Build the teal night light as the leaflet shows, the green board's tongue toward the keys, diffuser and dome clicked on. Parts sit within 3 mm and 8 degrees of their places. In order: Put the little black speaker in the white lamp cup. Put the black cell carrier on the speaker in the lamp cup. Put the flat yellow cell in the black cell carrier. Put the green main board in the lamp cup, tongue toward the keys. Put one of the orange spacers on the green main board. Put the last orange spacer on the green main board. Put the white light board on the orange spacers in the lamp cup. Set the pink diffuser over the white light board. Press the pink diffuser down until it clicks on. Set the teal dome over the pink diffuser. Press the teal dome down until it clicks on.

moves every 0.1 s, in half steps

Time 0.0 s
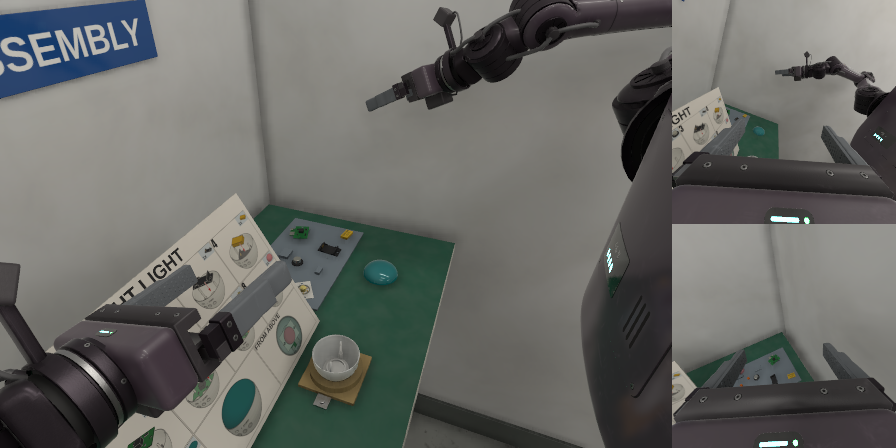C534 R524558448437550559570504571110e643510406 L475560322545507589584464460110e501565205

R502498498 L502498498
B504504500
B513512500
B522521500
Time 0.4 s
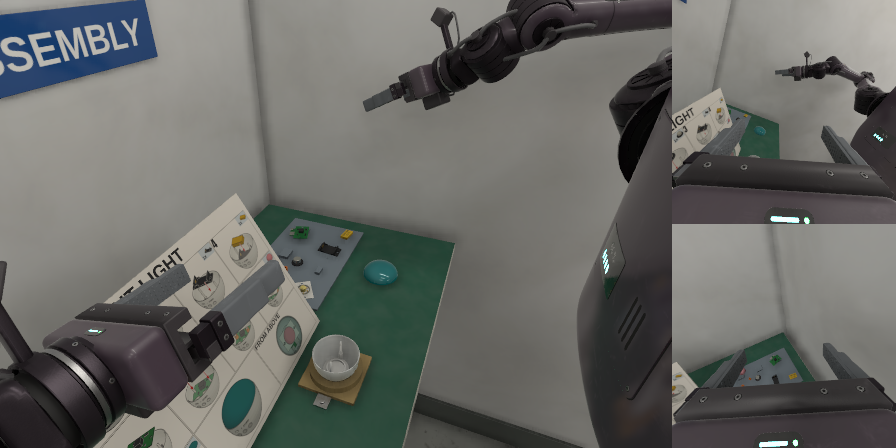C534 R521558447436549559570505571110e640510405 L473560321545507589585465460110e498565204

B525525500
B520521501
hold
hold
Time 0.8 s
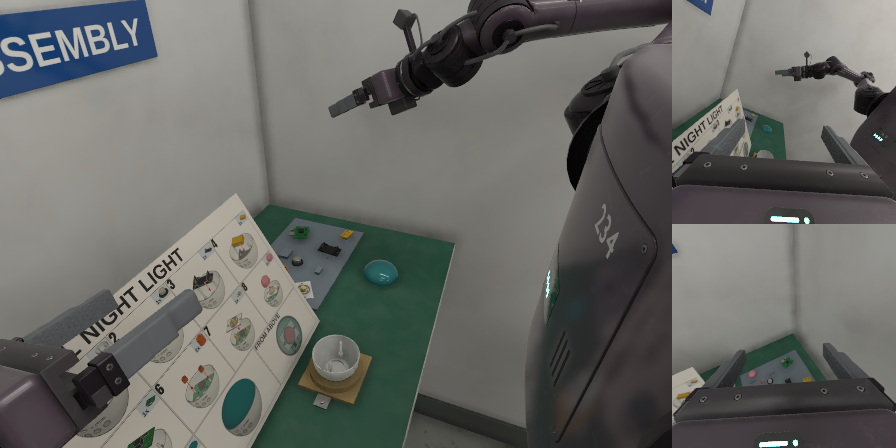C534 R507558441437550559570503571110e629510400 L459561315545506589584464460110e488565199

hold
hold
hold
hold
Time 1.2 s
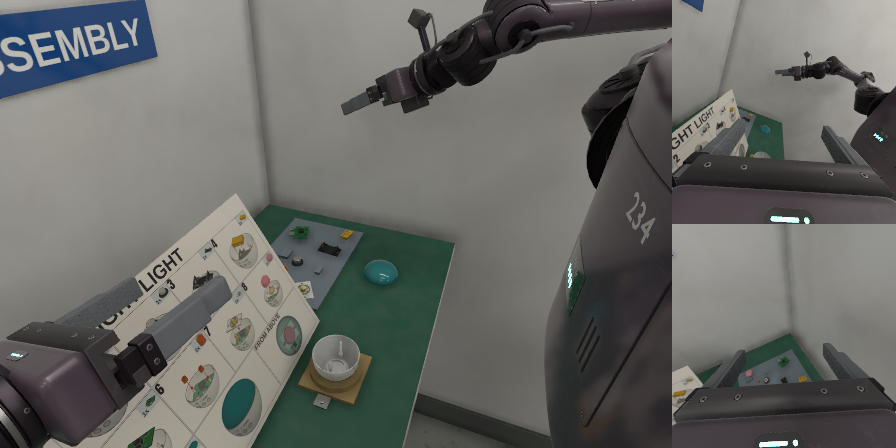C534 R512558443436550559570504571110e630510401 L463560317545507589584464460110e489565200

hold
hold
hold
hold
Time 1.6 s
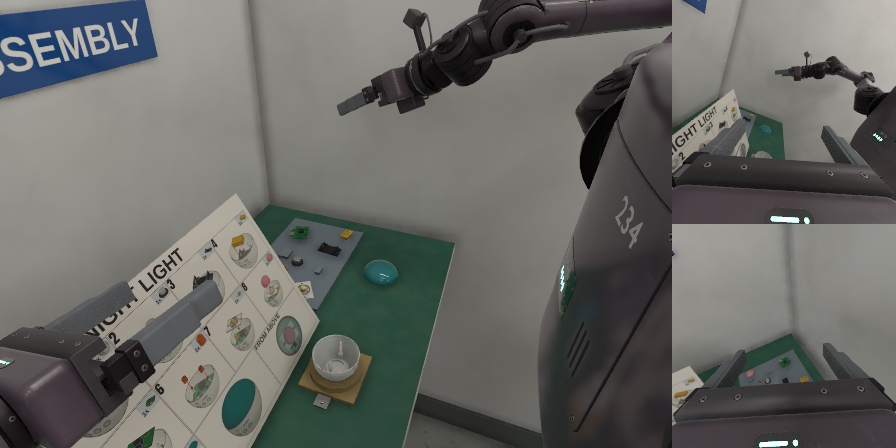C534 R511558442437550559570504571110e630510401 L463560316545507589584464460110e488565199

R494516492496496496460
R483536481494490490460
R475554473491486484460
R474564467489484477500
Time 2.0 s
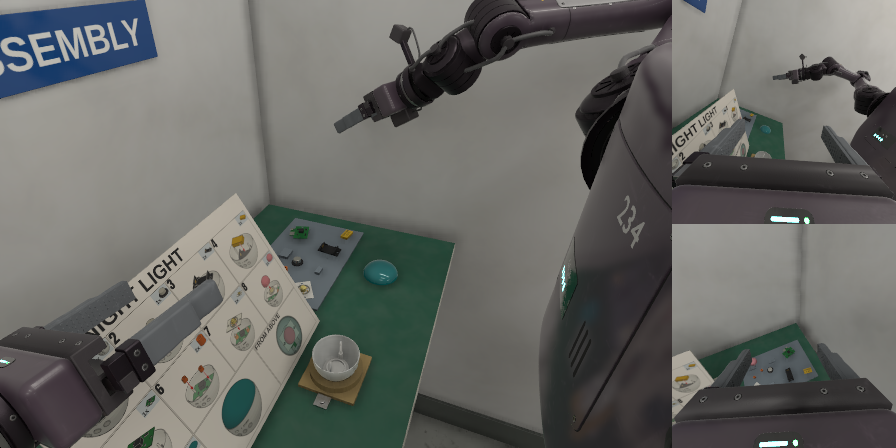C534 R507567438437559551564502577087e626511405 L462560316545507589584464460110e488565200

R472570463487482477460
R472572463487480477460
R472572463487480477460
R472572463487482477460
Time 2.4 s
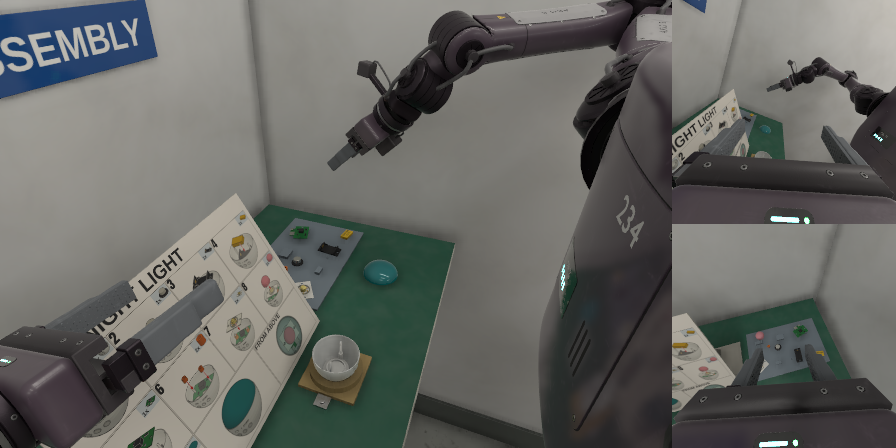C534 R501581431442572538554500584059e615519416 L463560316545507589584464460110e488565199

R472570463487482477469
R474564465489482479500
R479554471491484482500
R485542475493488486500
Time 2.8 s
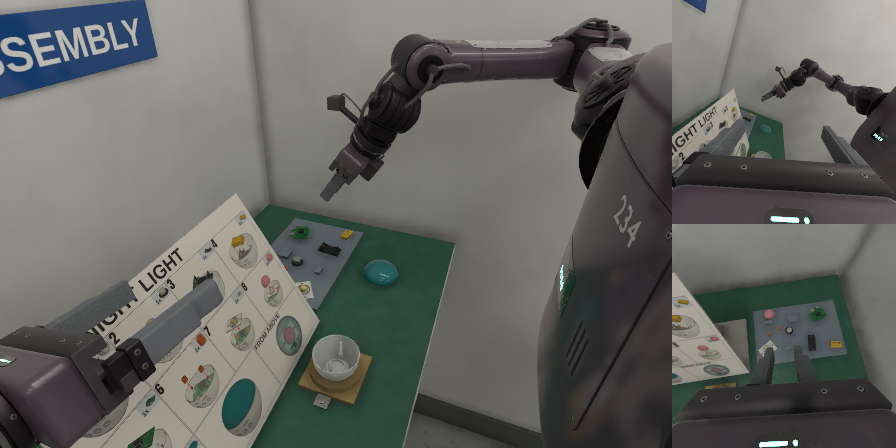C534 R494597424451584522541499591028e602534424 L462560317545507589584464460110e488565199

R491526482494492490500
R496514490496496494500
R498506496
hold
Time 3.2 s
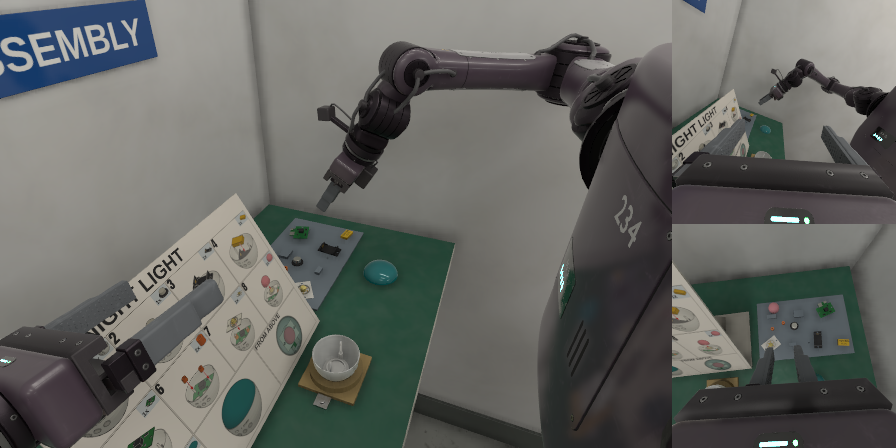C534 R493600422454587519538500592028e597540425 L462560316545507589584464460110e489565199

R502498498
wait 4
R504496498
hold
hold
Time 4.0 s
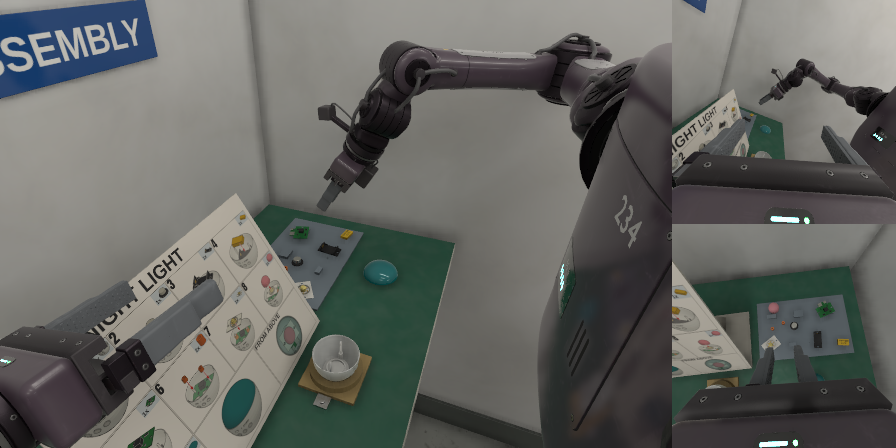C534 R493600422454587519539500592028e597540425 L462560316545507589584464460110e489565199

hold
R502504498 L502502498
R502516498e496522502 L502516498e498518504
R502532500e496538502 L502532498e498534504
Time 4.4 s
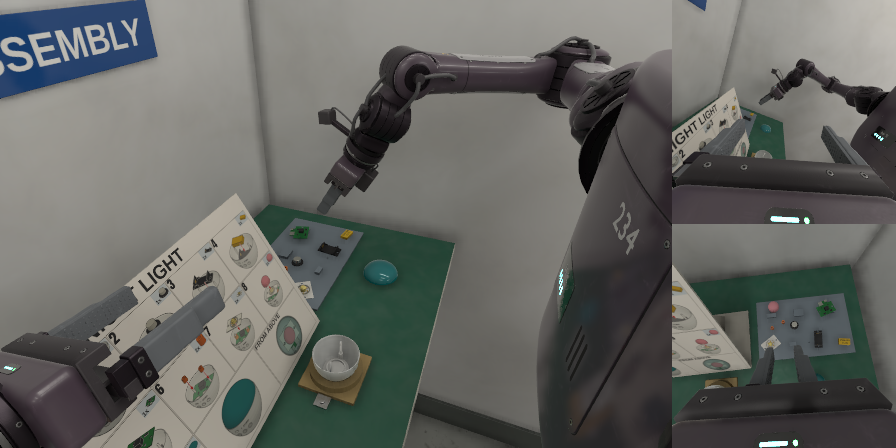C534 R493603422454587519539500592028e597541425 L463563316545507589584464460110e489566199

R500544500e496544502 L502544498e498542504
R500546498e496544500 L502546498e498540502
R502540498e496544500 L502542498e498540502
R504538498e496544500 L502538498e496540504
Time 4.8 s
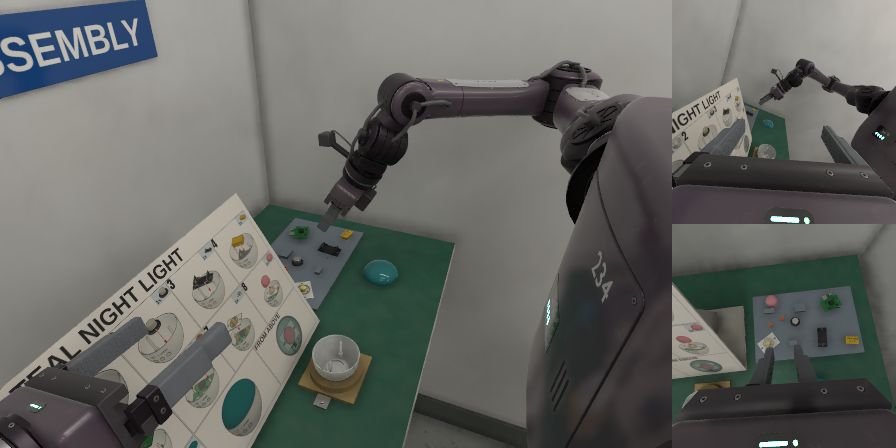C534 R493613422454587519539500592028e597550425 L462573316545507589584464460110e489575199

R502536498e496544500 L502536498e496540504
R502534498e496546502 L502534498e496540504
R502520500e494540502 L502522498e496534504
R502506498
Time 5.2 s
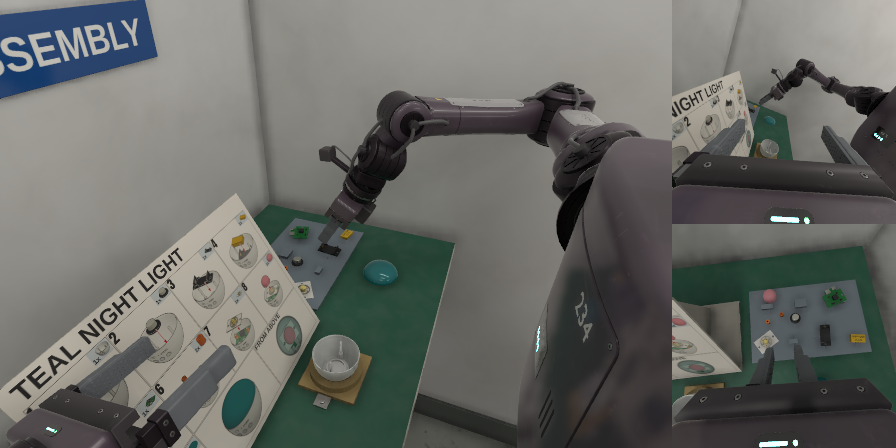C534 R493619422454587519539500592028e597558425 L462579316545507589584464460110e489584199

hold
R502498498
L502500498
hold
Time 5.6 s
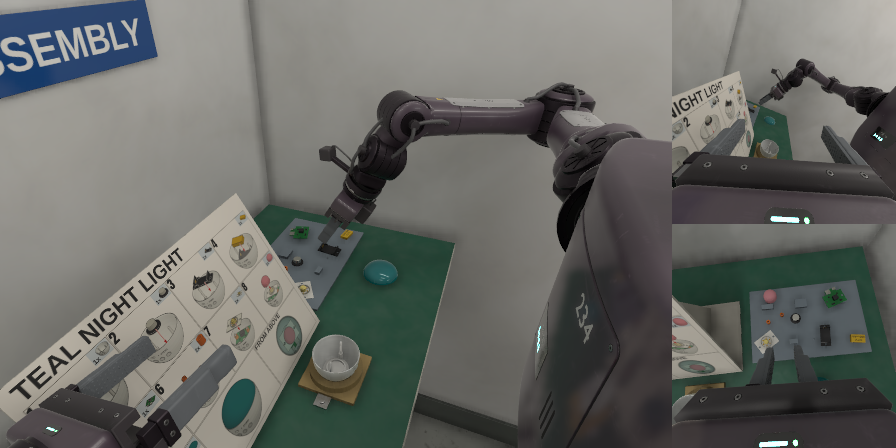C534 R493619422454587519539500592028e597559425 L462579316545507589584464460110e489584200

R498504504500496500500
R489512513500488500500
R481520525500480500500
R472530537500472500500
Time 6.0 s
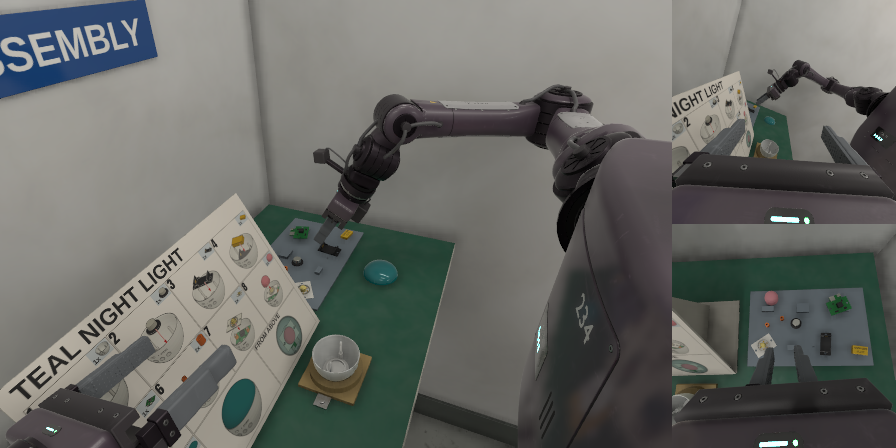C534 R490622426452587514528500596028e597560425 L462579316545507589584464460110e488584200

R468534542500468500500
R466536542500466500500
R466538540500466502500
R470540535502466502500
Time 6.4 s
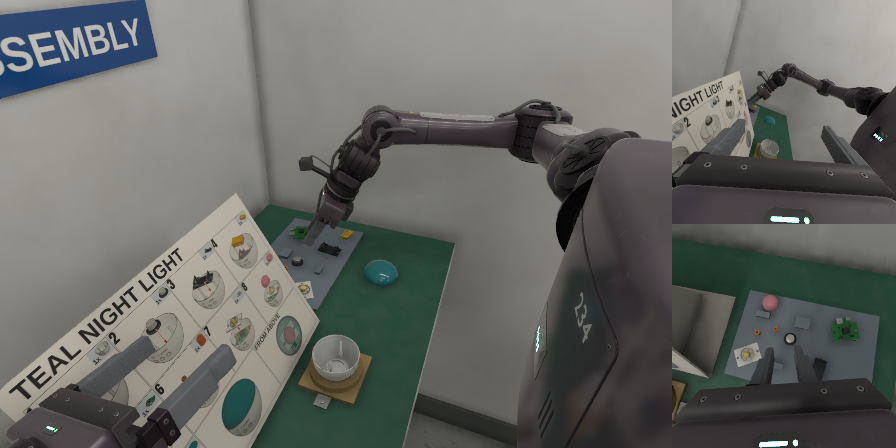C534 R482631436450587501503501600028e591566425 L462579317545507589584464460110e489584200

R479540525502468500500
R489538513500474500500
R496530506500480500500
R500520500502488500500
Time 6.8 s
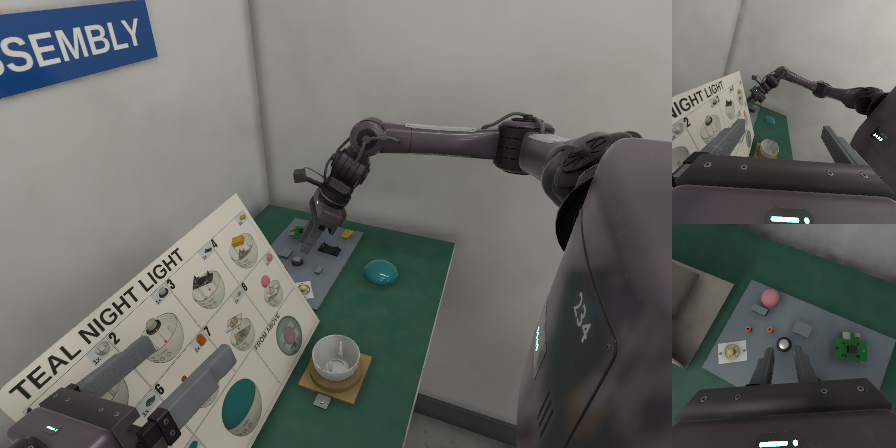C534 R479639439451587492484500599028e585572425 L462579317545507589584464460110e489584199

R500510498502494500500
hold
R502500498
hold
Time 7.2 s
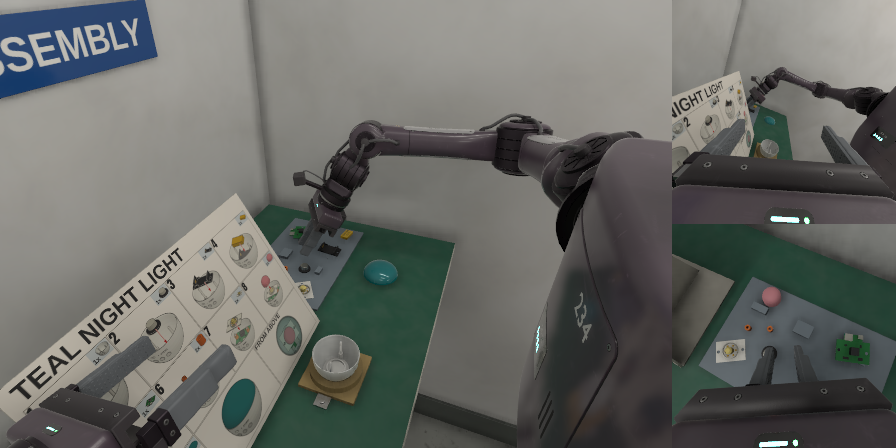C534 R479640439451587491482500598028e584573425 L462579316545507589584464460110e489584199

hold
R493504486
R485512473
R487520475500500498500
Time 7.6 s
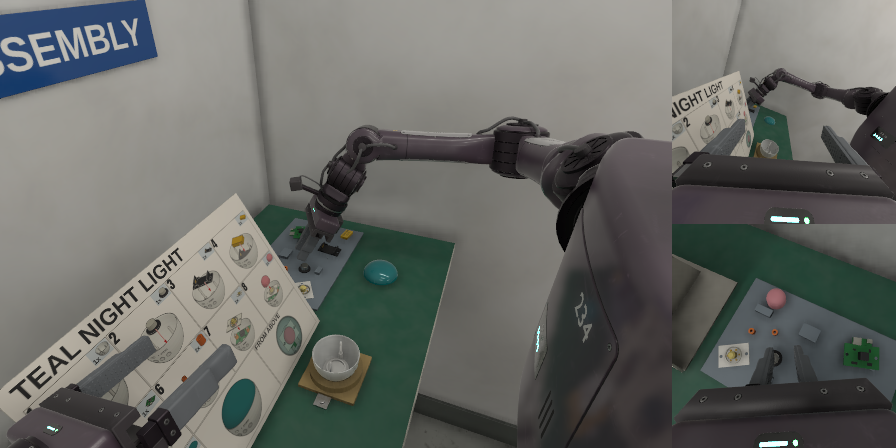C534 R477642435451587491482500598028e583574425 L462579317545507589584464460110e489584199

R495524486
R498520494
R502516498
R502512498
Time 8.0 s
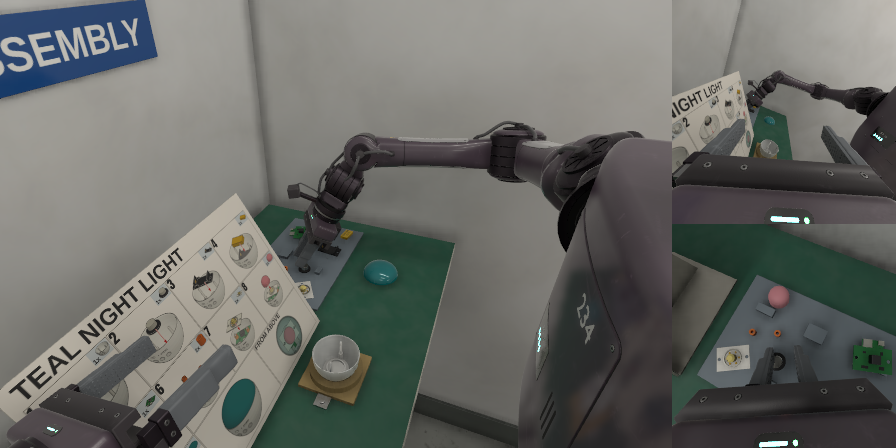C534 R476645434451587491483500598028e582576424 L463579316545507589584464460110e489584200

R502512498500500500484
hold
hold
hold
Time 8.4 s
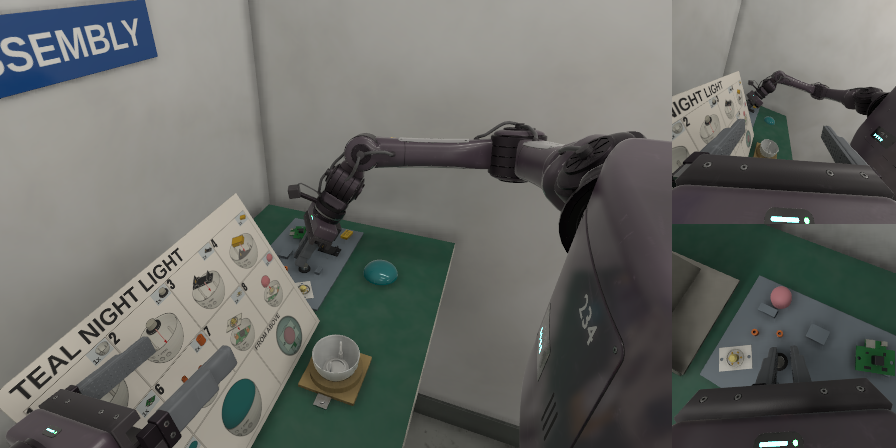C534 R476645434451587490482501598017e582576424 L463579316545507589584464460110e488584200

hold
R502512506
hold
hold
R504496506
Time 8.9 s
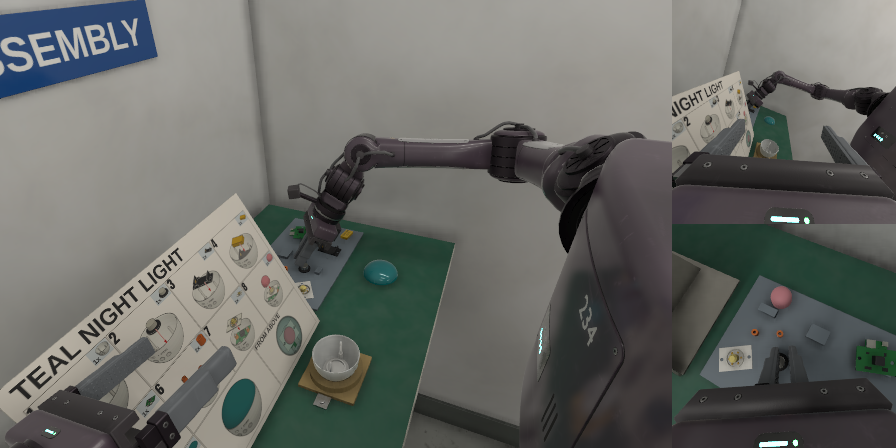C534 R476645433451587490482501598013e582576424 L463579316545507589584464460110e488584200

R508482506502500498515
R518476507502500498500
R528480507504502500500
R528490505
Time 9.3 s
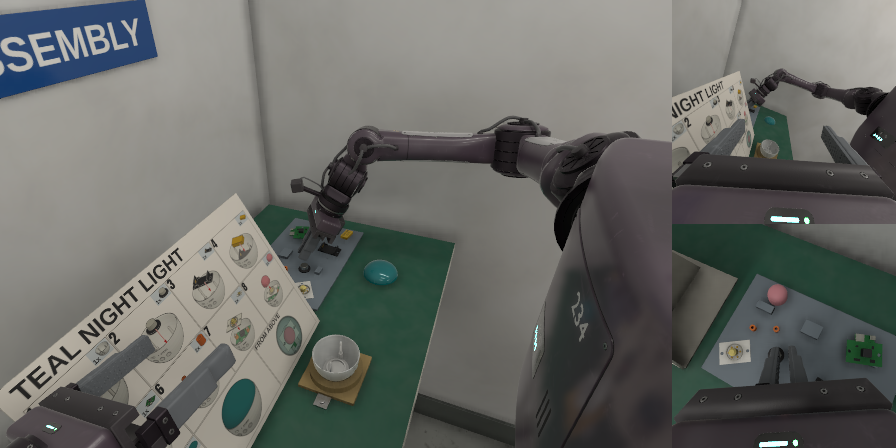C534 R479642436452587492483499599012e585573425 L462579317545507589584464460110e488584200

R520496503
hold
hold
R500498498500500498500
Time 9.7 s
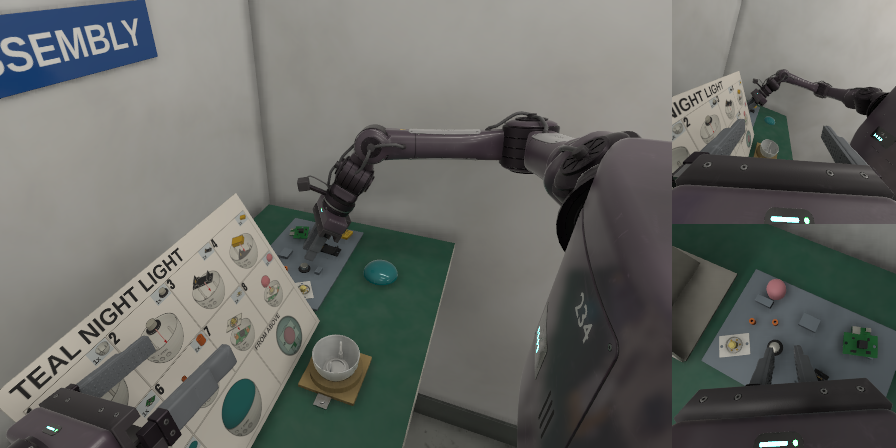C534 R482642436452587493483499599028e587571425 L462579317545507589584464460110e489584200

hold
hold
hold
R493502484498500502500
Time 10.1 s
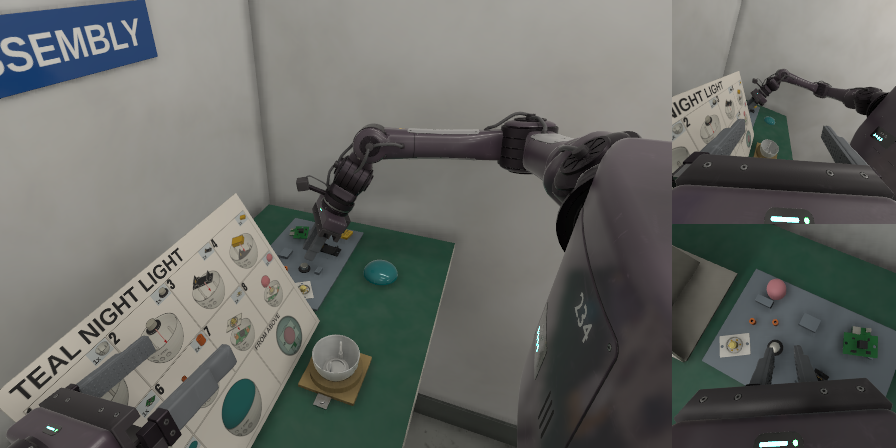C534 R481642436453588493483499599028e587572425 L462579317545507589584464460110e489584199

R483506471
R485514475
R491518486500498502500
R498518492
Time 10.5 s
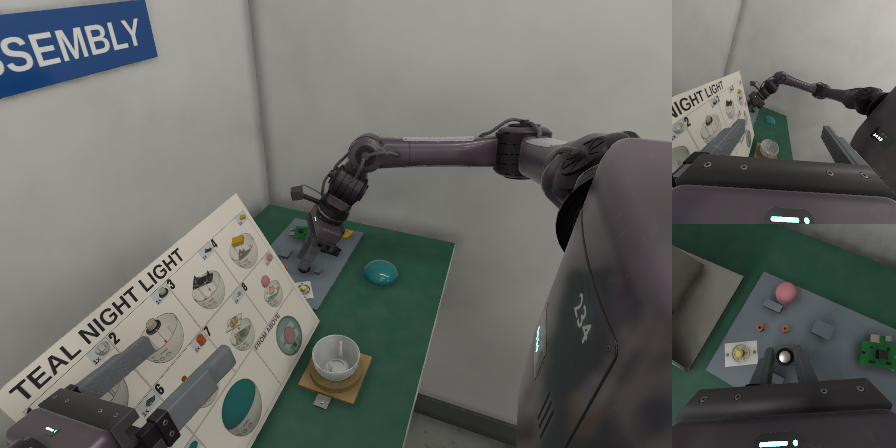C534 R478645431452587491482500598028e585574424 L462579316545507589584464460110e489584199

R502516498
hold
hold
R502498498
R502498498500500500484
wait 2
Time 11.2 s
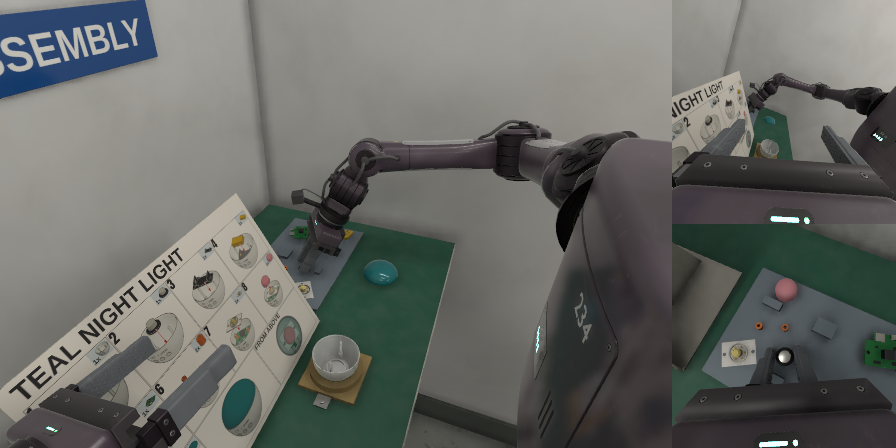C534 R478647431452587491482500598028e585575424 L462579316545507589584464460110e489584199

hold
hold
hold
hold
hold
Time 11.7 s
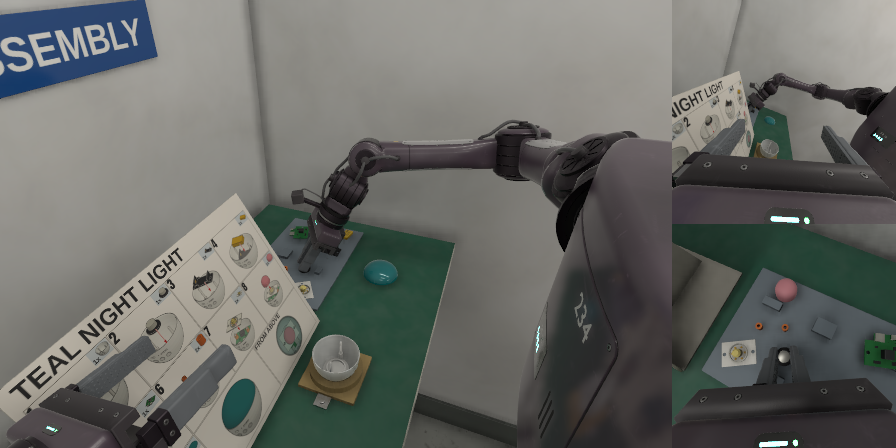C534 R478647432452587491482500598016e585575424 L462579316545507589584464460110e489584199

R502474498
R502446496
R505424486
R507418472500496500500
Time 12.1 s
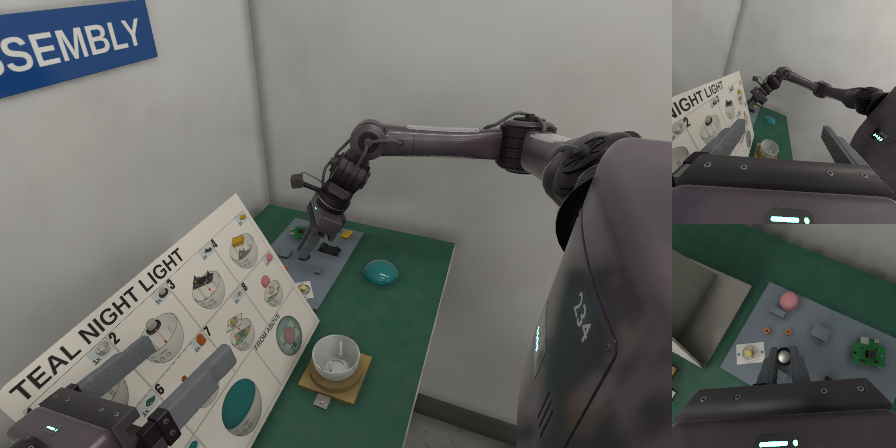C534 R479635429451587491482500598016e586572425 L462579317545507589584464460110e489584199

R512436457500482500500
R517464441500470500500
R519486429500464500500
R522494421500464500500
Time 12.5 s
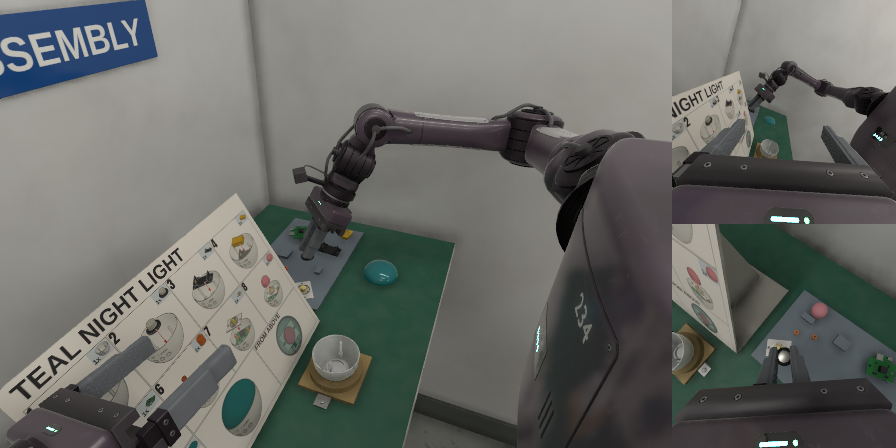C534 R482628416455587481460500592016e588568425 L462579316545507589584464460110e489584200

R524498417500464500500
R526500417500464500500
R526500417500464500500
R526498417498464500500
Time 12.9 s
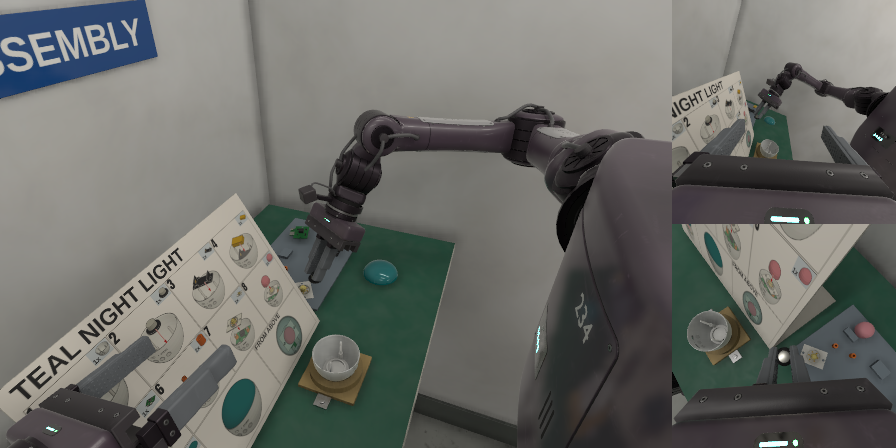C534 R488628398462587469437499578016e588568425 L462579316545507589584464460110e489584200

R526498417498464500500
R526500417500464500500
R524500419500464500500
R524498419500464500500e468512500
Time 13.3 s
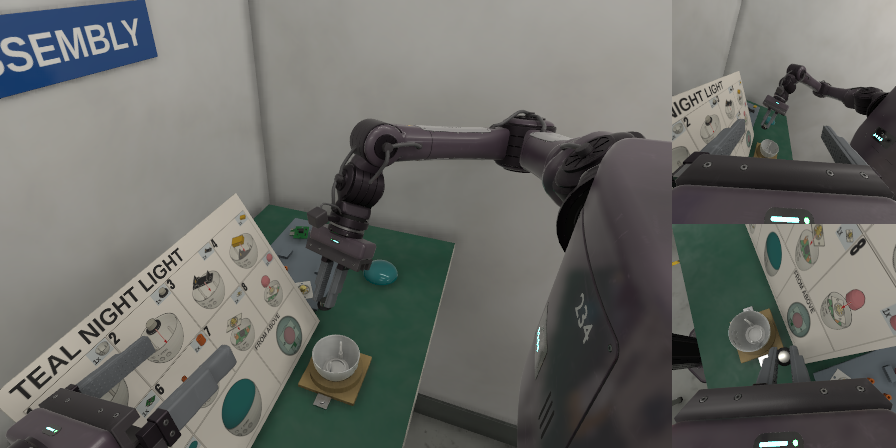C534 R492628382470587461420500560016e585571425 L462579316545507589584464460110e489584200

R526498421500464500500e464506500
R526500423500466500500e464502500
R521510439500472500500e468506498
R514520459500480500500
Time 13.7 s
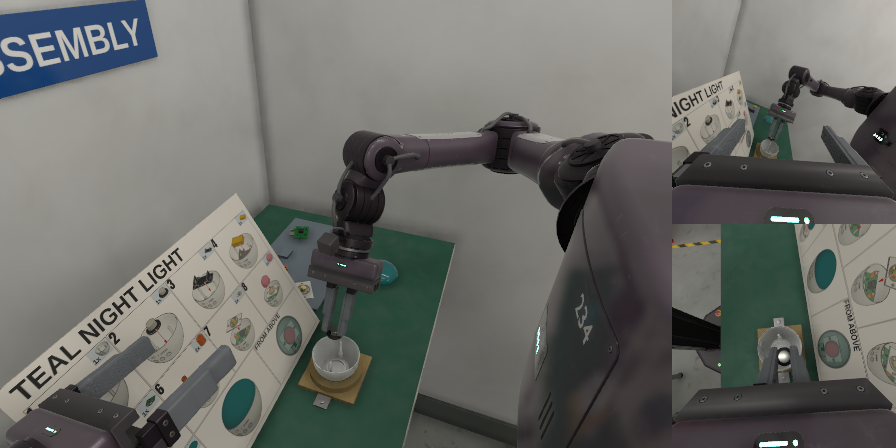C534 R498630365482587455407499536016e579572425 L462579316545507589584464460110e489584200

R509524480
R504522492
hold
R502502500500500500500
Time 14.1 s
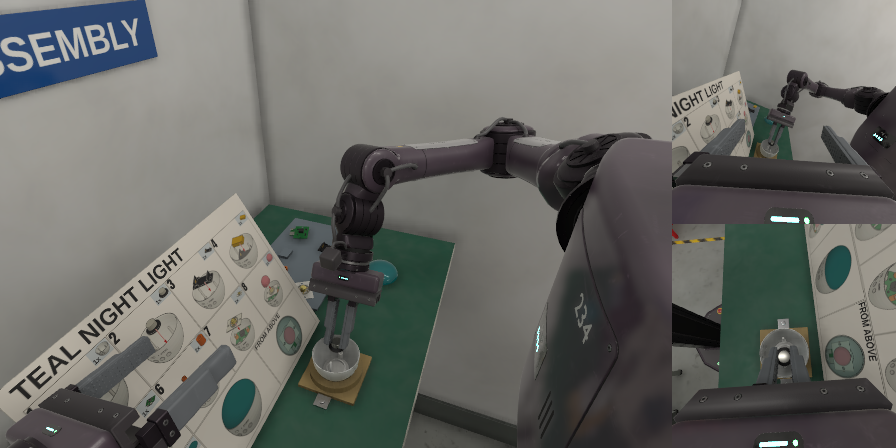C534 R498634363483587454406500534016e577574425 L462579316545507589584464460110e489584200

hold
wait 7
R500500496500502500500
R500500490500504500500
R501500488500504500500
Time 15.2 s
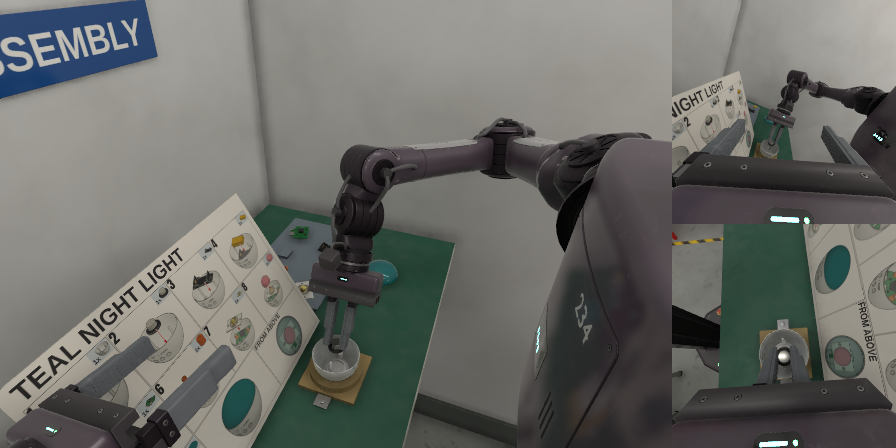C534 R498634363482587454407500536016e577574425 L462579316545507589584464460110e489584200

R498502490
R500508496
R502510498
R502510500
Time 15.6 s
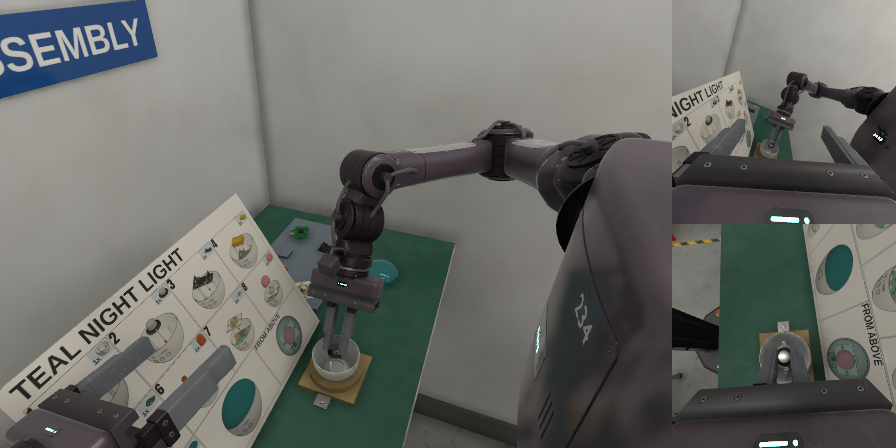C534 R498635362482587455407500537016e577575424 L462579316545507589584464460110e489584200

R502510500
R502510500
R502510498
R502510498
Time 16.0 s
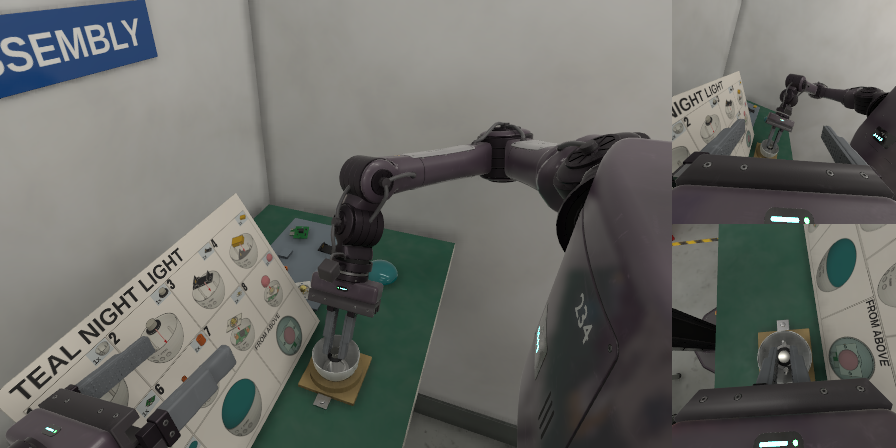C534 R498638362482587454407500537016e577576424 L462579316545507589584464460110e489584200

R502510500
R502510500
R502510500
R502510500
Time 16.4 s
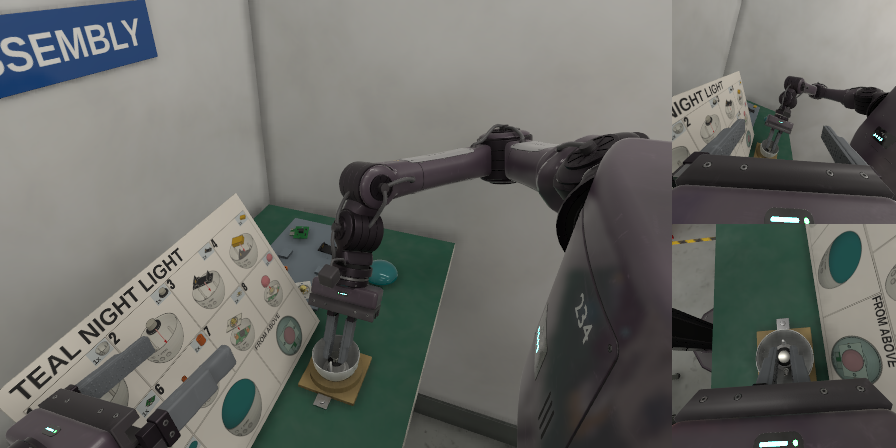C534 R498640362482587455407500537016e577576424 L462579316545507589584464460110e489584200

R502510500
R502510498
R502510498
R502510500
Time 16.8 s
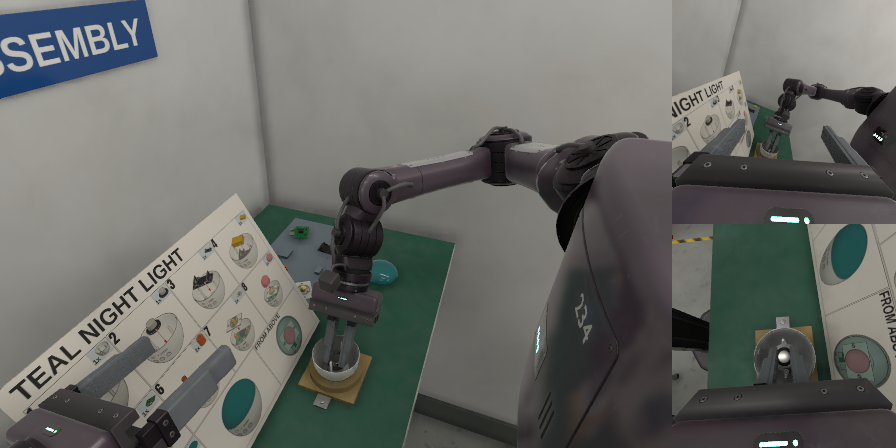C534 R498643362482587454407500537016e577577424 L462579316545507589584464460110e489584200

R502510500
R502510498
R502510498
R502506500
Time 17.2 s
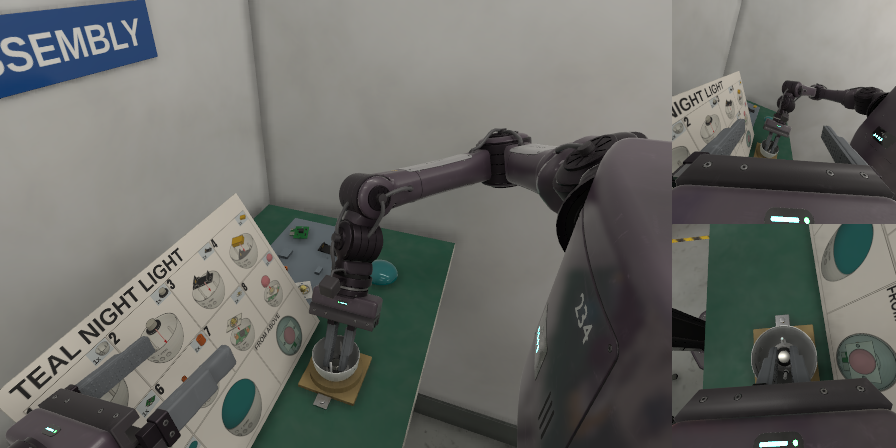C534 R498645362482587455407500537016e577578423 L462579316545507589584464460110e489584200

R502502500
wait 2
R502500500500500500510
R502500500500500500506
hold
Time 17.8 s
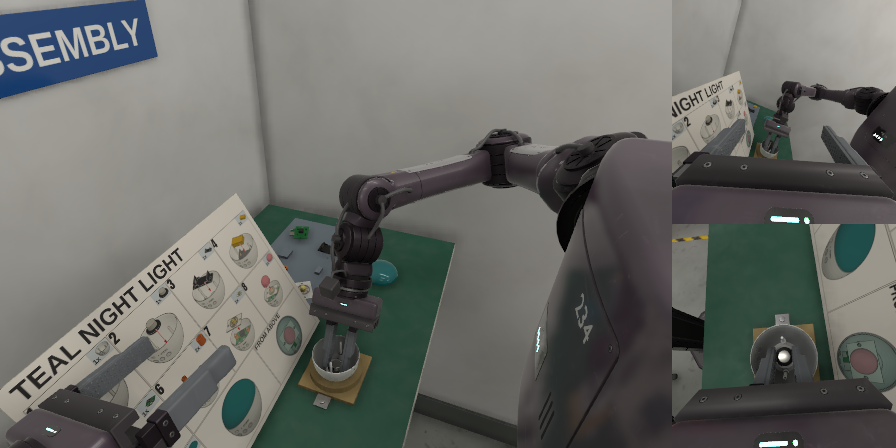C534 R498646362482587454407500537022e577578423 L462579316545507589584464460110e489584200

hold
hold
hold
hold
hold
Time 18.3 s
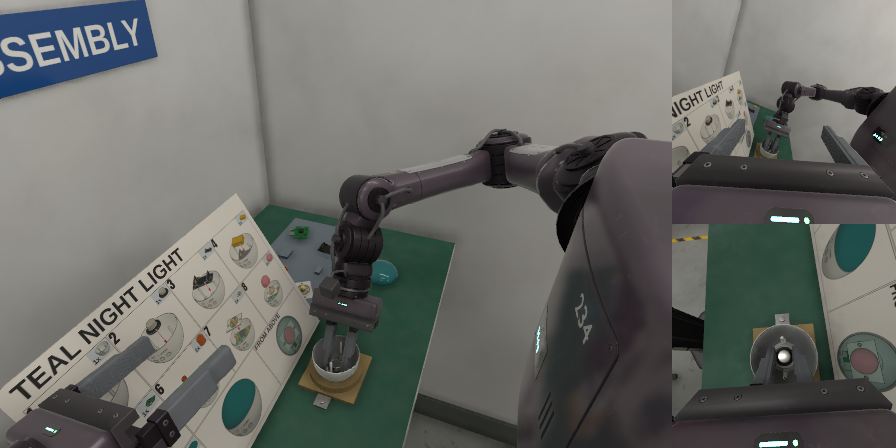C534 R498646362482587455407500537022e577578423 L462579316545507589584464460110e489584200

R500492498
R500470498
R502444502500502500507
R502426510500504500500
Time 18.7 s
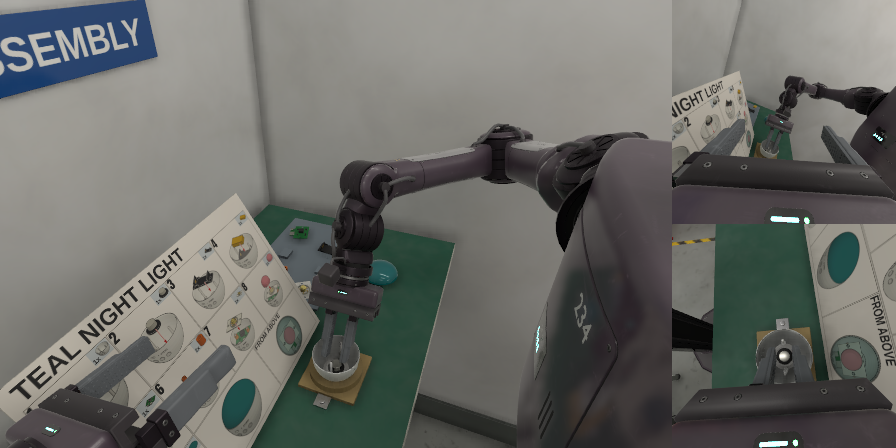C534 R498637362482587455407500538022e577576424 L462579316545507589584464460110e489584200

R501422520502508500500
R500450536504520500500
R501482552506530500500
R501498562506534498500
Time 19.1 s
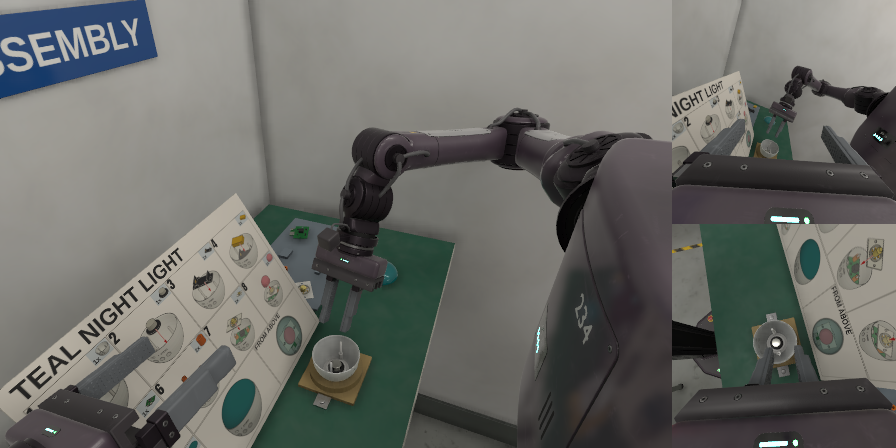C534 R498629371475589462415499553029e582570426 L462579316545507589584464460110e489584200

R501502566508536498500
R501504566508536500500
R503506566508536500500
R503504568508536500500
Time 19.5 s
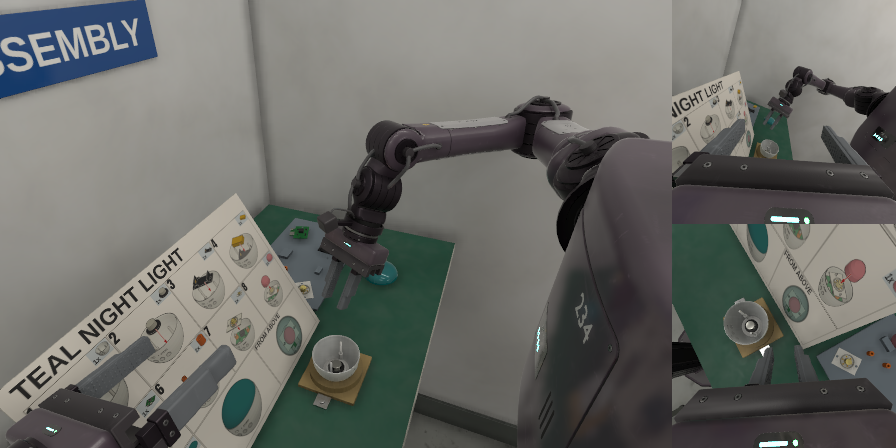C534 R497630386466591475433495574029e591564426 L462579316545507589584464460110e489584200

R501504568508536500500
R501504566508536500500
R503502566508536500500
R503502568508538498500
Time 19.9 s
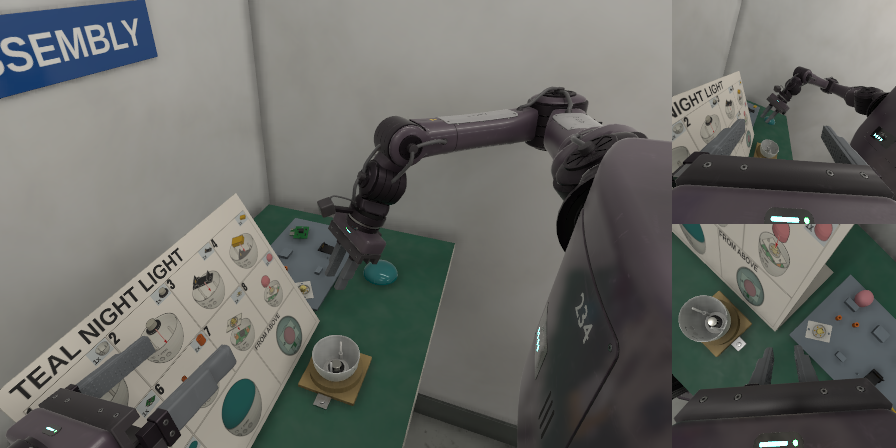C534 R497631400462592488453491588029e596560425 L462579316545507589584464460110e488584200

R505504568508538498500
R505504566510536500500
R505502568510536500500
R505502566508536500500
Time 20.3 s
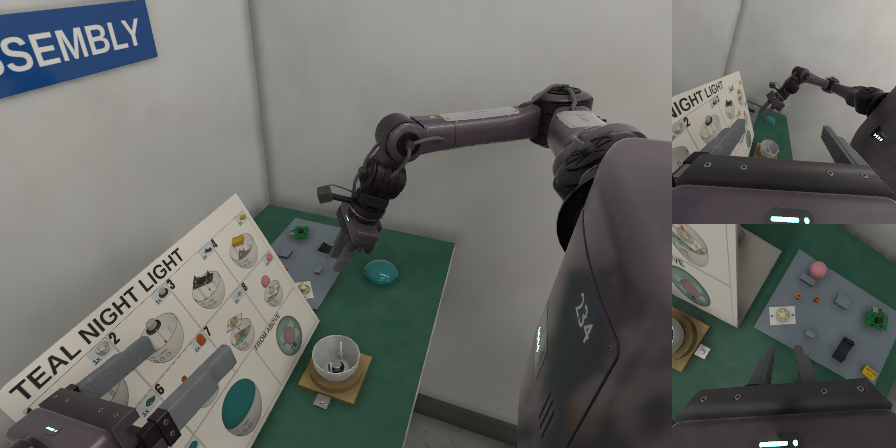C534 R498632417461592507483485597029e597559425 L462579316545507589584464460110e488584200

R505502566508536498500
R505502566508536498500
R505502566508536500500
R505502566508536500500
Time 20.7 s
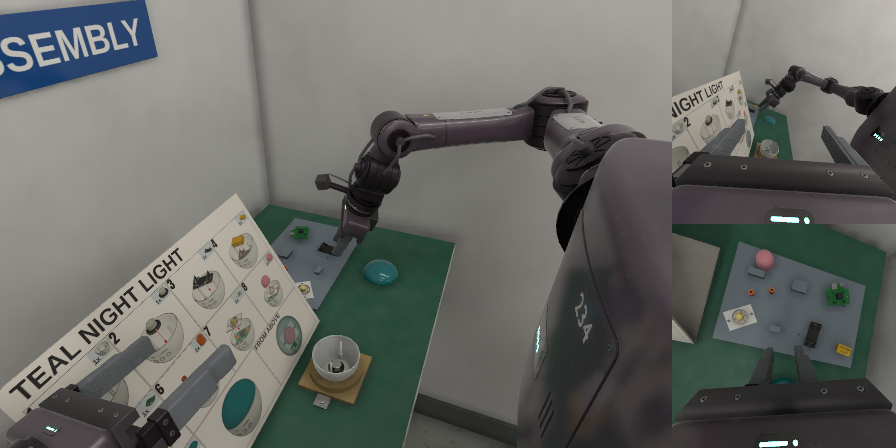C534 R499633432466591522510480597029e596560425 L462579316545507589584464460110e488584200

R507504564510536498500
R507510556510534498500
R506518544508534500500
R505524528506530500500
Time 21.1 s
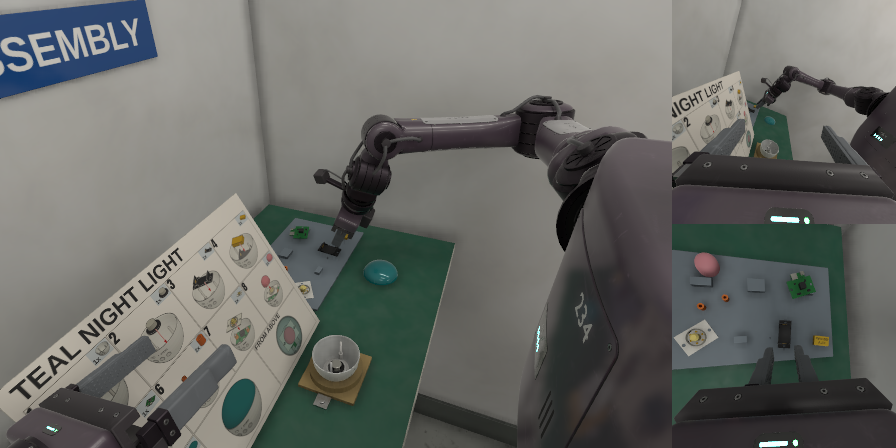C534 R500636444474590536535474590029e592564426 L462579317545507589584464460110e489584200

R505526514506524500500
R504520506504516500500
R504512502504510500500
hold
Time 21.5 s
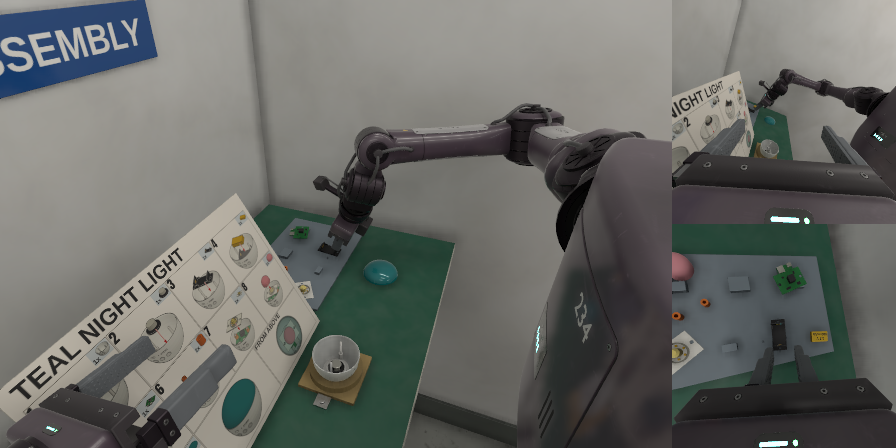C534 R500640445478589541544472585029e588568425 L462579316545507589584464460110e489584200

R502500498
hold
hold
R484506503498500500500
R470514507e464518500
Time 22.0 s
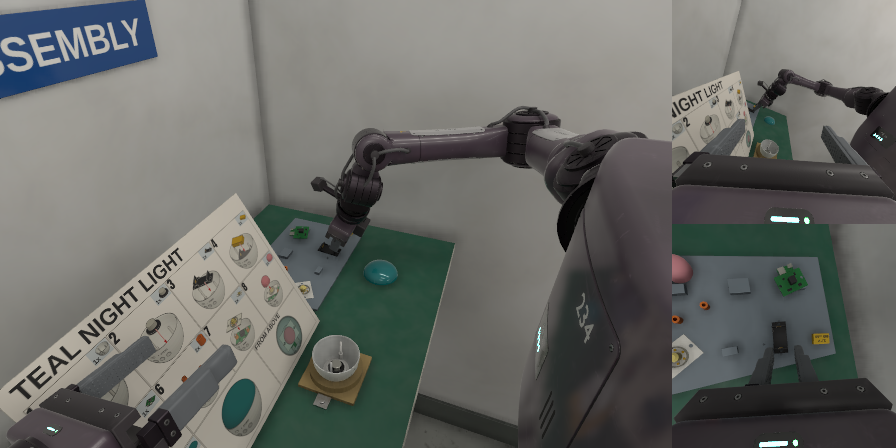C534 R498641446479589540544472585029e587569425 L463579316545507589584464460110e489584200

R476520507
R488520507
R500518504500500500500
R504514502
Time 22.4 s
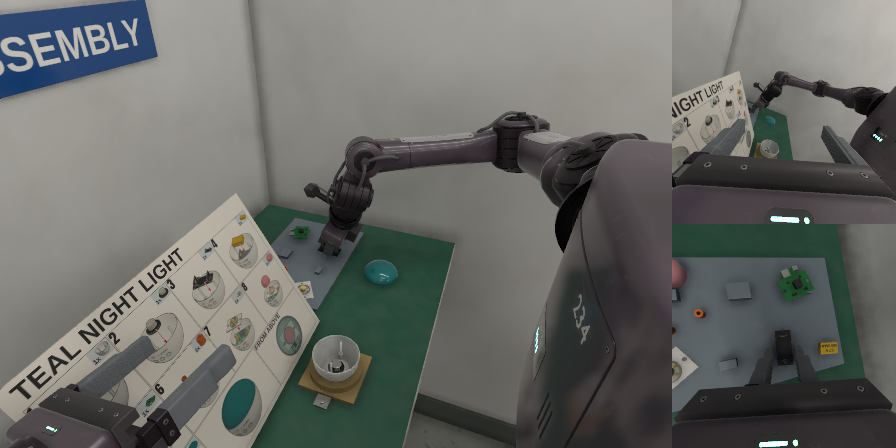C534 R495646448479589540544472585029e583571425 L462579317545507589584464460110e488584200

R504508500
hold
hold
R502500498500500500490
hold
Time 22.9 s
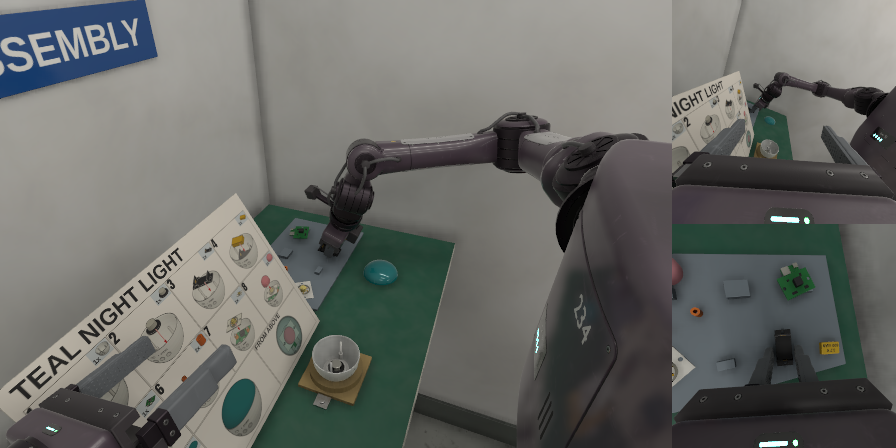C534 R495647448479589540544472585029e584571425 L462579316545507589584464460110e488584200

hold
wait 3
R502498498500500500495
hold
hold
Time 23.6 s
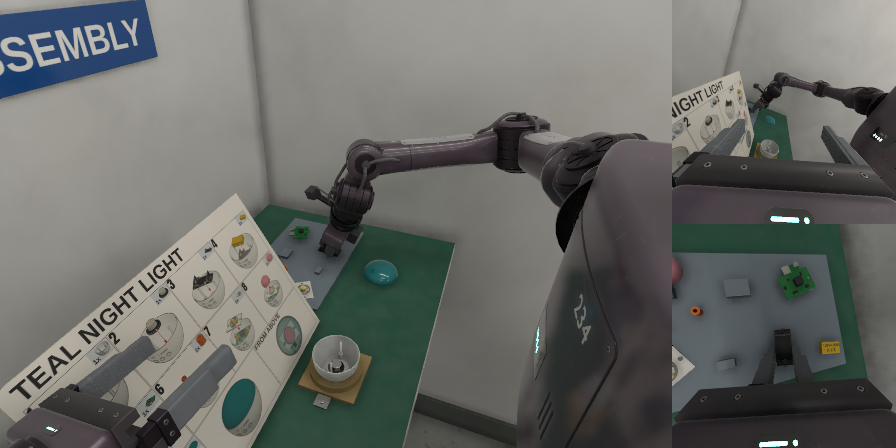C534 R495647448479589540544472585023e584571425 L462579316545507589584464460110e488584200

R500472500
R500444498
R503424484500496500500
R503422472498492500500
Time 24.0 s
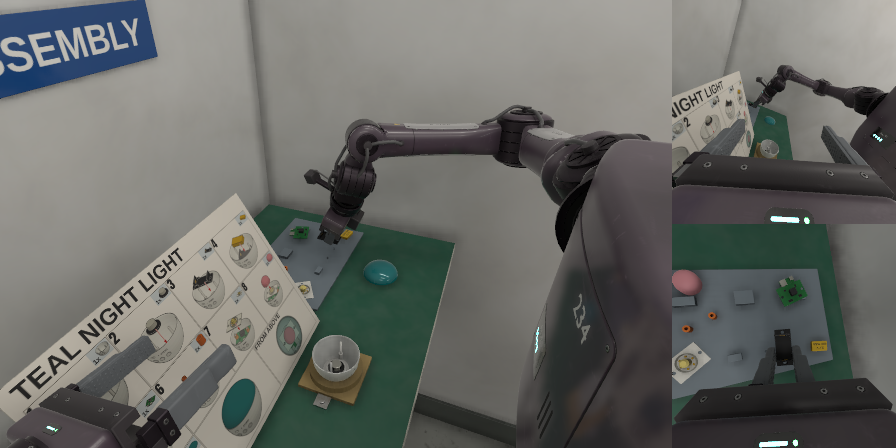C534 R496635446478589539542473586023e584569426 L462579317545507589584464460110e488584200

R502442462496480498500
R500470456496470496500
R500488450494466496500
R501496442492464498500
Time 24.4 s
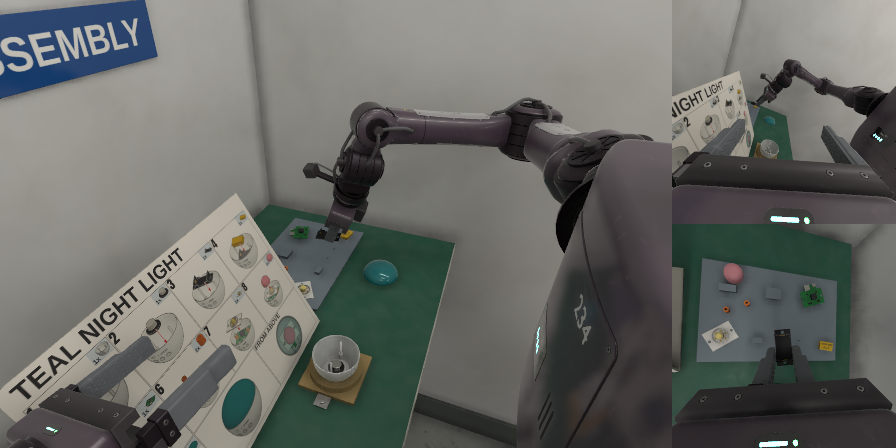C534 R495629436472591530521475594023e587566426 L462579316545507589584464460110e488584200

R503498438494462498500
R503498436494462498500
R503498436492464498500
R503500436492464498500
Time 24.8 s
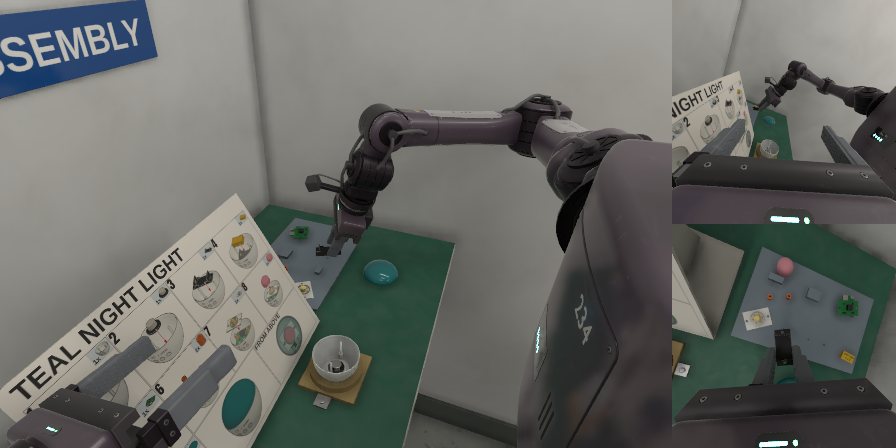C534 R496629422467593517493480598023e590564426 L462579316545507589584464460110e488584200

R503500436494464498500
R503498438494464498500
R503498438494464498500
R505498436492464498500
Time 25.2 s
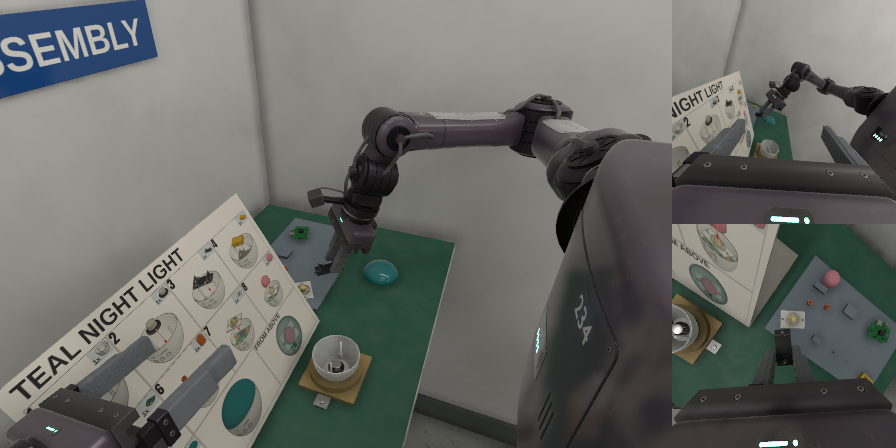C534 R496629410466594505469484594023e590564426 L462579316545507589584464460110e488584200

R505498436492464496500
R505500436494464496500
R505500436494464498500
R507498436494464498500
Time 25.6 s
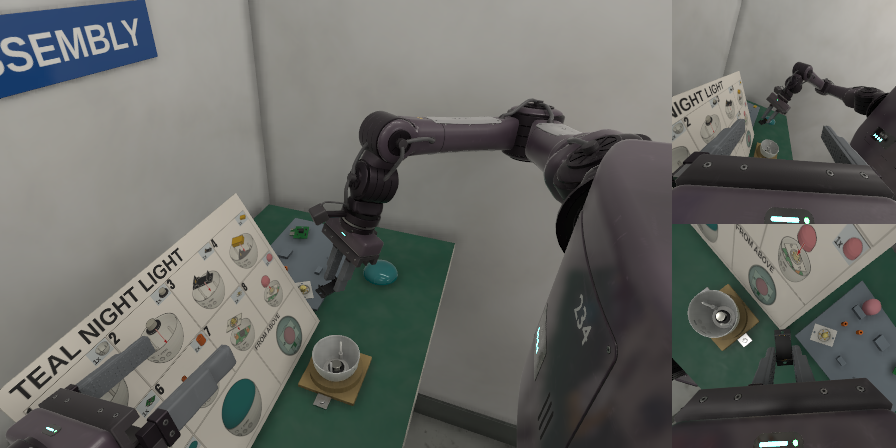C534 R497629394470595490441490580023e587566426 L462579316545507589584464460110e488584200

R507498436494462498500e474510501
R507500438492464498500e470502501
R507498438492464496500e468498502
R507498436494464496500e462496502
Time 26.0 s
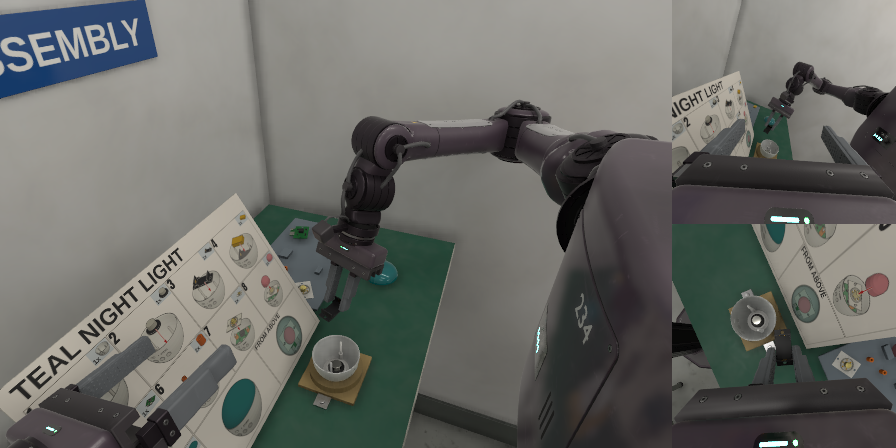C534 R498629382476595479423494564023e582566426 L462579316545507589584464460110e488584200

R507498438494464498500e464494502
R507500442494466498500e460494500
R506508454494472498500e464498498
R506516466496478498500e472496499
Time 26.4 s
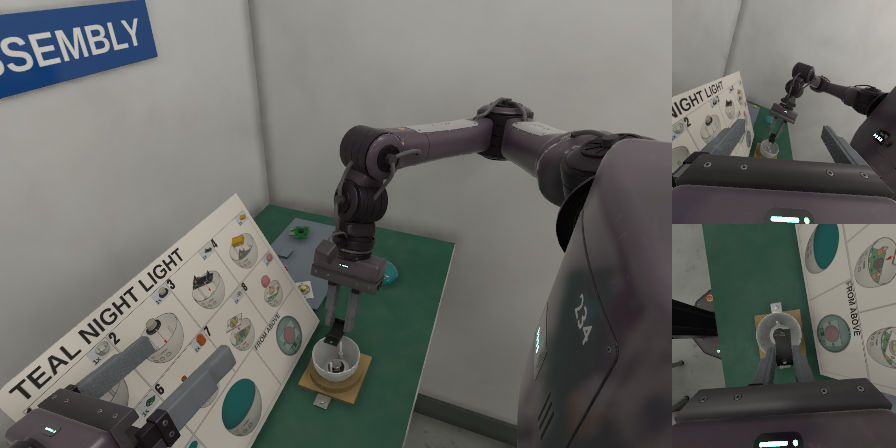C534 R500630369485594469409499541023e574565426 L462579316545507589584464460110e488584200

R505520480498488500500
R502518490
R502512496
R502504500500500500500
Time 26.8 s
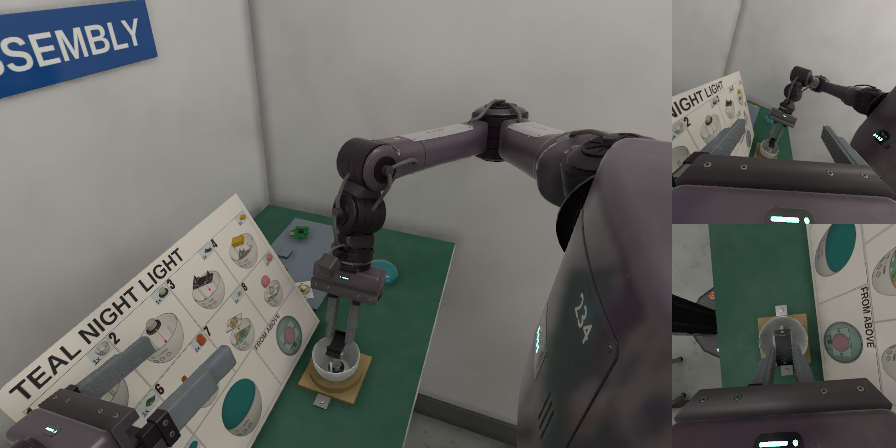C534 R500634367486594468407499538023e573566426 L462579316545507589584464460110e489584199

hold
hold
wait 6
R500498496502500500500
R498500492
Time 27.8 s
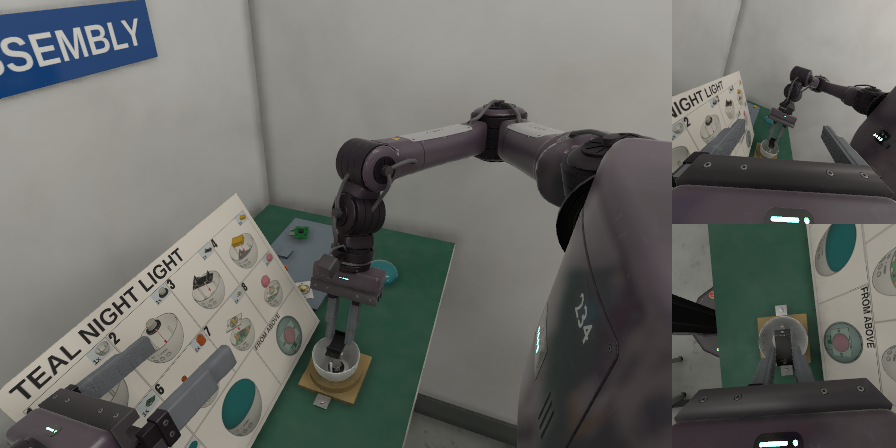C534 R500634367486594469407499537023e572566426 L462579316545507589584464460110e489584200

R498500490504500500500
R498500490506500500500
R498502490e478496497
R500506494e490494500
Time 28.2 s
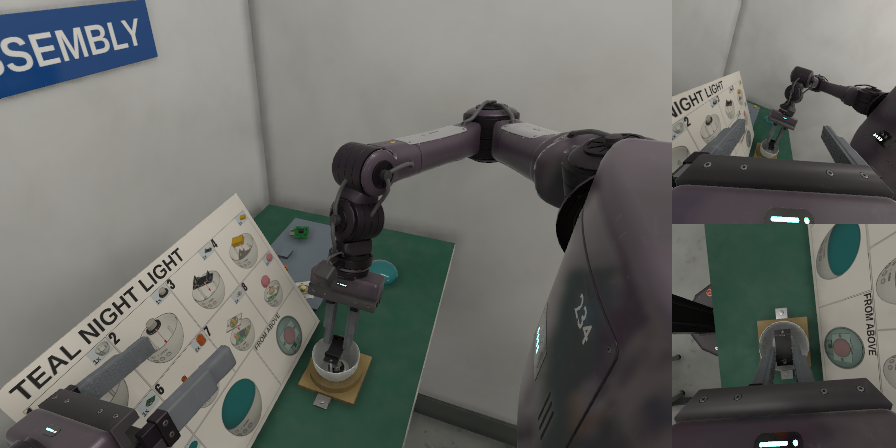C534 R499635364486595472407498537023e569566426 L462579316545507589584464460110e489584200

R502508498500500500500e496498500
R504510500e498500500
R502510500e496500500
R500510500
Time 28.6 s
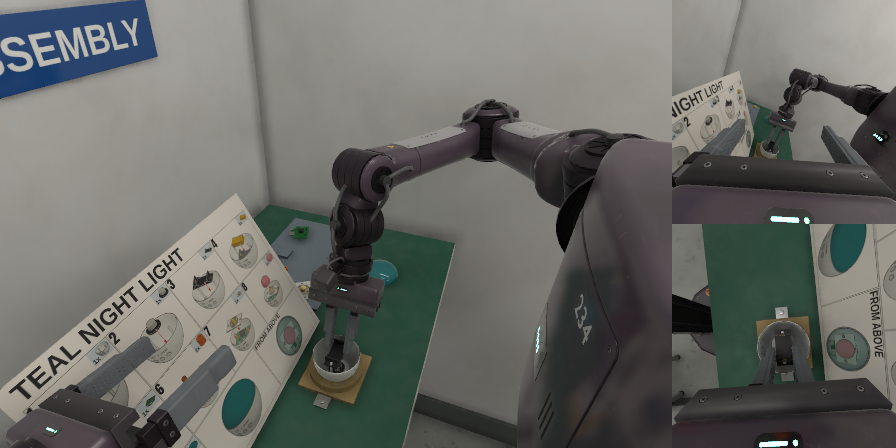C534 R499637365487595472407498537023e568565426 L462579316545507589584464460110e489584200

R502510500
R504510500
R502510500
R502510500
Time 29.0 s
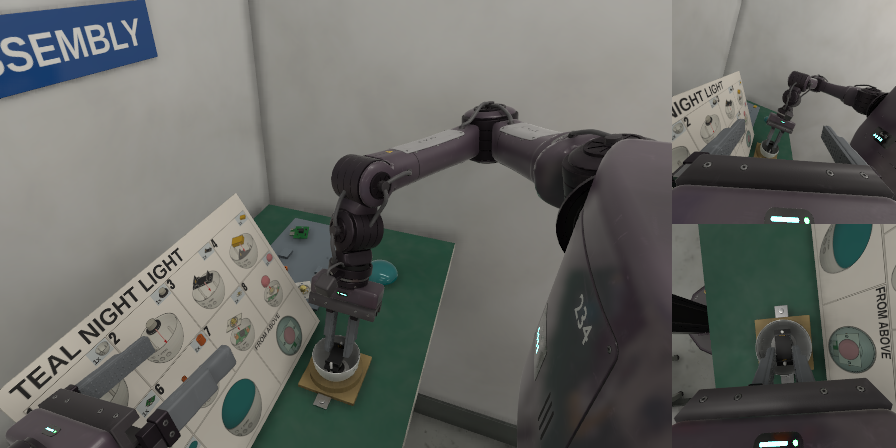C534 R499639365487595472407498537023e569566426 L462579316545507589584464460110e488584200

R502510498
R502510498
R502510500
R502510500
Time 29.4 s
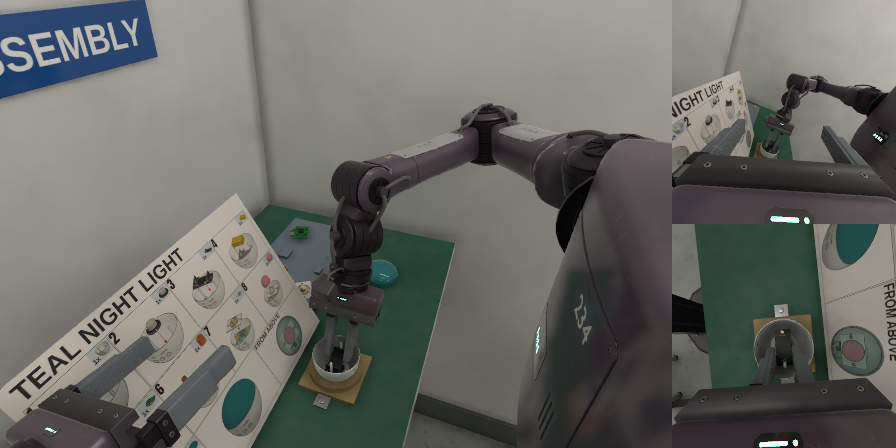C534 R499642365487595472407498537023e569567425 L462579316545507589584464460110e489584199

R502508500
R500504498
R502502500
hold
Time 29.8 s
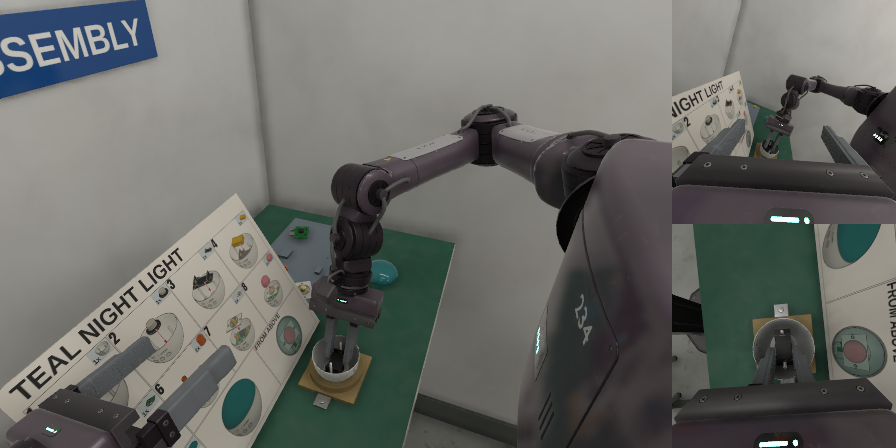C534 R499643365486595471407498537023e569567425 L462579316545507589584464460110e489584200

hold
R502500500502500498510
R502500500502500500505
R502500500500500500500
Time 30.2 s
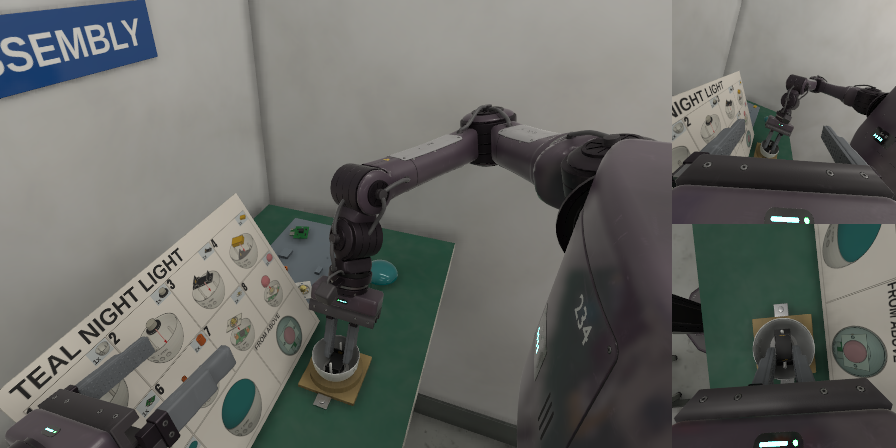C534 R499643365487595472407498537026e568567425 L462579316545507589584464460110e489584200

hold
R500494498
R500472498
R502448504
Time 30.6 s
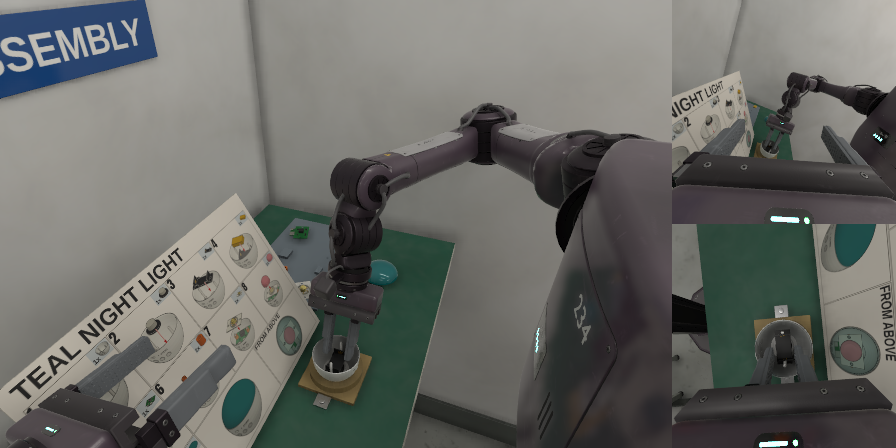C534 R499639365487595471407498537028e568567425 L462579316545507589584464460110e489584200

R505436526502502500500e512462507
R508440550504502498500e516452507
R508466578506502496500e530464505
R509494599506504496500e530480505
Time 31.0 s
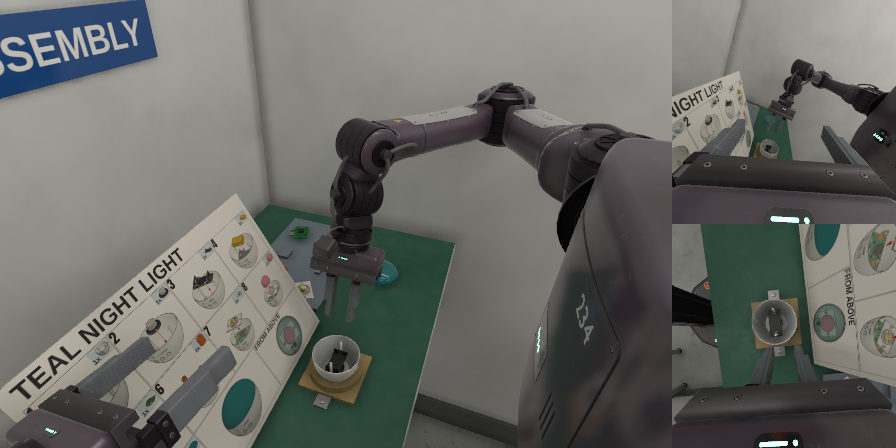C534 R500629378488596475408499539028e573558427 L462579316545507589584464460110e489584199

R509506607506504494500
R511506607508502494500
R511504605508502496500e518492501
R511504605508504496500e514484501
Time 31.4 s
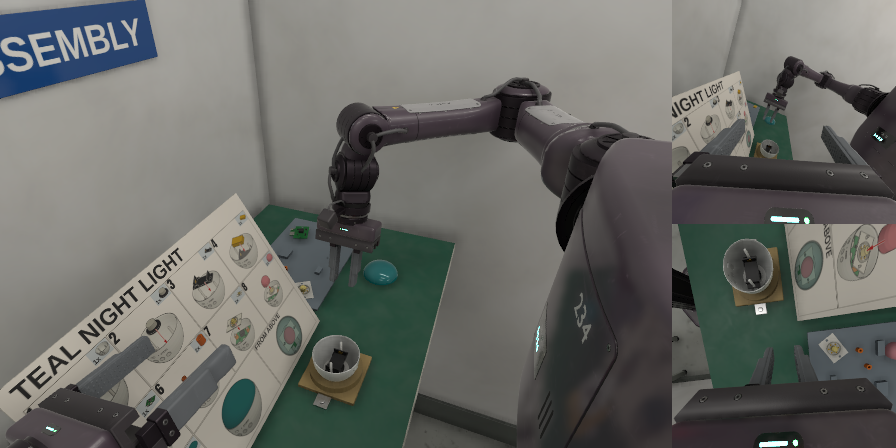C534 R502631402491598480409500541028e580557427 L462579316545507589584464460110e489584200

R511506605510504496500e504480500 Le498502504
R509506605510504496500e498480500
R509504605508504496500e490478500 Le498496502
R511504605508504494500e484474499
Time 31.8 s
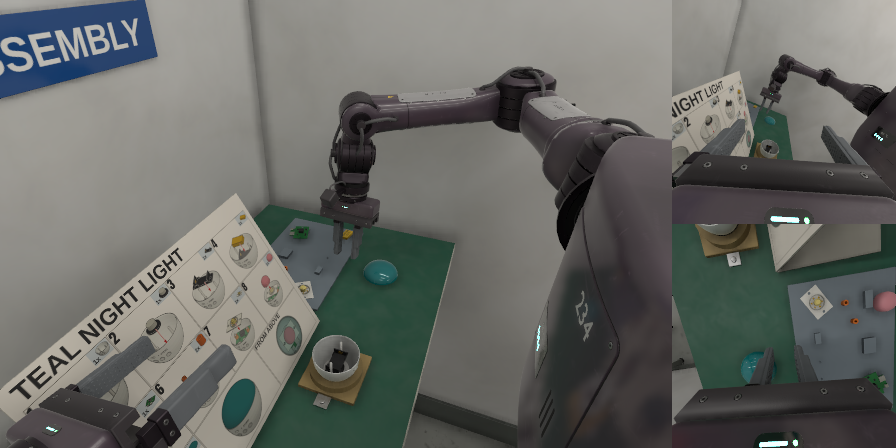C534 R504632425493599486410500544028e581552427 L462579316545507589584464460110e489583199

R511504607508504494500e476476499
R509504605510504496500e474482499
R509504605510504496500e466488498
R509504601508502496500e456484496
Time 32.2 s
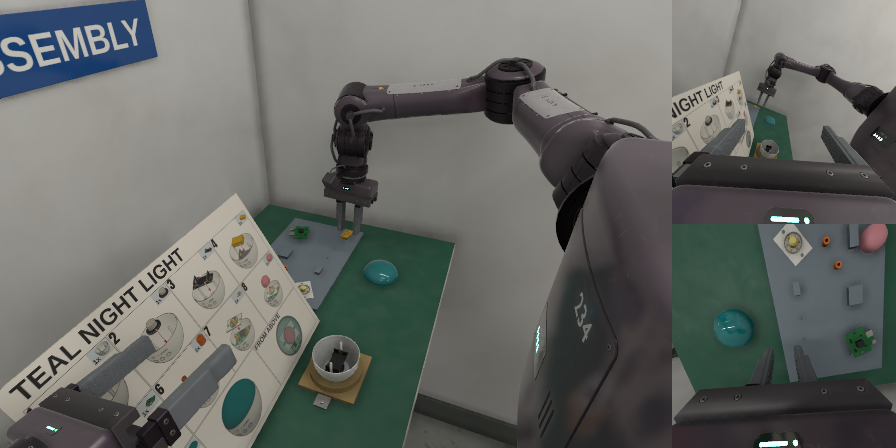C534 R506634449496600492411500546028e576548427 L462579317545507589584464460110e489584199

R510504591508502496500
R506502580508504496500e452492494
R507512568506504496500e448488491
R507528556508502496500e446492489
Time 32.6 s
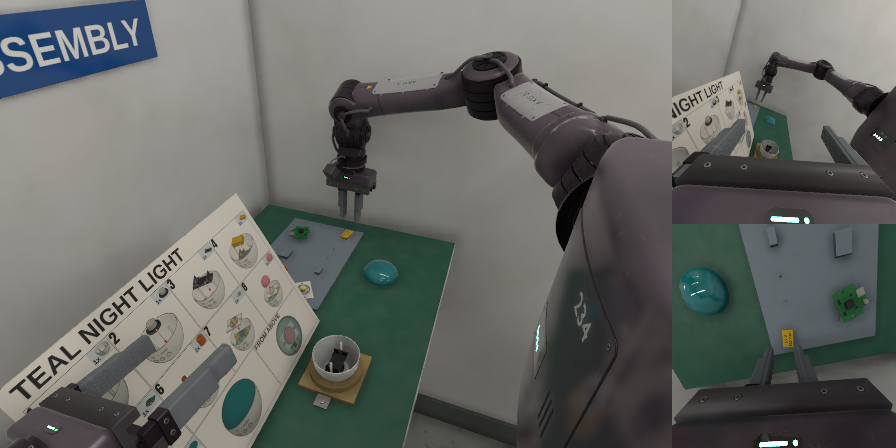C534 R507636467499600497412500548028e566545425 L462579317545507589584464460110e489584199

R506532536
R503526514504502498500
R502516502
R502506498
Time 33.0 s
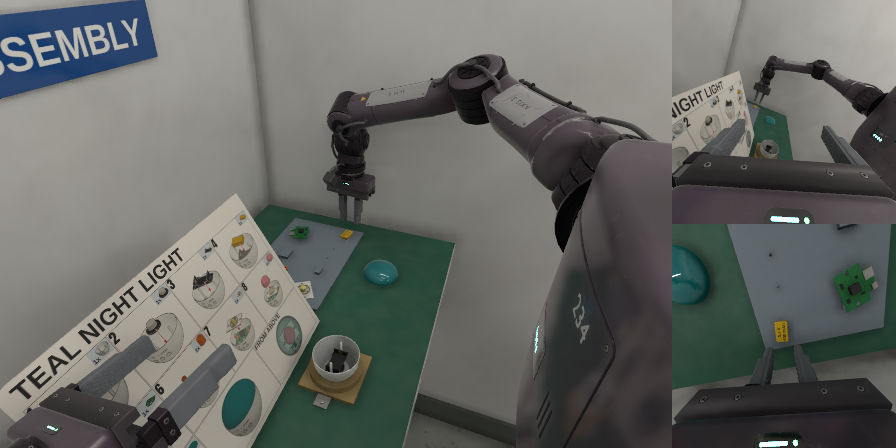C534 R507642471500600499413500549028e561546425 L462579317545507589584464460110e489584199

R502500496
hold
hold
hold
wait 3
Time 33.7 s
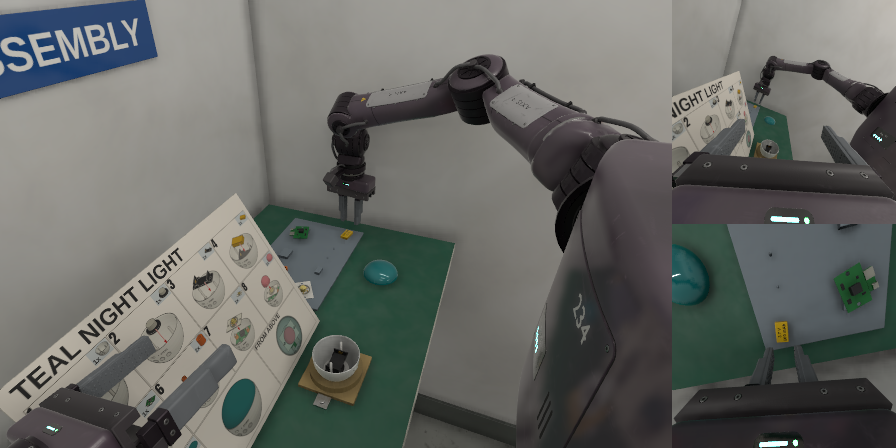C534 R507642471500600500413500549028e561547425 L462579317545507589584464460110e489584199

R493506480
R486514465502502500500
R489520471
R495524484
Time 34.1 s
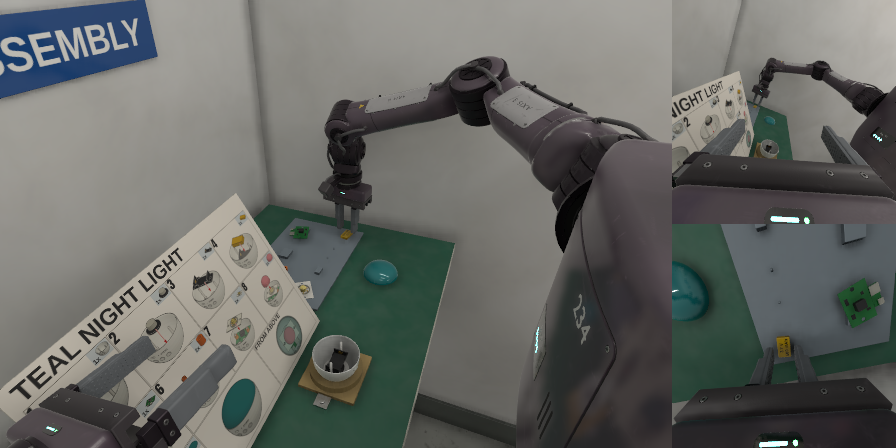C534 R505646466500600500413500550028e562547425 L462579316545507589584464460110e489584199

R498522492
R500518496
hold
hold
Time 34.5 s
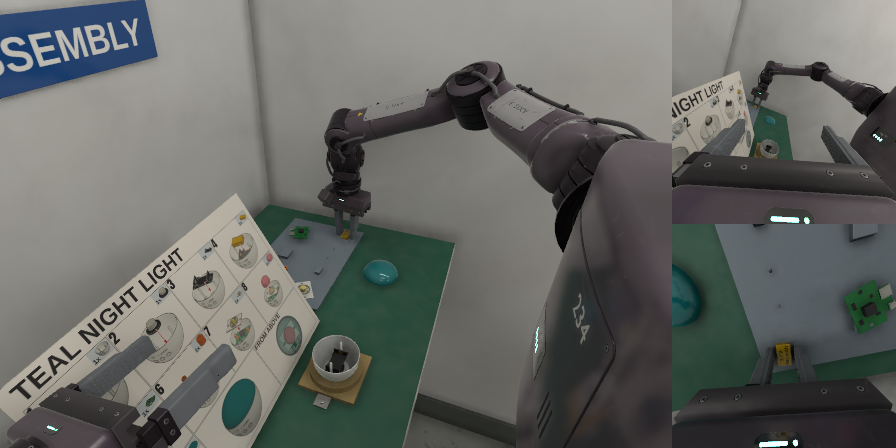C534 R505649465500600500413500550028e561549425 L462579317545507589584464460110e489584199

hold
R502498496500500500484
hold
R502498498
hold
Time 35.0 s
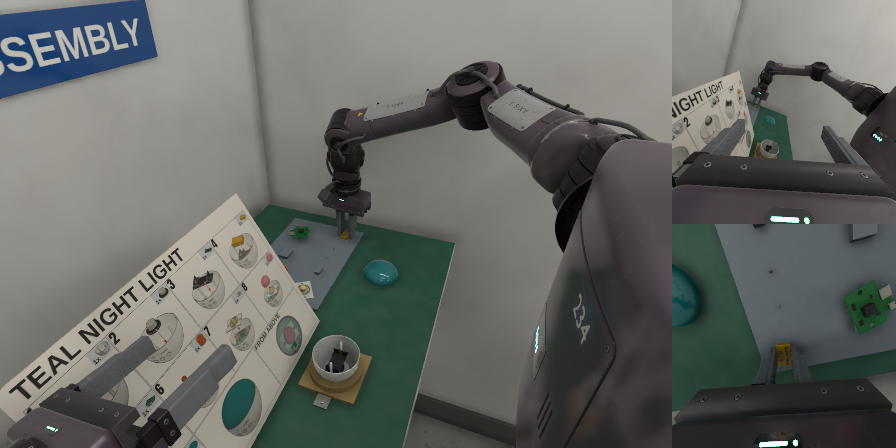C534 R505649465500600500413500550019e561549425 L462579317545507589584464460110e489584199

hold
hold
R502498498500500500492
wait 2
R502472498
R500442494
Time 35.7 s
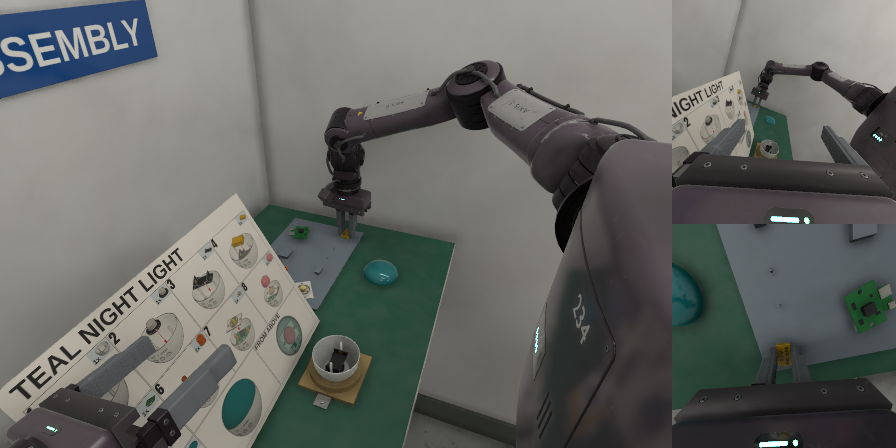C534 R505647465500600500413500550019e561548425 L462579317545507589584464460110e489584199

R501420480
R500414462
R497436430500498500500
R495468404500496500500
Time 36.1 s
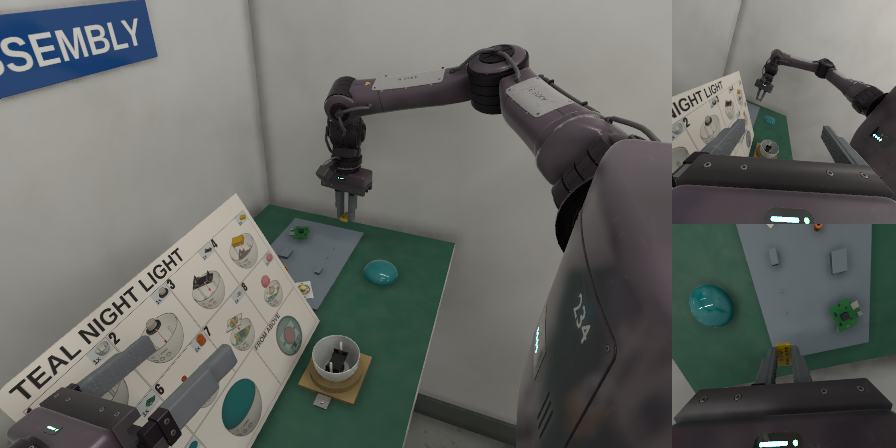C534 R504631457500600500413500549019e569542425 L463579317545507589584464460110e489584199

R495490392500496500500
R495496390498496500500
R493498390498496500500
R493500390498496500500
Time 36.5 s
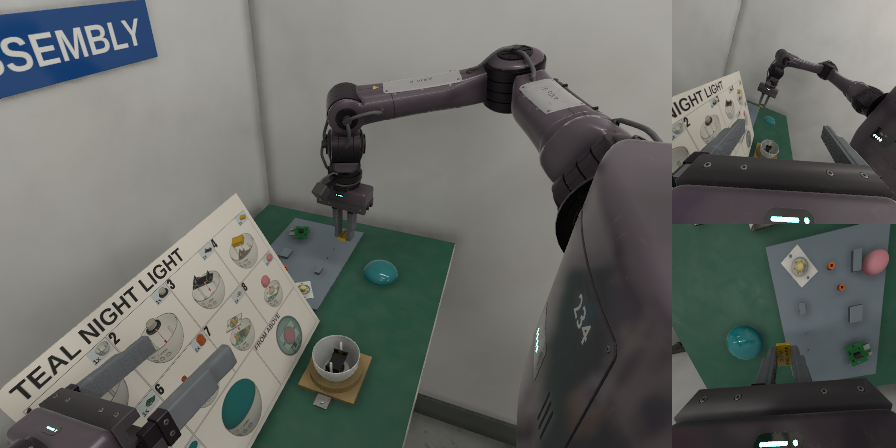C534 R503630436500600500412500547019e574543426 L462579316545507589584464460110e488584199

R495500390498496500500
R493498390500496500500e476488497
R493498390500494500500e466484494
R493498390
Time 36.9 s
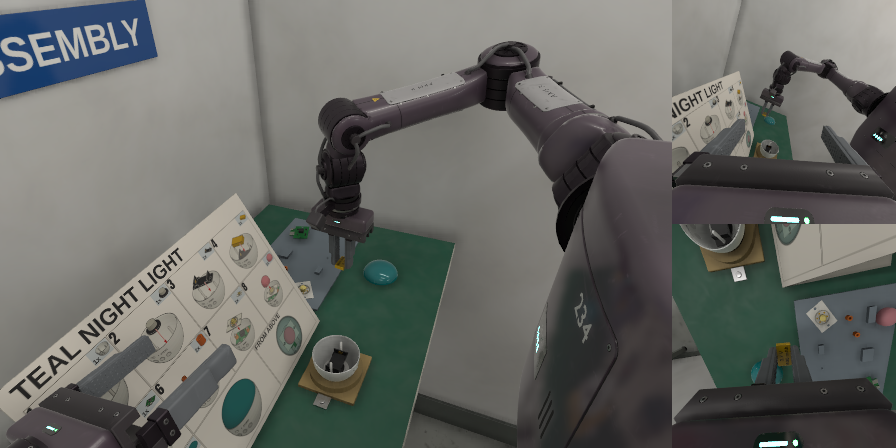C534 R501630412500600501410500544019e570541425 L462579316545507589584464460110e489584199

R493500390498496500500
R495500392498496500500
R495498392500496500500
R493498392500496500500e427484474
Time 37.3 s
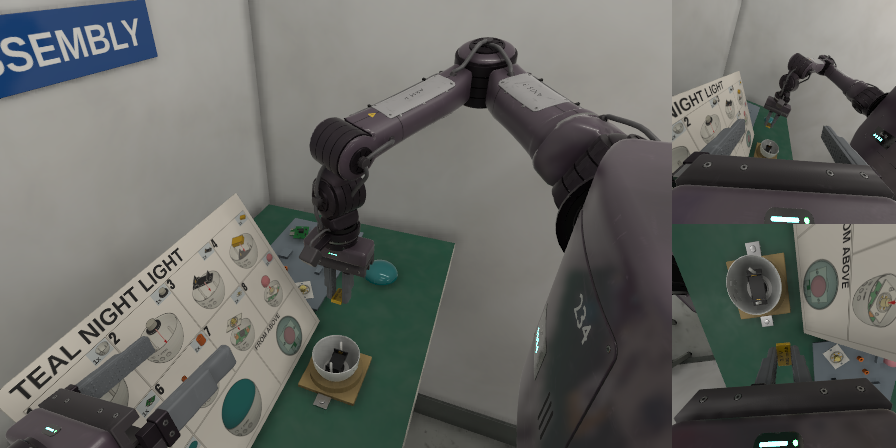C534 R500630388500600500409500541019e558539423 L462579316545507589584464460110e488584199

R493500394498496500500e425480468
R495504402498496500500e428474460
R497522430e440488465
R500538460e457508478
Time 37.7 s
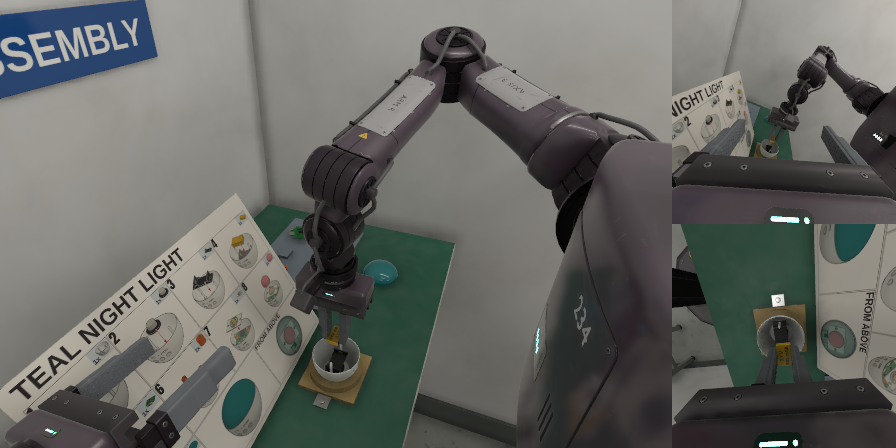C534 R498631365500600500408500538019e543535415 L462579316545507589584464460110e489584199

R501536484
R502526498
R502514502500498502500
hold
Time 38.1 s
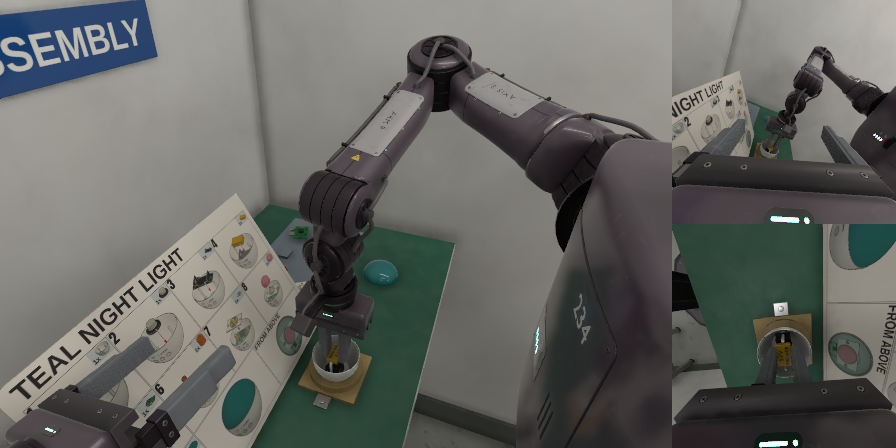C534 R498639362500600500407500538019e540537414 L462579316545507589584464460110e489584199

R502498500500500500500
R502498500
hold
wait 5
R502502500490500506500
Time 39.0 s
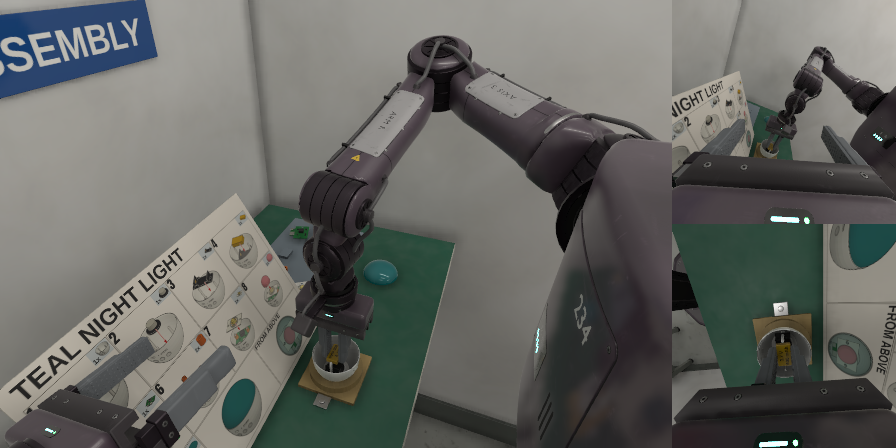C534 R498639362500600500407500538019e540538414 L462579316545507589584464460110e489584199

R502506498478500509500
R504508500478500509500
R504508502
R502508502
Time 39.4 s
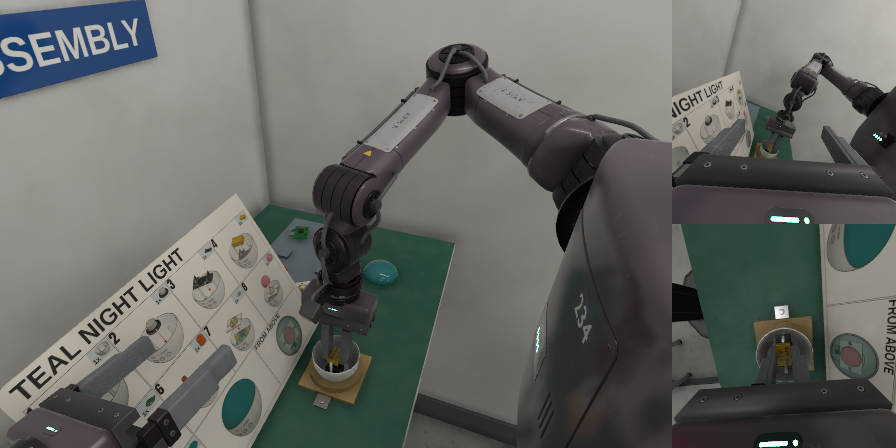C534 R498640362495599487407500538019e549541419 L463579317545507589584464460110e489584199

R502504502
R502502502508500496500
R504502500520500491500
R502504498522500491500
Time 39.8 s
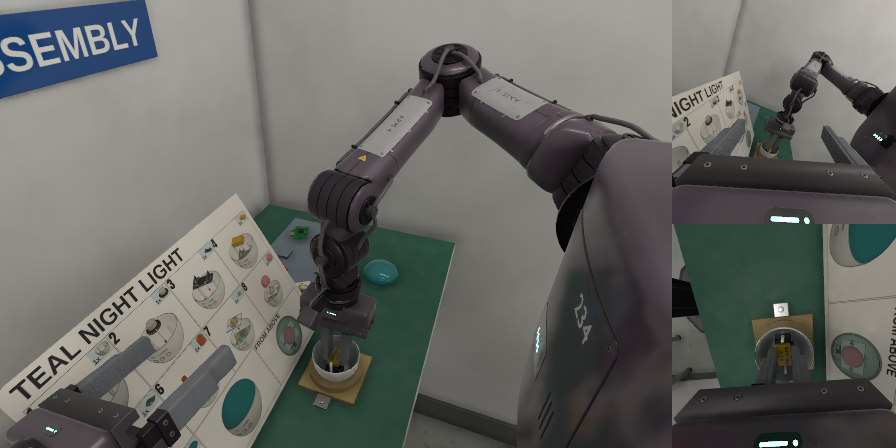C534 R498641363497600492407500538019e543540417 L462579316545507589584464460110e489584199

R502506498514500497500
R504508500
R504512500
R504516500
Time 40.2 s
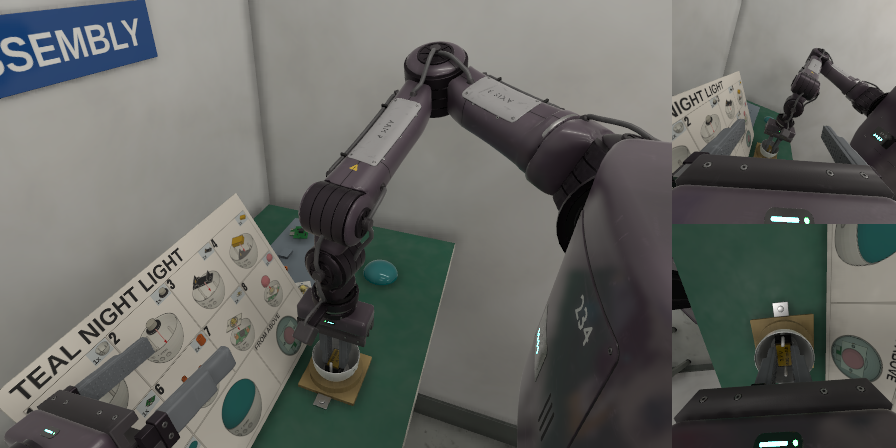C534 R498642362500600501407499538019e539540414 L462579316545507589584464460110e489584199

R504518500
R506516500
R502500500
hold
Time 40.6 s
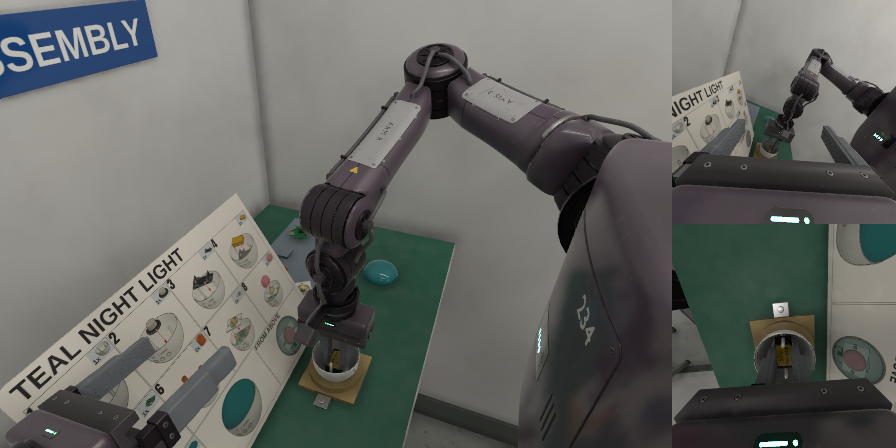C534 R498643362499600501407499538019e538540414 L462579316545507589584464460110e488584199

hold
hold
hold
hold
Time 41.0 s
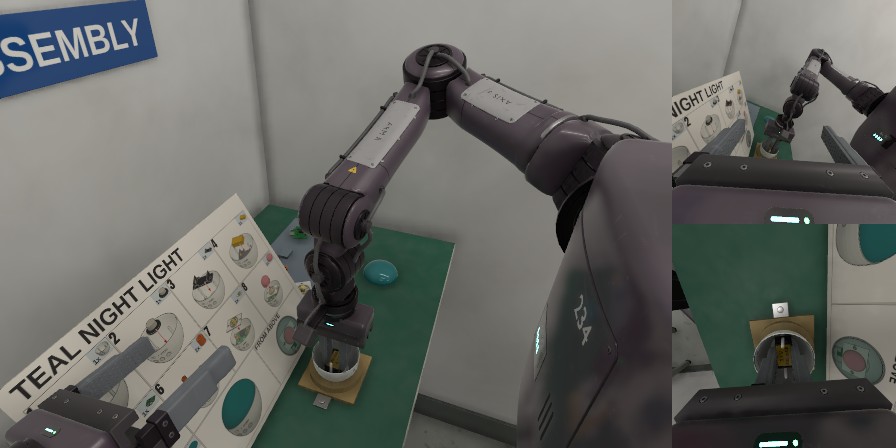C534 R498643362500600501407499538019e538540414 L462579316545507589584464460110e489584199

R508504498
R514508497
R520508495
R524510493
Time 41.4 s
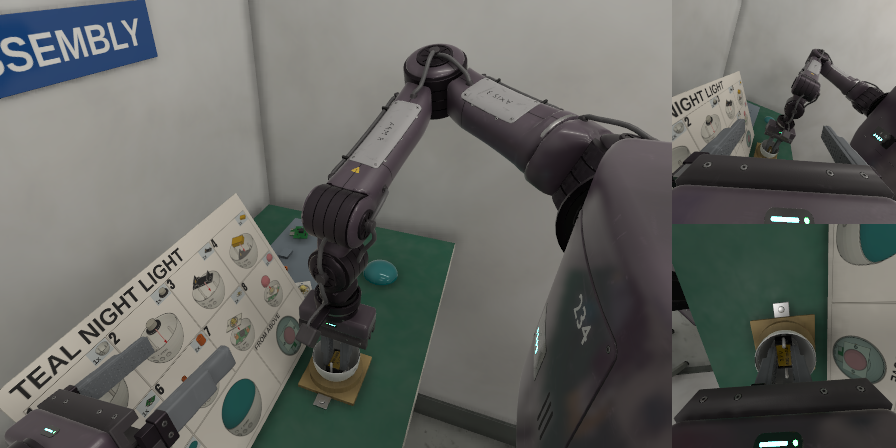C534 R498643362498600501408497538019e539541414 L462579316545507589584464460110e489584199

R518512495
R512516497
R506516500
R502516502
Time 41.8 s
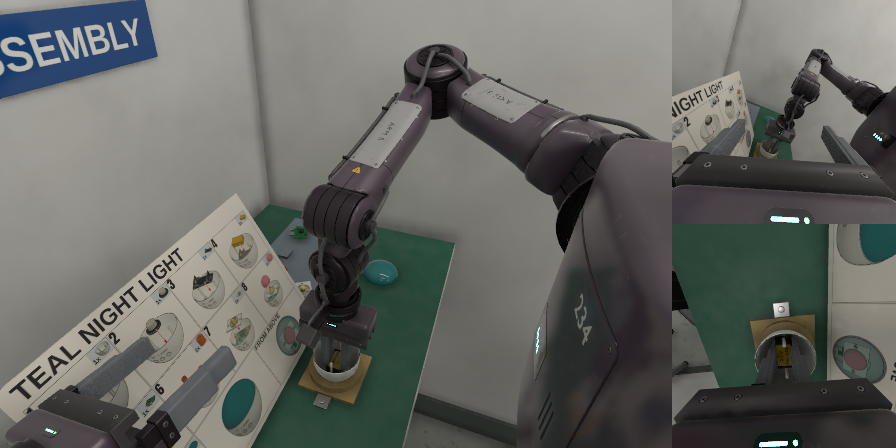C534 R498643362498600501407498538019e539541414 L463579316545507589584464460110e489584199

R500510502498500496500
R500504502
R500504502
hold
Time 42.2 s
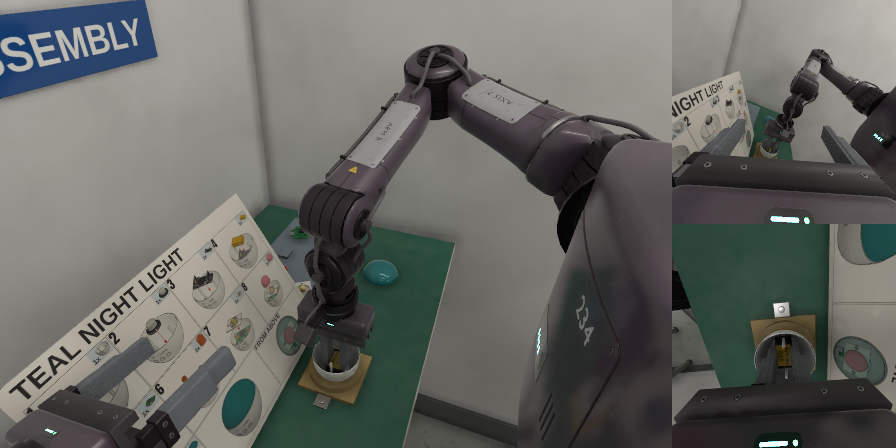C534 R498643362500600500407500538019e539541414 L462579316545507589584464460110e488584199

hold
R496506504
R492508508
R490508508
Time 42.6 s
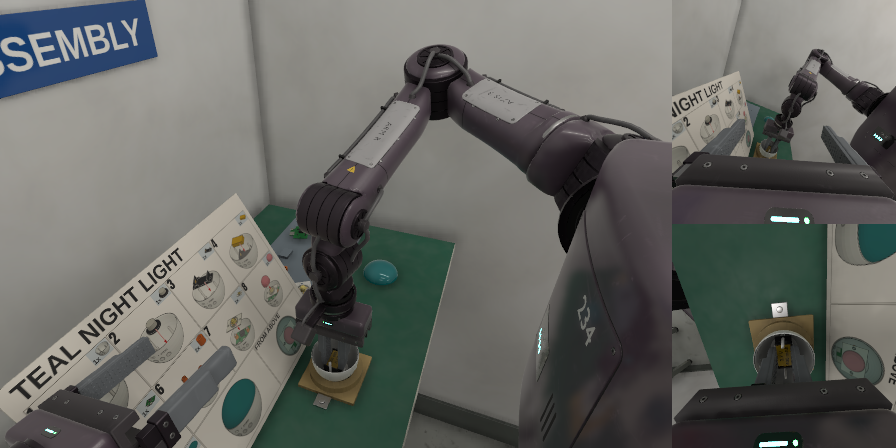C534 R498643362501600500407501537019e539541414 L463579316545507589584464460110e488584199

R488508507
R484510509
R481510511
R486512509
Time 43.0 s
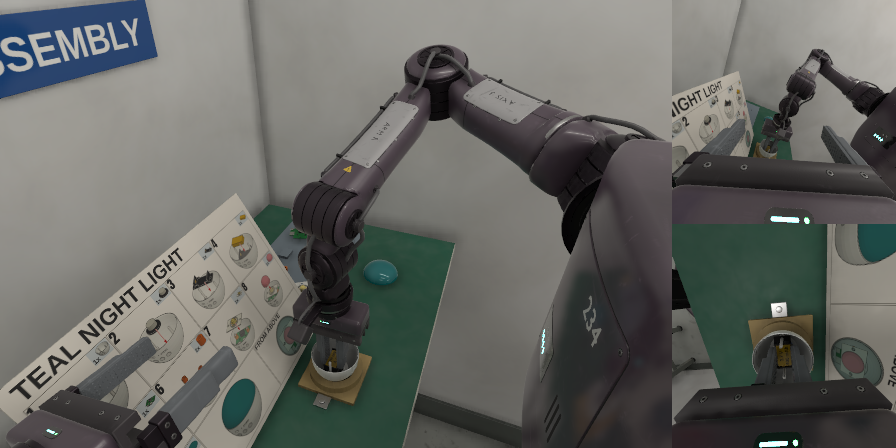C534 R497643363503600499407503537019e538541413 L463579316545507589584464460110e488584200

R492512508
R496514506
R500516504
R506516500
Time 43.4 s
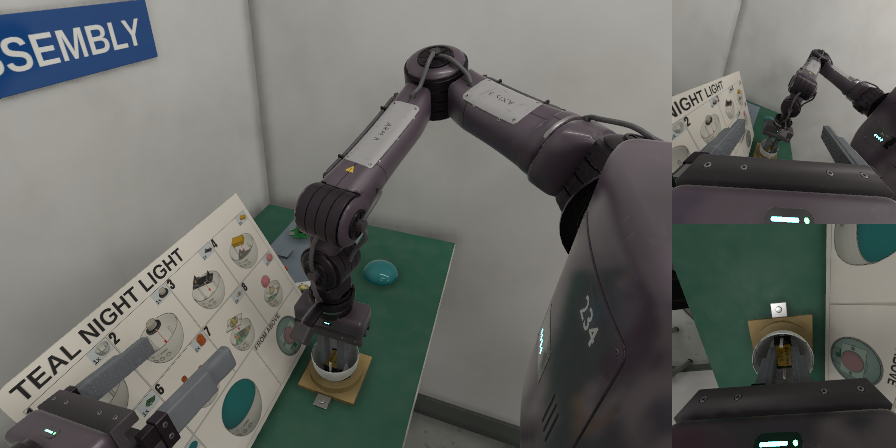C534 R497643362501600500407501537019e538541414 L462579316545507589584464460110e488584200

R510516498
R508510498
R506504498
hold
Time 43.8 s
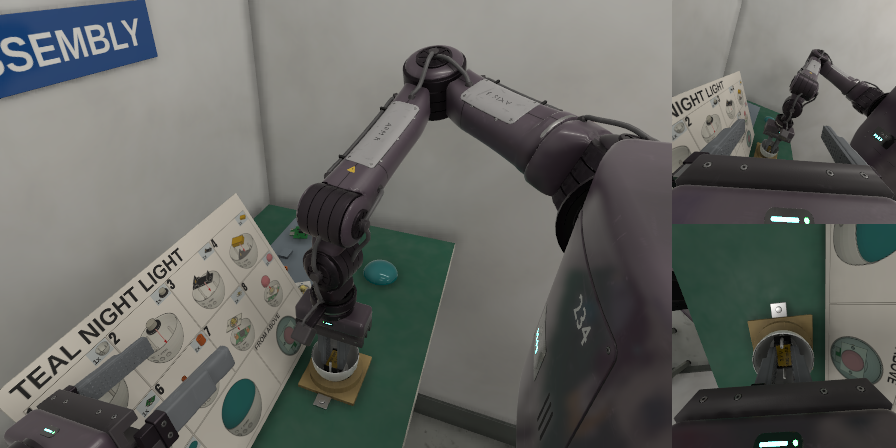C534 R497643362500600500407500538019e539541414 L462579316545507589584464460110e488584200

R506504500
hold
hold
R510506498
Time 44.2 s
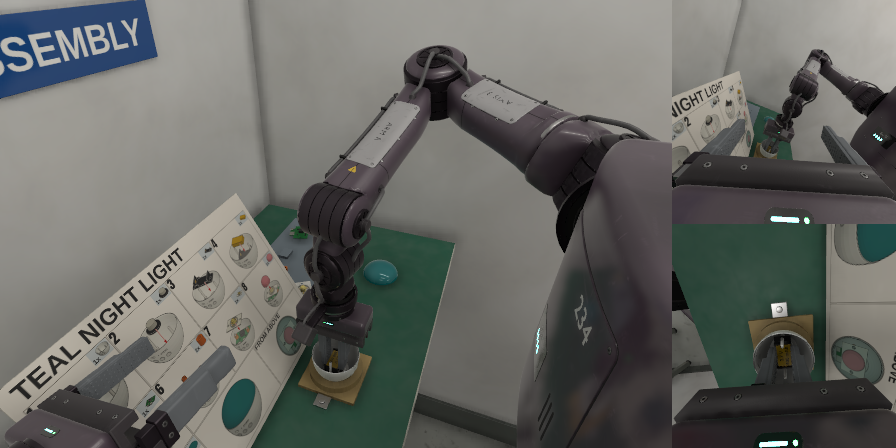C534 R498643362499600500407499538019e539541414 L462579316545507589584464460110e489584199

R516508497
R520508495
R524508493
R526510491
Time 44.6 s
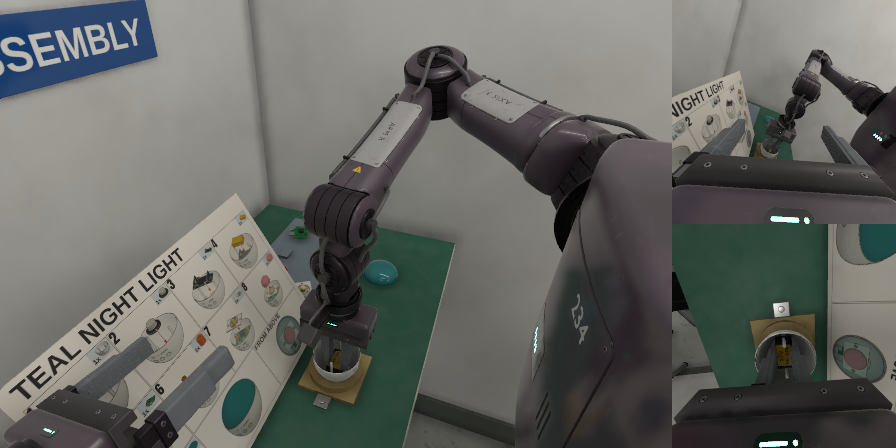C534 R499643362497600501408497538019e540541415 L462579316545507589584464460110e489584199

R530510491
R526512491
R520514495
R516514497
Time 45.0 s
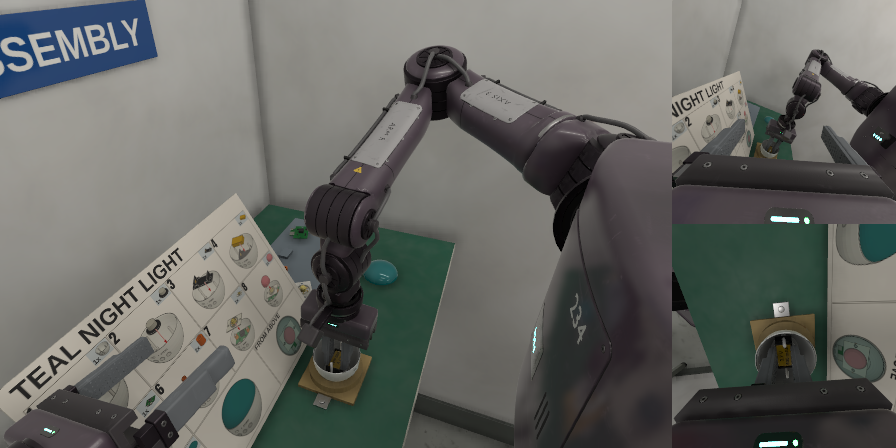C534 R499643362497600501408497538019e540541415 L462579316545507589584464460110e489584199

R510516498
R506516502
R502516504
R500510504
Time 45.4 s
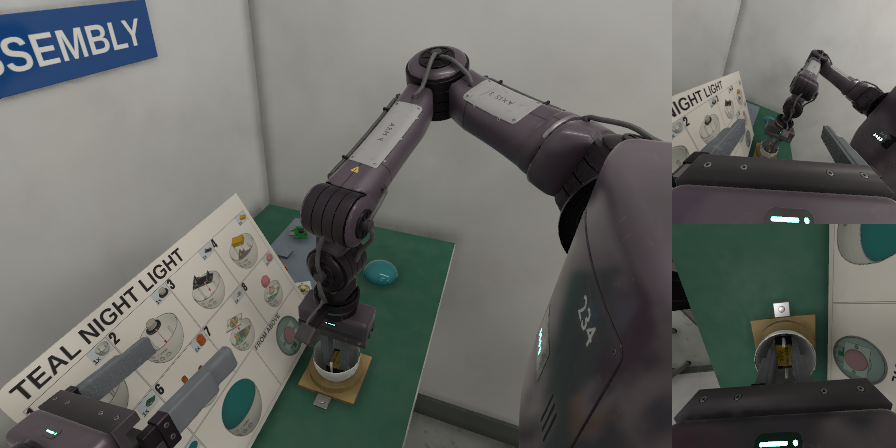C534 R498643362499600500407500538019e539541415 L463579316545507589584464460110e489584199

R498504504
hold
R500504502
hold
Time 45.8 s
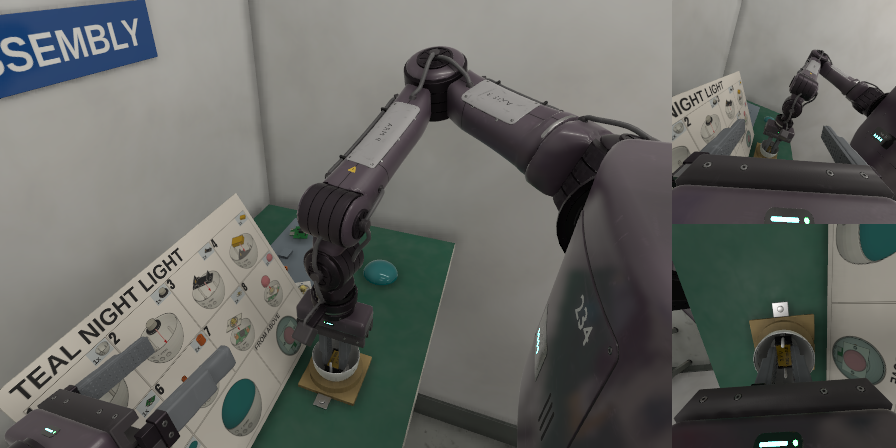C534 R498643362500600500407500538019e539541414 L462579316545507589584464460110e488584199

hold
R502498500
hold
hold
R502500500
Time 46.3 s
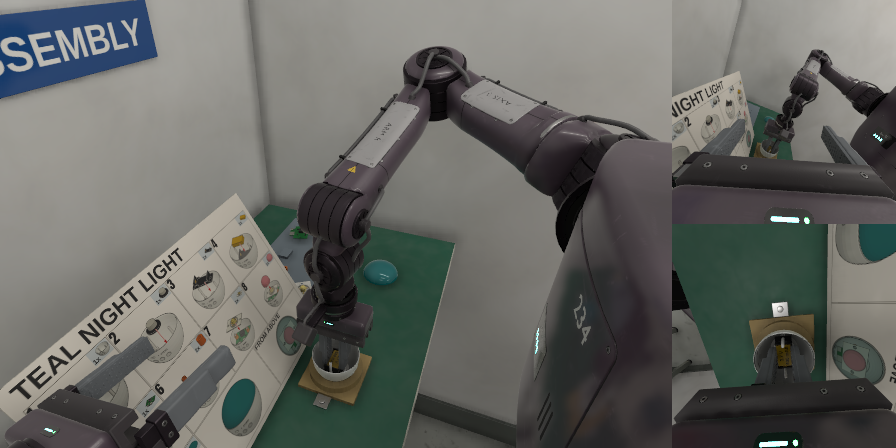C534 R498643362500600500407500538019e539541414 L462579316545507589584464460110e489584199

R502500500500500500510
R502500500500500500505
hold
hold
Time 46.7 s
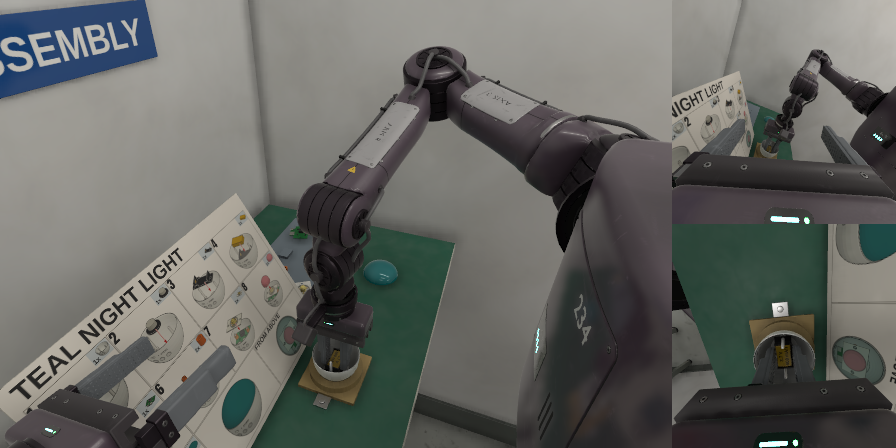C534 R498643362500600500407500538024e539541414 L462579316545507589584464460110e489584199

R502498500
R502480500
R500454502500500500497
R497440512500506502500
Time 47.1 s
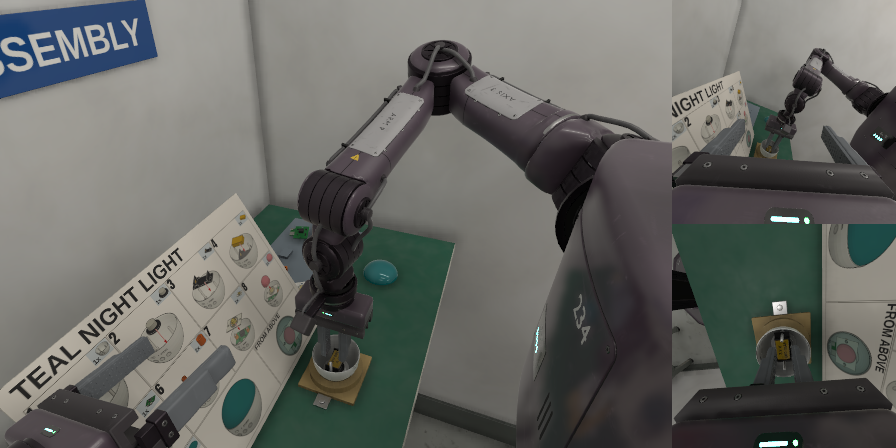C534 R498639363500600500407500538021e540539415 L462579316545507589584464460110e489584199

R497440522502514504500
R494460534502524508500
R490484542502532510500
R488498547502536510500
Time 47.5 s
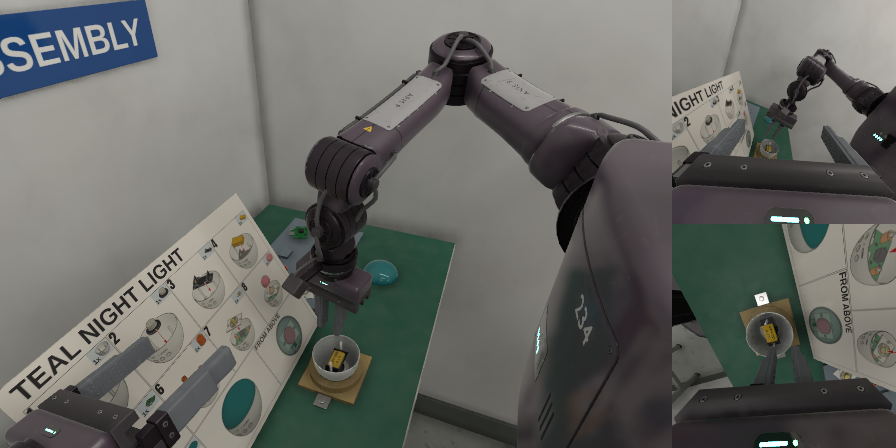C534 R495630371494600502417494556021e548537418 L462579316545507589584464460110e489584199

R488500549504536510500
R490502548504536510500
R490502548504536510500
R488500549503536512500e524502509
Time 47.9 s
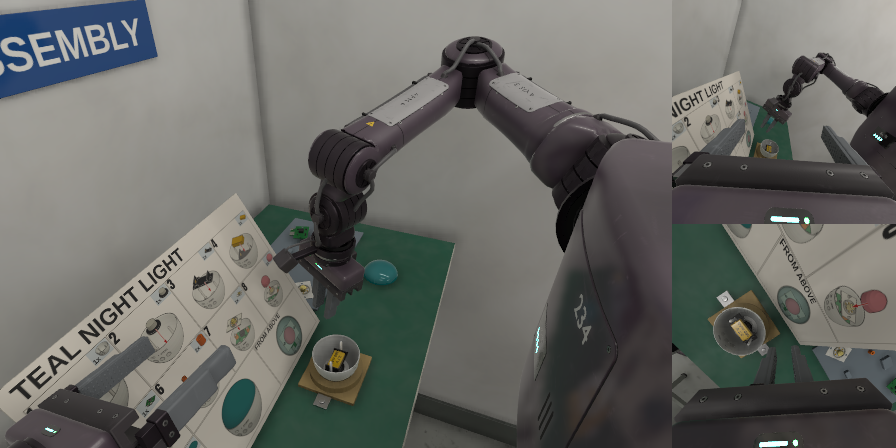C534 R492630381487599507437487576021e554539421 L462579316545507589584464460110e489584199

R488500549503536512500
R490500550502536510500
R490500550502536510500
R488500549503536512500
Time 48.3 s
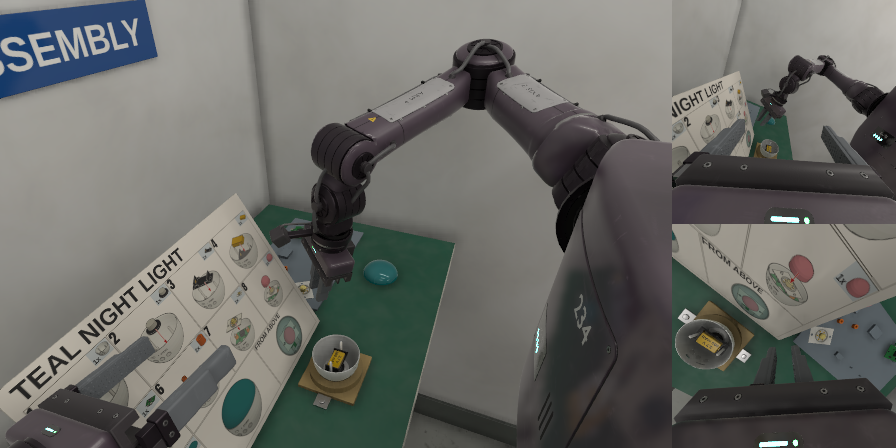C534 R489630393482598512462481590021e560540423 L462579316545507589584464460110e489584199

R490500548504536510500
R490500550504536510500
R490500550503536512500
R490500550503536512500
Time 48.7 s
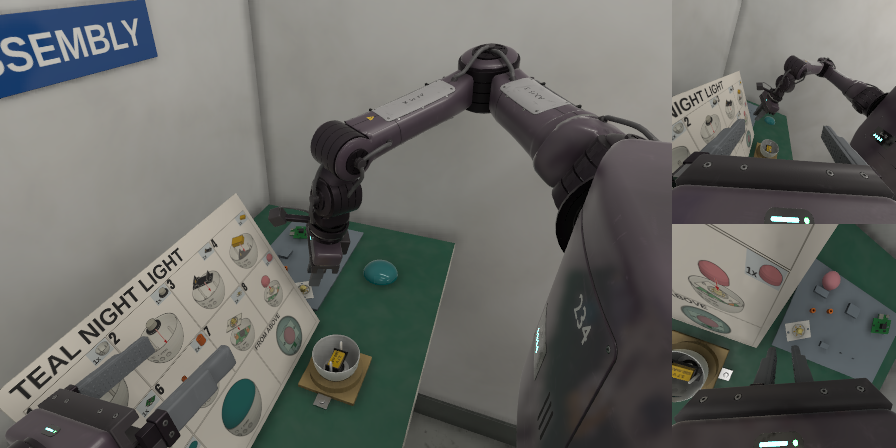C534 R487631404478596520490477597021e562542424 L462579316545507589584464460110e489584199

R490500550504536510500
R490500550504536510500
R490500548502536510500e498498500
R492500550501536512500
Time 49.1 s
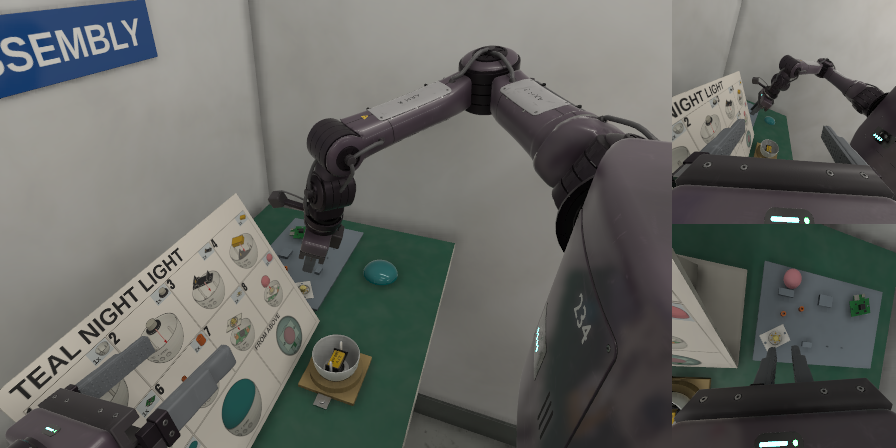C534 R484631415478593528519476595021e563543425 L462579316545507589584464460110e489584199

R492498550503536512500
R492500550504536510500
R490498548504534510500
R490498548504534510500
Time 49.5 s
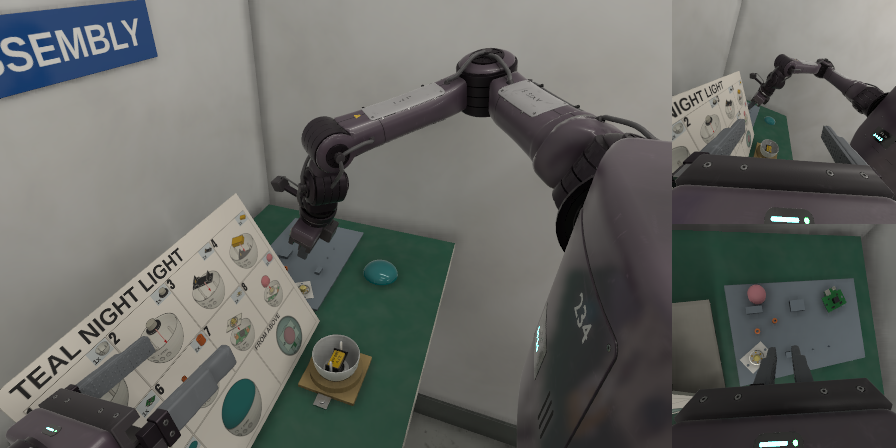C534 R481631426479591536546477586021e562544425 L462579316545507589584464460110e489584199

R492500548504536510500
R494500550504536510500
R492498550503536512500
R492500548503536512500
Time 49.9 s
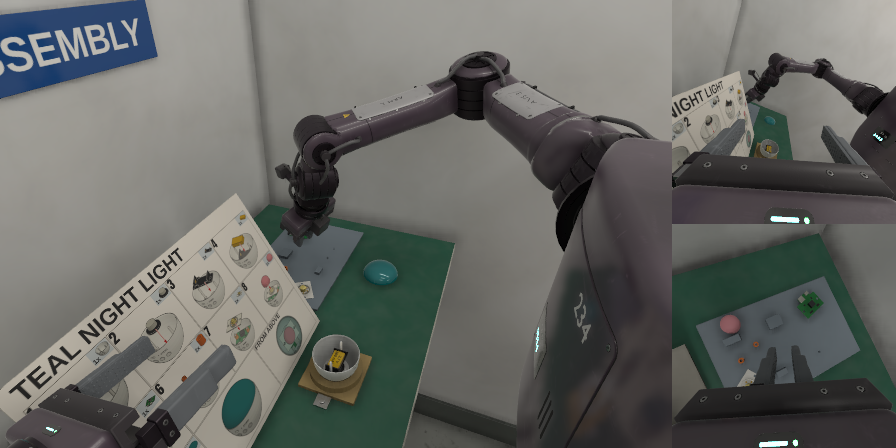C534 R480631436482589542567480572021e560545424 L462579316545507589584464460110e489584199

R494500548504536510500
R494498548504536510500e470498491
R492498548503536512500
R492498548503536512500
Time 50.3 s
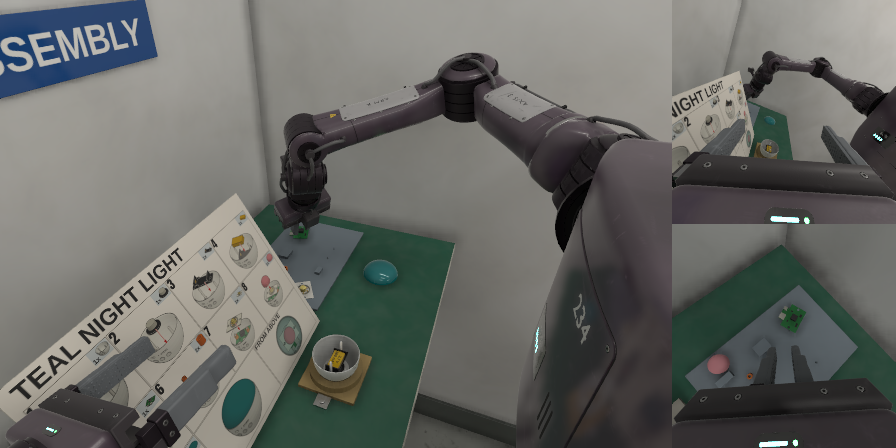C534 R477632448488586549587486547021e555545423 L462579316545507589584464460110e489584199

R494500548502536510500
R494502546502536510500
R494504544504536510500
R494508536504534510500
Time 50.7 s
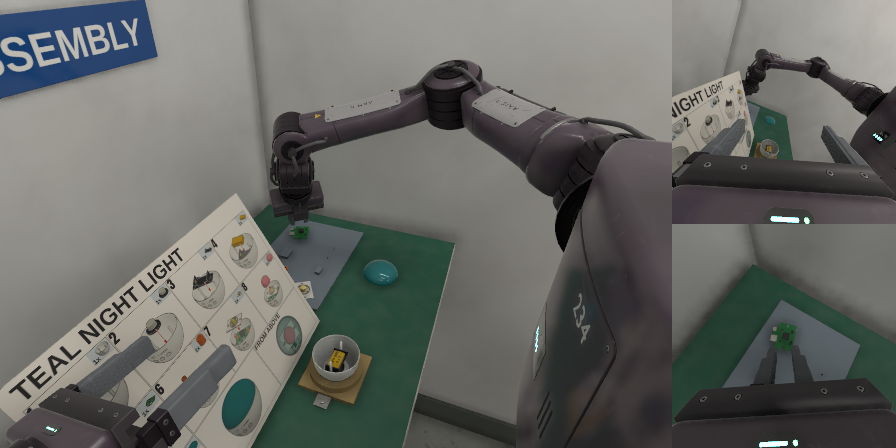C534 R475633459496585553598492520021e549547420 L462579316545507589584464460110e489584199

R497516528504534510500
R501520518504532510500
R502522510504526508500
R502518504502518506500
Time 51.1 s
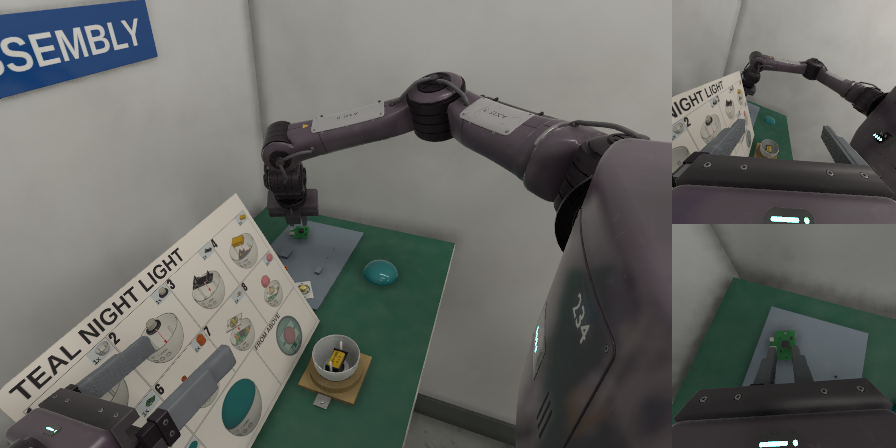C534 R475637462502584554600498500021e542551418 L462579316545507589584464460110e489584199

R502512500502512504500
hold
hold
R504498498
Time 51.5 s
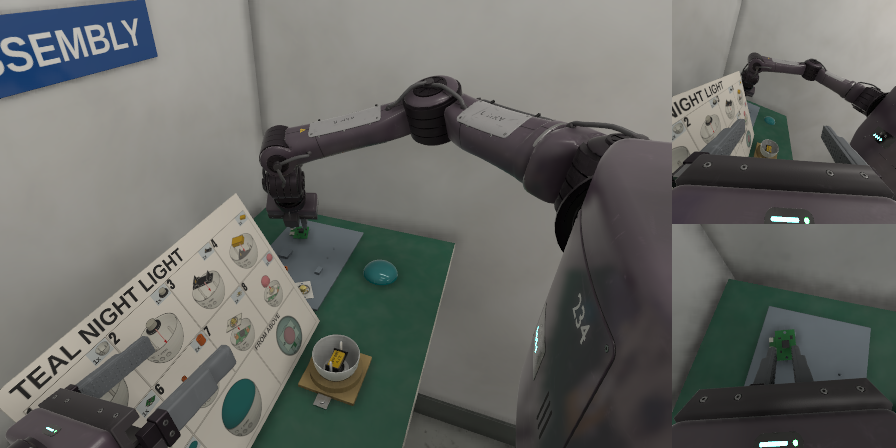C534 R475639462503584555600500495021e541553417 L462579316545507589584464460110e489584199

hold
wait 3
R504498500
hold
hold
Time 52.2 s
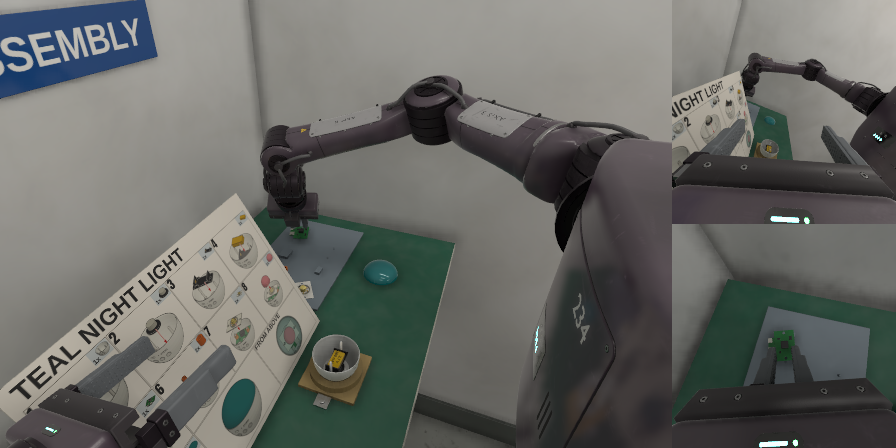C534 R475639463503584555600500495021e541553417 L462579316545507589584464460110e489584199

hold
R503504516
R506512532
R507520528
R503522516500498502500
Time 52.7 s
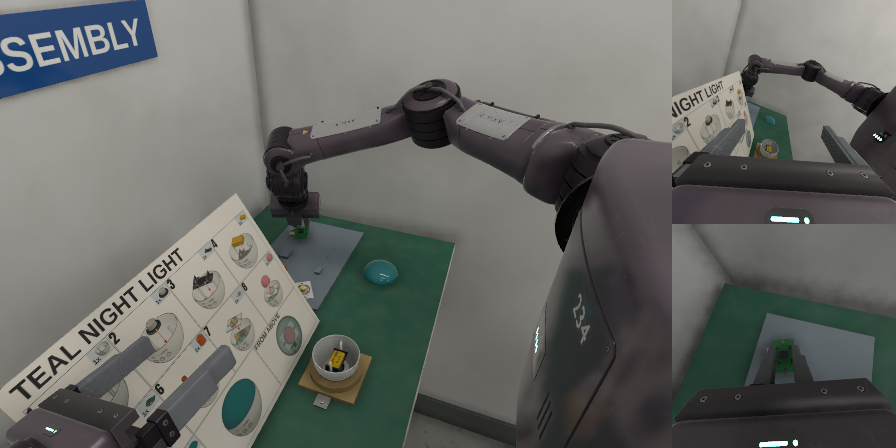C534 R476641467503584555600499495021e541555417 L462579316545507589584464460110e489584199

R502520504
R504516500500500500500
hold
hold
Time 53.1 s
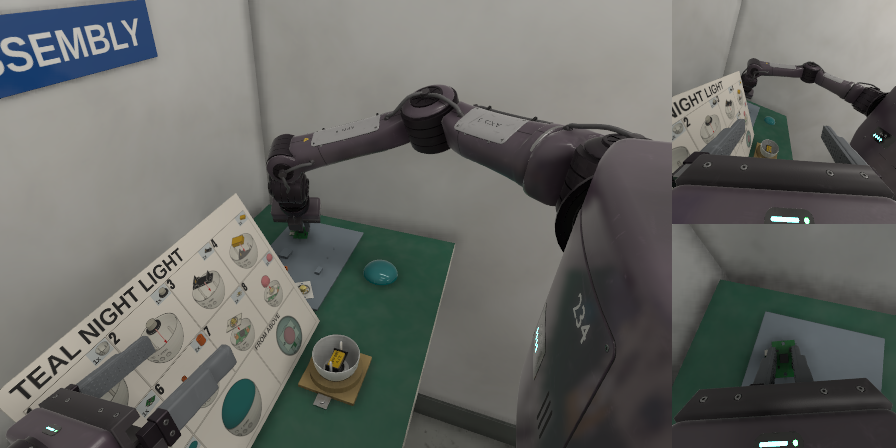C534 R476646469503584555600500495021e540556417 L462579316545507589584464460110e489584199

R502498498500500500488
hold
hold
hold
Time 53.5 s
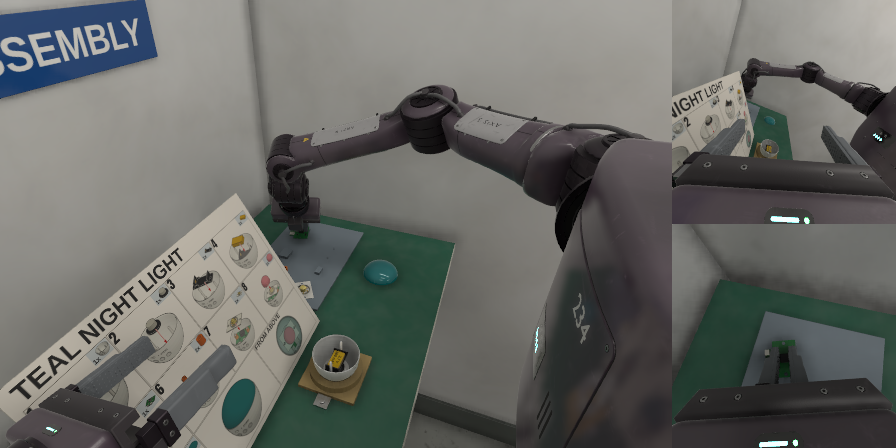C534 R476646469503584555600500495012e540556417 L462579316545507589584464460110e489584199

hold
hold
R502498498500500500496
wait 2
R502472498
R502446496
R505430484500496502500
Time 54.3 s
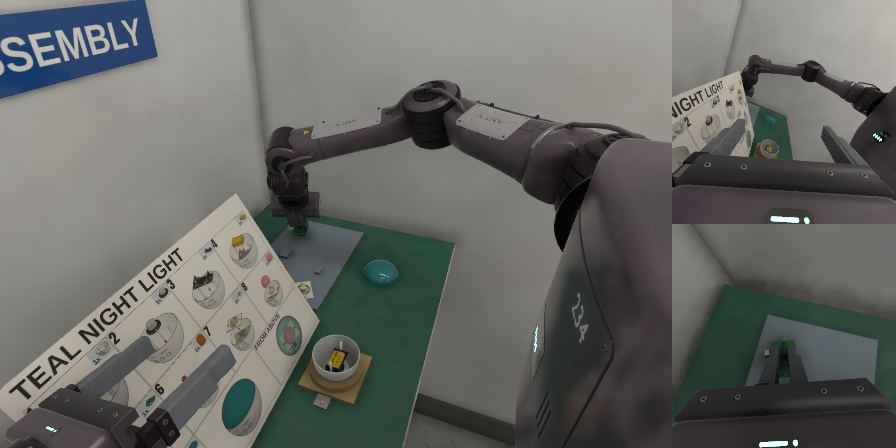C534 R476640468503584554600500496012e542554417 L462579317545507589584464460110e489584199

R509430472500488500500e525460513
R509448470500478500500
R506474468500470500500
R506490464500464500500
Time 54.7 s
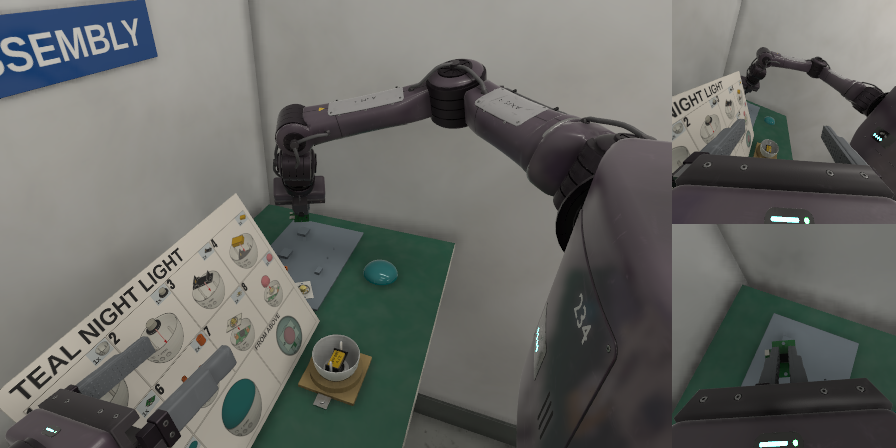C534 R477629462494584554599500511012e551547422 L462579316545507589584464460110e489584199

R506494460500462500500
R506496456500464500500
R508498454500464500500
R506498452500462500500
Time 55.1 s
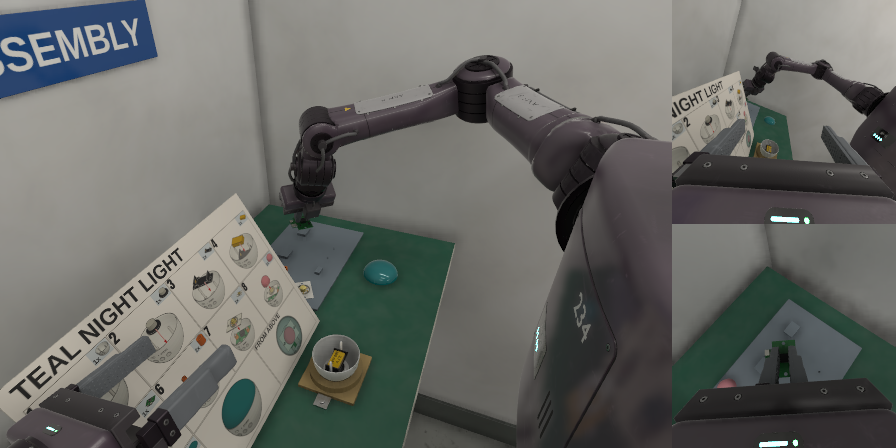C534 R478629453479584551592500539012e563546425 L462579316545507589584464460110e489584199

R508498452500464500500
R508498452498464500500
R508498452498464500500
R508500452500464500500
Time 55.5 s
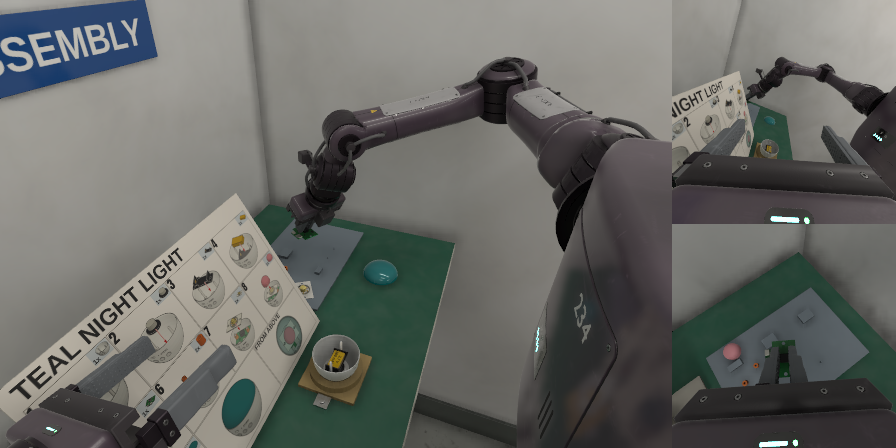C534 R479628444467584544580500560012e574548427 L462579316545507589584464460110e489584199

R508500450500462500500
R508498450500462500500
R508498450500464500500
R508498450500464500500
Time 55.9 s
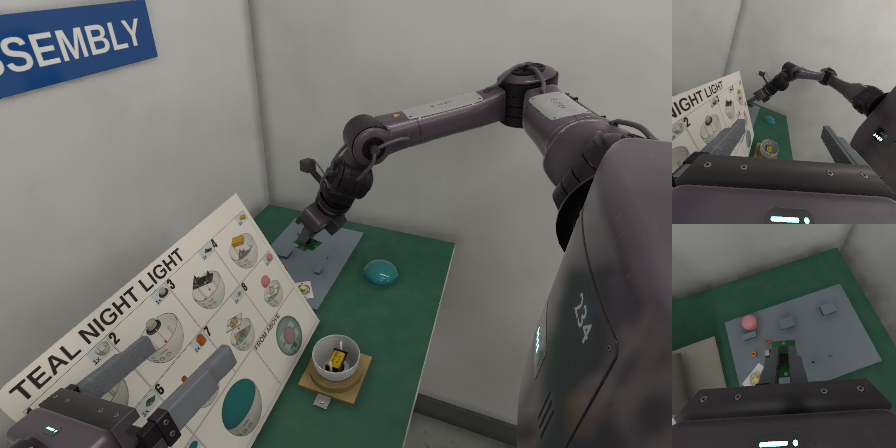C534 R481629432455584532557499582012e583550427 L462579316545507589584464460110e489584199

R510498450498464500500
R510498450498464500500
R510500450500462502500
R510500450500462502500
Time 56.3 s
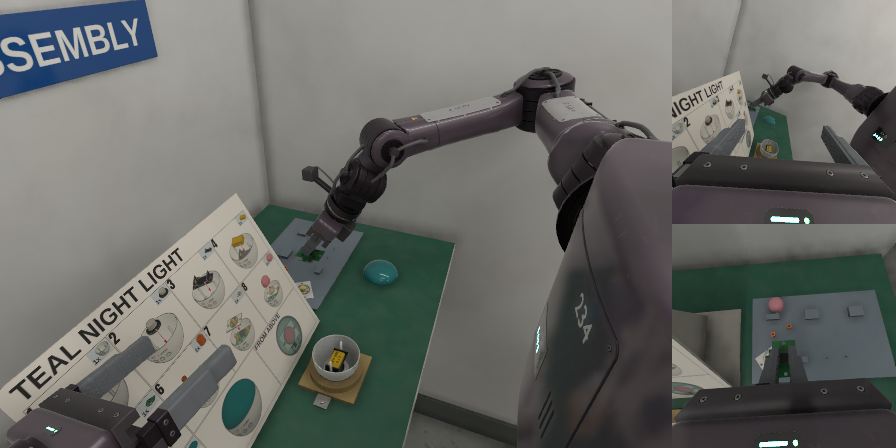C534 R483629421448584518532500595012e590552426 L462579316545507589584464460110e489584199

R512498451500464500500
R513498449500464500500
R511500448498464500500
R512500451498464500500
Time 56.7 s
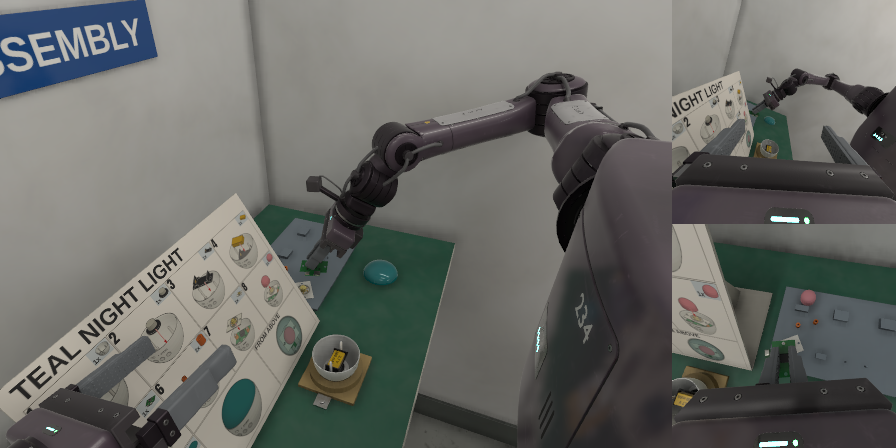C534 R485629410445584502504500600012e595554426 L462579316545507589584464460110e488584199

R512498451500462500500
R513498449500462500500
R513498449500464500500
R515498449500464500500
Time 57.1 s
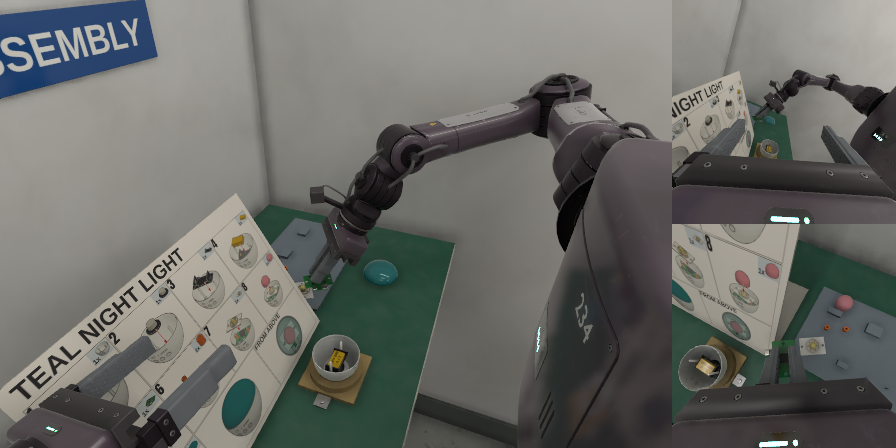C534 R488629399447584487476500597012e596554425 L462579316545507589584464460110e488584199

R514498451500464500500
R514498451500464500500
R517500449500462500500
R516500451500462498500e480488503
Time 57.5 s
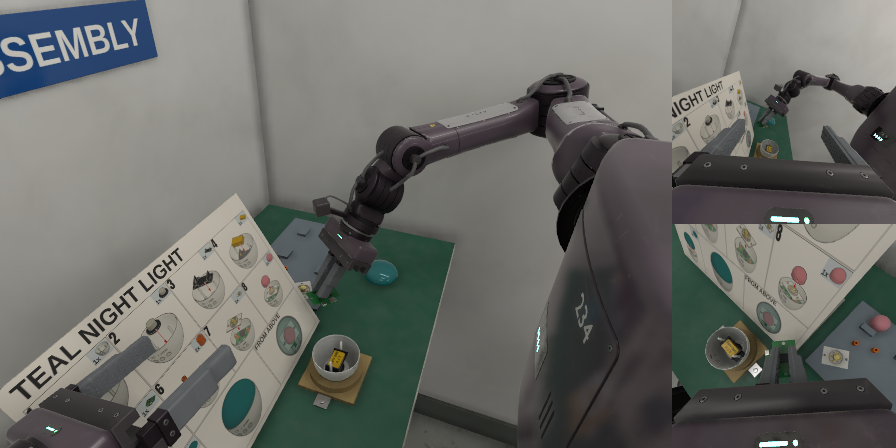C534 R491629388453584473449499586012e595554426 L462579316545507589584464460110e488584199

R514498451500464498500e472488505
R514498451498464500500e476488505
R516500451498464500500
R516496453500464500500
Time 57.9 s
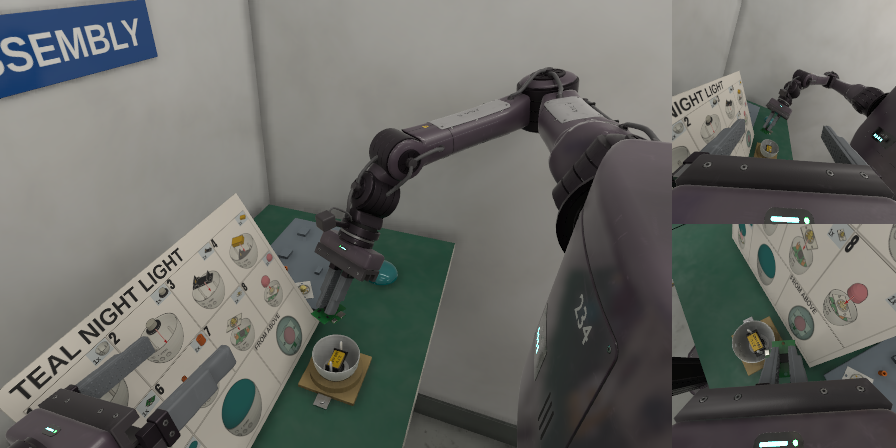C534 R494629377462584460428500569012e590552426 L462579316545507589584464460110e488584199

R518498453500464500500
R516500453500464500500
R516502455500464500500
R514508465500470500500
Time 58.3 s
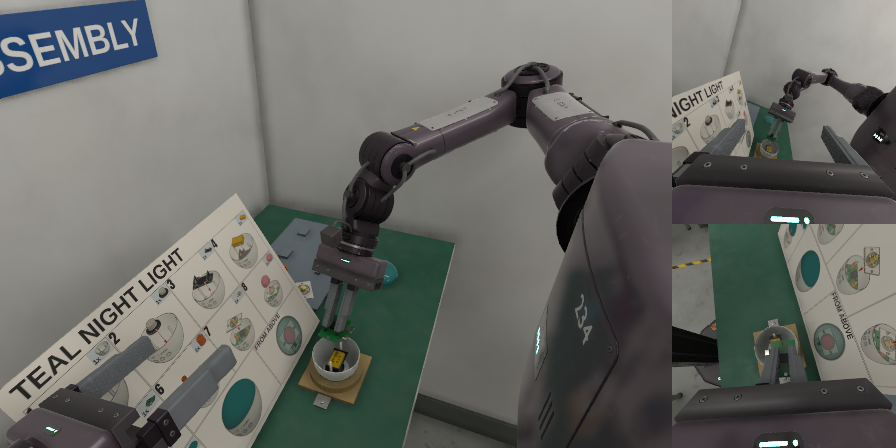C534 R497629367475584452411500546012e582550427 L462579316545507589584464460110e488584199

R509514474498478500500
R507520484
R504520492500498500500
R502510498
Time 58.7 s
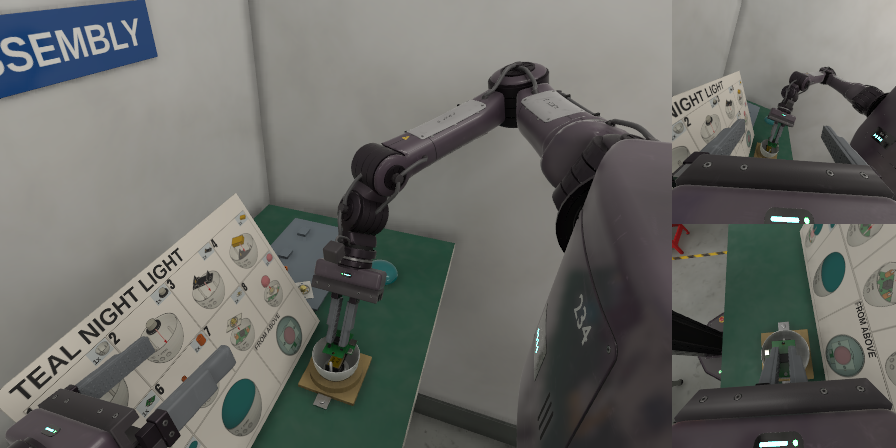C534 R498633363480584449407500537012e578550427 L462579316545507589584464460110e488584199

R502502500
hold
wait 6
R502500496
R498500492
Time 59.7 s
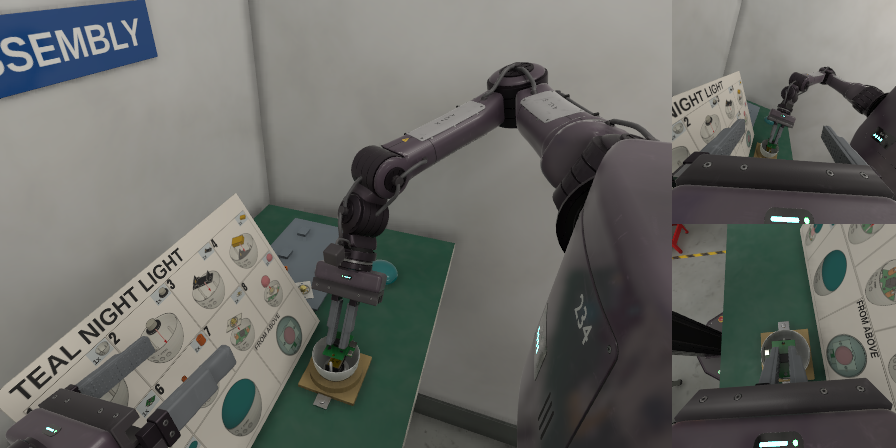C534 R499634363480584449407500537012e578550427 L462579316545507589584464460110e488584199

R496500490
R496500490
R498502492
R500506496
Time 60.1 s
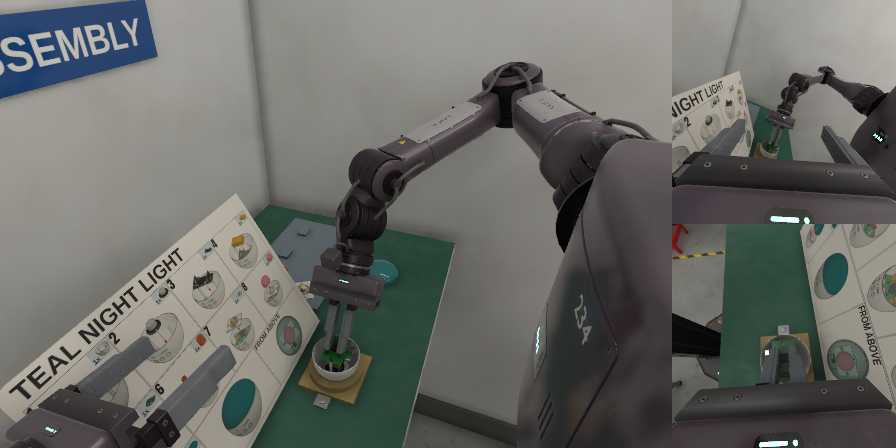C534 R498634361480584449407500537012e576550427 L462579316545507589584464460110e488584199

R502510498e490496500
R502512500e490496500
R502510500
R504510500
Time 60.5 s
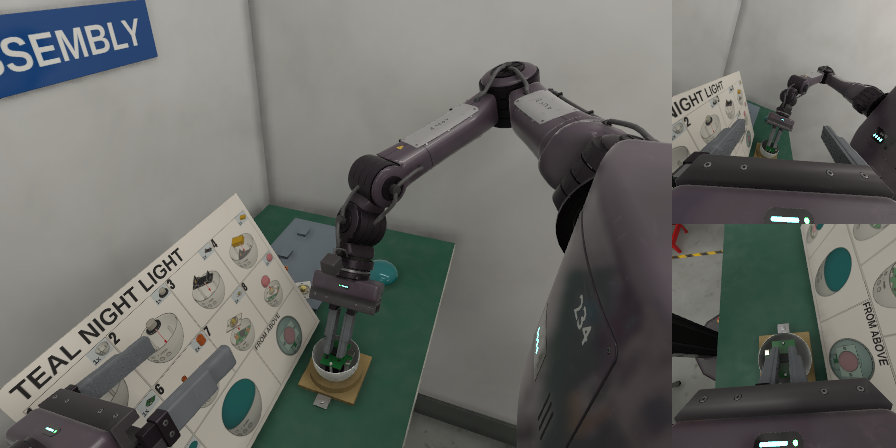C534 R498637361480584449407500537012e575549427 L462579316545507589584464460110e488584199

R502510500
R502510500
R502510498
R502508498
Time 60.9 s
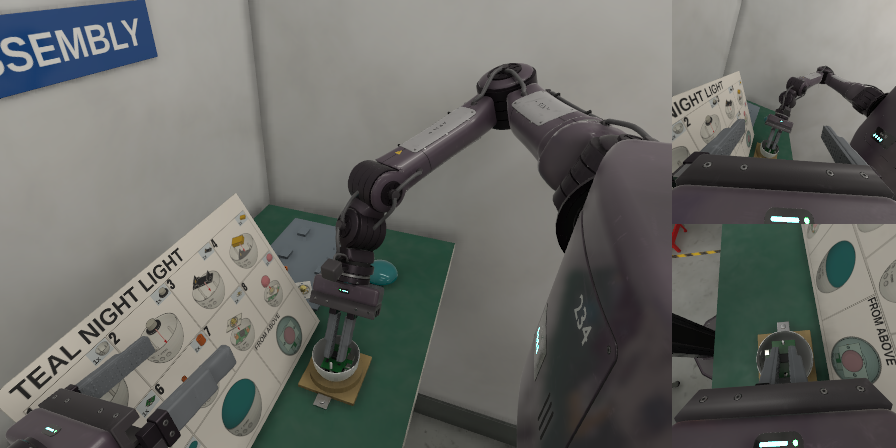C534 R498639361480584449407500537012e574550427 L462579316545507589584464460110e488584199

hold
hold
R502500500500498500510
R502500500500498500504
hold
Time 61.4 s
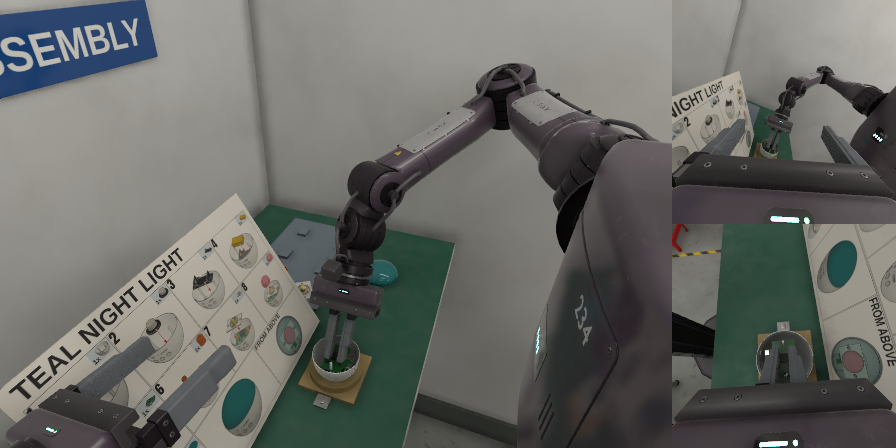C534 R498639361480584449407500536012e574550427 L462579316545507589584464460110e488584199

hold
R502490500
R500466500
R500448508502504500504
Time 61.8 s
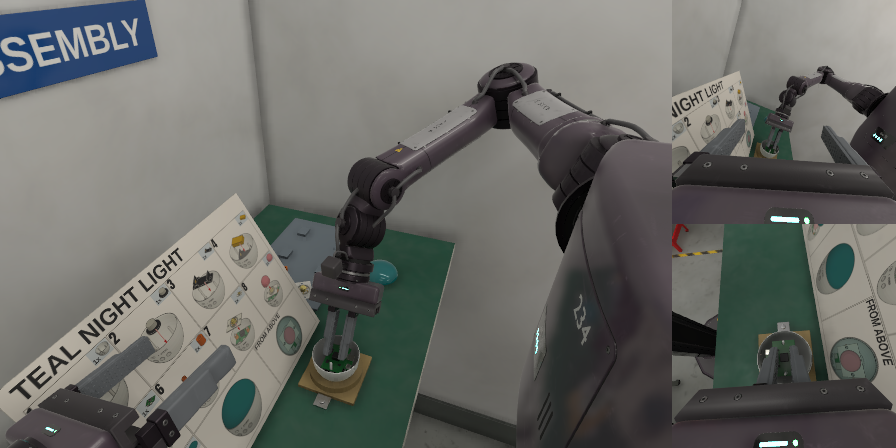C534 R497637361480584449407500537016e575550427 L462579316545507589584464460110e488584199

R498450534502514500500
R495464562500524500500
R492486586500530498500
R487500599500534498500
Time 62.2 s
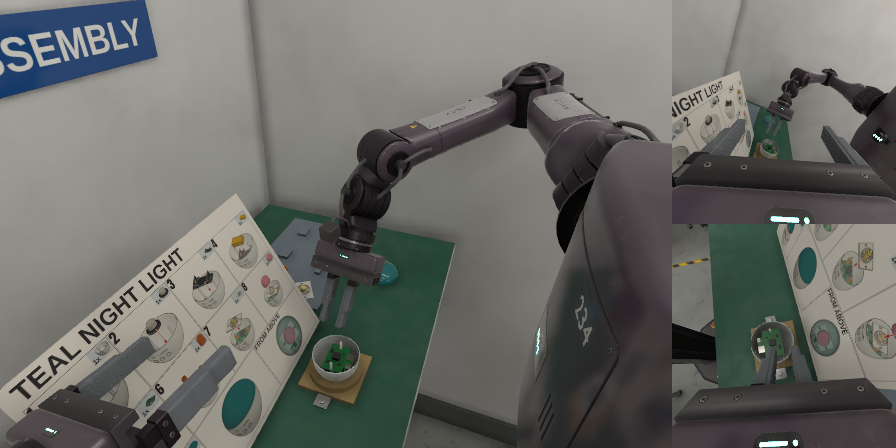C534 R496629374473584453414500551020e585550427 L463579316545507589584464460110e488584199

R483506603502536498500
R479508599502536498500
R475506595502536498500
R472506591502536498500e494494500
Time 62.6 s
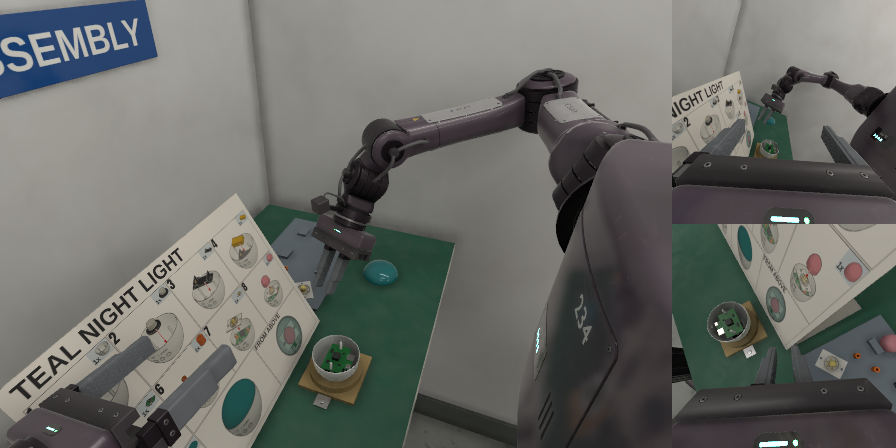C534 R492631394464585462429501570020e590553426 L462579316545507589584464460110e488584199

R466506586502536500500e486490501
R460504584504536500500
R458506582502538498500
R454506580502538498500
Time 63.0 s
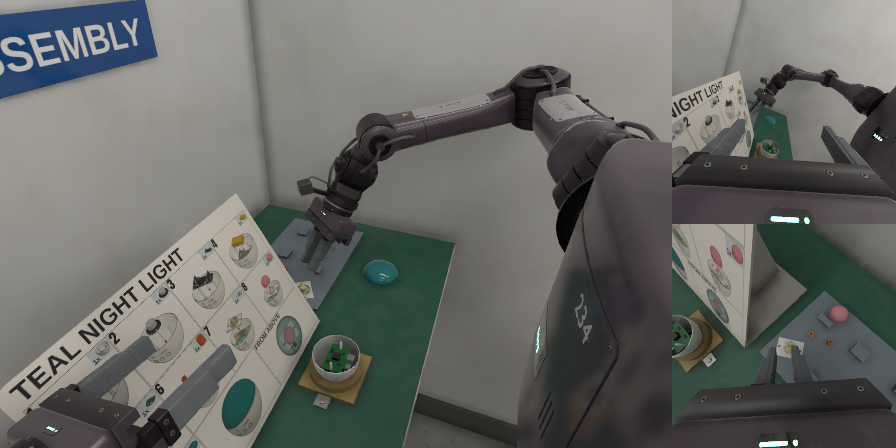C534 R482632415455586476454501589020e586551427 L462579316545507589584464460110e488584199

R454510576502536498500
R459514566502532500500
R472524545502528500500
R487530525502522500500
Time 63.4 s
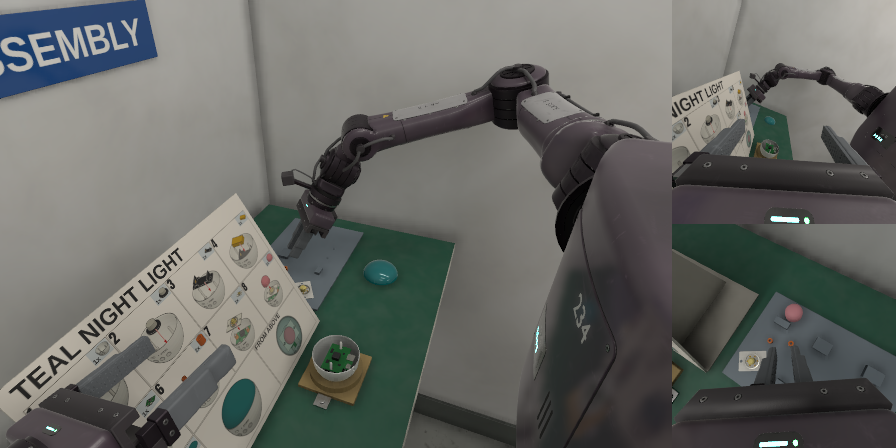C534 R473636430451586488477501597020e578550427 L462579317545507589584464460110e489584199

R496526510502514500500
R500516502502508500500
hold
hold
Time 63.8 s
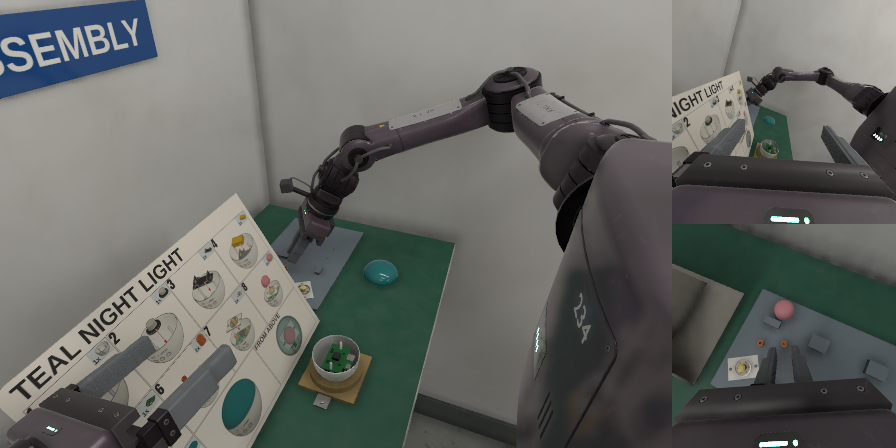C534 R473641431451587492485500599020e577552427 L462579316545507589584464460110e489584199

hold
R484506495
R470516495
R474522495
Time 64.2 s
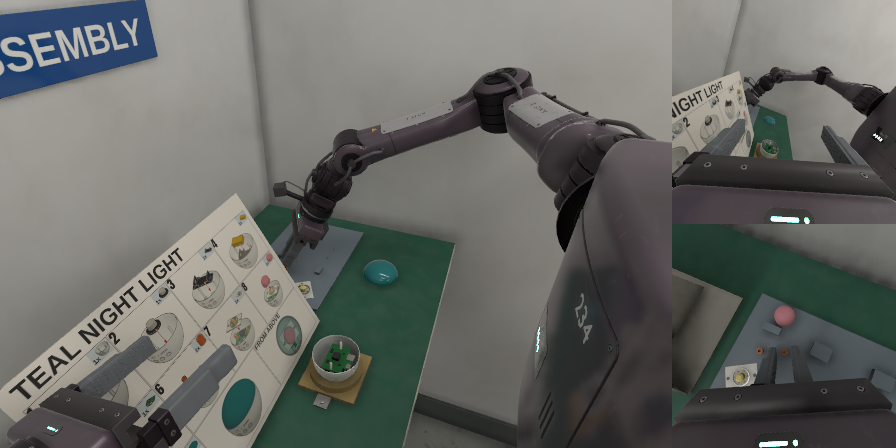C534 R468643431451587492485500599020e572552427 L462579316545507589584464460110e489584199

R486524497
R496522498
R502516498
R504508498
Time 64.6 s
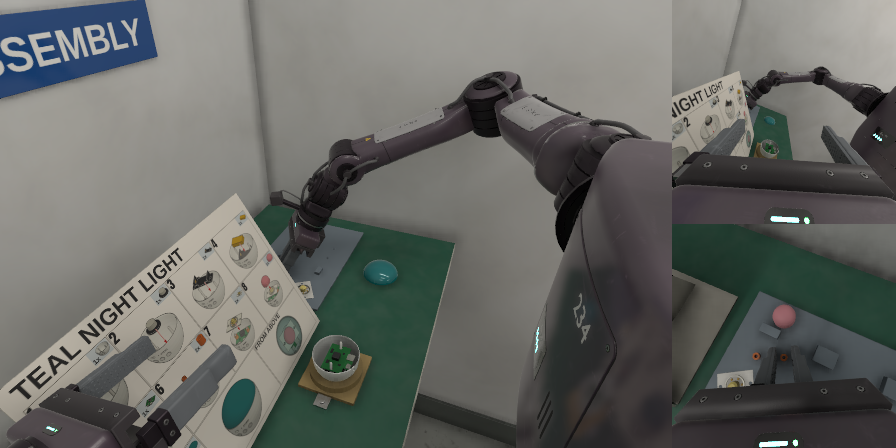C534 R467648431451587492485500599020e569553427 L462579316545507589584464460110e489584199

hold
hold
R500498498500502500488
hold
hold
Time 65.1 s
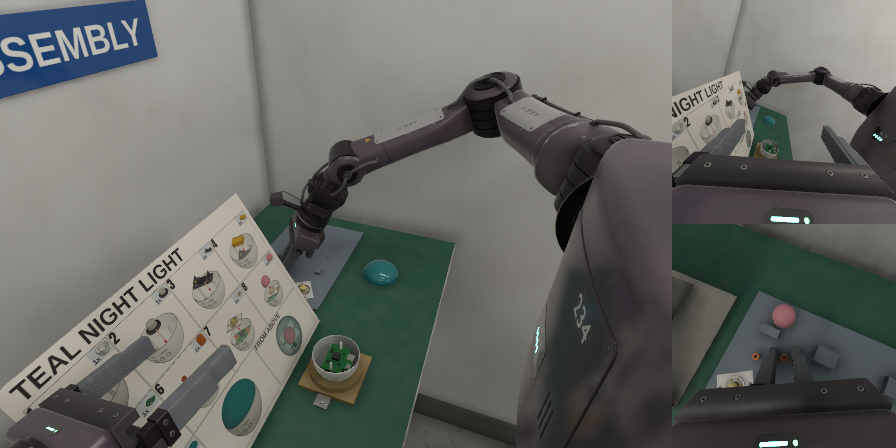C534 R467648431451587493485500599020e569554427 L462579316545507589584464460110e489584199

hold
hold
hold
R502472498e498486498
R504446498
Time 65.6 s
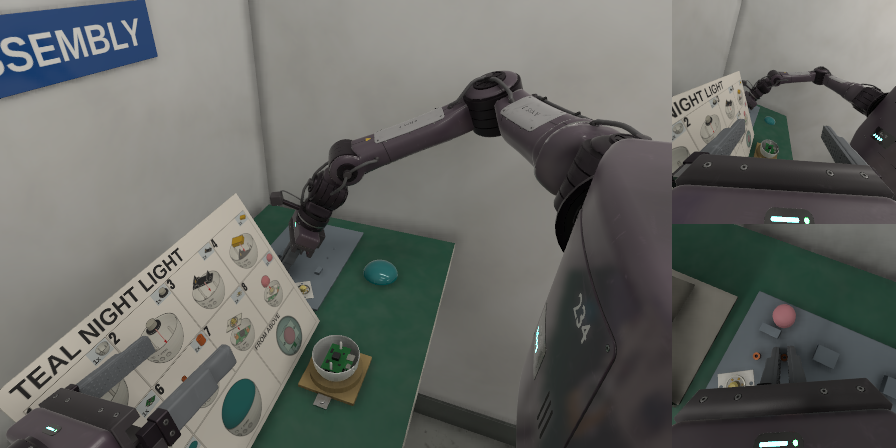C534 R467648431451587492485500599009e569552427 L462579316545507589584464460110e489584199

R511424489500498500500
R519418477500494500500
R530436463500482500500
R540464450500470500500
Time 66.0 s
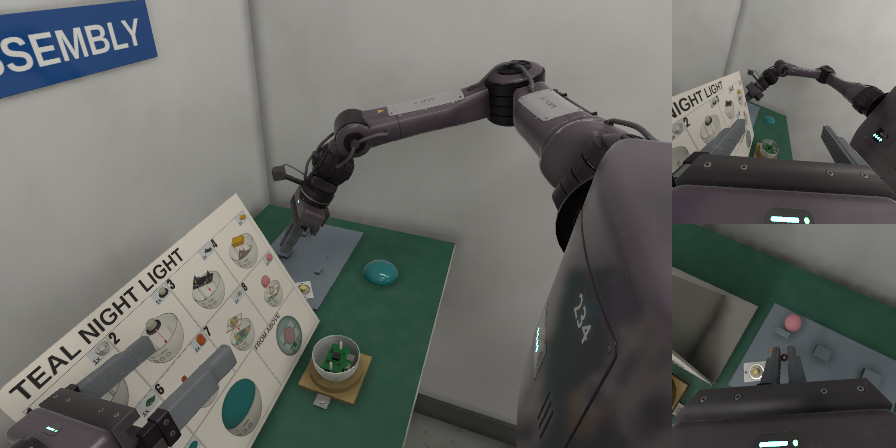C534 R470631427451586491482500598009e577549427 L462579316545507589584464460110e489584199

R549486438500464500500
R556496429500464500500
R556498423500464500500
R554500421500464500500
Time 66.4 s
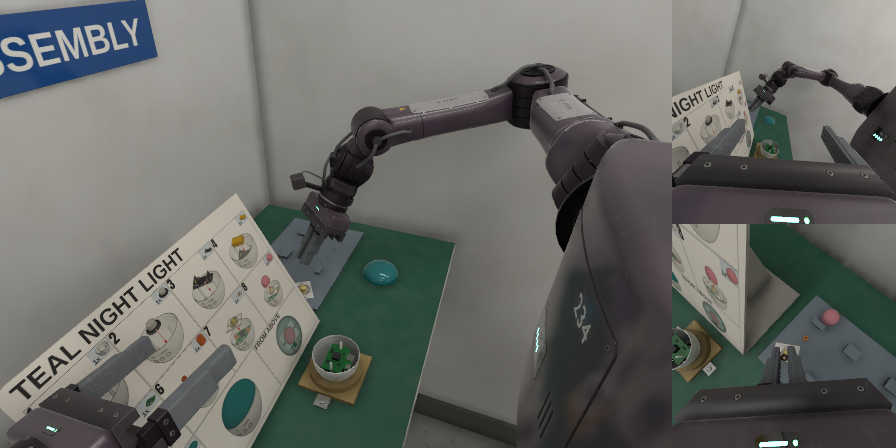C534 R482629411455587477453499589009e587551427 L462579317545507589584464460110e489584199

R548500422498464500500
R542498422498464498500
R536498424500464498500
R532500423500464500500
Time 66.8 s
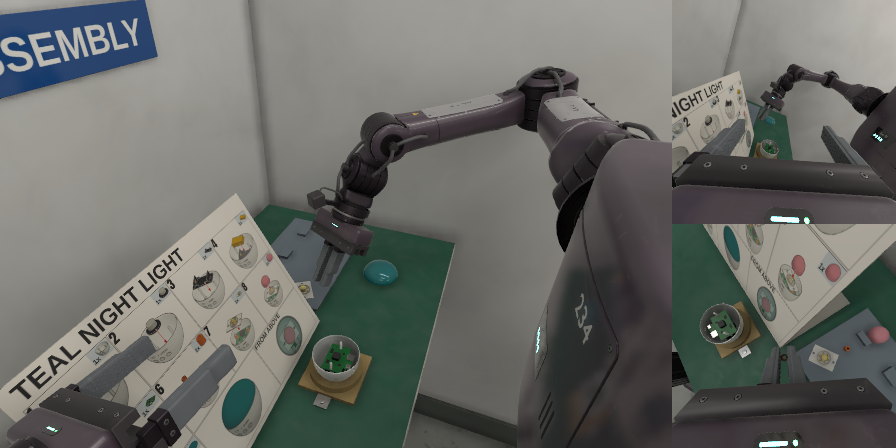C534 R491629396463587467434500575009e590552426 L462579316545507589584464460110e488584199

R528500421500464500500e478486501
R526498419500462500500
R522498419500464500500
R522502421498466500500
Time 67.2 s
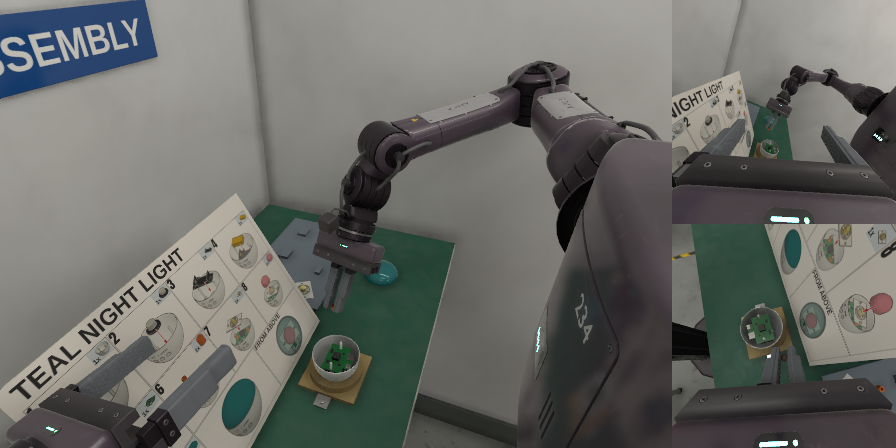C534 R497629379473587458415499553009e585549427 L462579316545507589584464460110e488584199

R517508435498472500500
R512518455500480500500
R507522476
R504520492
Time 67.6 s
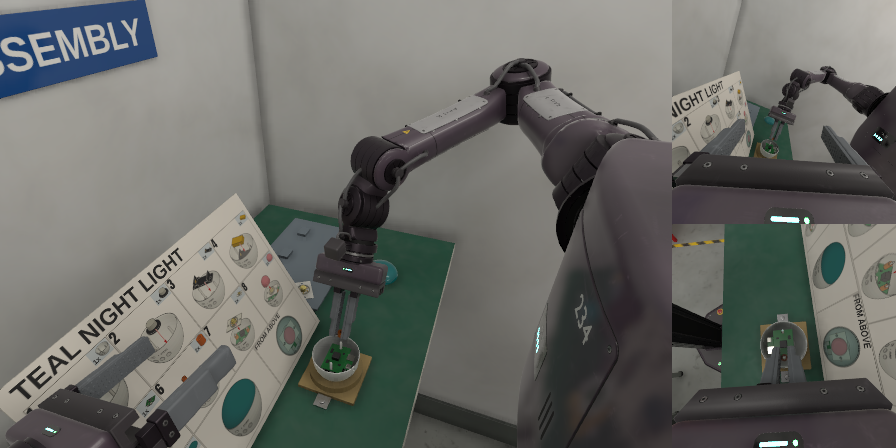C534 R500633366482587454407500536009e578548427 L462579316545507589584464460110e488584199

R504512498
hold
R502498500
hold
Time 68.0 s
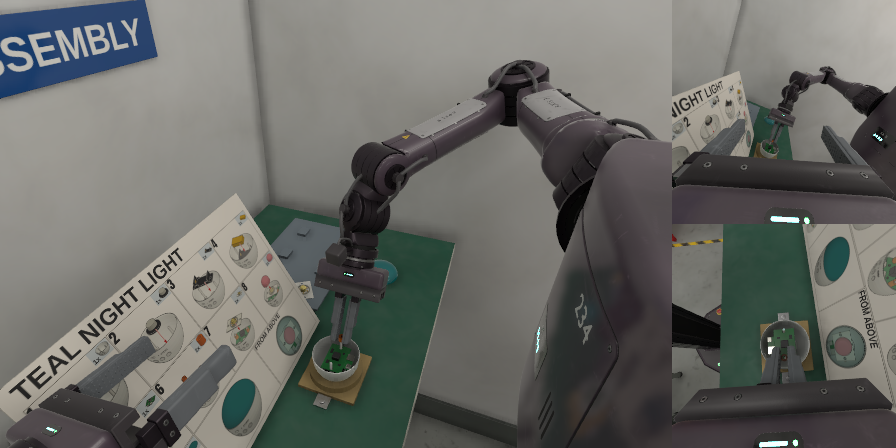C534 R500634366481587454407500537009e578549427 L462579316545507589584464460110e489584199

hold
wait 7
R500502500
R500504500
R500508500
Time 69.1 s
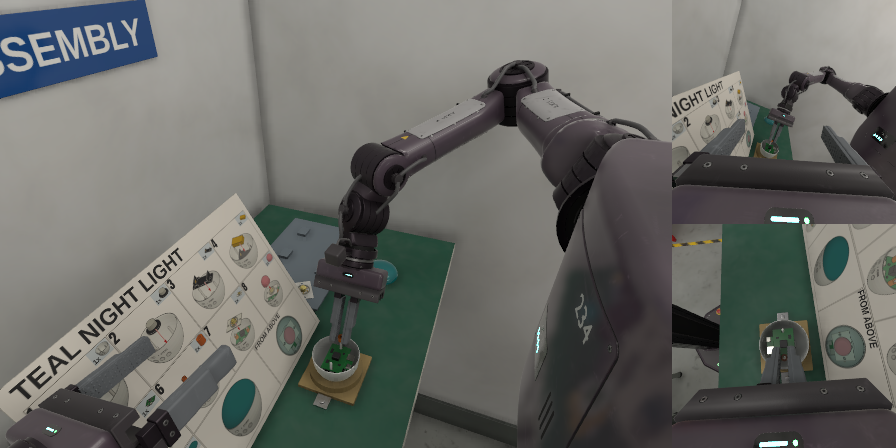C534 R500635366481587454407500537009e578549427 L462579316545507589584464460110e488584199

R502510500
R502510500
R502510498
R502510498
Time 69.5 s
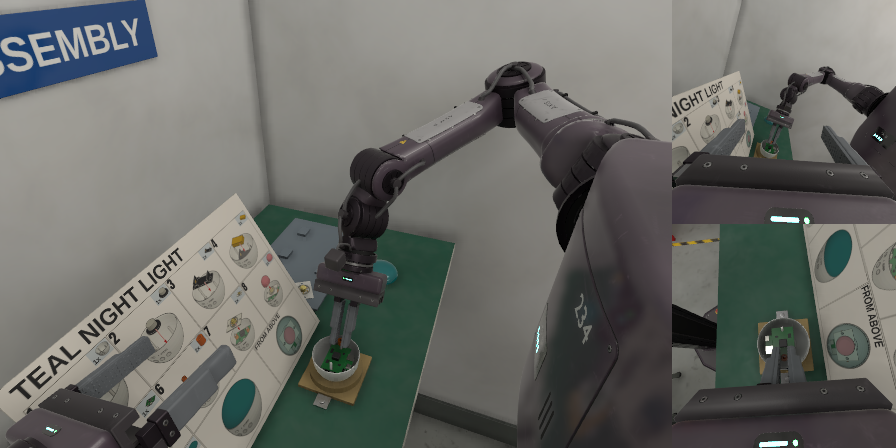C534 R500637366482587454407500537009e577550427 L462579316545507589584464460110e488584199

R502510500
R502510500
R502508498
hold
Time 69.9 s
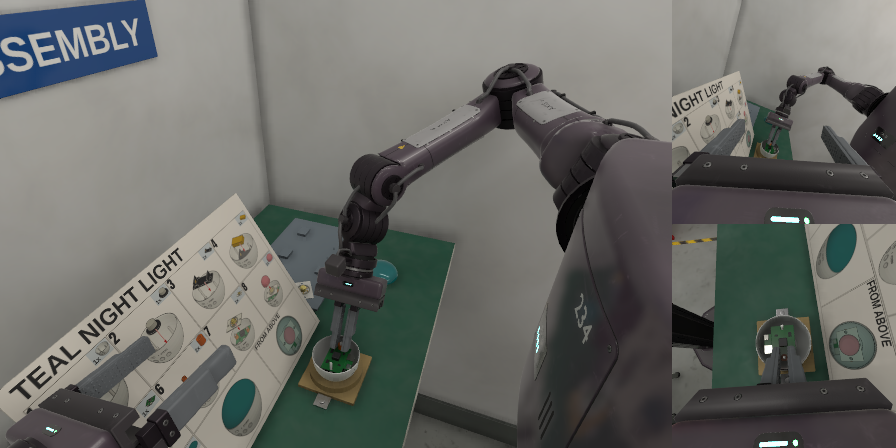C534 R500640366481587454407500537009e576550427 L462579316545507589584464460110e489584199

hold
R502498500500498500505
hold
R500498500500500500500
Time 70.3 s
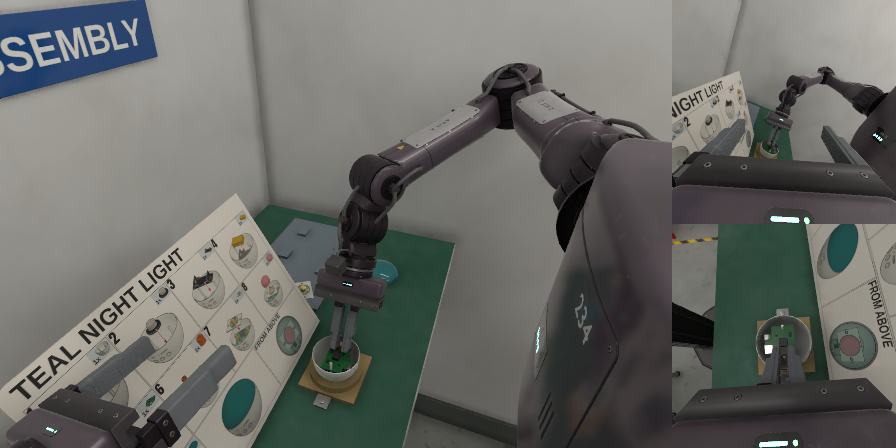C534 R500640366482587453407500536009e576550427 L462579316545507589584464460110e489584199

hold
hold
R502478498
R502454500500502500506
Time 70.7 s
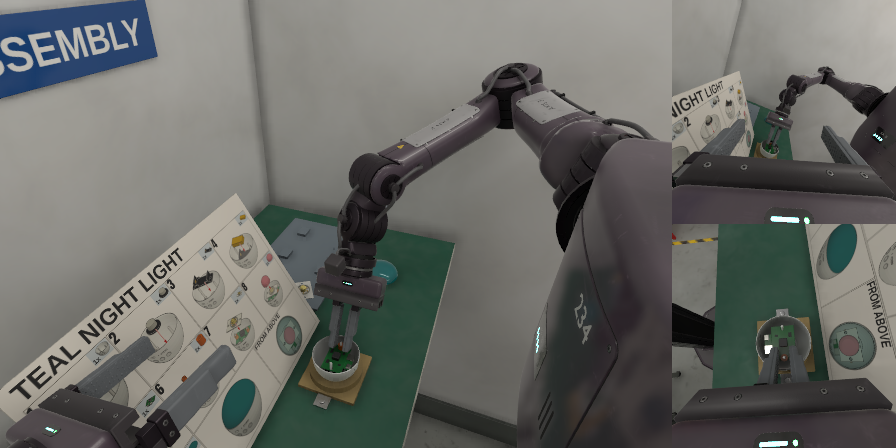C534 R500638366482587453407500536014e576550427 L462579316545507589584464460110e489584199

R499448520500508502500
R494456542498518502500
R489476562496528504500
R486496577496534506500
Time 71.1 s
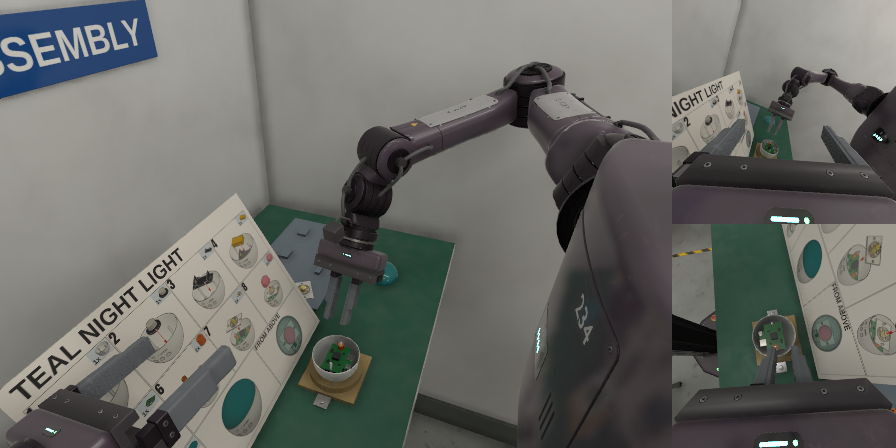C534 R498629375474586455412499548020e586550427 L462579316545507589584464460110e489584199

R484504583496536504500
R480506581496536504500
R474506577498536506500
R470506575498536506500
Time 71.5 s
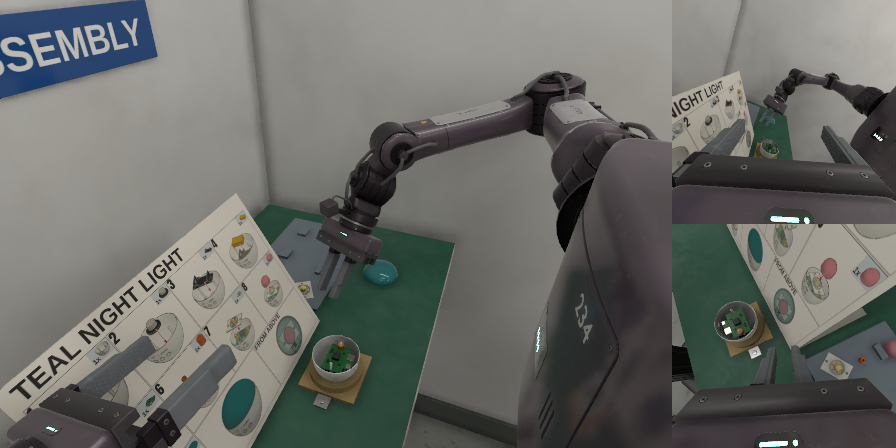C534 R493630393460583462429498570020e594554426 L462579316545507589584464460110e488584199

R465506568498536506500
R461506564498536506500
R455504562496536506500
R451504562496536506500
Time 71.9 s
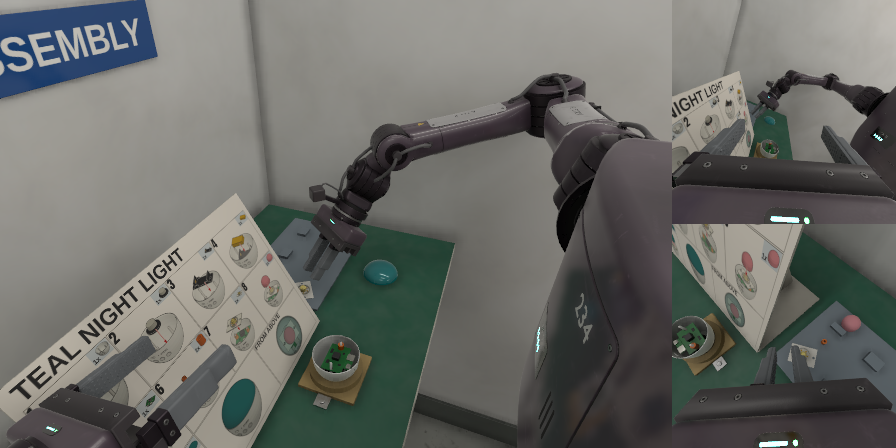C534 R486632406448581471448498585020e593554426 L462579316545507589584464460110e488584199

R451508558498536504500
R455514552498536504500
R468520538498532506500
R483528523498526506500
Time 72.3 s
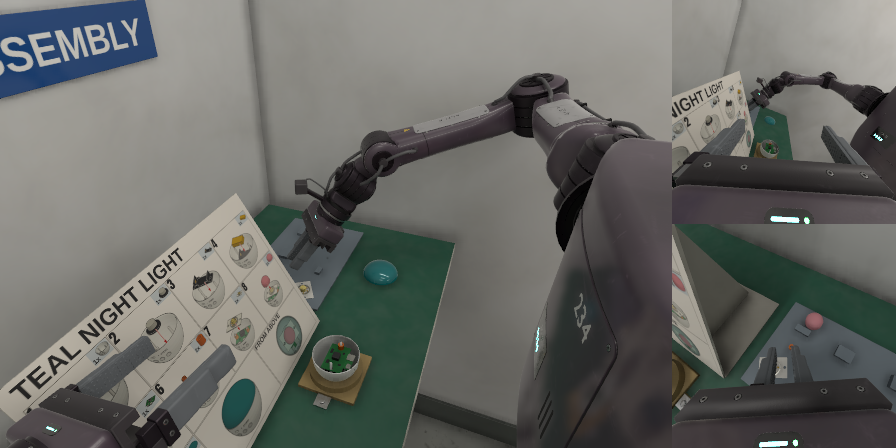C534 R474635420439578485475499597020e588554427 L462579317545507589584464460110e489584199

R494526510498518504500
R498518502500512502500
R500508500
R502502498
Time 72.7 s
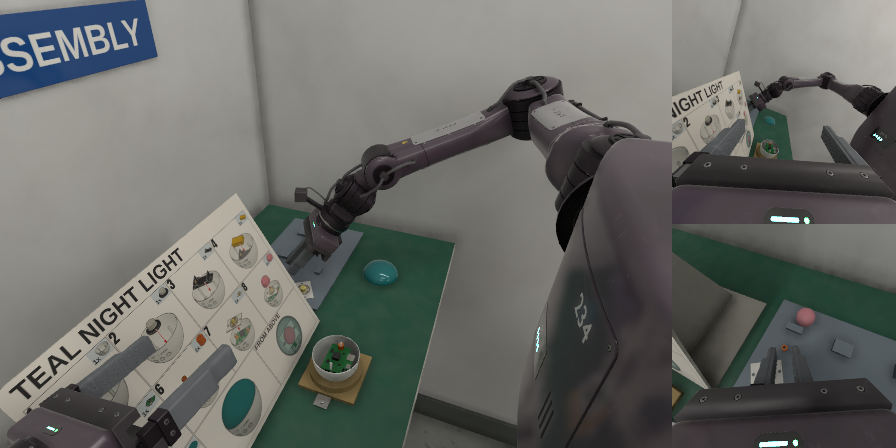C534 R473640421436577490485500599020e586555427 L462579316545507589584464460110e489584199

hold
hold
R484506495e474496503
R470514495e454496504
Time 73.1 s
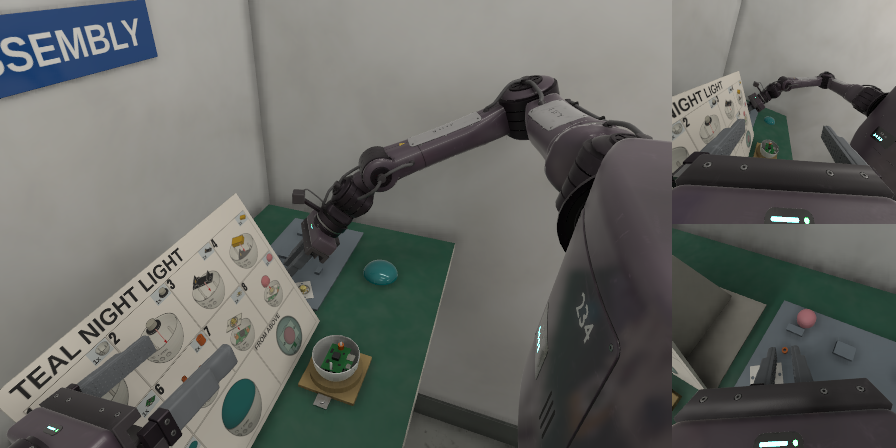C534 R471641421436577490485500599020e585555427 L463579316545507589584464460110e489584199

R472520495e456500504
R486524495e468504502
R496522498e478504501
R502514500
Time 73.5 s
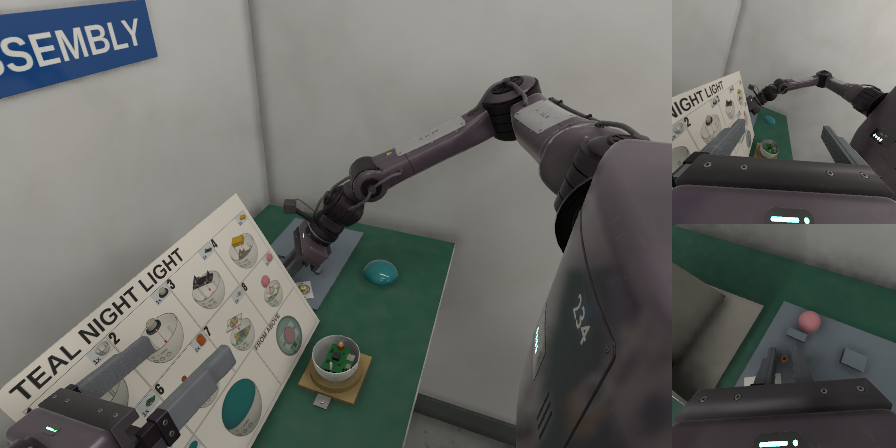C534 R467646421437577491485500599020e578555427 L462579316545507589584464460110e489584199

R502508498
hold
hold
R502498498500500500488
hold
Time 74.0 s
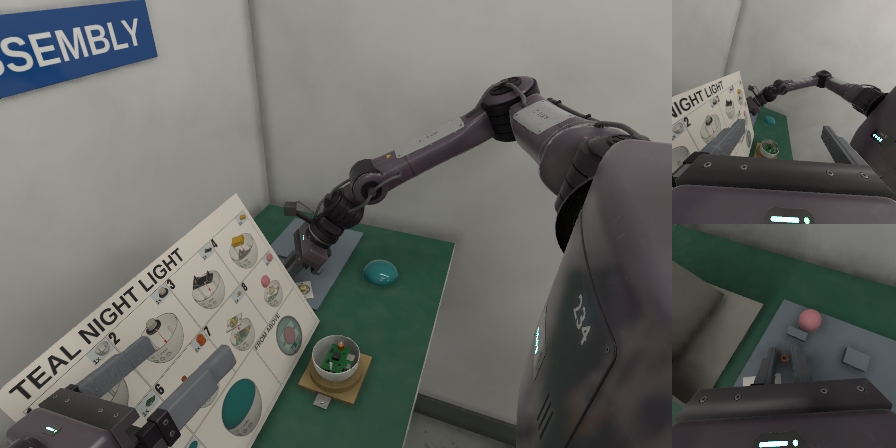C534 R467647420436577490485500599020e578556427 L462579316545507589584464460110e489584199

hold
hold
hold
hold
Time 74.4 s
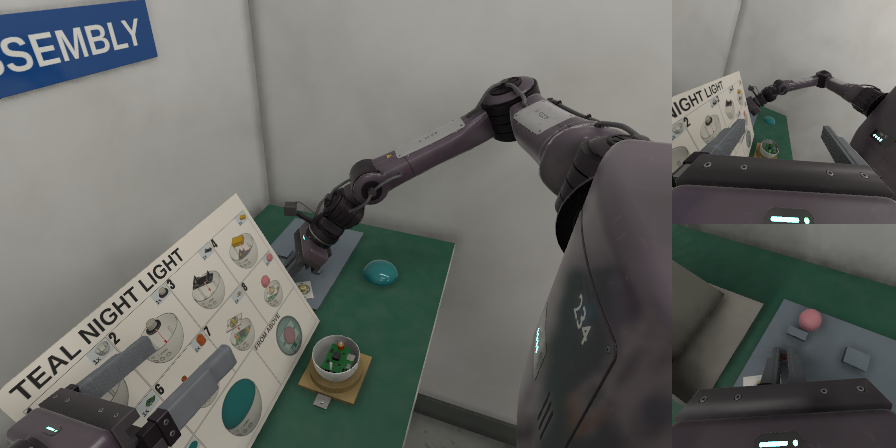C534 R468647420436577490485500599009e578556427 L462579316545507589584464460110e489584199

R502472500500500500497
R502444498
R510424490
R523418481500496500500
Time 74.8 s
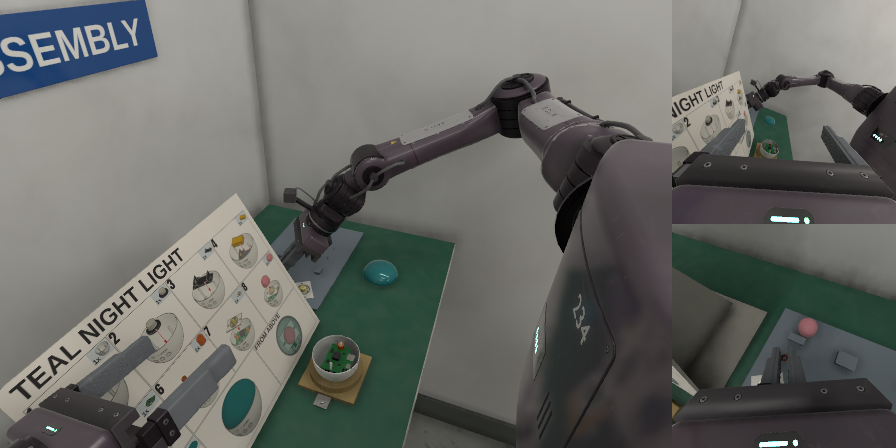C534 R468637420436577490485500599009e582554427 L462579317545507589584464460110e489584199

R540438468500482500500
R552466454500470500500
R565486445500464500500
R569496437500464500500
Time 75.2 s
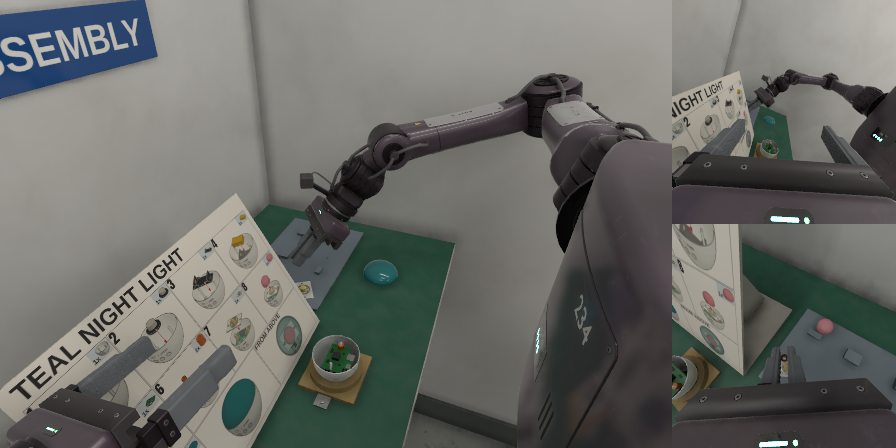C534 R479628411439577479466500594009e594555426 L462579316545507589584464460110e488584199

R567500431500464500500
R562500427500464500500
R550498424498462500500
R540498424498462498500
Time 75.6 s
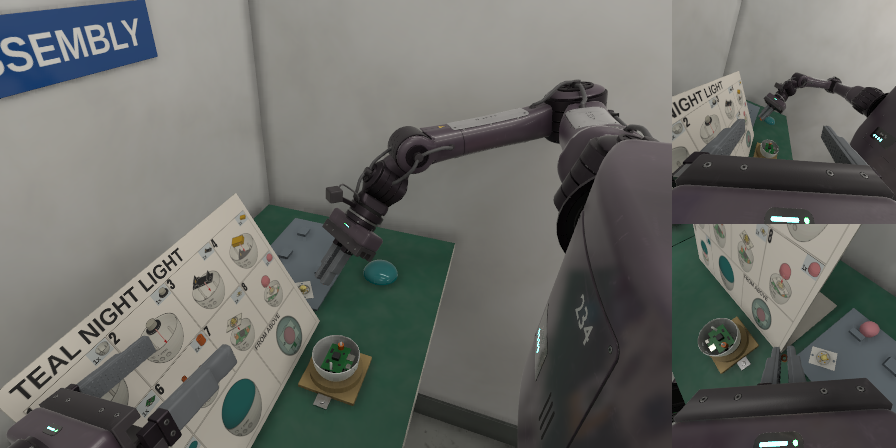C534 R492628395447576463442499581009e602557423 L463579316545507589584464460110e488584200

R530500421500464498500
R520500417500464500500
R508498414500464500500
R500498412500464500500e435480513
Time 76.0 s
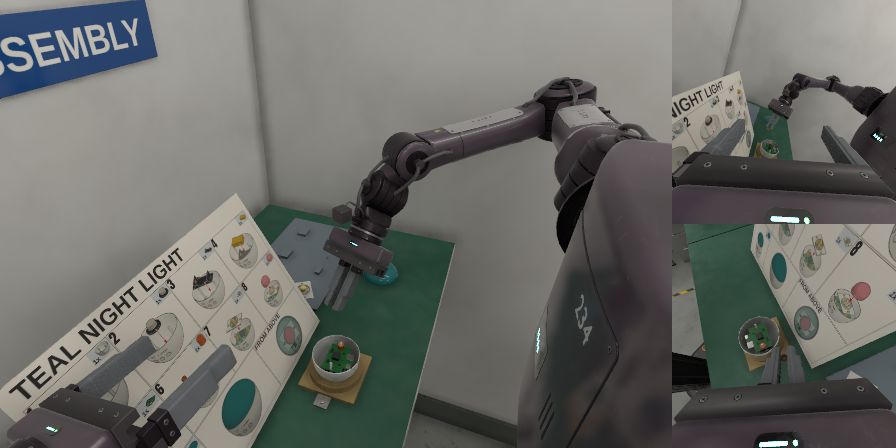C534 R497628377460577450422500562009e597555425 L462579316545507589584464460110e488584200

R498500410500464500500e423476512
R496500414500466500500
R497510430500472500500
R498518450498480500500
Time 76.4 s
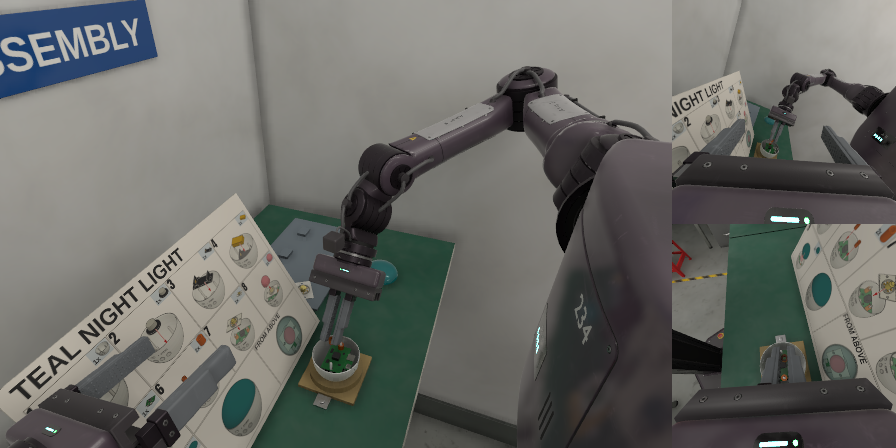C534 R496629359474577442409500541009e581551427 L462579316545507589584464460110e488584199

R501522474
R502520492500498500500
R502510500
R502502500
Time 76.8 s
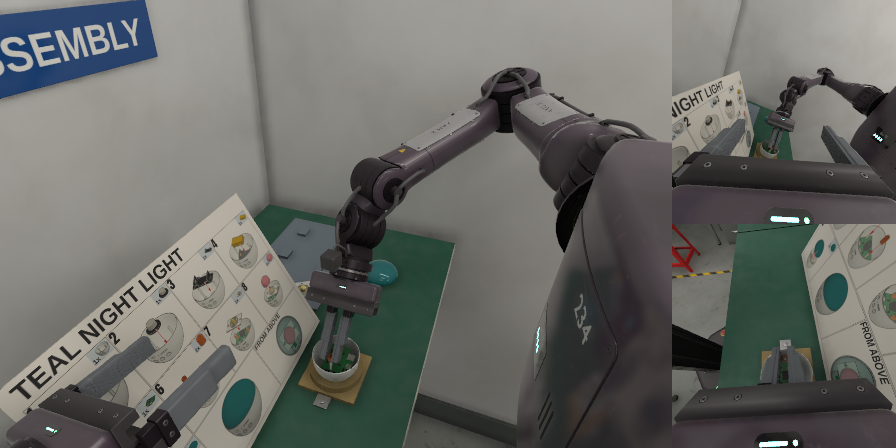C534 R496634356477577440407500537009e576552427 L462579316545507589584464460110e489584199

hold
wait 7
R500500498
R500504498
R502508500
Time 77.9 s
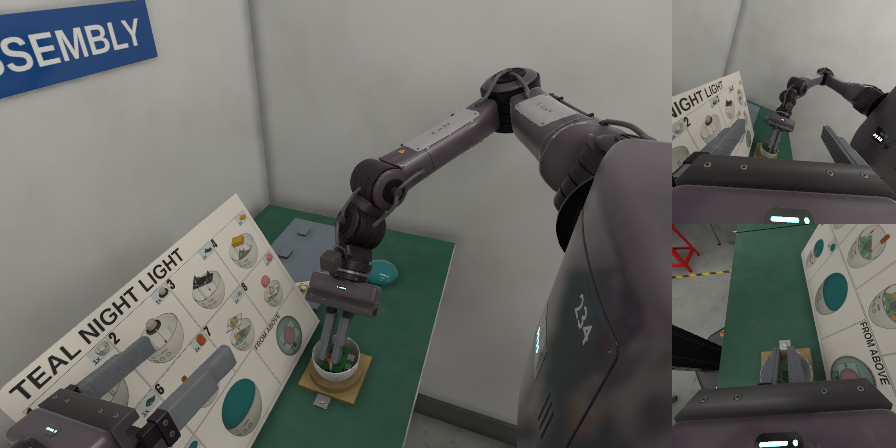C534 R495634356477577440407500537009e576552427 L462579316545507589584464460110e488584199

R502510500
R502510498
R502510498
R502510500
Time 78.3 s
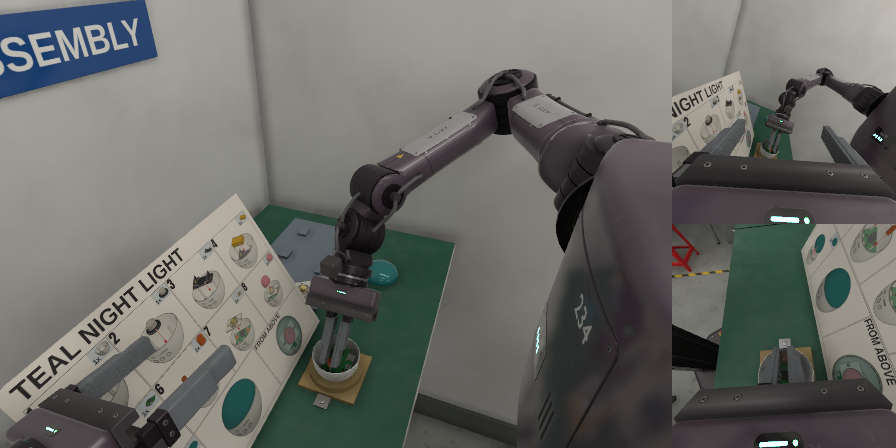C534 R495636356477577440407500537009e575553427 L462579316545507589584464460110e488584199

R502510500
R502510500
R502508500
hold
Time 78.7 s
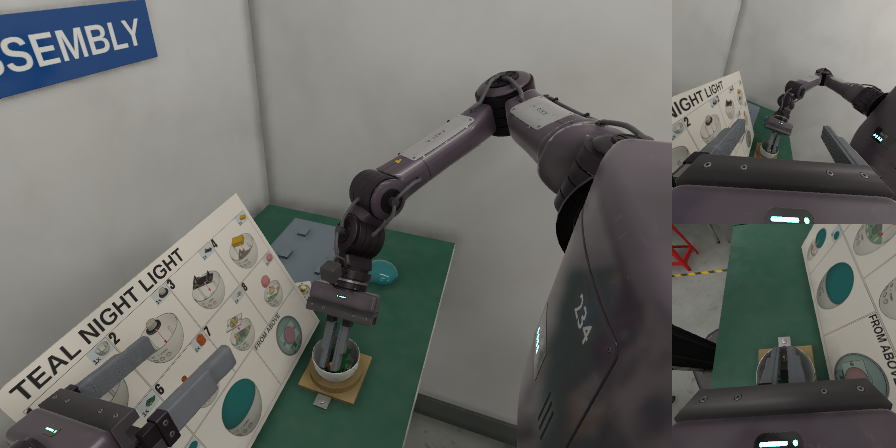C534 R495639356477577440407500537009e574553427 L462579316545507589584464460110e488584199

hold
hold
R502500498500500502505
hold
R502498500500500500500
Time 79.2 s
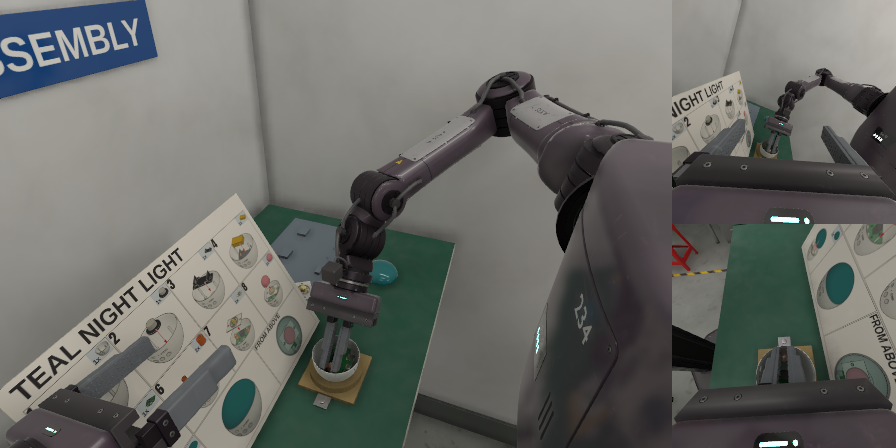C534 R495639356476577440407499537009e574553427 L462579316545507589584464460110e488584199

R502498500
hold
hold
R502488498
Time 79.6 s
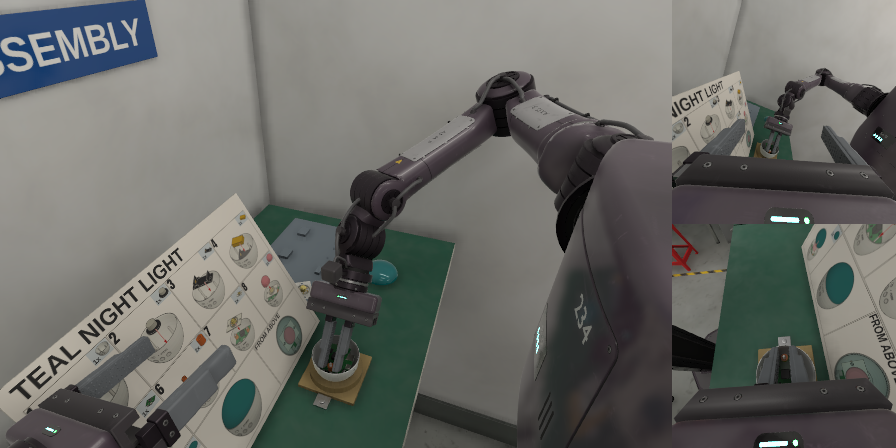C534 R495639356476577440407500537014e574553427 L462579316545507589584464460110e488584199

R502464500
R497450516502504498510
R492454544504514496500
R486472573504524496500
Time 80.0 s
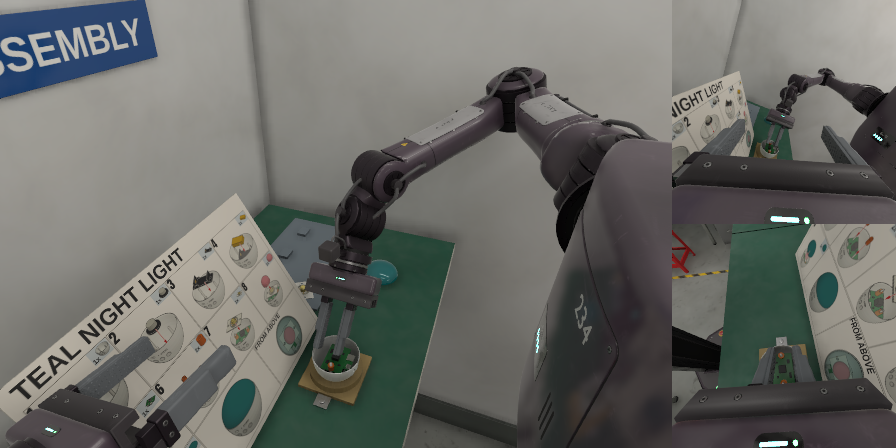C534 R495630360474578443409501541024e579552427 L462579316545507589584464460110e489584199

R481492595506532494500
R479506605508534492500e518494499
R479510607508534492500
R479508607508534492500
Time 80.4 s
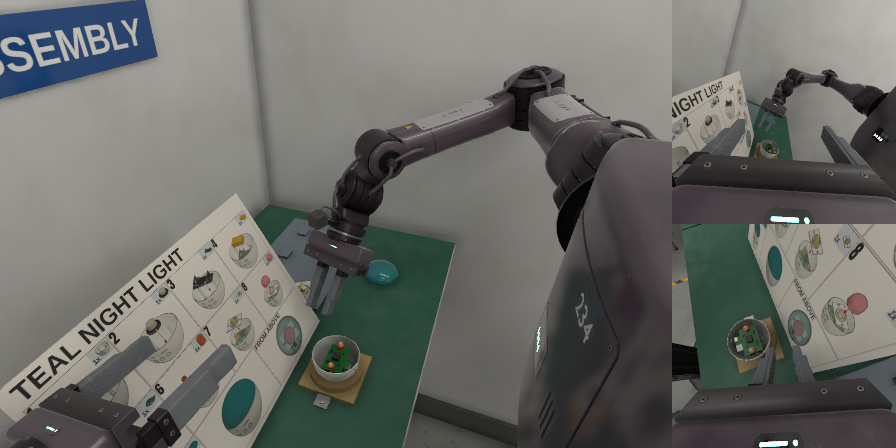C534 R490630380466581453420502560024e585551427 L462579316545507589584464460110e488584199

R481510607508536492500
R481510607508536492500
R481512603508534492500
R484516585508532494500
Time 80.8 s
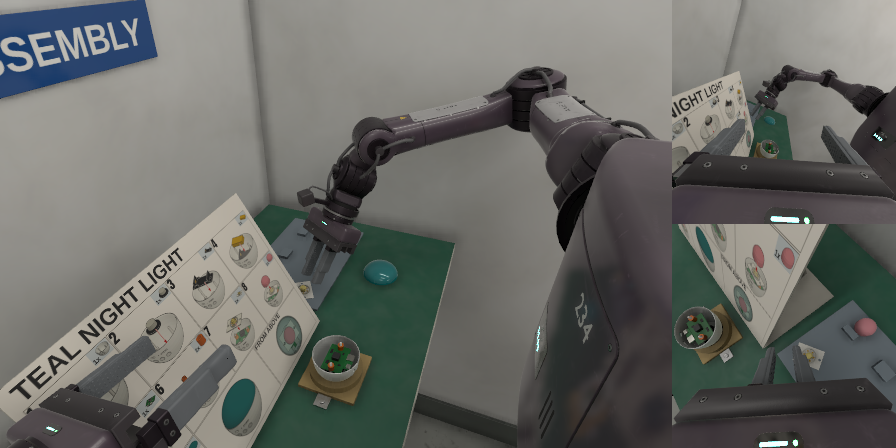C534 R485633407460586469442502581024e585552427 L462579316545507589584464460110e489584199

R491528558508528494500
R496532532506520496500
R499528514504512498500
R500518504504508498500
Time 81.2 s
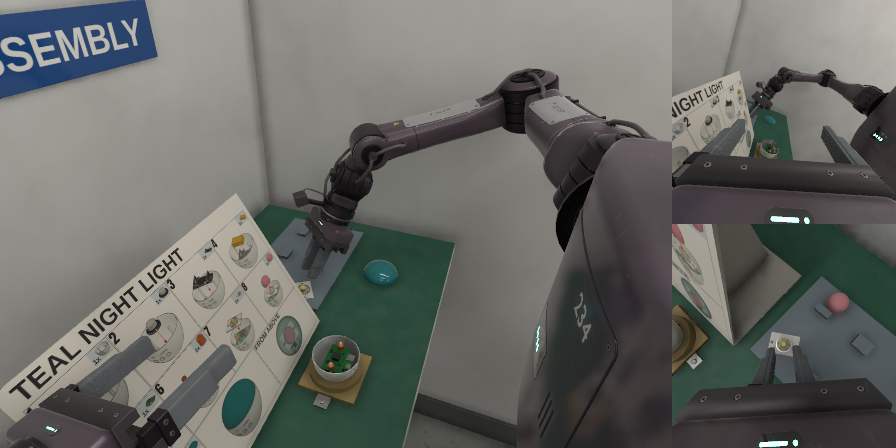C534 R483640416459589479455500590024e583552427 L462579316545507589584464460110e489584199

R502506498502504500500
hold
hold
hold
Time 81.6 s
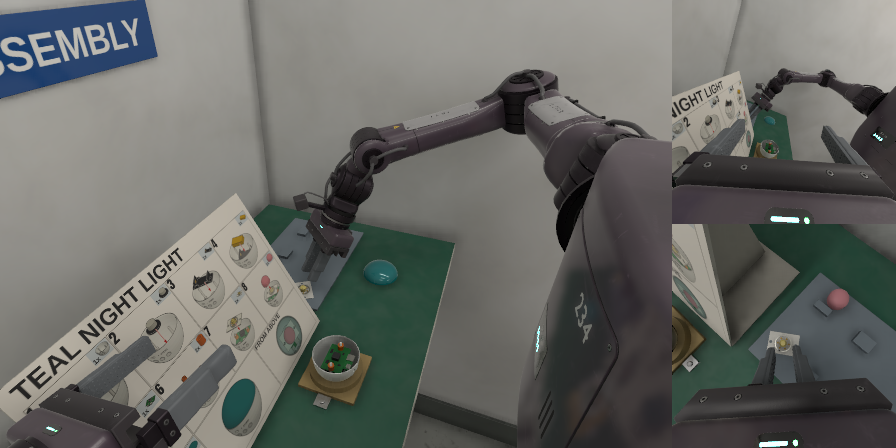C534 R484641416459589481457500590024e583553427 L462579316545507589584464460110e489584199

R487504489
R473512481500498500500e458494500
R477520483e460496500
R488522491e472500499
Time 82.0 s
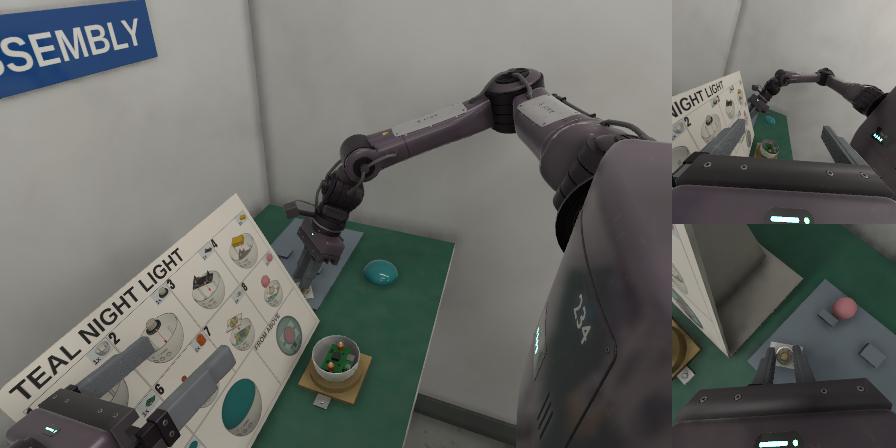C534 R479644413459589480456500590024e578552427 L462579316545507589584464460110e488584199

R498520496
R502514498
R502508500
hold
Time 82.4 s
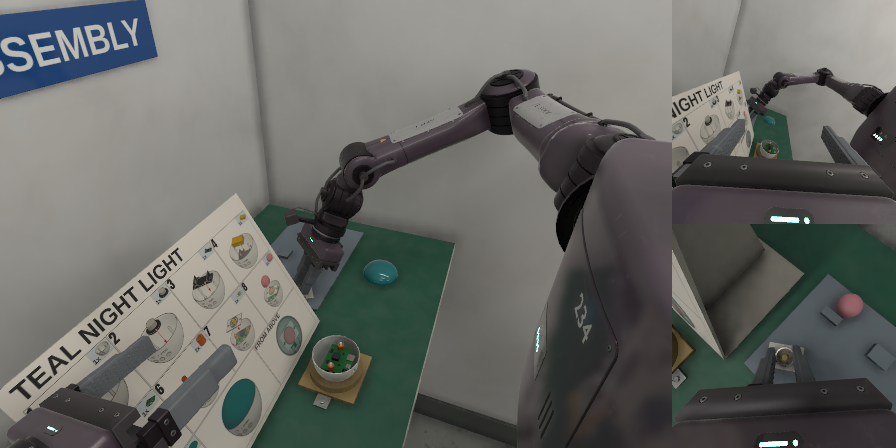C534 R479647413459589480456500590024e576553427 L463579316545507589584464460110e489584199

hold
R502498498500500500485
hold
hold
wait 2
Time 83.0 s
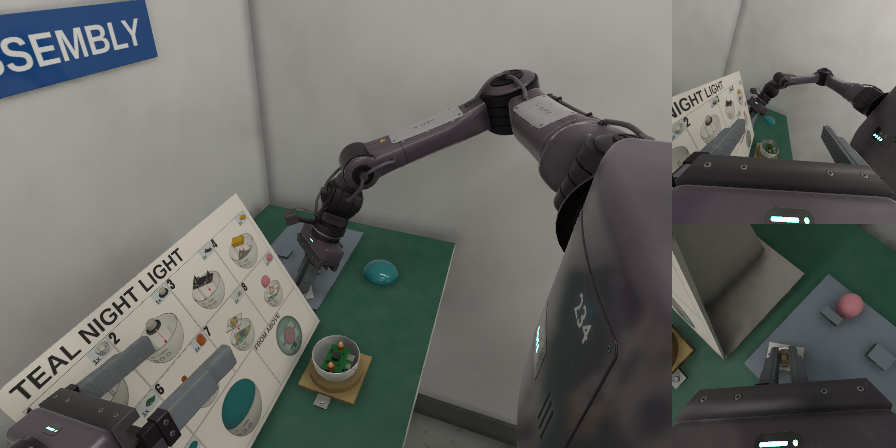C534 R479647413459589480456500590012e576553427 L462579316545507589584464460110e489584199

hold
hold
hold
R502474498
R502448496
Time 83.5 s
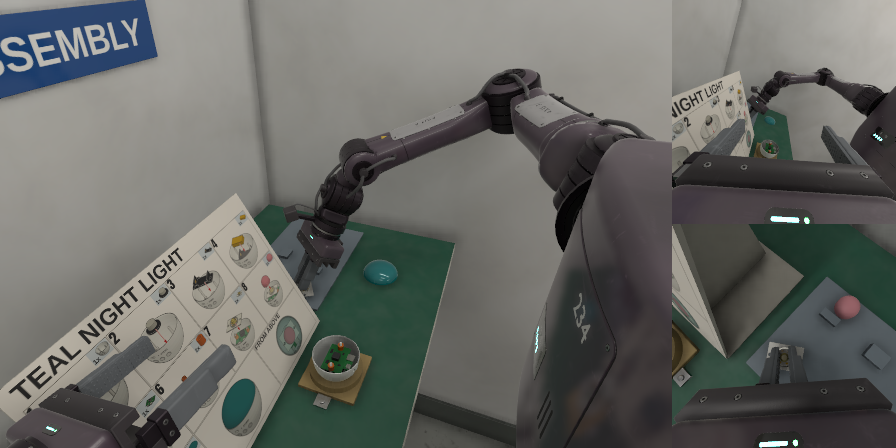C534 R479645413459589480456500590012e577552427 L462579317545507589584464460110e489584199

R505424486
R511418473500504500500
R520436451500516500500
R529464429500528500500
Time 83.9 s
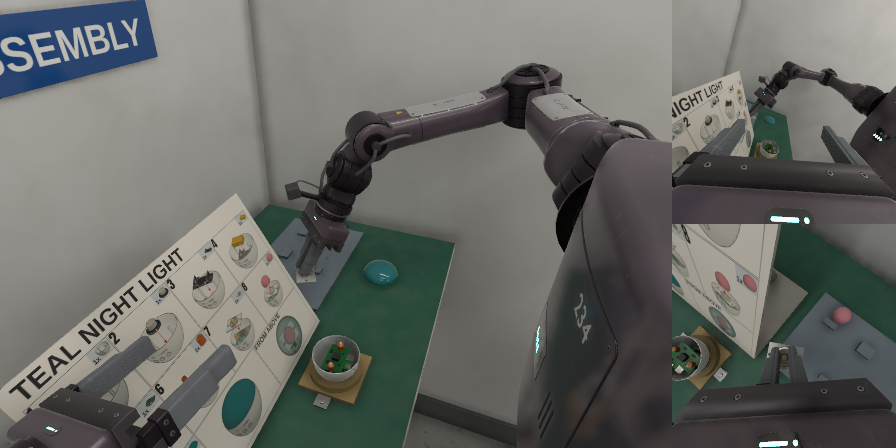C534 R481630407458589482461500592012e583550427 L462579316545507589584464460110e489584199

R534484414500532500500
R535494408500532500500
R537500406500532500500e476492501
R537500406500532500500e454484502
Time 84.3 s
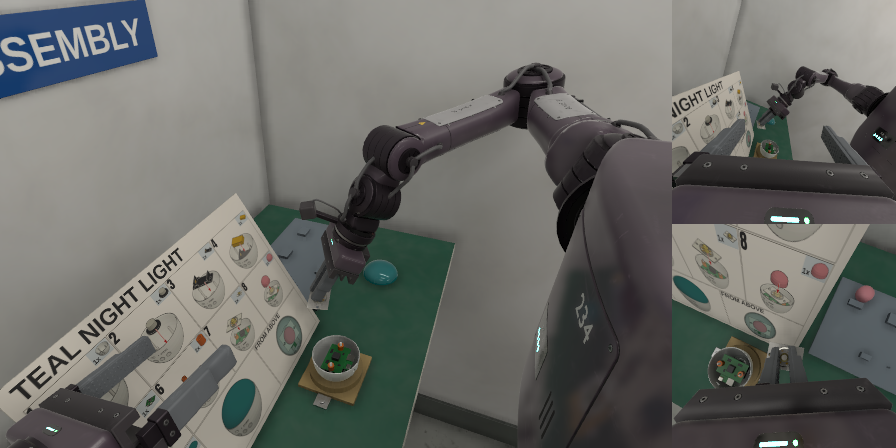C534 R490628385454589495488499599012e584550427 L462579316545507589584464460110e488584199

R537500408500530500500e432476499
R534502412498530500500e410476494
R529508429498526500500
R523516449498518500500
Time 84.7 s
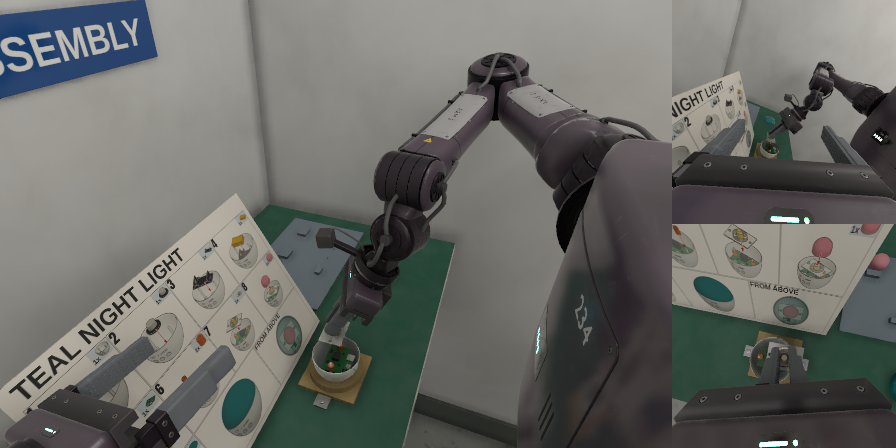C534 R496630368454589504508500600012e568546426 L462579316545507589584464460110e488584199

R513520471500510500500
R506520490
R502512498
hold
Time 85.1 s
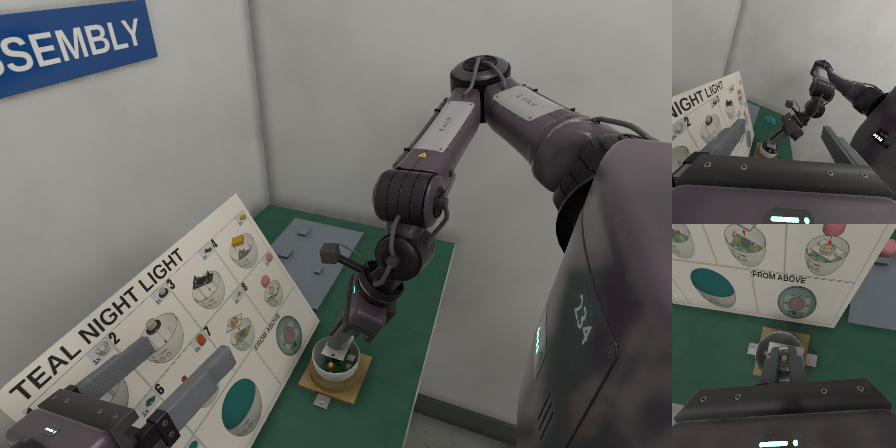C534 R497633365454589505511500599012e560546424 L462579316545507589584464460110e488584199

hold
hold
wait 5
R502500498
R500500494
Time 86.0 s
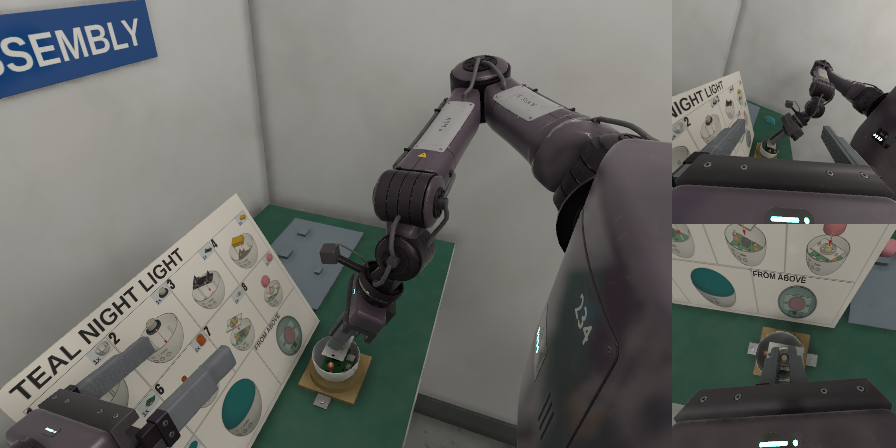C534 R497633365454589505511500599012e560546424 L462579316545507589584464460110e488584199

R496500490
R497500488
R498502492
R500506496
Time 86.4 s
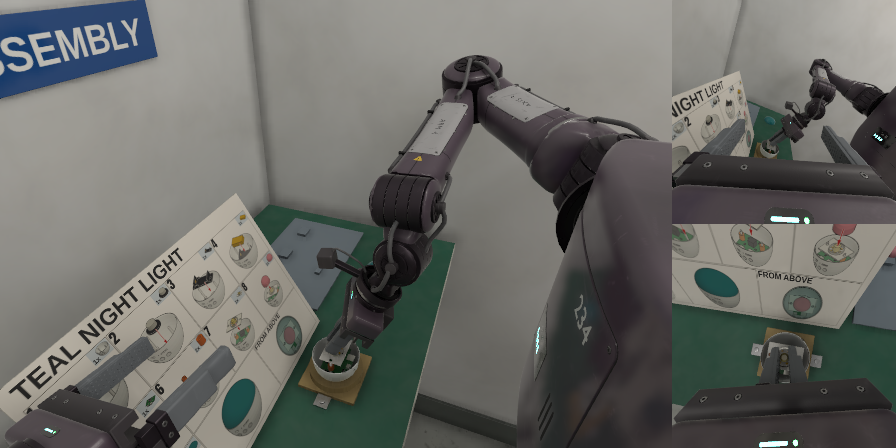C534 R496634363454589505511500599012e557546423 L462579316545507589584464460110e488584199

R502510498
R502510500
R502510500
R502508500
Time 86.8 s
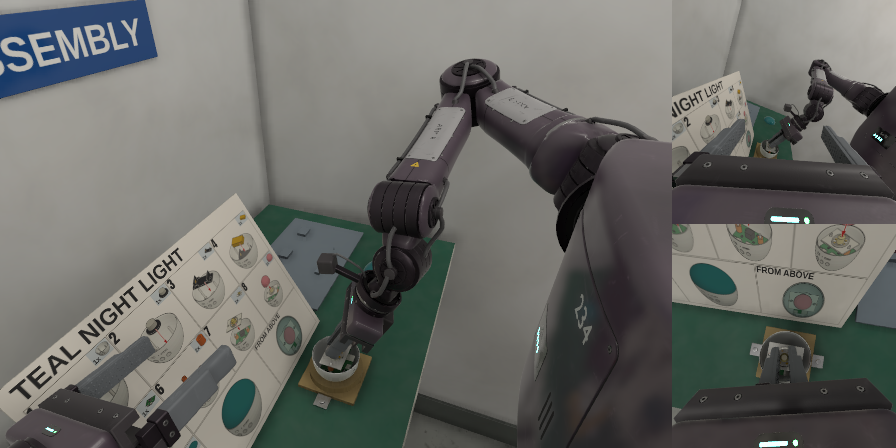C534 R496636363455589505511500599012e556548423 L462579316545507589584464460110e488584199

hold
hold
hold
R502500500500500500506
hold
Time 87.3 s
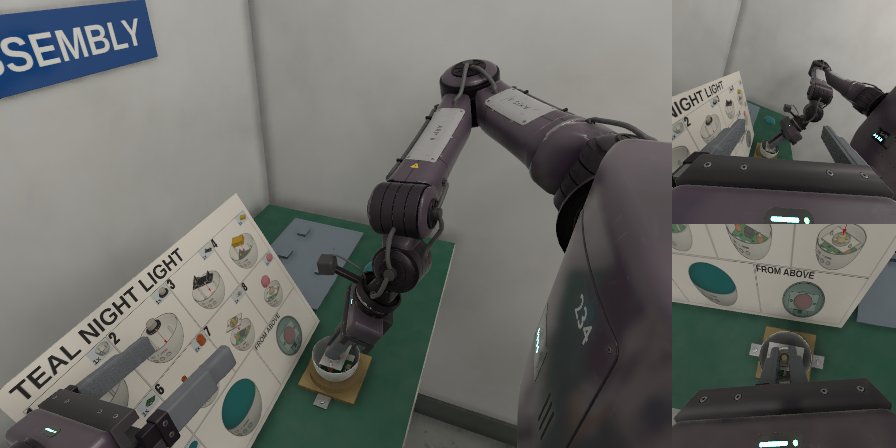C534 R496637363454589505511500599012e556548423 L462579316545507589584464460110e489584199

hold
hold
hold
hold
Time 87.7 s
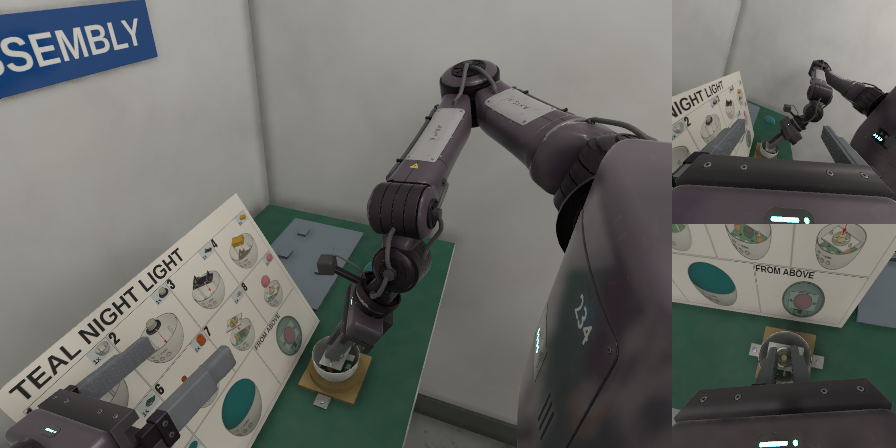C534 R496637363455589505511500599018e556548423 L462579316545507589584464460110e488584199

R502486500
R502462502
R499454522500500500532
R497462556500500502500
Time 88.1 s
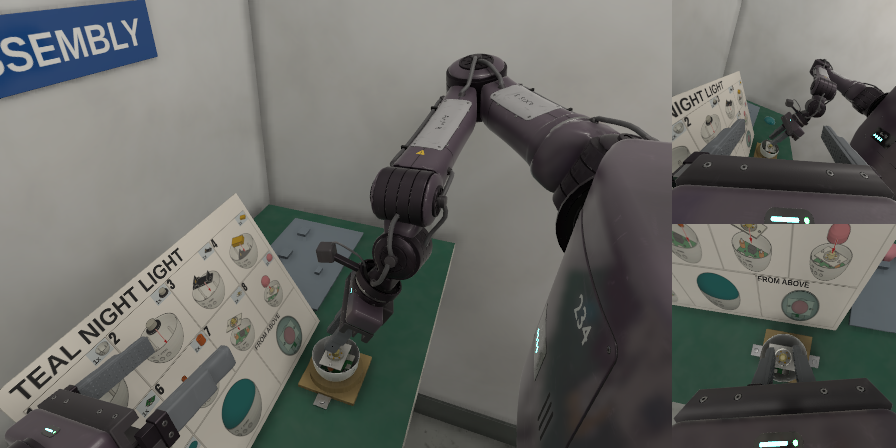C534 R496630365455589505511500599032e560545424 L462579316545507589584464460110e489584199

R496478584
R495494598500500502500
R489506602500500504500
R483508599
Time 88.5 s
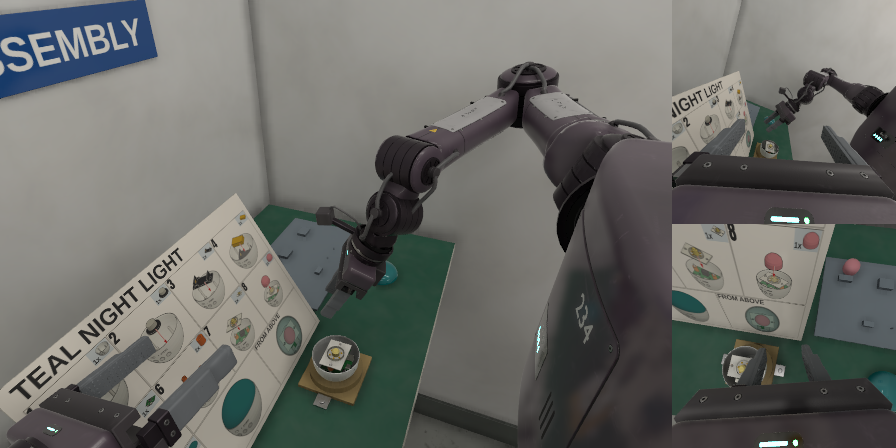C534 R494628385453588505511500599050e584551427 L463579316545507589584464460110e489584199

R475508597502500502500
R463508592502500504500
R452508588e488494499
R442506581500500504500e464488504
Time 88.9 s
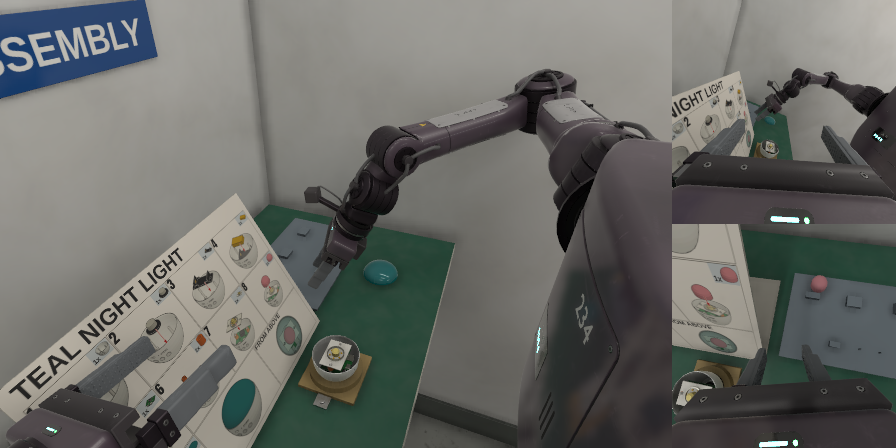C534 R486631406451587505511500599050e589552427 L462579316545507589584464460110e488584199

R432504571e450484504
R425506562502500504500
R419506556
R419506552
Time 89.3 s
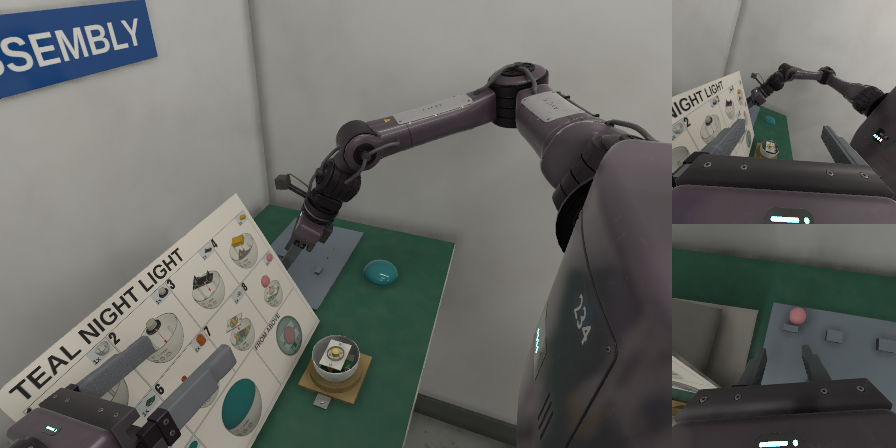C534 R469632421449586505511500599050e576550427 L462579317545507589584464460110e488584199

R430514545500500504500
R450528532
R473534519502500504500
R490526506
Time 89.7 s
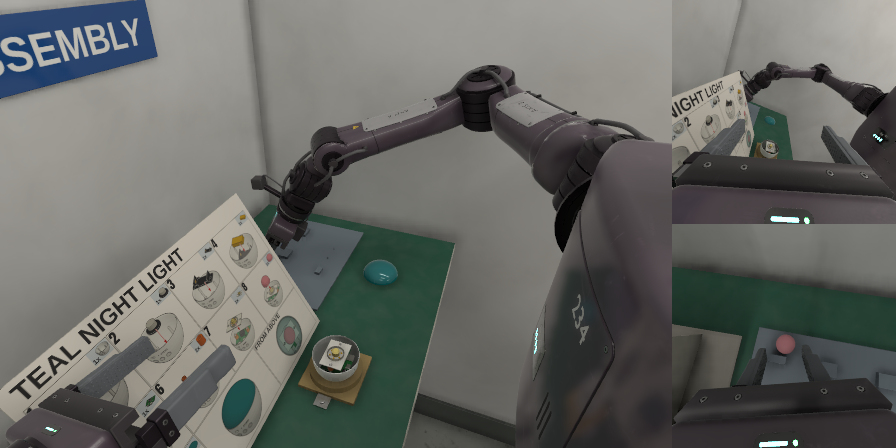C534 R458637429448585505510500599050e564551426 L462579316545507589584464460110e489584199

R500516500
hold
hold
hold
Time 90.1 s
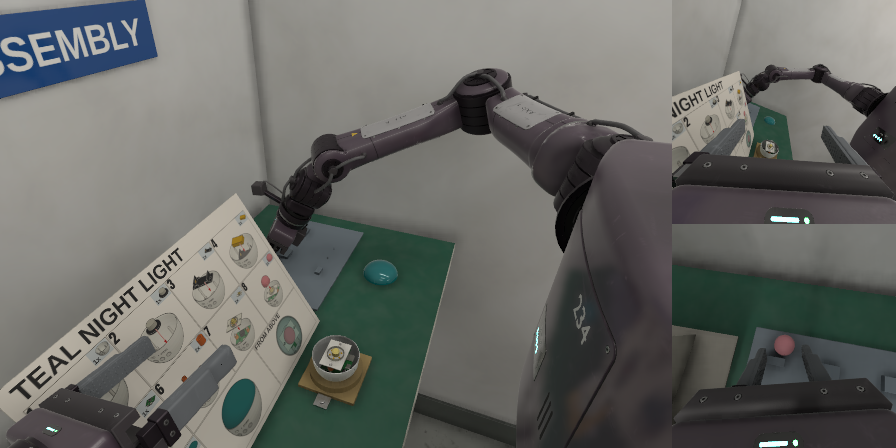C534 R457640429447585506511500599050e564552426 L462579316545507589584464460110e489584199

R486508499
R472516501
R476522501
R488522501
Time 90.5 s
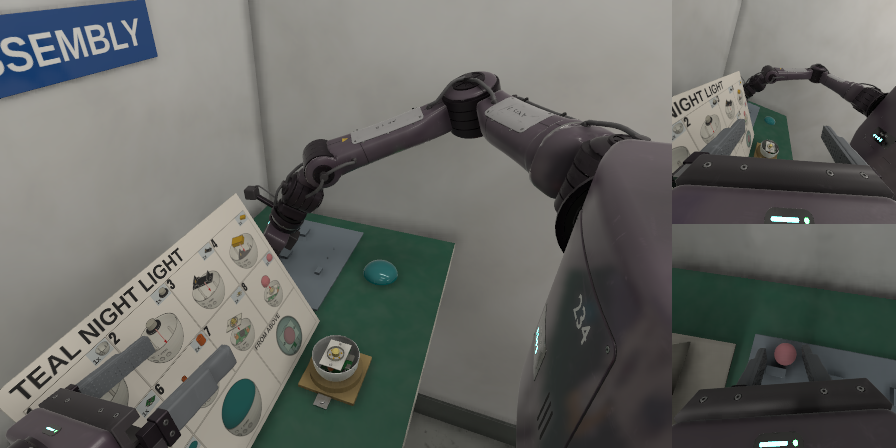C534 R452644430447585506511500599050e558553424 L462579316545507589584464460110e489584199

R498522500
R502516500
R502508498
hold
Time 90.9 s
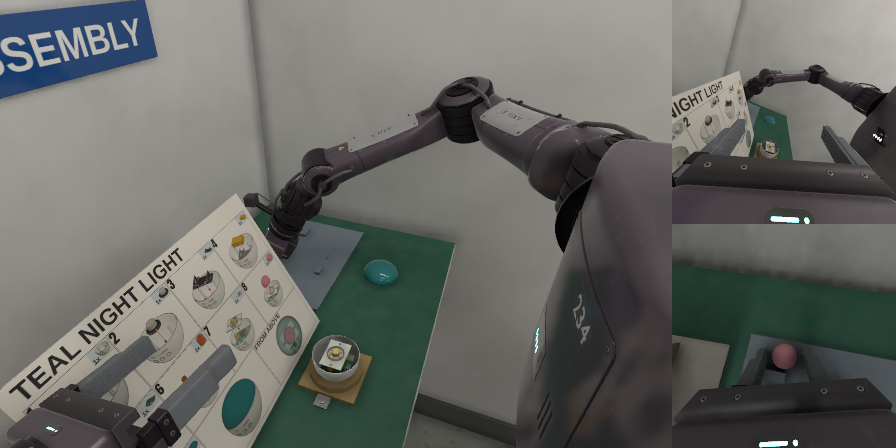C534 R452648430447585506511500599050e557555424 L462579316545507589584464460110e489584199

hold
R502498498500500500481
hold
hold
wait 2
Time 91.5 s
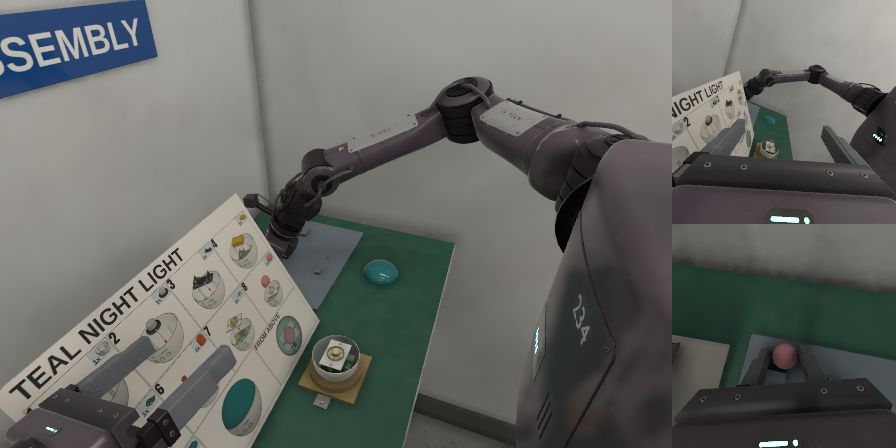C534 R452648430447585506511500599043e557555424 L462579316545507589584464460110e489584199

hold
hold
hold
R502470500
R504442498e510476502
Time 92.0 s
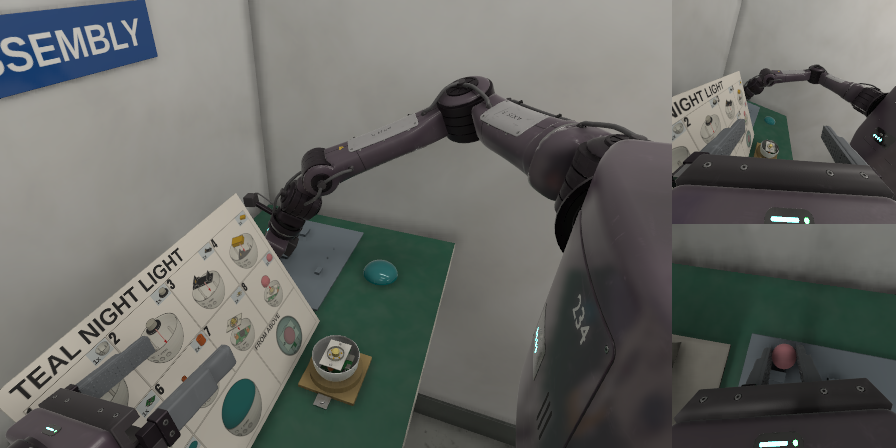C534 R452646430447585506511500599034e558554424 L462579316545507589584464460110e489584199

R514418491e524466505
R531412481e540468508
R558436465500494500500e558480509
R583468448500490500500
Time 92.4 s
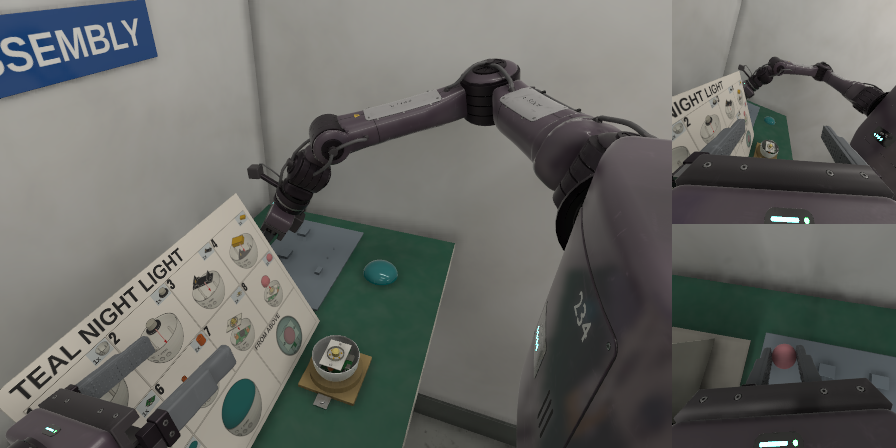C534 R459629425447584505509500600034e568548426 L462579316545507589584464460110e489584199

R593490440500490498500
R593496436498490498500
R588500428498490500500
R580500420500490500500
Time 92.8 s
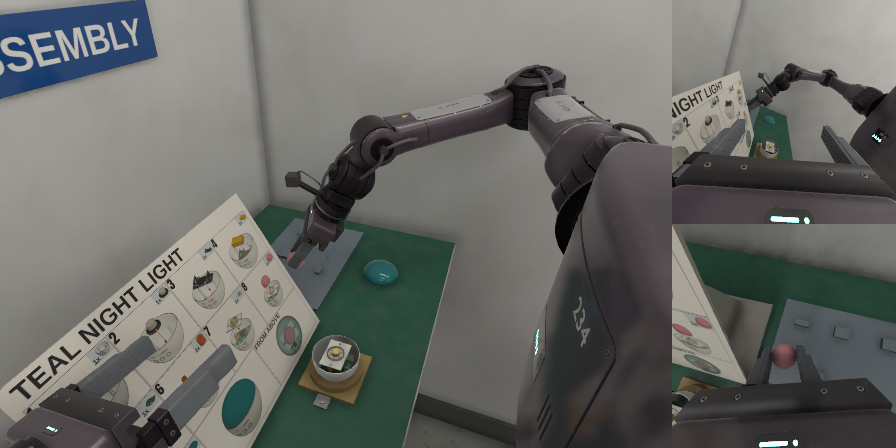C534 R476628414447585501503500600034e587552427 L462579316545507589584464460110e488584199

R571500409500490498500
R559500403500490500500
R543500398500488500500
R531500393498488500500e474486505
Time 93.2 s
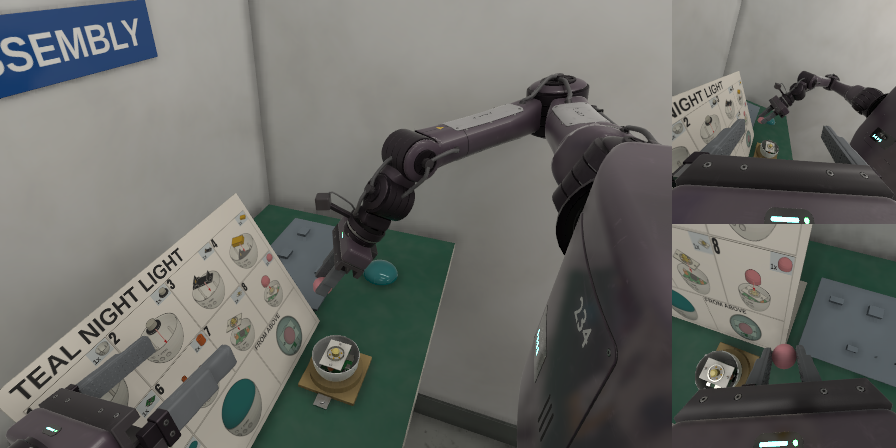C534 R491628391447585497494499600034e594554426 L463579316545507589584464460110e488584200

R523500389498490498500
R519500393500490500500
R517508407500492500500
R512514428500494500500
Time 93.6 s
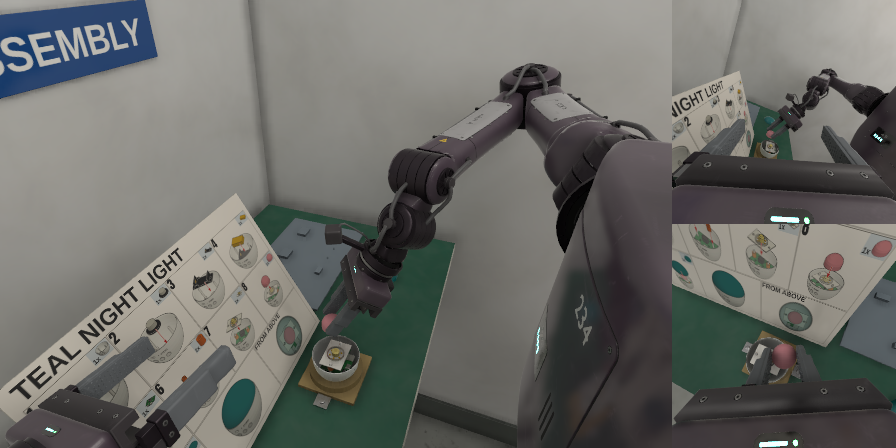C534 R496629368448585493487500599034e581550427 L462579316545507589584464460110e488584200

R508518458
R505520482
hold
R502502500
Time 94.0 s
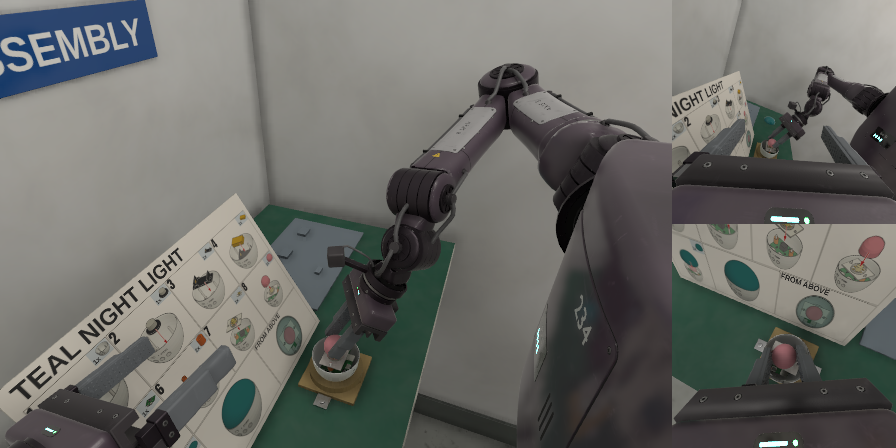C534 R496632362448585492485500599034e574550427 L462579316545507589584464460110e488584199

hold
hold
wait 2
R502500502
hold
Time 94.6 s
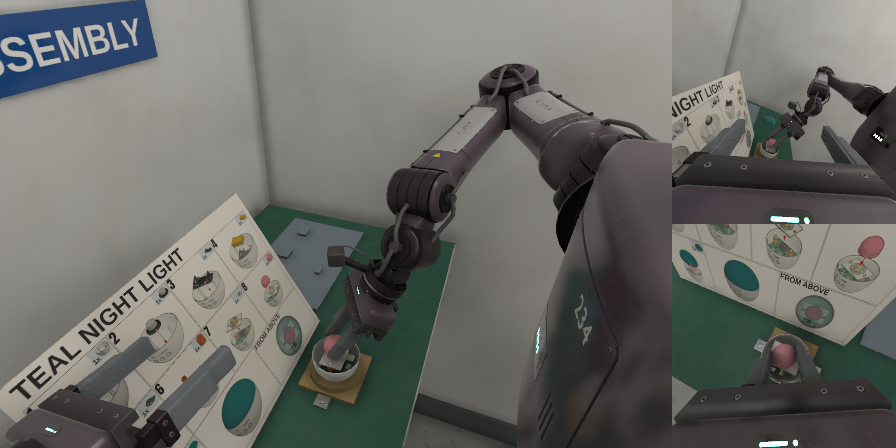C534 R496633363448585492485500599034e575550427 L462579316545507589584464460110e488584199

hold
hold
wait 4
R500498498
R502500498
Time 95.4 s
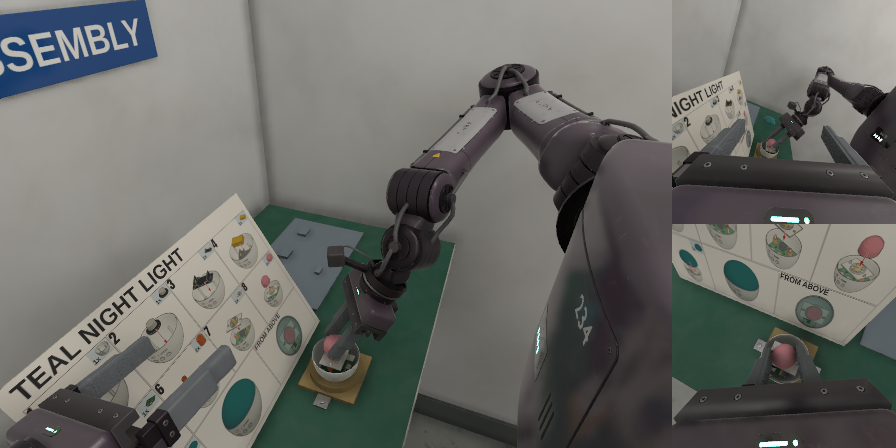C534 R496633363448585492485500599034e574550427 L462579316545507589584464460110e488584199

hold
R504504498
R504508498
R502510500
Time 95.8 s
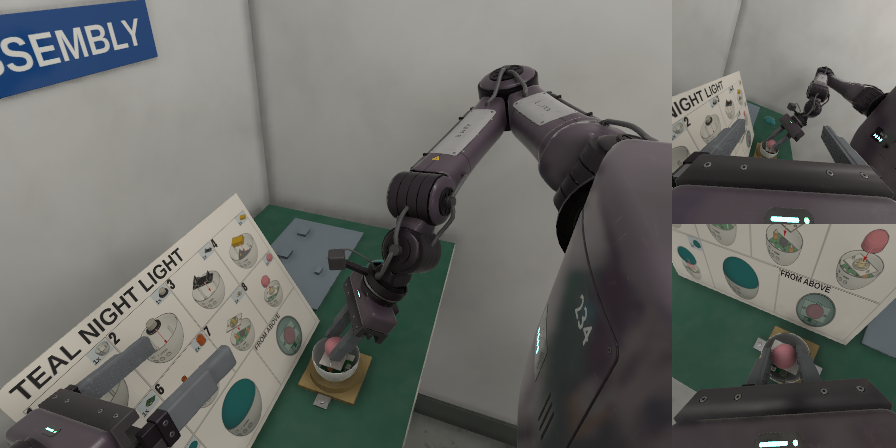C534 R497634362448585492485500599034e574551427 L462579316545507589584464460110e488584199

R502510500
R502510500
R502510500
R502508500
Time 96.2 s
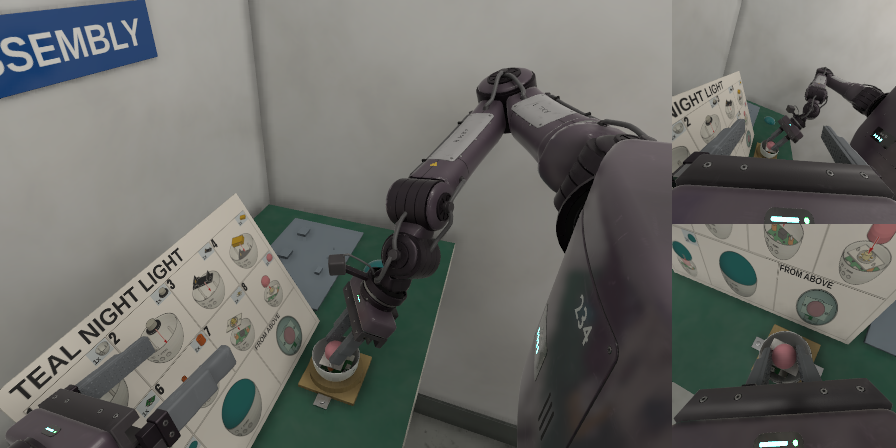C534 R497637363448585492485500599034e574552427 L462579316545507589584464460110e488584199

hold
hold
R502502500500500500510
R502502500500500500506
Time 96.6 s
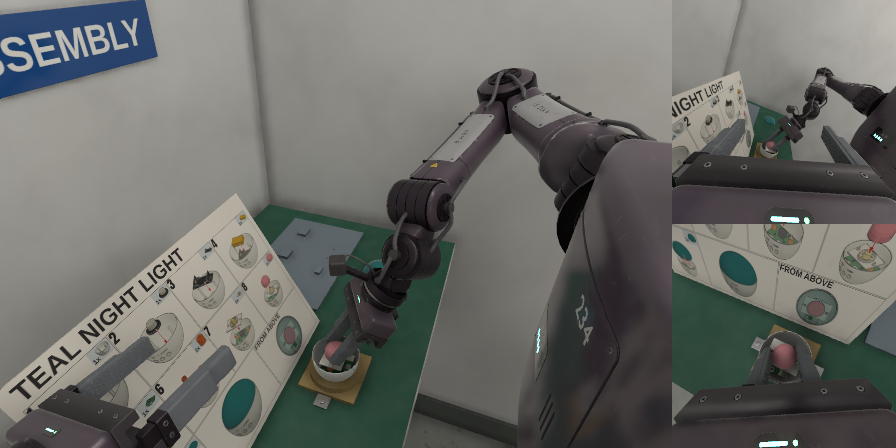C534 R497637363447585492485500599034e575552427 L462579316545507589584464460110e488584199

hold
hold
R500498500
hold
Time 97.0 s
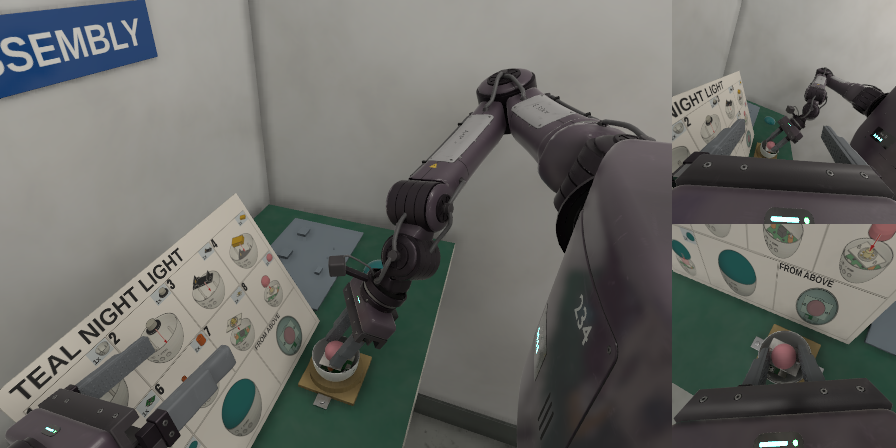C534 R497637363448585492485500599040e574552427 L462579316545507589584464460110e488584199

hold
R500488498
R498472498
R496470500
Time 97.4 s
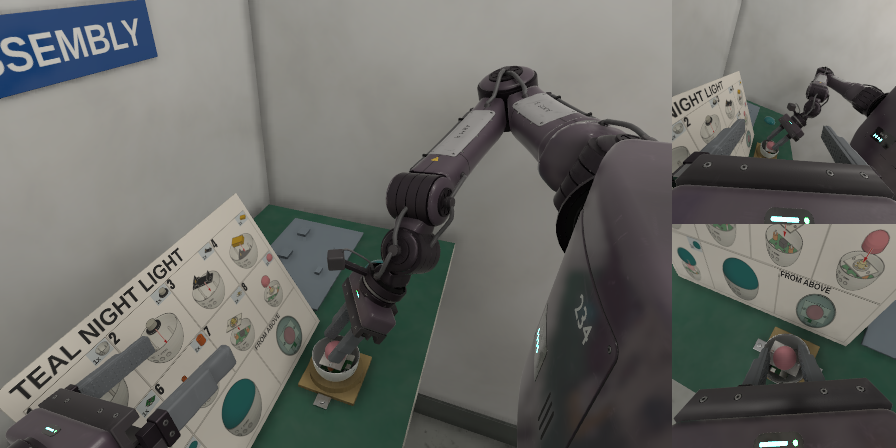C534 R496633362447585492485500599040e574551427 L462579316545507589584464460110e488584199

R498476500
R500486498
hold
R502498500
R502498500500500500460
hold
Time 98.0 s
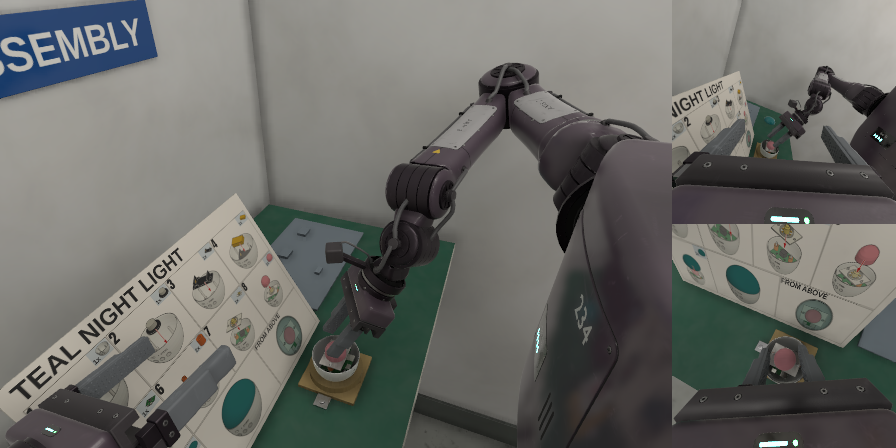C534 R496631362448585492485500599040e574550427 L462579316545507589584464460110e488584199

hold
hold
hold
hold
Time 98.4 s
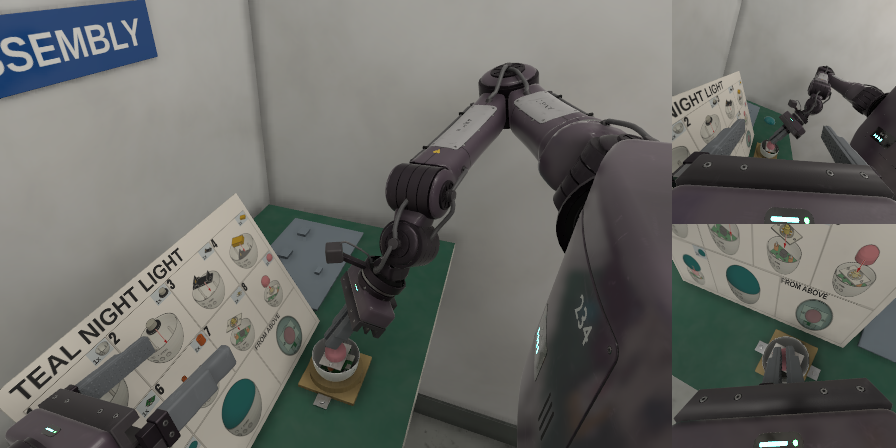C534 R496631362448585492485500599000e574550427 L462579316545507589584464460110e488584199

hold
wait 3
R502500500
R502504500
R502508500
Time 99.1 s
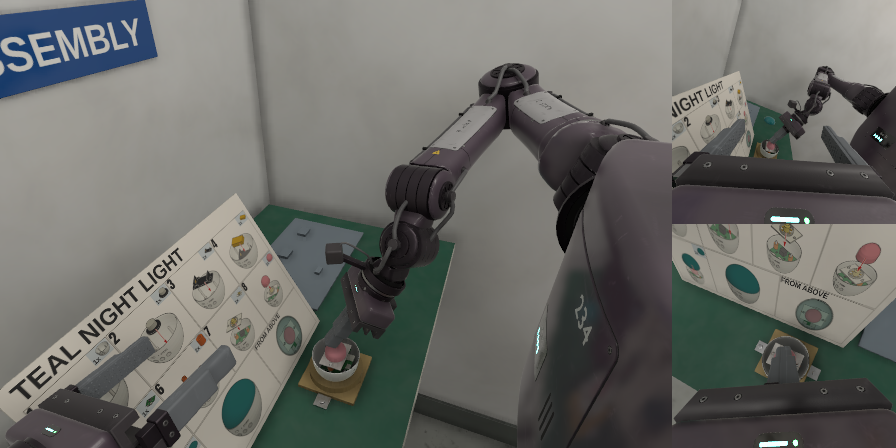C534 R496632362448585492485500599000e574550427 L462579316545507589584464460110e488584199

R502510500
R502510500
R502512500
R502516498
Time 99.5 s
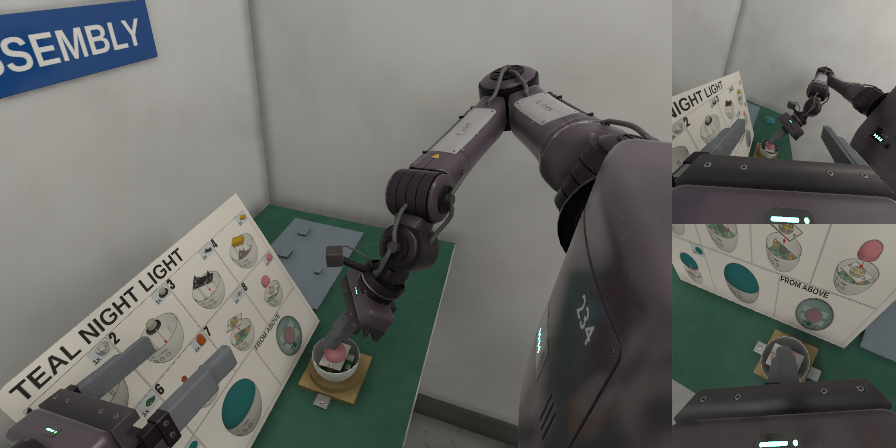C534 R495633363447584492485500599000e574551427 L463579316545507589584464460110e488584199

R504520498
R500500500500500500500
R502500500500500498500
hold
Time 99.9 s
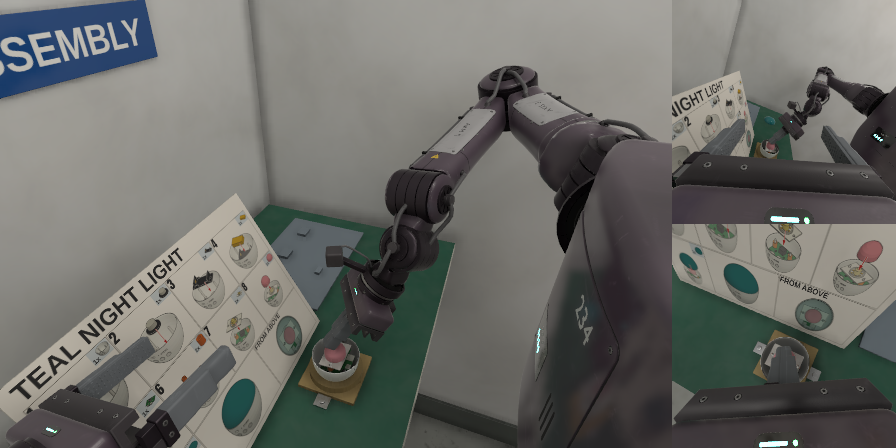C534 R495633363447584493485499599000e574551427 L462579316545507589584464460110e488584200

hold
hold
hold
hold
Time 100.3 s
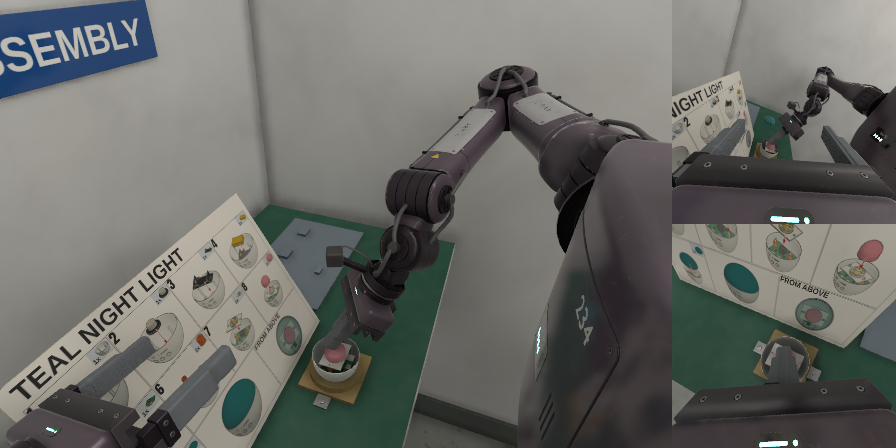C534 R495632363447584493485499599000e574551427 L462579316545507589584464460110e488584199

R506478502498498498500
R508460506500500498540
R508466508500502500540
R508486510500502500540
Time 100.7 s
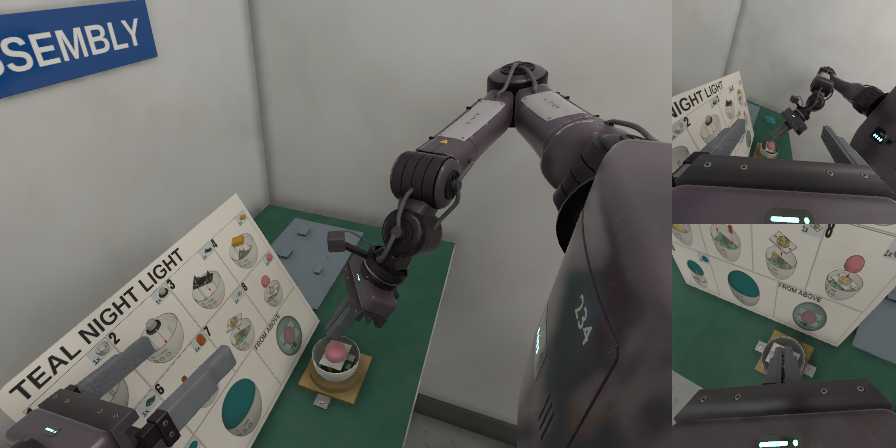C534 R496627364448585492486500599002e577550427 L462579316545507589584464460110e488584199

R505496512500504500540
R506498508500504500540
R506498504498502500540e512522503
R506498508498504500540e518538503
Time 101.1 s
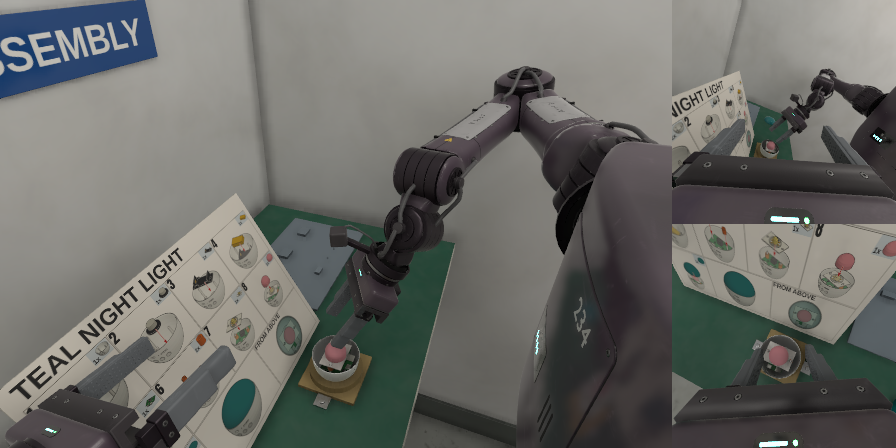C534 R497627366448585493488501599066e580552427 L462579316545507589584464460110e488584199

R507500514500504498538e518538501 Le498496502
R507498512502504498500e512536501
R506498508500504500500e512538497
R506498510500504500500e516540497
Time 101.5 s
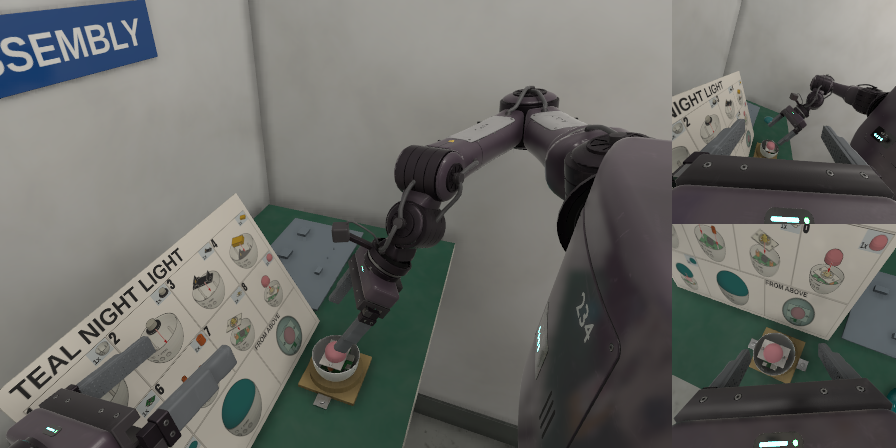C534 R498626369448585495491501600097e584560427 L462579316545507589584464460110e489583199

R507498514500504500500e518538493
R507498512500504500500e516538493
R508498508500504500500e510540492
R508498510500504500500e512538491
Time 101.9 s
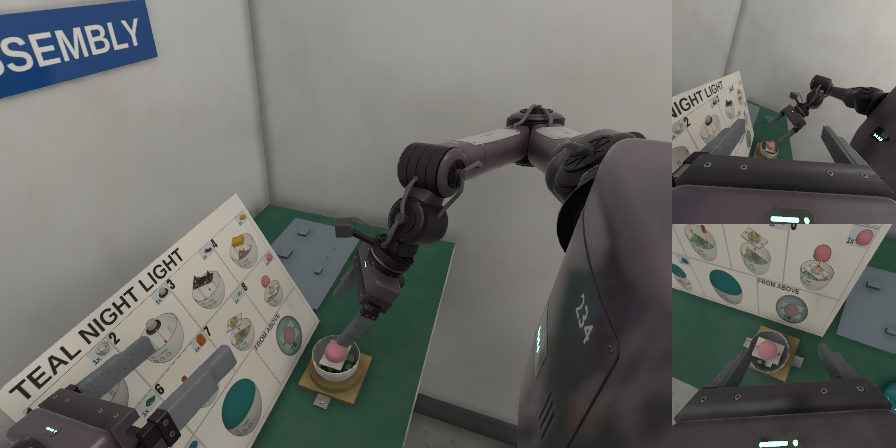C534 R500626371448586496494501600097e588568425 L462579316545507589584464460110e488584199

R509500520500508500500e521534489
R515502531500510500500e533520490
R518504537500512500500e540500492
R520504539500512498500e538490494
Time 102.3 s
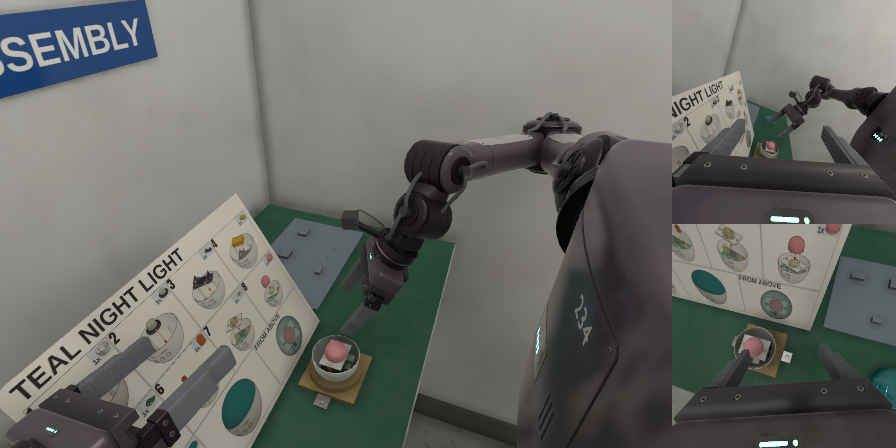C534 R503627378449586500502501600097e596571424 L462579316545507589584464460110e488584199

R520504539500512498500e534478494
R520504535500512498500e534480496
R518504533500510500500e535506486
R518504535500510500500
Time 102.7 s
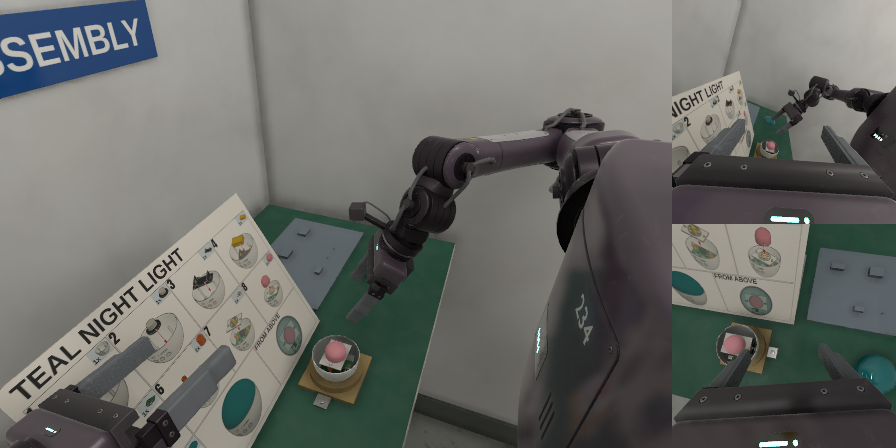C534 R506628386450587504510501600097e604569422 L462579316545507589584464460110e488584199

R520504537500512498500
R520504537500512498500e529528481
R520504539500512498500e529514483
R529506557500518498500e539514474
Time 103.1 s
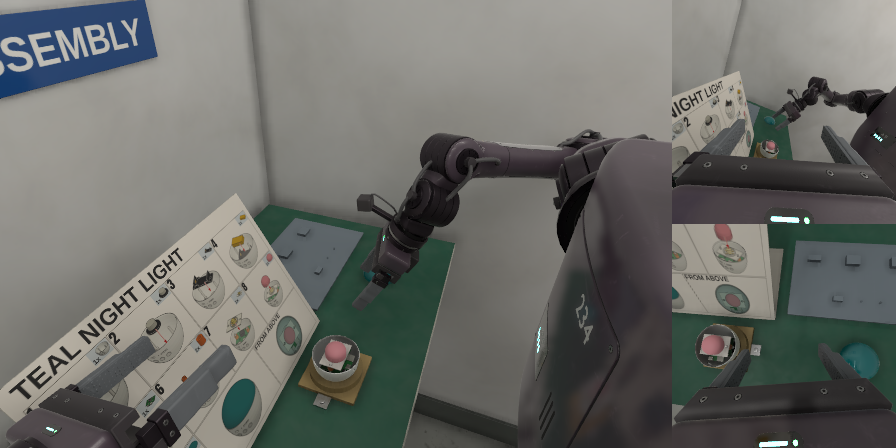C534 R510629394452587507518501598097e611577416 L462579316545507589584464460110e488584199

R540510580500526498500e550508466
R548514592500530496500e550504468
R547512594500530496500e538510470
R546512592500530496500
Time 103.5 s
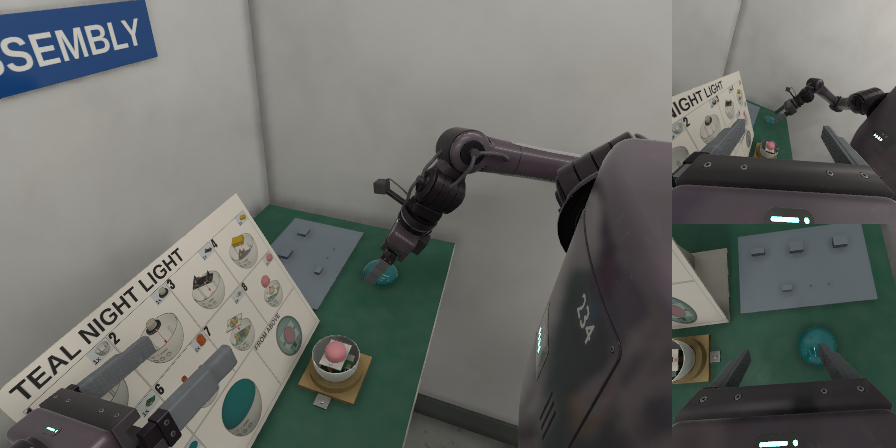C534 R519632413456588517538501593097e622580408 L463579316545507589584464460110e488584199

R544516588500530496500
R535526568500526496500
R524536543500522496500
R513532521500516498500
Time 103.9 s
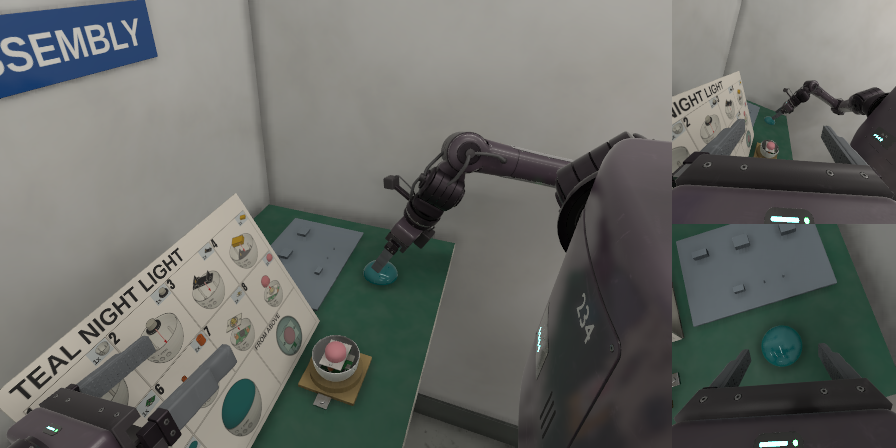C534 R526638428463590524556501583097e625583404 L462579317545507589584464460110e488584199

R506522506500510498500
R502512498
R500502498
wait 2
R502498498
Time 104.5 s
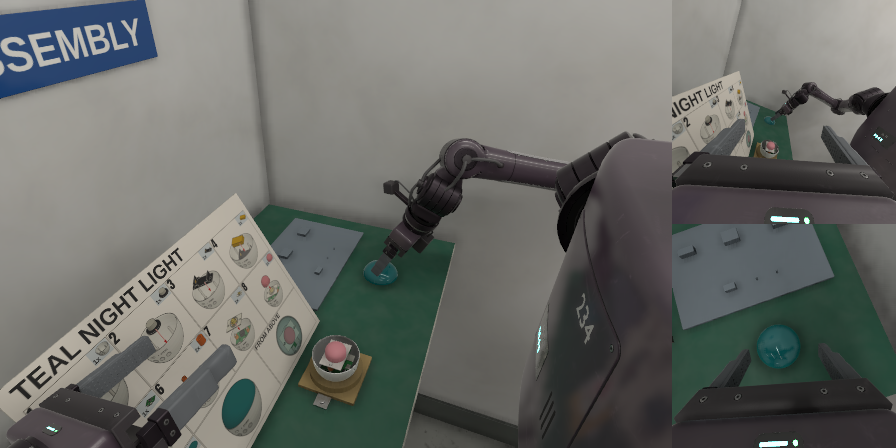C534 R527641429465590526559500581097e625583404 L462579316545507589584464460110e488584199

hold
R502498496
hold
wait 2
R484512501
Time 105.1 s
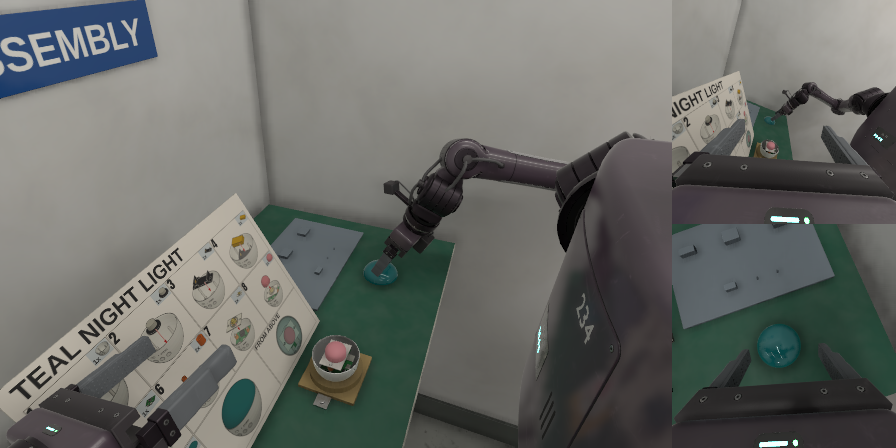C534 R527641429465590526559500581097e625583404 L462579316545507589584464460110e488584199

R470524503
R474528503
R486528501
R496524500
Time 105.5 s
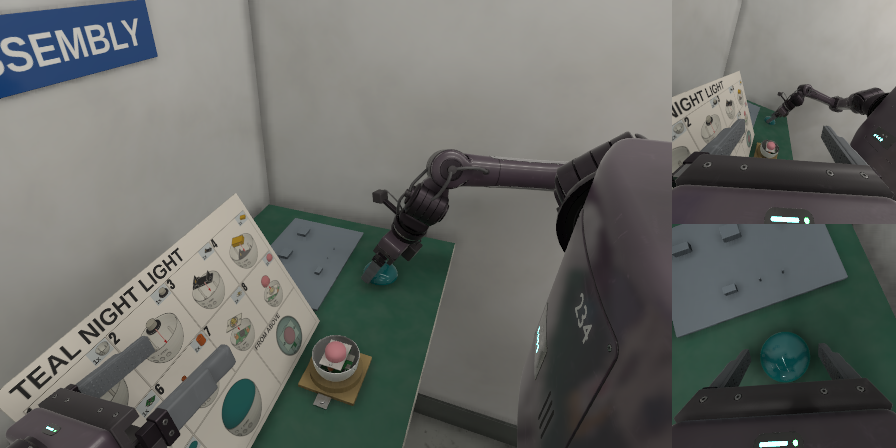C534 R522647430465590526559500581097e621581408 L462579317545507589584464460110e488584199

R502518498
hold
R502502498
hold
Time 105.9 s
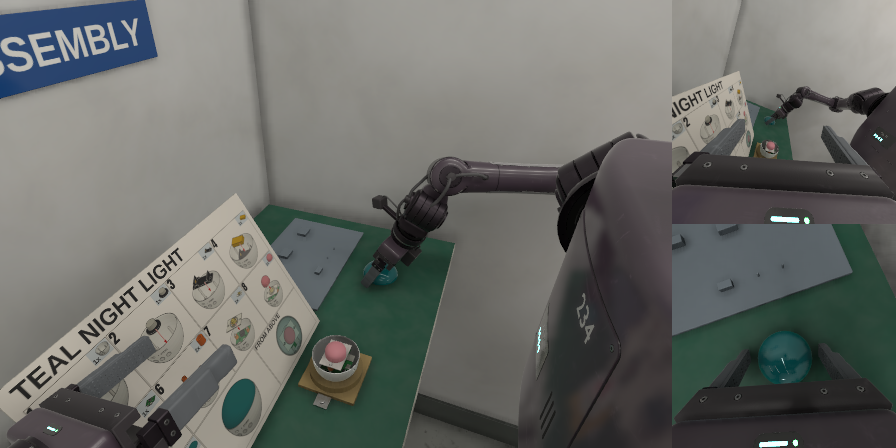C534 R522650430465590526559500581097e621582408 L463579316545507589584464460110e488584199

R500498498502500500473
hold
hold
hold
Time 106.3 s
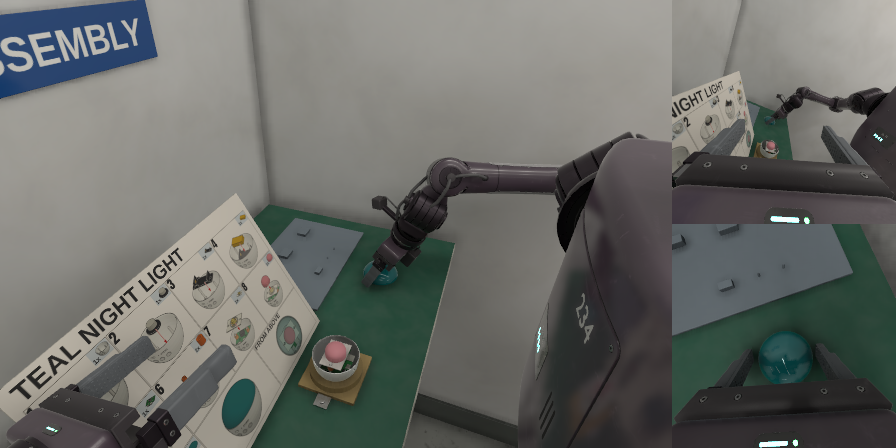C534 R521650430465590526559499581082e621582408 L462579316545507589584464460110e488584199

hold
hold
hold
hold
R502476500
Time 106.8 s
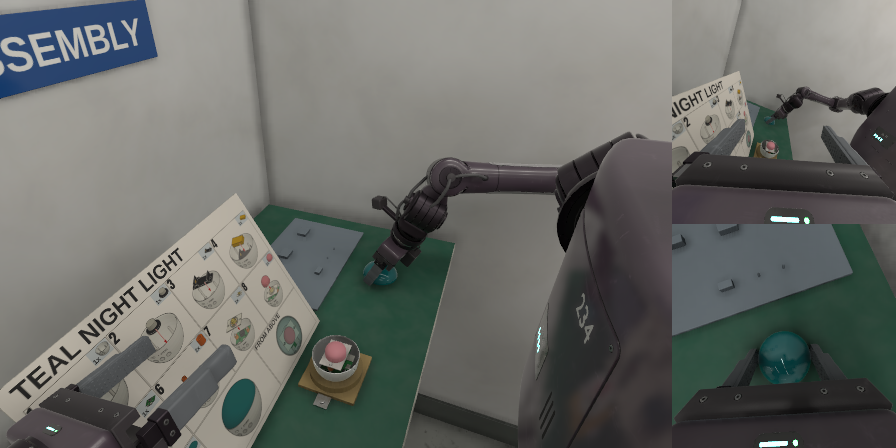C534 R521650430465590526559499581075e621582408 L462579316545507589584464460110e488584199

R502448500
R500424496
R498412490500500500500e485464527
R490418465500496500500e476444537
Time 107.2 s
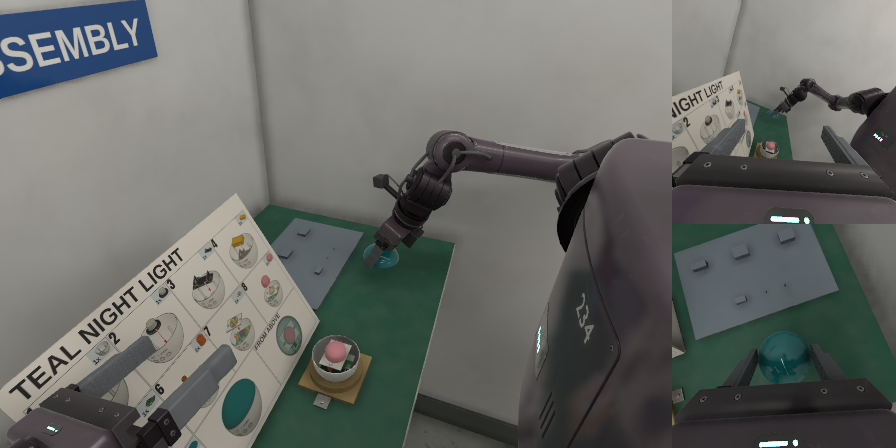C534 R521635429464590526559500581075e620578411 L462579317545507589584464460110e488584199

R479436437500492500500e464442540
R470464418500492500500e450446542
R464488408498490500500e440432545
R463496404498488500500e422412544
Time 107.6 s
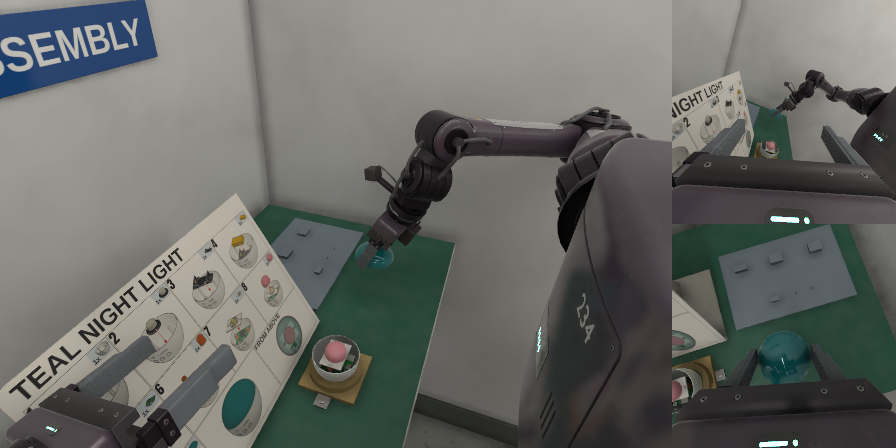C534 R515626413463590524554500584075e610565420 L462579316545507589584464460110e488584199

R465500404500488500500
R465498406500490500500
R467498404498490500500
R465498402498488500500
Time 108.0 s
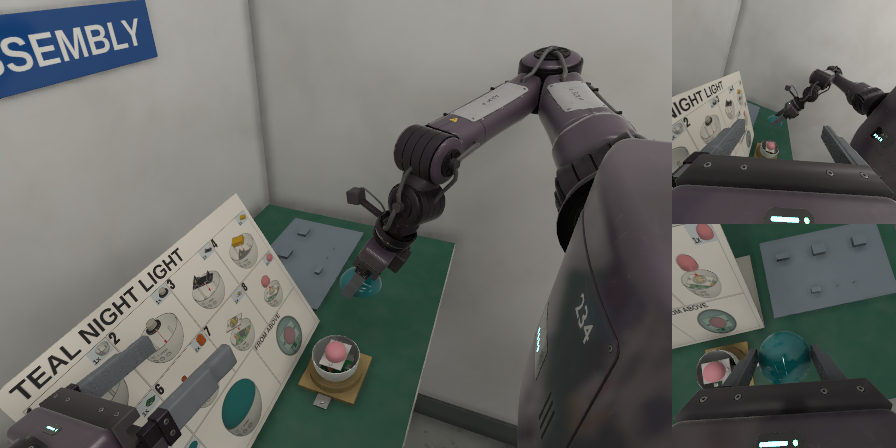C534 R508626395462590522548499588075e585540426 L462579317545507589584464460110e488584199

R463498402500488502500
R465498404500488502500e358442457
R468500408498490500500e374464450
R474508425498492500500
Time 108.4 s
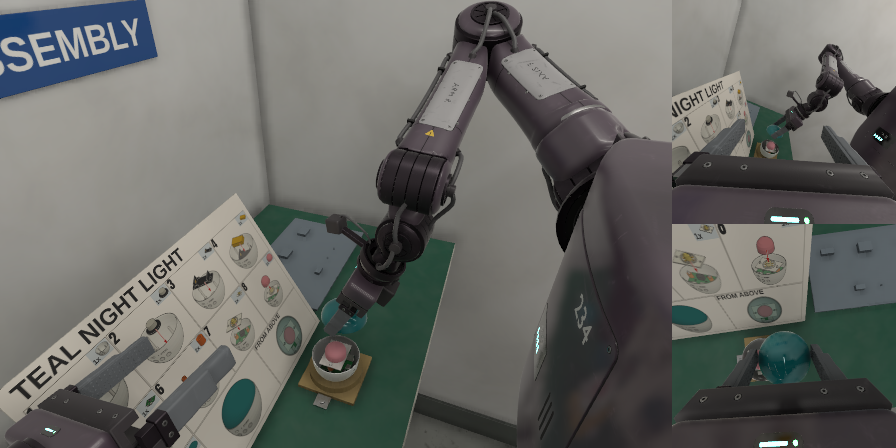C534 R499627371460590518540499592075e554526417 L462579316545507589584464460110e488584199

R481516445500492502500
R491518470
R499516488
R502510498
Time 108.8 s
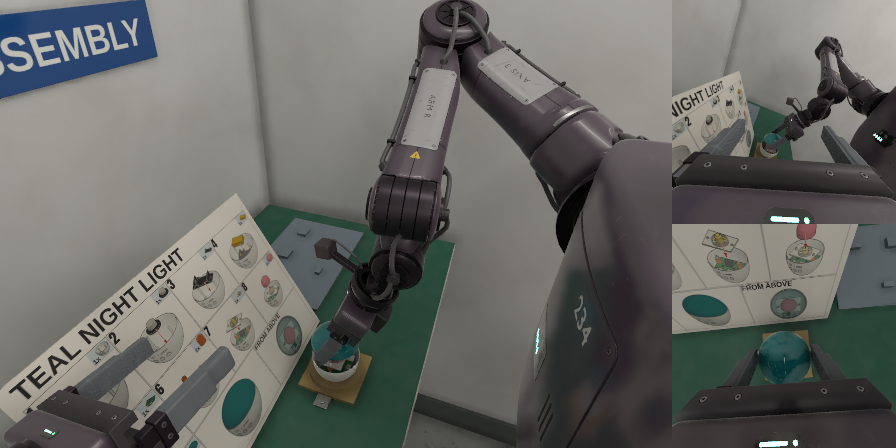C534 R496630363459590516536500593075e542525410 L462579316545507589584464460110e489584199

hold
hold
hold
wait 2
R502498502
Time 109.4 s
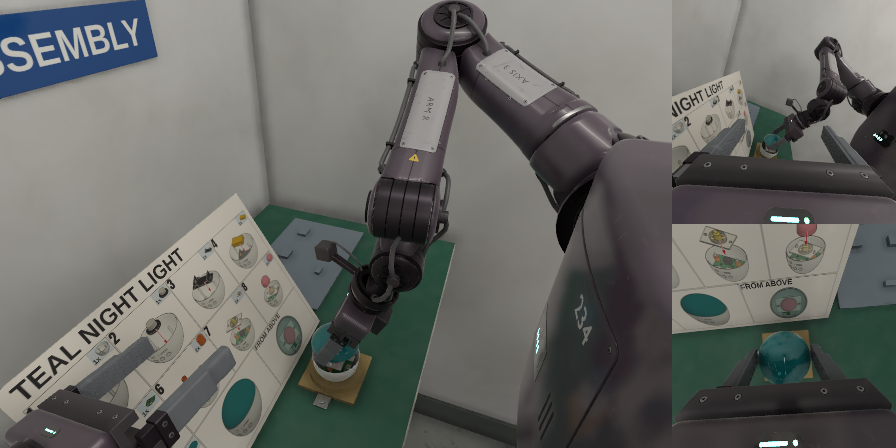C534 R496631363459590516536500593075e541526410 L462579316545507589584464460110e489584199

R502498504
R502500502
hold
hold
hold
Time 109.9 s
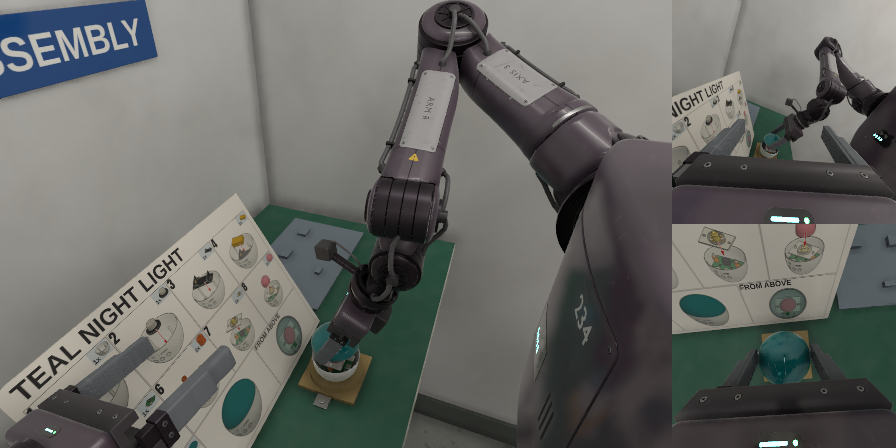C534 R496631364459590516536500593075e542526411 L462579316545507589584464460110e489584199

hold
R504500500
R504504500
R504508500
R502510500
R502510500
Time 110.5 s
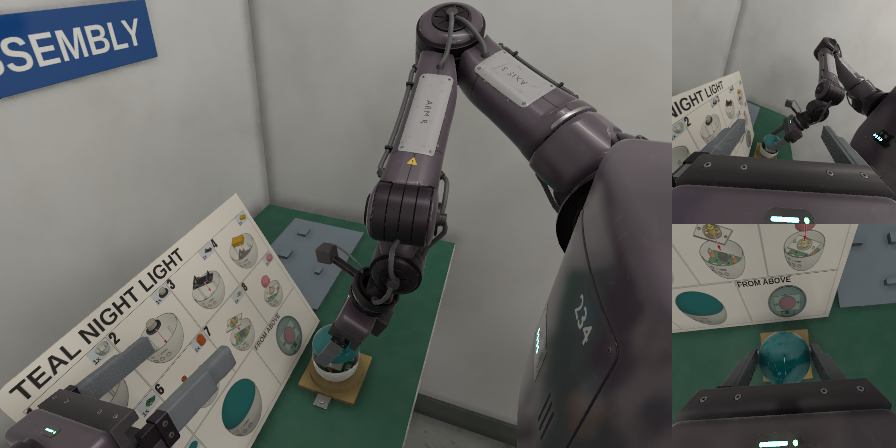C534 R496633364459590516536500593075e541527411 L462579316545507589584464460110e488584199

R502510500
R502510498
R502510500
R502510500
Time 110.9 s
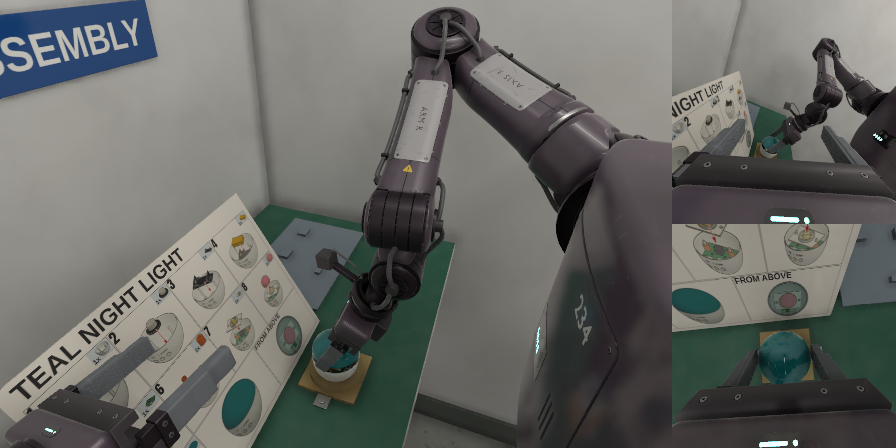C534 R496635364459590516536500593075e540528410 L462579316545507589584464460110e489584199

R502510500
R502510500
R502508500
R502504500
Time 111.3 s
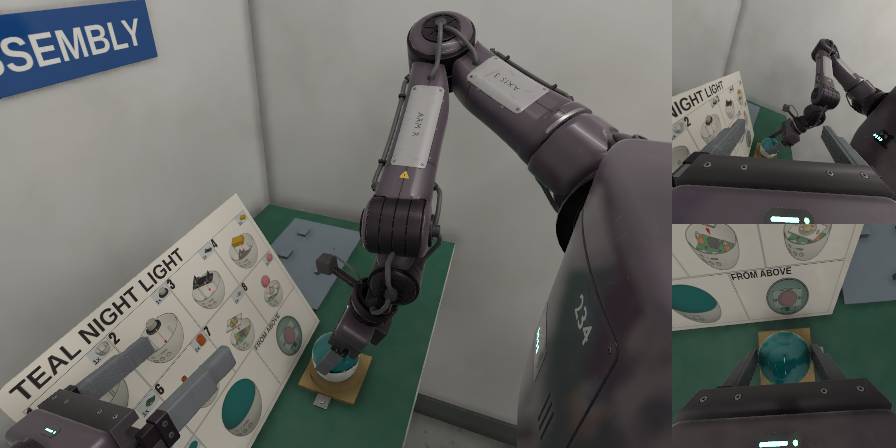C534 R496637364459590516536500593075e539530410 L462579316545507589584464460110e489584199

R502498500
hold
hold
hold
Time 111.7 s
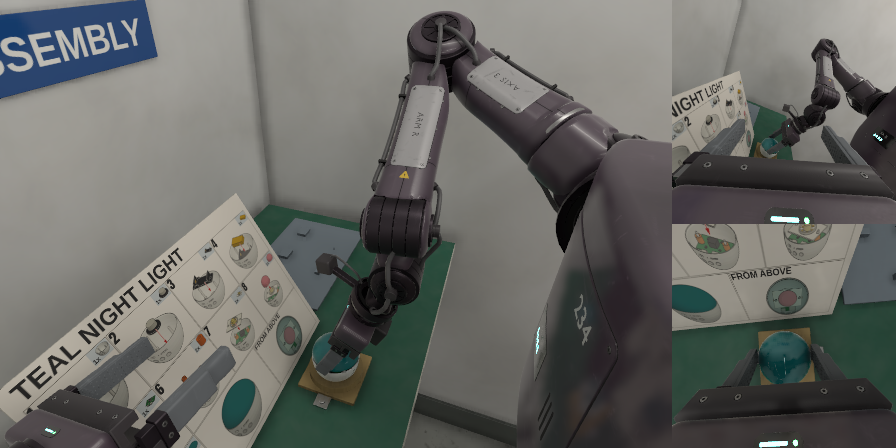C534 R496637364459590516536500593075e539529410 L462579316545507589584464460110e488584199

hold
hold
R502500500500500500510
R502500500500500500507
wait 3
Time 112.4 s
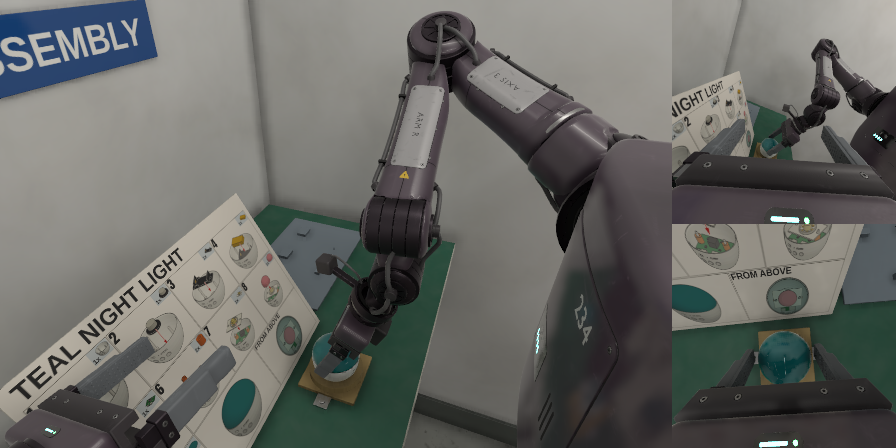C534 R496637364459590516536500593085e539530410 L462579316545507589584464460110e489584199

R502498500
R502488500
R502468500
R500460500
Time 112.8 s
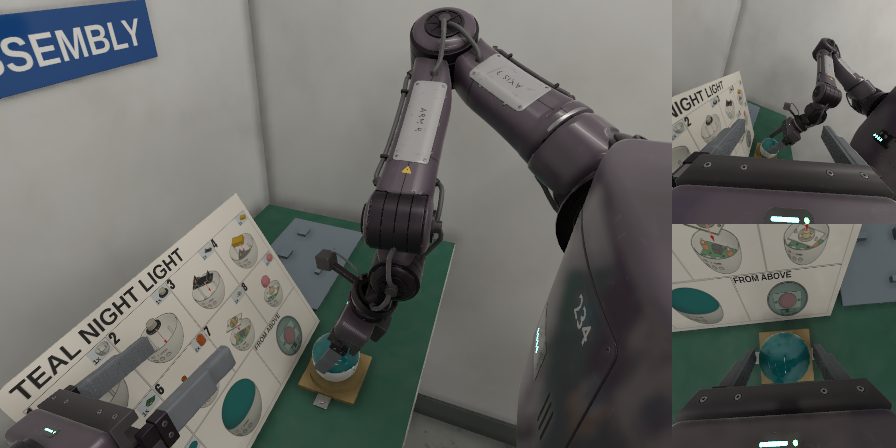C534 R496634364459590516536500593082e540527410 L462579316545507589584464460110e489584199

R500466500
R502478500
R502490500
hold
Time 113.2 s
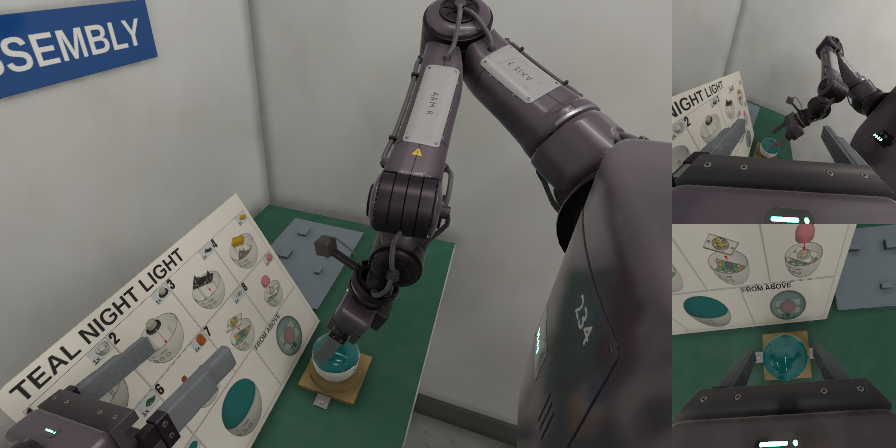C534 R496629364459590516536500593082e543524410 L462579316545507589584464460110e489584199

hold
R502500500500500500460
R502500500500500500460
R502498500500500500460
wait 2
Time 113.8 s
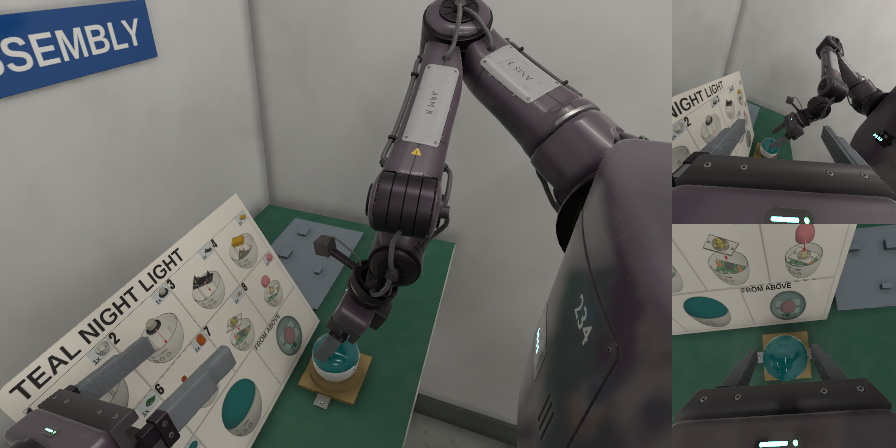C534 R496629364459590516536500593076e543524410 L462579316545507589584464460110e488584199

R504500500500500500460
R502500500500500500460
R502500500500500500460
hold
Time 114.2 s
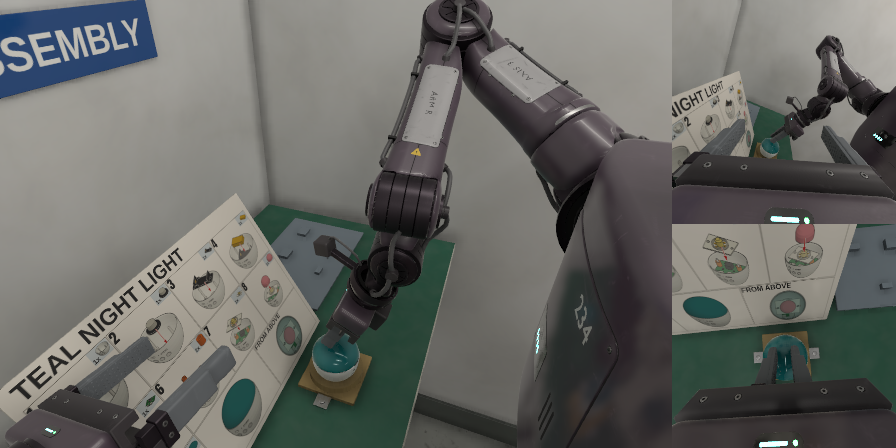C534 R496629364459590516536500593011e543524410 L462579316545507589584464460110e489584199

hold
hold
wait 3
R502500500
R502506500
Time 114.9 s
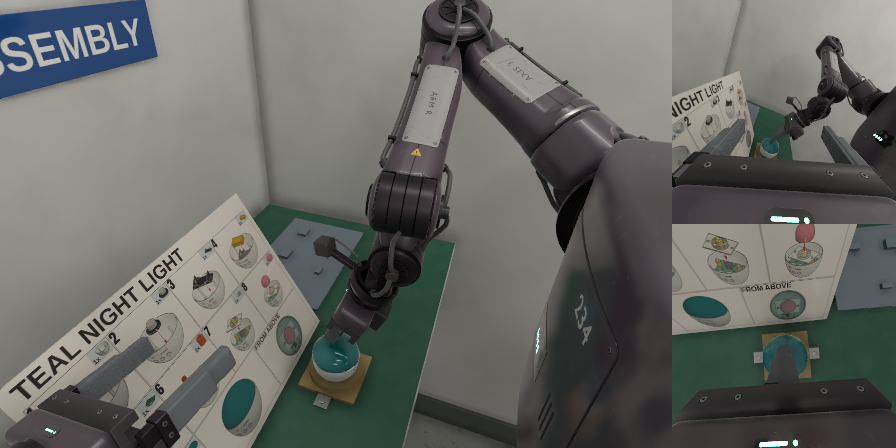C534 R496629364459590516536500593000e543524410 L462579316545507589584464460110e489584199

R502510500
R502510500
R502510500
R502516500
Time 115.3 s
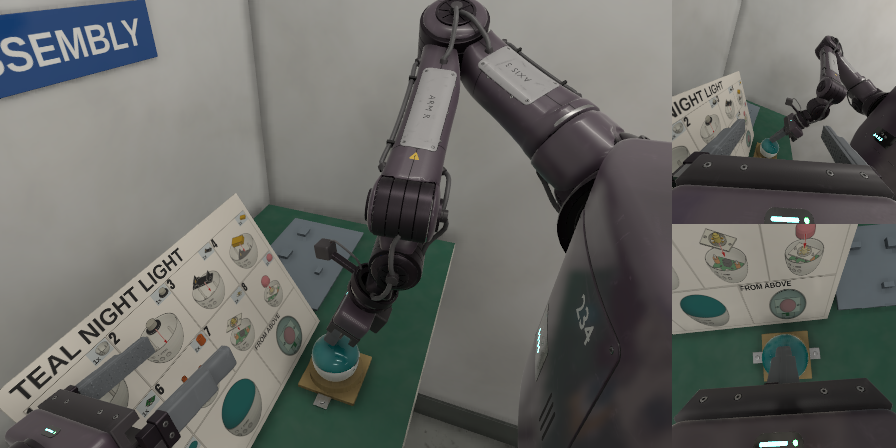C534 R496631364459590517536500593000e542525410 L463579316545507589584464460110e489583199

R502520500
R502522500
R502528500
R500500500498500498500
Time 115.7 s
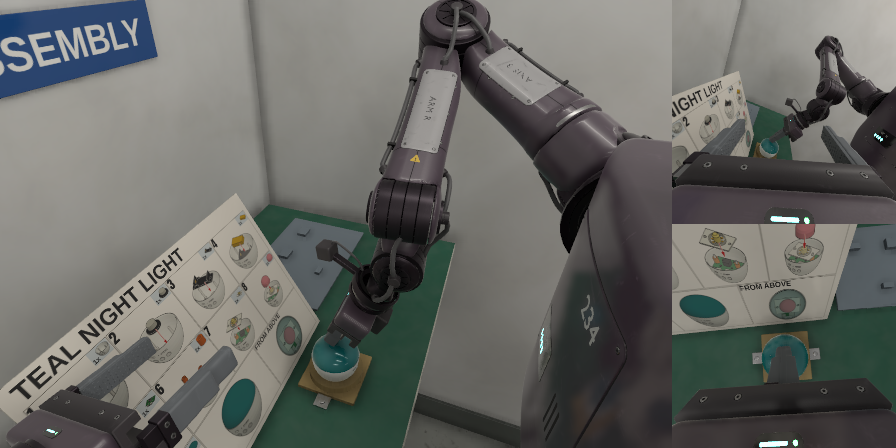C534 R496631364458589517536499593000e541525410 L463579316545507589584464460110e488583200

hold
hold
hold
hold
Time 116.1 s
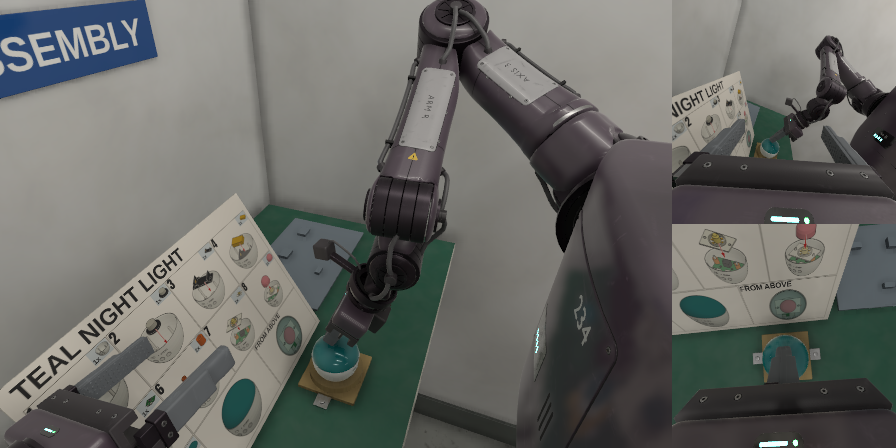C534 R496631364459590516536500593000e542525410 L462579316545507589584464460110e488584199

hold
R502476500500500500540
R504448500500500500540
R504422498498500500540
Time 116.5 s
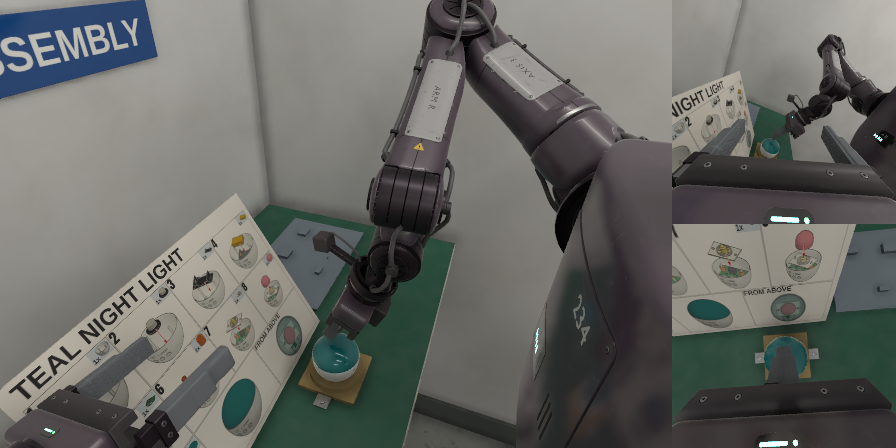C534 R496625364459590516536500593000e545521410 L462579316545507589584464460110e488584199

R504408498500500500540e556462507
R502414500500500500540e550470504
R500430500500500500540e540476502
R500452500500500500540
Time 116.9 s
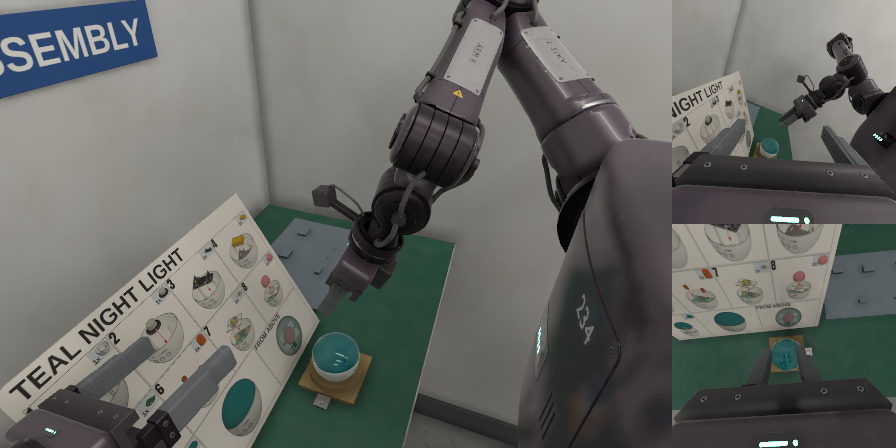C534 R496609363459590516536500593035e556514411 L463579316545507589584464460110e489583199

R502472500500500500540
R502486500500500500540
R502496500500500500539
hold
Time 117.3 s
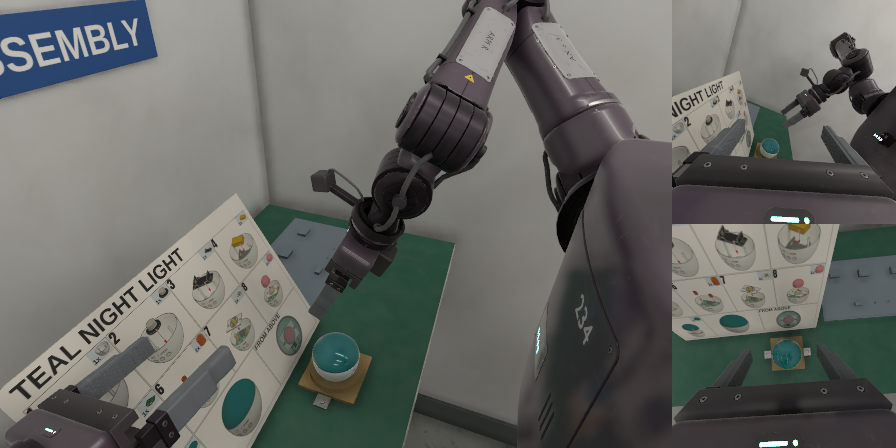C534 R496604363459590516536500593100e559513411 L462579316545507589584464460110e488584199

hold
hold
hold
hold
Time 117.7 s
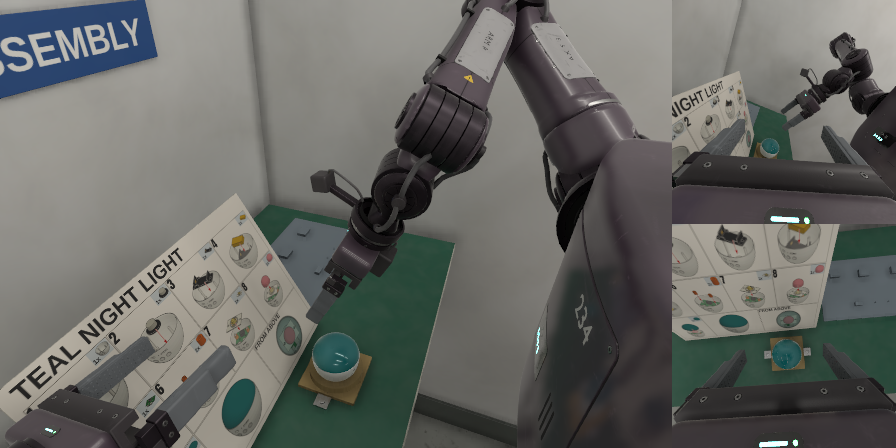C534 R496604363459590516536500593110e559513411 L462579316545507589584464460110e488584199

hold
hold
hold
hold
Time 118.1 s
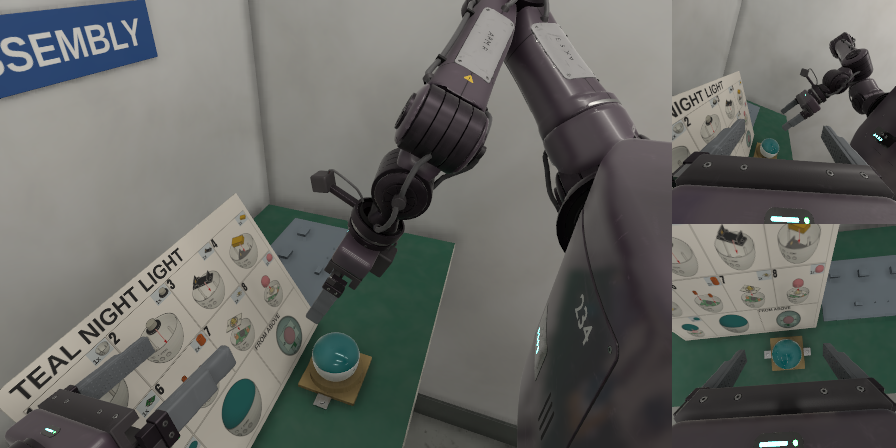C534 R496604363459590516536500593110e559513411 L462579316545507589584464460110e488584199

done
